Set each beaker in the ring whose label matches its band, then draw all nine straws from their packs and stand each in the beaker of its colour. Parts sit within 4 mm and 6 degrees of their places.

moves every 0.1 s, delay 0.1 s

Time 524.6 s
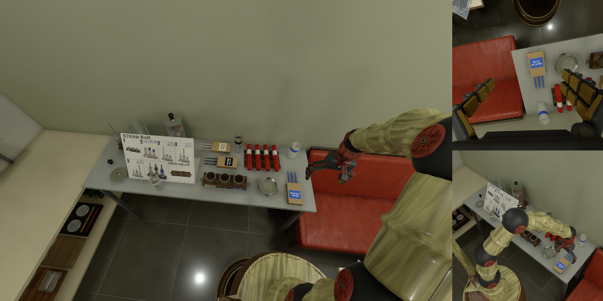C555 R609689344500600500403500524132e574546277

R500498499
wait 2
Re500505501
Re499507499
Re498509497
Re498509497
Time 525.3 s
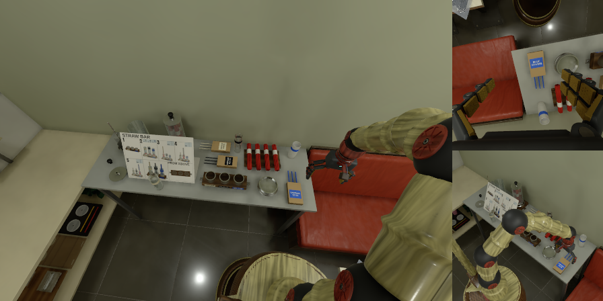C555 R609687344500600500403500524132e574545276

Re497510496
Re497512495
R500498499e497513495
Re497513495
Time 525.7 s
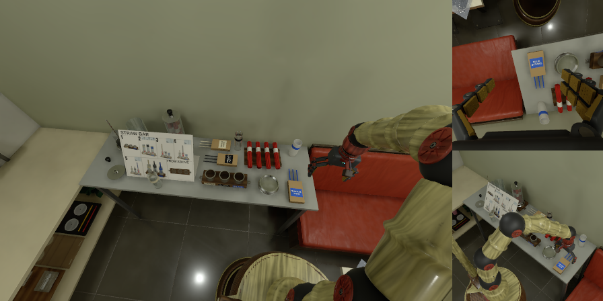C555 R609681344500600500403500524132e572542273

R500497499e497513495
Re497514495
Re497514495
Re497514496
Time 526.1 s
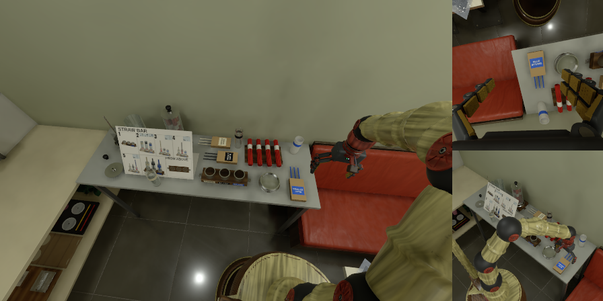C555 R609674344500600500403500524132e570540269

Re498514496
Re498514497
Re498514497
Re498514497
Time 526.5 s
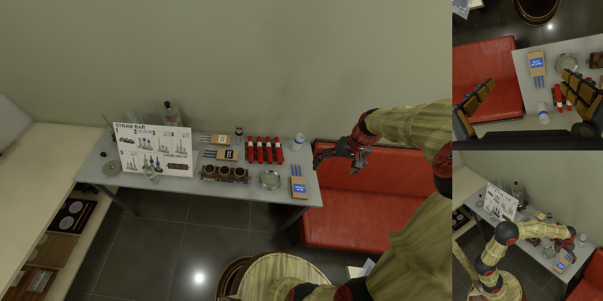C555 R609667344500600500403500524132e569538266

Re498514497
Re498514497
Re498514498
Re499514498
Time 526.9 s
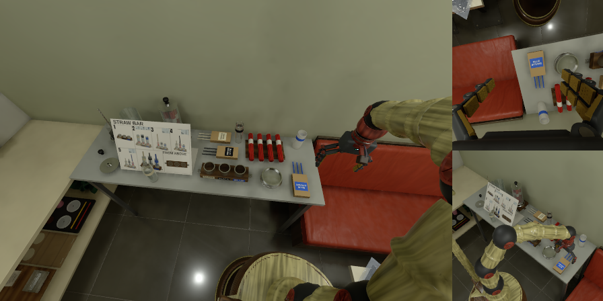C554 R609660345500600500403500524132e567537263

Re498514498
R499499498e498514498
Re498514498
R500499499e498514498
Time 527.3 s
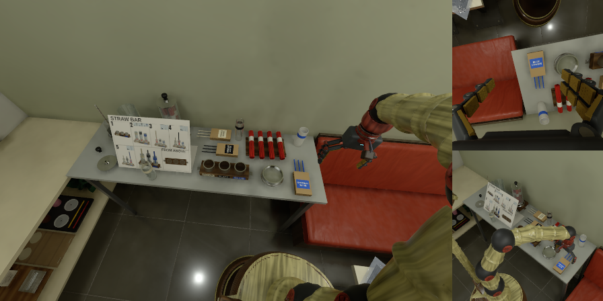C555 R609654344500600500403500524132e566536261

Re499514499
Re499514499
Re499514499
Re499513499
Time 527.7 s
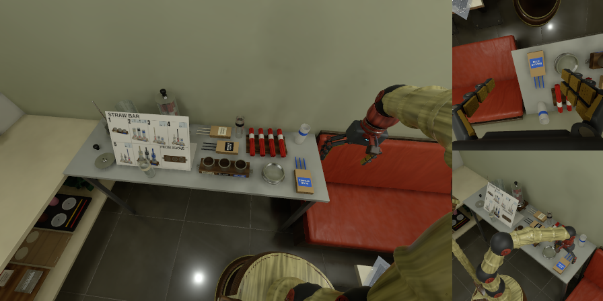C554 R609648345500600500403500524132e565534259

R500499498e500509500
Re500505502
R500499499
hold
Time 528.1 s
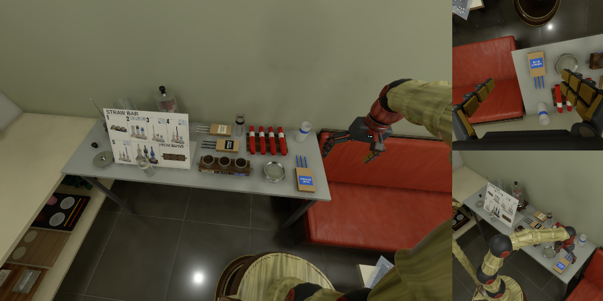C554 R609644344500600500403500524132e564535258

hold
B500501500
B501510500
B502525500
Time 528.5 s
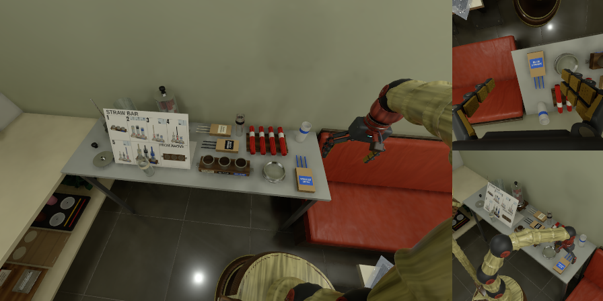C554 R609644345500600500403500524132e564535258

B503540500
B503551500
B504556500
B504554499
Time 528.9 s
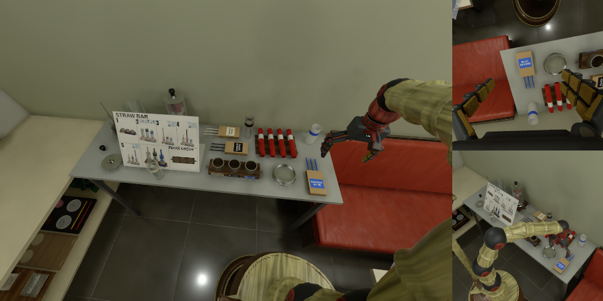C554 R608644345500600500403500523132e566535257

B504546499
B502533500
B501517501
hold
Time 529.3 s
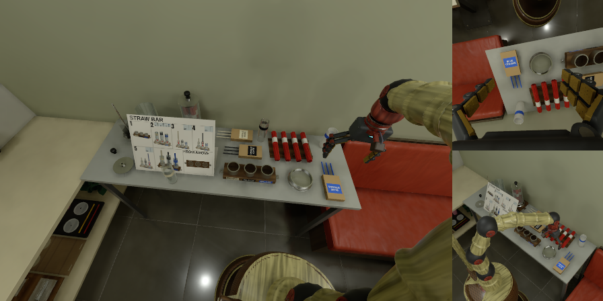C555 R611644344500600499403500524132e567534256

hold
hold
hold
hold
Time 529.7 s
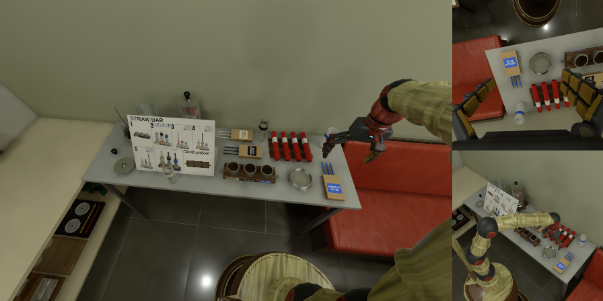C554 R609645345499600500403500524132e563535258

hold
hold
hold
R503501505500501500460
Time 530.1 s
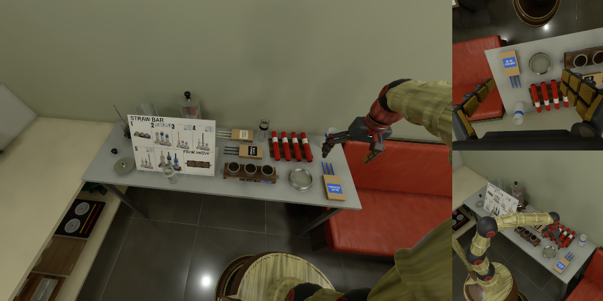C554 R609644344500600500403500524132e564535258

R506505513501501500460
R511511525502502499460
R515516536502503499500
R520520546503504499460
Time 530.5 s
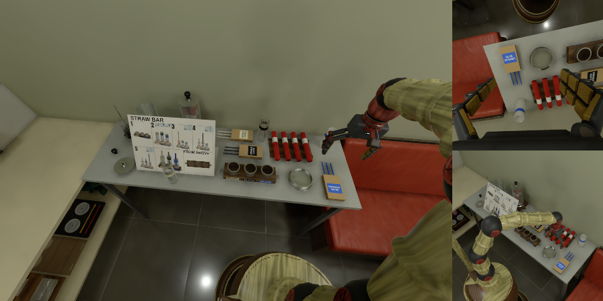C554 R612648352500600501403500526126e567536263

R523523553504504498460
R524525555505505498460
R524525556505505498467
R524524555505505498500
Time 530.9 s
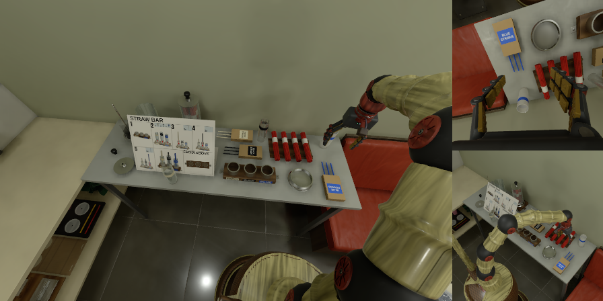C555 R621658374502600505405500532091e575545280

R524524556505505498500
R523524556506504497500
R523524556506504497500
R521522550506504498500
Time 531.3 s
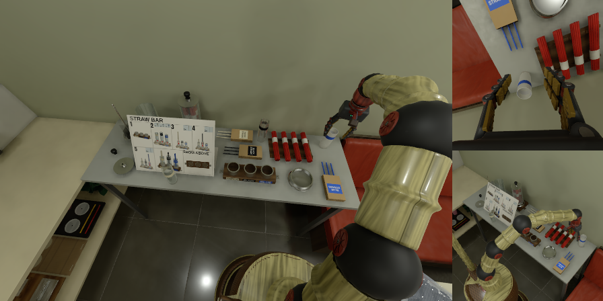C555 R630669397505599510408501538072e583560298

R518518543505504498500
R513512530505503498500
R508506518
R503501507
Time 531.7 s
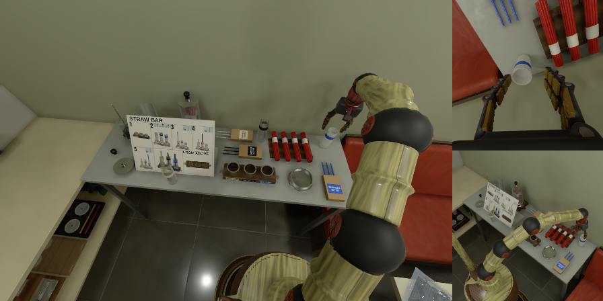C555 R637677412507599514410500543072e588574310

hold
hold
hold
hold
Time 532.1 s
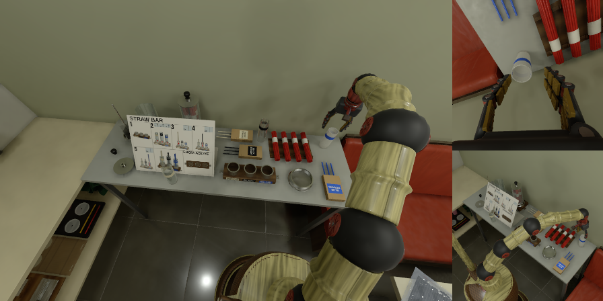C555 R637677414507599515410500543072e589576311

hold
hold
R499497498
hold
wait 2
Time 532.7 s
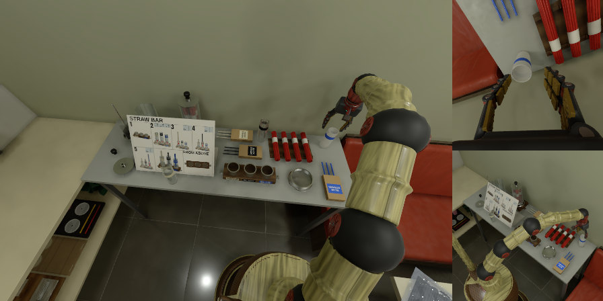C555 R637677414507598516410500543072e589575311

R501501497
R503504496
R505512495
R507519496
R507528497
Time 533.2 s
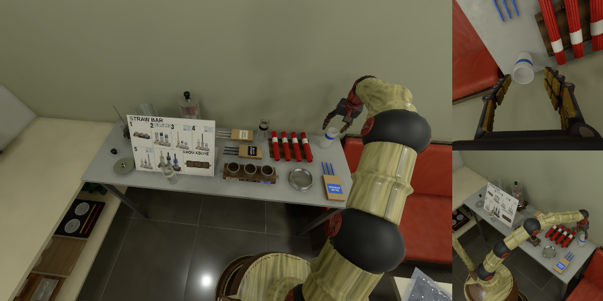C555 R639679413508598516410500543072e590576311

R506531500
R503529502
R502524502
R501515502
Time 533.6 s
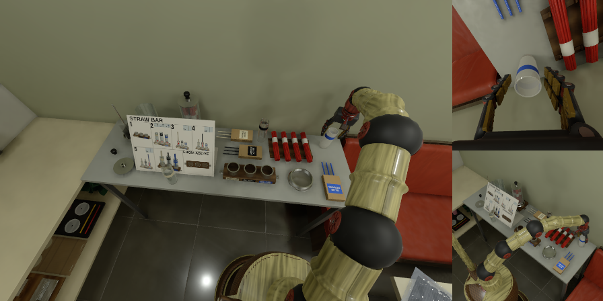C555 R641692413507599515410500543072e592583314

R500508500
hold
hold
hold
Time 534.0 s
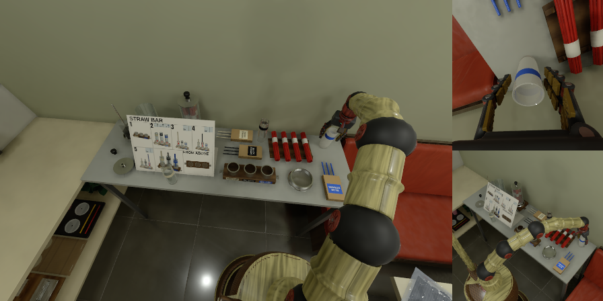C555 R642697414507599515410500543072e593585315

hold
R499499499500501500471
hold
R499498499
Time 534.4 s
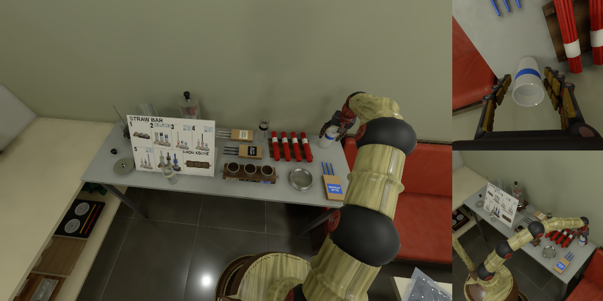C555 R642697414507599515410500543072e593585315

hold
hold
hold
hold
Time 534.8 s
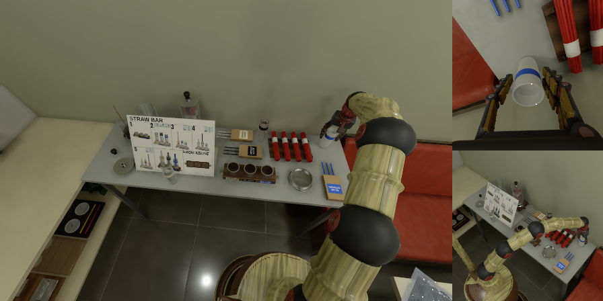C555 R642697414508599515410500543061e593586315

hold
hold
hold
hold
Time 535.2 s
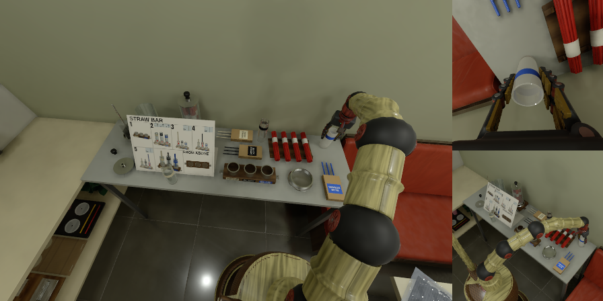C555 R642697414508599515410500543049e593586315

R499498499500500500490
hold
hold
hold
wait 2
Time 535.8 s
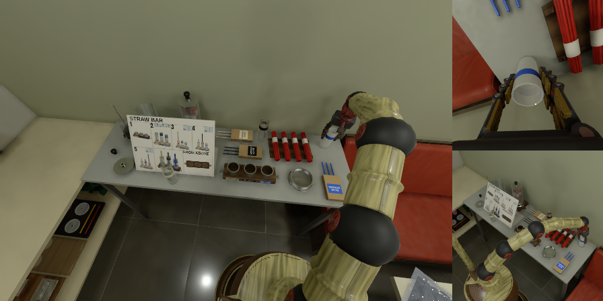C555 R642697414507599515410500543049e593586315

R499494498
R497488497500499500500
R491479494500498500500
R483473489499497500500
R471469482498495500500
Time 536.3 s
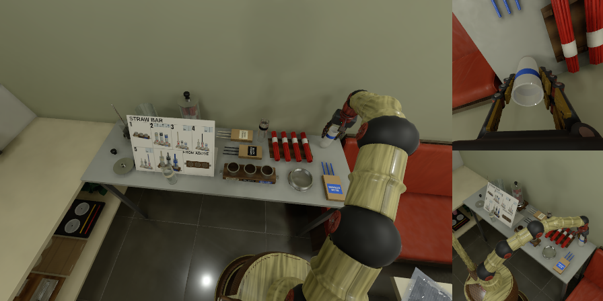C555 R640693413507599515409500542050e591582313

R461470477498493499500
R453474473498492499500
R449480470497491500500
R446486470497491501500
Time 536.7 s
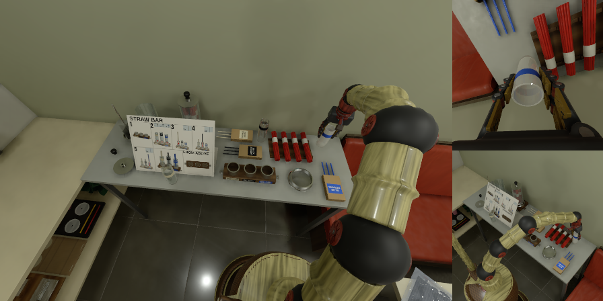C555 R626682404508599515406502534049e583568305

R445490470498491501500
R445492469499492501500
R445493469499492501500
R445494469499491501500
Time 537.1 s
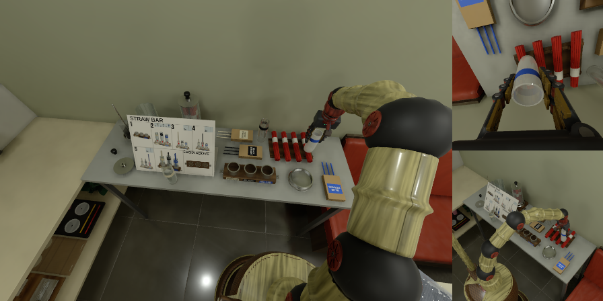C555 R605677392506599514403503522049e572556295

R445495469499491501500
R445495470500491502500
R445495470500491502500
R445496470501491502500
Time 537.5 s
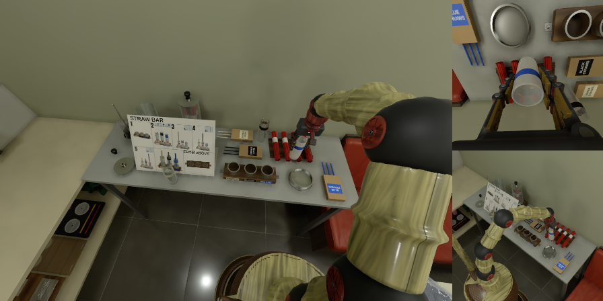C555 R582675380504599514401502510049e562547284

R445497470501491502500
R450499472501492502500
R458500477501493502500
R470500483500495502500
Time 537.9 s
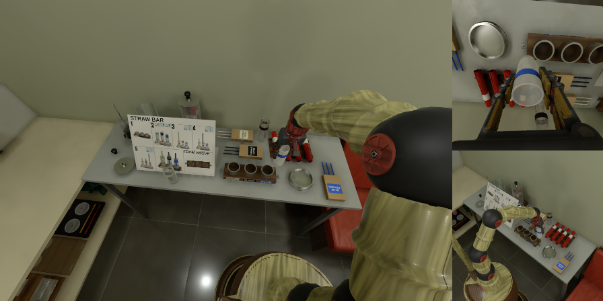C555 R561675369501599517400501498049e554542273

R481500489500496501500
R491500494
hold
R500498499
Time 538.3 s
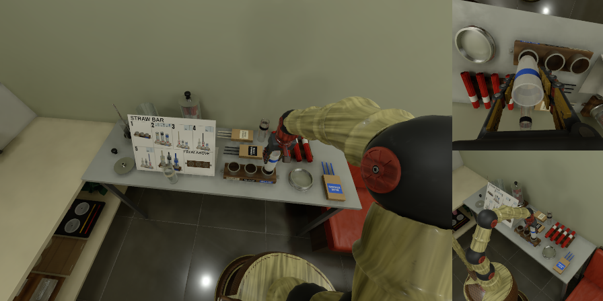C555 R552675364499599517400500492049e551541269

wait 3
R501498498
hold
hold
R501498499
hold
hold
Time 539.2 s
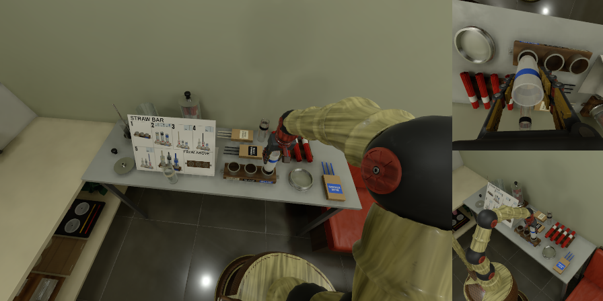C555 R551675364499599517400500492049e551541269

R501502499
R501506498
R501512498
R500516499
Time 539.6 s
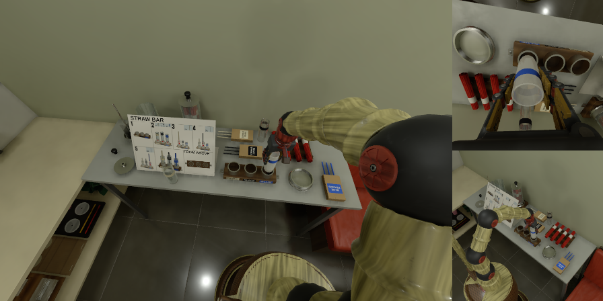C555 R552677364499599517400500492049e551541270

R500520499
R500520499
R500515498
R500509498
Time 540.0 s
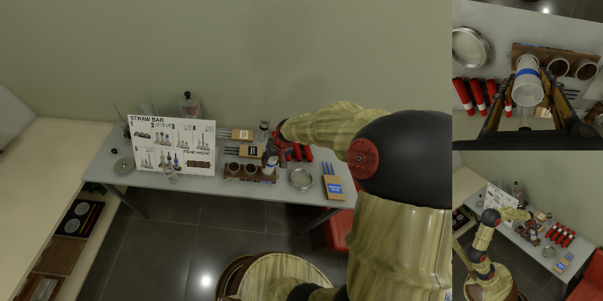C555 R551686364499599517400500492049e551544274

R501505498
hold
R501500499
hold
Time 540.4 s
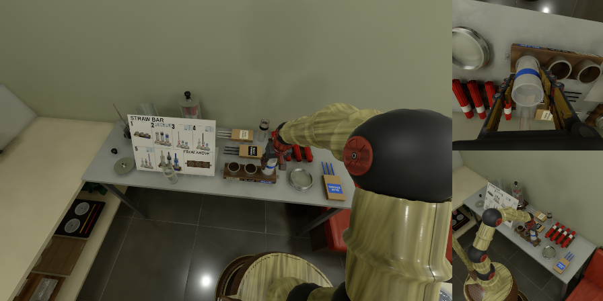C555 R551688364499599517400500492049e551545276

hold
hold
R501498499500500500513
hold
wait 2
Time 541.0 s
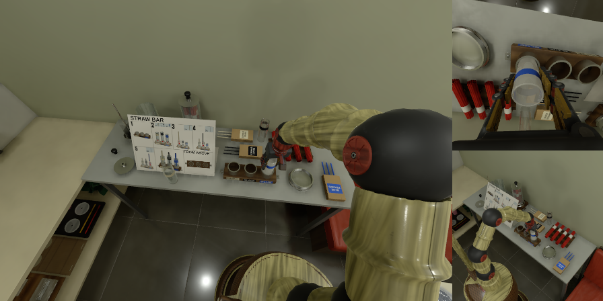C555 R551688364499599517400500492051e551545277

hold
hold
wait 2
R500493498
R500485498
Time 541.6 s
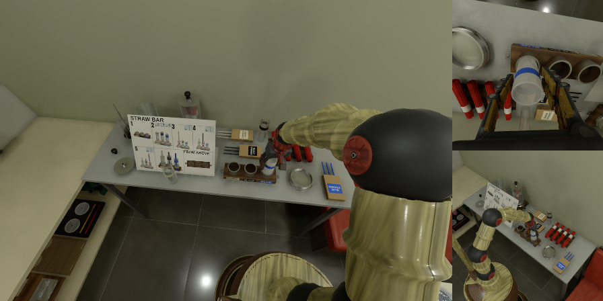C555 R551688364499599517400500492062e551545277

R501473498
R501465499500500500510
R502459508
R501461519
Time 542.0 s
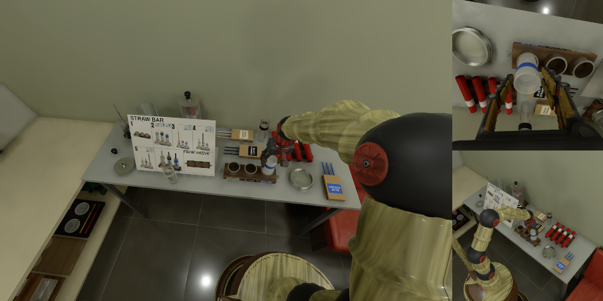C555 R551679363499598517400500492062e551542271

R502469537
R502481550
R502492561
R502499566
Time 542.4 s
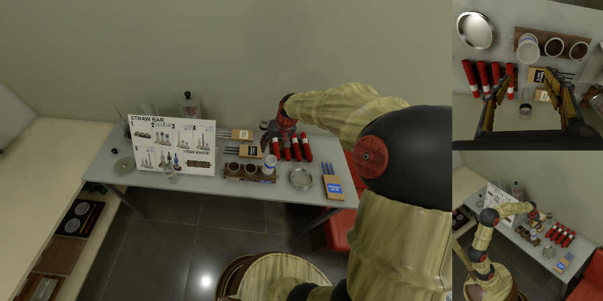C554 R551667377499599517400500492072e551542276

R501502567
R501503565
R502503559
R502503550
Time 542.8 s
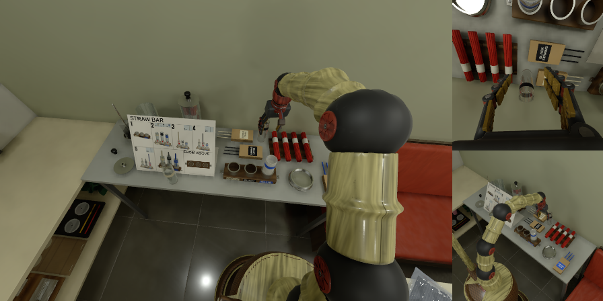C555 R551668404499599515400500492072e552553296

R502502535
R501500522
R501498509
hold
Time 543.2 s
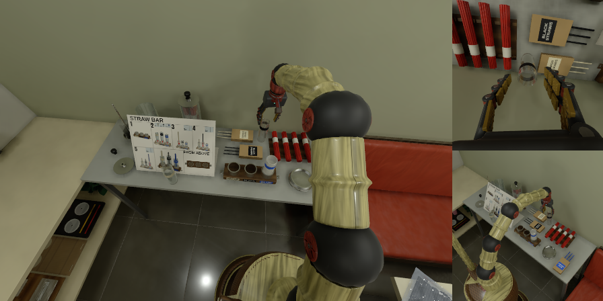C555 R552670419499599516400500492072e552563308

hold
hold
hold
hold
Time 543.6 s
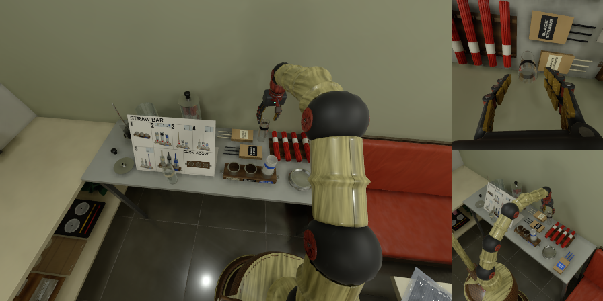C555 R552670421499599517400500492072e552563309

R501503500
R501507500
R500516501
R500522503
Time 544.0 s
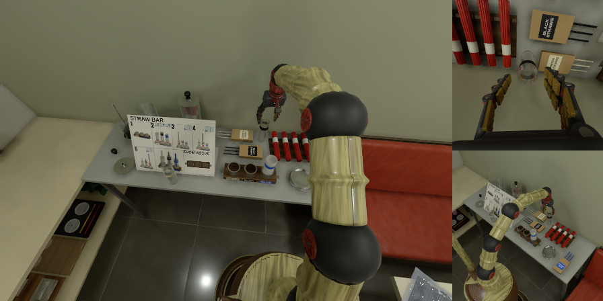C555 R552672421499599517400500492072e552564310

R500528504
R501529505
R501525504
R501518502
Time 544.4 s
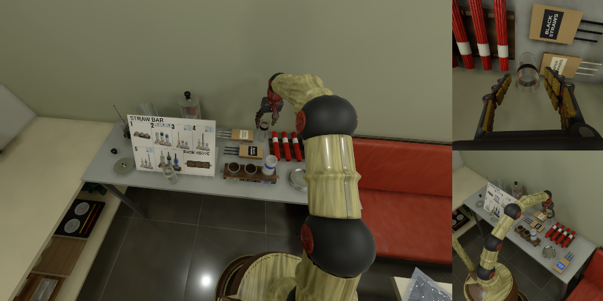C555 R551683423499599517400500492072e552570314

R501510500
R501505499
hold
R500500499
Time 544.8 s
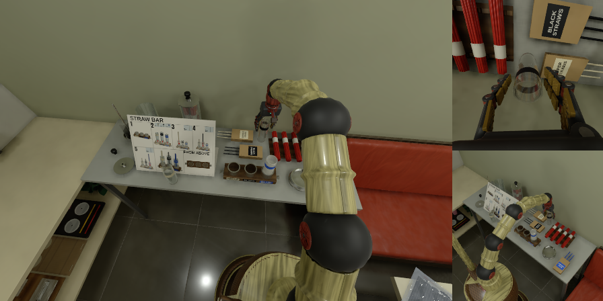C555 R551689424499599517400500492072e552573316

hold
hold
R501497499501500500471
hold
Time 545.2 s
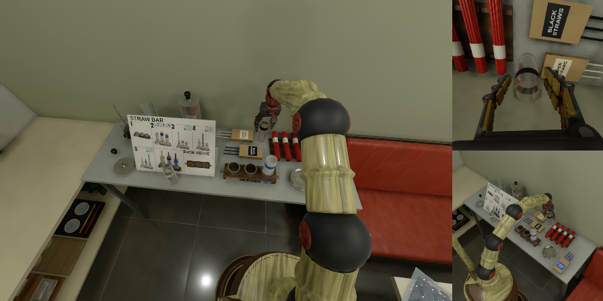C555 R551689424499599517400500492072e552573317

hold
hold
hold
hold
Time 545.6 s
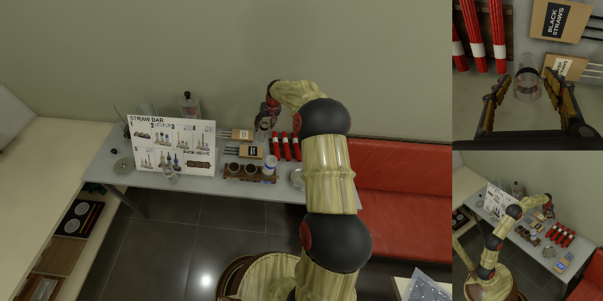C555 R551689424499598518400500492070e552573316

hold
R501498498
hold
hold
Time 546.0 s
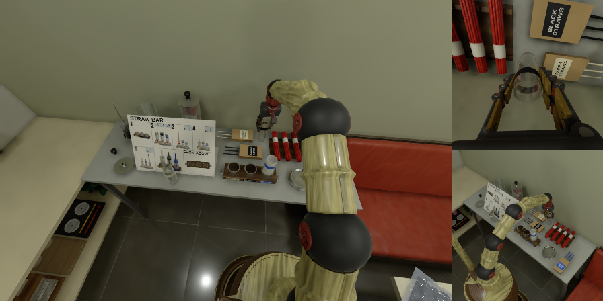C555 R551689424499598518400500492050e552573316

hold
R500498499500500501490
hold
R501498499500500500500
hold
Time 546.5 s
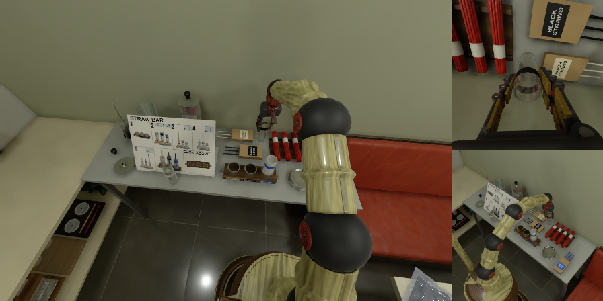C555 R551689424498598518400500492049e552573316

hold
hold
R500494497
R500488496500499500500
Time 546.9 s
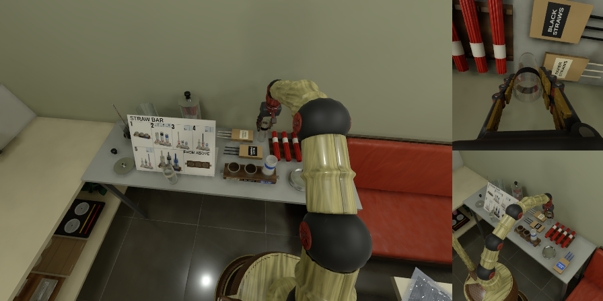C555 R551689424499598517400500492049e552573316

R498479490500497500500
R495472482501495499500
R490467470501492499500
R487467459501489499500
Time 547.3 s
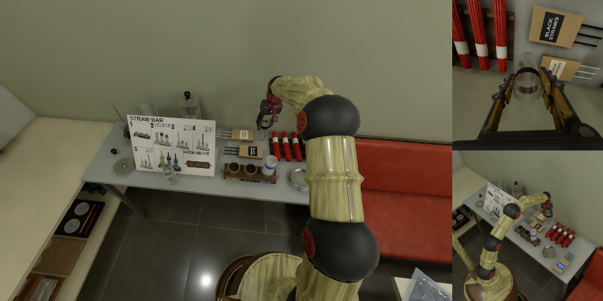C555 R550681419499598519401501487049e551568311

R484472451500486498500
R482478446500485498500
R480482443499485499500
R480485442499485500500
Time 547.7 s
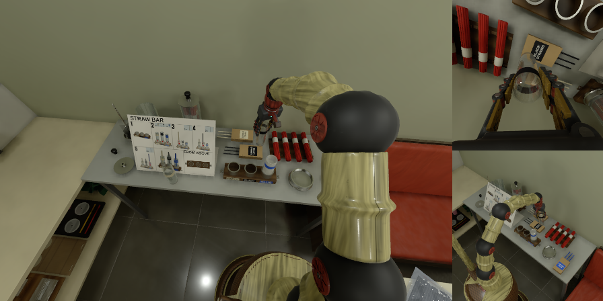C555 R543671400498598520405504468049e549553295

R480488441498486500500
R480491442497486501500
R481494446497488502500
R483497454497491502500
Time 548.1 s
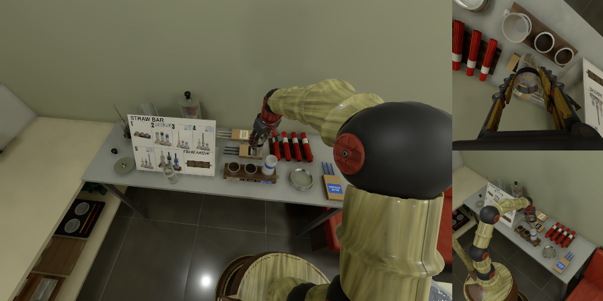C555 R535666377494598518413504450049e547543277

R488499466497494502500
R493500478497496502500
R497500489
hold
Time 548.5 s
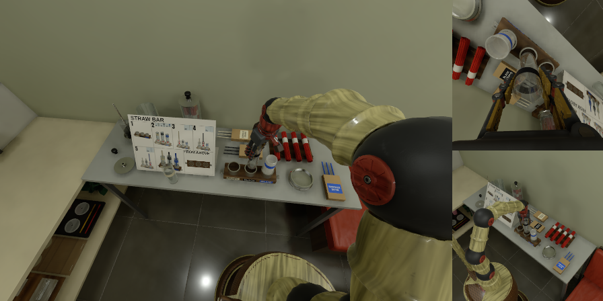C554 R531666365490598515418500443049e547539268

hold
hold
R500500499
R500503500
R500509500
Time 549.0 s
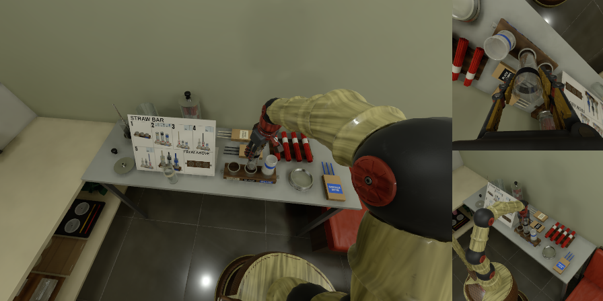C555 R530666365490598514418500443049e547539267

R500513500
R500518500
R501519500501500500500
R501519499
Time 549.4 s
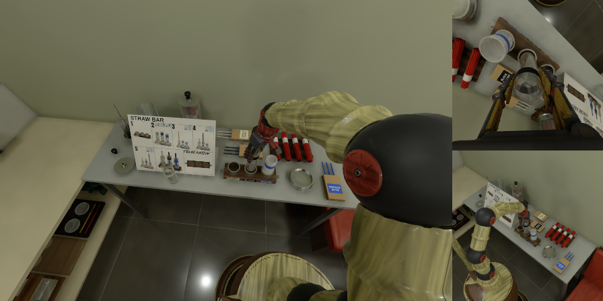C555 R530672366490598514417500443049e547541271

R501515499
R501510498
R501506498
R501504498
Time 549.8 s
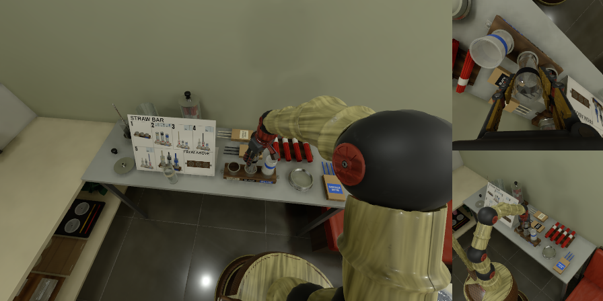C555 R530679366490598515418500443049e546543274

hold
hold
hold
R500498499
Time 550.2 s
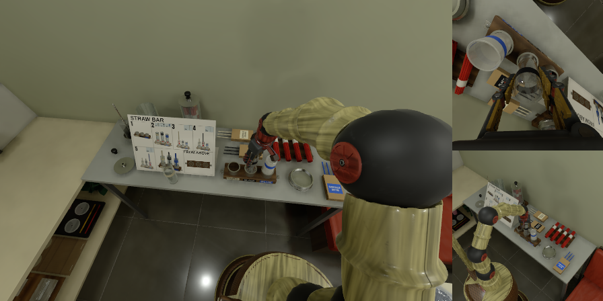C555 R530681365490598515418500443049e546544275

hold
R501499499500500500513
hold
R501498499
hold
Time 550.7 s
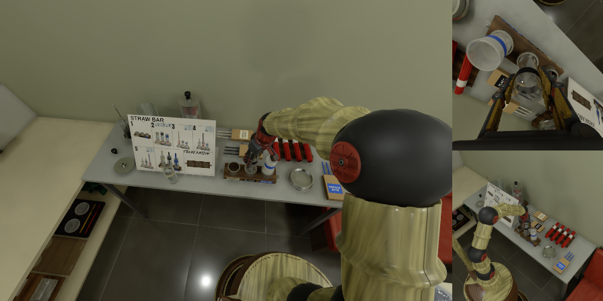C555 R530681366490598515418500443049e546544275

hold
hold
hold
hold
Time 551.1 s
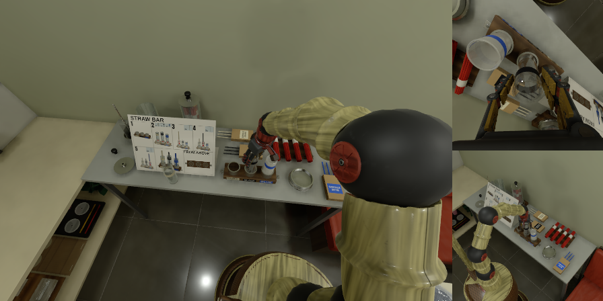C555 R530681366490598515417500443062e546544275

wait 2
R501493498
R501486498
R501474498
R499465496500500500510
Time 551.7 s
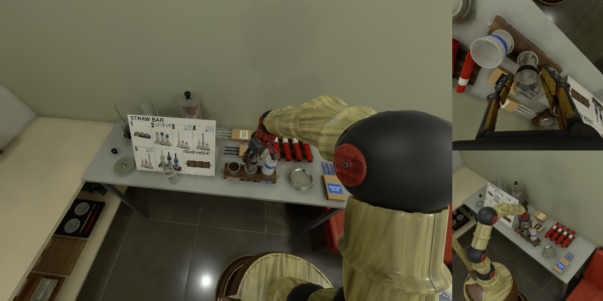C555 R530678365490598515417500443062e546543273

R491460496500499500500
R481463494
R466473494499498500500
R452484493499497500500
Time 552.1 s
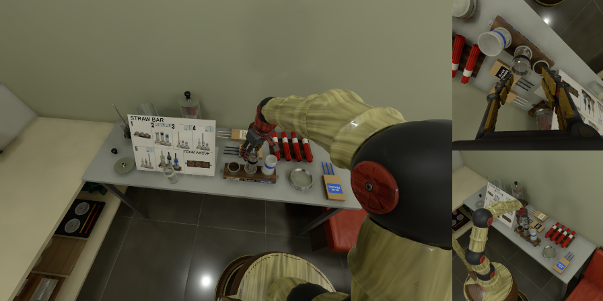C554 R525663364490598515418500443062e546539266

R442497492499497500500
R437505491500497501500
R436509491500496501500
R435509491500496502500
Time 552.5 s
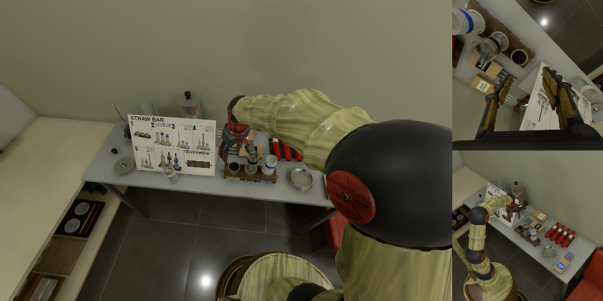C555 R501663361490599513421500439068e540539266

R435510491499496502500
R435511491500496502500
R435511491500497501500
R436511491500497501500
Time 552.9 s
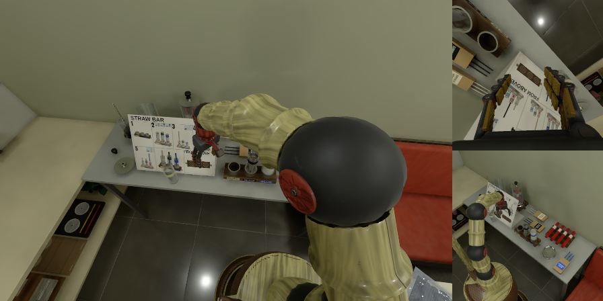C555 R474668357489599512424500435072e529542270

R435511491500496502500
R437512492500496502500
R443511493501497501500
R451510493501498501500
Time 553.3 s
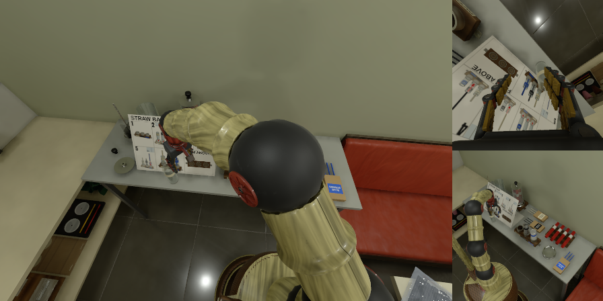C555 R448673354489599512427500432072e516548275

R465506495501498501500
R479503497
R491500499
R498499498
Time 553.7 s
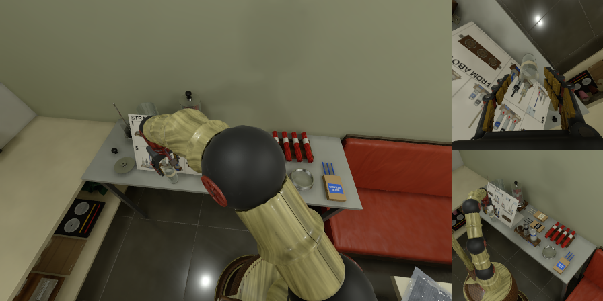C555 R435676352489599512428501430072e508553278

hold
hold
R500502500
R499507500
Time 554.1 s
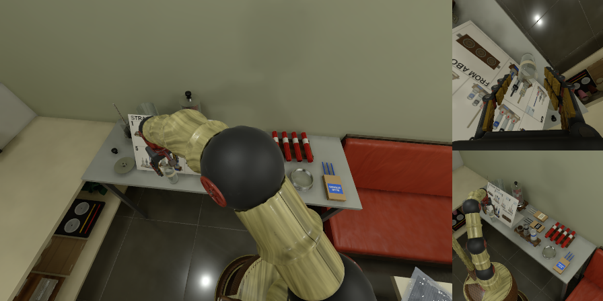C555 R435676352488599512428500430072e507553278

R499515501
R498522502
R497526502
R497527502
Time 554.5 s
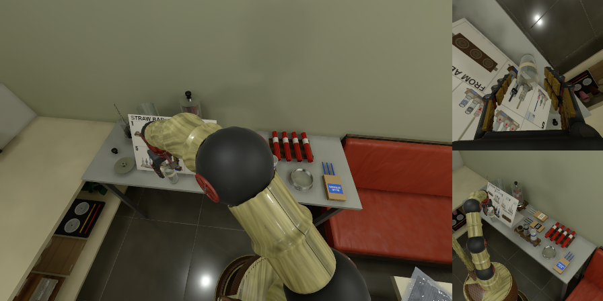C555 R434684353488599512428500430072e505556280

R498523501
R499518501
R499510501
R500504500
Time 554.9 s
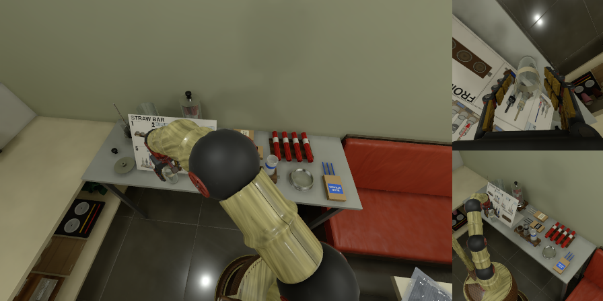C555 R433693354488599512428500430072e501562284

R500500499
hold
hold
R501498499501500500471
hold
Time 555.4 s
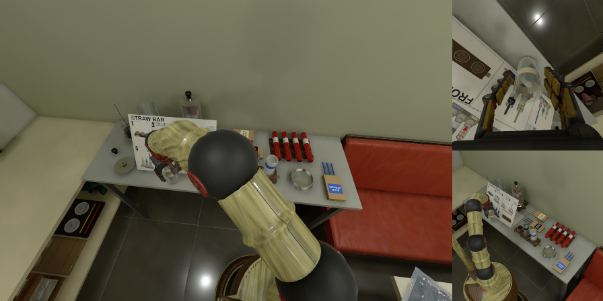C555 R432694354488599512428500430072e501563284

hold
hold
hold
hold
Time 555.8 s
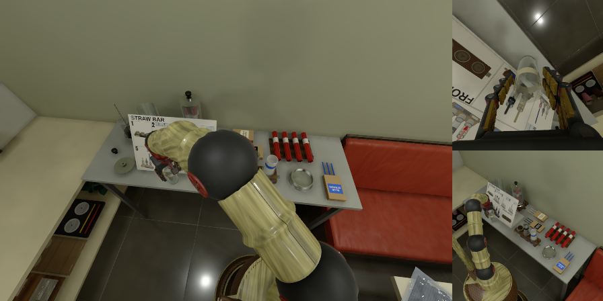C555 R432694354488598513428501430062e501562284

hold
hold
hold
hold
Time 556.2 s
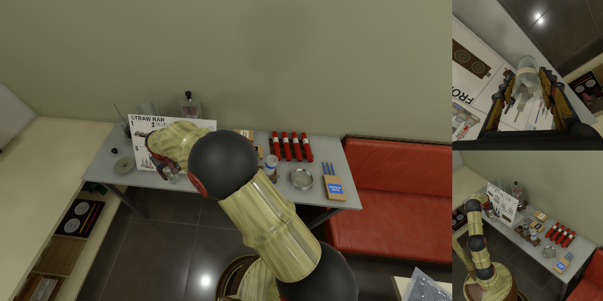C555 R432694354488598513428501430050e501562284

R501499499500500500490
hold
hold
hold
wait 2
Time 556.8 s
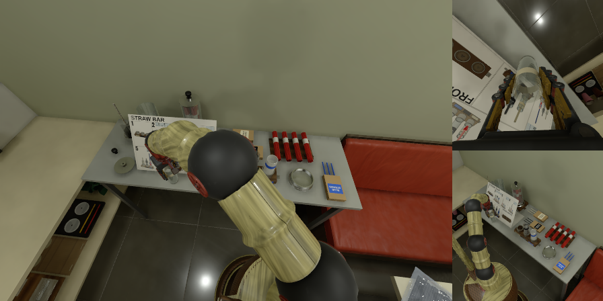C555 R432694355488598513428501430049e501563284

R501494498
R504489499
R510480500500500501500
R520474500499500501500
R534470501499501501500
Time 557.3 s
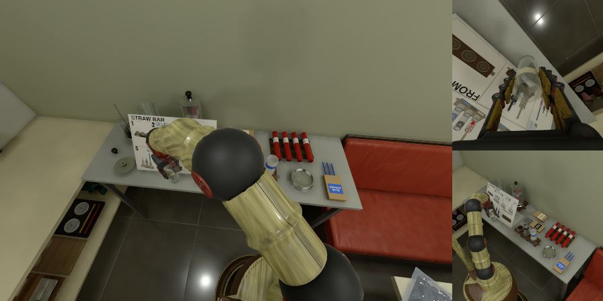C555 R435690354488598513428500430049e503560283

R546471502498502500500
R555476503498502500500
R559481504498502500500
R561485505498502500500
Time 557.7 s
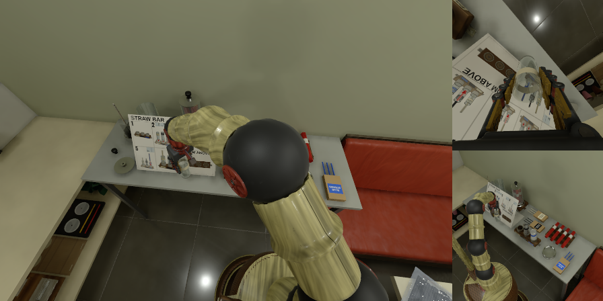C555 R454680356487598511427498432049e514552279

R561486505498502500500
R561487506
R562488507
R562491509
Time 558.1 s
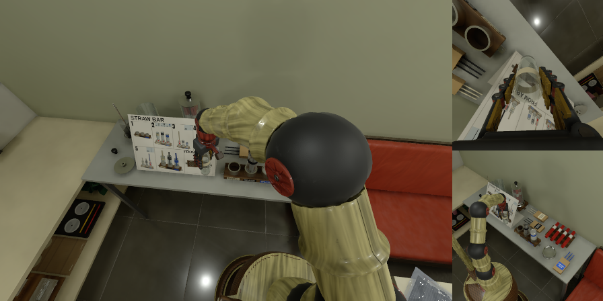C555 R478675360486599509426495433049e527546276

R561494511501499498500
R556496512502497498500
R548498511503497498500
R535499508503498498500
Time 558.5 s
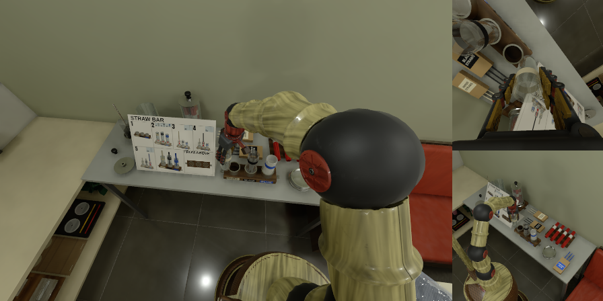C555 R501673365486598510428497431049e537544275

R522499505503499498500
R510499502502499498500
R504499500
hold
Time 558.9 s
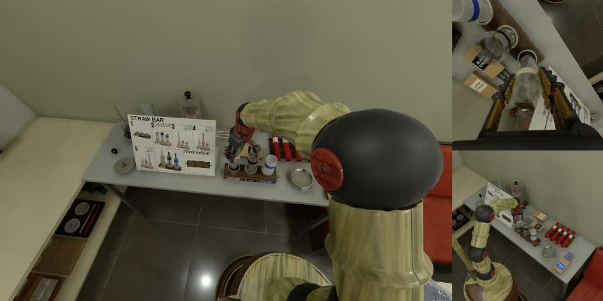C555 R509673367488598513429501430049e540543274

hold
R501501498
R501505498
R501512499
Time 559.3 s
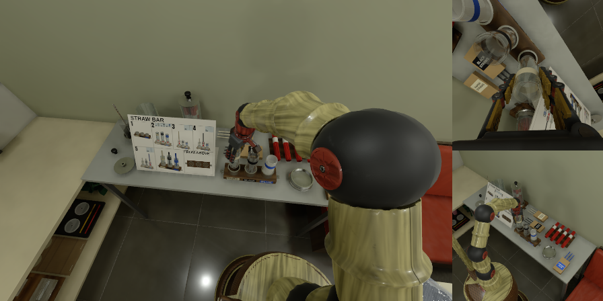C555 R509674367488598513429501430049e540543274

R500517500
R501520499
R501518499
R501514498
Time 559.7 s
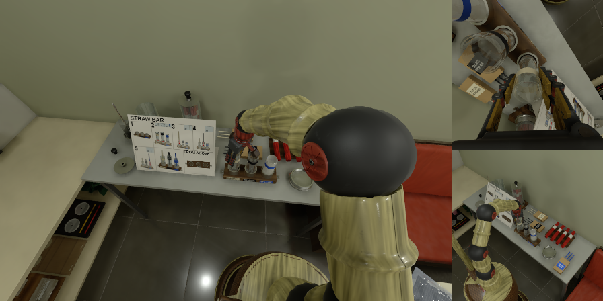C555 R509682367488598513429501430049e539546278

R501510498
R501505499
R501501499
hold
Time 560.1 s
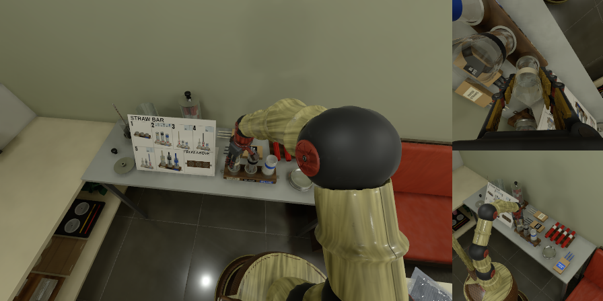C555 R509687367488598513429501430049e538548281

hold
R501498499500500500512
hold
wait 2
R500498498
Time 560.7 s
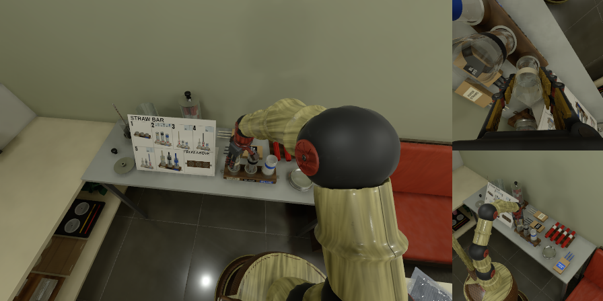C555 R509687367488598513429501430050e538548281

hold
hold
hold
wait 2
R501493499
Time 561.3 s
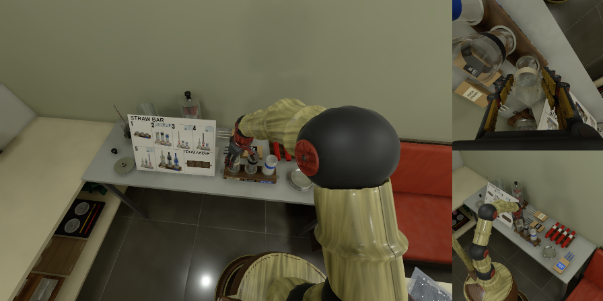C555 R509687367488598513429501430062e538548281

R502486498
R502474498
R502466498500501500527
R502462500499505501500
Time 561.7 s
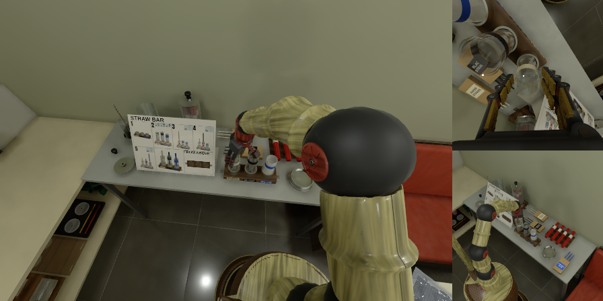C555 R510680367488598513429501430062e539546278

R503464503498511501500
R503473509497518502500
R502484513496525502500
R502495517495530502500
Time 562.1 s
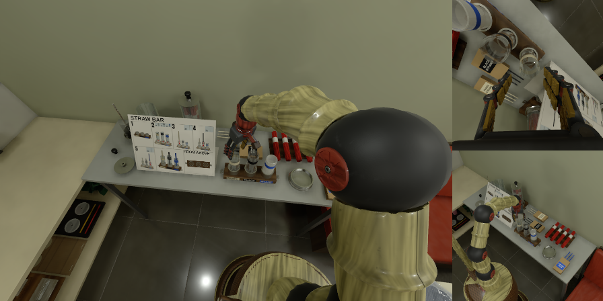C554 R510668370489599513417497445073e540542274

R502502519494533502500
R503505521495534502500
R503506522496534502500
R502507522496534502500
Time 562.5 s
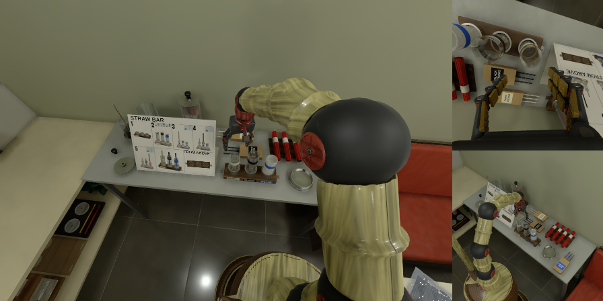C555 R511669378491599509401492489089e539545281

R502508523496535502500
R502509524497535502500
R503509526498534502500
R503509526498534502500
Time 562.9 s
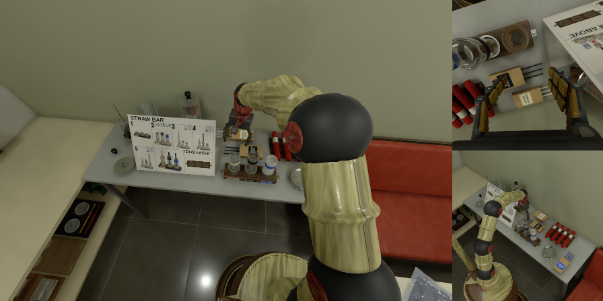C555 R511673388493600507408491538089e537551291

R504509527498535502500
R504510529498535502500
R504511530499534502500
R505512530500534501500
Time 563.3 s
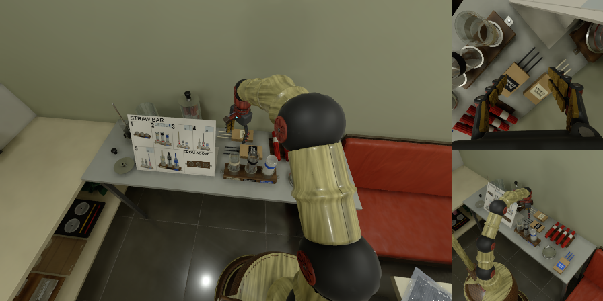C555 R513678400494600506438492578089e536559301

R506513530500534500500
R507515531500534500500
R506518532501533500500
R507523531502528499500
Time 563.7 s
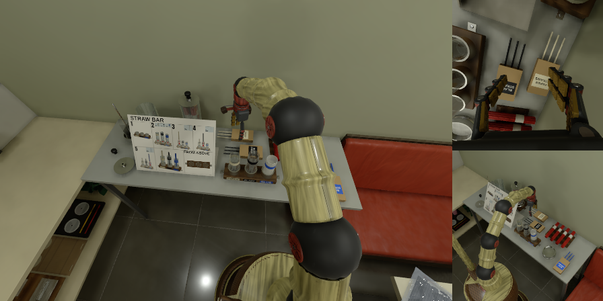C555 R515685413497600507481493598089e536569312

R506526527502521499500
R505525521502513499500
R504523515502507500500
R502516509
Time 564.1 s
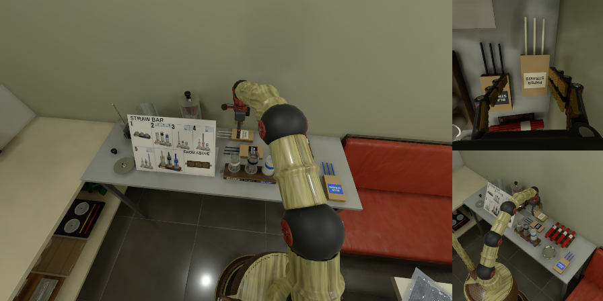C555 R517696423501600508508492599089e534581321

R501509504
R501502501
hold
R501498499500500500500
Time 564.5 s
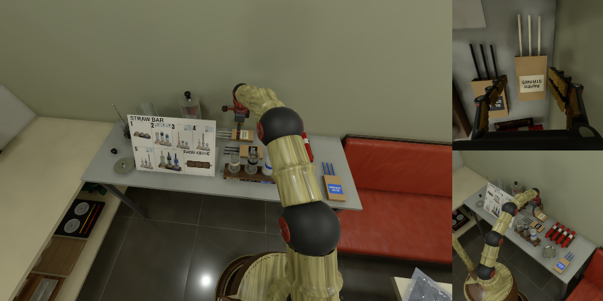C555 R517700426501600509510491599089e534586324

hold
hold
R500502500
R500506502
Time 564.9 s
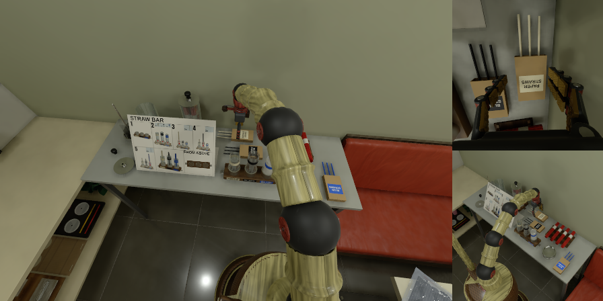C555 R517700426501600509510491599089e534586324

R500513504
R501517505
R501516504500500500500
R501512502
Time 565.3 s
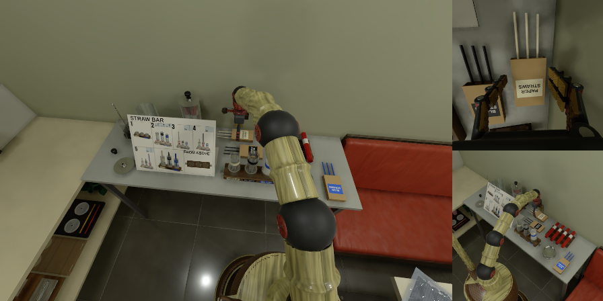C555 R517706428501600508510492599089e534591327

R500509500
R501508499500500500500
R501507498499500500500
R501505497498500501500
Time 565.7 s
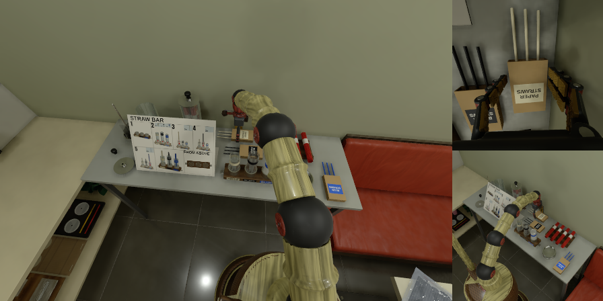C555 R517711429501600508510492599089e534595329

R500504494497500501500
R500502492496500501483
R499499493496500500500
R500499494496500500500
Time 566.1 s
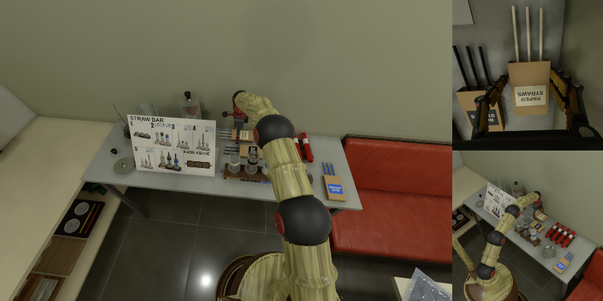C555 R516713427500600503510497599089e534597330

hold
hold
R501497499
hold
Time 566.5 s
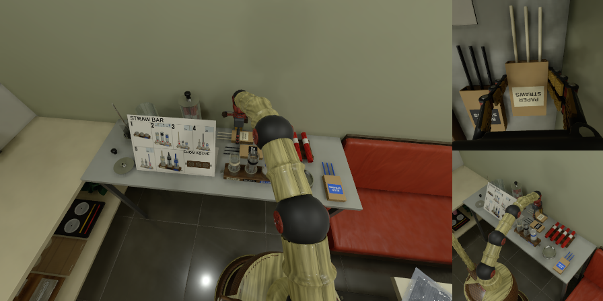C555 R516713426500600500510500600079e534599330

hold
hold
R500498499500500500493
hold
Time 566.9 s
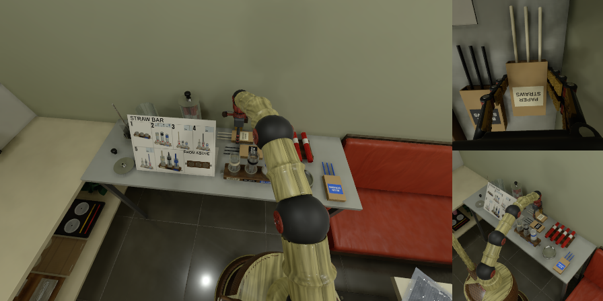C555 R516713426500600500510500600076e534599331

hold
hold
hold
hold
hold
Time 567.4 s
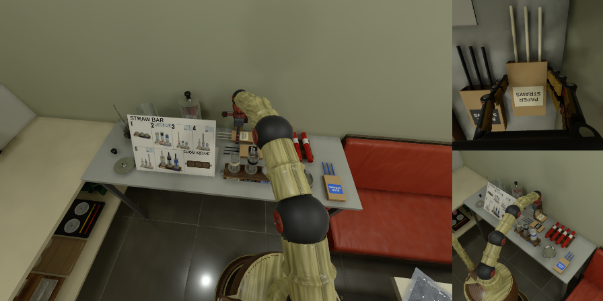C555 R516713426500600500510500600076e534599331

R501494497
R502490496
R504482495501498500500
R509476492500496500500
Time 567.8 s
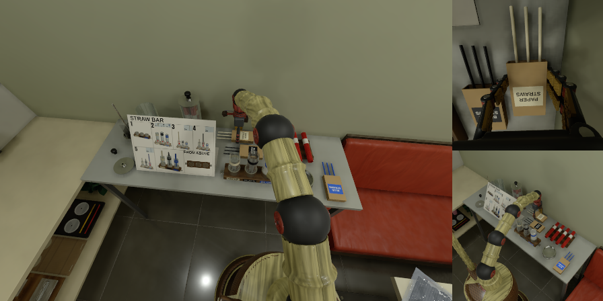C555 R517711426500600500509500600075e534598330

R518471489500492499500
R529471486499487498500
R542475485499481497500
R551480484498477497500
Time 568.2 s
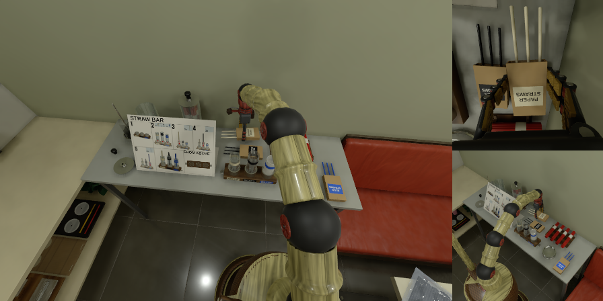C555 R525701422502600501495500600075e537588326

R556486483498475498500
R558489483498475498500
R559492483498475499500
R558493485498475500500
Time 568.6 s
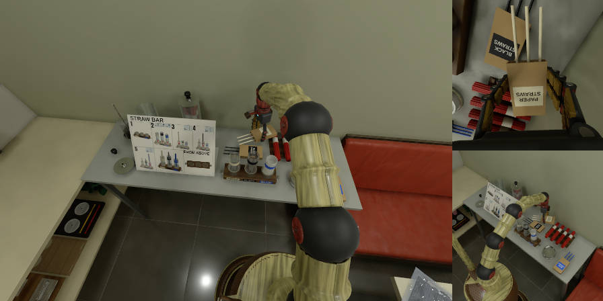C555 R548696416504600500460502592075e547579321

R558495485498475501500
R559496486498475501500
R559497486499475501500
R559497487499475501500
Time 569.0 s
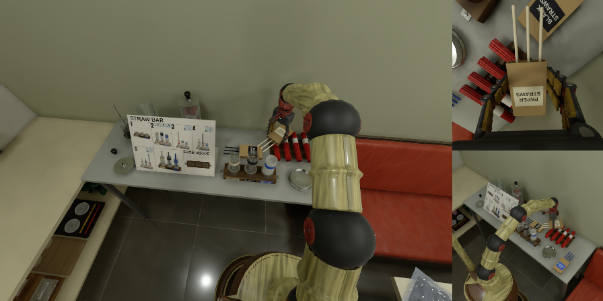C555 R571694411502600499430502572075e559575318

R559498488500476501500
R560498490500476502500
R560499490501475502500
R560499490501475501500
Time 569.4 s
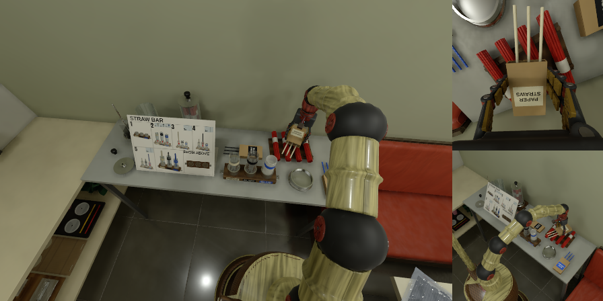C555 R595694407499600499410500543075e571575316

R559499491502475501500
R559499492502475501500
R559502492501475500500
R559505492501475499500
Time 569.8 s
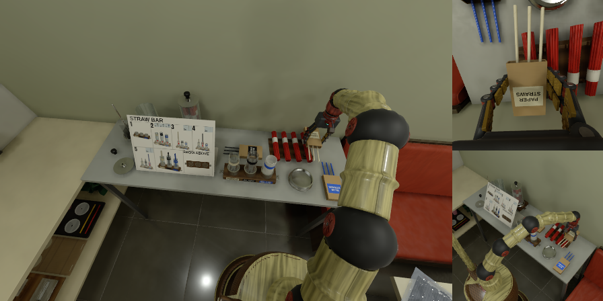C555 R619695404497600501400497509075e584579315

R557512493501474499500
R554516494501475498500
R545523494500478497500
R535526496500482497500
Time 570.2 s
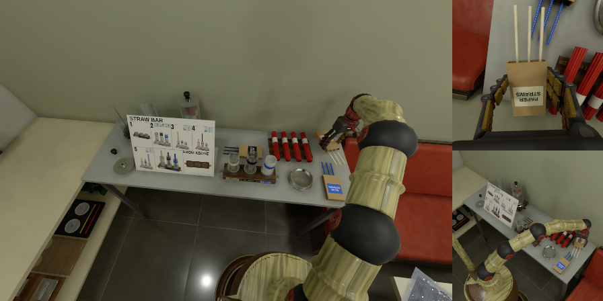C555 R642701402497600500404498473075e596588316

R522526497500488498500
R511522498501493498500
R503516499
R499509499
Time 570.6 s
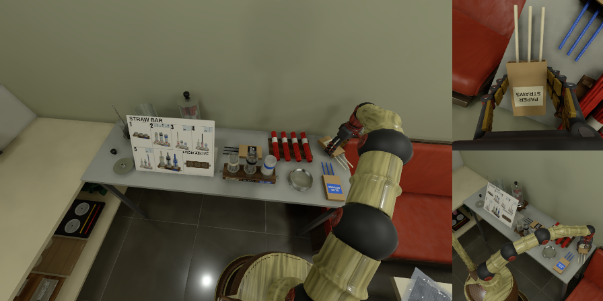C555 R651712401499600500409500458075e601598317

R498504499
R499502499
hold
hold
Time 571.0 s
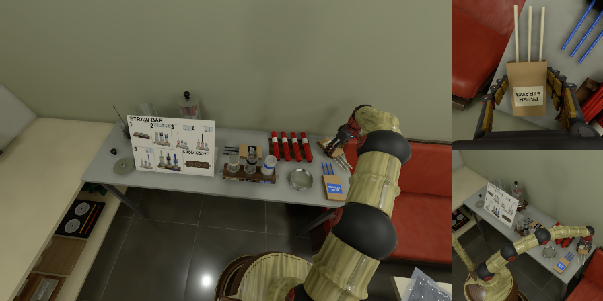C555 R651714402500600500409500458075e602599318

R499498499
hold
hold
hold
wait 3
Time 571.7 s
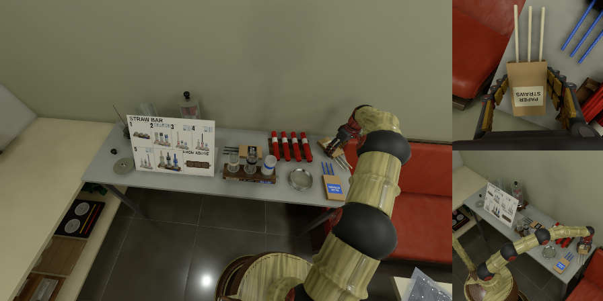C555 R651714401500600500409500459075e602599318

hold
R499498499500500500513
hold
hold
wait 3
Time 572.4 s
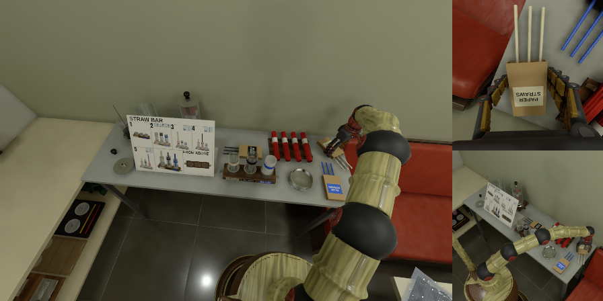C555 R651714401500600500409500459086e602599318

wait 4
R498497499
R497497499
hold
hold
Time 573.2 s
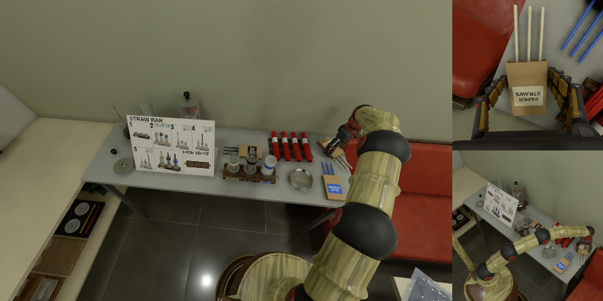C555 R651713401500600500409500459088e602599318

hold
R498496499
R498491498500500500460
R499481494500500500460
R500472487500500500460
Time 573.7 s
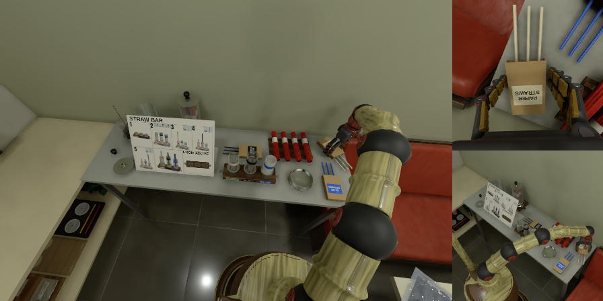C555 R650712401500600500409500459088e602598317

R503467475
R504468464500500500460
R505480457499500500460
R506492458499500500460
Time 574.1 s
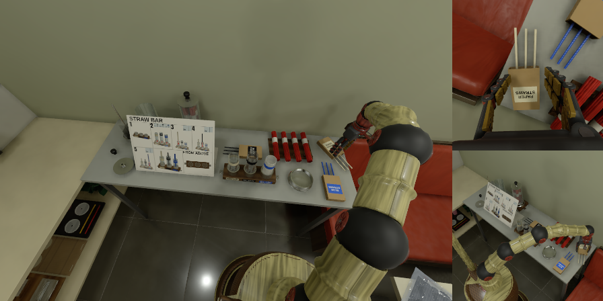C555 R652701392500600501409500458069e601585310

R504505467499500501460
R503509479500500500461
R500508490499500500500
R499503496
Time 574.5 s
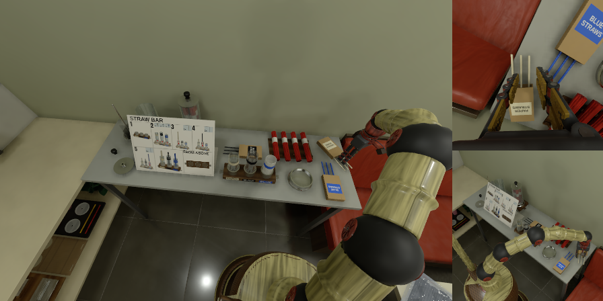C555 R655701380500600501409500459033e602579304

hold
hold
hold
hold
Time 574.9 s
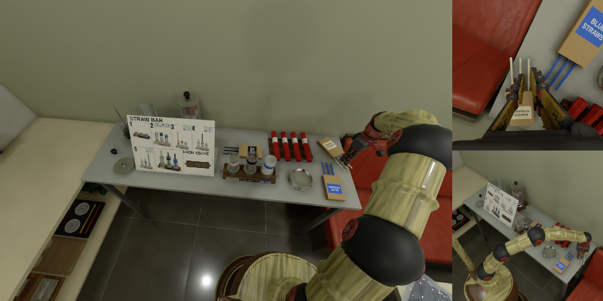C555 R655703379500600500409500458012e602579303

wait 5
R499501498
R499505496500501500500
R499511494500502500500
R499514493500502500500
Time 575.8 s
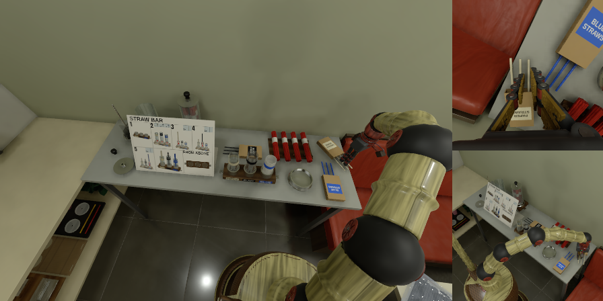C555 R655704378500600500409500459012e602579304

R500516493500502500500
R500515494500502500500
R499512496
R499508498501501499488
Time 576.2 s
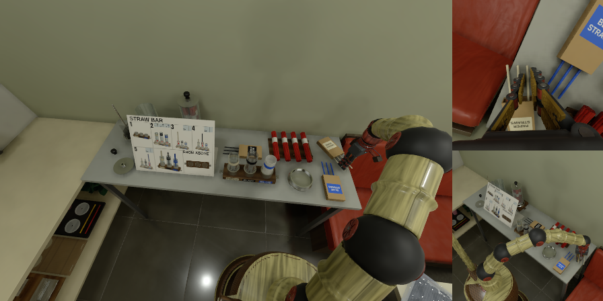C555 R655711376499600500408499462012e604582304

R499504499
R498501498
R499500499
R499499499
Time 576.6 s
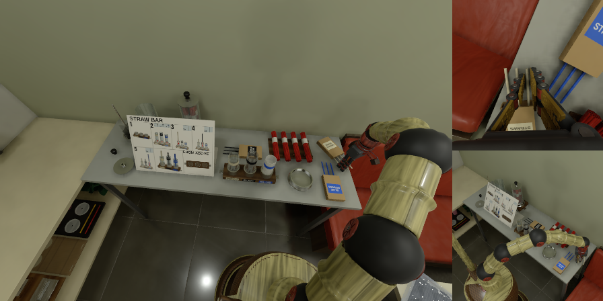C555 R655714375500600500407500462010e604583304

hold
hold
hold
R500498497
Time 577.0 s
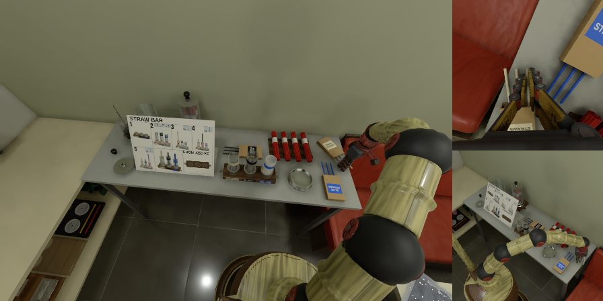C555 R655714375500600500407500462005e604583304

R501497493
R505497484
R509497474
R513497463
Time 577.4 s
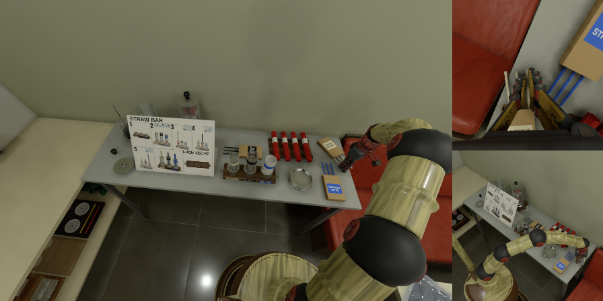C555 R656714372500600500407500462005e604582303

R516497454
R518498449
R519497448
R518497450
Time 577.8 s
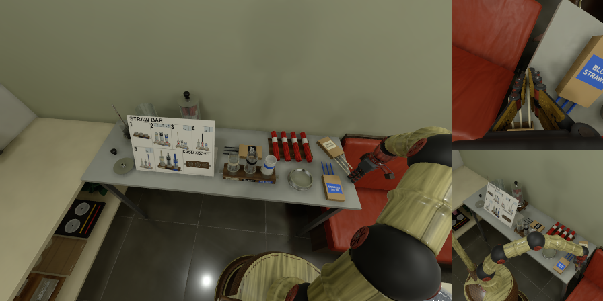C555 R663713356500600501407500462005e608576294

R514495454499499499500
R504489461500498497500
R491482470501496494500
R474473483502492490500
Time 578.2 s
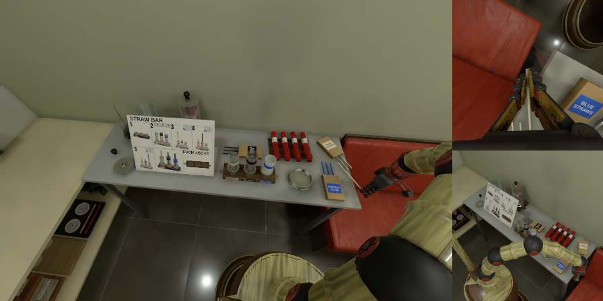C555 R669712337501600502408502461005e609571284

R460467493501487487500
R450464503499482485500
R446464508497479485500
R444466512496476486500
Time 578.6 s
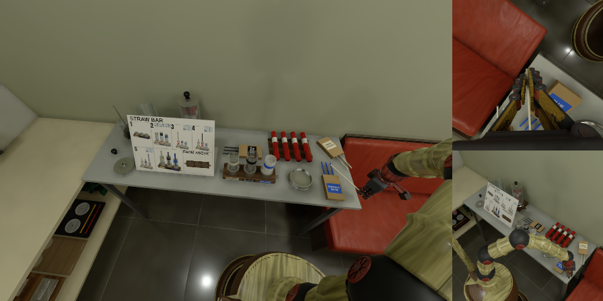C554 R656700334518598506418518446005e592556276

R444467513495475486500
R444468512493474485500
R443468513492474485500
R443468514493475485500
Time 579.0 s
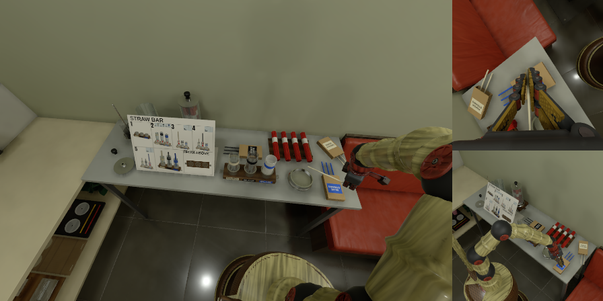C555 R633687338537593508447528420005e571546268

R443469514493476485500
R444469514493477484500
R444469514492478483500
R444470514492479483500
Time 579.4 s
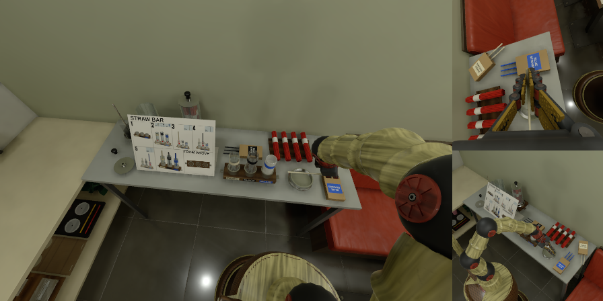C554 R610674344553583516484528405005e557543259

R444470515492479483500
R444470515493480482500
R443470514493481482500
R443470513493483482500
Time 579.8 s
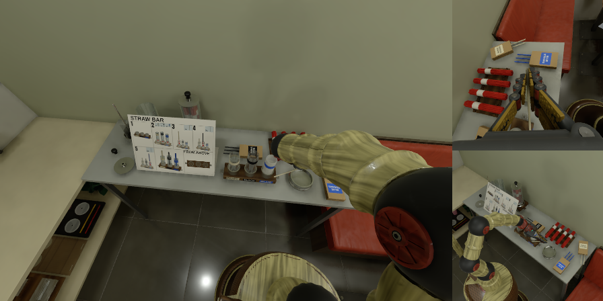C554 R586661350567569526519517403005e548542255

R443471513493485481500
R443472513494488480500
R442471513494490480500
R442471512495492480500
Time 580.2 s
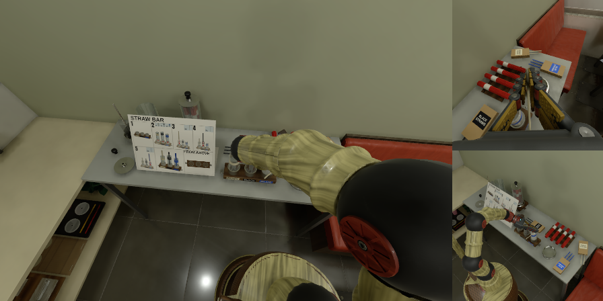C554 R562650356577552537543500410005e539542259

R442472511496494481500
R442472511498496481500
R442472511501497481500
R442474512506498483500
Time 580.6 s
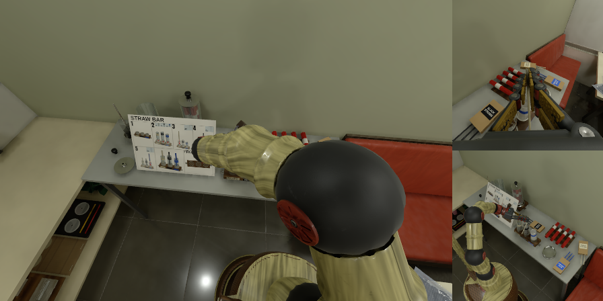C554 R538638360585532542549483415005e526546266

R444475512511498486500
R451479511516499491500
R461484508518499495500
R474490506515499498500
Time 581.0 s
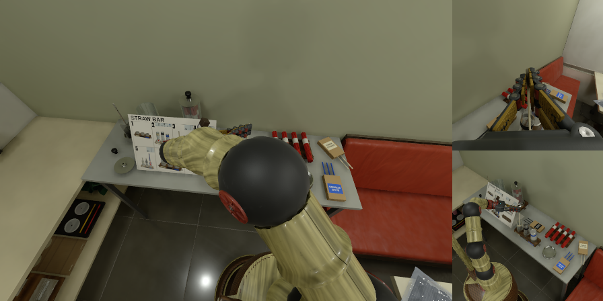C555 R515628365587509548548486414005e512554273

R486494503510499500500
R495497501505500500500
R500498499502500500500
hold
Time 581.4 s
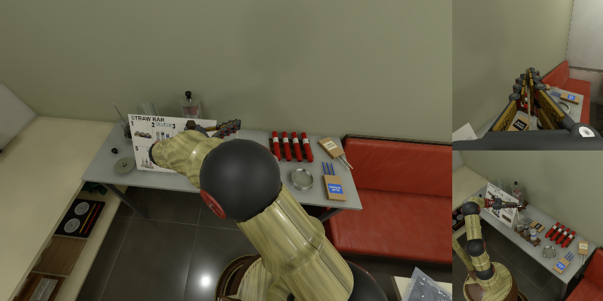C555 R507626367587500549549499413005e506558276

hold
hold
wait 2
R503499499
hold
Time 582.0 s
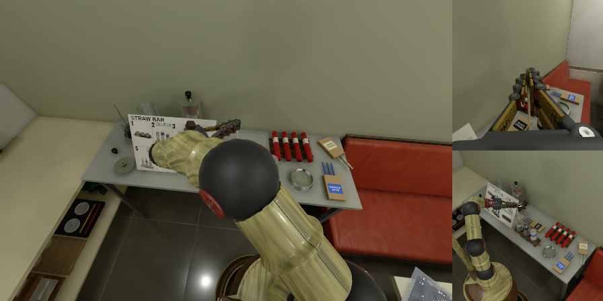C555 R507626367587500549549499413005e506558276

hold
hold
R501503498
R501510498
R501521499
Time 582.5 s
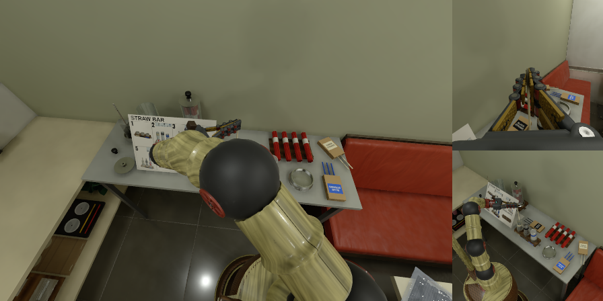C555 R508627367587500549549499413005e506558276

R501531499
R501540499
R501544498
R501542498500500500500
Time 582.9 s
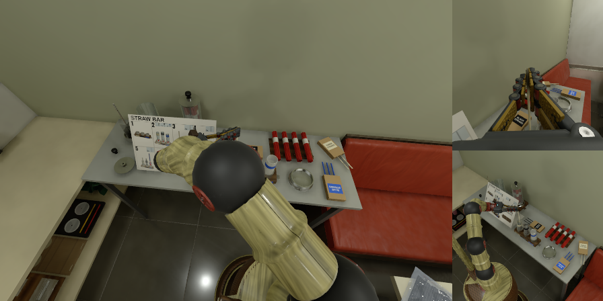C555 R508639367587500549549499413005e502564280

R502538498
R502531499
R502523499
R501515499
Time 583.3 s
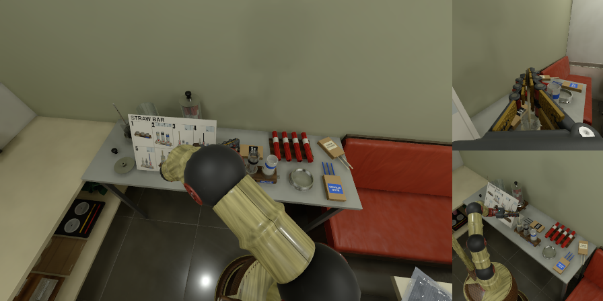C555 R508655367587499549549499413005e497574285

R501509498
hold
hold
R501498499
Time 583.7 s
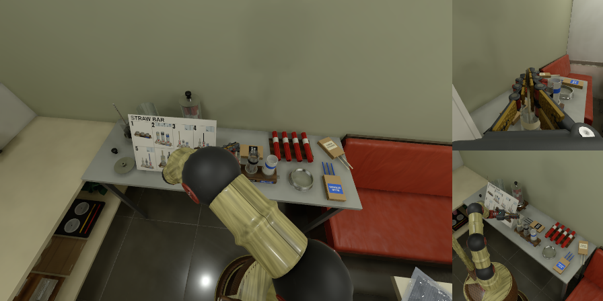C555 R508661367587500549549499413005e495577287

hold
hold
R501499498
R500500498
R500501498
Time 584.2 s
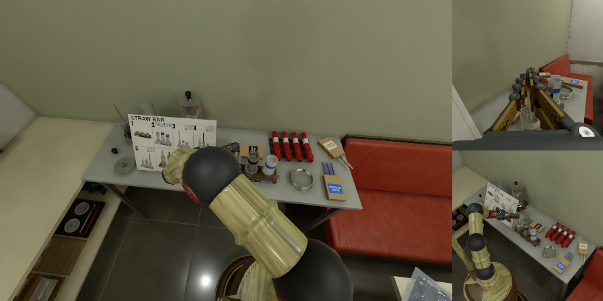C555 R508661367587500549549499413005e495577287

R499501499
R500501499
R500501499
hold
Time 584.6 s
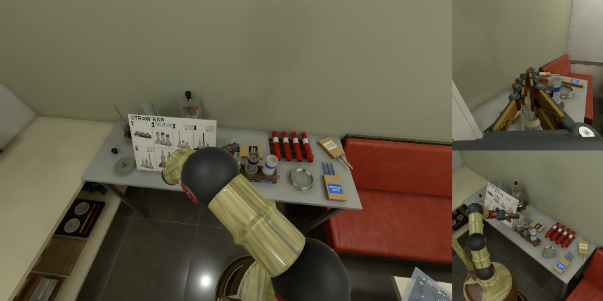C555 R508662367587500549549499413005e495578287

hold
hold
R501498498500500500510
R501498498500500500504
hold
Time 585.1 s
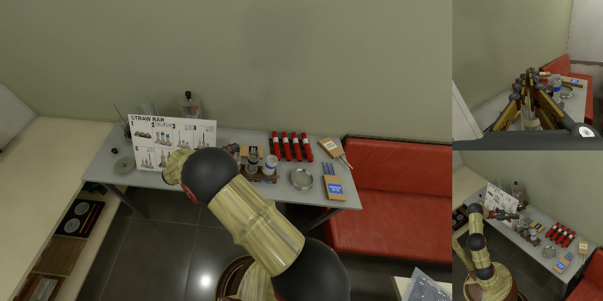C555 R508662367587500549549499413005e494578287

hold
hold
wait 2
R500498498
R498498497
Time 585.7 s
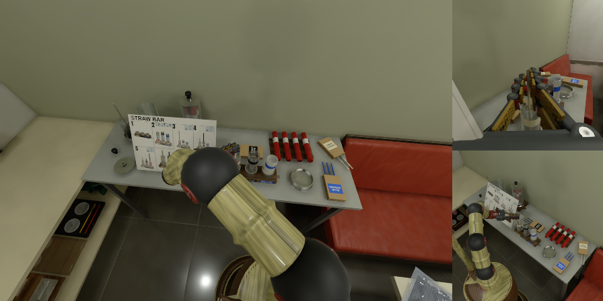C555 R508662367587500549549499413010e494578287

R493498495
R488497491501500500500
R485496484502502502500
R486496479503504504503
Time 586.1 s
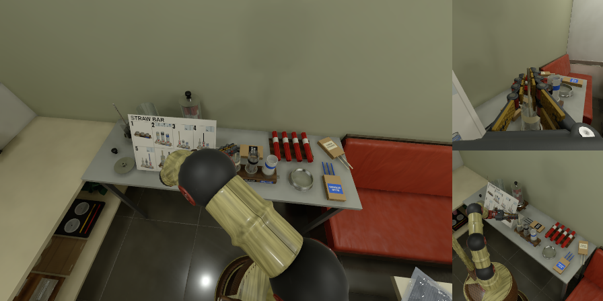C555 R505662365587500549549499413010e493578286

R499497474504508508500
R517500472506512512500
R540502475507515516500
R556504479508517518500
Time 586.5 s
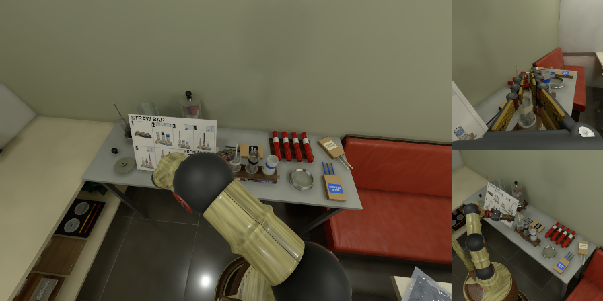C555 R504662356591506541540509409013e493575283

R565505484507517519500
R567507489506515519500
R567508493505514519500
R567509495504515519500
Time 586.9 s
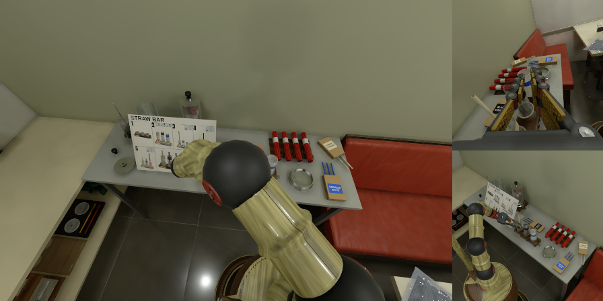C555 R528664350594527522515525404013e508565282

R566511498502515518500
R566512502502515518500
R565513505502516518500
R565513507502516518500
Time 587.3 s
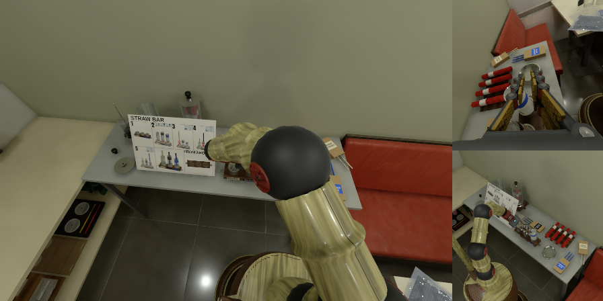C555 R554670350587550505488529405013e526557282

R564515509502514518500
R564515511504513518500
R564514513505513518500
R563514513506513518500
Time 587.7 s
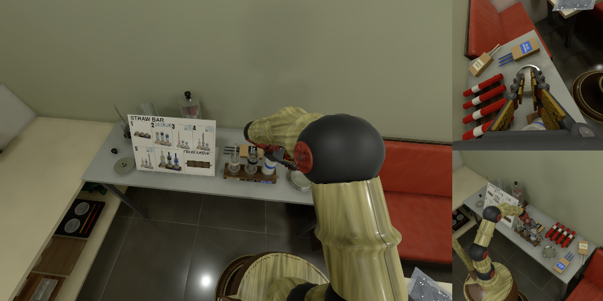C555 R579676354570570489461525411013e543555285

R563515514507513517500
R563515515508513516500
R564515515509513515500
R564514515509514514500
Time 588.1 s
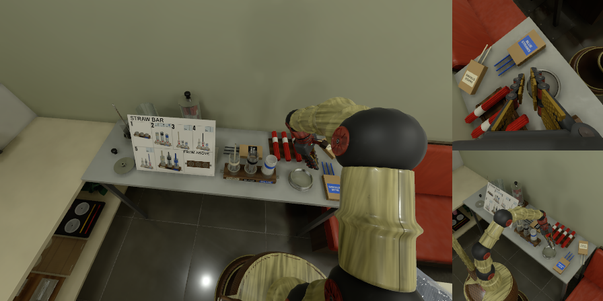C555 R604683361548586484439520423013e559557290

R564514515510514514500
R563514517510514514500
R563514517510514513500
R563516517510515513500
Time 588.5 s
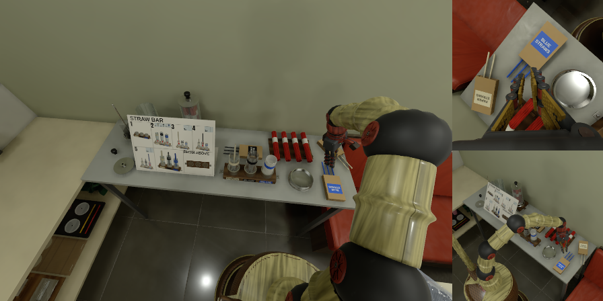C555 R628690368526596487422513439013e577563296

R559519517509514512500
R554522516509512511500
R542524512507509509500
R531523508506507506500
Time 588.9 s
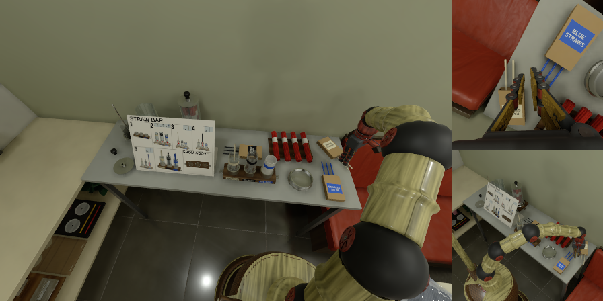C555 R651698376506600495410504457013e596576301

R516519504504504503500
R506512501
R501505499
hold
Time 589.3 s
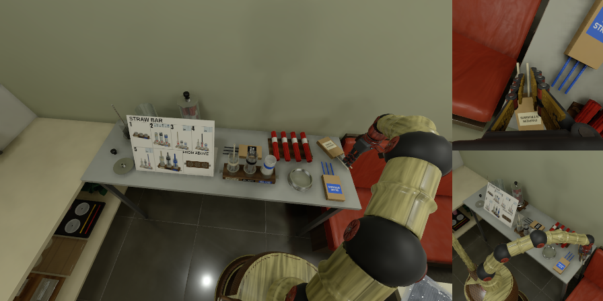C555 R660706378499600500407499464013e604585303

hold
hold
Re501512503
hold
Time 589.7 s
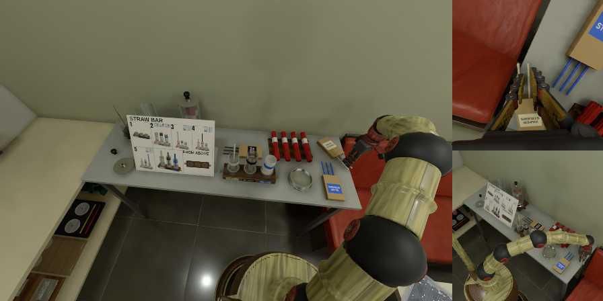C555 R660707378500600500407500463013e605585304

hold
R499500498
R499503497
R499507496
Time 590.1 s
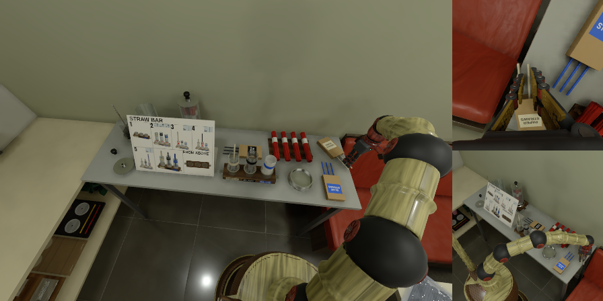C555 R660708378500600500407500463013e605586303

R499509496
R499510496
R499508497500500500487
R499505498
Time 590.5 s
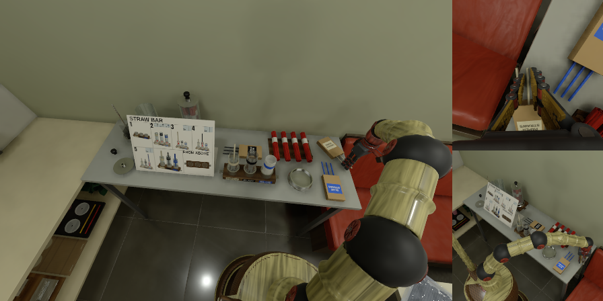C555 R660712377500600500407500463013e605588304

R499502499
hold
hold
R499498499
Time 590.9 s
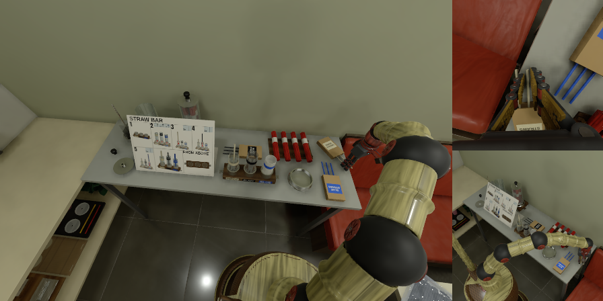C555 R660714377500600500407500463013e606589304

hold
hold
hold
hold
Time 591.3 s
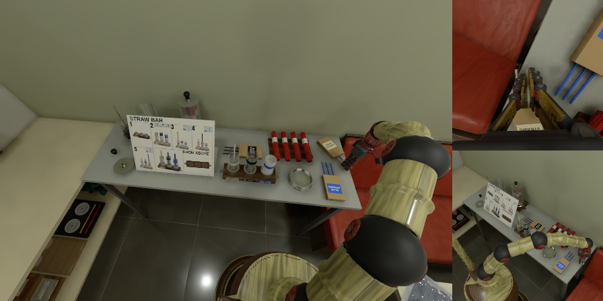C555 R661714377500600500407500463005e606589304

hold
hold
hold
R497498499
hold
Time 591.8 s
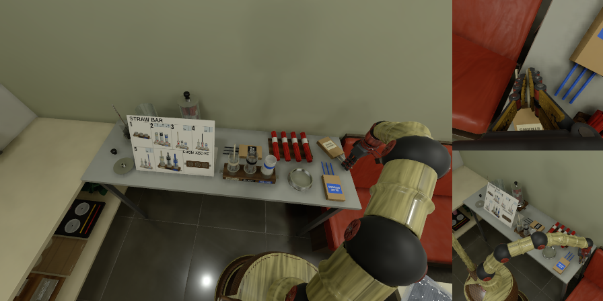C555 R661714377500600500407500463005e606589304

R497498500
hold
hold
R500498496
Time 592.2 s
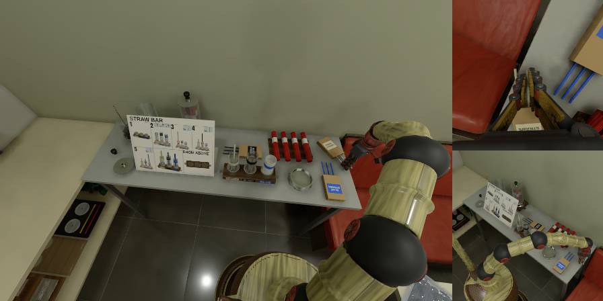C555 R660714377500600500407500463005e605589304

R501497492
R505497484
R508497475
R513497463
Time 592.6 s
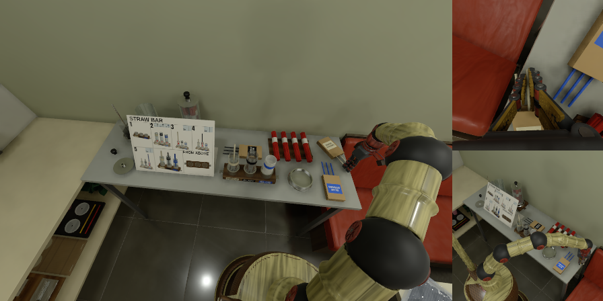C555 R662713373500600500407500463005e606587302

R516497455
R518497449
R517498448
R516497450
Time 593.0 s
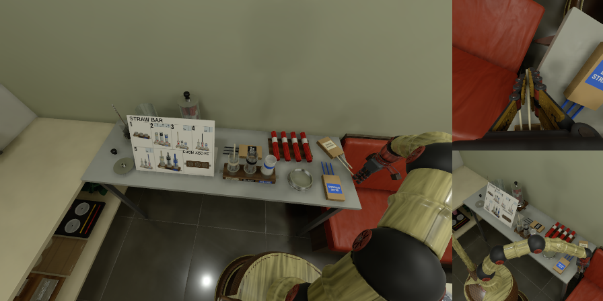C555 R669713355500600501407500463005e609581294

R514496453499499499500
R504490459500497496500
R492484467501495493500
R475476479501491490500
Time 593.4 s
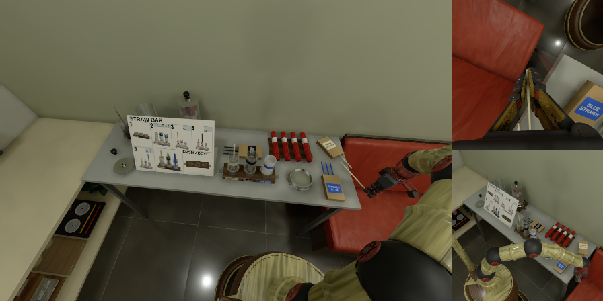C555 R673711337503600502408503461005e610575283

R462470489501487487500
R451467498500483485500
R445466504499480485500
R443467507498478486500
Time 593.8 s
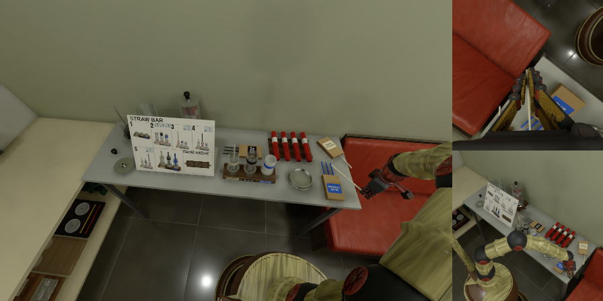C554 R658699333521598506420521444005e593560275

R443467508497476486500
R443468509496476486500
R443468510497475486500
R443469511498475486500
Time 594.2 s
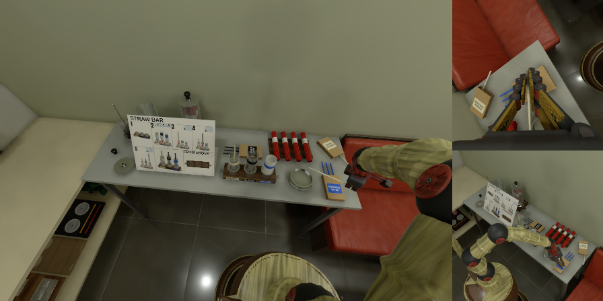C554 R635686337539591512449532420005e572550264

R443469511499474486500
R443469512501474486500
R443470513502473486500
R443470514502474485500
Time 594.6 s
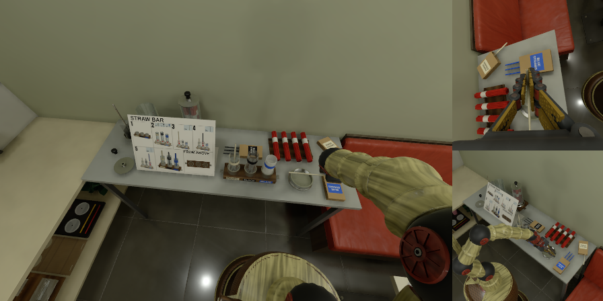C554 R612673342550582529489539409005e556547248

R444470514503474485500
R444470514503475485500
R443471513503475484500
R442471513504476484500
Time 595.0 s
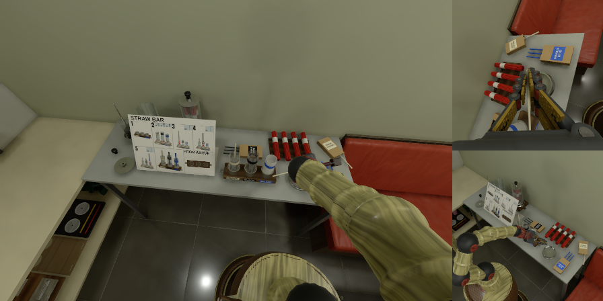C554 R588662348553568551531540414005e551549232

R442471512505477483500
R442470512505478483500
R442471511505479482500
R442471511506479482500
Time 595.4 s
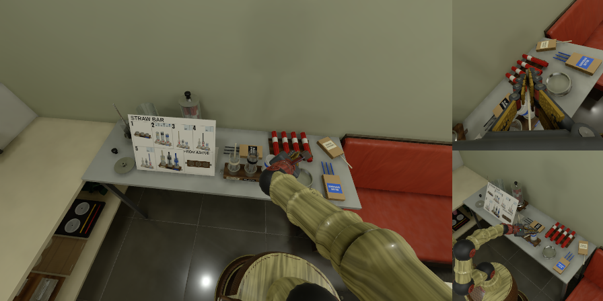C554 R563650353548551571565533432005e553552223

R441471510507479481500
R440470509508479480500
R440471509509479480500
R441472510511479481500
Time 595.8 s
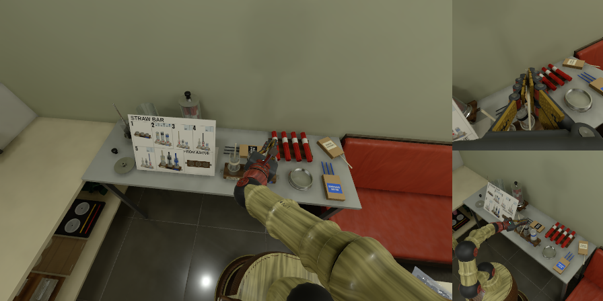C554 R538639356536531588589517457005e556554223

R443473510513480483500
R450476510514483486500
R459480508513486490500
R472486506510490495500
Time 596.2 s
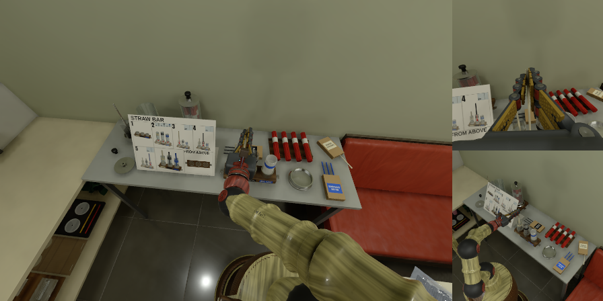C554 R516630360517509598598501482005e554556228

R484490503507494498500
R494494501
hold
hold
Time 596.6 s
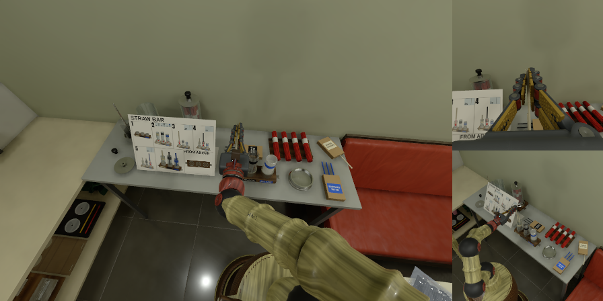C554 R509627362510501600600499490005e552558230

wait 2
R502498499
R503498499
R504498499
hold
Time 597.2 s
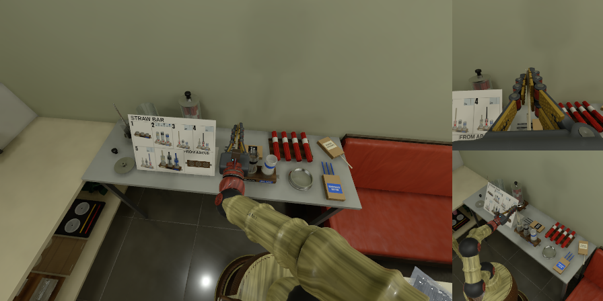C554 R510627362510501599599499490005e552558230

hold
hold
R501504498
R501510498
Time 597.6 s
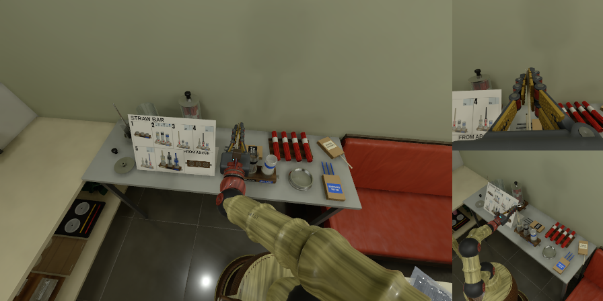C554 R510627362510501599599499490005e553558230

R500521499
R500529499
R500539499501500500500
R500541499
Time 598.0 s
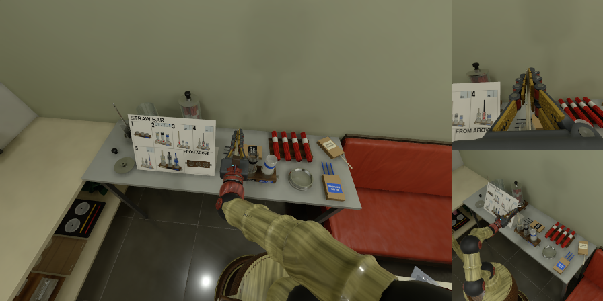C554 R510637362510500599599499490005e549561234

R500541499
R500536499500499501500
R501530498
R501523498
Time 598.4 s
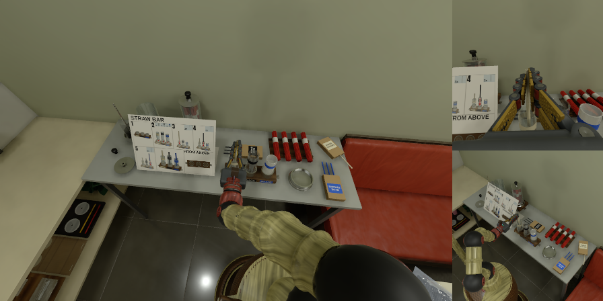C554 R510654362510500600600500490005e542568244

R501514498
R501508499
hold
Re480485526
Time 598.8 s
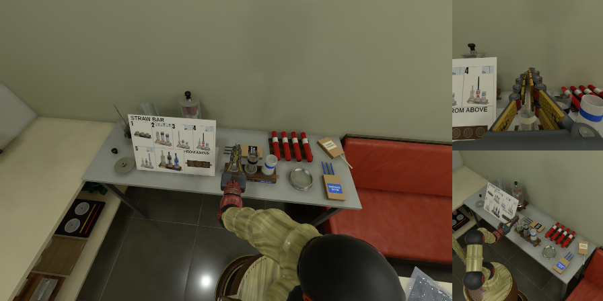C554 R510660362510500600600500490005e539572248

R501498499
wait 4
R500499498
hold
hold
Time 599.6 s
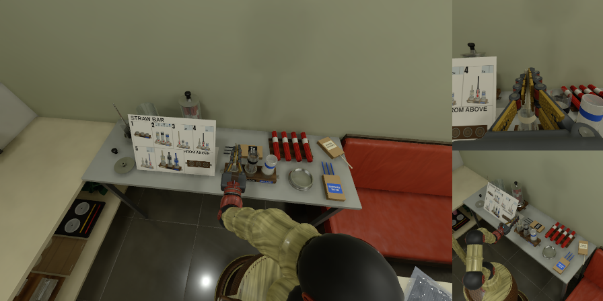C554 R510660362510500600600500490005e539572248

hold
R501498500
R501499501
R502500502
R502500502
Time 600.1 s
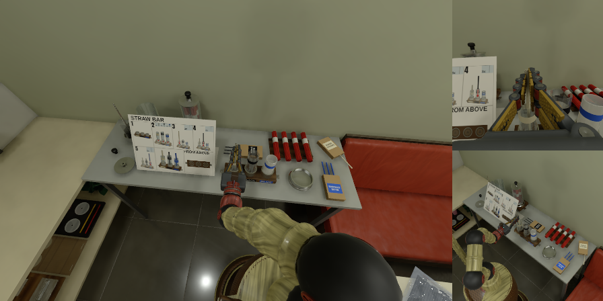C554 R510660362510500600600500490005e538572248

R501500501
hold
hold
Re488491516
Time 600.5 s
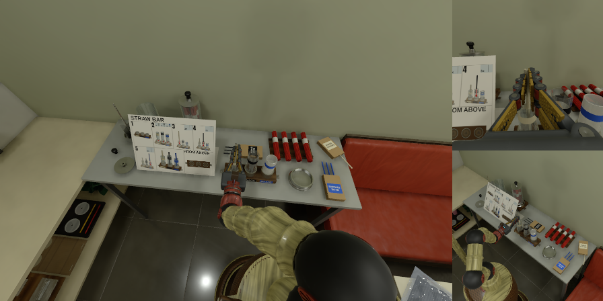C554 R510661363510500600600500490005e538573249

hold
R501499499
hold
hold
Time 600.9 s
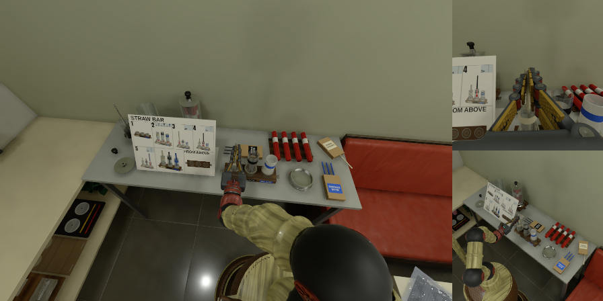C554 R510661363510500600600500490005e537571251

Re493497509
Re493497509
hold
R500498500500500500510
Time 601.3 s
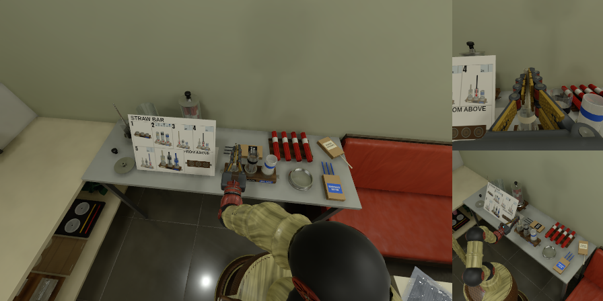C554 R510661363510500600600500490005e536571252

R501498499500500500504
hold
hold
hold
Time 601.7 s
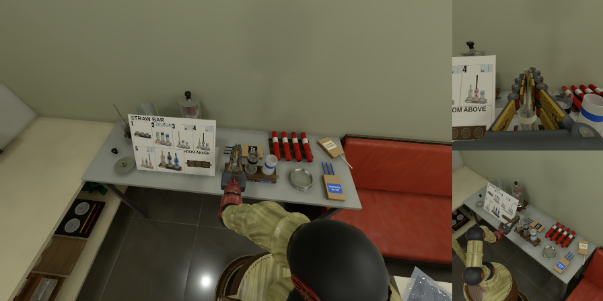C554 R510661363510500600600500490011e536570252

hold
hold
hold
hold
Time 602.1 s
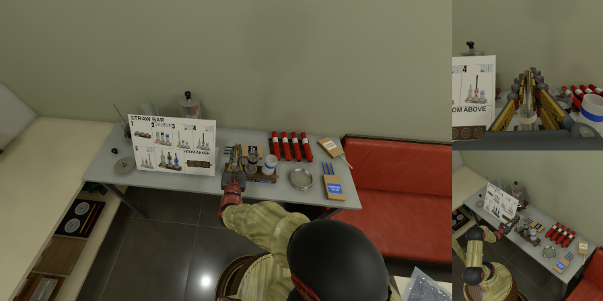C554 R510661363510500600600500490010e536570252

R501498497
R500498495
R500498490
R500498484
R501497477500502501500
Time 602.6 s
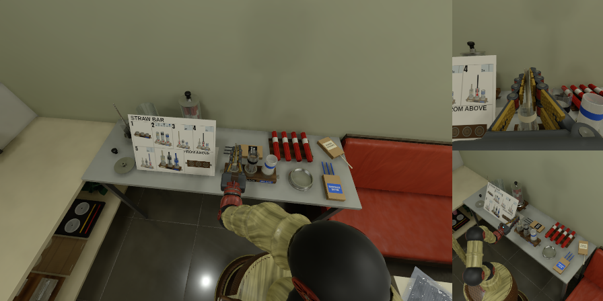C554 R510661362510500600600500490010e536570251

R504495472499505503503
R513497473498511506500
R525498479496516510500
R539501489494522514500
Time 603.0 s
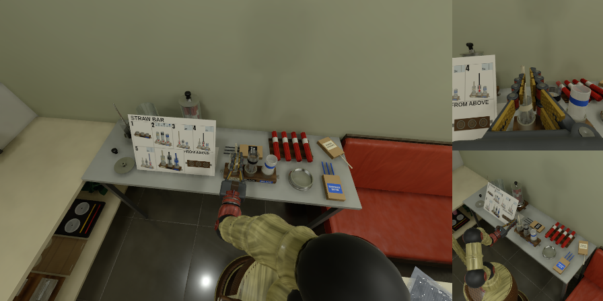C554 R512660352517502599599504483010e537567247

R550503497493525518500
R558505502492527521500
R563506504492528522500
R565507505493528523500
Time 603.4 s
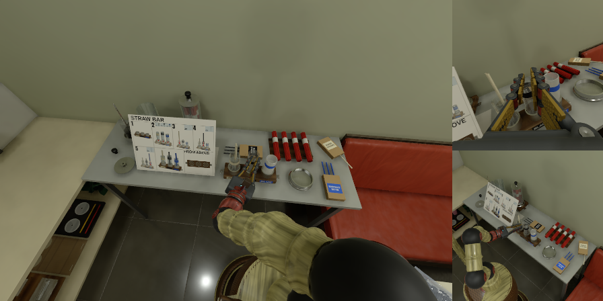C554 R531662350544519588585522452013e540563245

R565509505493527523500
R564511505494527523500
R564512506494527523500
R563513508495526522500
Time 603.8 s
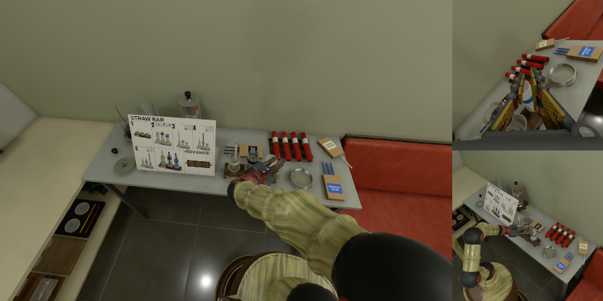C554 R556667353563544564551538423013e544558246

R563514509496526522500
R563515509497525522500
R563515510498525522500
R562515511499525521500
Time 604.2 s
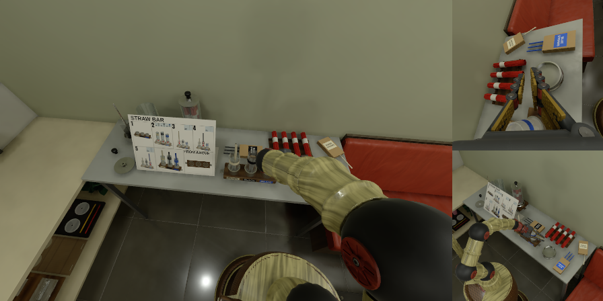C554 R582674357564568536508541409013e548555255

R562515511500525519500
R562515512501524518500
R562514512502523517500
R561514513502523516500
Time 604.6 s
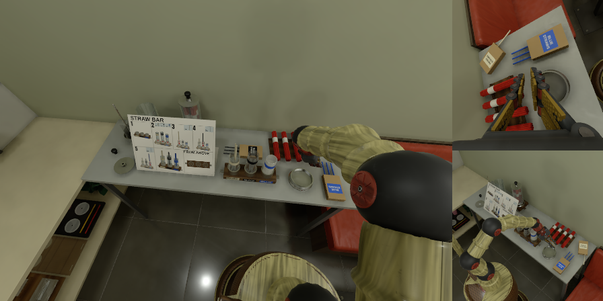C555 R606681362551585515465536414013e558555271

R561514514502522515500
R560514515502521515500
R560514516503520515500
R559515516503520515500
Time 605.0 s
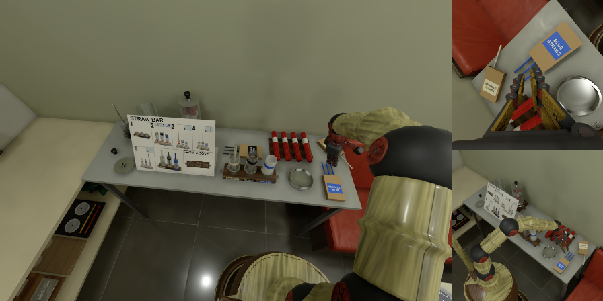C555 R630687368532595503433525431013e574561286

R558516516502519514500
R554519516502516513500
R548522516502514512500
R538524512502511510500
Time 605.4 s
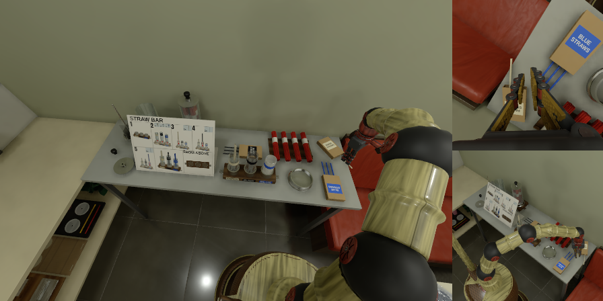C555 R653695376511599499413509452013e594576298

R526523509502507506500
R513518504502504503500
R504510501
R500503500
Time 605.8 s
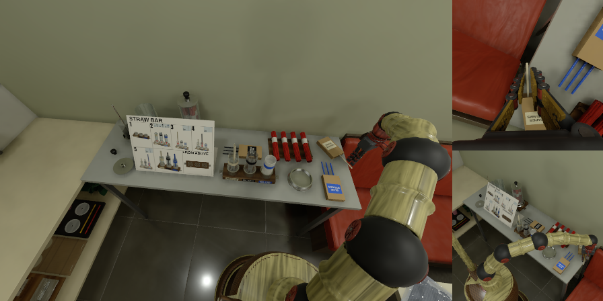C555 R665706380499600499407499463013e606590303

hold
hold
hold
hold
R498498499
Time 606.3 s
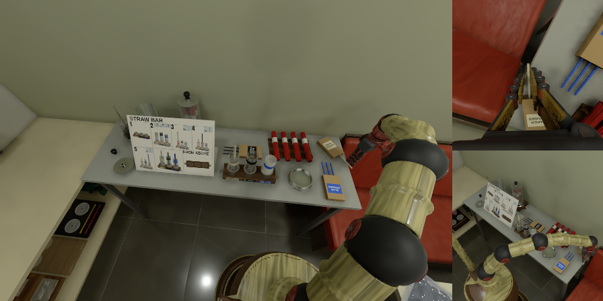C555 R666707380500600500407500463013e607591304

R497497499
hold
hold
R498498499
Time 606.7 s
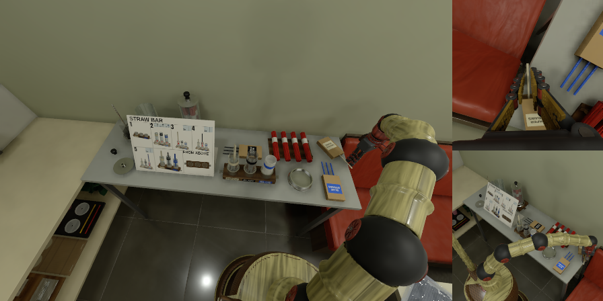C555 R665707380500600500407500463013e607591304

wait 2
R499500498
R499503497
R500507496
R500510496
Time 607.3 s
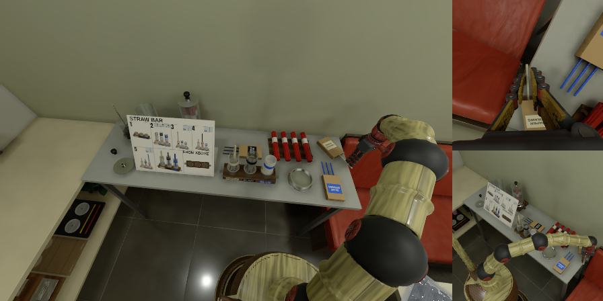C555 R665708380500600500407500463013e607591304

R500510497
R499509498500500500487
R499506498
R498503498
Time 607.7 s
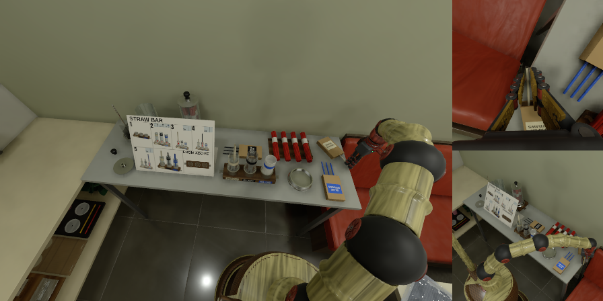C555 R666713379500600500407500463013e608593304

R498500499
hold
hold
hold
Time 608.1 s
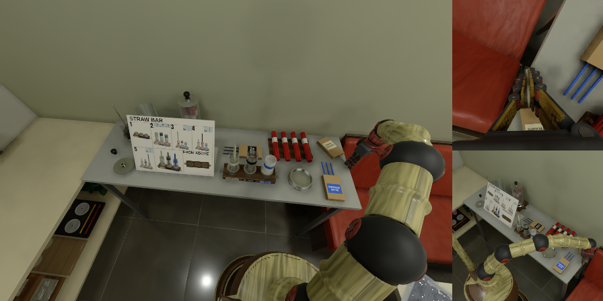C555 R666713379500600500407500463005e608594304

hold
R500498496
R502498492
R505497484
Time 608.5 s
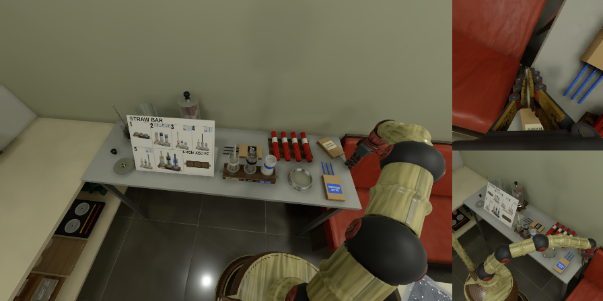C555 R666713378500600500407500463005e608594304

R508497475
R512497464
R516497455
R517497450
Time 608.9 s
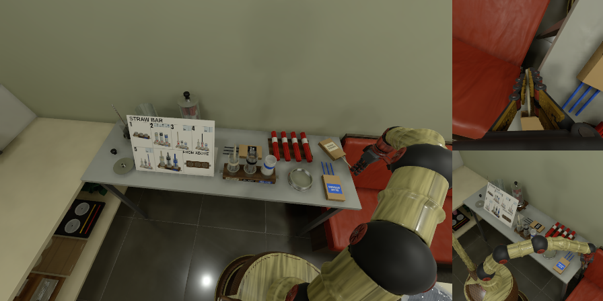C555 R670713367500600501407500463005e609590299

R518497448
R517497449
R514496453499499499500
R504491460499496498500
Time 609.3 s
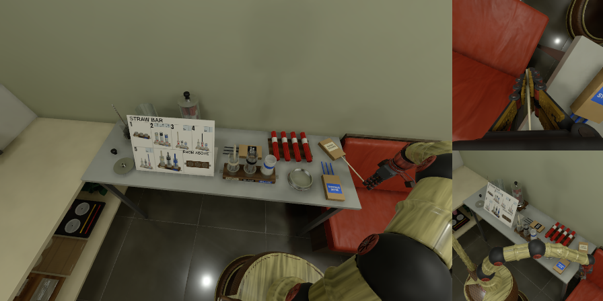C555 R678713347500600501407500463005e613584289

R492485468500493497500
R474477479500488495500
R460471488499484493500
R449468497498481490500
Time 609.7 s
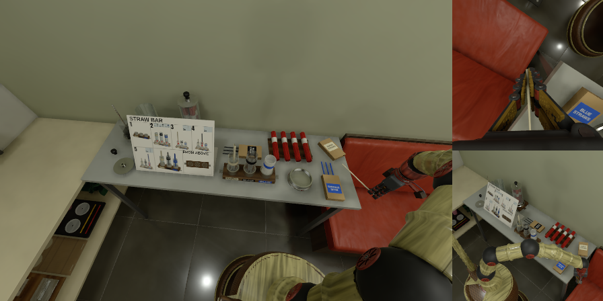C554 R673707335505600502413506452005e607574280

R444467504497479490500
R442468507496478489500
R443468508495478489500
R443470508495479489500
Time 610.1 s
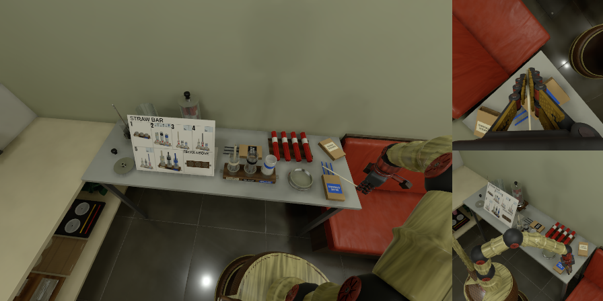C555 R652694337521598502433516428005e588559274

R442470508494479488500
R442470509494480487500
R442469509493481487500
R442470509493482487500
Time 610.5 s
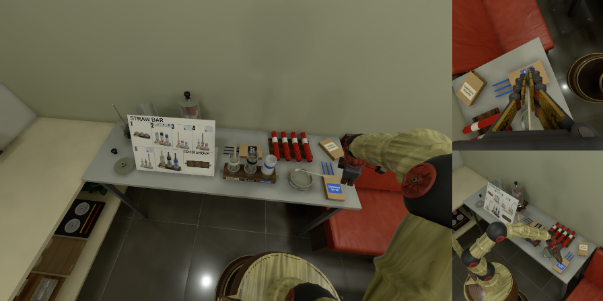C554 R628682340538592503460520410005e569551266

R442470510494483487500
R442471510494484487500
R443471510495485486500
R443472510495486485500
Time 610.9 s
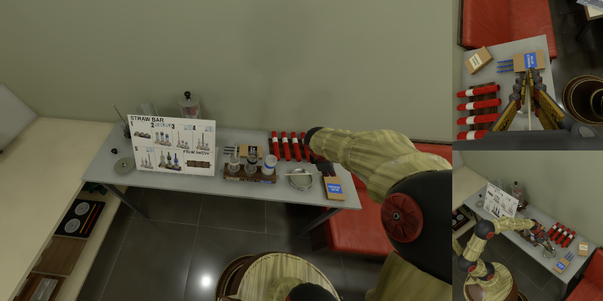C554 R605670344555583507487517402005e556547258

R443472510496486485500
R443472510496487485500
R442472510497488484500
R442472510497488483500
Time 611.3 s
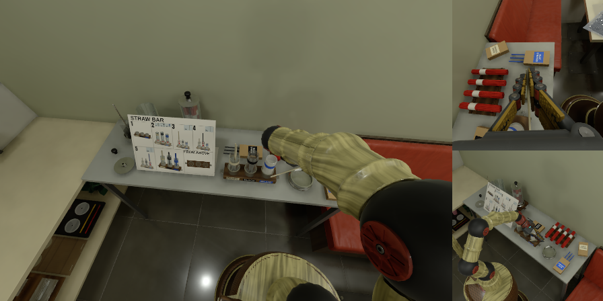C554 R581658348570570516510512401005e548546255

R442472510498489483500
R442473511498490483500
R442473511498490482500
R441473511497491481500
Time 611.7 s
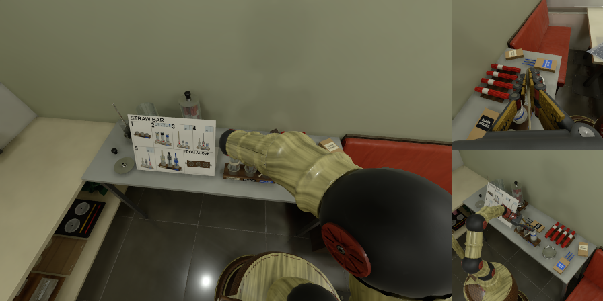C554 R557647352582551526528505404005e539547258

R441473511497492481500
R441474511498493481500
R441474511500494481500
R441475510503495482500
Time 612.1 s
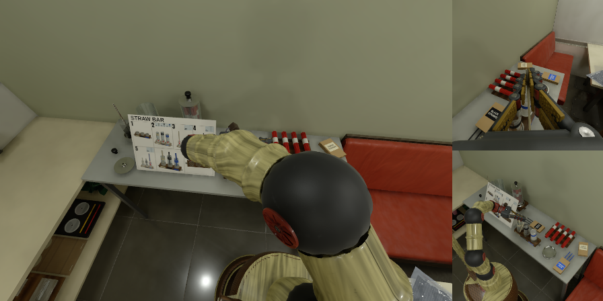C554 R533637357589530535539493408005e525551266

R443477510506496484500
R450480509509496487500
R459484508511496490500
R473488505510497494500
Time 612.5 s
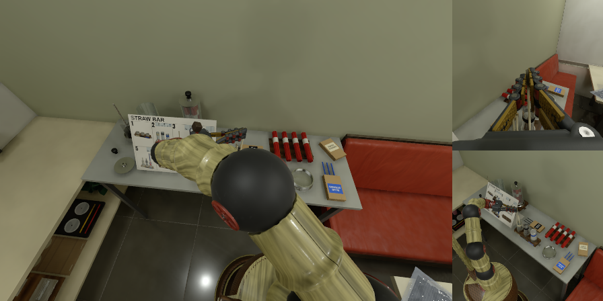C555 R511629361590508542543493410005e511558272

R485493503508498497500
R494496500
Re498514501
Re499513500
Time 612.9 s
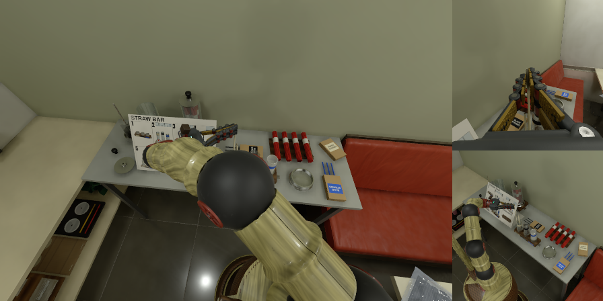C555 R504626362589500545545499411005e505562274

hold
hold
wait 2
R502498499
R504499498
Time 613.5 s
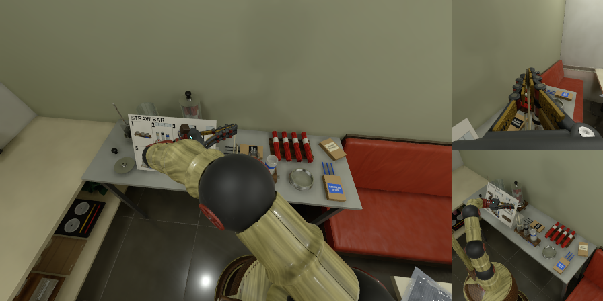C555 R504627362590500545545499410005e506563273

hold
hold
R501498499
hold
R501500499
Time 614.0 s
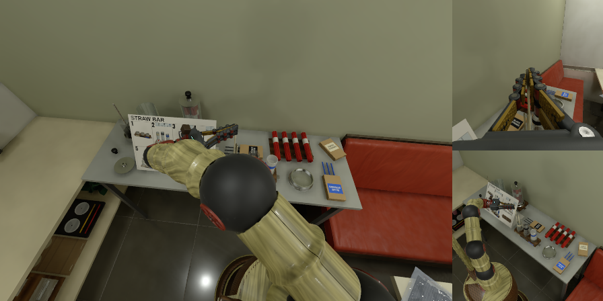C555 R505627362590500545545499410005e506563273

R501504498
R501512499
R501522500
R501532500
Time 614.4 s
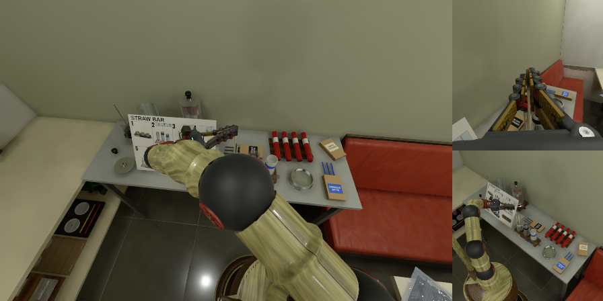C554 R505629362590500545545499410005e505564274

R501539500501500500500
R501542500
R501540501
R501536500
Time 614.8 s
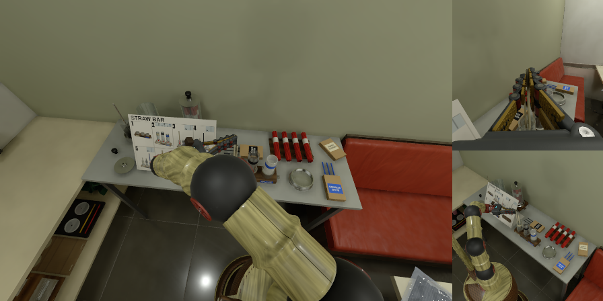C555 R505645363590499544544500410005e500573279

R502528500
R502521500
R501513500
R501507499
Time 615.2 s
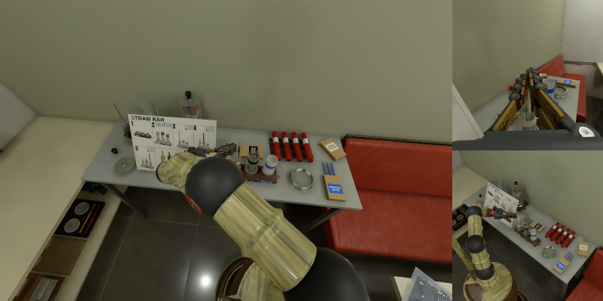C555 R505658363590500544544500410005e496580283

R501502499
hold
hold
R501498499e500509501
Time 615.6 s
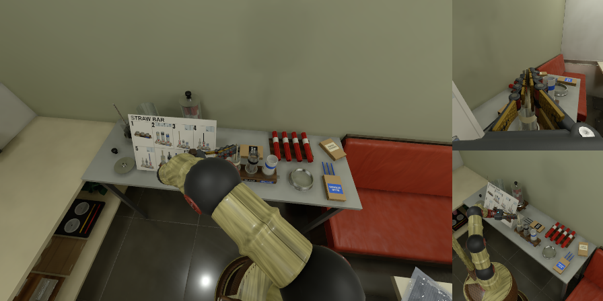C555 R505660363590500544544500410005e496582284

R501499500
R501500501
R501501502
hold
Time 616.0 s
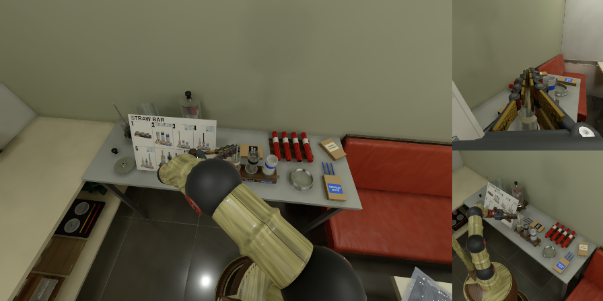C555 R505661364590500544544500410005e496583284

R502500499
hold
hold
hold
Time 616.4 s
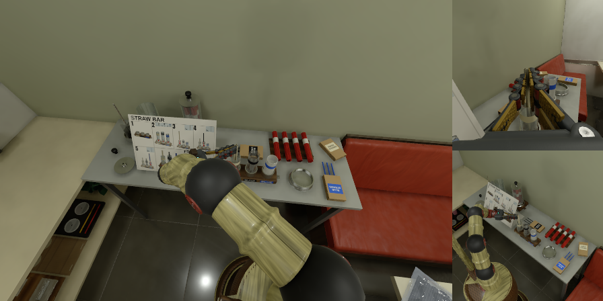C555 R506662364590500544544500410005e496583284

hold
R500498499500500500510
R500498499500500500504
hold
hold
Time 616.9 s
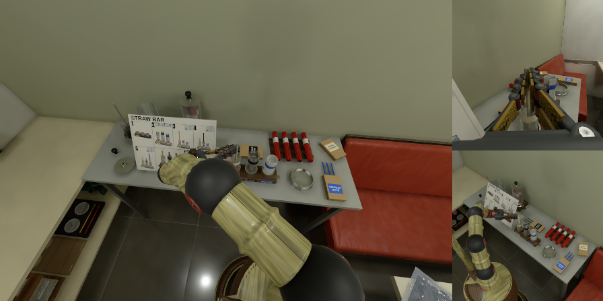C555 R505661365590500544544500410008e496583284

hold
hold
hold
hold
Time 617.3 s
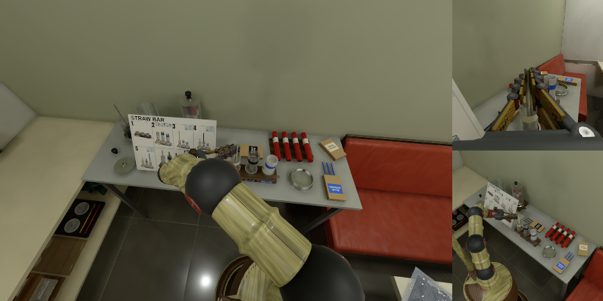C555 R505661365590500544544500410010e496583284

hold
R500498498
R498498497
R493498495
R488497492
R485496490500501502500
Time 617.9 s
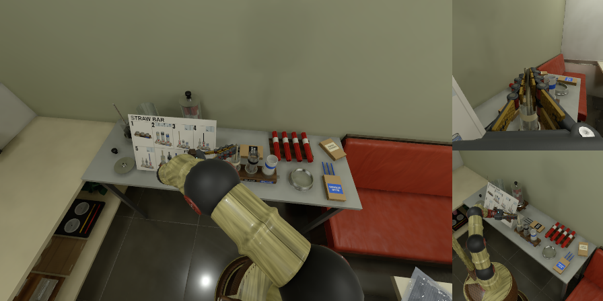C555 R504661364590500544544500410010e495583284

R486494491500502505540
R499492497499504509540
R516491504499505514540
R538491511499508518540
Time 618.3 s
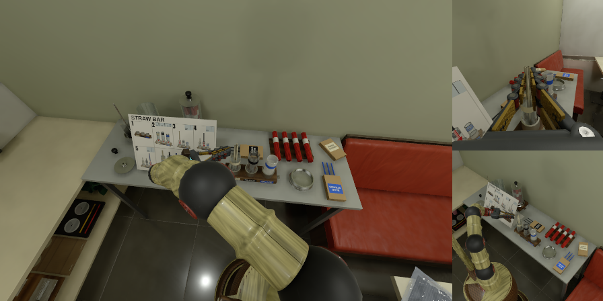C555 R500660361591506542542502409010e495581282

R554492515499511521540
R562494517500513522540
R562495516501513522540
R561497513502514521540
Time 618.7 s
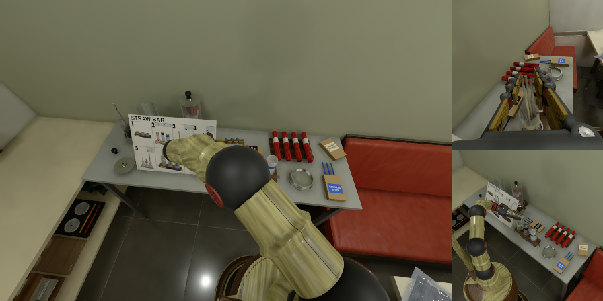C555 R518658368590531529527511404033e509570283

R562500512502515520540
R563504512503515519538
R563507513505516518500
R562510513506516517500
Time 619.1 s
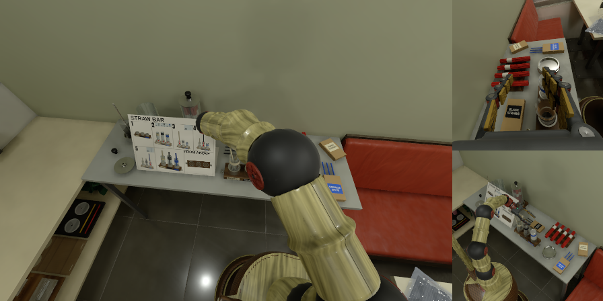C555 R543659374582556512502517402069e525562285

R562512513507516516500
R562513512508517515500
R561514513508517515500
R561515514508517514500
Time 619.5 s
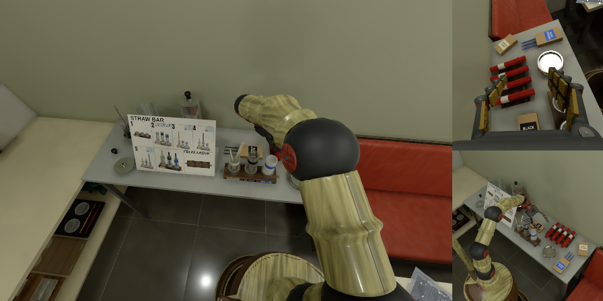C555 R568664380568573499474524406089e539561289

R561515515508516514500
R561515514508516514500
R561514515508516514500
R560515515508516514500
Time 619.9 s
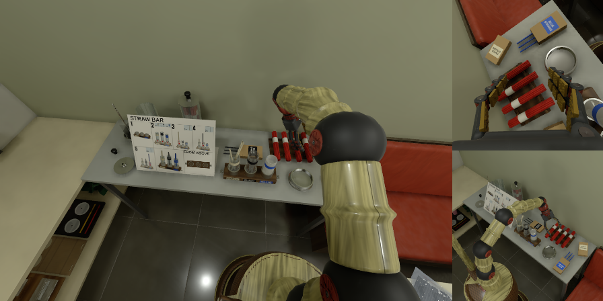C555 R593671387550586493447524419089e554564296

R560515517508516514500
R560516517508516514500
R560516518507516514500
R559517518507515514500
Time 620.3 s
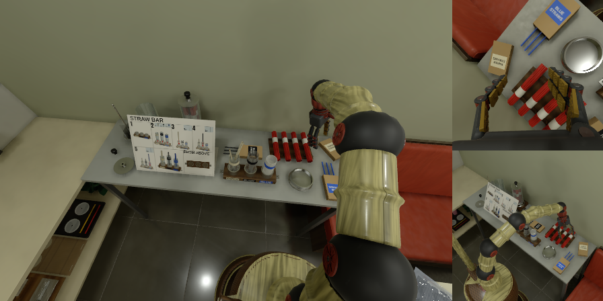C555 R617678394529595492425518437089e571571304

R558519518507514514500
R552523516507512512500
R544527514506510511500
R530529510504507508500
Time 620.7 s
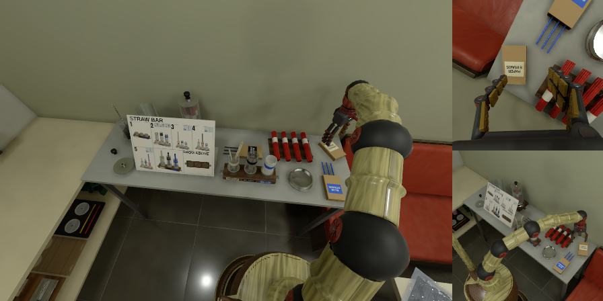C555 R640686402509600496411506455089e590586312

R519528506503504505500
R507521503
R500512500
R496505499
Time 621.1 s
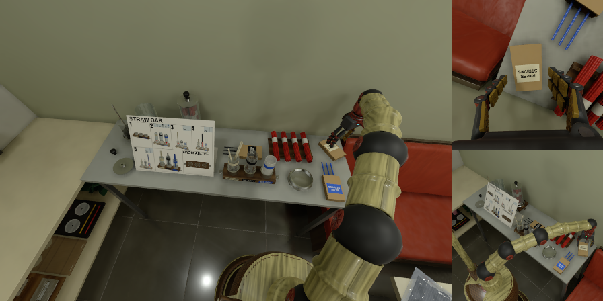C555 R649698405499600500408499462089e599600316

hold
hold
hold
hold
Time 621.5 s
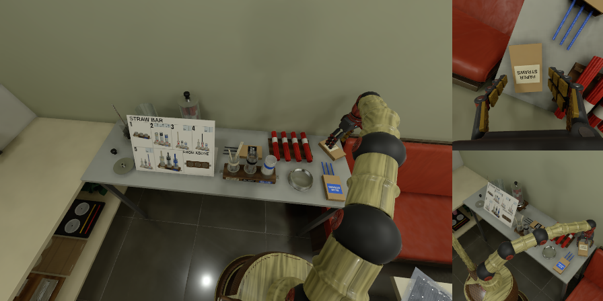C555 R649700405500600500408500461089e599600316

hold
R497498499
R496498499
hold
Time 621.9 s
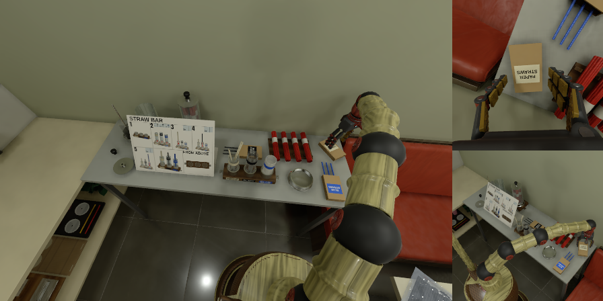C555 R649700406500600500408500461089e599600316

hold
hold
R500500497
R501503496
R502508494500499500500
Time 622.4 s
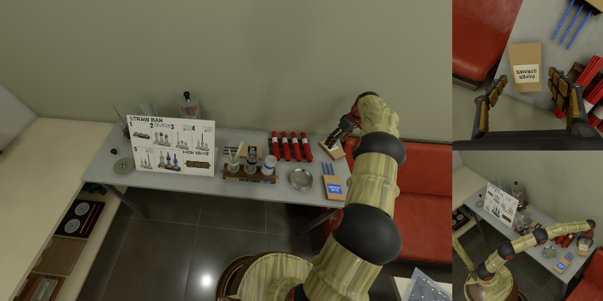C555 R649700405500600500408500461089e599600316

R503512493500498500500
R503517493500498500500
R502519495
R500518496
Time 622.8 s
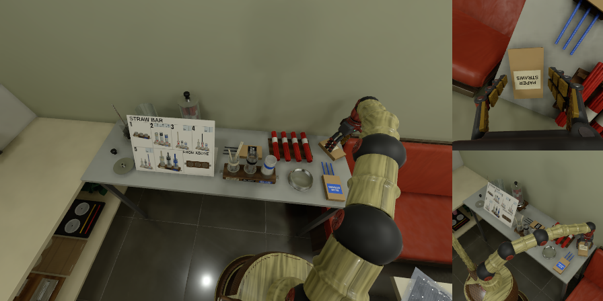C555 R650705403500600500409500459089e600602316

R500515498501499499483
R499510499
R499506499500500500500
Re500519502
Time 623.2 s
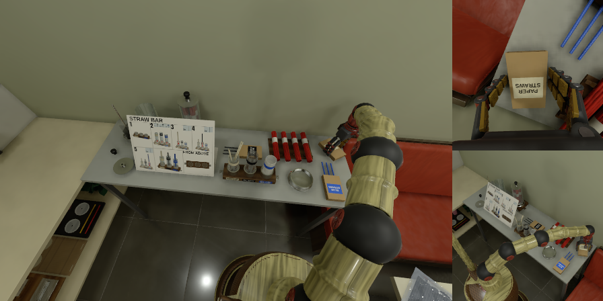C555 R651713403500600500409500459089e601605316

Re500517501
hold
hold
hold
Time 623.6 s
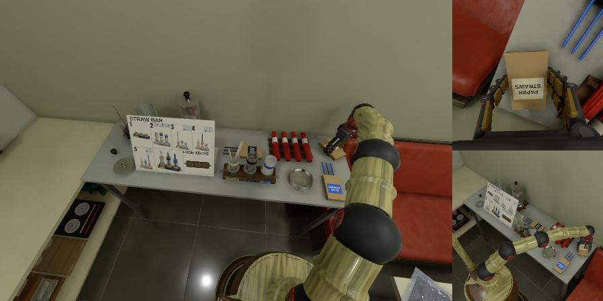C555 R651713403500600500409500459077e601607316

hold
R498495499500500500494
R498490498
R494482499500502500500
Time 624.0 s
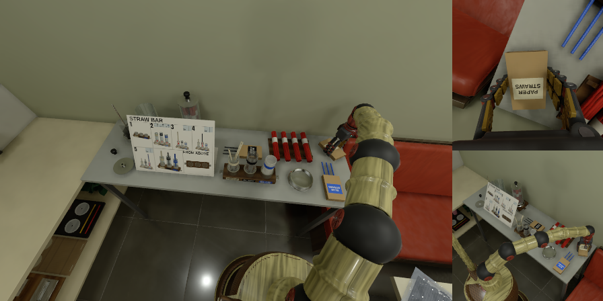C555 R651713403500600500409500459076e601607316

R489475499500505500500
R478469501500510501500
R467468502500514502500
R454473503500519502500
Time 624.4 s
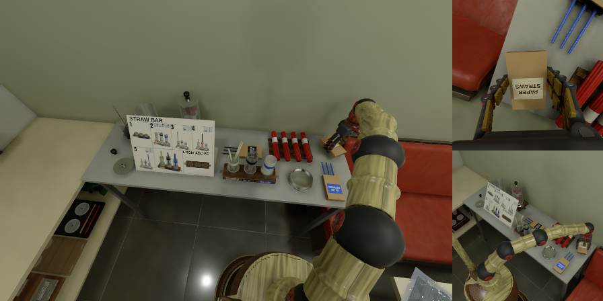C555 R647705403499600500406499466075e598600315

R447478504500523502500
R442485505500525502500
R441488506499525501500
R440494507499524500500
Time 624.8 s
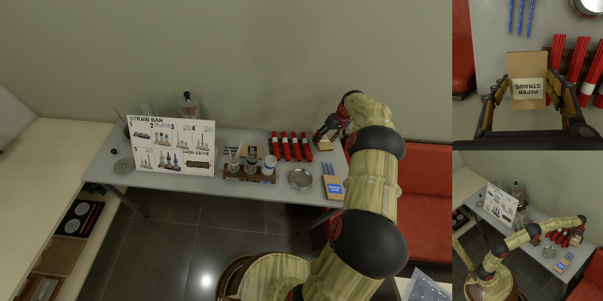C555 R627696405498600502400498496075e588589313

R440495508499524500500
R440497507499524500500
R441497507499524499500
R441498508499524499500
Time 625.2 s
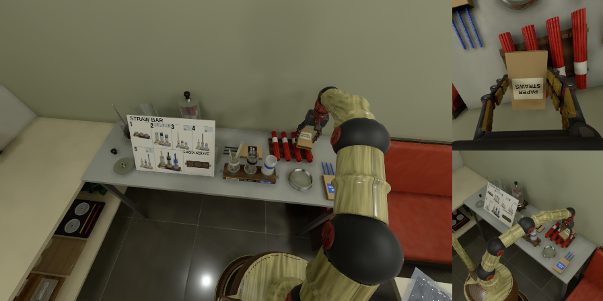C555 R603694408499600500405499530075e575584313

R440499508499524499500
R441498509500524499500
R442498509500524499500
R442499509500524499500
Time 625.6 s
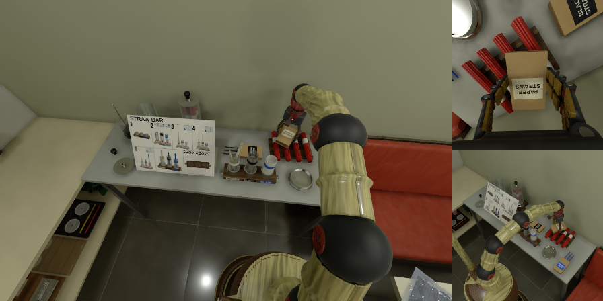C555 R578694411502600499421502561075e563582315

R442500510500524499500
R442501511500524500500
R442502511500525500500
R443503511501526501500
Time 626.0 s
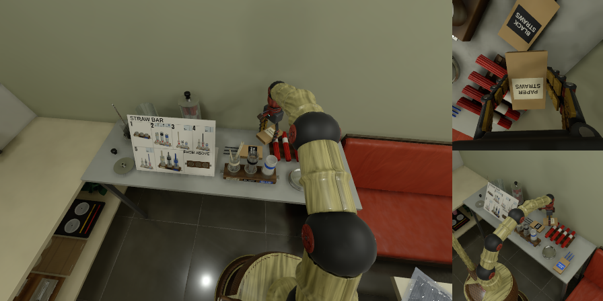C555 R554695416504600498446504584075e552585319

R443505511501526501500
R445509513502526502500
R447514514502525502500
R455519513503522502500
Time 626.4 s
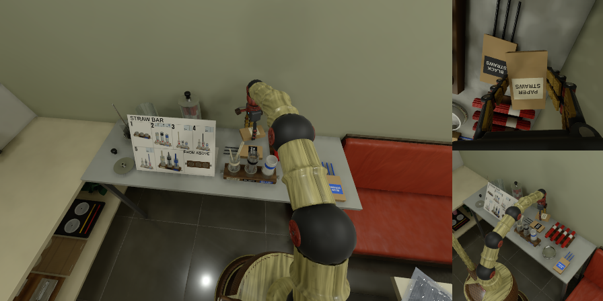C555 R531698421502600497480503598075e541591323

R465522511503518501500
R478522507502513501500
R488521504502507501500
R497515501502503501500
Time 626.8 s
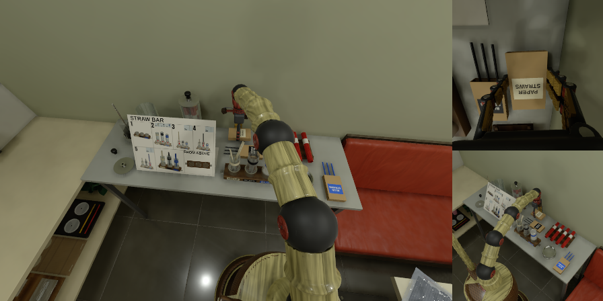C555 R515707425501600499507501600075e534601327

R500510499501501501500
R501504499
R501502498
hold
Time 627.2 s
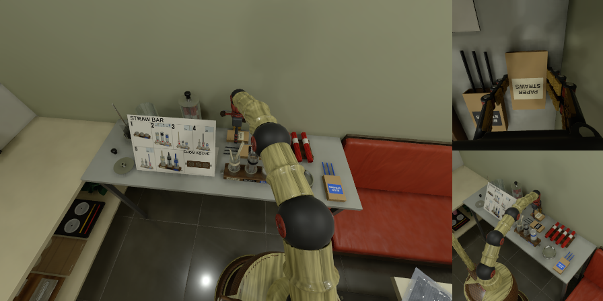C555 R514713426500600500510500600075e533604328

hold
Re499519503
Re499520503
R501498499
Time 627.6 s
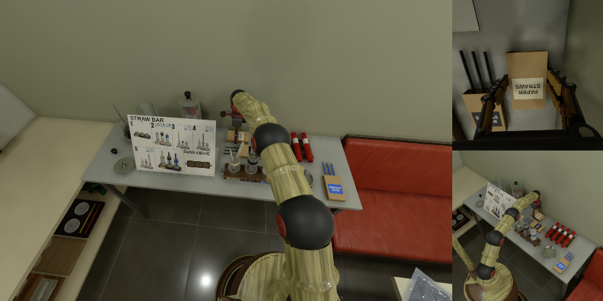C555 R514713426500600500510500600075e533605328

hold
R501498499500500500513
Re499513502
hold
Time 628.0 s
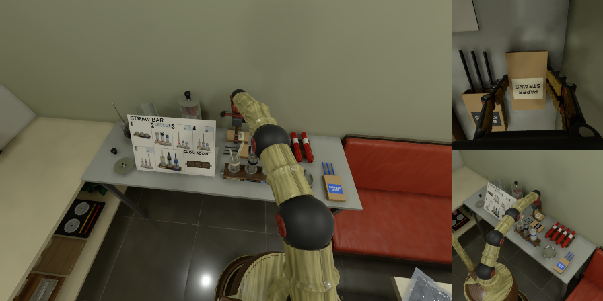C555 R514713426500600500510500600075e533606328

hold
hold
hold
hold
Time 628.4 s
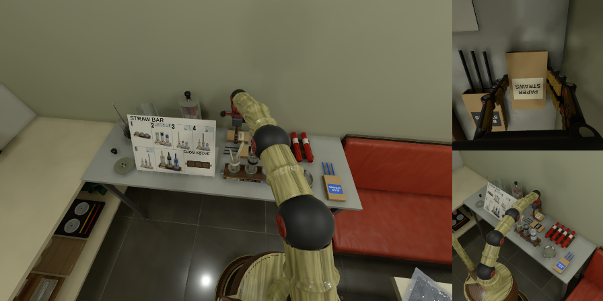C555 R514713426500600500510500600075e533606328

hold
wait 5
R501498498
R502498497
R503498497
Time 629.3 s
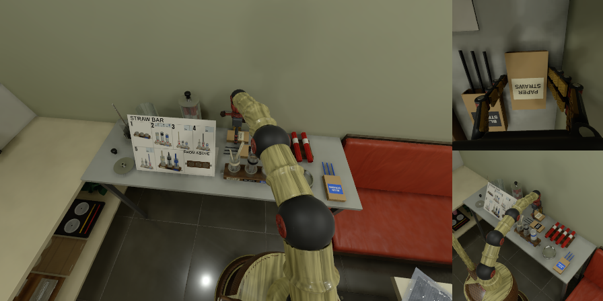C555 R514713426500600500510500600088e533606328

hold
hold
hold
R501493499
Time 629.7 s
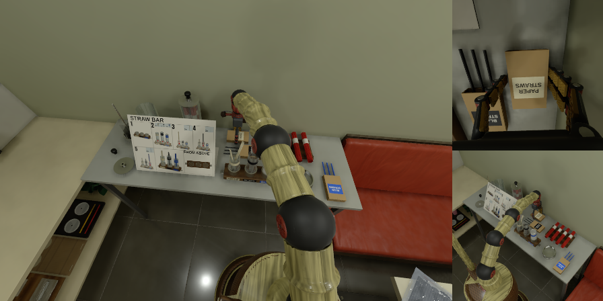C555 R515713426500600500510500600088e533606328

R501487498501500500460
R501477496502501502460
R501468492503503505460
R502459487505507509500
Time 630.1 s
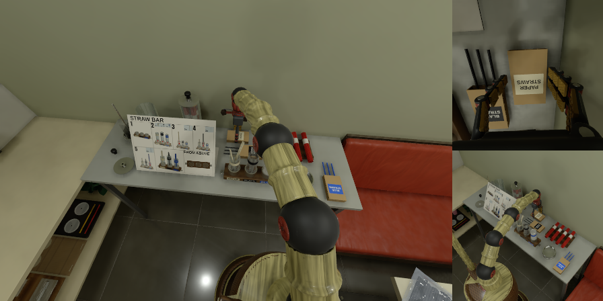C555 R515708425498600502511499599088e534602326

R502454482507510513500
R502453476509514518460
R503455473510518522460
R504458471510520524460
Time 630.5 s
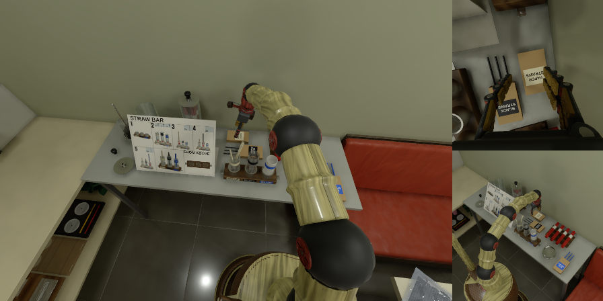C555 R515690418480597515528491596064e540583313

R506460472509521524460
R507462472507522524465
R508463472505522524500
R509464470504521525500
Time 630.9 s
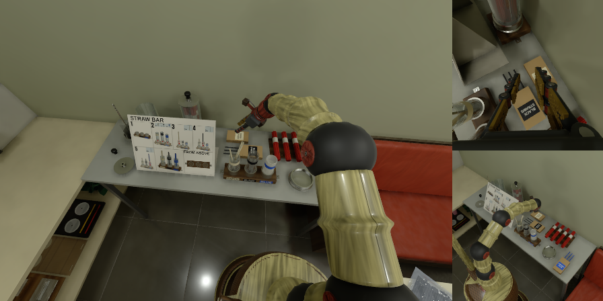C555 R517674408457583536558495581028e549566292

R510465469504520526500
R511466466505518526500
R512467463507516527500
R512471457510513526500
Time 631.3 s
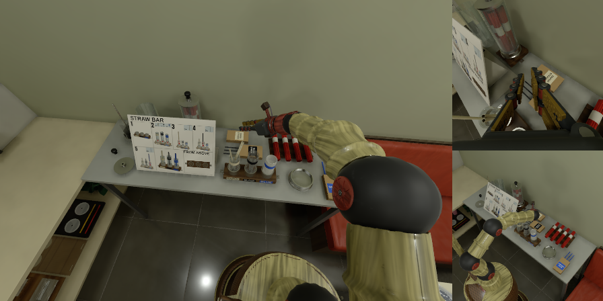C555 R521660395444561555577514562015e553561271

R512476452512511525500
R511484448515508522500
R509492446517506519500
R505502449518505515500
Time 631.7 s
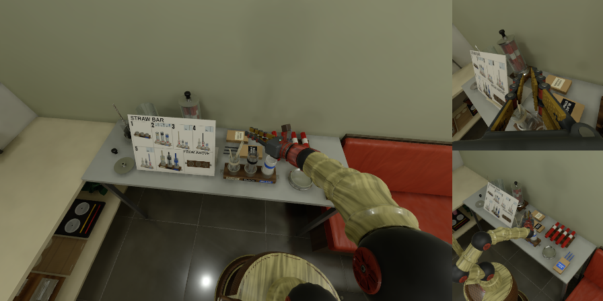C554 R526652377438530573579530554015e554564248

R501509456517505511500
R496516470514505508500
R492518483510504505500
R490517498506503503500
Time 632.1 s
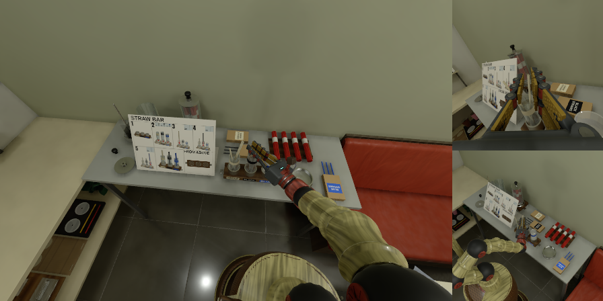C554 R527656362443504582579530554015e552572239

R490513507
R491508510
R493504508
R495502505
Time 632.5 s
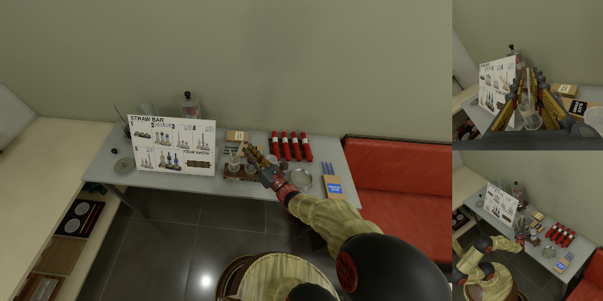C554 R523662364444501583579529553015e553574248

R497500503
hold
Re506478543
Re505478543
Re506478543
hold
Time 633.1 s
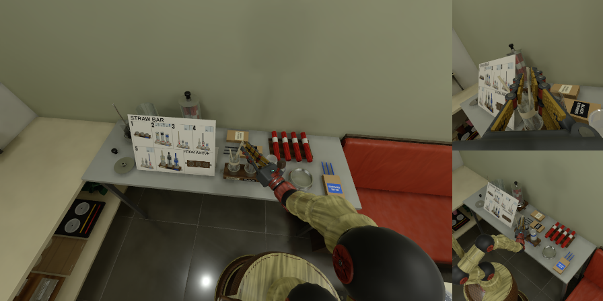C554 R521662366444501583579529554015e553574251

hold
R501499499
hold
R501499499
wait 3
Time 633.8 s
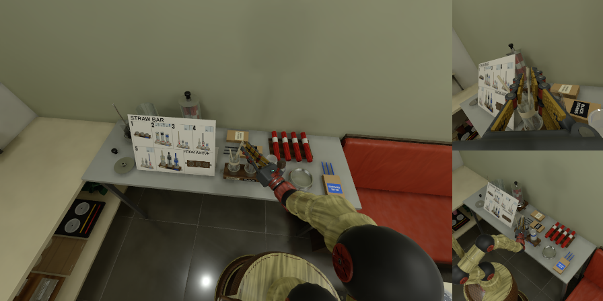C554 R522663366444501583579529554015e553575251

R500498500
R500498502501500501500
R499497504502500501500
R498497505
R498497505502500500500
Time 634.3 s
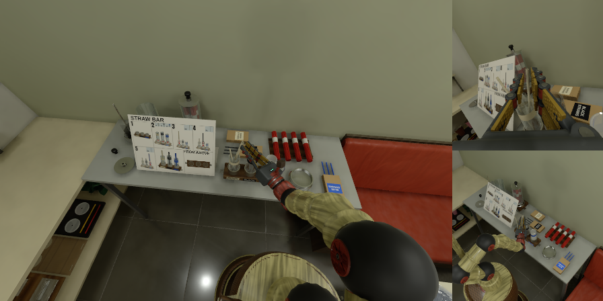C554 R521662367444499583579529554015e553575253

R498497504502500500485
R499498503
R499498501
hold
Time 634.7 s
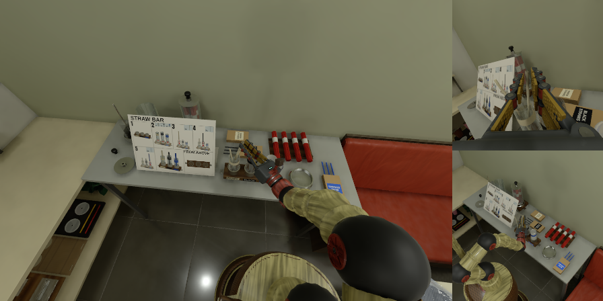C554 R520662369444497583579528555015e553576255

hold
hold
hold
hold
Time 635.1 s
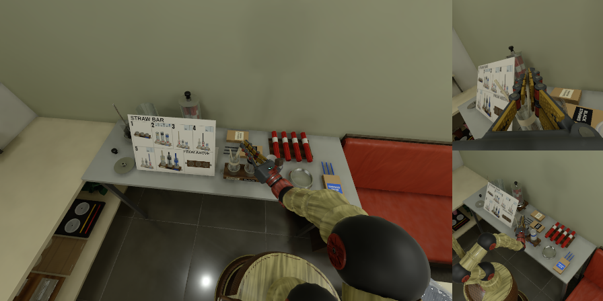C554 R520662370444497583579528555005e553576255

R501497499
R502495499
R503491500
R504486500
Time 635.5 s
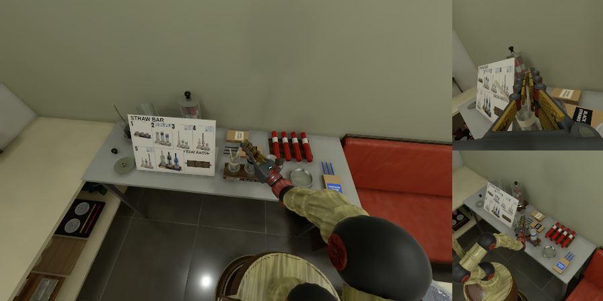C554 R520661370444497583579528554004e553576255

R506478501
R507471502
R509465503
R510462504
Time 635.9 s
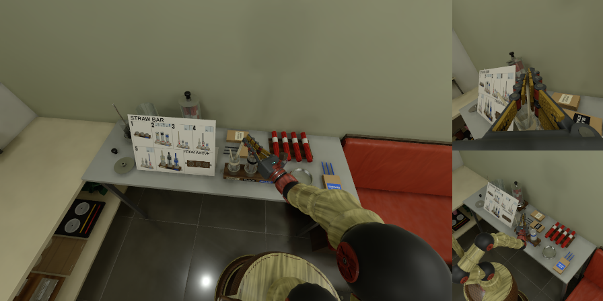C554 R522652371444498583579528554004e553571251

R510461504
R510461504
R511461504
R511461503
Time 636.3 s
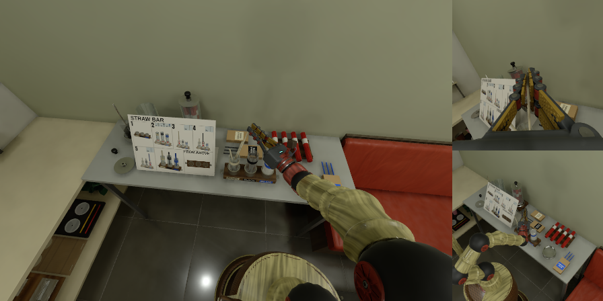C554 R526637373444497583579528554004e553564244

R511463502
R512465500501501499500
R513472494502501496500
R514479487503502494500
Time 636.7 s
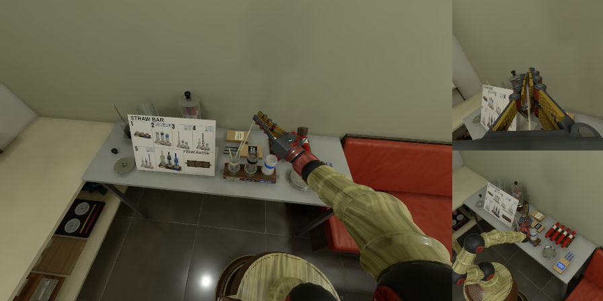C554 R531623374444498583580527554004e552559238

R516488482503502492500
R515494481503502492500
R512497485502501494500
R507498491502501496500
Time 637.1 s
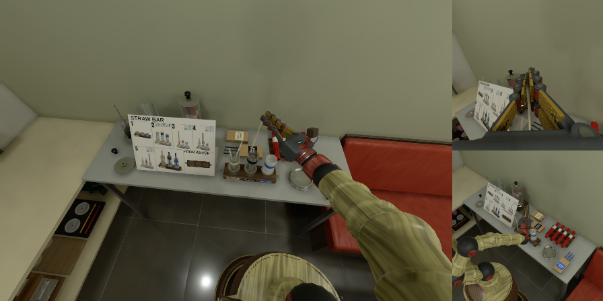C554 R537619368447500585583516553004e550556229

R504499495
hold
hold
hold
hold
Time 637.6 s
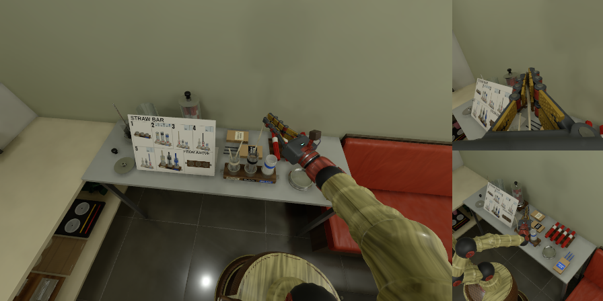C554 R538619366447501585584513552004e549556227

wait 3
R501505498
R501514498
R501528499
R500539499
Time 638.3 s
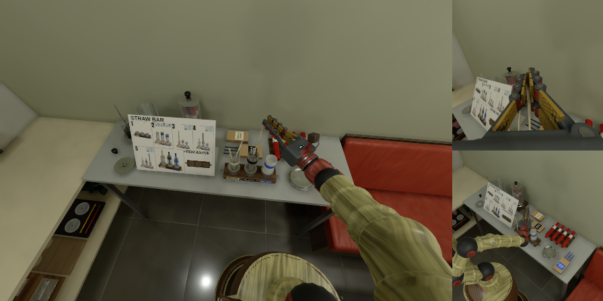C554 R538623366447501585584513553004e550557229

R500547499
R500549498
R500546498
R500543498499500500500
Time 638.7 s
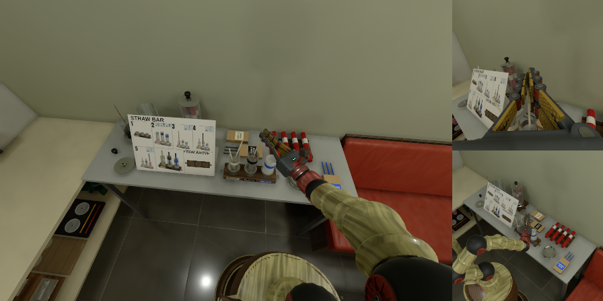C554 R537643366447500585584513553004e553563240

R500536498
R500529498
R500520498
R500513498
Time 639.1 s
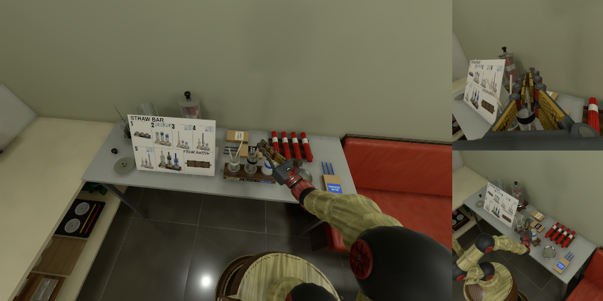C554 R537657366447501585584513553004e556570250

R501507498
R501502498
Re509486528
hold
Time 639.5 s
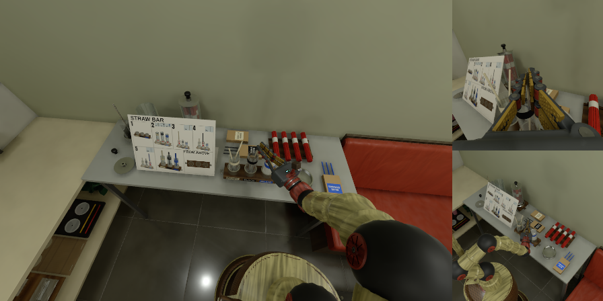C554 R537661366447501585584513553004e557572252

Re509488525
hold
R501498499500500500510
R501499499500500500509
hold
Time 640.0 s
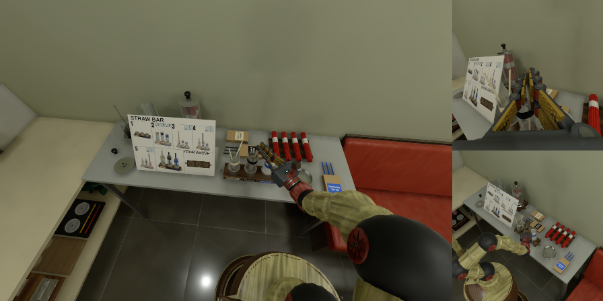C554 R537660366447501585584513553004e558571254

hold
hold
hold
hold
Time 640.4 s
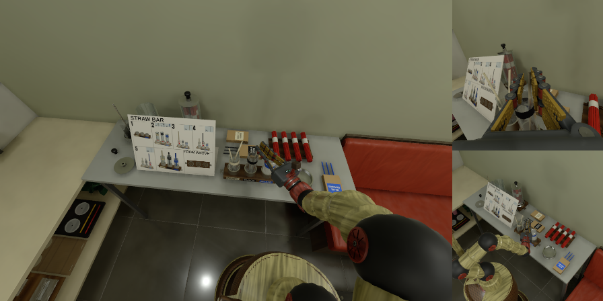C554 R537661366447501585584513553015e558571254

hold
R501498497
R502498495
R505497492
R507497489
R508496485500500501500
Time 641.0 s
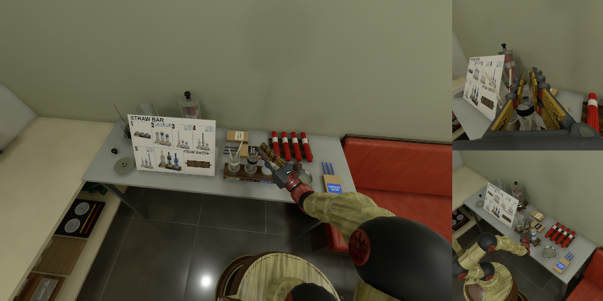C554 R538661364447501585584513553015e558570253

R505497484
R498497486499500503500
R490498490499500504500
R480499496498501505500
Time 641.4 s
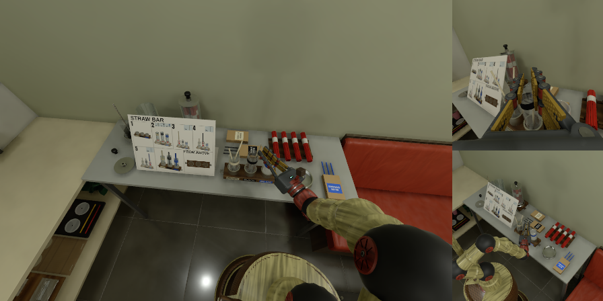C554 R539660359447501585584516552015e557569250

R474500501498501506500
R472500505498501506500
R475502506498500505500
R480502509
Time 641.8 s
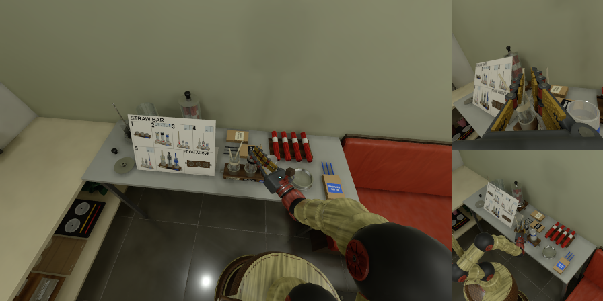C554 R528660360448499586583524550015e555569251

R485502511499500502500
R490501512
R493501510
R496500507
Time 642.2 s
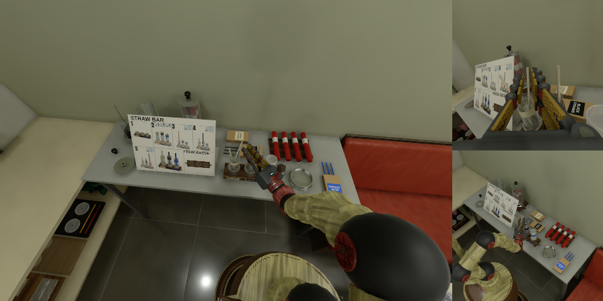C554 R522662364448499586582527550015e553570254

R497500504
hold
hold
hold
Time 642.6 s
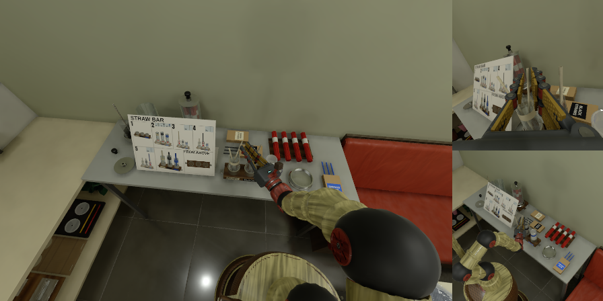C554 R521662366448499586582527550015e553571256

R500498500
R499498502
R498498504
R497498505
R497498506
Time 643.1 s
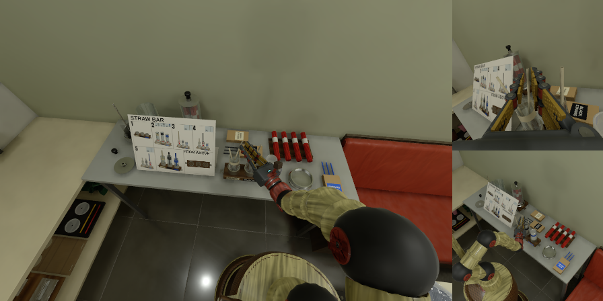C554 R520662368448499586582527550015e553571257

R497498505500500499485
R498498503
R499498501
hold
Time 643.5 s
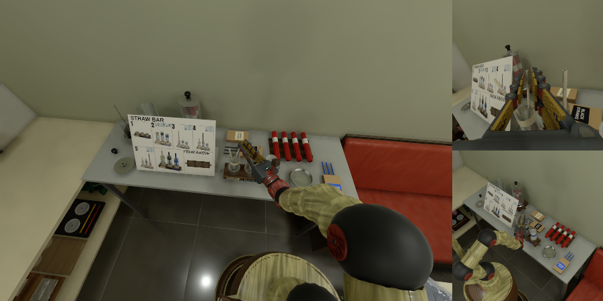C554 R518662370448500586583526550015e552572258

Re501493520
Re500493519
Re501495514
hold
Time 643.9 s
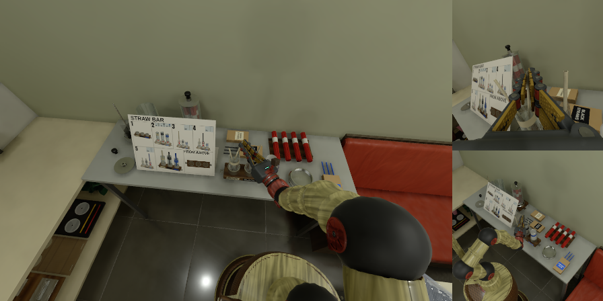C554 R518662370448500586583526550005e552570261

hold
hold
R501498499
R501496499500500500500
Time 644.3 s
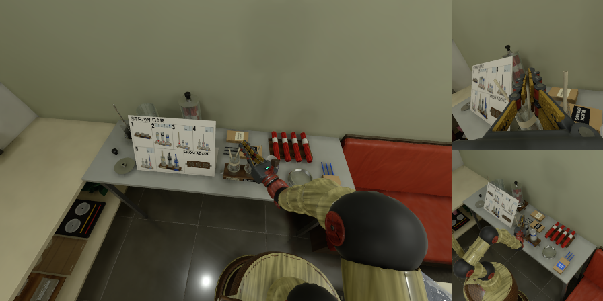C554 R518663370448500586582526550004e552570262

R501492499
R501487498501499499500
R499480497502497498500
R498474497503495496500
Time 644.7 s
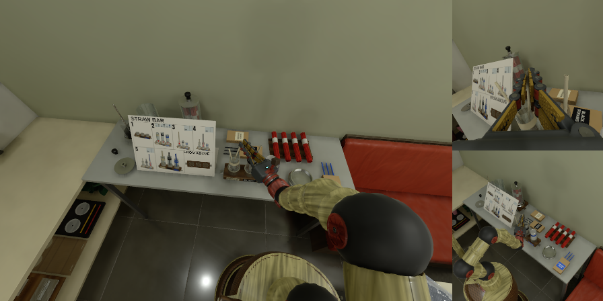C554 R518661370448500585582526550004e552569261

R496468496504494495500
R495466495504493494500
R494464495505492494500
R494463495505492494500
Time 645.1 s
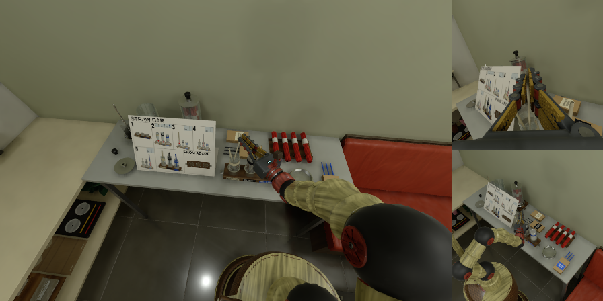C554 R517650369442500581580518558004e553563254

R494464495505492494500
R495464494505492494500
R495467495504493495500
R496471495504494496500
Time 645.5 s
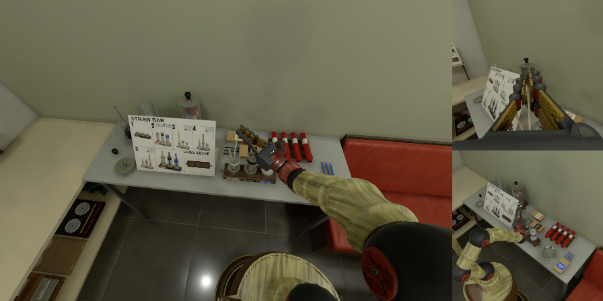C554 R514635368433500574574507567004e553557247

R497478496503495497500
R499486497502497498500
R500493499
hold
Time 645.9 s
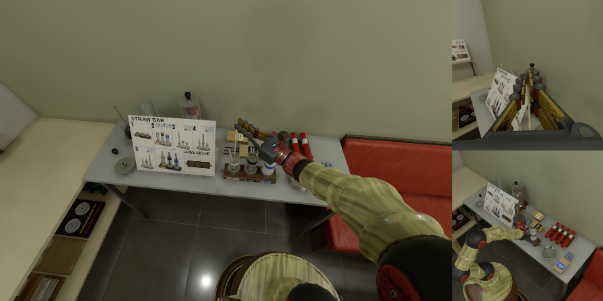C554 R512627367428500569569501572004e552554243

hold
R501498498
R501499498
R501503498
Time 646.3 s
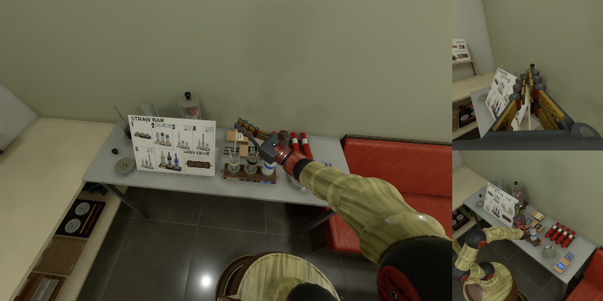C554 R512626367428500569569500572004e552554243

R501510499e501506507
R501520499e502510514
R500530499
R500538499500500500500
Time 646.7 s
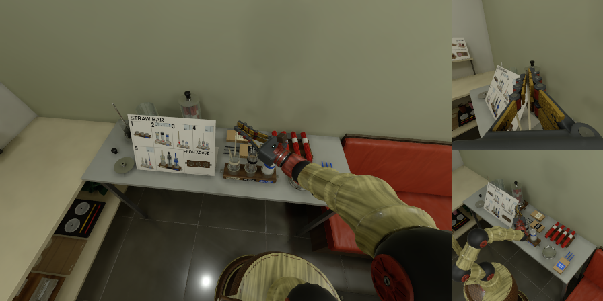C554 R512631367428500569569500572004e553555246

R501543499
R501542498
R501537498
R500530498
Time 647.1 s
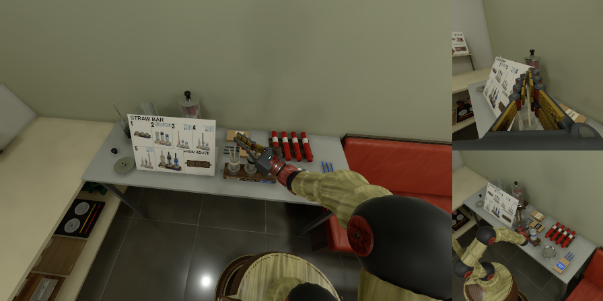C554 R512649367428500569569500572004e554562257

R500523498499500499500
R500515499
R501509499
Re500507502
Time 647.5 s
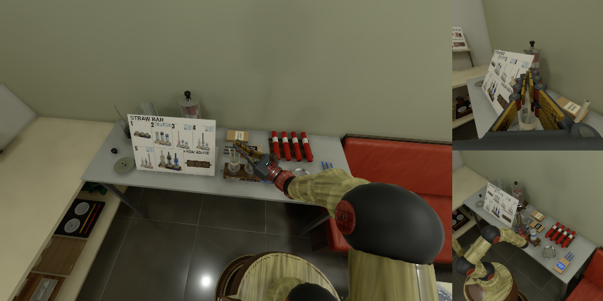C554 R512658367428501569569500572004e555567264

hold
R501498498
hold
hold
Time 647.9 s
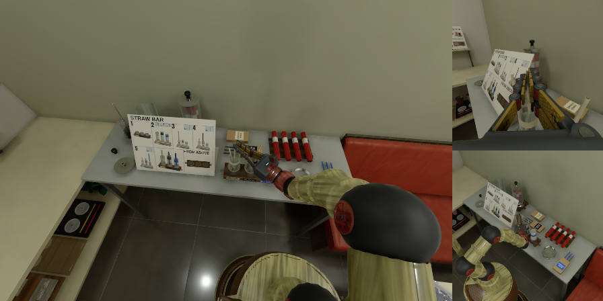C554 R512659367428502569569500572004e555568264

R500499499
R500500499
R500501498501500501500
R501501498
R501501498
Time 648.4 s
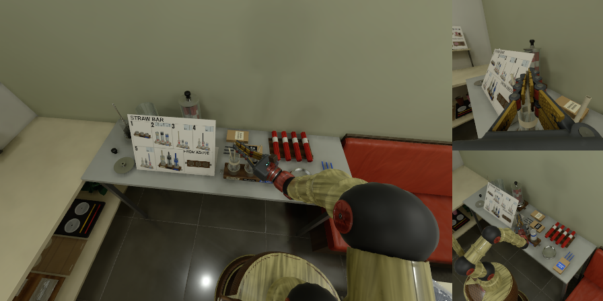C554 R512659367428501569569500572004e555568265

R501500499
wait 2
R501498499500500500510
R501498499500500500504
hold
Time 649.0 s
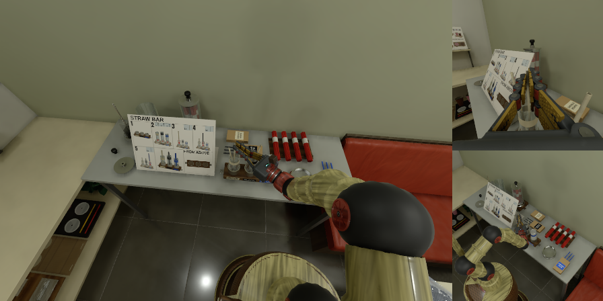C554 R512660367428501569569500572004e555569266

hold
hold
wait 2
R501498497
R503498496
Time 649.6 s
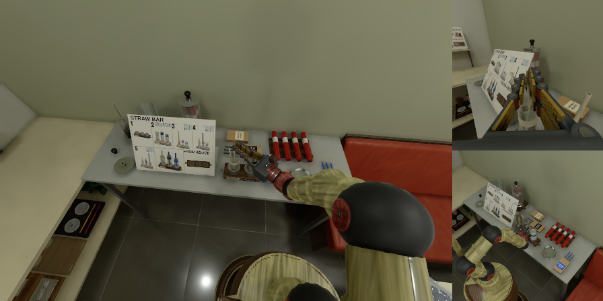C554 R512660367428501569569500572010e555569266

R506499493
R508499490500500500503
R509499487501501499500
R507498485502502497500
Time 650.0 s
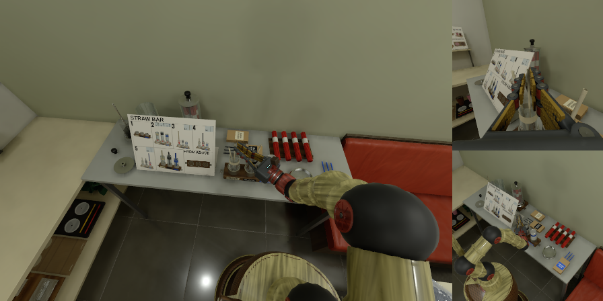C554 R514660364428501569569500572010e556569264

R502499483502503495500
R496499483503504493500
R491499486504504493500
R488499491504504493500
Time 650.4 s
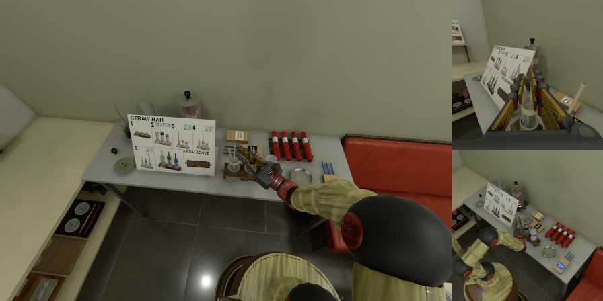C554 R515661358431503572572494569013e555566258

R488500497503503495500
R490499500502501497500
R494499502
R497498503500500499500
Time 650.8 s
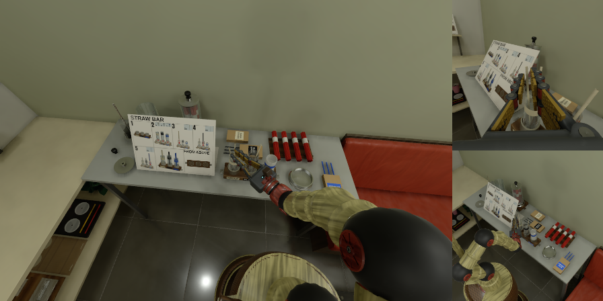C554 R510661357434505575574485566013e552565255

hold
hold
hold
R500499499
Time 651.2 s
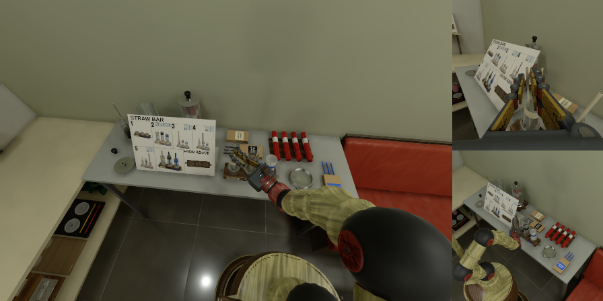C554 R509661358434506575574484566013e552565255

R498499501
R496499503
R496498504
R496499504
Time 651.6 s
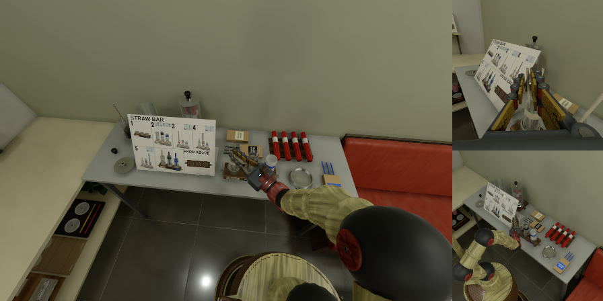C554 R508661359434506575574484566013e552566255

R496498503501500499487
R497498502
R499498501500500500500
R500498500
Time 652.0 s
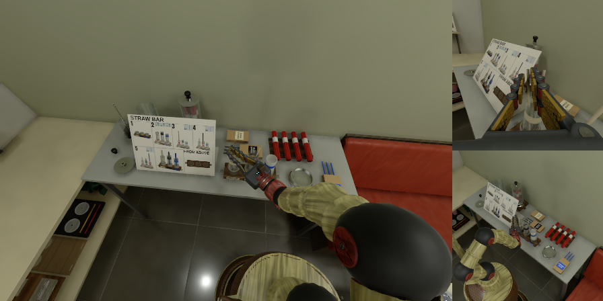C554 R506661361434506575574483566013e551566256

hold
hold
hold
hold
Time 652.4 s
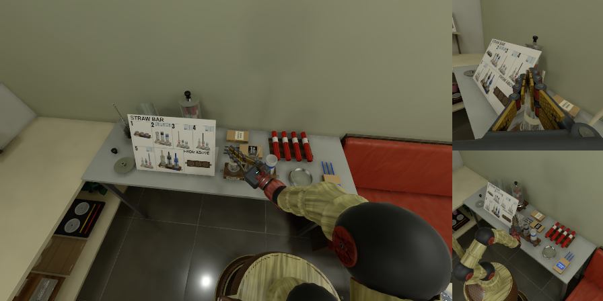C554 R506661361434506575574484566005e551566257

Re499502496
R500496498
R500491498
R499486498
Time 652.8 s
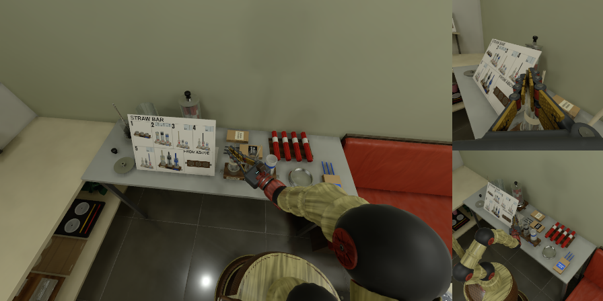C554 R505661361434506575574484566004e551566256

R498480498
R498474497
R500469498500501502500
R503467499499501503500
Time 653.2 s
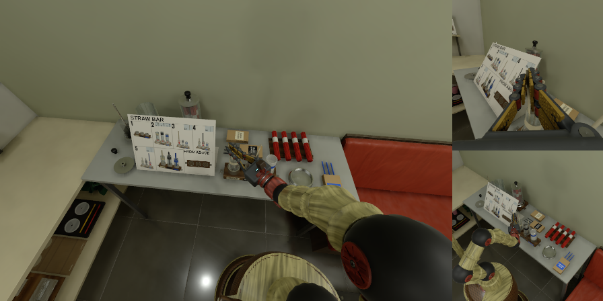C554 R505654360435506575574484566004e551562250

R507466500499501505500
R511465501498501506500e501489481
R513465502498502506500e501492479
R513465502498502506500e500491480
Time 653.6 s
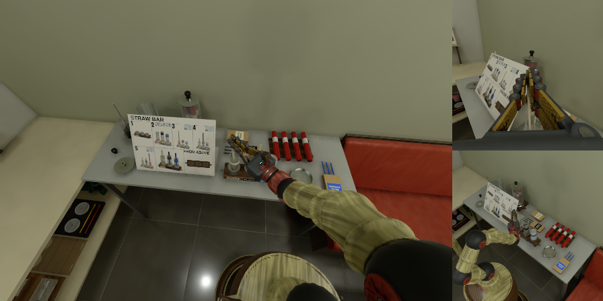C554 R507641361436504576576490564004e551557242

R512470501498502506500
R511473501499502506500
R508480500499501504500
R505486500500501503500
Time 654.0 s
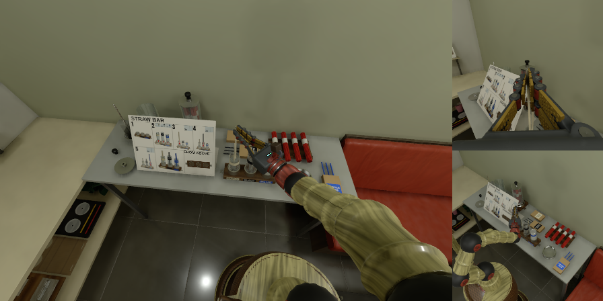C554 R512630362438501578578498562004e551554235

R503492499
hold
R501498499500500500500
hold
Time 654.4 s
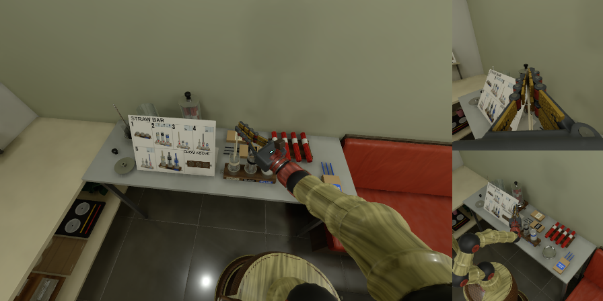C554 R513626363438499579579500562004e551553233

R501499499
R501504498
R501510498
R501521499
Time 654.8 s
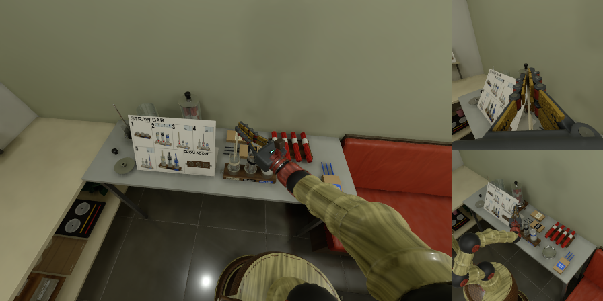C554 R513627363438500579579500562004e551553234

R501530499
R501540499
R501543499
R501542499
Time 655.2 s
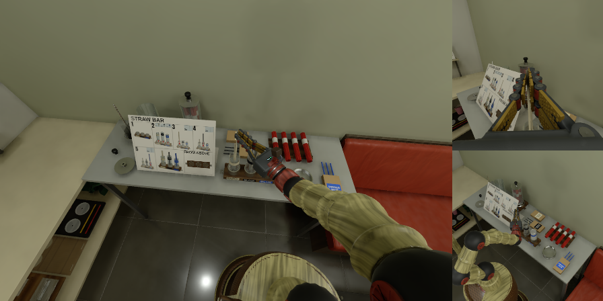C554 R513639363438500578578500562004e552558243

R501538499
R501530498499500500500
R501523498
R501514499
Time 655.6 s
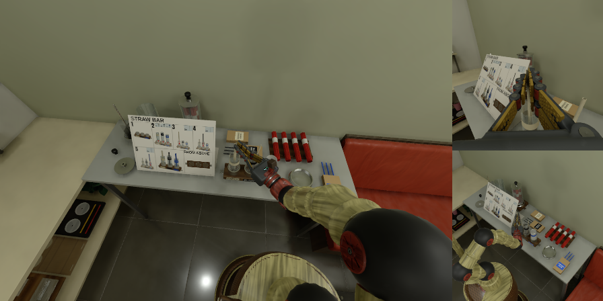C554 R513656363438500578578501562004e552566255

R501509499
hold
hold
hold
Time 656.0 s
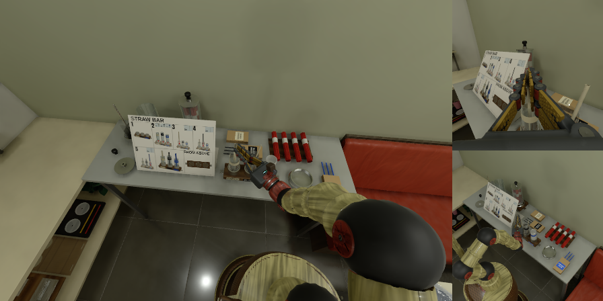C554 R513661363438500578578501562004e553568258

hold
R501499500
R501500501
R500501502
R500501502
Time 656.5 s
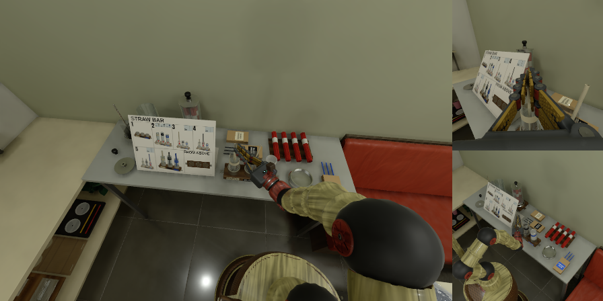C554 R513661363438500578578501562004e553568259

R501501501
hold
hold
hold
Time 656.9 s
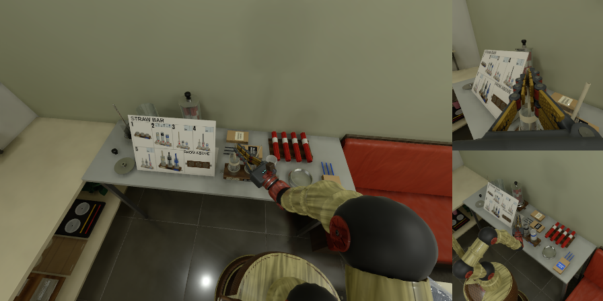C554 R513662364438500578578501562004e553569260

R500499499500500500510
R500499499500500500504
hold
hold
hold
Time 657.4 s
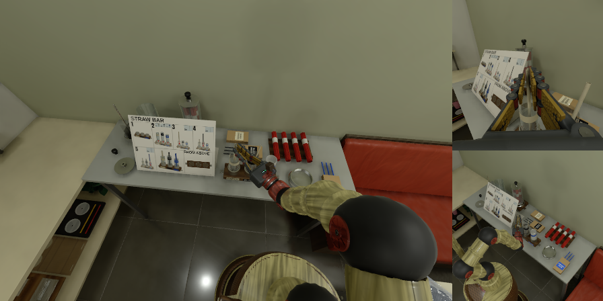C554 R513662364438500579579501562013e553569260

hold
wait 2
R502498498
R503498496
R506497492
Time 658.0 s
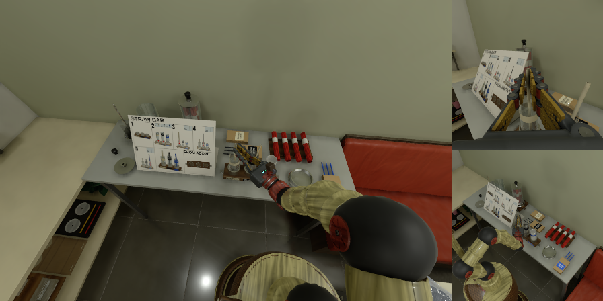C554 R513662364438500578578501562010e553569260

R509496487
R513494481501499499500
R516493477502497497503
R515493475503493493500
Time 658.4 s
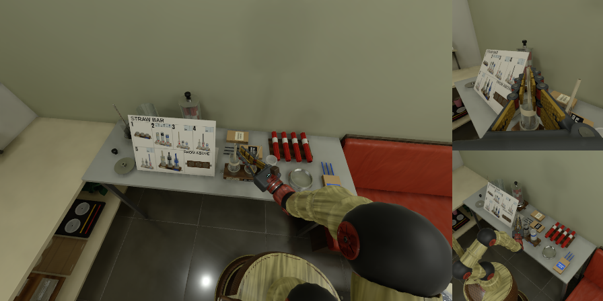C554 R517661358437501578578499563010e554568257

R511494476504489489500
R505497481506485483500
R499500485508482478500
R495501488510481475500
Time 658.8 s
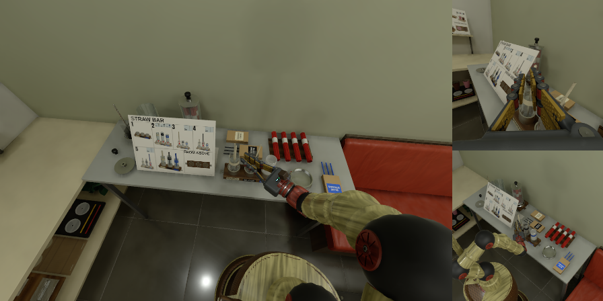C554 R520660350426508567565482574013e556564252

R494502489511481475500
R494503489511481475500
R496504489510480475500
R497505489510480475500
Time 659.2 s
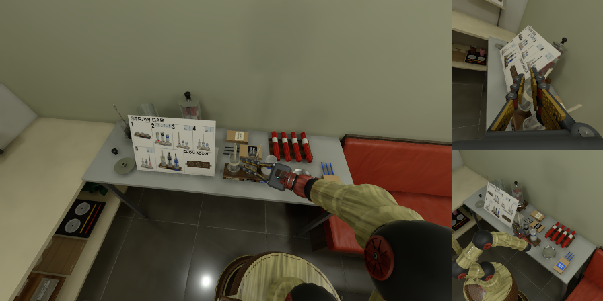C554 R518661346417527549532452582013e556561249

R498506490510480475500
R499506490510480476500
R500505491510479476500
R501506491509478476500
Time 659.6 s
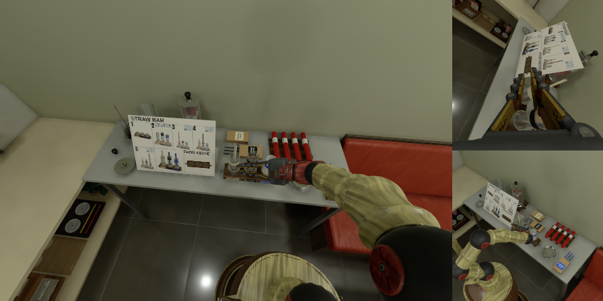C554 R517664342419550531490436576013e555558247

R503506491509478477500
R505506491509478477500
R506505492509478477500
R506504493508478477500
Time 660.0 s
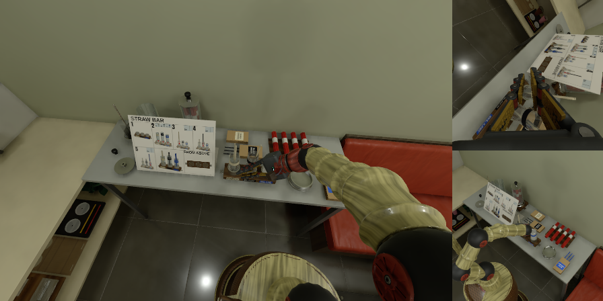C554 R518668339432572515447437557013e553555245

R507504493507477477500
R509504495507477478500
R510504495507477478500
R510502496507477478500
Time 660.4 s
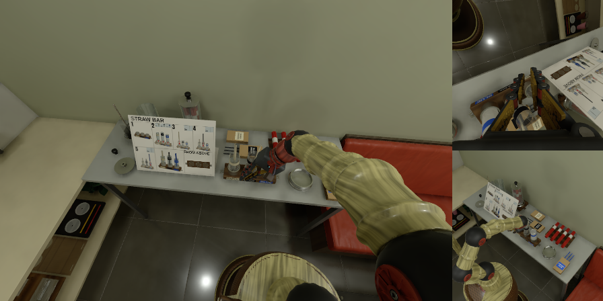C554 R521670337454589506415455528013e551552244

R510501496507476478500
R511500498506476478500e496500499
R512500499505476478500
R512498500505476478500
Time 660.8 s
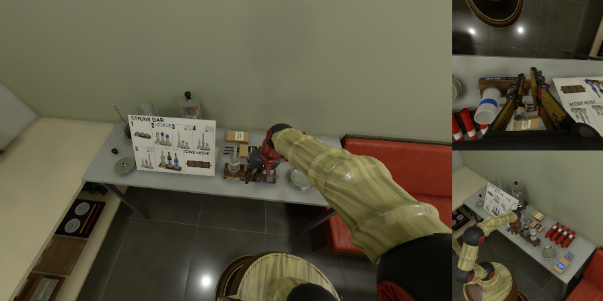C554 R525670337482598504402482493013e550550243

R511496501505476478500
R511496501505476478500
R511496502505476478500
R510495503504477478500
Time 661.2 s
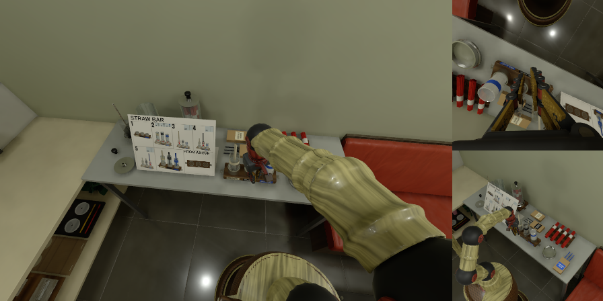C554 R529670337511599510410514459013e548550242

R510494504503477477500
R509493504503476477500
R508492505503476477500
R507491505503477477500
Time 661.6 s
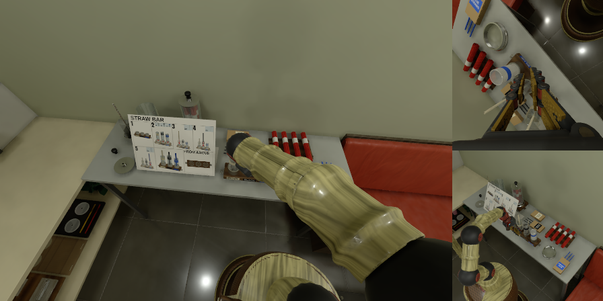C554 R533668340536591523437541434013e546550242

R506490506502477477500
R504490506502477476500
R503489507502477476500
R502489507502478476500
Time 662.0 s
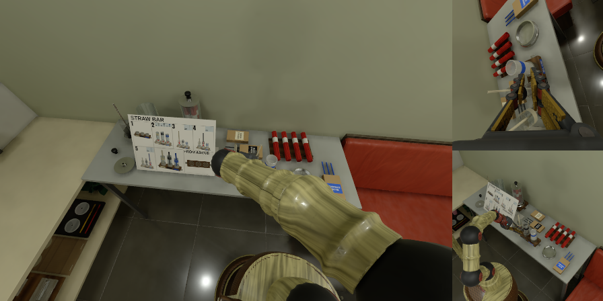C554 R535664343553575540478558421013e545551242

R501489506501478476500
R499489506500478475500
R498488506501479475500
R496490506500480475500
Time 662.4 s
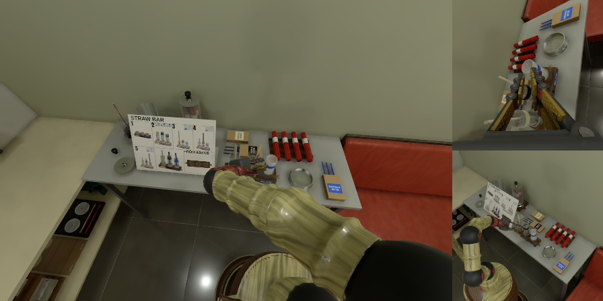C554 R534660346559554559524558422013e543553242

R495490506500480474500
R494490506500480473500
R494491505500480473500
R494494506499482474500
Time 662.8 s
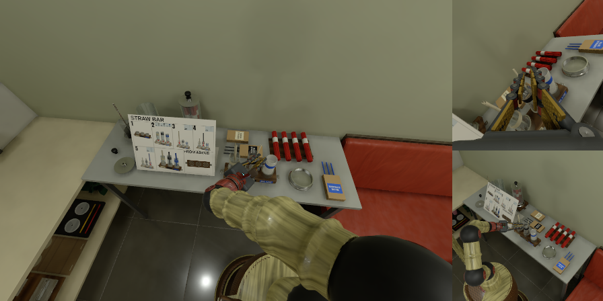C554 R532656349556533576564541435013e540555244

R495496508499483474500
R497501511500486477500
R501506513500489482500
R504509515500493489500
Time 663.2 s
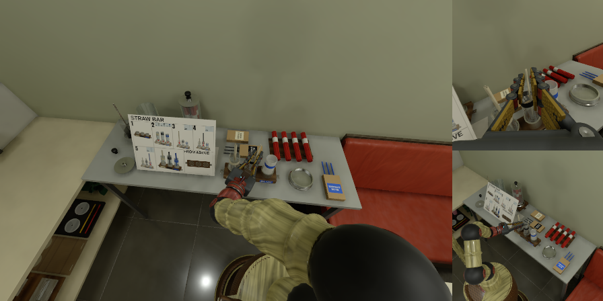C554 R529656354546516587587515452013e537558247

R507511516500496494500
R508509514
R508506511
R506503507
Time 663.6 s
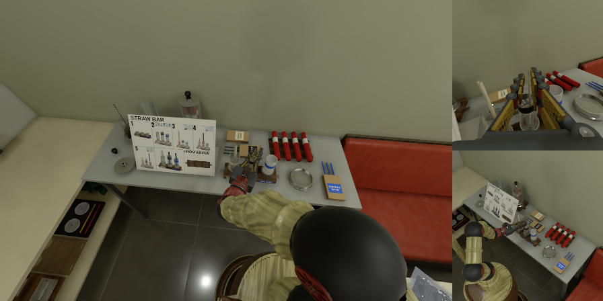C554 R532660360542512590590507457013e535562254

R504500504
R503499501
hold
hold
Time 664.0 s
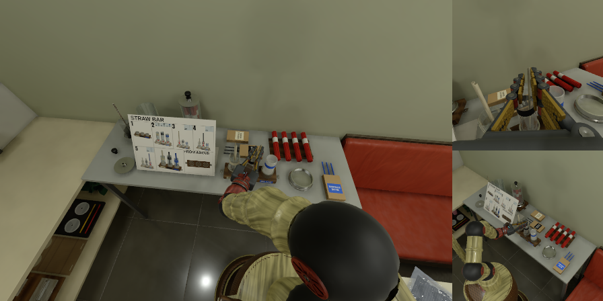C554 R533661362542512590590508457013e535563255

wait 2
Re503507496
R502499499501500500500
R504499500
R504500503501500501500
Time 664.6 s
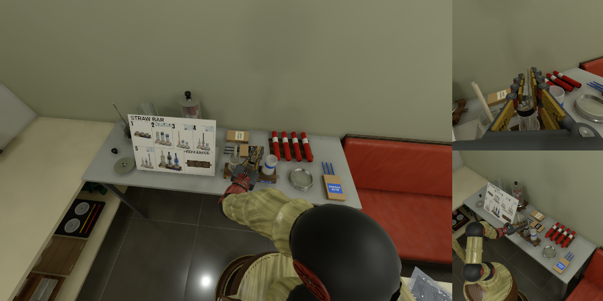C554 R533661362542512590590508457013e535564255

R504499505501500501487
R503499504
hold
R501498499
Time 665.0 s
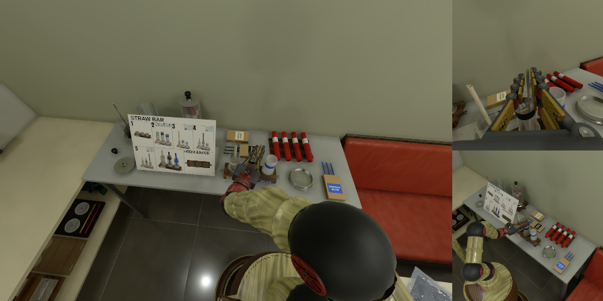C554 R534662364542511590590509457013e535564256

R501498499
hold
hold
hold
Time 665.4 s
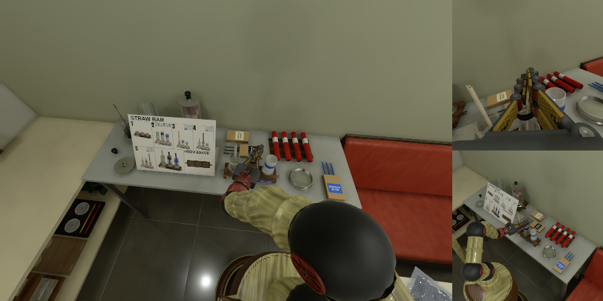C554 R534662365542511590590509457000e535564256

hold
hold
hold
hold
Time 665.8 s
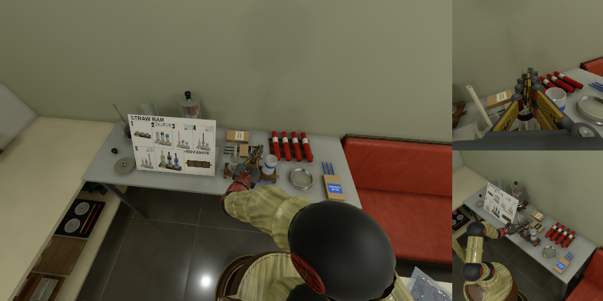C554 R534662365542511590590509457000e535564256

hold
R501498498
R500498497500501500512
R498498496499504500500
R496497497498506500500
R495497499498510500500
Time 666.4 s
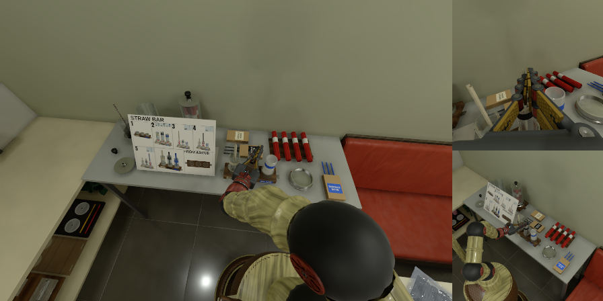C554 R534662364544512589589508455000e534564257

R494498500497513500500
R493498501496514500500
R493497501496514500500
R496497500497512500500
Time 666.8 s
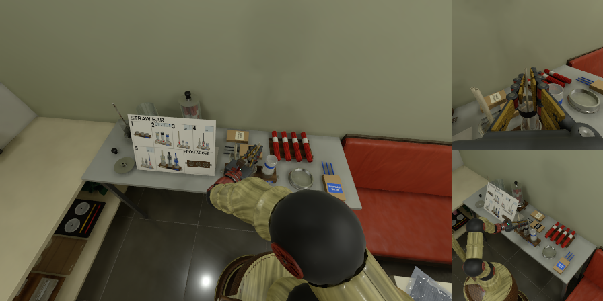C554 R531661364558515580580506441012e529565261

R498498499498508500500
R500498499499504500500
hold
hold
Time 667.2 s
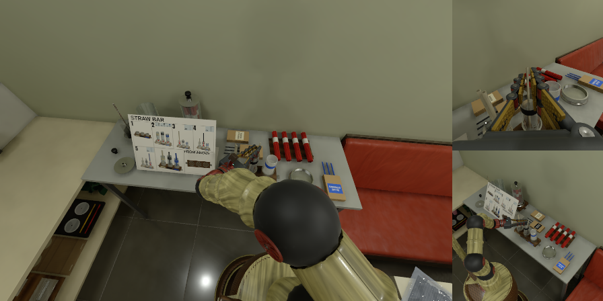C554 R530661364568518571572504431012e525566264

R501498500
R502499501499500501500
R503499503
R505499504499500500500
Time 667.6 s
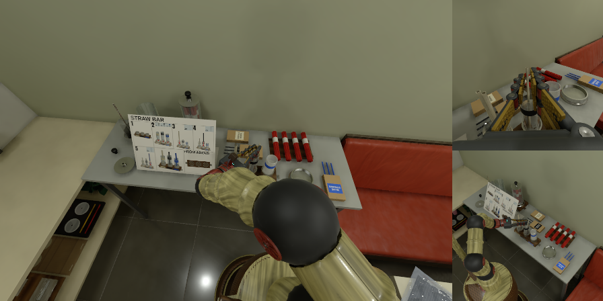C554 R530661365568518571572503431012e524566265

R505499504
R505499503
R505499502
R504499501
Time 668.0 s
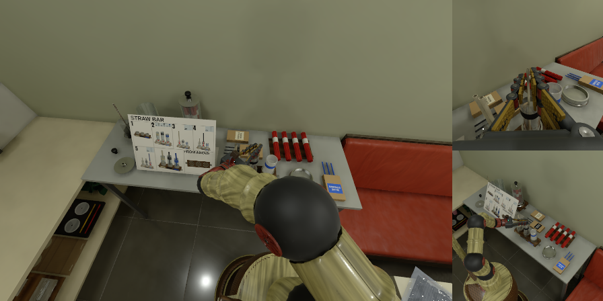C554 R532662367568519571572503431012e525566266

R503499500
hold
hold
R500498499500500500488
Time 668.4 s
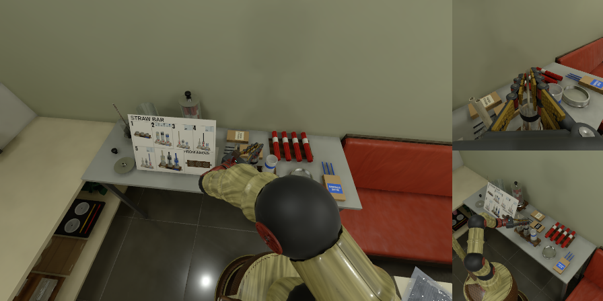C554 R533662368568519571572503431012e525566266

Re502504498
hold
hold
hold
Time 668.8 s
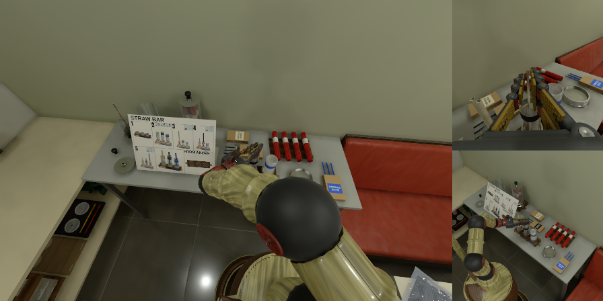C554 R533662368568519571572503431010e526566266

hold
hold
hold
hold
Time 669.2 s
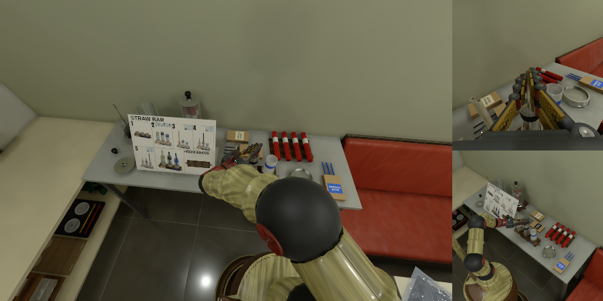C554 R533662368568519571572503431005e526566266

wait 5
R501498499
R501495499
R502490499
R503483499
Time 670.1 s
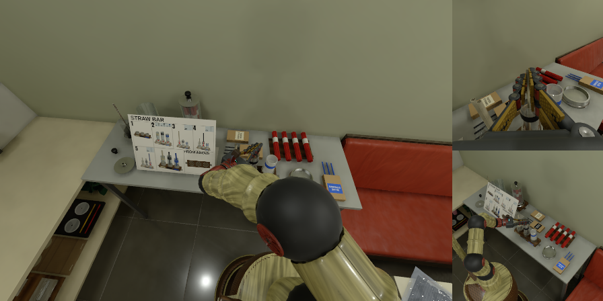C554 R533661368568519571572503431005e526566265

R504475500
R505466502e512487488
R506459503e514485484
R507455503e515485482
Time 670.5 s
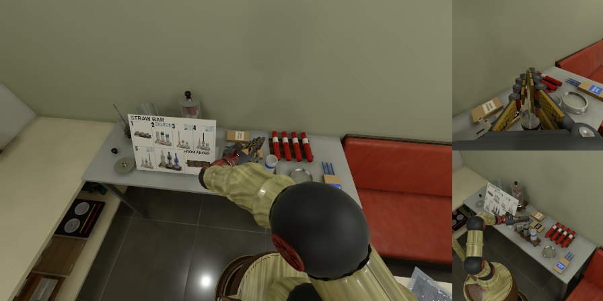C554 R534650369567519571572503431005e529561261

R507454503e514484483
R507454503
R505455502
R503458501501501499500
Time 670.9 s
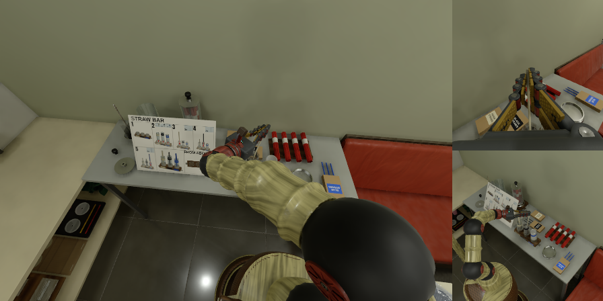C554 R536633371567520571572503431005e536556254

R497465496501502498500
R489474491502503497500
R478484484503504495500
R471492479504505494500
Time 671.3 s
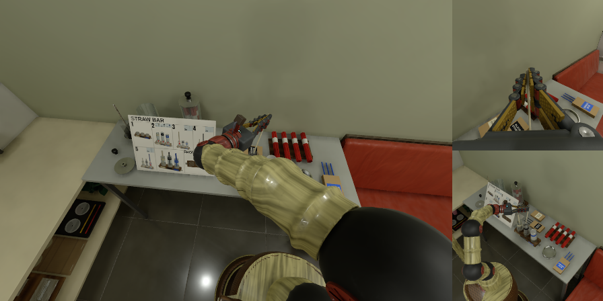C554 R533621369570516570570502429005e538551250

R467497477504505493500
R466498476505506493500
R467501478504506494500
R467502482504507495500
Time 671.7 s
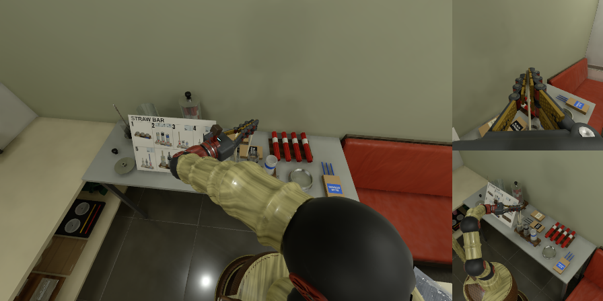C554 R520620360576506565565500424005e530554253

R469505489503509496500
R472508496502510497500
R478510505501510498500
R485510510501508499500
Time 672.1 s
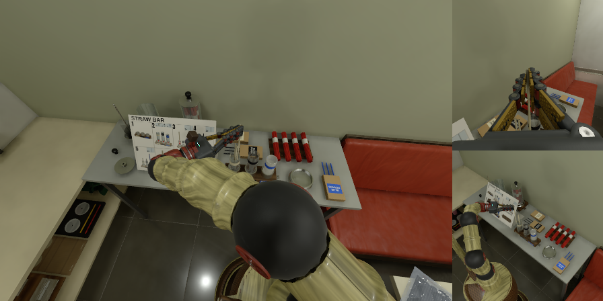C554 R507623357583500555555499417005e517560261

R493508511500506500500
R498505510500504500500
R501503507
R502502504
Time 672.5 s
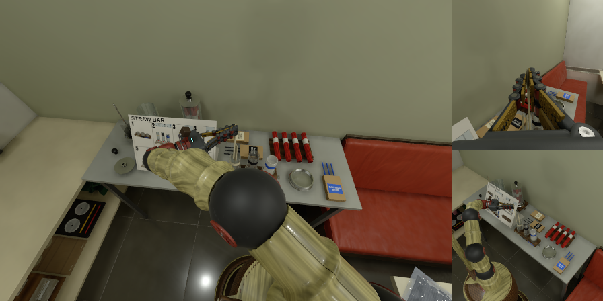C555 R504626361588500548548499412005e510566269

hold
hold
R500498499
hold
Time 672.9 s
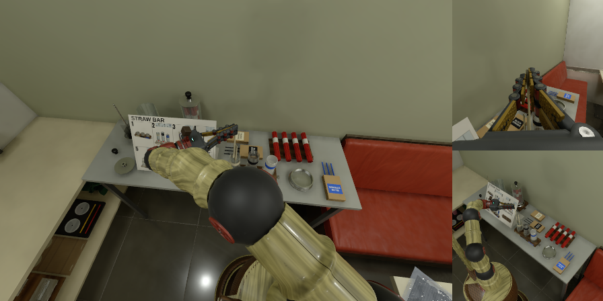C554 R504627362588499548548499412005e509567270

R501499499
R502501499
R502504499501501500500
R502513499
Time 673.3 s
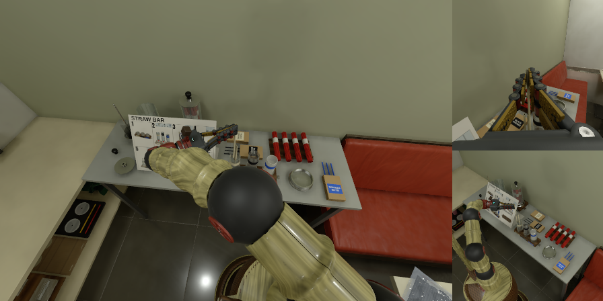C554 R505628362588500548548499412005e509567270

R501524499
R501535500
R501542500
R502545500
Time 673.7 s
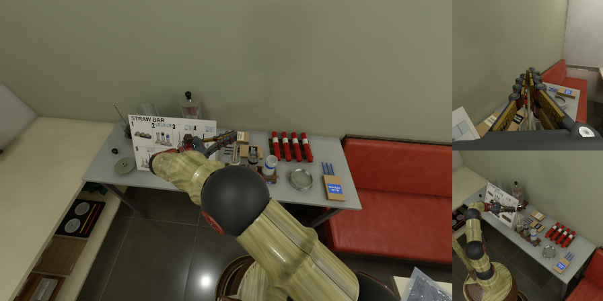C554 R505639363588499547547499412005e505572274

R502543500
R502536500
R501528500
R501518500
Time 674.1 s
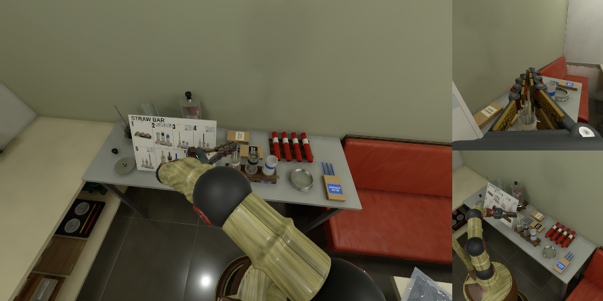C555 R505656363588499547547499412005e500582279

R501510499
R501503499
hold
R501498499
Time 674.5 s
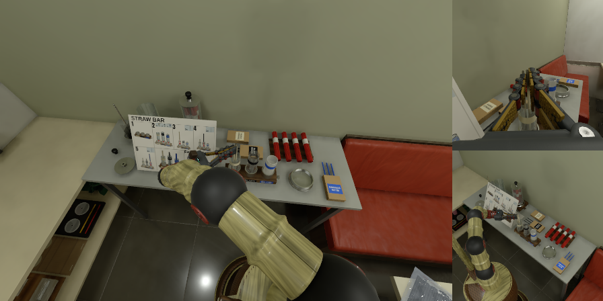C555 R505661363588499547547499412005e499585281

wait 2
R501498500
R501499501
R501500502
R501501502
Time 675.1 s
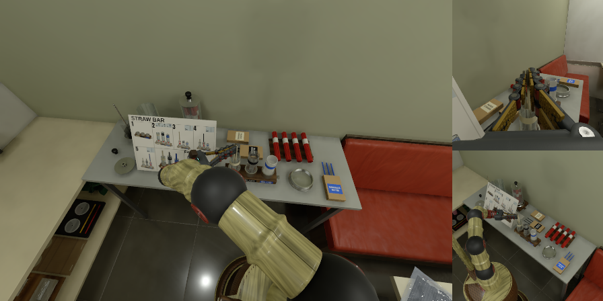C555 R505661364588499547547500412005e499585281

R501501501
R502501499
hold
hold
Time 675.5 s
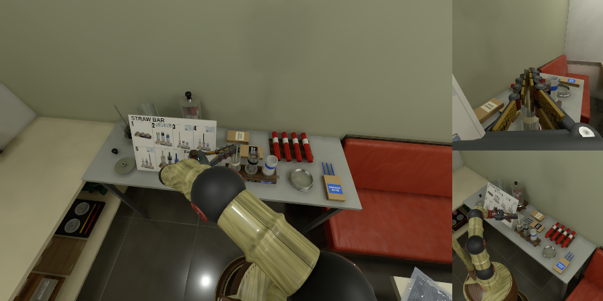C555 R506662365588499547547499412005e498586282

hold
hold
R500498499
hold
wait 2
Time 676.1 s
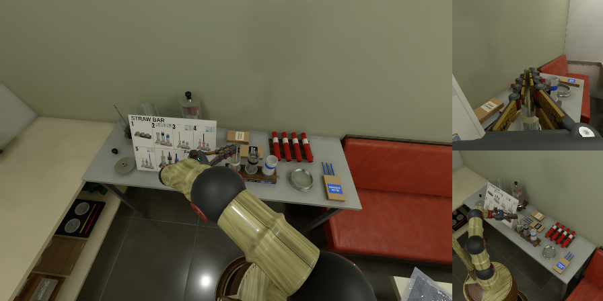C555 R505662365588499547547499412005e498586282

R501498498501500500510
R501498498501500500504
hold
R501498499
hold
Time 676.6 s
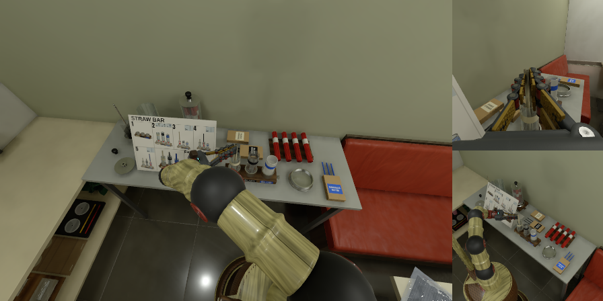C555 R505662365588499547547500412013e498586282

hold
hold
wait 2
R500498498
R498498497
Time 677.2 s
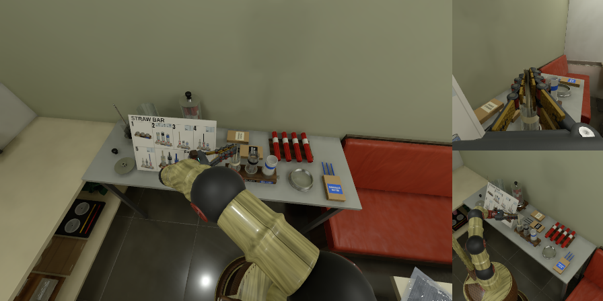C555 R505662365588499547547500412010e498586282

R493498495
R488497492
R483494487501501502500
R481490484504503504540
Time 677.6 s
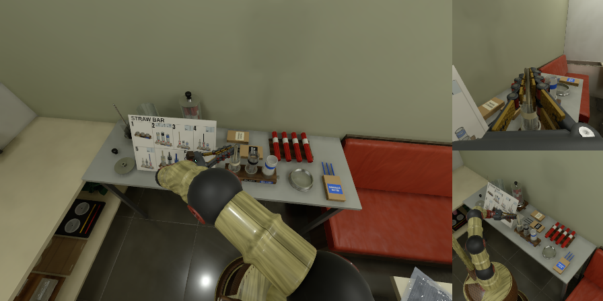C555 R502662363588499547547500412010e497587281

R488483483508507508540
R500478485511511511540
R518474490515516516540
R532473495517520519540
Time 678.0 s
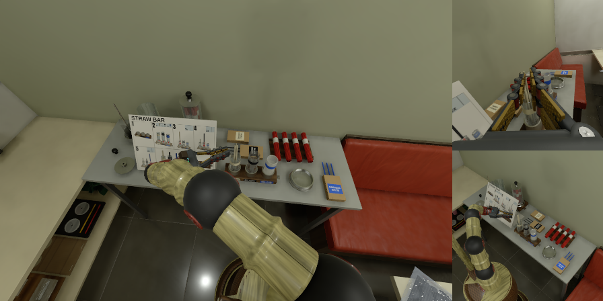C554 R499655357593505537536516408010e496584279

R540476499516523520540
R543481503514525520540
R543486506513526520540
R542489509512527520540
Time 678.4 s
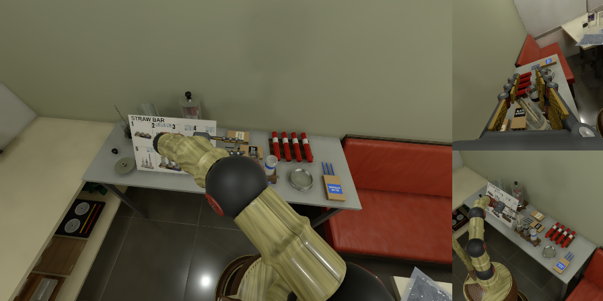C555 R514647358596527509497541409039e506576281

R539492510511527519540
R536494511512527518536
R531498512513528516500
R527501512514528514500
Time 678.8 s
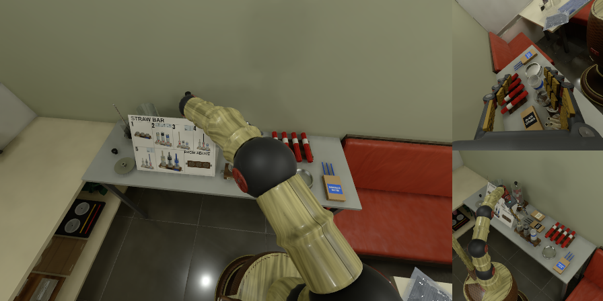C555 R529645362583552481453548426075e518571288

R521505513515529512500
R516508514516529510500
R511511514516529508500
R508514514517529506500
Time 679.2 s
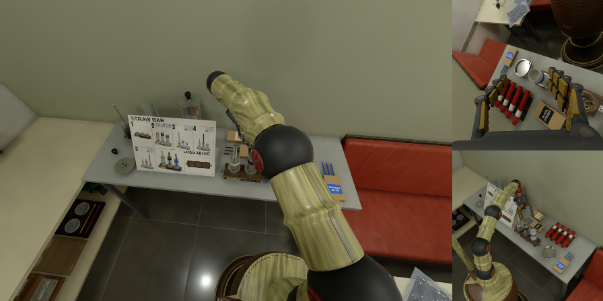C555 R536648369561571463421550464088e527572296

R504516514517530505500
R502517515517530504500
R501519515517530503500
R501521516517530503500
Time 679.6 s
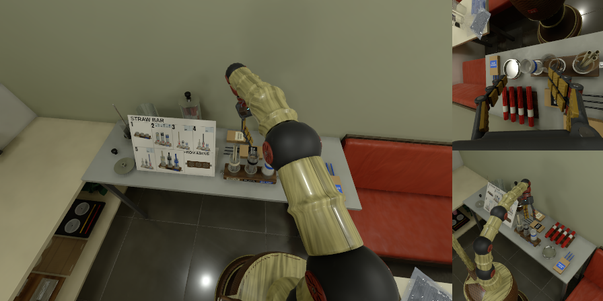C555 R537656375539583460413547513088e534575301

R500523516517531503500
R500523517516531502500
R500524517516531501500
R500526517516531501500
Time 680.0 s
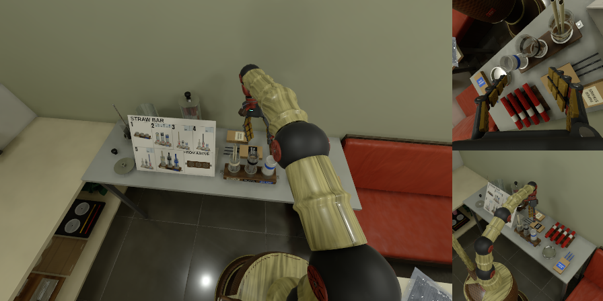C555 R537665383520592467428537559088e539577303

R501527517516531502500
R501527517515531502500
R502528518515532501500
R503529518514531501500
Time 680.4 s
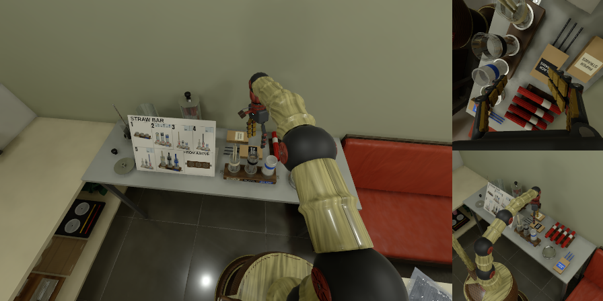C555 R536677391506598480462520590088e543579302

R503531516514529501500
R503533513512525501500
R503533509509519501500
R503530506506512501500
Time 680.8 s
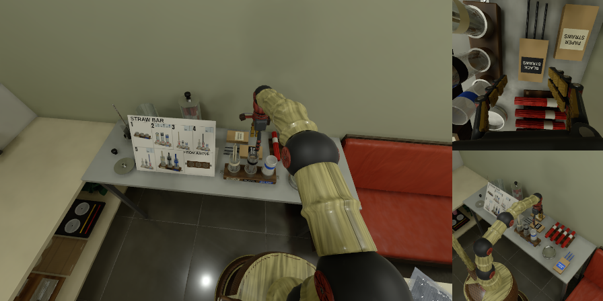C555 R537691398501600496501504600088e545582301

R501522502504506500500
R500514499
R500504498
R501500498
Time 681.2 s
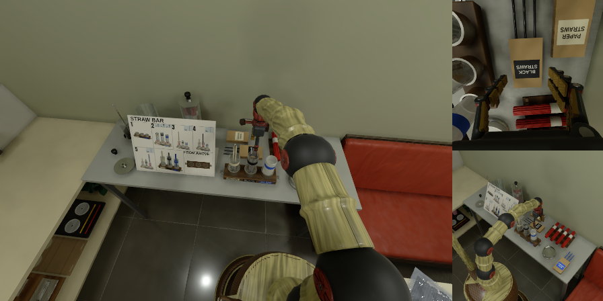C555 R538699399500600500510500600088e546586302

hold
hold
R500501499
R499504499
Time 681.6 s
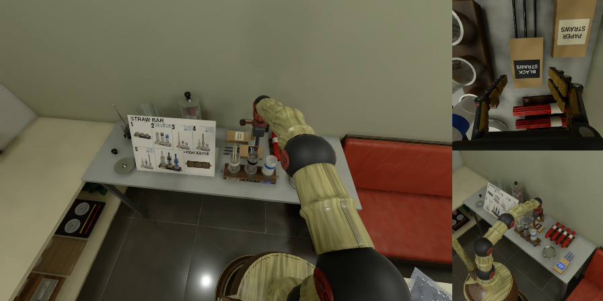C555 R538700399500600500509500600088e546586302

R499510498
R500514498
R500518498
R500519498
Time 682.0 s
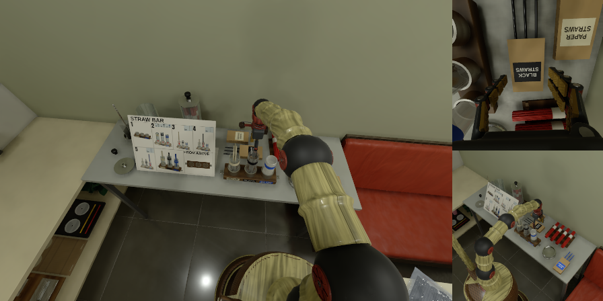C555 R537705399500600500509500600088e545588303

R500518498
R500515498500500500483
R500510499
R501506499
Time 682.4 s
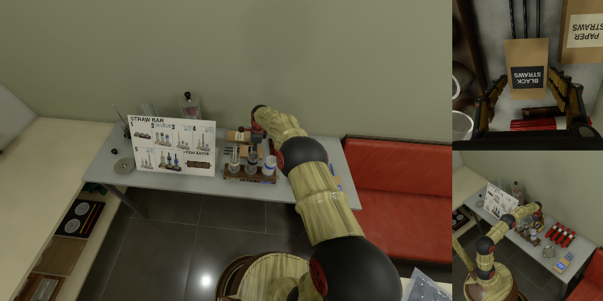C555 R537713398500600499509500600088e545592305

R501501499
hold
hold
hold
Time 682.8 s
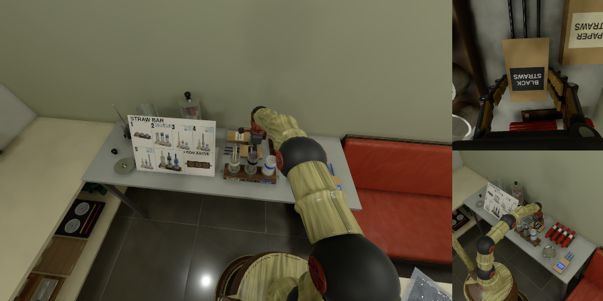C555 R537714399500600500509500600078e545593306

hold
R501495498
R501490498500499501493
R504481499500498501504
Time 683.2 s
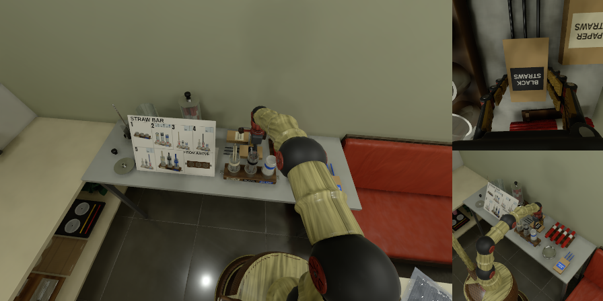C555 R537713398500600500509500600077e545592306

R509474500500496501500
R518468502500492501500
R528467503500487502500
R541469506500482502500
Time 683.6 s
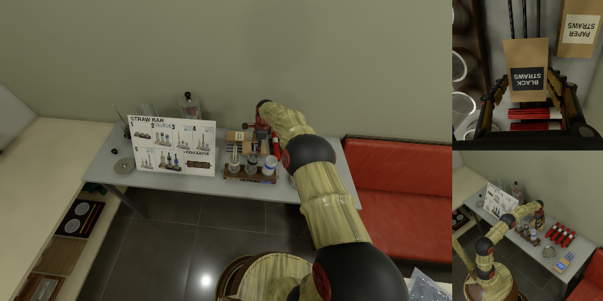C555 R542703399499600500500500600077e547588304

R550476506500478502500
R555485507500476502500
R557490507501475501500
R559494506502474501500
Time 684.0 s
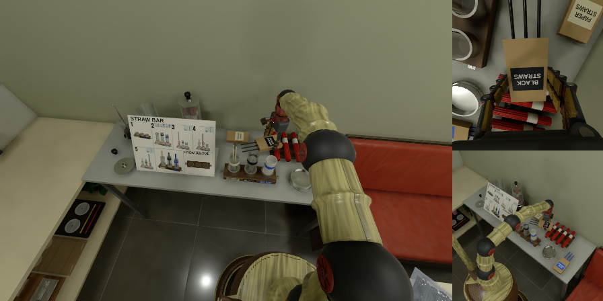C555 R562695403495600499469499595076e556585305

R559496505503472501500
R559497504503471500500
R560498503502470499500
R560499502502469499500
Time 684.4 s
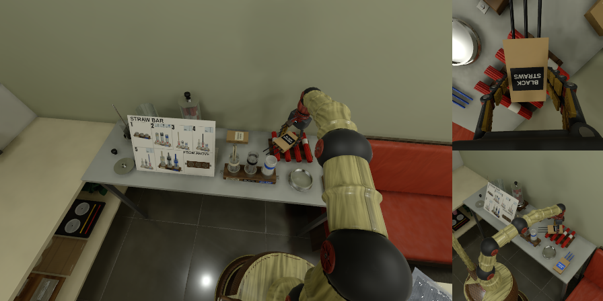C555 R586694406493600500434495575076e567587307

R560499502502467500500
R559500501502466499500
R559501501502466499500
R559504501502466498500
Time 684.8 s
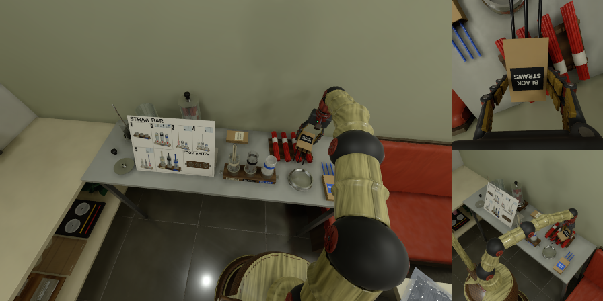C555 R610695407493600499407494537076e579593311

R559507502502465498500
R557512503502465497500
R553517504502467496500
R544523504502471496500
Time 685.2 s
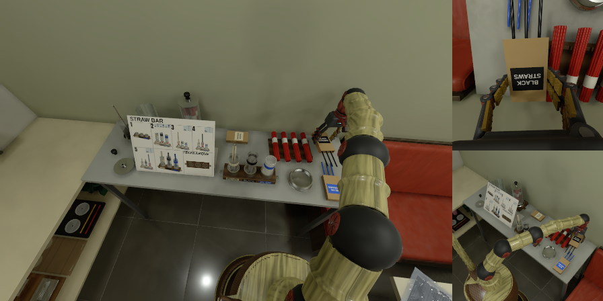C555 R633699409495600499401495488076e591603316

R534526503502477496500
R521525502501485497500
R510522501501492498500
R502516500501496498500
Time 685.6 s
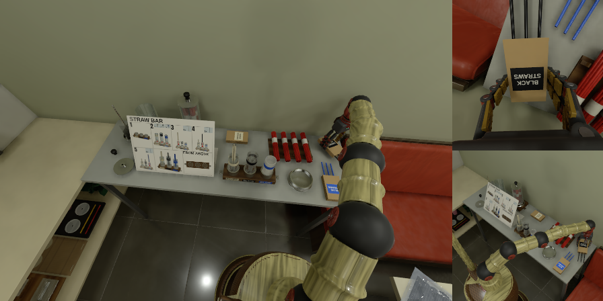C555 R646710410499600499408498460076e598615319

R499510499
R498503499
R498501499
hold
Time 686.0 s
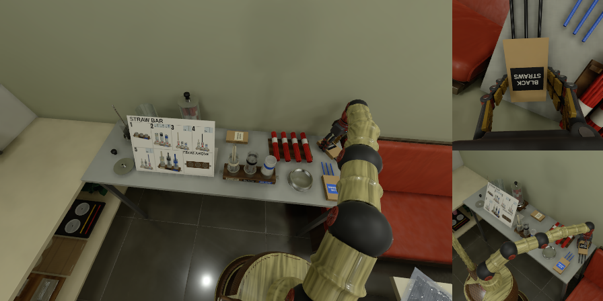C555 R647714410500600500409500458076e598618320

hold
R499500499500500500511
hold
hold
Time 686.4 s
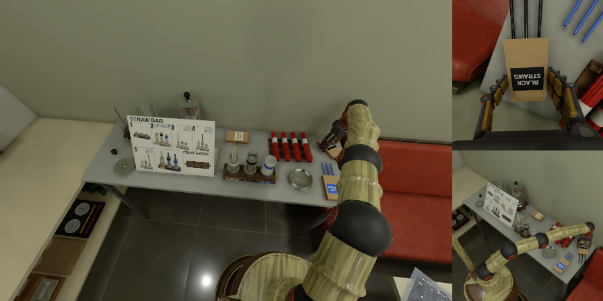C555 R647714411499600500409499458076e599618320

hold
hold
hold
hold
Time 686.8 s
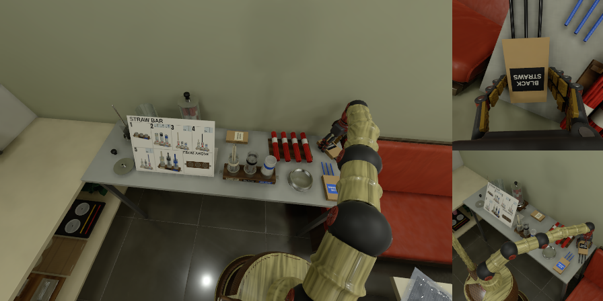C555 R647715410499600500409500458088e599618320

hold
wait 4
R497497498
R496497498
hold
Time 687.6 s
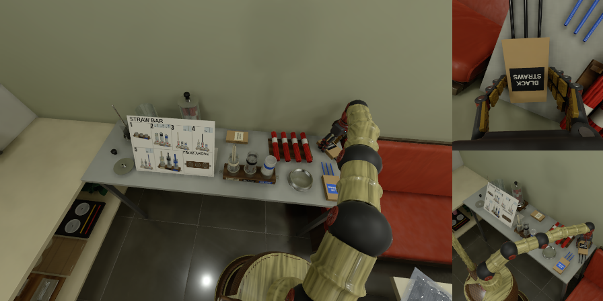C555 R647715410500600500409500458088e598618319

R498498499
hold
hold
R499494499
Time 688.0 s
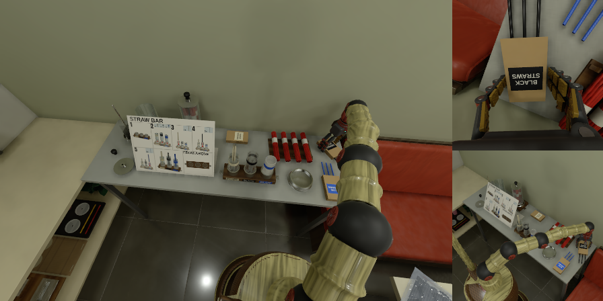C555 R646715411500600500409500458088e598618320

R499490498500500500460
R499481494500500500460
R500474488500500500460
R504468476
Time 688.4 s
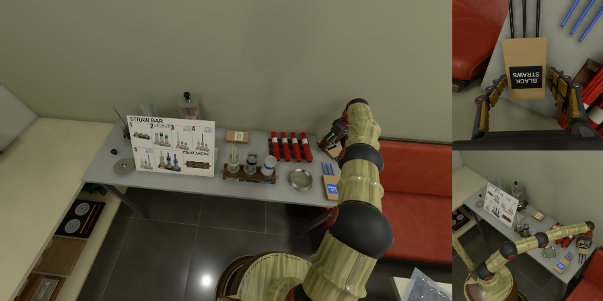C555 R646711410499600500409500458088e598615319

R507467463
R511474451499501500460
R512483445499500500460
R512496448499500501460
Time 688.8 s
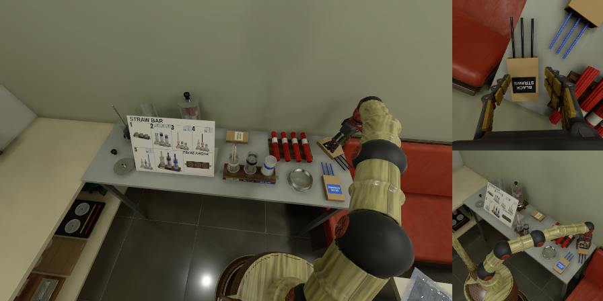C555 R650700397500600501409501458070e597599309

R509505458499500501460
R506512472499500500460
R503512484499500500500
R500507493
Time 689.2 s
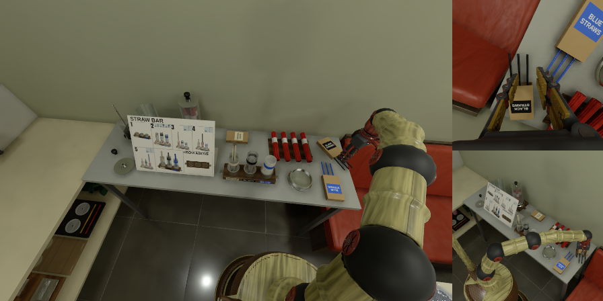C555 R654701381500600501409500458034e598591300

R499502497
hold
hold
hold
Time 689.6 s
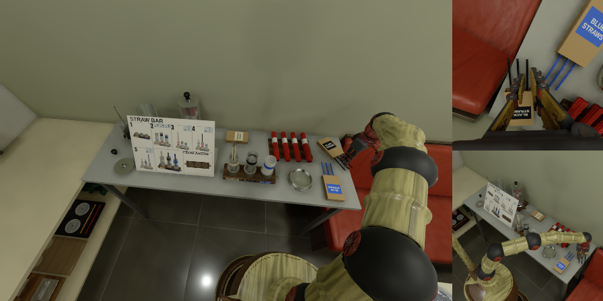C555 R655703379499600500409499458012e599592299

hold
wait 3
R499501498
R499505497500501500500
R500510495
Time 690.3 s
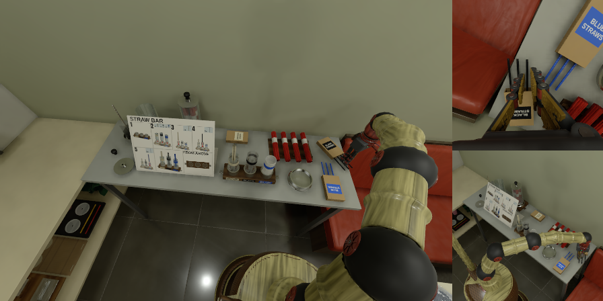C555 R655704379499600500409499458012e599592299

R501514494500502499500
R501516493500502499500
R500515494
R500512496500501500500
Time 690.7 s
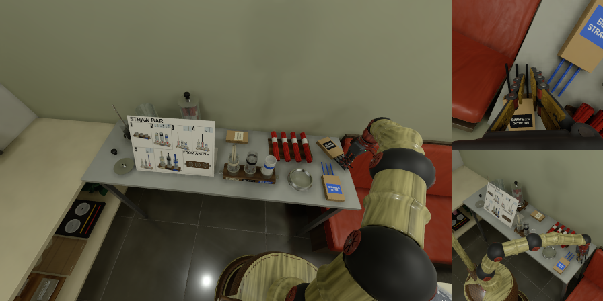C555 R655710377500600500408500461012e599594299

R499508498500501500488
R499504499
R499502499
hold
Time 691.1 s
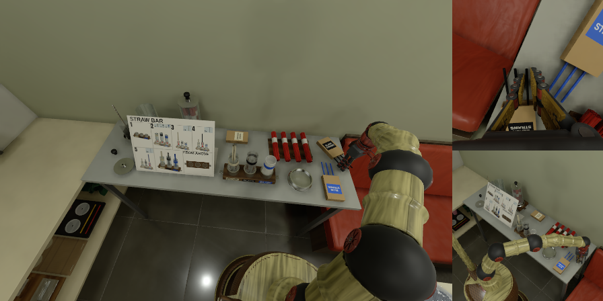C555 R656714376500600500408500462012e600596299

hold
hold
hold
hold
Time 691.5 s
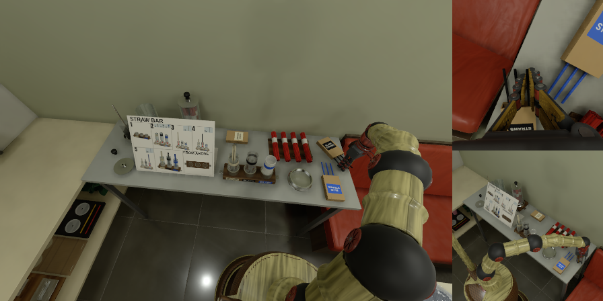C555 R656715376500600500408500462005e600596299

R499498497
R501498493
R505497484
R509497475
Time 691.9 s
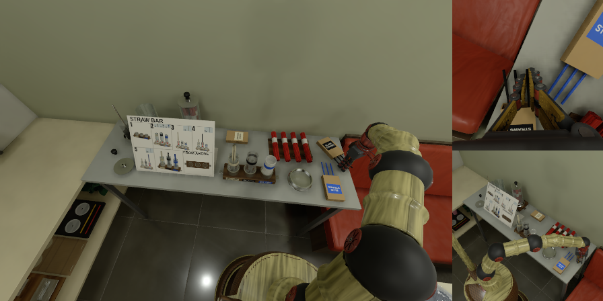C555 R656715375500600500408500462005e600596299

R513496464
R516497456
R518497451
R519498450
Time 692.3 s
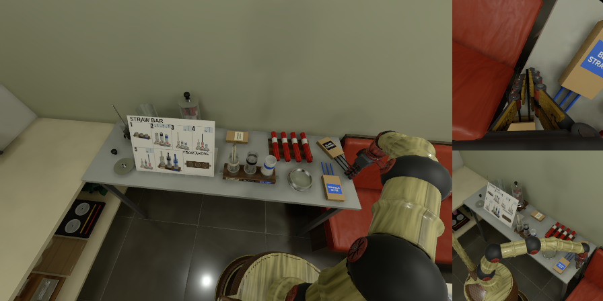C555 R662714362500600500408500462005e602591291

R518498450
R515496453499501500500
R505492459499504503500
R492487467499509505500
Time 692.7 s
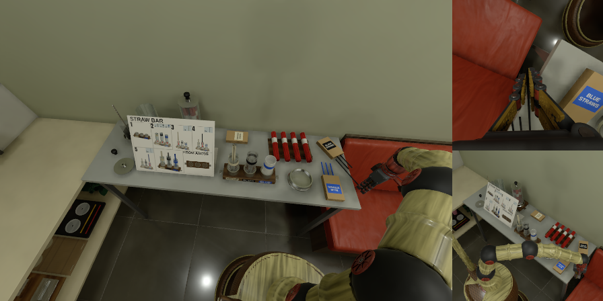C555 R669714342499600501407500462005e604586281

R475480478499515509500
R459475487499520512500
R448470497499523515500
R442468504498524517500
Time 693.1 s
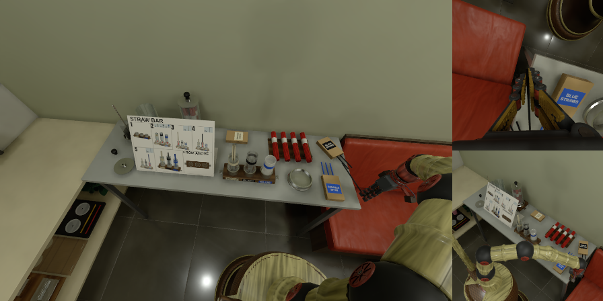C554 R661707332489599501403489480005e602579275

R441467509498524519500
R441467511498523519500
R441465512498523520500
R441464513497522520500
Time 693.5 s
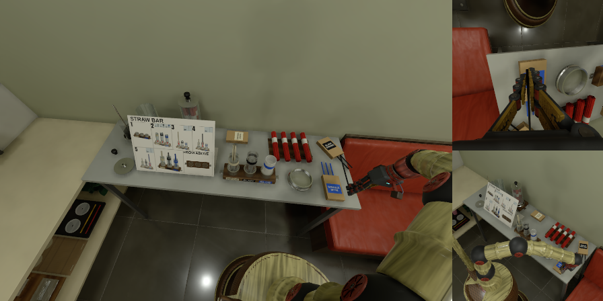C555 R639695335468594506407467514005e595571272

R442464513497522520500
R442464514497521521500
R443463514497521521500
R444462515496521522500
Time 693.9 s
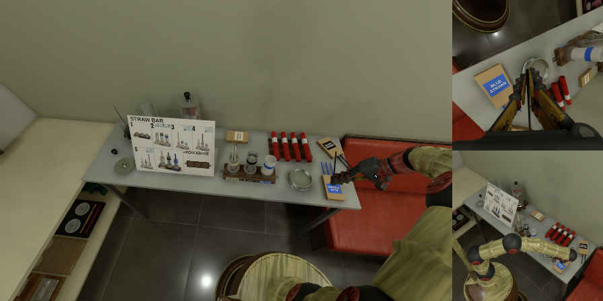C554 R616681340447584515427446542005e589564268

R445460515495521523500
R445460515495520524500
R445460516495519524500
R445460516494518524500
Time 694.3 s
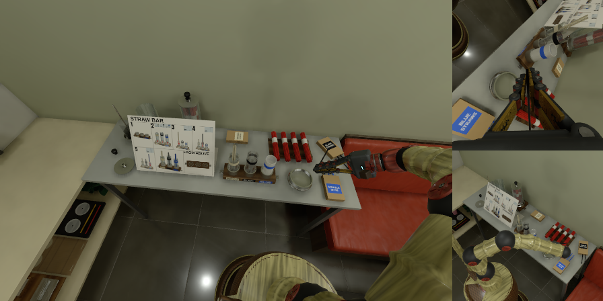C554 R594666346431567528461433563005e582558264

R446458515493518525500
R447458515493518527500
R448458515492517528500
R448458515491516528500
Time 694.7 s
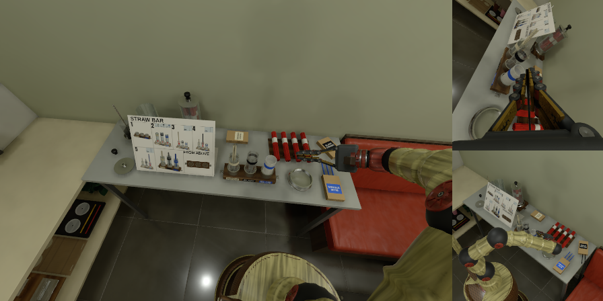C554 R572650352422546542502434575005e574553259

R449458516490515529500
R450459515489515530500
R453462514487513530500
R456465513487511530500
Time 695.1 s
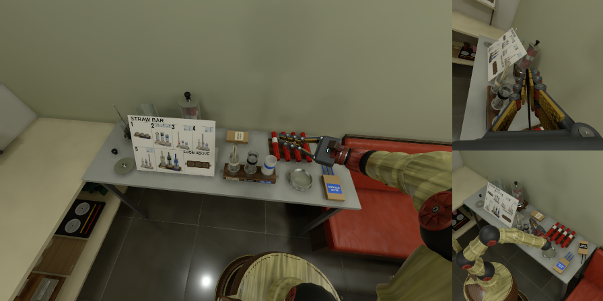C554 R552634359419522555541455579005e565548254

R463472512487509527500
R471478510488507524500
R480485506491505517500
R488490503494503511500
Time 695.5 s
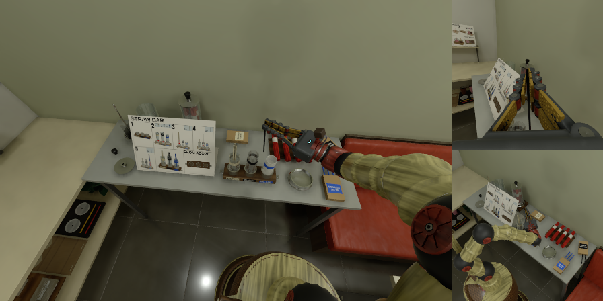C554 R537623364423504563563490577005e560546252

R495494500497501506500
hold
hold
hold
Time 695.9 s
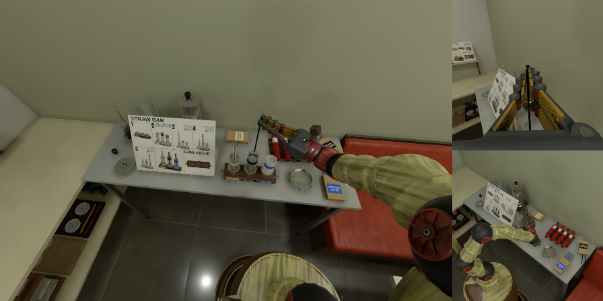C554 R533620365424500565565501576005e559545251

hold
R501499499
R502499499
hold
hold
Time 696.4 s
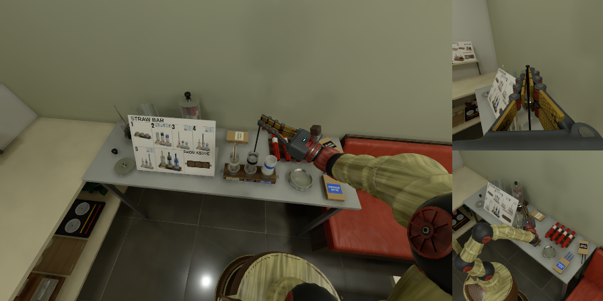C554 R533621365424500565565501576005e559545252

hold
R501504498
R501512498
R500525498
R500536499
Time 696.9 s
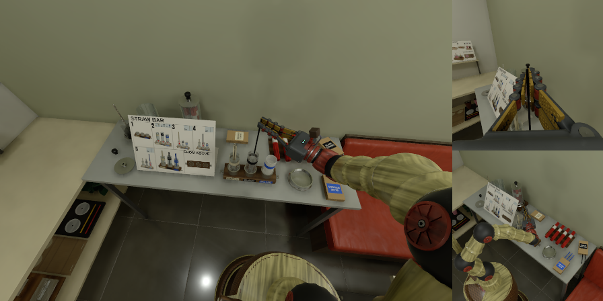C554 R533624365424500565565501576005e559546253

R500547499
R501552498
R500551498
R500547498500501501500
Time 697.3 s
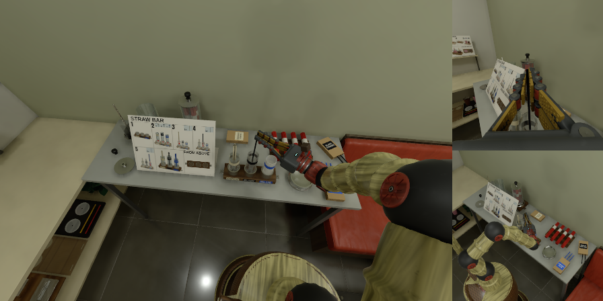C554 R533644365424499565565501576005e564554266

R500538498
R500530498
R500518499500500499500
R500510499
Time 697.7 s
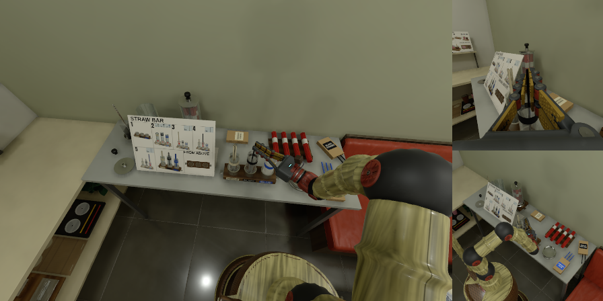C555 R533660365424499565565501576005e569564277

R501504498
R501501498
hold
hold
hold
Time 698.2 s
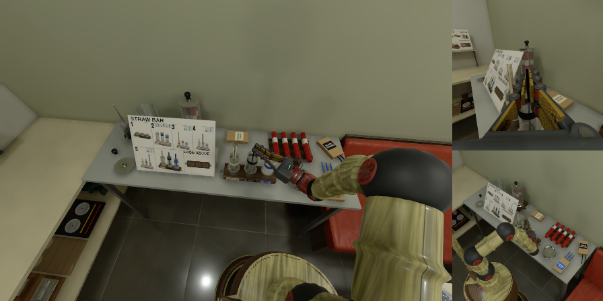C554 R533662365424499565565501576005e570566279

hold
R501500499
R500501499
R500502499
hold
R501500498
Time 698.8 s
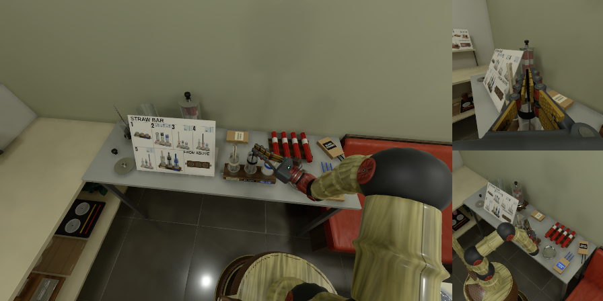C554 R532663365424499565565501576005e570567280

hold
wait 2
R501499499500500500510
R501499499500500500504
hold
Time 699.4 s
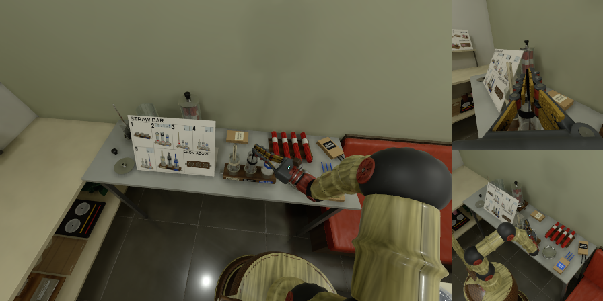C554 R533663365424499565565501576005e570568280

R500499499
hold
hold
hold
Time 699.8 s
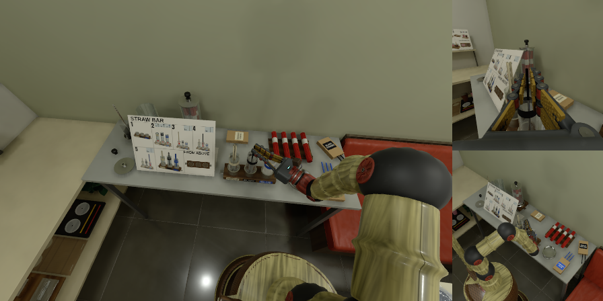C555 R533663365424499565565501576010e570568280

hold
hold
R502498498
R503498497
R507498493
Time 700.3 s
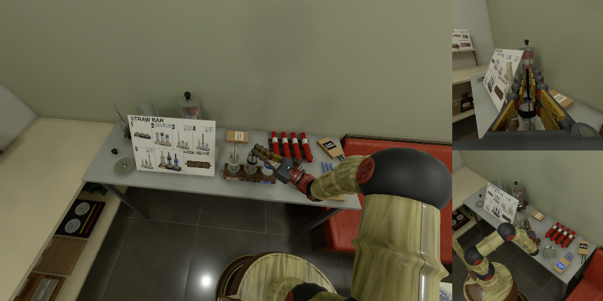C555 R533663365424499565565501576010e570568280

R513498488
R522498483501499498500
R530498480503497495503
R538500482507494490500
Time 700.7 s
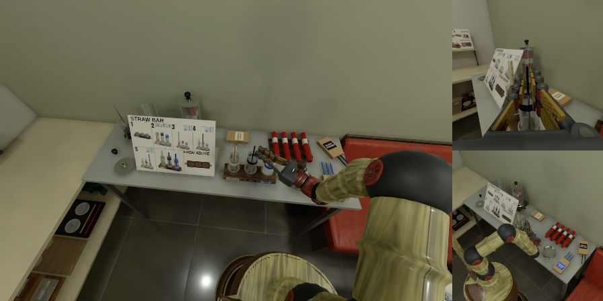C555 R538663361424499565565500576010e573567278

R542503486510491485500
R544508493513487479500
R544511499515484475500
R543514504516482473500
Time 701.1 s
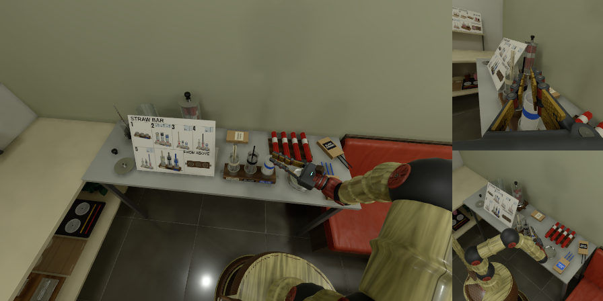C554 R554665356418507556554478581013e582568275

R542515506516482473500
R543516506516481473500
R544516507516480473500
R545517507515479473500
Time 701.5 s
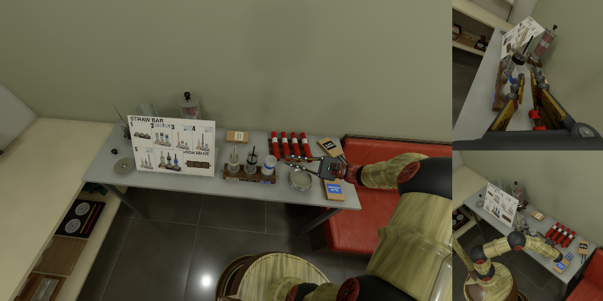C555 R571672357412527538518445581013e589571278

R546517508514479473500
R548517509513478474500
R549517510513477474500
R551518510512477474500
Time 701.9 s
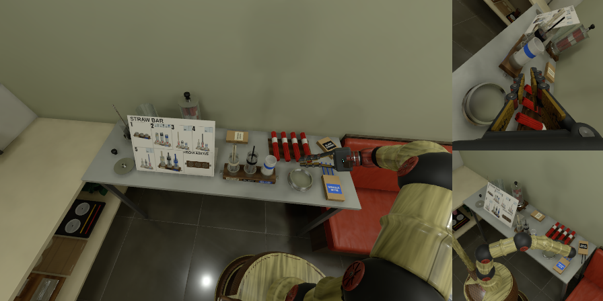C555 R590679361417552520473431567013e595576284

R552517511512476473500
R554516512511476474500
R555515513510475474500
R557515513509475474500
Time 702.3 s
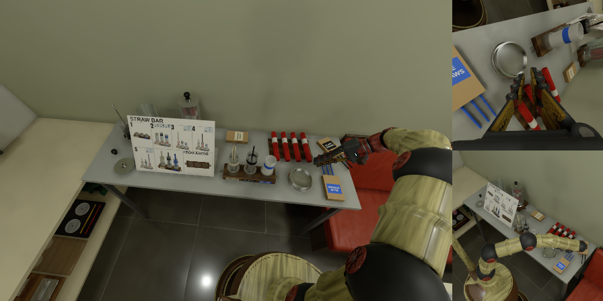C555 R612687365435576506431438539013e598580290

R558514514509474474500
R558513516508474474500
R558514517507474475500
R556516517506474476500
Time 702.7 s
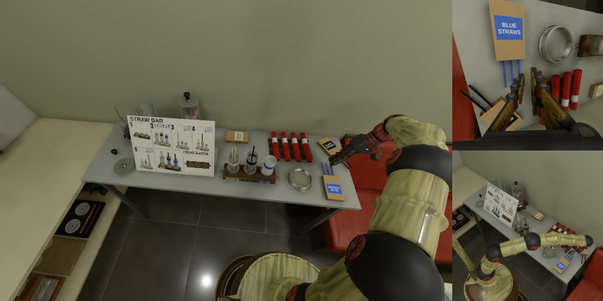C555 R635694371463593499407463503013e601585295

R553519516506475478500
R542520514505480481500
R530521510503485486500
R516516506502491491500
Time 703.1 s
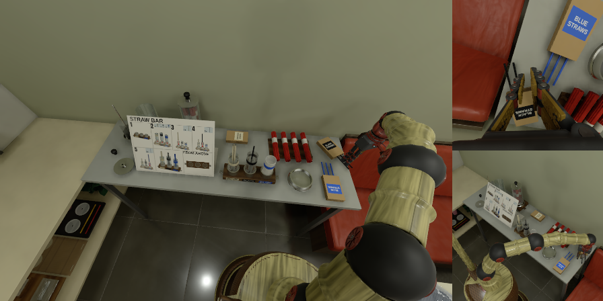C555 R657702377491600499405491469013e603592300

R507511503501496495500
R501504501501499497500
R499501500
hold
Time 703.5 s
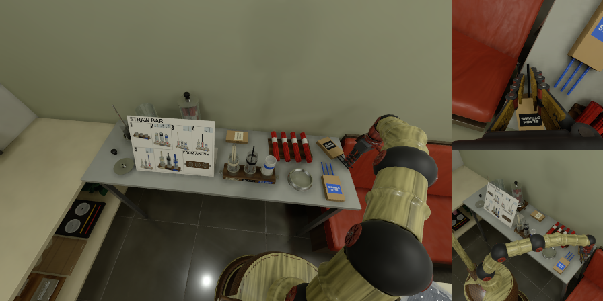C555 R662708379499600499408499461013e603595301

hold
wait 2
R497498500
hold
R497498500
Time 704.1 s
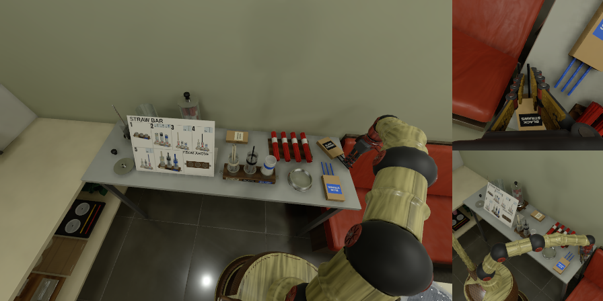C555 R661708379500600500408500461013e603595301

hold
hold
hold
R499500498
R499503496
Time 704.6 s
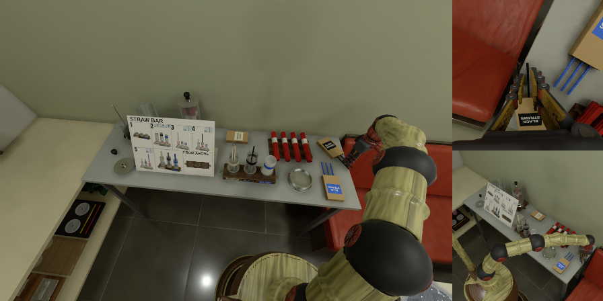C555 R661708380500600500408500461013e603595301

R499507495
R500509495
R500510497
R499509498500500500487
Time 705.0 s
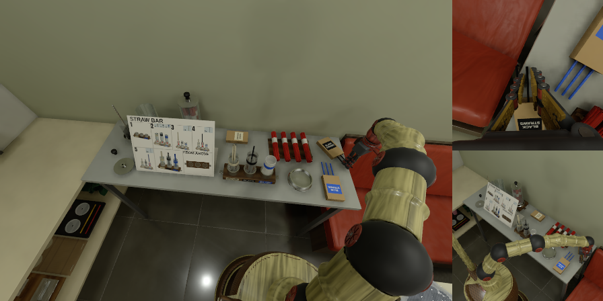C555 R661712378500600500408500461013e604596301

R498505498
R499502498
R499499499
Re499513500
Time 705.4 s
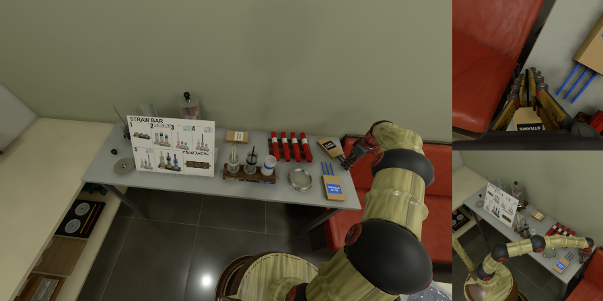C555 R661714378500600500408500461007e604598302

Re498513500
hold
hold
hold
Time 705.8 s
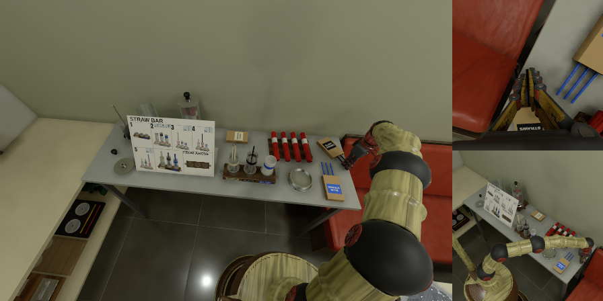C555 R661714378500600500408500461005e604599301

R500498496
R501498492
R505497484
R509497474
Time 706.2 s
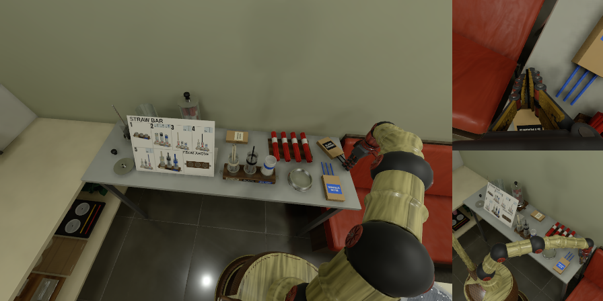C555 R662714376500600500408500461005e604599300

R514497462
R517498454
R519497449
R520497448
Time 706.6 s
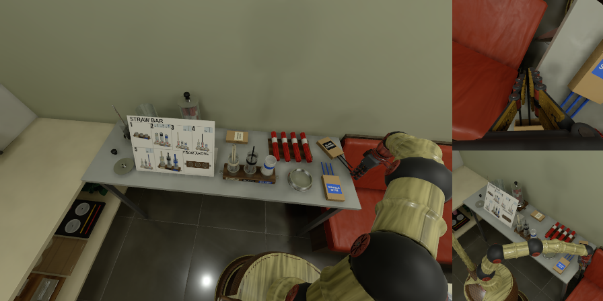C555 R669714361500600501408500461005e606594293

R518497449499499499500
R515495453
R503489460499497496500
R491481468500494493500
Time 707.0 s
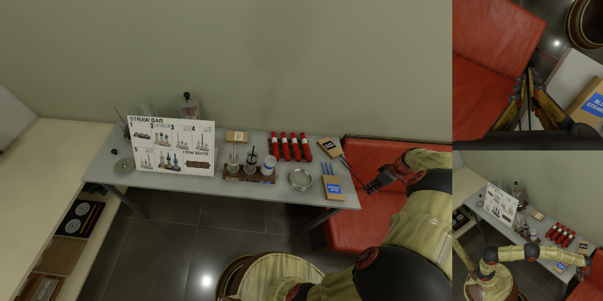C555 R676713341501600501408501460005e608588283

R474472478500489489500
R460465488499486486500
R450462498498483484500
R446462504498481484500
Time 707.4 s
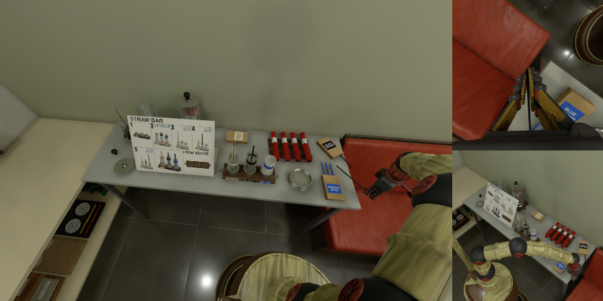C554 R665702334517598503417516446005e594575272

R445462508497480484500
R445462509497479484500
R444463510496479484500
R444463510496479484500
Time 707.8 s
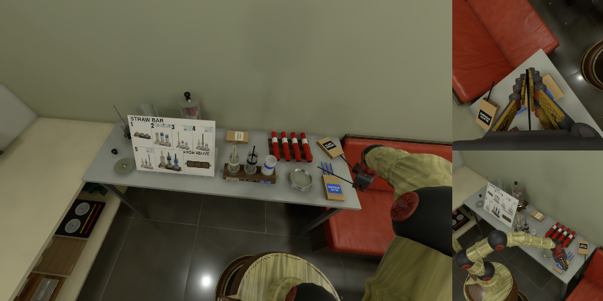C554 R644686336539592508442531425005e571563261

R444462511496478484500
R445463511496478483500
R445463511496479482500
R445463512497479482500
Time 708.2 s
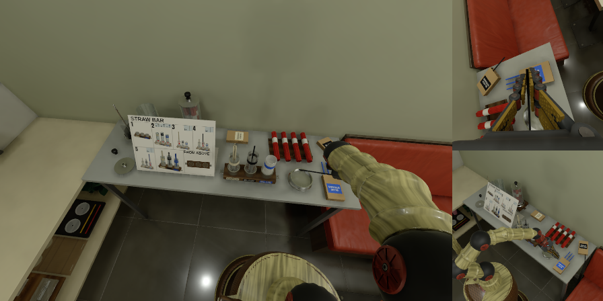C554 R621672341557580518477537410005e556559246

R445463513497479482500
R445463512497480481500
R445463512497480479500
R445464513497480479500
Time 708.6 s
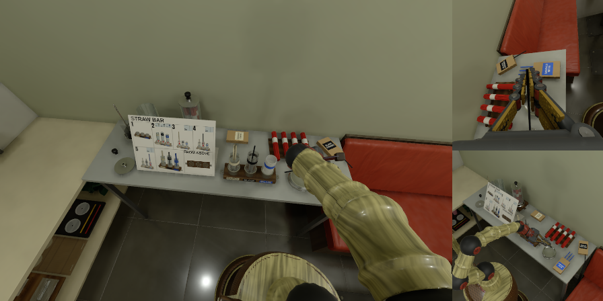C554 R598657346569563534514535407005e551559233

R444464513497479479500
R443464512498479478500
R443465512498478477500
R442466512499478477500
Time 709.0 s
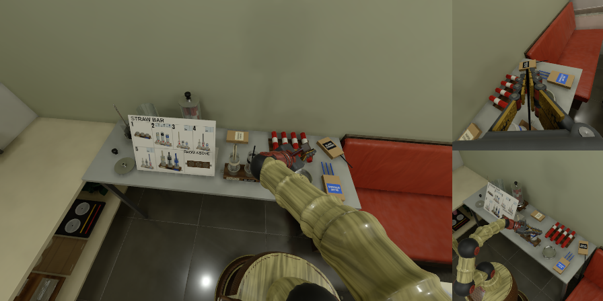C554 R574643351573542554550522416005e552559228

R441467513499478477500
R441468512501479478500
R441470512504480480500
R442471511506481483500
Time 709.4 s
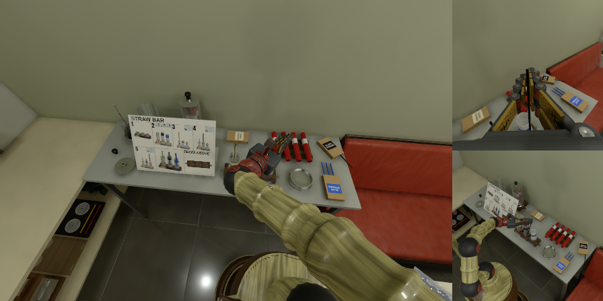C554 R550630356563521575576501435005e552558229

R447476510508483489500
R456481509510485494500
R470487506509489499500
R482492503506493501500
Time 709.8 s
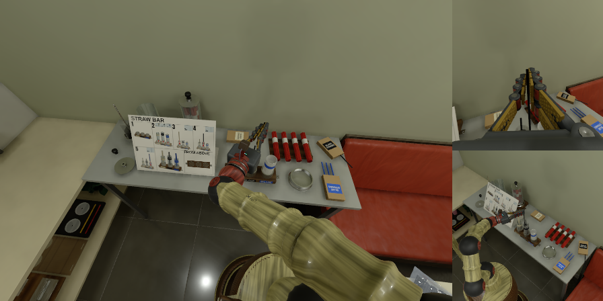C554 R530622360547503588588496453005e551558232

R493495501
hold
R501498499501500500500
hold
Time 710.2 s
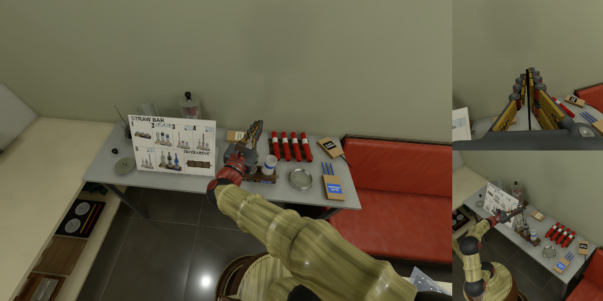C554 R526621361543501590590499457005e551559232

hold
hold
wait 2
R503498498
hold
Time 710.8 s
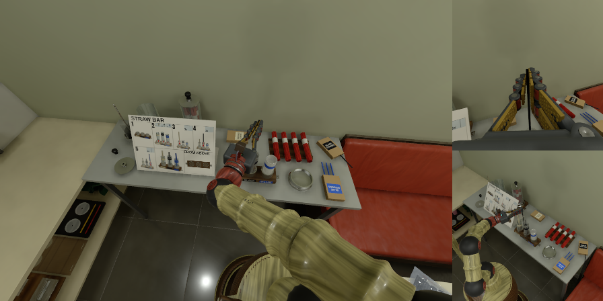C554 R526621360543500590590499457005e551559232

hold
hold
R501499499
R501500499
R501505499
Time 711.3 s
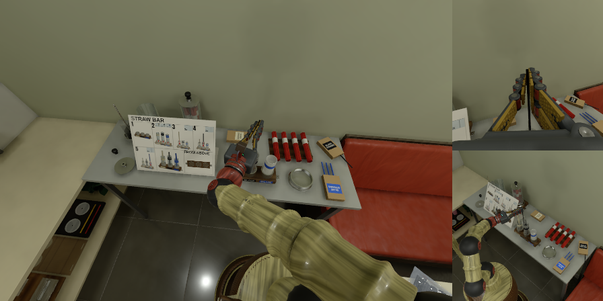C554 R527621360543500590590499457005e551559232

R501513498
R501525498
R501536499
R501547499e478513527
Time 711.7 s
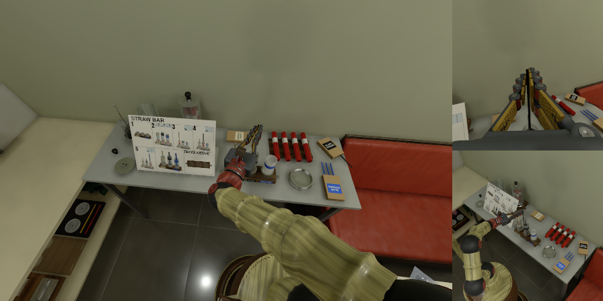C554 R527629360543500590590499457005e549561235

R501551499
R501551499
R501546499
R501537499500499501500
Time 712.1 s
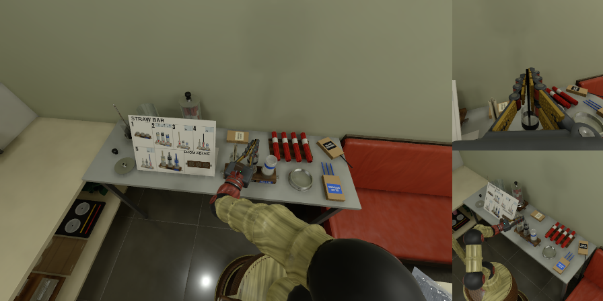C554 R527650360544500590590499456005e540568245

R501527498
R501517498
R501510498500500500500
R501504499
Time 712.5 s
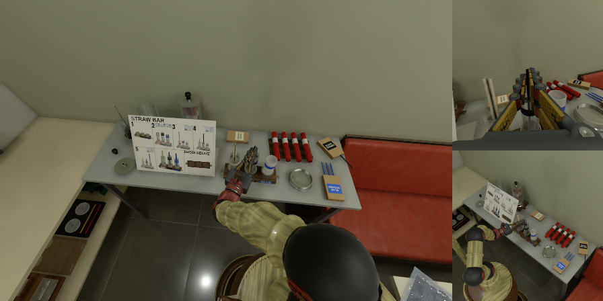C554 R527661360543500590590500457005e535574251

hold
R501498499
hold
hold
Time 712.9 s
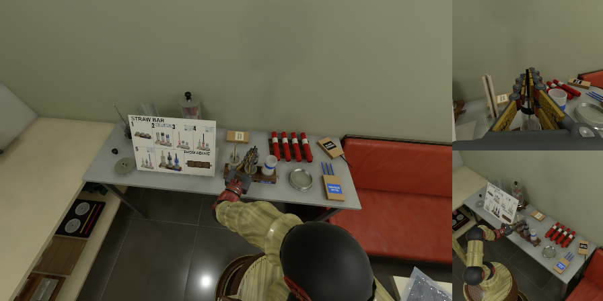C554 R527662360543500590590500457005e534575252

R501499500
R501499501
R501500502
R501500501
R501501500
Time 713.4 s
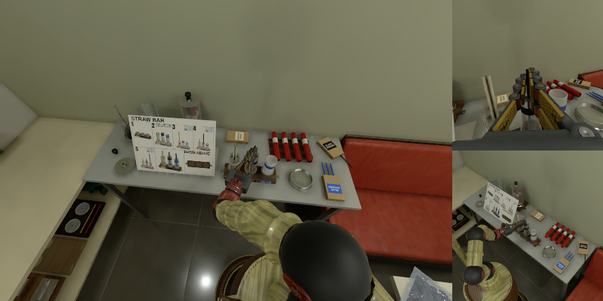C554 R528662361543500590590500457005e534575253

hold
Re488492516
hold
hold
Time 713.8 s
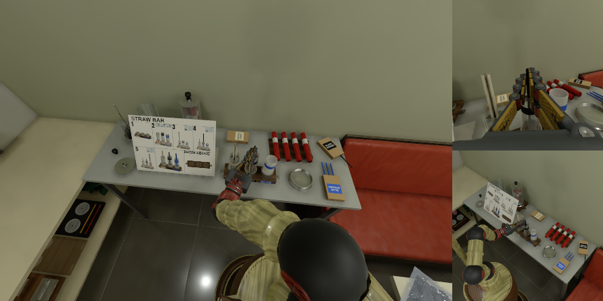C554 R528663362543500590590500457005e533575254

hold
R501499498500500500510
R501499498500500500504
hold
hold
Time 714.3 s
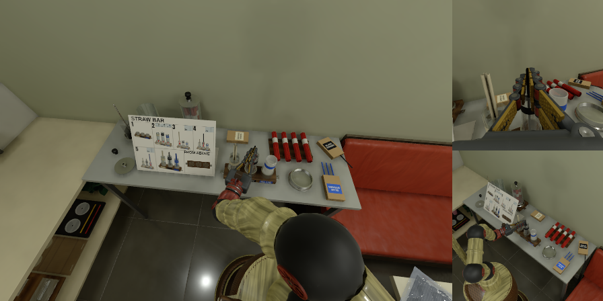C554 R528663362543500590590500457005e532574255

R501498499
hold
hold
hold
hold
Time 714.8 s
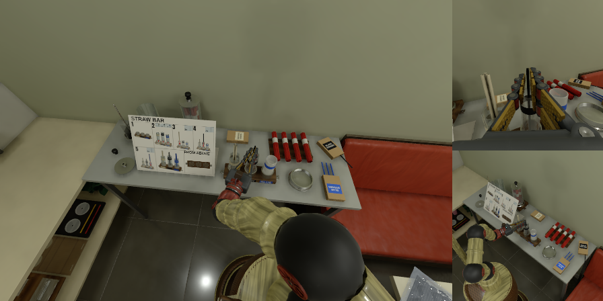C554 R528663362543500590590500457010e533574255

R500498498
R499498496
R497498491
R495497485
R496497478500502502500
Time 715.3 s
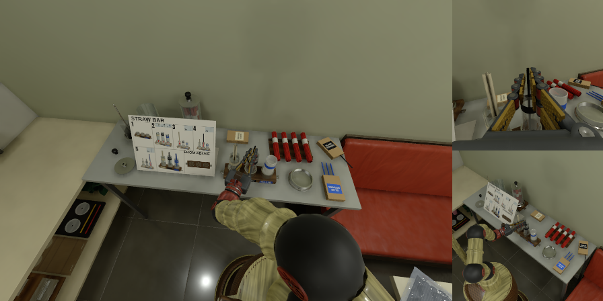C554 R527663360543500590590500457010e532574254

R500497474500504505503
R513499476500508510500
R528502481499513514500
R545505492498517519500
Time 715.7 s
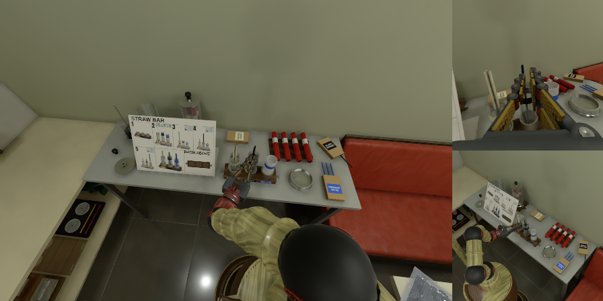C554 R527662351548503588588506452010e534571250

R558508501498521523500
R565510506499523524500
R565511508499523523500
R565512509499523523500
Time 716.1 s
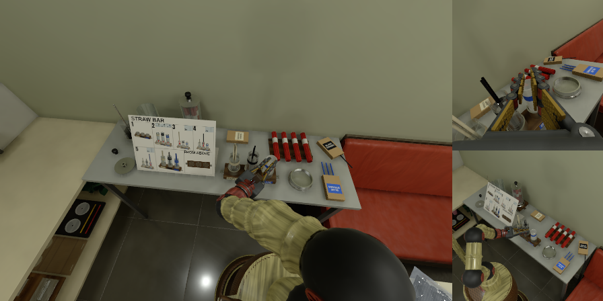C554 R548666351566522572567527431013e539567249

R564513509499523523500
R564514509499523523500
R563514510499522523500
R563515511500522523500
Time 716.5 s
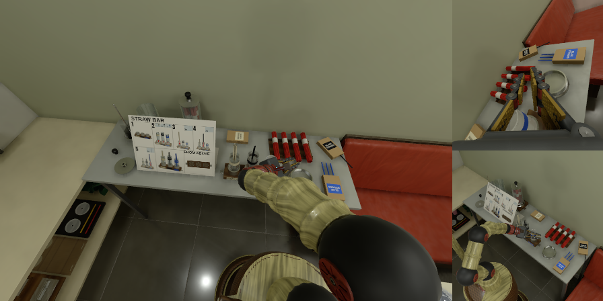C554 R574672356574546549530542414013e544564253

R563515511501522522500
R563515511502523521500
R562515512502522521500
R562515512502522521500
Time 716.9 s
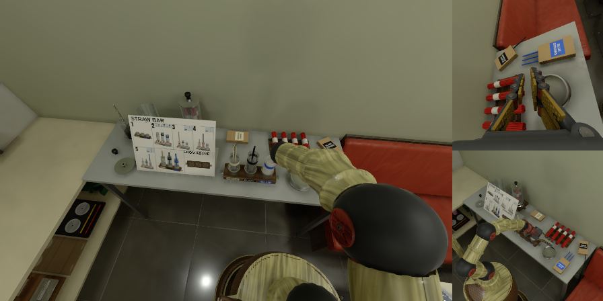C554 R599679361568569526488545411013e551562263

R562514513503522520500
R560514513503522519500
R558514514503521518500
R557513515503520518500
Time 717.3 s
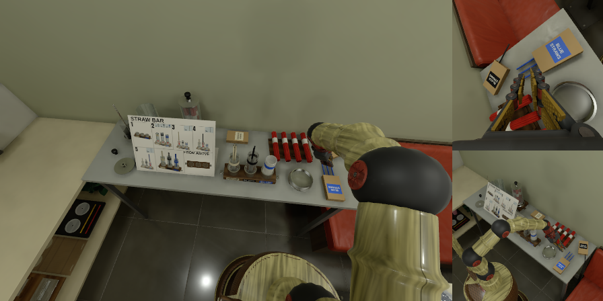C555 R623686367551586509449538423013e565564279

R556513515503519518500
R555513515503518518500
R553514515503516517500
R549516516503514517500
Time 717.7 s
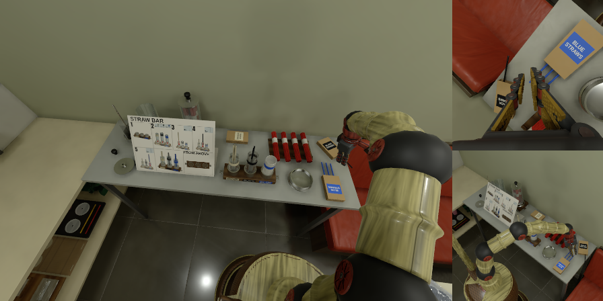C555 R646693373527596500422522442013e584572293

R543520515502512516500
R534523512502509513500
R524523508502507509500
R512517503502504504500
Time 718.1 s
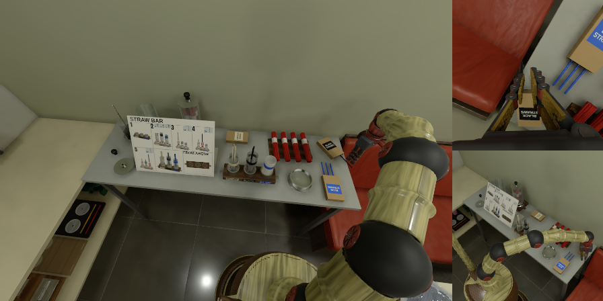C555 R663702380504600499410503457013e603589302

R504510501501501501500
R499503499
R499500499
hold
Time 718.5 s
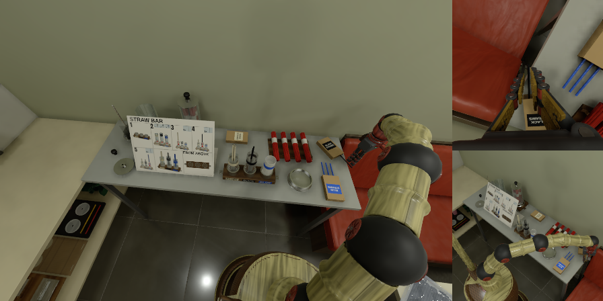C555 R667708381500600500408499460013e607595304

hold
hold
hold
R497498500
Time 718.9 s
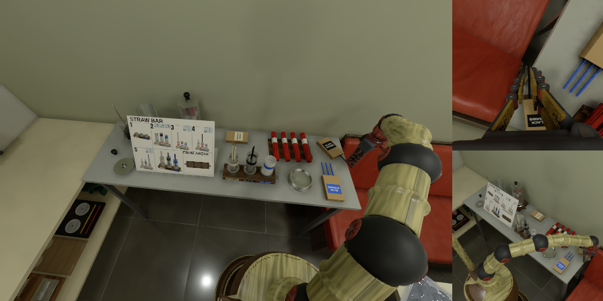C555 R667708381500600500408500460013e607595304

R496497500
hold
hold
R498499499
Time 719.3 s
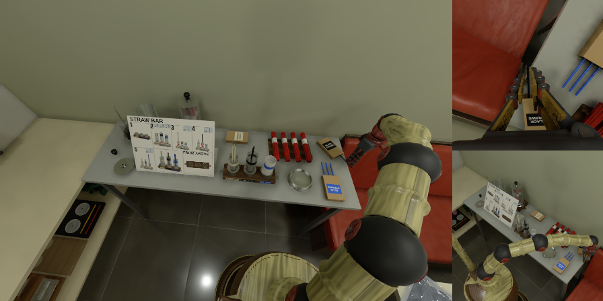C555 R667708381500600500408500460013e607595304

hold
hold
R499500497
R499503496
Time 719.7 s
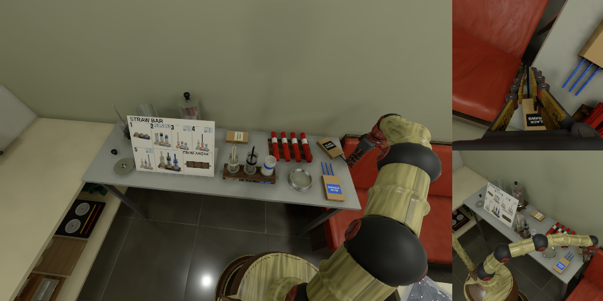C555 R666708381500600500408500460013e607595304

R500508495500501500500
R500510496
R499510497
R499508498501500500487
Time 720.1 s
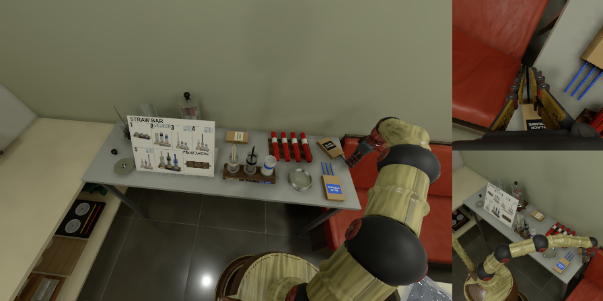C555 R667712380500600500408500461013e608596304

R498505498
R499503499500500500500
hold
hold
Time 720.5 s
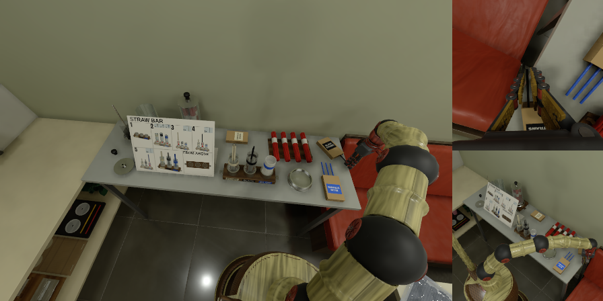C555 R667714380500600500408500461013e608598304

hold
hold
hold
R500497496
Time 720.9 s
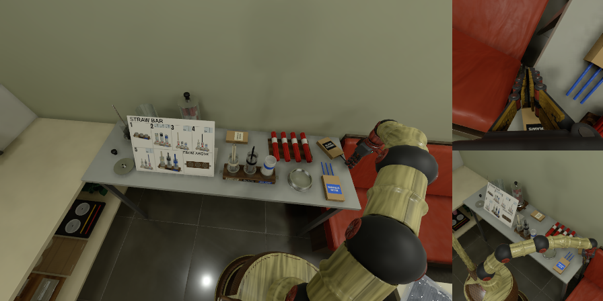C555 R667715380500600500408500461005e608598304

R501497492
R505497483
R509497474
R514496463
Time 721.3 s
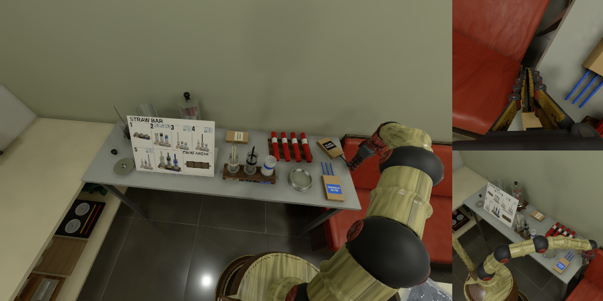C555 R669714375500600500408500461005e609596302

R517498454
R519497450
R519498449
R518497450
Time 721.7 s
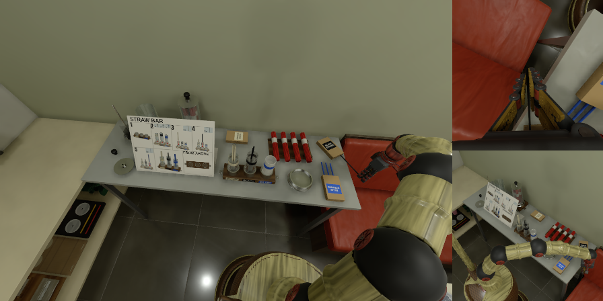C555 R676714357500600501408500461005e611590294

R514496453499501501500
R502491459499505503500
R488486466499510506500
R470479477498516510500
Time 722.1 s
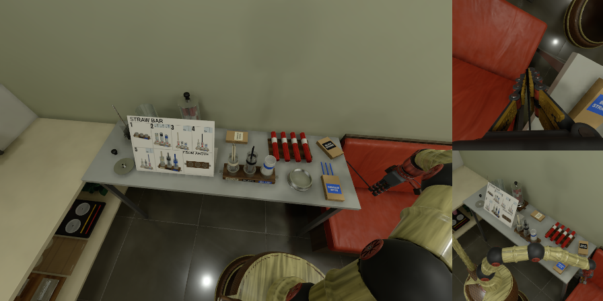C555 R680712340497600501406497465005e614585284

R454473487498520514500
R443470496497522517500
R439468502497523519500
R437468506496523519500
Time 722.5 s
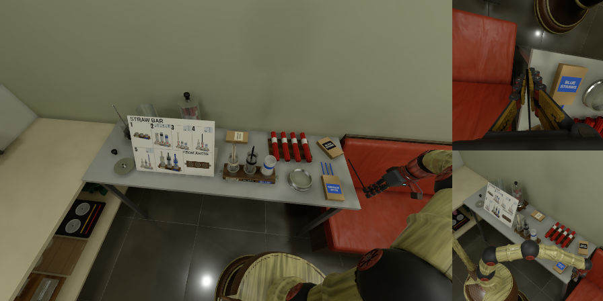C554 R663702335479598501403479493005e609576279

R437467508496523519500
R437466508496522520500
R438465509496521521500
R439464510496521521500
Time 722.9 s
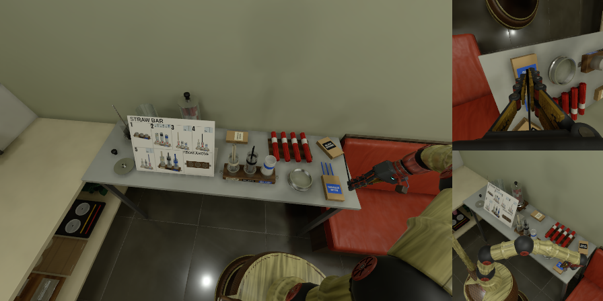C555 R638689337456590506414456525005e603568276

R440463511495521521500
R440463510495520521500
R440462511494519522500
R440461511494518522500
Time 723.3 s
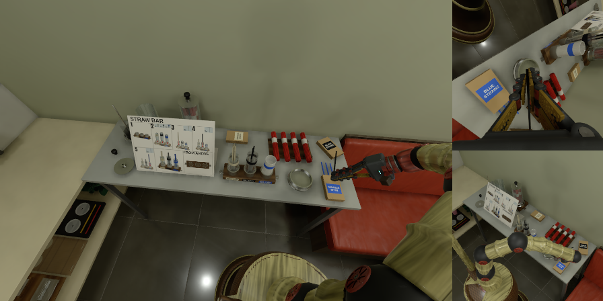C555 R614675341437576516439438550005e596561273

R441461512493518522500
R442461512493518523500
R442460512492517523500
R443459512492516524500
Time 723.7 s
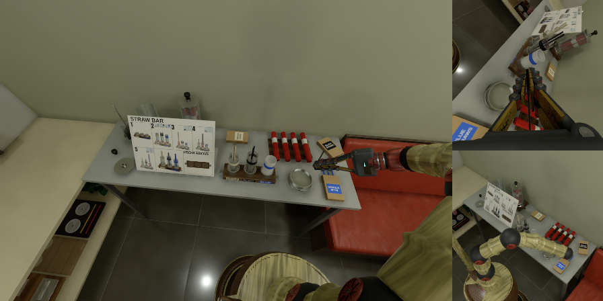C554 R591660346422557527474432568005e588555269

R444458513491516524500
R444458513491515524500
R444458513490514525500
R444459512489514526500
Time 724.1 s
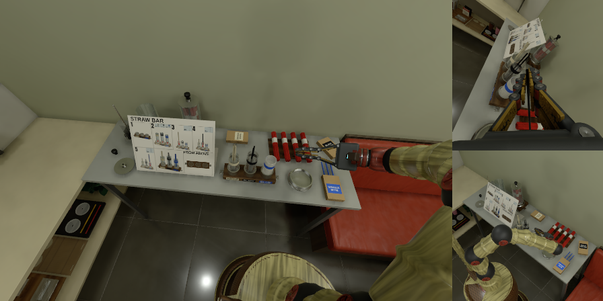C554 R569644352415536539511439579005e579549265

R446460512487513527500
R448462511485512527500
R451466511483510528500
R458472510483508526500
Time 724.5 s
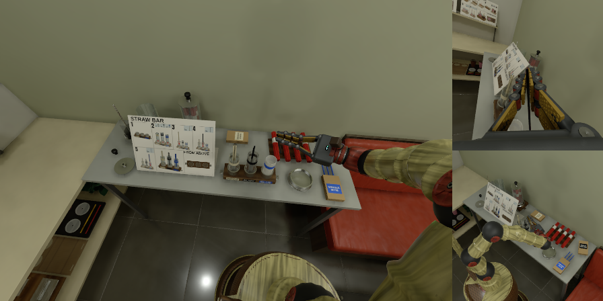C554 R547629357415514550544466584005e569544260

R466478508485506522500
R477484505489504516500
R486489502492502511500
hold
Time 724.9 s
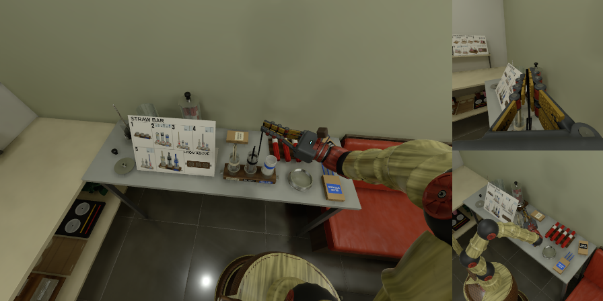C554 R535621360417501555555496583005e563542258

R499497500
hold
R500498499
hold
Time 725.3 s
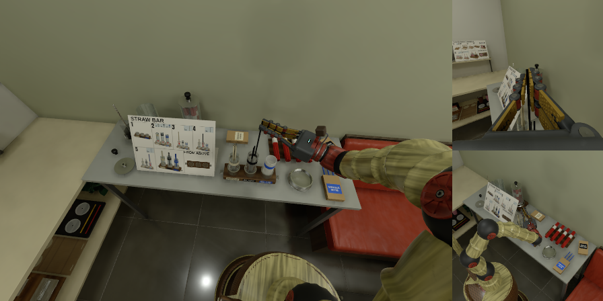C554 R534621360417500555555500583005e563542258

hold
R501498498
R502498498
hold
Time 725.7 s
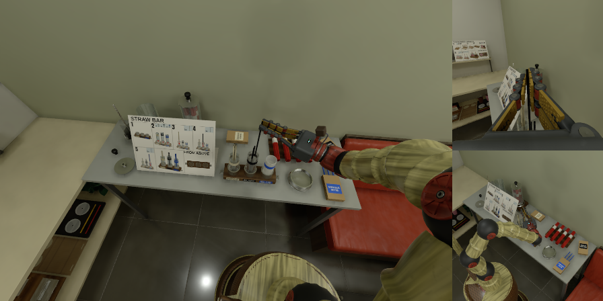C554 R534621360417500556556500583005e563542258

hold
hold
R501505498e502505505
R501513499
R501525499500500501500
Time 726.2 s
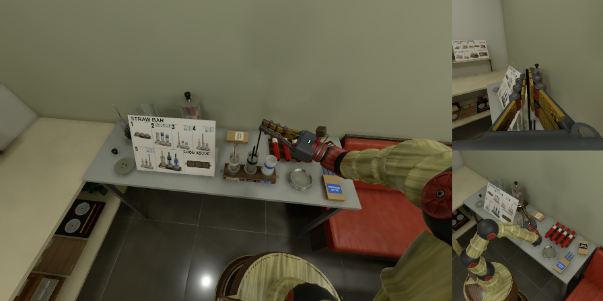C554 R534622360417500555555500583005e563541258

R501535500
R501547500
R501552500
R500551500499501500500
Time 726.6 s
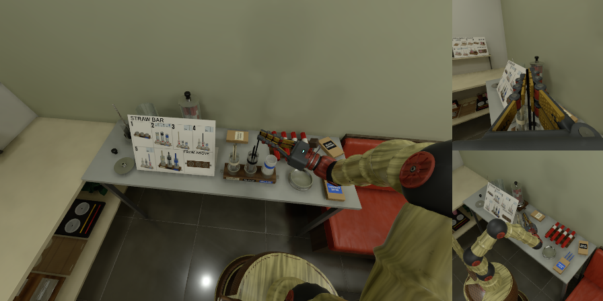C554 R534638361417499555555500583005e568548269

R500546499
R500537499
R501529500
R501518500500500499500
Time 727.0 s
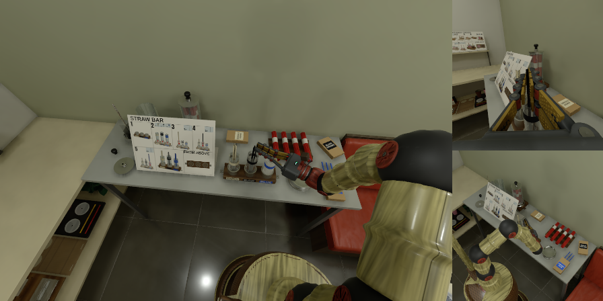C555 R534656361417500556556501583005e574559282

R501511500
hold
R500500499
hold
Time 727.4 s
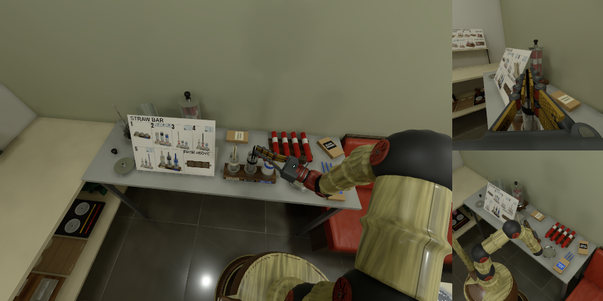C555 R534661361417500556556501583005e575563286

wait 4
R501499499
hold
hold
hold
R501498500
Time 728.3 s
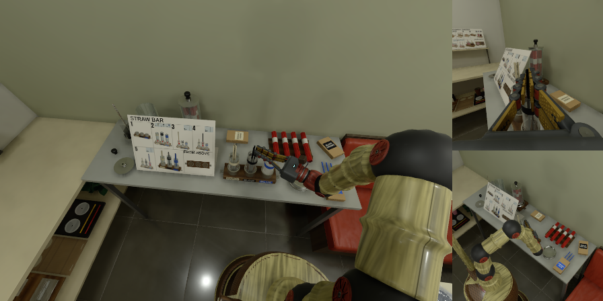C555 R534661361417500556556501583005e575563286

R501499501
R501501502
R500502502
hold
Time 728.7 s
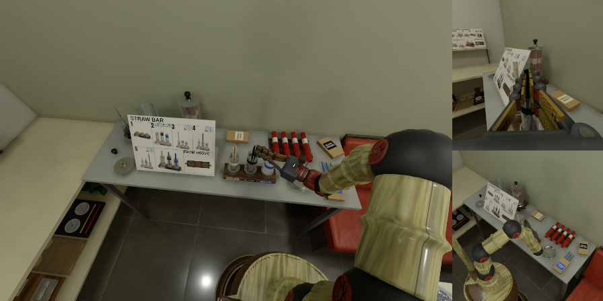C555 R534662362417500556556501583005e576564286

R500500499
hold
hold
hold
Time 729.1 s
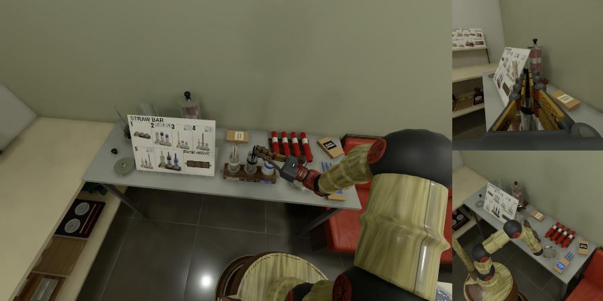C555 R534662362417500556556501583005e576564287

R501498499500500500510
R501498499500500500504
hold
hold
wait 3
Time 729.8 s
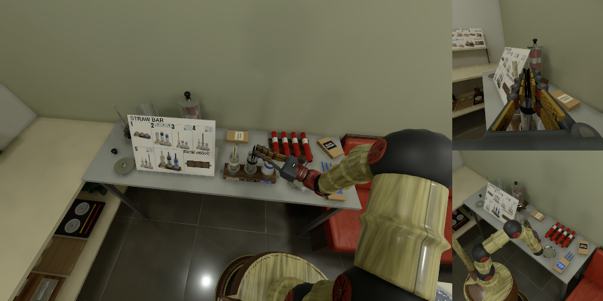C555 R534662362417501556556501583010e576564287

hold
hold
hold
R501499498
R503499497
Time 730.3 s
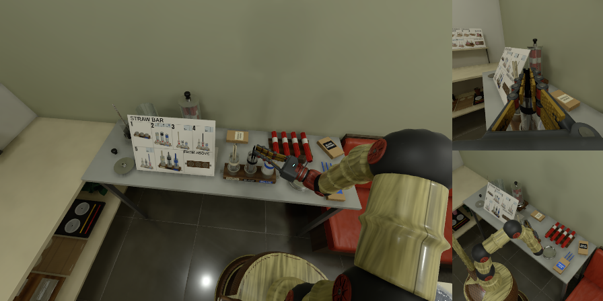C555 R534662362417501556556501583010e576564287

R508498494
R514497490
R523496486502499498500
R531497485504497495540
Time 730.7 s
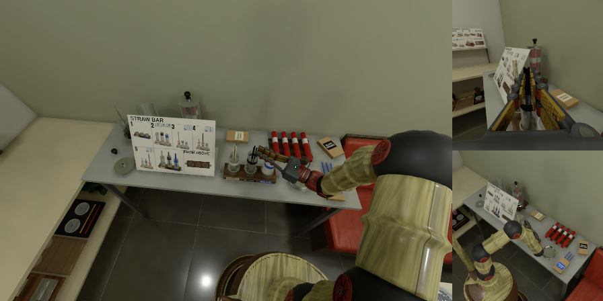C555 R537662360417501556556501583010e578564286

R537498489508494490540
R540501496511491485540
R540505505515487480540
R539508512518484477540
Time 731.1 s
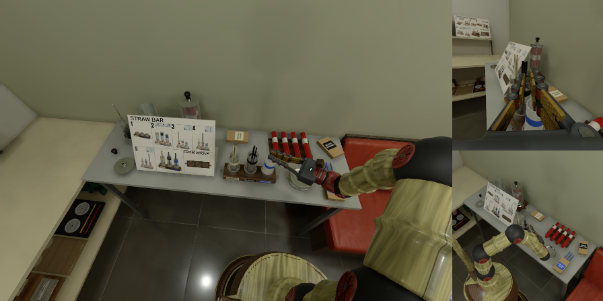C554 R551662357414506550549486586010e585564283

R537510517519482475540
R535511519519482475540
R536511520518481475540
R537512520518481475540
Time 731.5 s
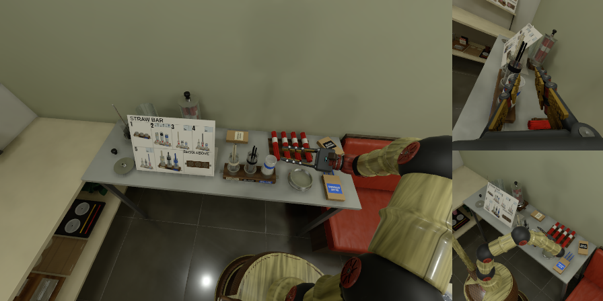C555 R566667363408524532517451586036e590568286

R539513521517480475540
R540513522517479475535
R541513524516478475500
R542513524515478475500
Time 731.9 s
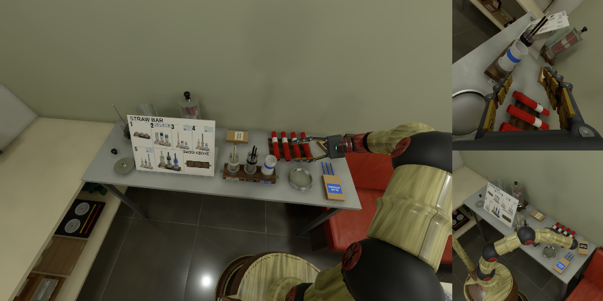C555 R582673372414549515474433570072e594572293

R544513525514477475500
R547512526513477476500
R548512527512477476500
R549512528512476475500
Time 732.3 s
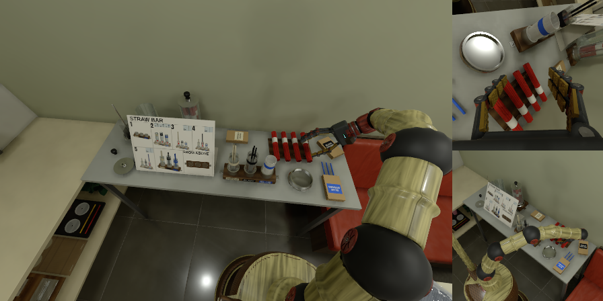C555 R601678382432573502434437540089e597579301

R550511530512475475500
R552510531511475475500
R552510532509475475500
R552511532508475475500
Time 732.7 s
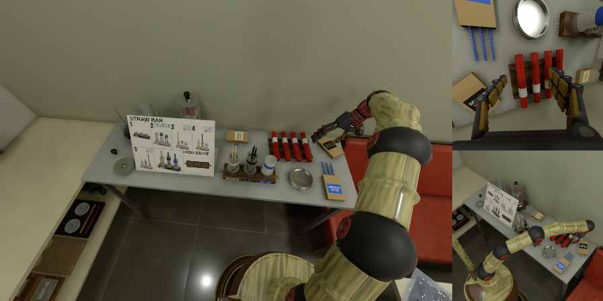C555 R622684394460591496409460503089e598588310

R548516531508477477500
R541521527507479480500
R530524520505484485500
R519523513503490489500
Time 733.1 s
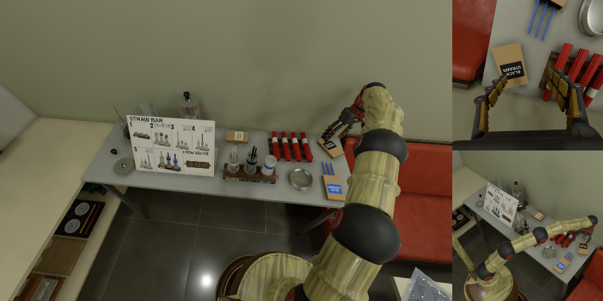C555 R642691407490599498406489469089e599599317

R509519506502495493500
R502513502
hold
hold
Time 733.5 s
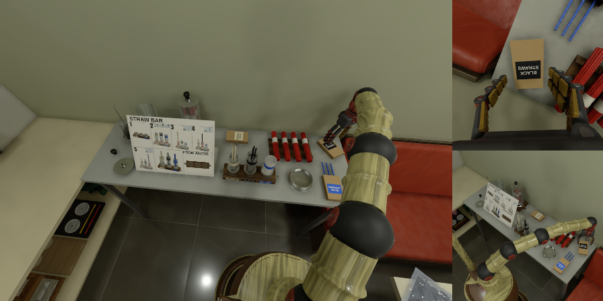C555 R648699411500600500409500459089e599605319

R498498499
hold
hold
Re502516505
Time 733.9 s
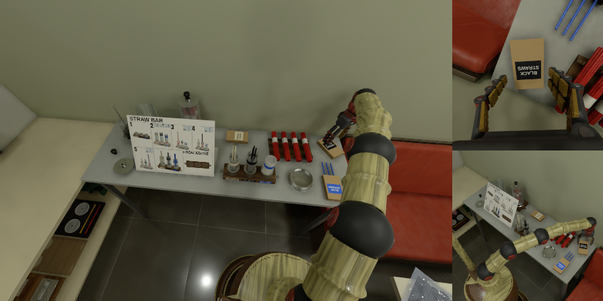C555 R648700411500600500408500460089e599605320

hold
hold
R498501498
R498505498
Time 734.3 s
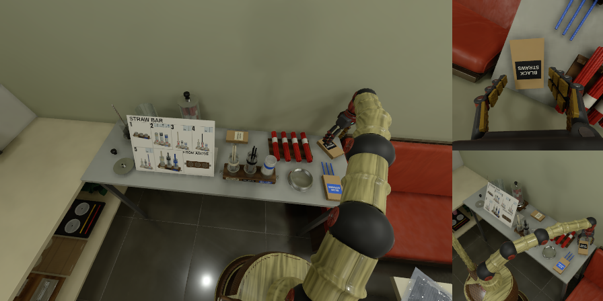C555 R648700411500600500408500460089e598606320

R499511498500499500500
R499515499
R499519499500499500500
R498519499500499500500
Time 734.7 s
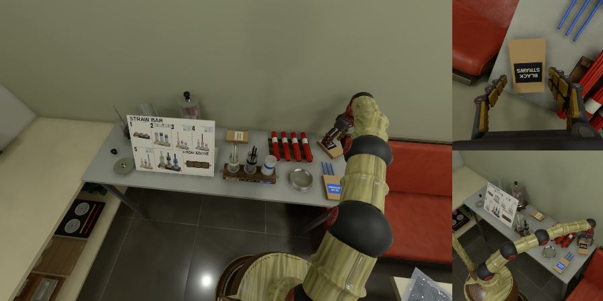C555 R648706411500600500409500459089e599608320

R499516498
R499513498501499500483
R499508498
R499503498
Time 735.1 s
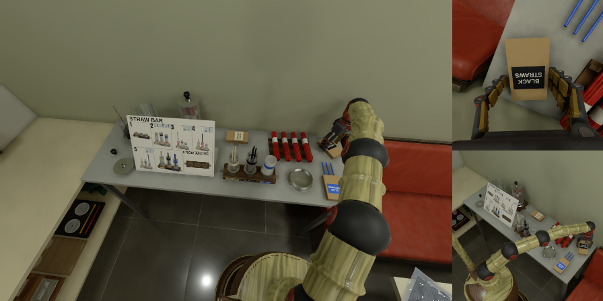C555 R647713411500600500409500458089e599612321

R499500499
hold
hold
hold
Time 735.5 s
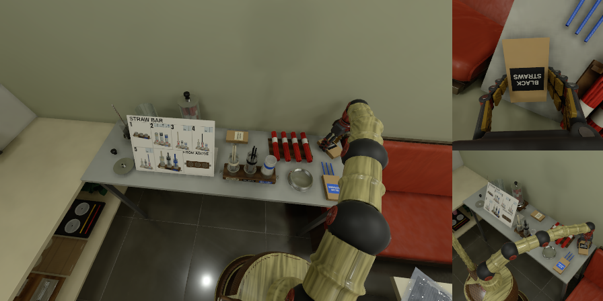C555 R648714411500600500409500458079e600613321

hold
R498498498500500500492
hold
R499498499500500500504
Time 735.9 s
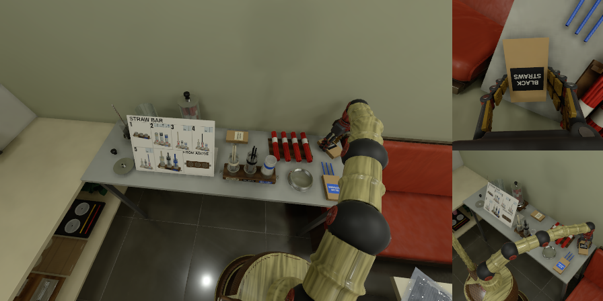C555 R647714411500600500409500458077e599613321

R499498499
hold
R499498498500500500504
hold
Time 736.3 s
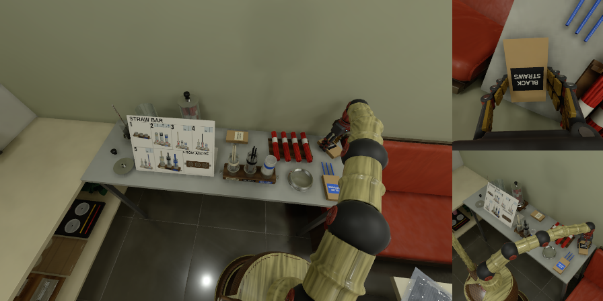C555 R648714411500600500409500458075e600613321

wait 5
R498498499
R497498498
hold
R497498498
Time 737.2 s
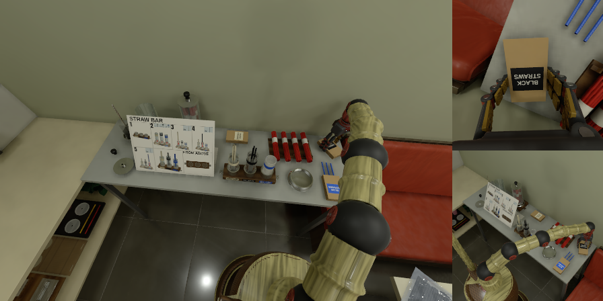C555 R647714411500600500409500458075e599612321

hold
hold
R499495499
R498490498
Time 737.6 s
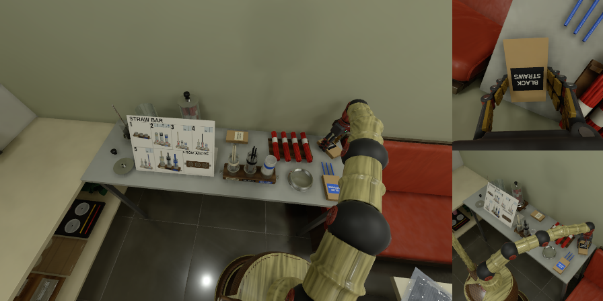C555 R647714411499600500409500458075e599612321

R495482498500502500500
R490475496499505500500
R480469495499511501500
R468468493499517502500
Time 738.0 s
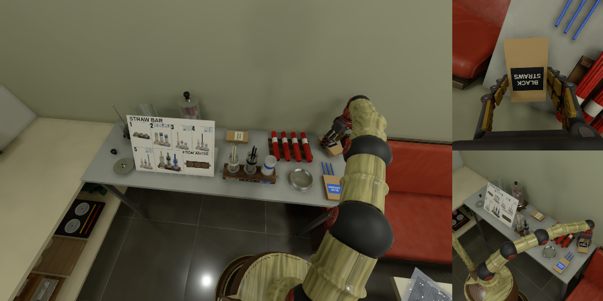C555 R645707410499600500407499462075e598608320

R456471491498524503500
R448476489497528503500
R443483490497530502500
R441488490497530502500
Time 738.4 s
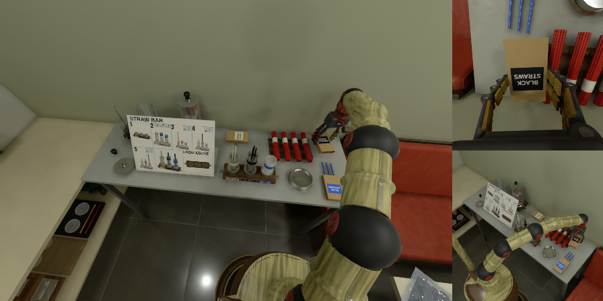C555 R627696407496600499400496496075e590593316

R440493491497530501500
R440495492497530501500
R440496492497530500500
R440496492497530500500
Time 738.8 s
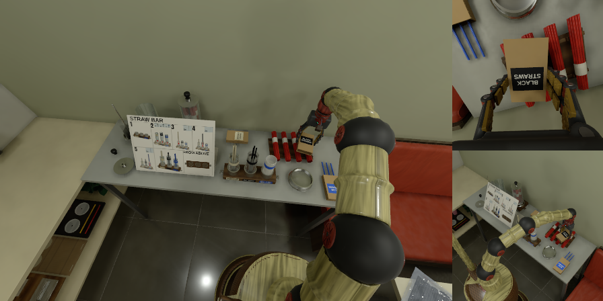C555 R603694403495600497408497539075e578583313

R440497493498531500500
R441498494498531499500
R441499495499531499500
R441500495499531499500
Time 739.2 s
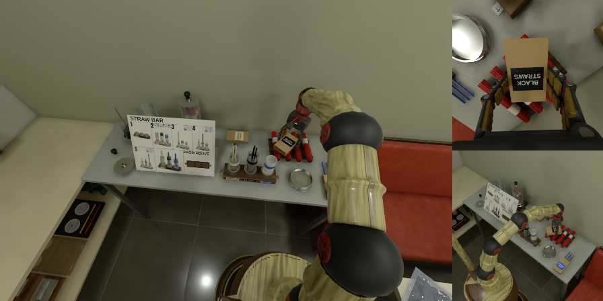C555 R579693401496600496433500574075e566577310

R442501495500531499500
R443504495500531499500
R445511496500531498500
R448517497501530498500
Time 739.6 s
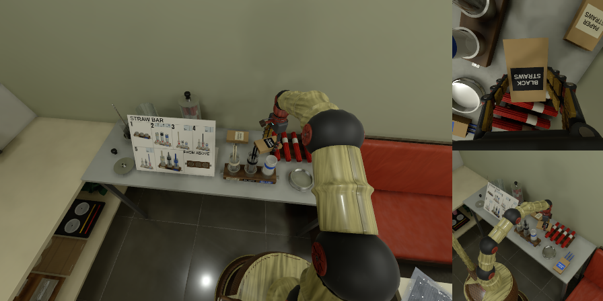C555 R555695399497600497472502596075e555574308

R457525497502525498500
R467528497502520499500
R480528497501513500500
R490523499501507500500
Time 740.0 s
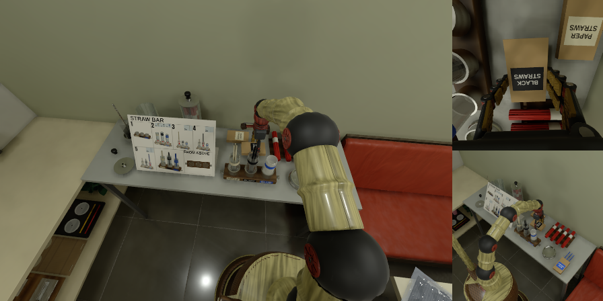C555 R538706398500600499505501600075e546577310

R497516499
R500509498
R501504498
R501502498
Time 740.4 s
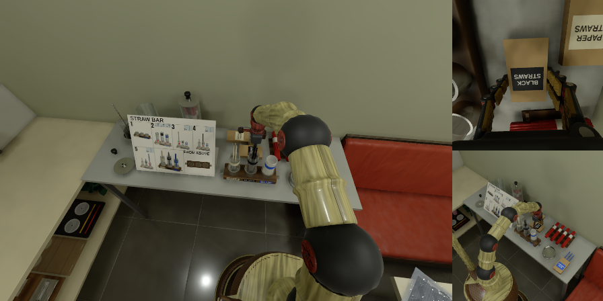C555 R537713398500600500508500600075e544581312

hold
hold
R500500499500500500513
Re500513498
hold
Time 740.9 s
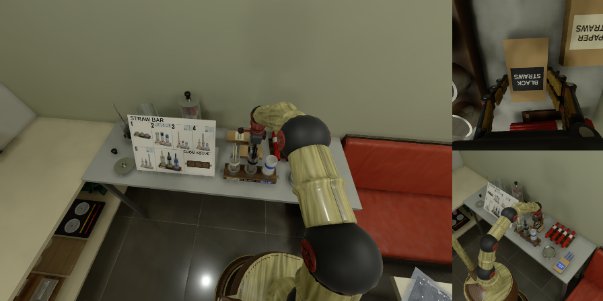C555 R537713398500600500508500600075e544582313

hold
Re500508500
R501497499
hold
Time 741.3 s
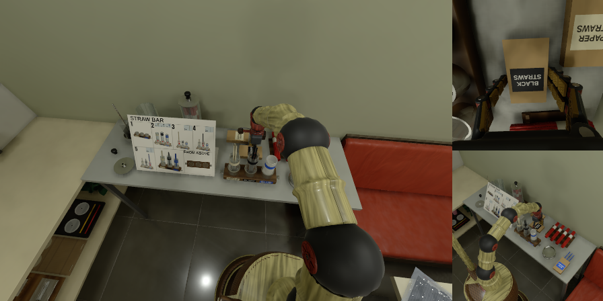C555 R537714398500600499508501600089e544583312

hold
hold
hold
hold
hold
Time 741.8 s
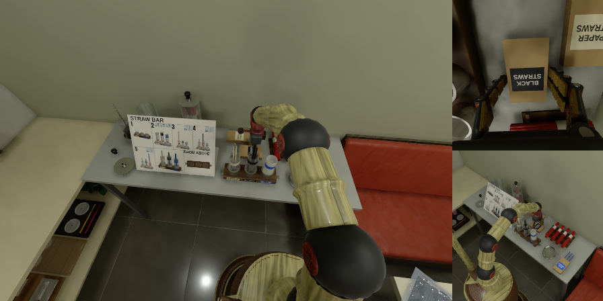C555 R537714398500600500508500600088e544583311

R502498499
R503498499
hold
hold
hold
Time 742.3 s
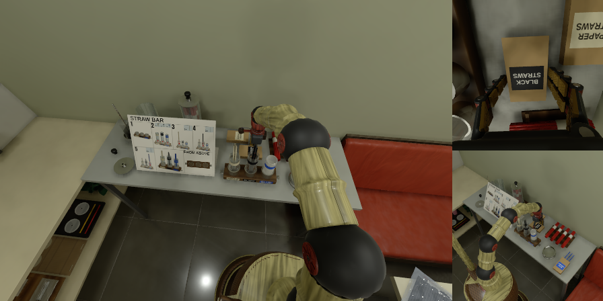C555 R537714398500600500509500600088e544583311

R500494499
R501488498501501500505
R506479497501503501500
R514472494500507501500
R526467491499515501500
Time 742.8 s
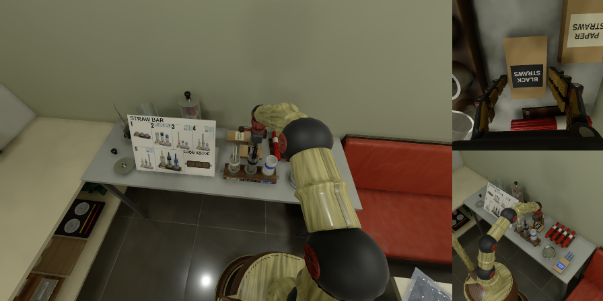C555 R538710398500600500510500599088e545580309

R538468486499522501500
R550473482498528502500
R558479478497531502500
R561485474497532501500
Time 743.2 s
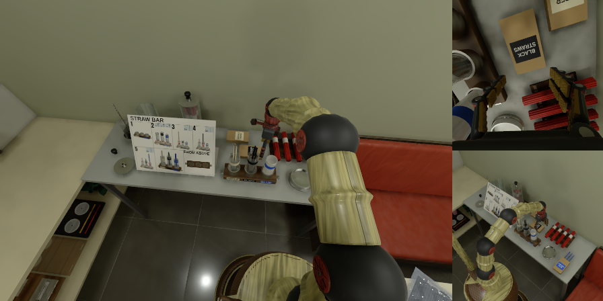C555 R552698394498600500538501593093e552572303

R560487472498530500500
R559490467498528500500
R559491465498526499500
R559492464499525499500
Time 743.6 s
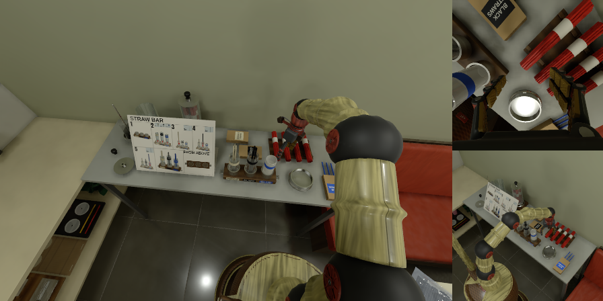C555 R576693383495600498573505568093e563566296

R558492464499525498500
R558493463500524498500
R557494462500524497500
R557495462500524497500
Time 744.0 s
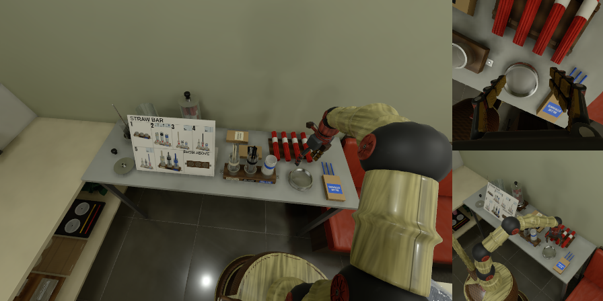C555 R600690369496600499592504538093e572562287

R556497463499523497500
R552503465499521498500
R546510470500519498500
R534518477500514498500
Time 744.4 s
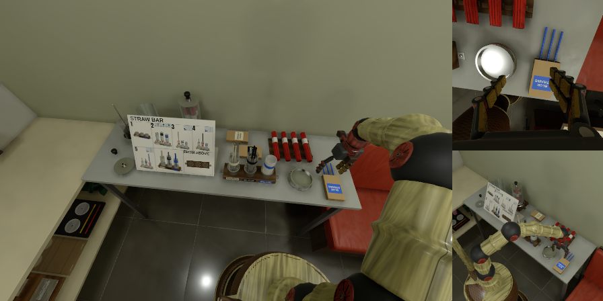C555 R622690355498600500600502506093e579560280

R522521484499509498500
R510518491499505498500
R503512497
R499505499500500499500
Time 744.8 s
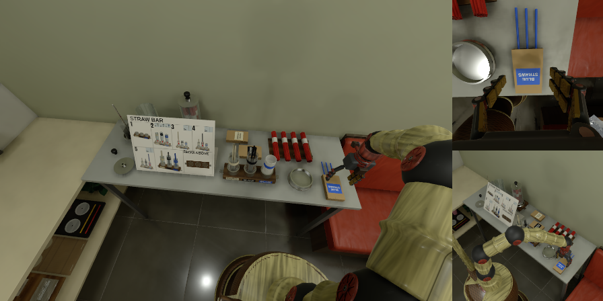C555 R633698348499600500600501490093e585563280

hold
hold
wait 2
R499499500
R498499500
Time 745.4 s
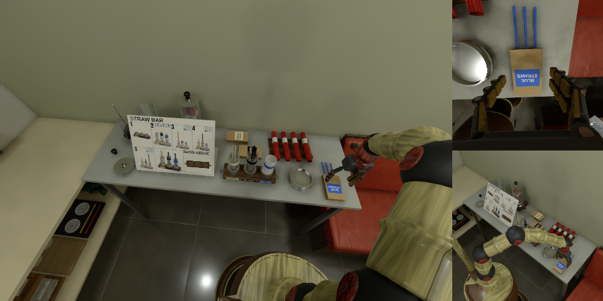C555 R633699348500600500600500490093e585563280

hold
hold
hold
R499501499
R499505499
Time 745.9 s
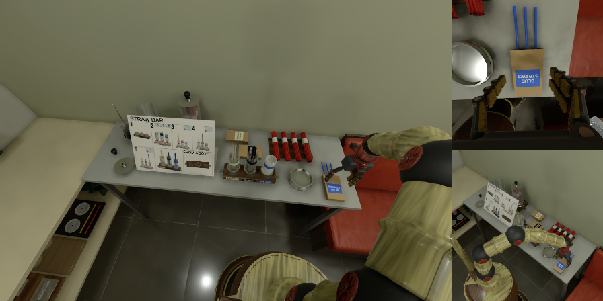C555 R633699348500600500600500490093e585564281

R499511499
R499515500
R499519500
R499519500
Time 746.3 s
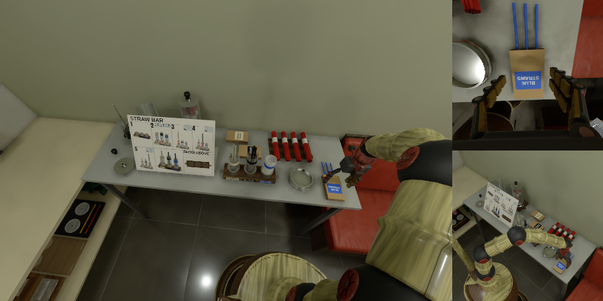C555 R633704348500600500600500490093e586566282

R499517499
R499513499501500500478
R499508499
R499505499
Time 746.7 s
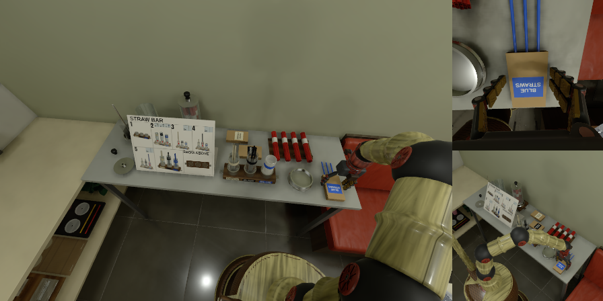C555 R633712348500600500600500490093e588570285

hold
hold
hold
hold
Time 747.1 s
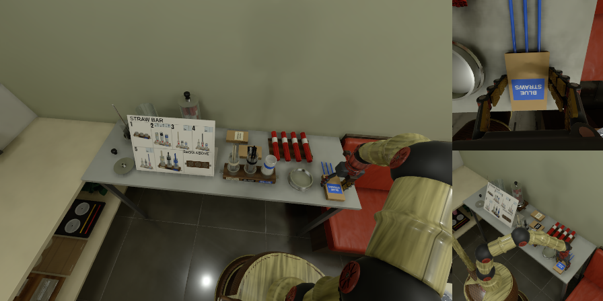C555 R633713348500600500600500490080e589571286

hold
R499495499
R499490499500499500492
R499483500501497500504
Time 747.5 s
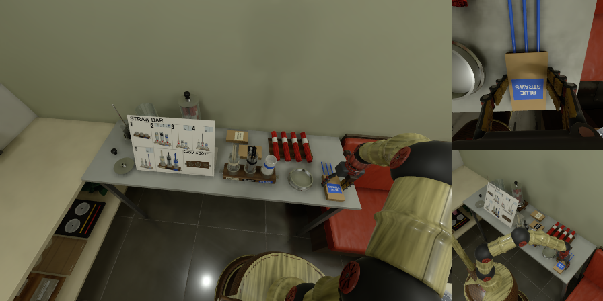C555 R633713348500600500600500490076e589570285

R498478500502493500500
R498475501503485501500
R497474502504477501500
R496479502505470502500
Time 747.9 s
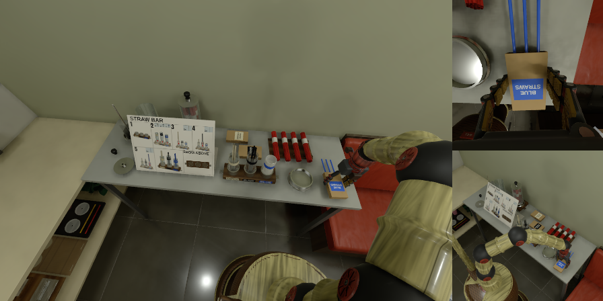C555 R632705349499600503600501501075e587566282

R496485501505465501500
R496491499504463501500
R496493498503462500500
R496496497503462499500
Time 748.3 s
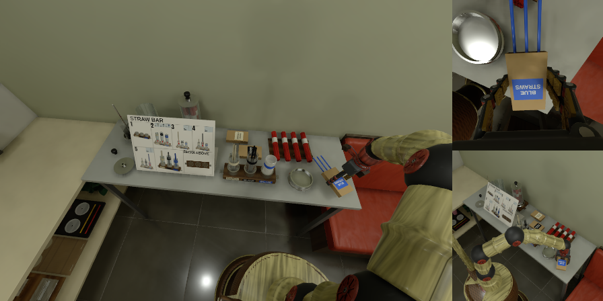C555 R631699350495600508588501547075e586563278

R496497496502462498500
R497499495501462498500
R499499494501462498500
R501501493500462498500
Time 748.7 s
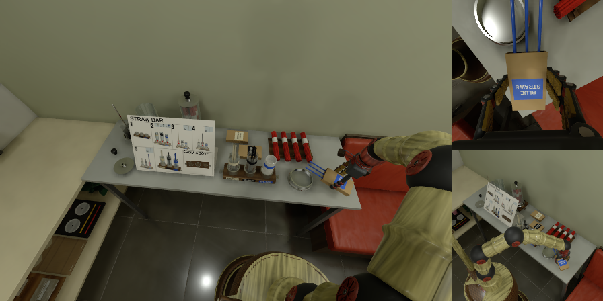C555 R630699348493599508551497586075e585562278

R502502493500462497500
R503503493500462497500
R503504493500462496500
R505507492499462495500
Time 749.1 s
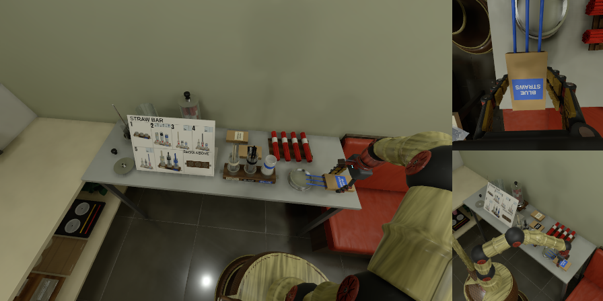C555 R631700346493600504499496600075e586563278

R506509493499464495500
R506513494499469496500
R505516495499476496500
R503519496499484497500
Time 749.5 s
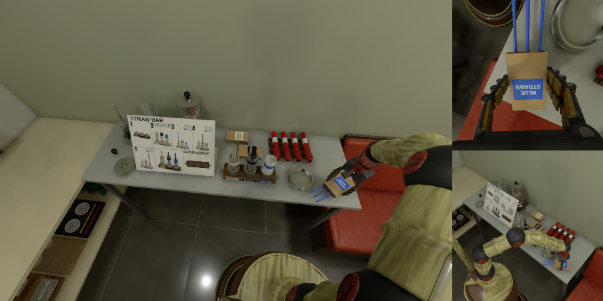C555 R633704344497600501450498587075e587565280

R501518498500491498500
R500514499500496499500
R499509499
R499504499
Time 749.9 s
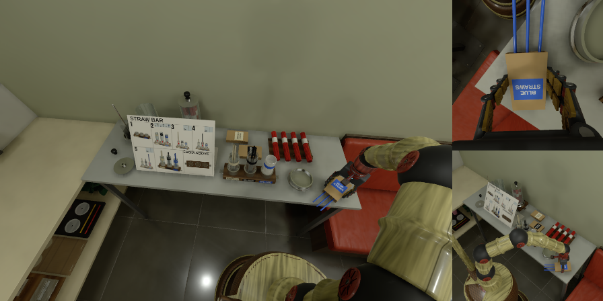C555 R634712343500600499437500578075e589569282

R499501499
R499501499
Re494513494
hold
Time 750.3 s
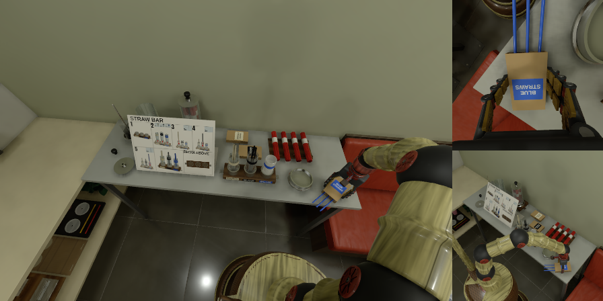C554 R635713343500600499437500577075e589570283

hold
hold
R500499500
hold
R499499499
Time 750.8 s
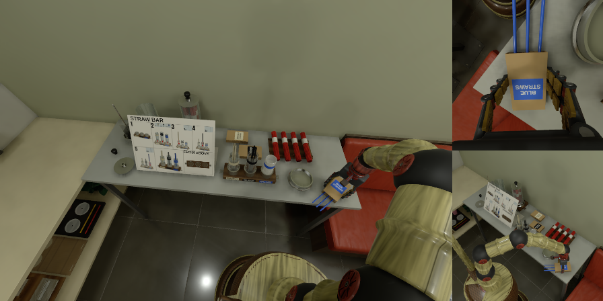C554 R635713343500600499437500577075e589571282

hold
hold
R499498499
hold
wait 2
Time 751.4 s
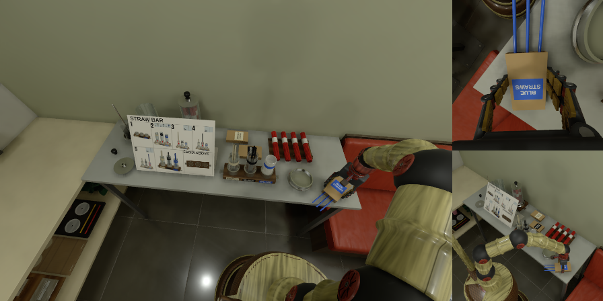C555 R635713343500600499437500578075e588571282

R499498499500500500517
hold
hold
hold
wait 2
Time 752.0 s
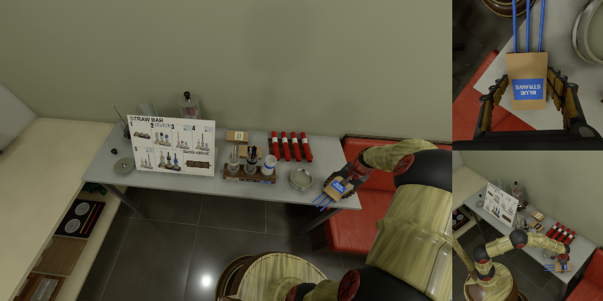C555 R635713343500600499437500578082e588571282

hold
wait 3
R499496499
R498492498501499500500
R495483497
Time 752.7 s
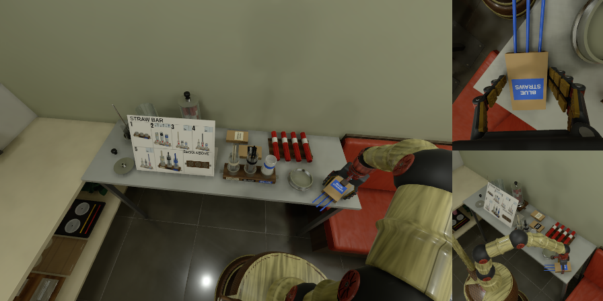C555 R635713343500600499437501578092e588571282

R490475495500500500460
R481469491500500499460
R470469485500500500460
R461475479
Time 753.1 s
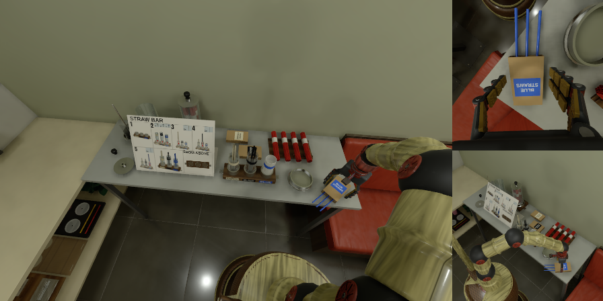C555 R631704341500600500436500577092e583565276

R456484477
R460498480499500501460
R469507484499500501460
R482511490499500501460
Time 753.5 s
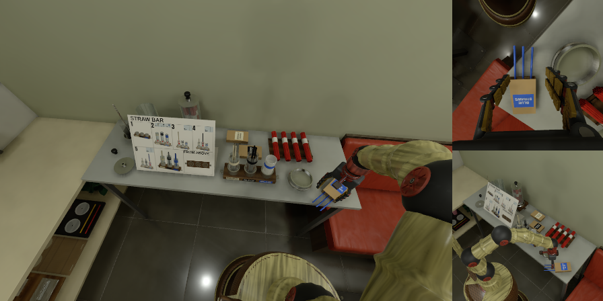C554 R615698333501600501436500577073e573557267

R491510495500500501460
R497506498500500501460
R499501498500500500466
R500498499
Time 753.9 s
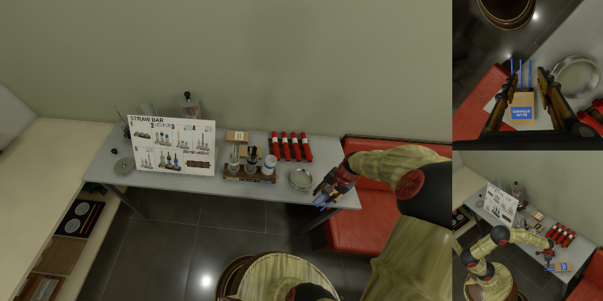C554 R610702330500600500436500577037e572557267

hold
hold
hold
hold
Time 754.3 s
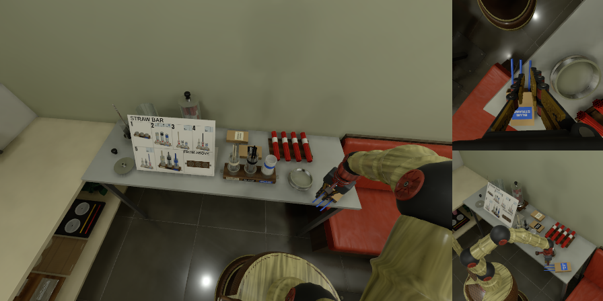C554 R610702330500600500436500577012e572557267

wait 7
R501499499
hold
hold
hold
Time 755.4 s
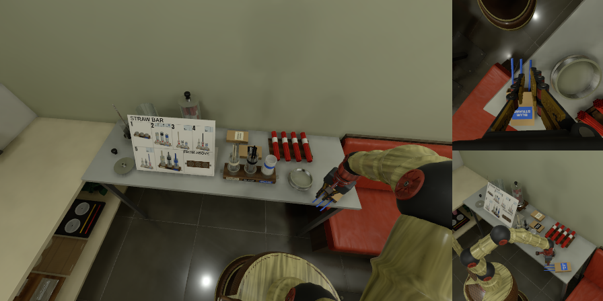C554 R610702330500600500436500577012e572557267

R497501499500501500500
R495505499500502500500
R494510499500504500500
R493514499500504500500
R494516498500504500500
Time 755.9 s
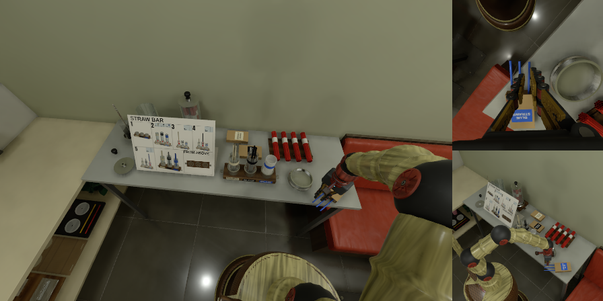C554 R609704330500600500439500579012e572558268

R495515498
R497512499501501500500
R499509500501500500488
R500505499
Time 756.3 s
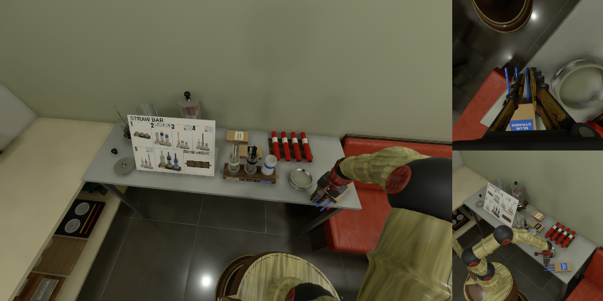C554 R607711330500600500442500581012e573561271

R500503499
hold
hold
hold
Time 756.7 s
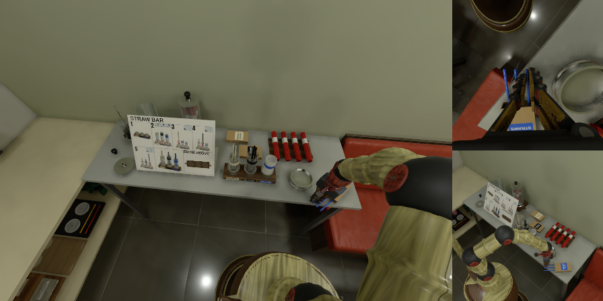C554 R607713330500600500441500581006e574562272

hold
hold
R497498497
R494498495
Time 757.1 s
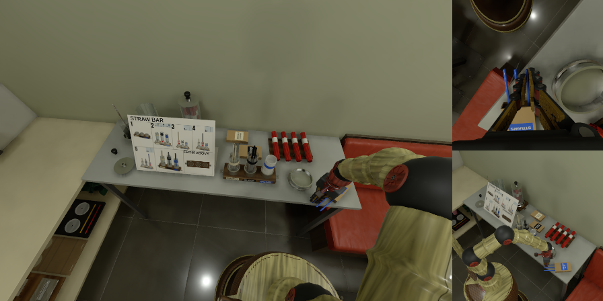C554 R607713330500600500441500581005e574562272

R486498489
R477498483
R467498476
R460498471
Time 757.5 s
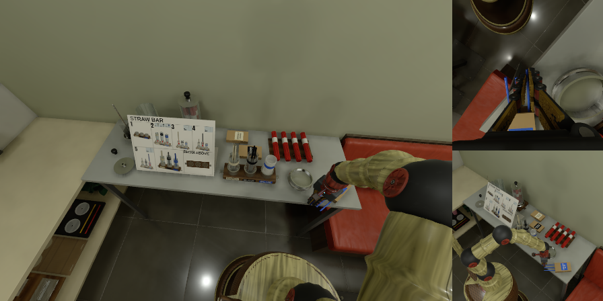C555 R602713326501600500442500581005e570560269

R455498468
R454498467e478492476
R455497469500501502500e480494475
R458495473500502503500e483493476
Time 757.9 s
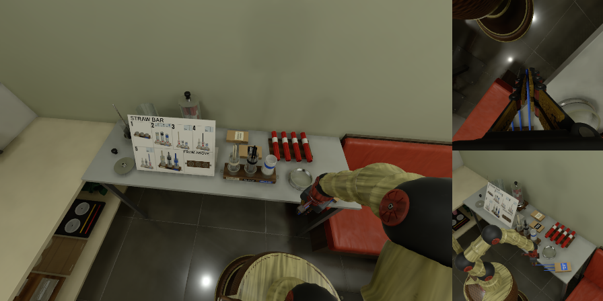C554 R585712314502600500441501581005e562556259

R461487483501504507500e487492476
R465478494502506511500
R470465510505510516500
R475456523507513521500
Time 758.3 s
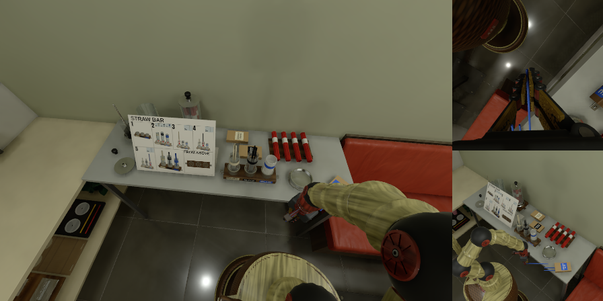C554 R569708307495600502446495584005e556553248

R482447535509516525500
R486444540510516527500
R490442543511516528500
R491442543511516529500
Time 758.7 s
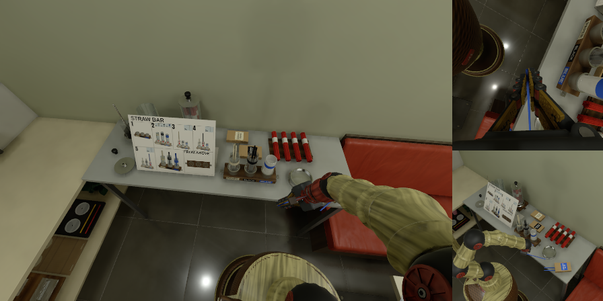C554 R560689319467593517469473591005e554549240

R493441542511517530500
R495440542511517531500e508503508
R497439541510516532500e510504511
R498440540508515533500e512504515
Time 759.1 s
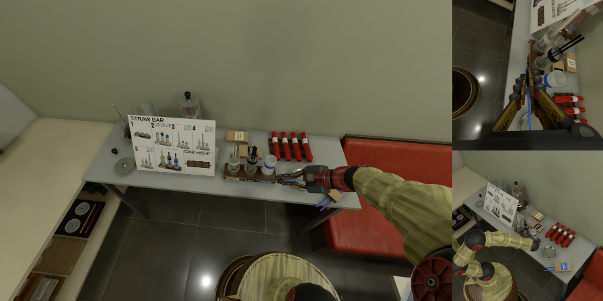C554 R556666336440570539506455589005e556549241

R500441538506515534500e514503518
R501444536504514534500e515504518
R502448532501513535500e515505520
R501454528498511535500e514507520
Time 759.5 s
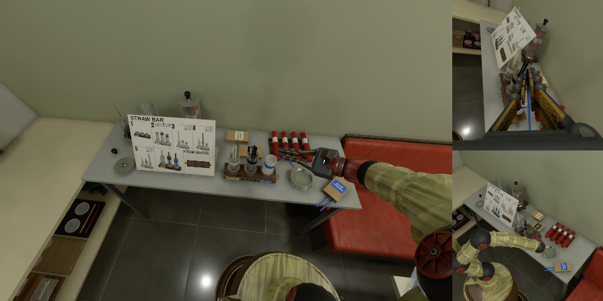C554 R554643351426536556543461582005e560550246

R501463522496508532500
R501472517496505527500
R502481510496503520500
R502488506497502513500
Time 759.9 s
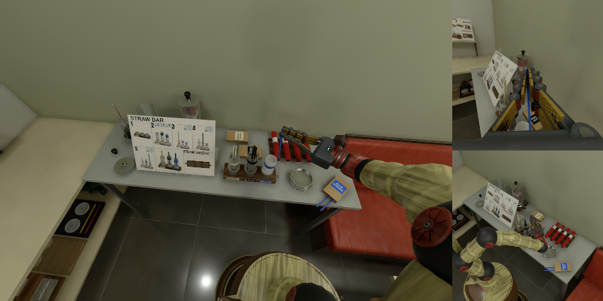C554 R554629361423507564563490577005e565551253

hold
R501497500500501502500
hold
hold
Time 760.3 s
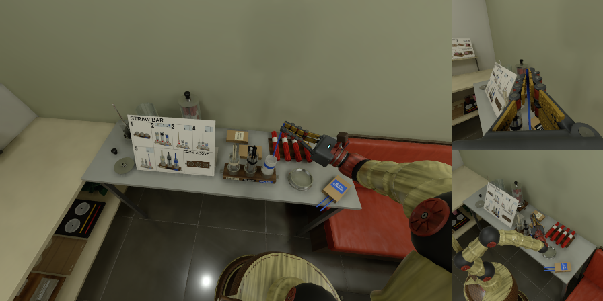C554 R554626363424500565565500576005e566552254

R500503499
R500510499
R500522499500500501500
R500531499
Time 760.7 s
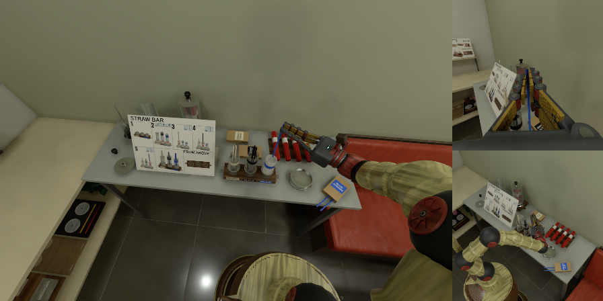C554 R555628363424500565565500576005e566553256

R500540499
R499544498
R499543498
R499539498
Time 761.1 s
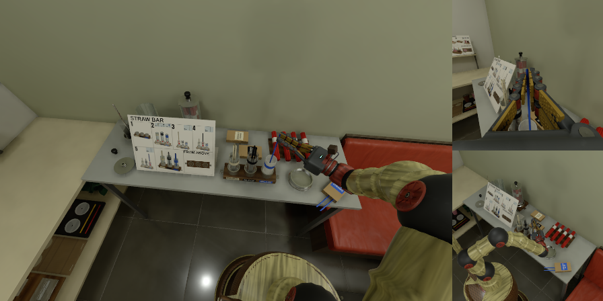C554 R554644363424500565565500576005e572560265

R500531499
R500524499
R500515499
R499509498
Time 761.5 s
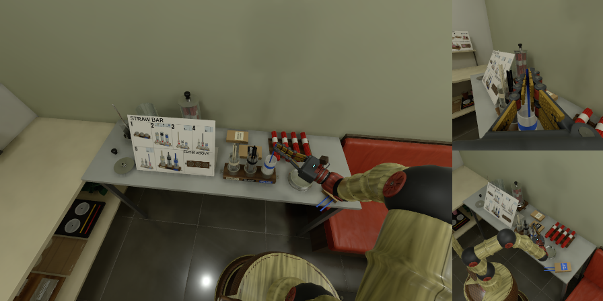C555 R554658363424499565565500576005e577568272

R500503499
hold
hold
hold
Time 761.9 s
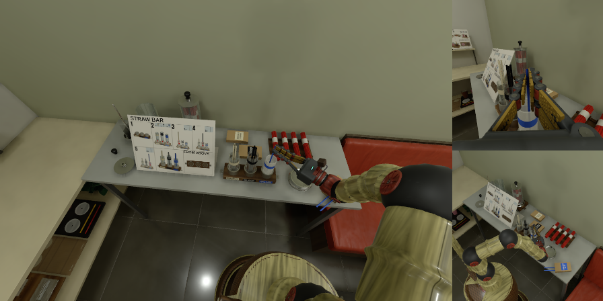C554 R554661363424500565565500576005e578569273

R500499499
hold
R499501498
R499502498
hold
R500500499
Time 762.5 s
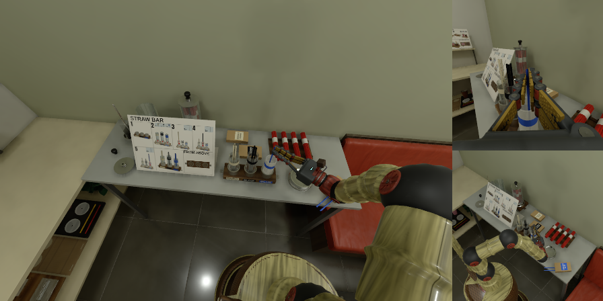C554 R554662362424500565565500576005e578570274

hold
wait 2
R500499498500500500510
R500499498500500500504
hold
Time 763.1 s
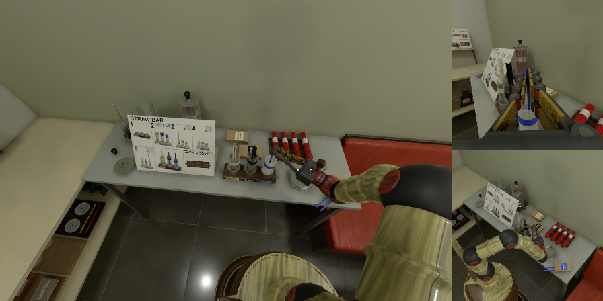C554 R554662362424500565565500576005e578570274

R500498499
hold
hold
hold
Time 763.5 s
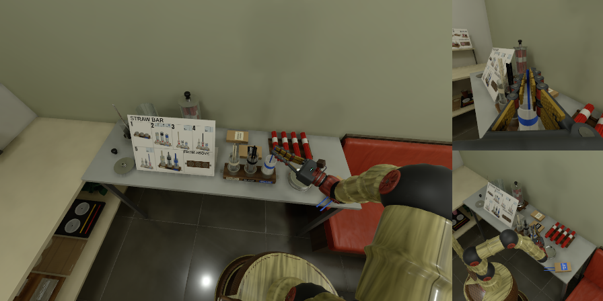C554 R554662362424500565565500576010e578570274

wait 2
R501498498
R502498497
R506498494
R511498489
R519498483500499498500
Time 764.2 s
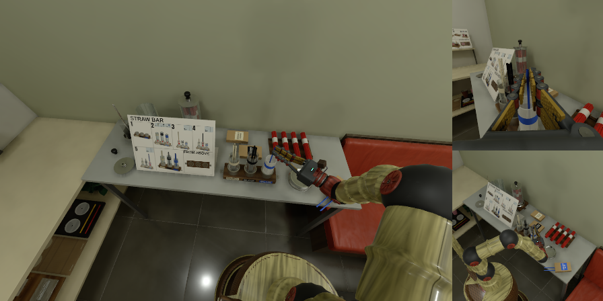C554 R555662361424500566566500576010e579570273

R525498478500499495503
R529502475501497489500
R529506474502494482500
R527512477502491475500
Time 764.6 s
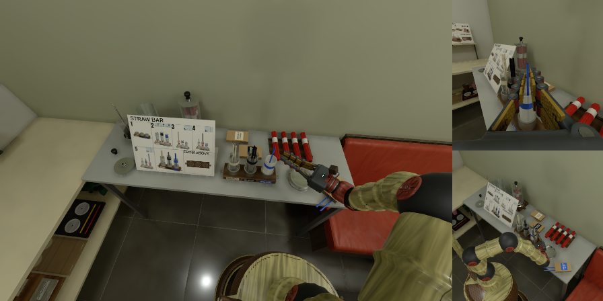C554 R564663354424505564564495577010e582568268

R525516480502490470500
R522519483501488468500
R521520484500486467500
R522521485499484467500
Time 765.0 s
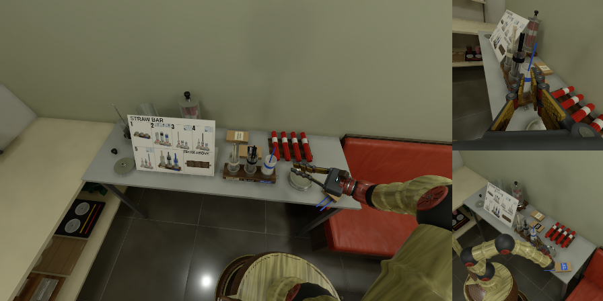C554 R574669345423533555547471584013e582563262

R523522485499483468500
R525522484497483469500
R526522484496483469500
R527522483495482469500
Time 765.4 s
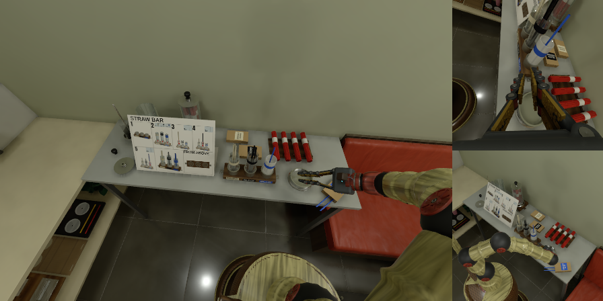C554 R584679339434565538511459591013e578559260

R529522483494481469500
R532521483493481469500
R533522483492482470500
R533525483492483472500
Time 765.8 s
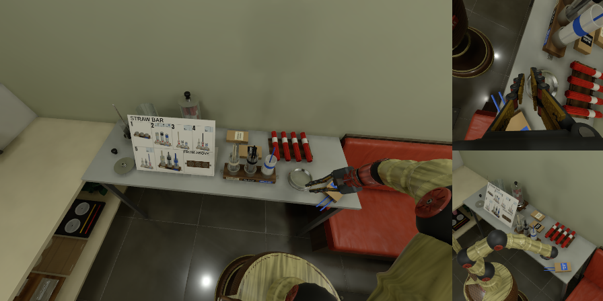C554 R596688333460590518472469591013e573557259

R531527485492484474500
R526528488493486478500
R519526492495490483500
R511520495497494490500
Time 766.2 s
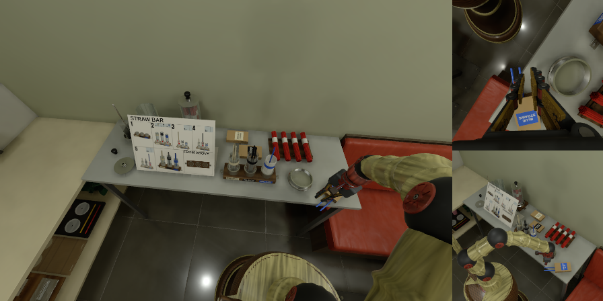C554 R609700327490599503446492584013e572558262

R505512497499497495500
R501505498
R500501499
hold
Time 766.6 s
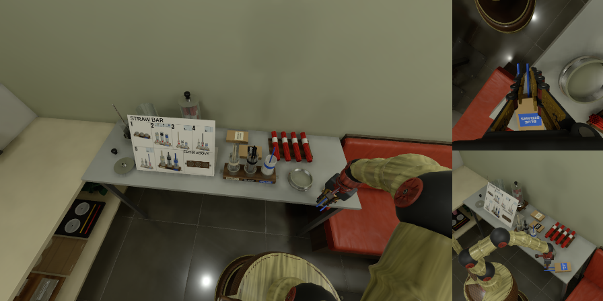C554 R612706325499600500441500581013e572560265

hold
R498501499
R497504498
R497508498
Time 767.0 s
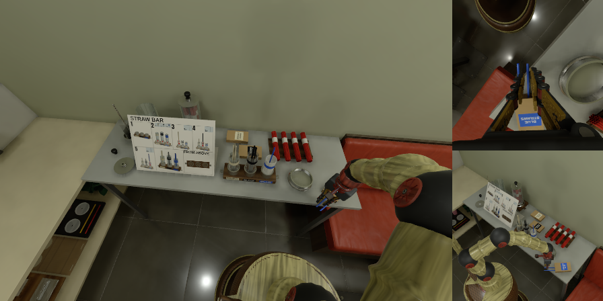C554 R611707326499600500441500581013e572560265

R497510498
R498510499500501499500
R498509499500501499487
R499506499
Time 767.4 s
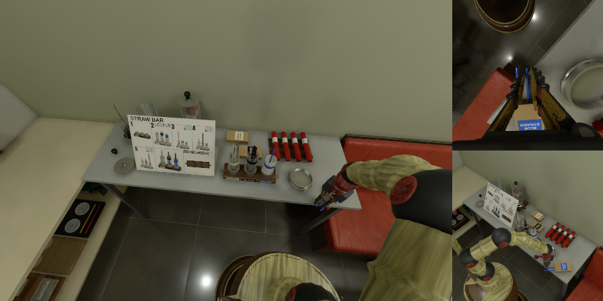C554 R610711325500600500441500581013e573562267

R499503498
R500500499
hold
hold
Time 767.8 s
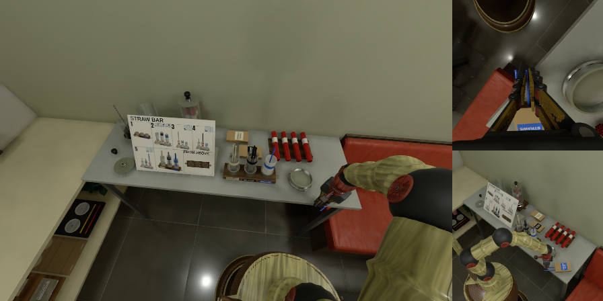C554 R610713325500600500441500581006e574563268

hold
hold
R498498497
R494498494
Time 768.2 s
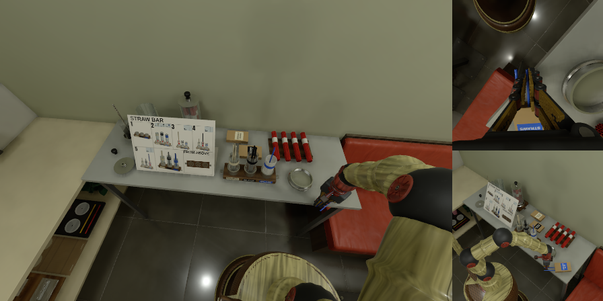C554 R610713325500600500441500581005e574563268

R486498489
R477498483
R467497477
R459498471
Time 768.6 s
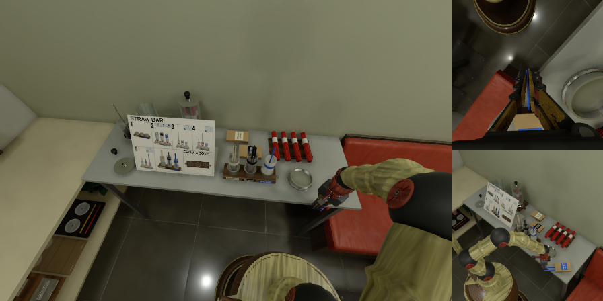C554 R605713321501600500441500581005e570561265

R455498467500500501500
R454499466
R456498468499499501500
R459496471498497501500
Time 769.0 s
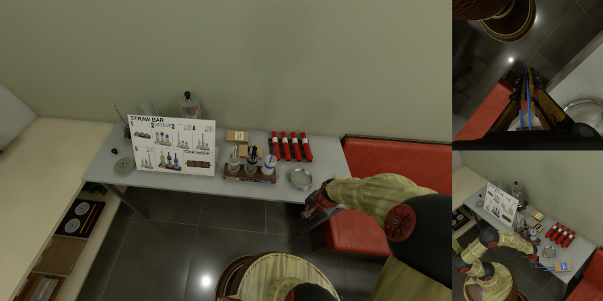C554 R588712309501600500442500581005e562557255

R464490476495493500500
R469485481492488498500
R477479488489481495500
R483474494486474493500
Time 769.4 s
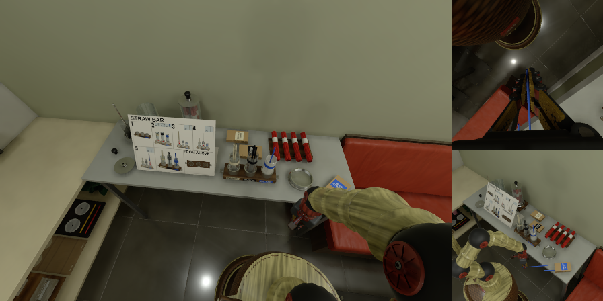C554 R573709299504600495434506575005e555553246

R490470501486470492500
R494470505486468491500
R497470508486467491500
R499470510486467490500
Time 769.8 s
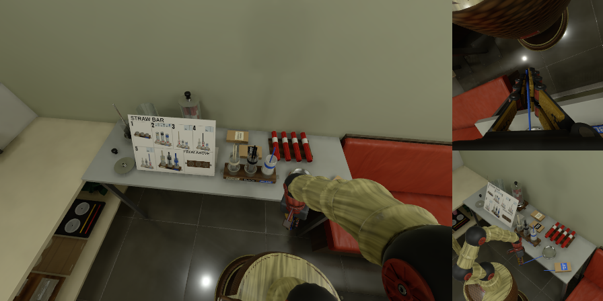C554 R567698298520596482413526541005e551549245

R499469513486467490500
R499469515486467489500
R499468518485468489500
R499467520484468488500
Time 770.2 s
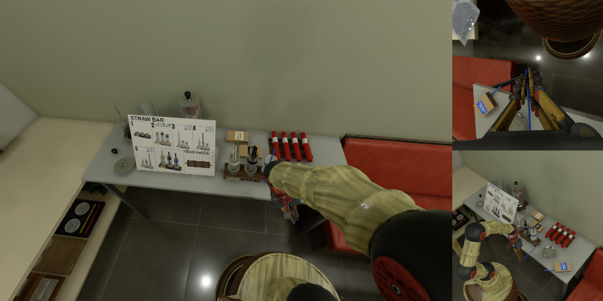C554 R566686303543588479410542491005e548547248

R497466523484469487500
R496465525485469486500
R495464528485469485500
R493462530486469485500
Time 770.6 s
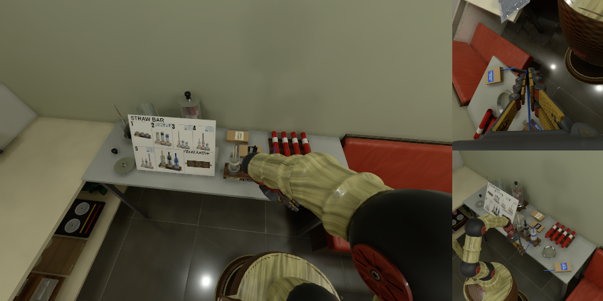C554 R565673312566574486432550445005e544546253

R491460533486470483500
R489459535486470482500
R487459537486471481500
R486458539486472480500
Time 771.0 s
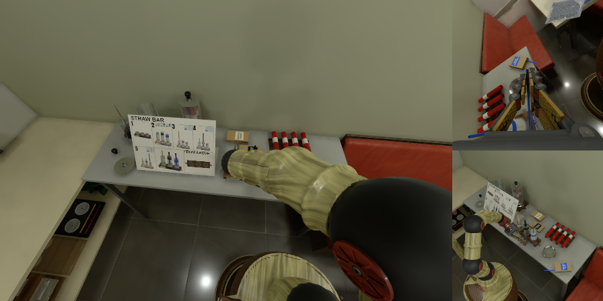C554 R561658325582556505474546415005e539545255

R484458539486473478500
R483458539487473477500
R482460539488475475500
R483461539490477474500
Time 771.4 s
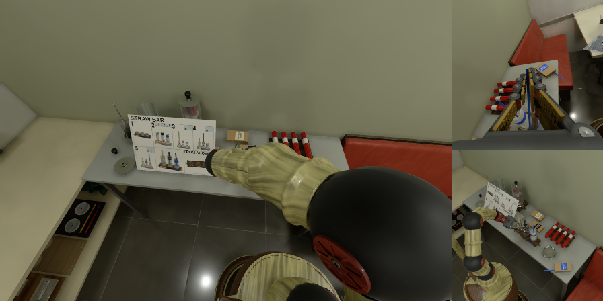C554 R555642341589535529520529406005e535544257

R485466535492481474500
R488471529495484477500
R492480520498489482500
R496486512500493488500
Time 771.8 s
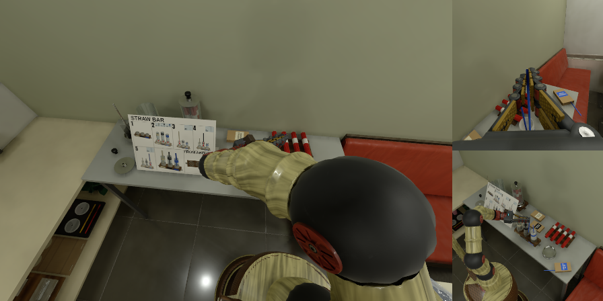C554 R548629355586509551551505414005e531545260

R499493506
R500496502500498498500
Re503511495
Re503511495
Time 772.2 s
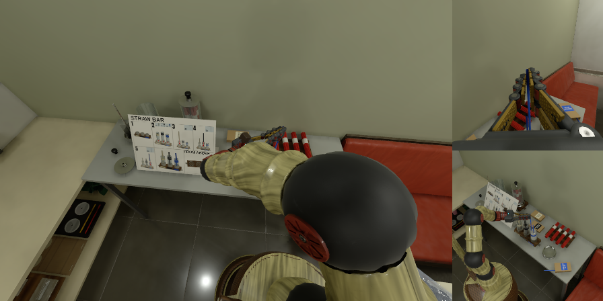C554 R547626359583501556556499417005e530546262

hold
hold
R501504499
R501511498
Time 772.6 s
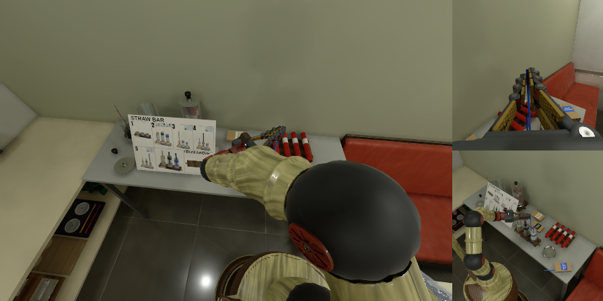C554 R546626359582500557557499418005e531548261

R501522498
R501531499
R501540500
R501544500
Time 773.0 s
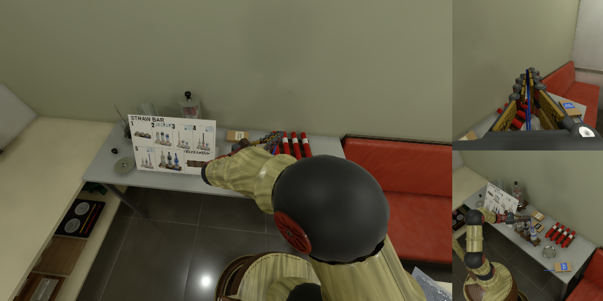C554 R547634359582500557557499418005e527552266

R501543499
R501539499
R501532498500500501500
R501524498
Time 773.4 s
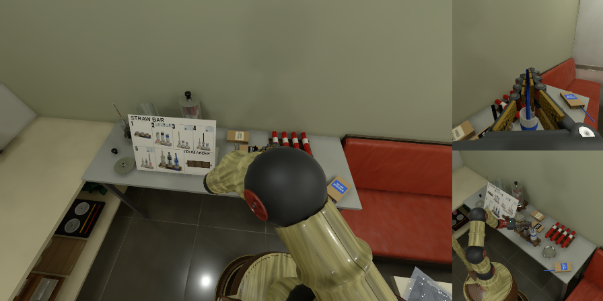C555 R547652359583500556556499417005e521561275

R501515498
R501508499
R501503499
Re500507499
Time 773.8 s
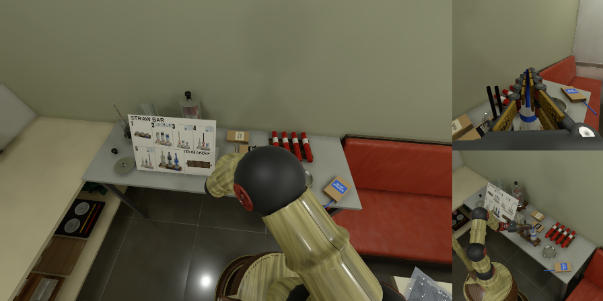C555 R547660359583500556556500417005e518566280

hold
hold
R501499500
R502499501
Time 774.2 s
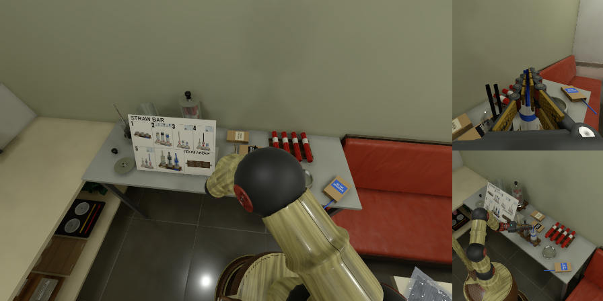C554 R547661359583500556556500417005e518567279

R502500502
R502501502
R502501501
R501500499
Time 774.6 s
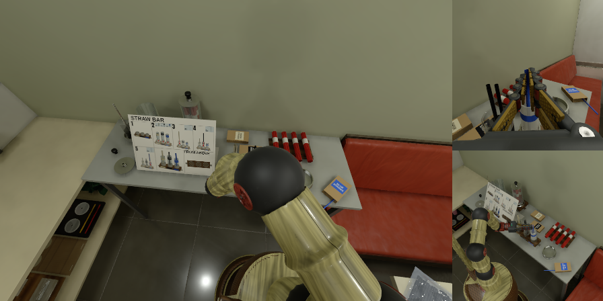C555 R547662360583501556556500417005e518568280

R501499498
hold
hold
hold
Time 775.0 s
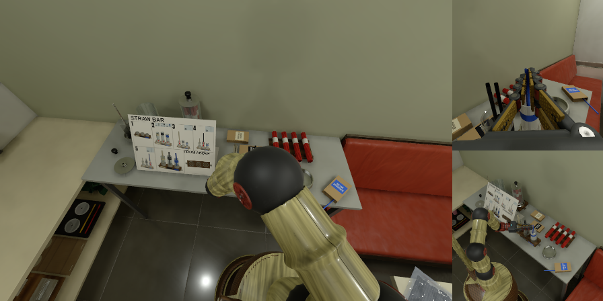C555 R548662360583501556556500417005e518568281

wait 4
R502498499500500500510
R502498499500500500504
hold
hold
hold
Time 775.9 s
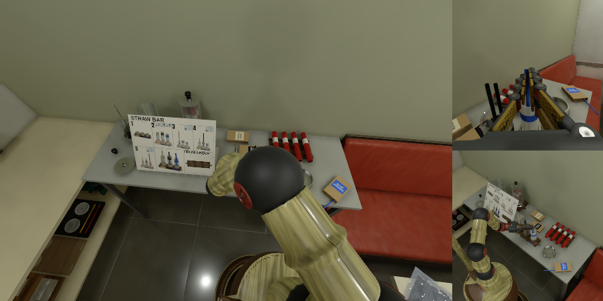C555 R548662360583501556556499417005e518568281

hold
hold
hold
hold
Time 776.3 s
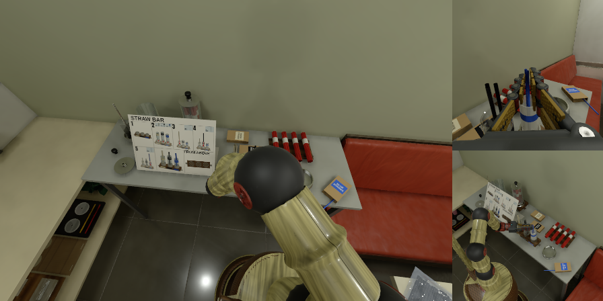C555 R548662360583501556556499417010e518568281

hold
hold
R500499497
R498498496
R493498493
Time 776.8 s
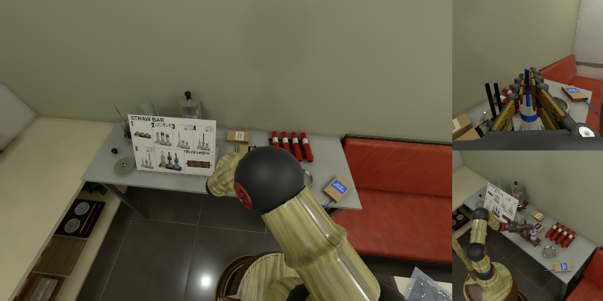C555 R548662360583501556556499417010e518568281

R488497490
R484497484502502502500
R484497479504504505503
R492500475507507510500
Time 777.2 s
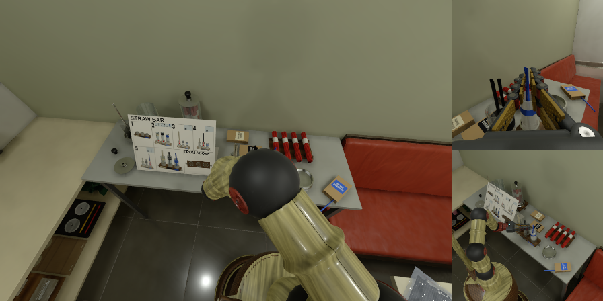C555 R543662356583501556556501417010e516568278

R505503473511511515500
R522507474515516520500
R534511476517519523500
R540513478518521524500
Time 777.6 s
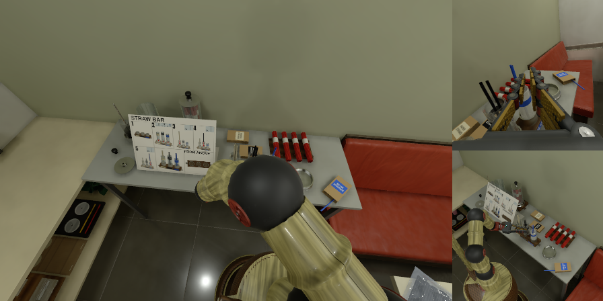C554 R544663347589510545542522412011e517565274

R541514479518522524500
R540515479518523523500
R538515479517524522500
R537516480516525522500
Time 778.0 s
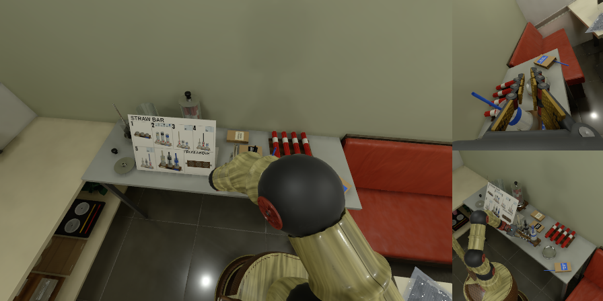C554 R560670339592532522502552415013e527560271

R536515481516525521500
R534516482516525520500
R532515482516526520500
R531515484516527519500
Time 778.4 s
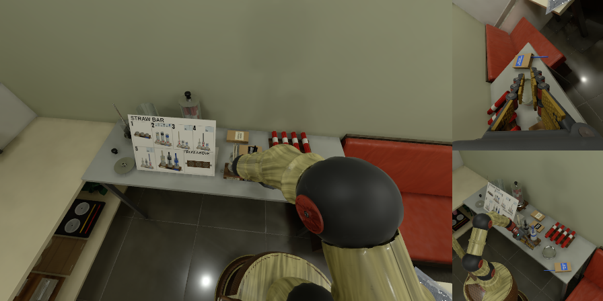C554 R575677331583556501457564436013e539556267

R530514485516527519500
R529515486516527518500
R528514487515528517500
R527513488514529516500
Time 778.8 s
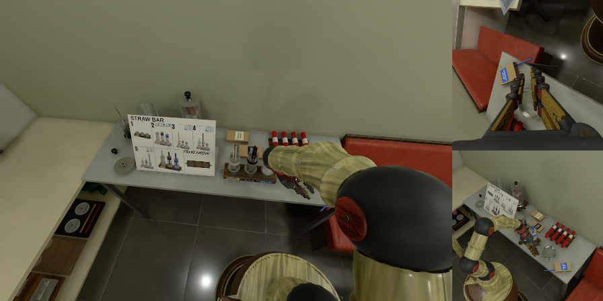C554 R587684326562578488423558474013e549553262

R526513490514529516500
R526512491515529515500
R527511492514530514500
R527511494514530513500
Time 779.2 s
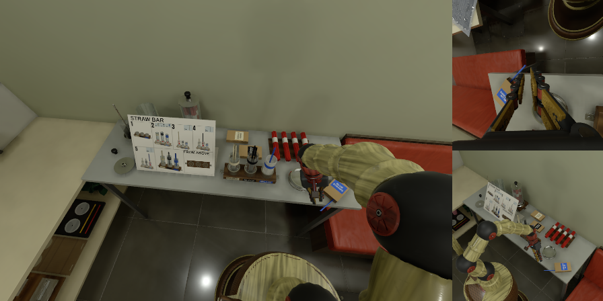C554 R598690322536592484410538520013e557552260

R526512496513531513500
R526515497512530512500
R525518498511528511500
R520522498509523509500
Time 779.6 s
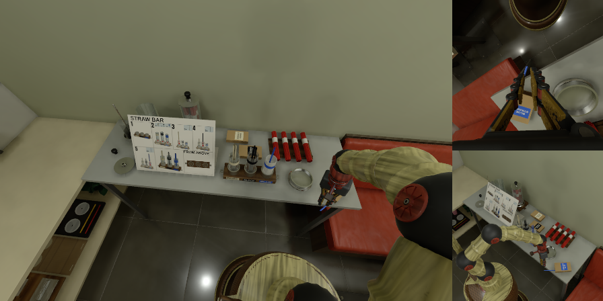C554 R608696321512599491423515562013e566553261

R515521499507517506500
R508517499504510503500
R503511499502505501500
R500505499
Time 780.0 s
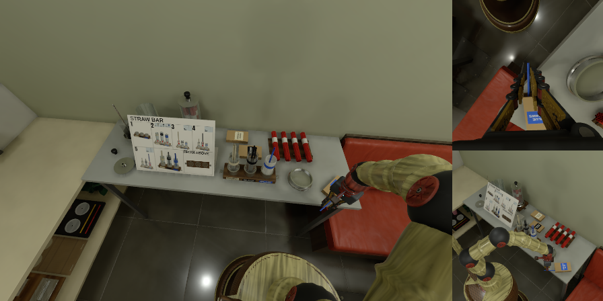C554 R615705321500600499441501581013e573557264

hold
hold
hold
hold
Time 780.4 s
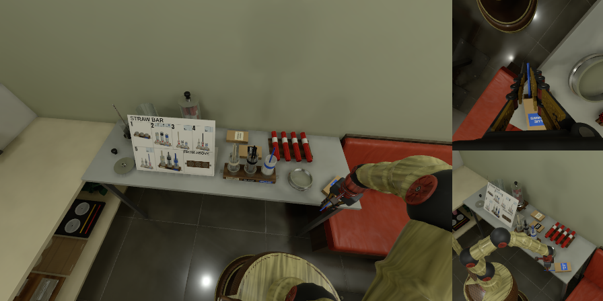C554 R615706321500600500443500582013e574558264

hold
R499499500
R498499500
hold
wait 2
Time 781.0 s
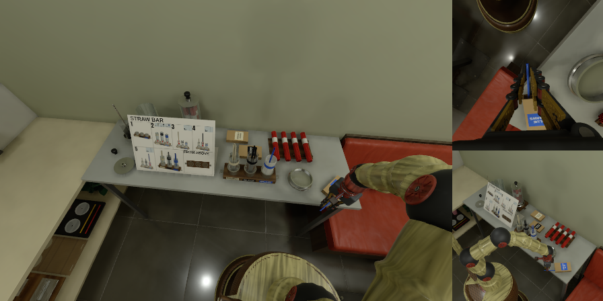C554 R615706321500600500442500582013e574558265

R499501498
R498504498
R497508497500499500500
R497510498
R497510498
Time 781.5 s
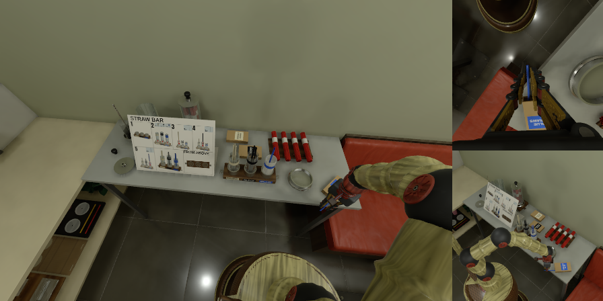C554 R614708321500600500442500582013e575558265

R498508499501500500487
R499505499
R499503498500500500500
hold
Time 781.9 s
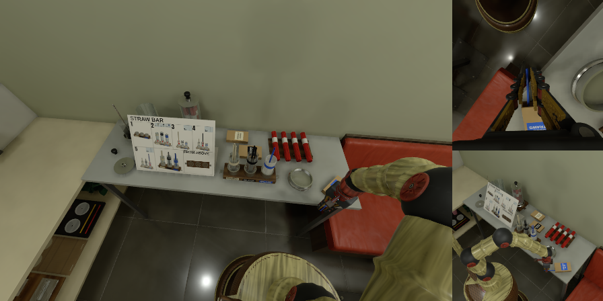C554 R613712320500600500442500581013e576560267

hold
hold
R500499499
hold
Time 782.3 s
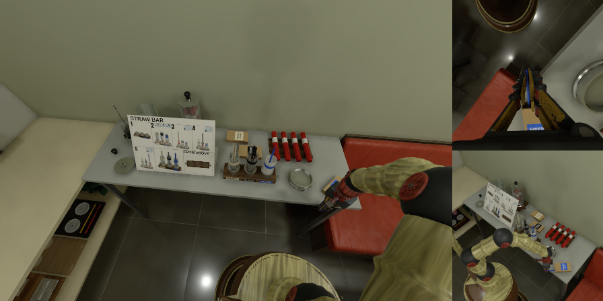C554 R613713320500600500442500581005e576560267

hold
hold
R497498498
R494498495
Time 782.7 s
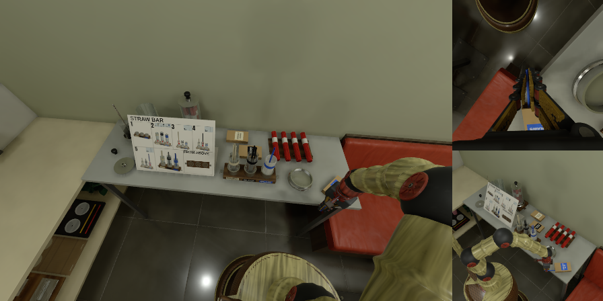C554 R613713320500600500442500581005e576561267

R486498490
R478498485
R468497478
R462497472
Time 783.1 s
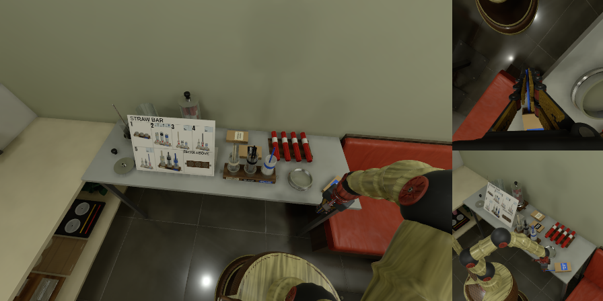C554 R608713317500600500442500581005e573559264

R457498469
R455499468
R456499469
R459497472499500502500
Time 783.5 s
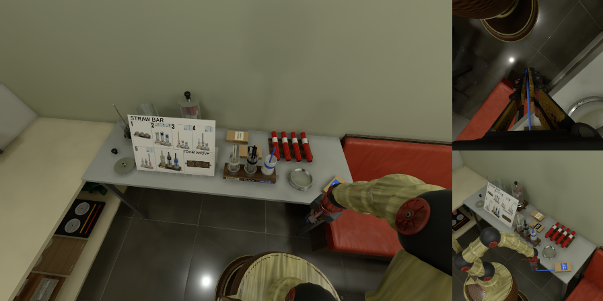C554 R592712305501600500442500581005e564555255

R461490480499503506500
R464482491498506510500
R468471505499510516500
R472461519500514521500
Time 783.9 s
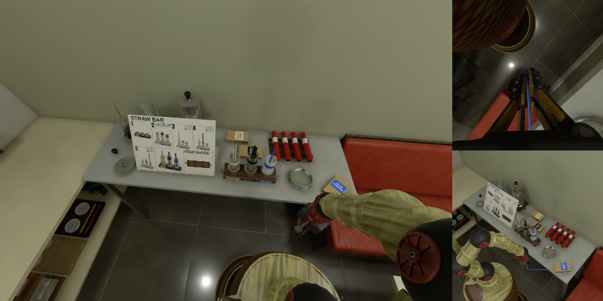C554 R576709297496600499445498584005e557551247

R477453531503517524500
R481449538504519526500
R484447542506519528500
R487446543506519528500
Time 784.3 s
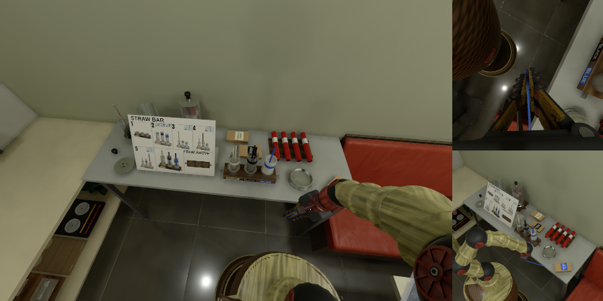C554 R565692307467594505468484593005e557547243

R489446542506519528500
R491445542505519529500
R493444542505519530500
R494443542504518530500
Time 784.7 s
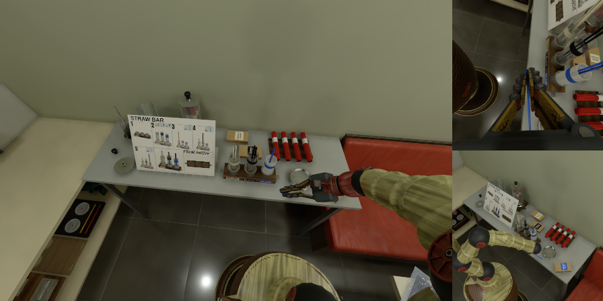C554 R560671324438575524502472596005e560545245

R495443541503517531500
R496443540502516532500
R498444540501514533500
R498445539502512533500
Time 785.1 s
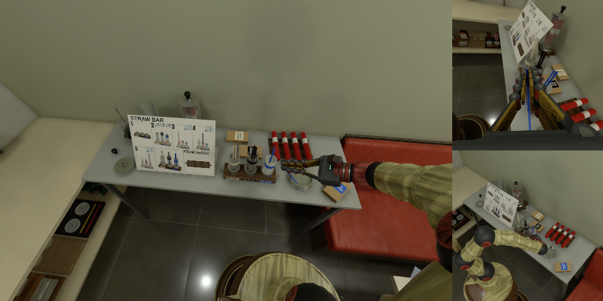C554 R557649341421545542536478591005e565545251

R499452534503509531500
R499460528504507527500
R500472519503505519500
R501481511503503512500
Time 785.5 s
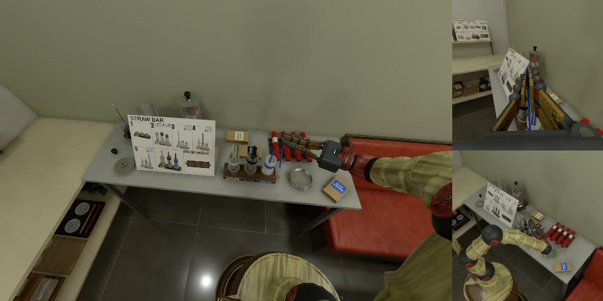C554 R555630355416510553553496585005e570548258

R501490504502502506500
Re497514496
Re496513495
hold
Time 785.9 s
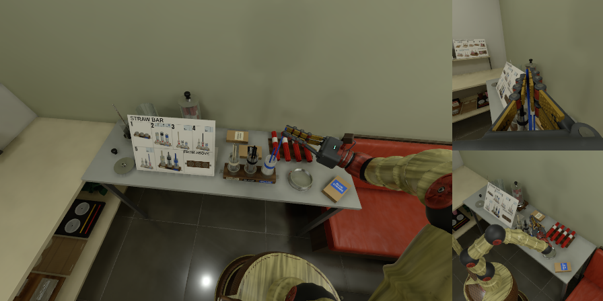C554 R555626358417500556556500583005e571549260

Re500506499
hold
hold
R500503499
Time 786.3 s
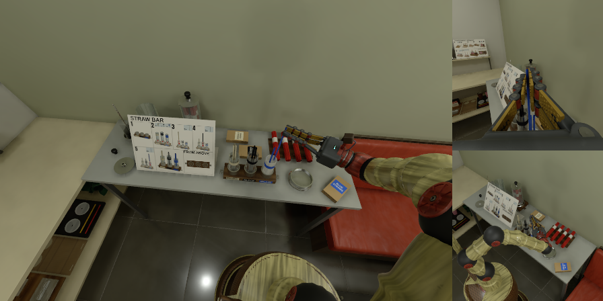C554 R556626358417500556556500583005e570551259

R500510499
R500522500
R500531501
R500540501
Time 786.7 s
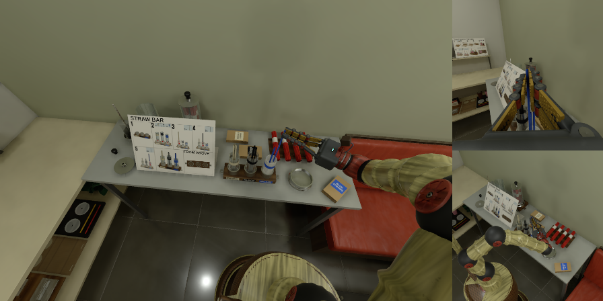C554 R556631358417500556556500583005e572553261

R500544500
R500543500
R500539500
R499531500499500500500
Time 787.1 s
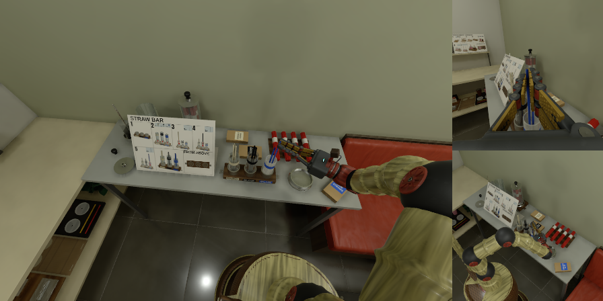C554 R555648359417500555555500583005e578562271

R499524500
R500515500
R500509500
R500503499
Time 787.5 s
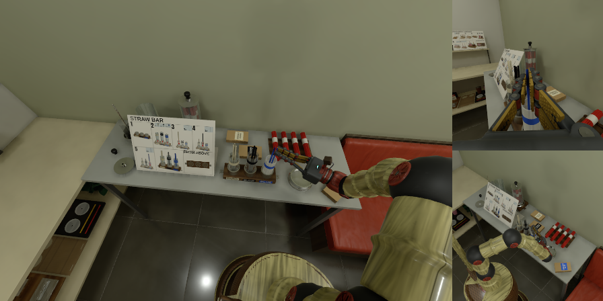C555 R555659359417500555555501583005e582569277

hold
hold
hold
R500499500
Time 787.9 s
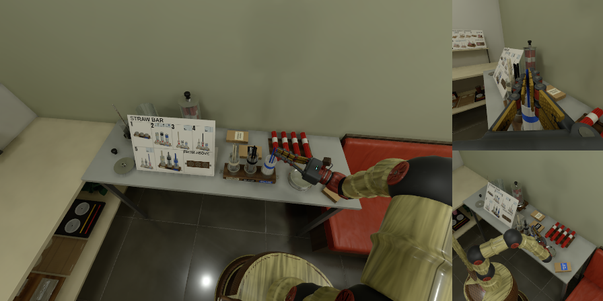C554 R555661359417500555555501583005e583569277

R500500502
R500501503
R500501502
R500501501
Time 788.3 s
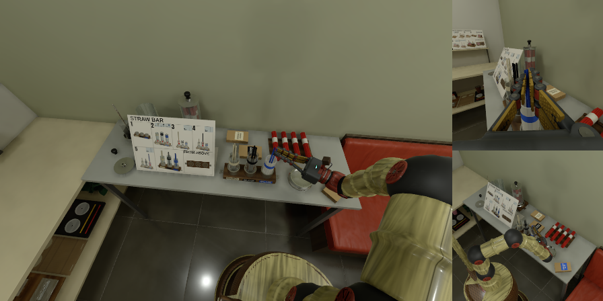C555 R555661360417500555555501583005e583570278

R500501499
hold
hold
hold
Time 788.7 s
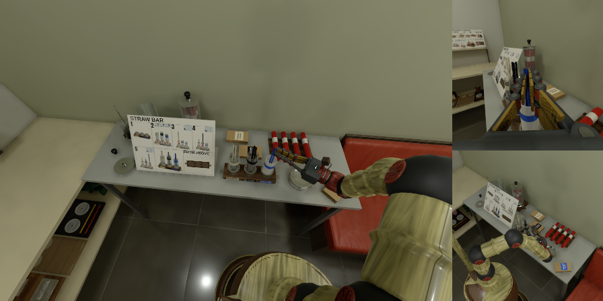C555 R555662360417500555555501583005e583571279

R500498499500500500510
R500498499500500500504
hold
hold
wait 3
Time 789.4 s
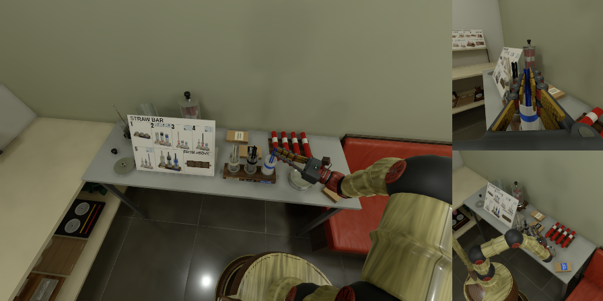C555 R555662360417500555555501583010e583570279

hold
hold
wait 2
R501499499
R503499497
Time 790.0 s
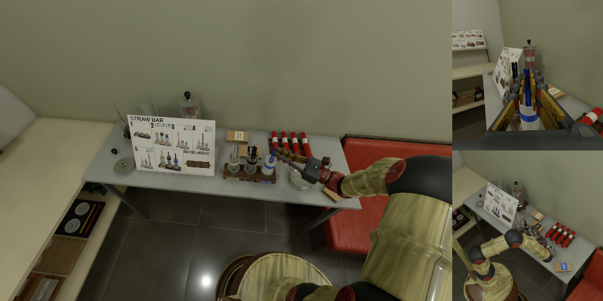C555 R555662360417500555555501583010e583570279

R507498494
R512497490
R521497486501500498500
R529498482502499494540
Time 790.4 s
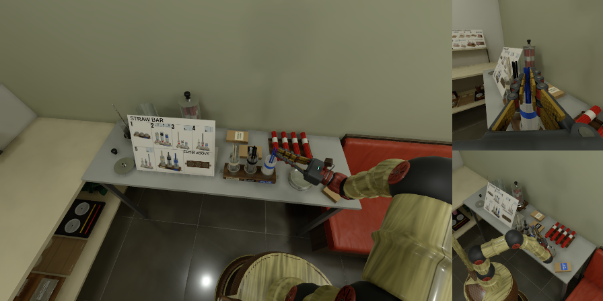C555 R558662359417500556556501583010e585570277

R536500481503497488540
R539504481503495482540
R539508486504492475540
R537511490505490470540
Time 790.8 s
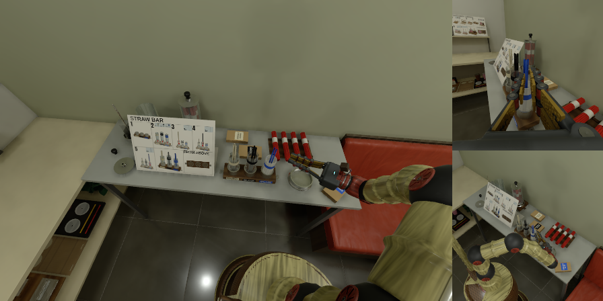C554 R572663352416511553552490585010e589568272

R535514493505488467540
R534516494504487466540
R535516495503485467540
R536516495501485467540
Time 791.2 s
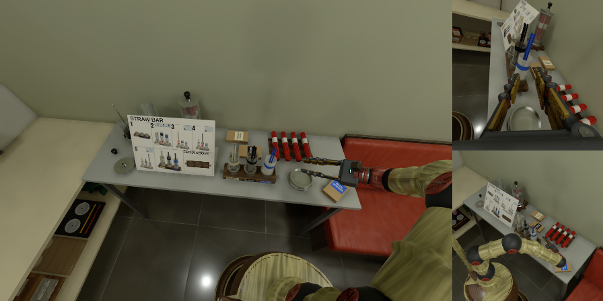C554 R587669349420543542528466589038e589564268

R538517495500484467540
R540517495499483467537
R542516495497483468500
R544516494495483468500
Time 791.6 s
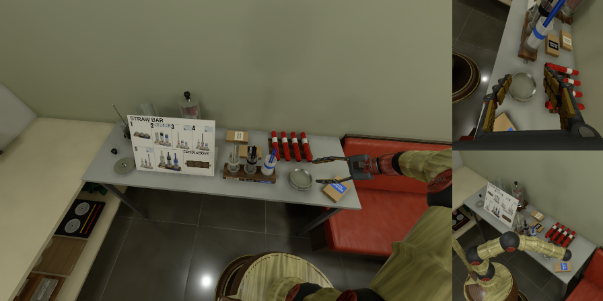C554 R603677347438574526491460591074e586561268

R545517494494483468500
R547517495494484468500
R544520496494485471500
R539525496494487474500
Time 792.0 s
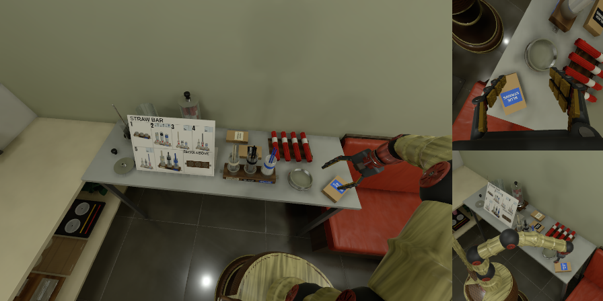C554 R621684345471595510456478587093e584560271

R529528497495490480500
R519526498497493486500
R509519499
R502513499499499497500
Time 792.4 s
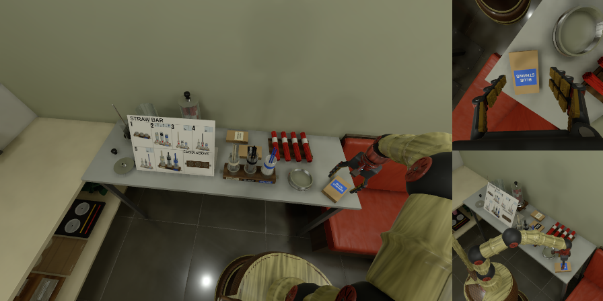C555 R634695344497600501440498580093e584563275

R500506499
R499501499500500499500
hold
hold
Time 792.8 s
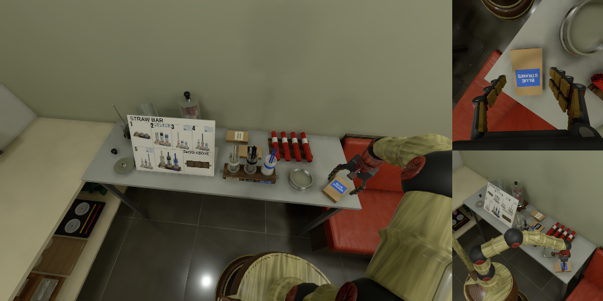C555 R635699343500600500439500579093e585565276

R499498500
hold
R499498500
R499498500
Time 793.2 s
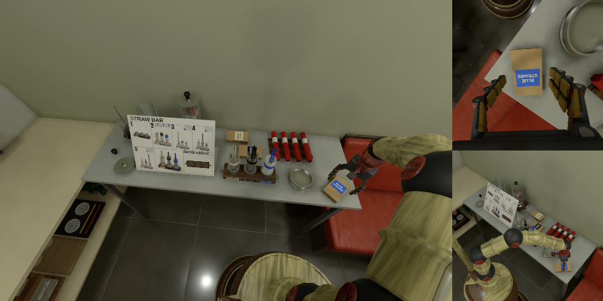C555 R635699344500600500439500579093e585565277

hold
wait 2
R499501499
R499505499500499500500
R498511499
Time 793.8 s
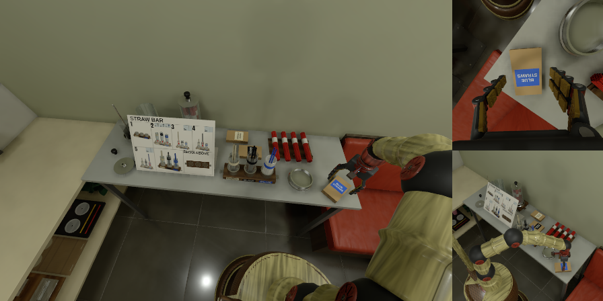C555 R635699344500600500439500579093e585565277

R499515499500499500500
R499519498500499500500
R499520498501498500500
R498517498
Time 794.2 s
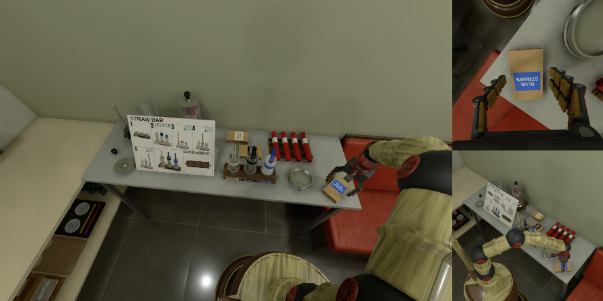C555 R635706344500600500438500578093e587568279

R499513499500499499479
R499508500
R499504500
hold
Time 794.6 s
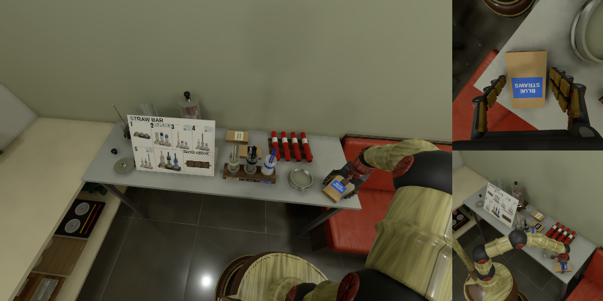C555 R635712343500600500436500577093e588571281

hold
hold
R499499499
hold
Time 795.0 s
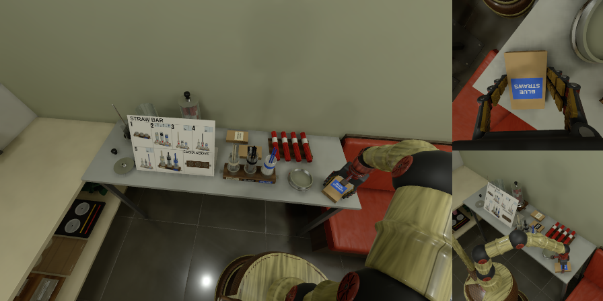C555 R635713343500600500436500577079e588571281

hold
hold
R499496499500500500495
R499491499500501500500
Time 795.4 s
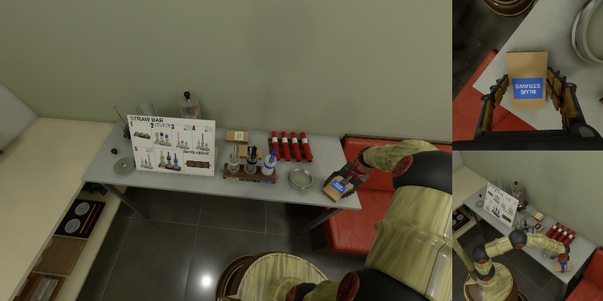C555 R635713343500600500436500577075e588571281

R499484500500504500500
R497479500500508501500
R495478501500515501500
R494480502500523501500
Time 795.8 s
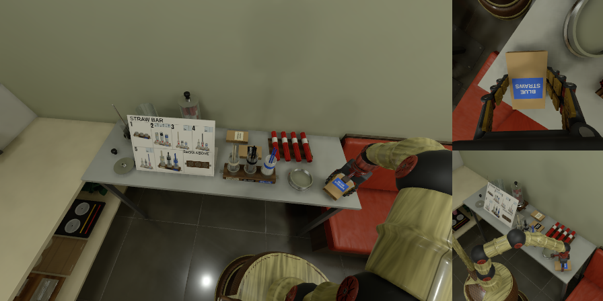C555 R634707344499600500443500582075e587569279

R493485503500530502500
R493488505500535502500
R493493505500538502500
R495494505500538501500
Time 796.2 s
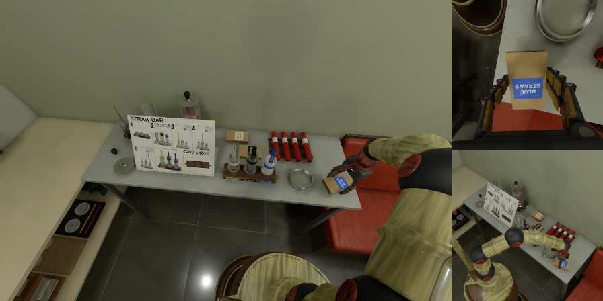C555 R632701346498600500484499599075e585566278

R496496504500538501500
R497496504500538501500
R497497504500538501500
R499498504500537500500
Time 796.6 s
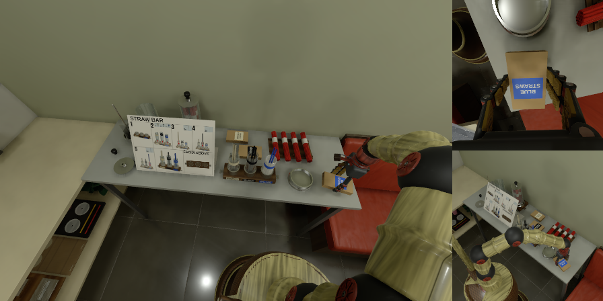C555 R630700347497600501538500593075e584565279

R500499503500537500500
R500500502499538500500
R501501501499538500500
R502502500499538499500
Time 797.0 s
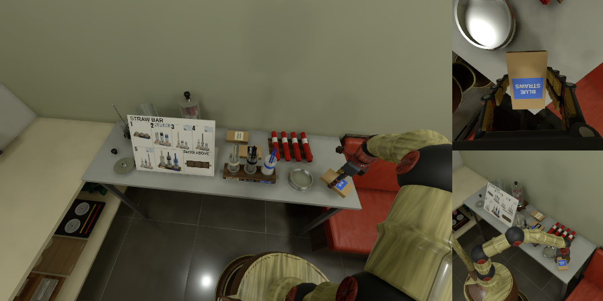C555 R630701349497600502580501560075e585565280

R503504499499537499500
R503506498499536499500
R503510498499531499500
R502514498499525499500
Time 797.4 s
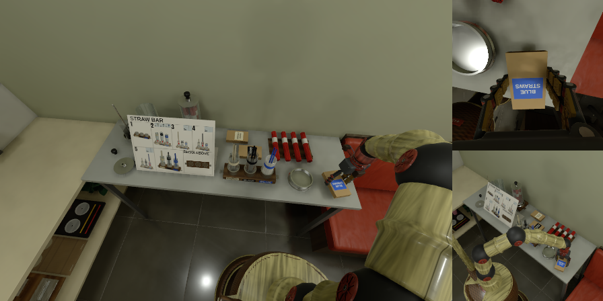C555 R632703349499600501599501512075e585566281

R501517499500516499500
R500517499500509499500
R499513499500504500500
R499509499
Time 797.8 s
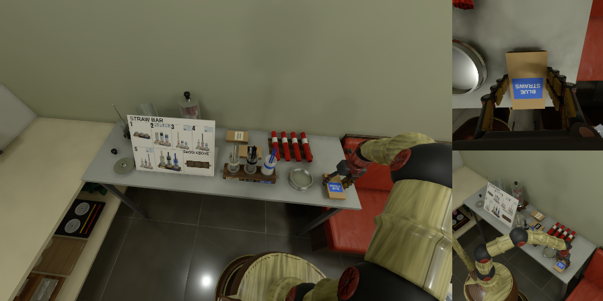C555 R633711349500600500600500491075e587570284

R500504499
R499502498
hold
hold
R499498499
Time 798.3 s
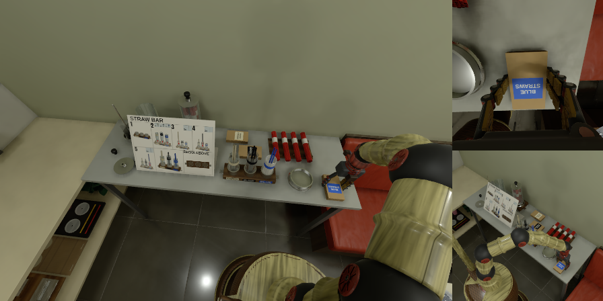C555 R633713349500600500600500490075e588571285

hold
hold
hold
R499499499500500500517
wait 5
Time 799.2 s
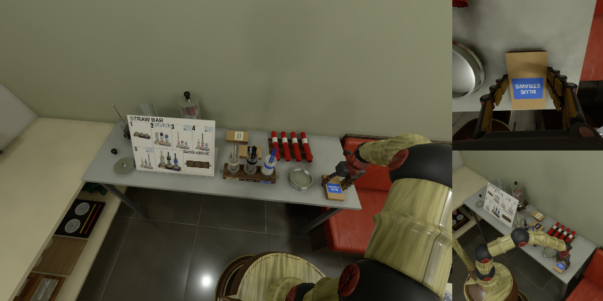C555 R633713349500600500600500490080e588571285

hold
hold
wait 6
R499495498
R499489498
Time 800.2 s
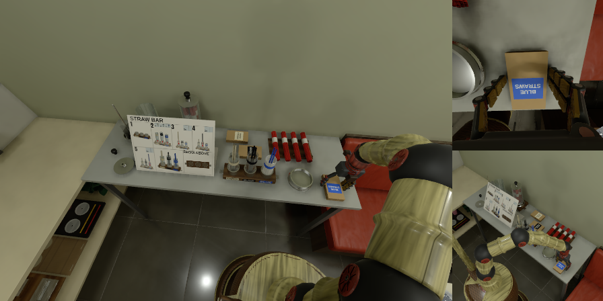C555 R633713349500600500600500490092e588571285

R499479498
R499468499
R499458499
R499452499
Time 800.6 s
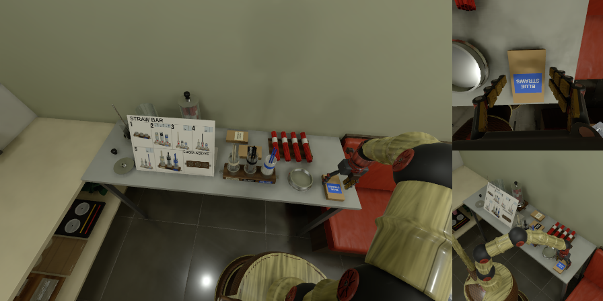C555 R633706348500600500600500490092e586567282

R499453499
R499458499
R499468500
R499479500
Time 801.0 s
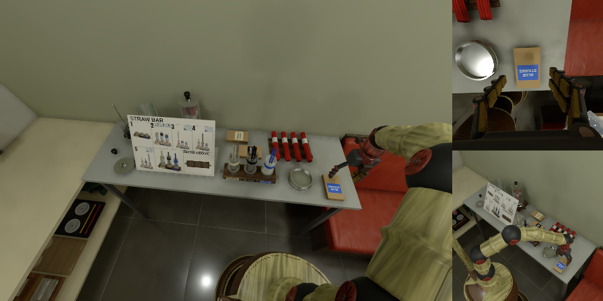C554 R633687348500600501600500490092e582559276

R500490500
R500496499
hold
hold
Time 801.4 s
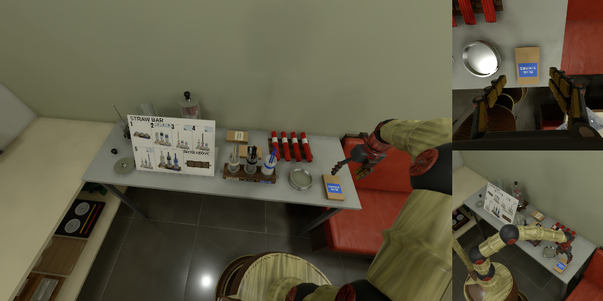C555 R633682348500600500600500491092e581557275

R494497498502499502460
R487496498505498505460
R476494497508496510460
R467493497512494515500
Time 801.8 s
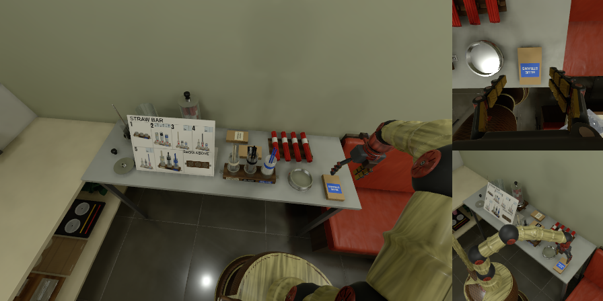C555 R630682348497600503600504492092e580556273

R459490497516492518500
R454488496519490520460
R452486495521488520460
R452485495522488519460
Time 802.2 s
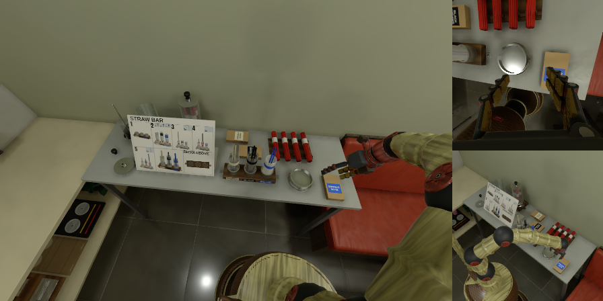C554 R615679347473594521596526506076e578554265

R453484494523488518460
R455484493524488517460
R456484492525488515463
R457484492526488514500
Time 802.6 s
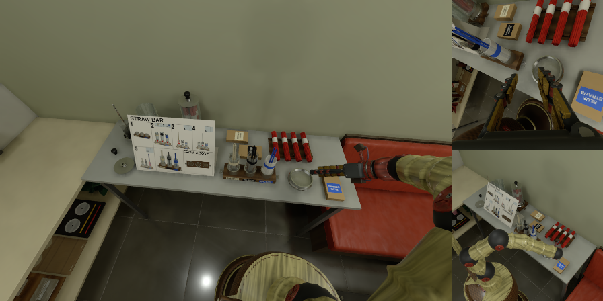C554 R597673345447574541584543533040e577554259

R458483491527488512500
R459484490528489510500
R459484488529491509500
R459484488529493508500
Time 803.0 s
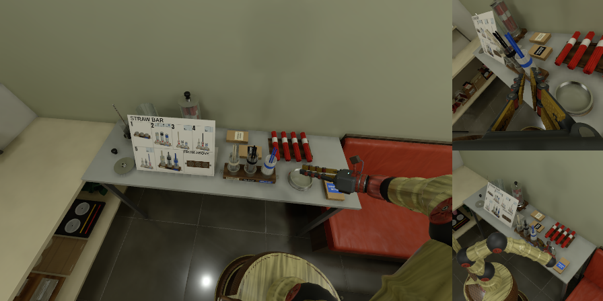C554 R580667342429547553570538560012e576557256

R459485490530495507500
R459487493529496506500
R461491499525497505500
R464494506521499504500
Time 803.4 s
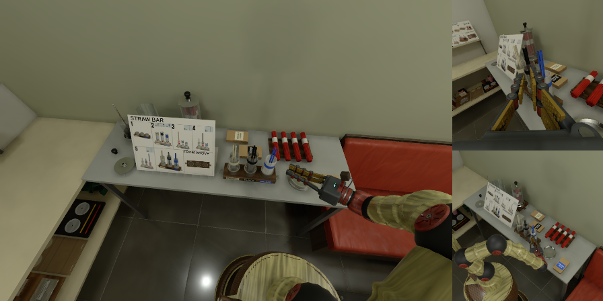C554 R563661338422516560562515577012e575563256

R468498514514500503500
R472501520508500501500
R476502523
R479503522
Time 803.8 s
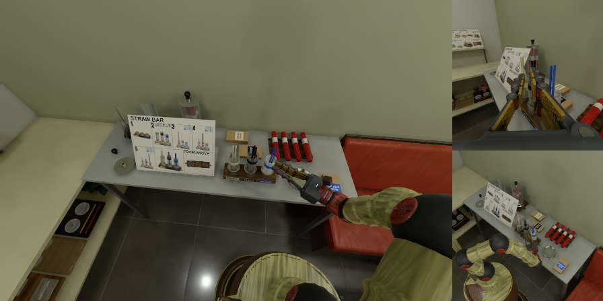C554 R550661344421501562562501579012e574568261

R483502520500500501500
R486501518
R488500516
R489499514
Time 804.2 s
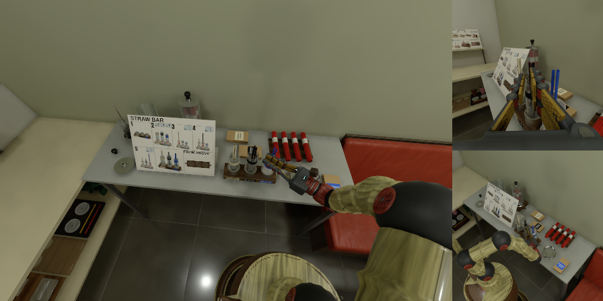C554 R543662352421500561561501579012e572570267

R491499511
R493499509
R495498506
R497498504
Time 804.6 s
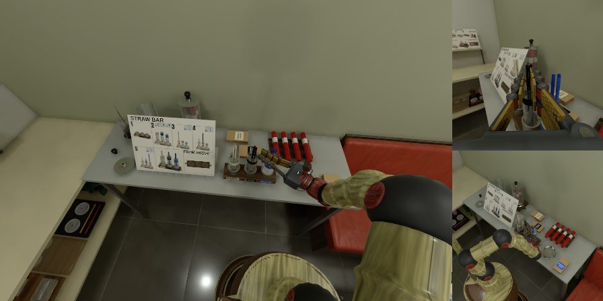C554 R539662358421500561561501579012e570570270

hold
hold
hold
hold
hold
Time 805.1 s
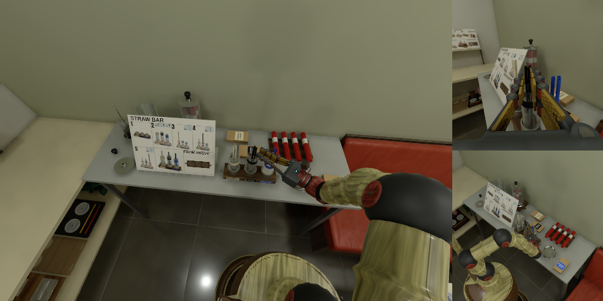C554 R538662359421500561561501579012e570571270

R501498498
R502498498
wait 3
R499499500
R498499501
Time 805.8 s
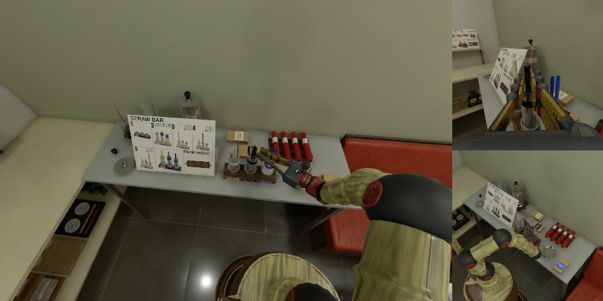C554 R538662359421500561561501579012e570570270

R497498503
R497498504
R496498504
R495499503
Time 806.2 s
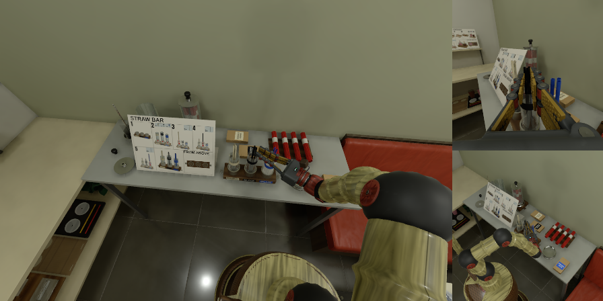C554 R537662361421500561561501579012e569571271

R496498502
R498498501
hold
R500499499
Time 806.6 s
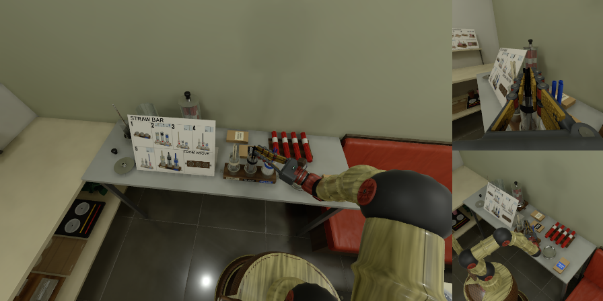C554 R535662362421500561561501579012e569571272

hold
hold
R501498498500500500488
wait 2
R500498499
Re496510491
Re496510491
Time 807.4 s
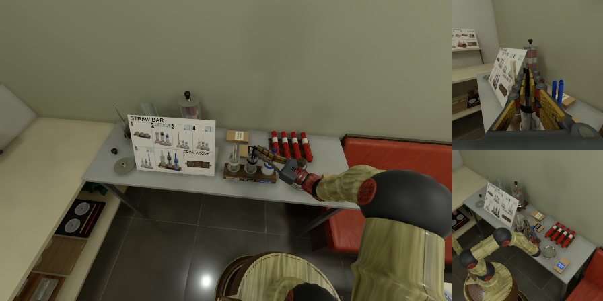C554 R535662362421500561561501579006e569571272

Re497507493
hold
hold
hold
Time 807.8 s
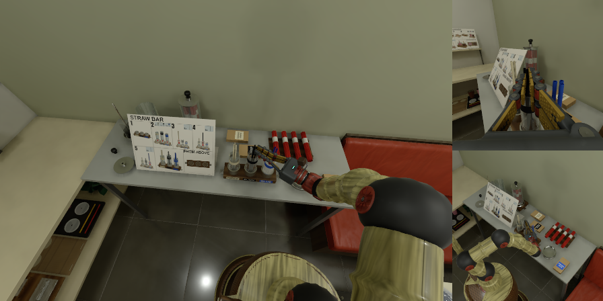C554 R535661362421500561561501579005e567572269

R501498499
R501497499
R500497499
R500497499
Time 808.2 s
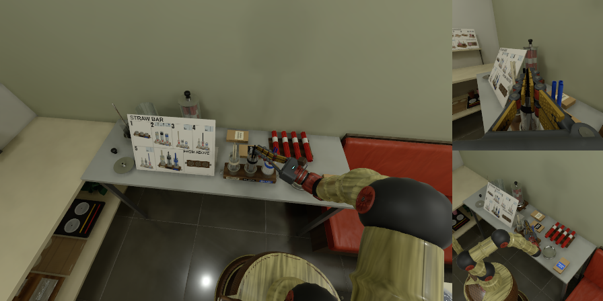C554 R535661362421500561561501579005e567572269

R500498499
R500498499
R500499499
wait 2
R501499499
hold
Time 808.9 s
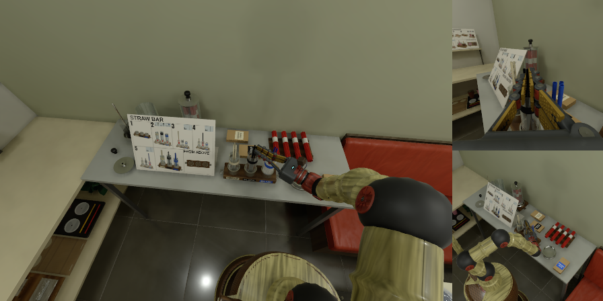C554 R535661362421500561561501579005e567572269

hold
R500498499501500500510
R500498498501500500504
R500498498500500500500
hold
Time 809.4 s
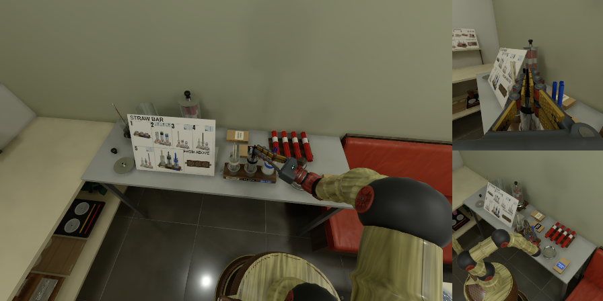C554 R535661362421500561561500579005e567572269

R501498499
hold
hold
hold
hold
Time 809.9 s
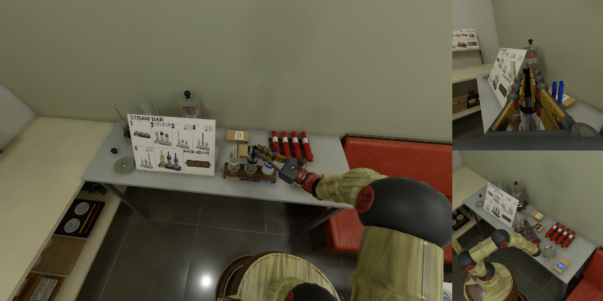C554 R535661362421500561561501579010e567572269

R501498498
R503499497
R506499494
R508499490
R512498486
R516498481
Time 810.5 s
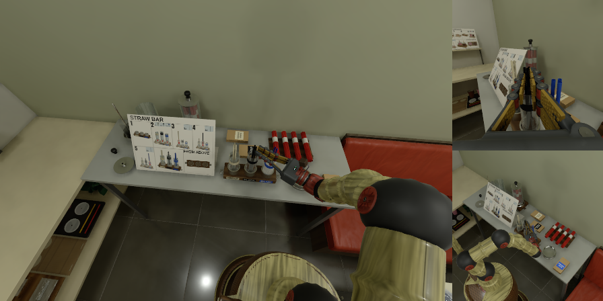C554 R537661360421500561561501579010e568571268

R519497477
R521497473
R523496471
R524493469500499500540
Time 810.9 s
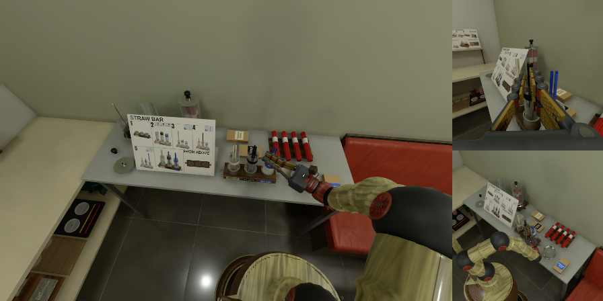C554 R544661352421500562562501579010e571570264

R522488471500499500540
R519484473500500500540
R515481479500500500540
R511479484500499500540
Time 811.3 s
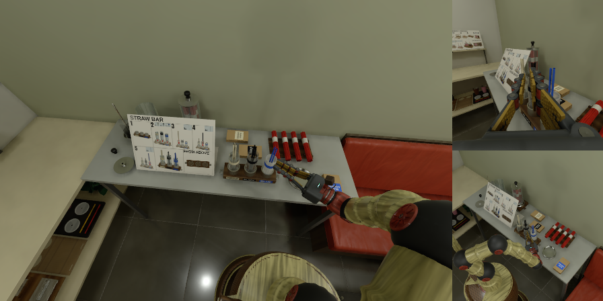C554 R553657341422500562562501578010e572567257

R506482490501499500540
R503488493501499500540
R501493497500499500534
R501496498
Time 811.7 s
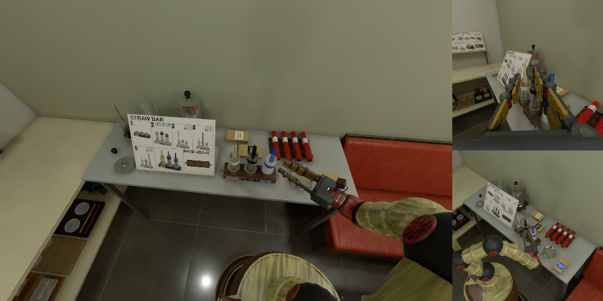C554 R556651336421500562562500579035e571563252

hold
hold
hold
hold
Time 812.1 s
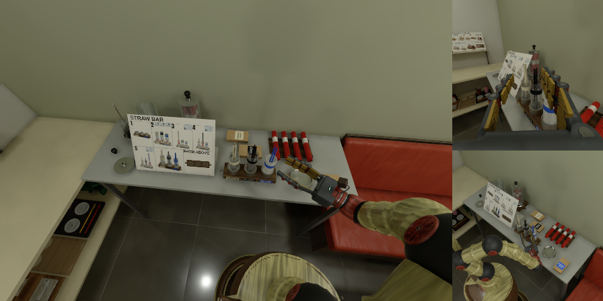C554 R557650336421500561561501579060e571562252

hold
hold
hold
hold
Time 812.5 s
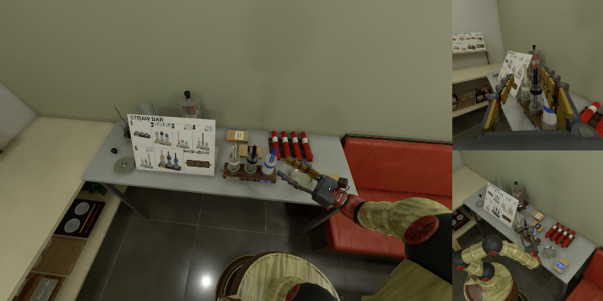C554 R557650336421500561561501579060e571562252

hold
hold
hold
hold
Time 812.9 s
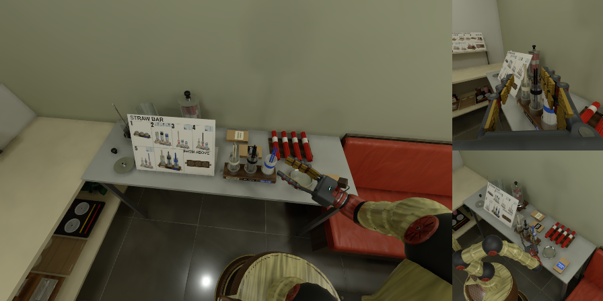C554 R557650336421500561561501579060e571562252

done
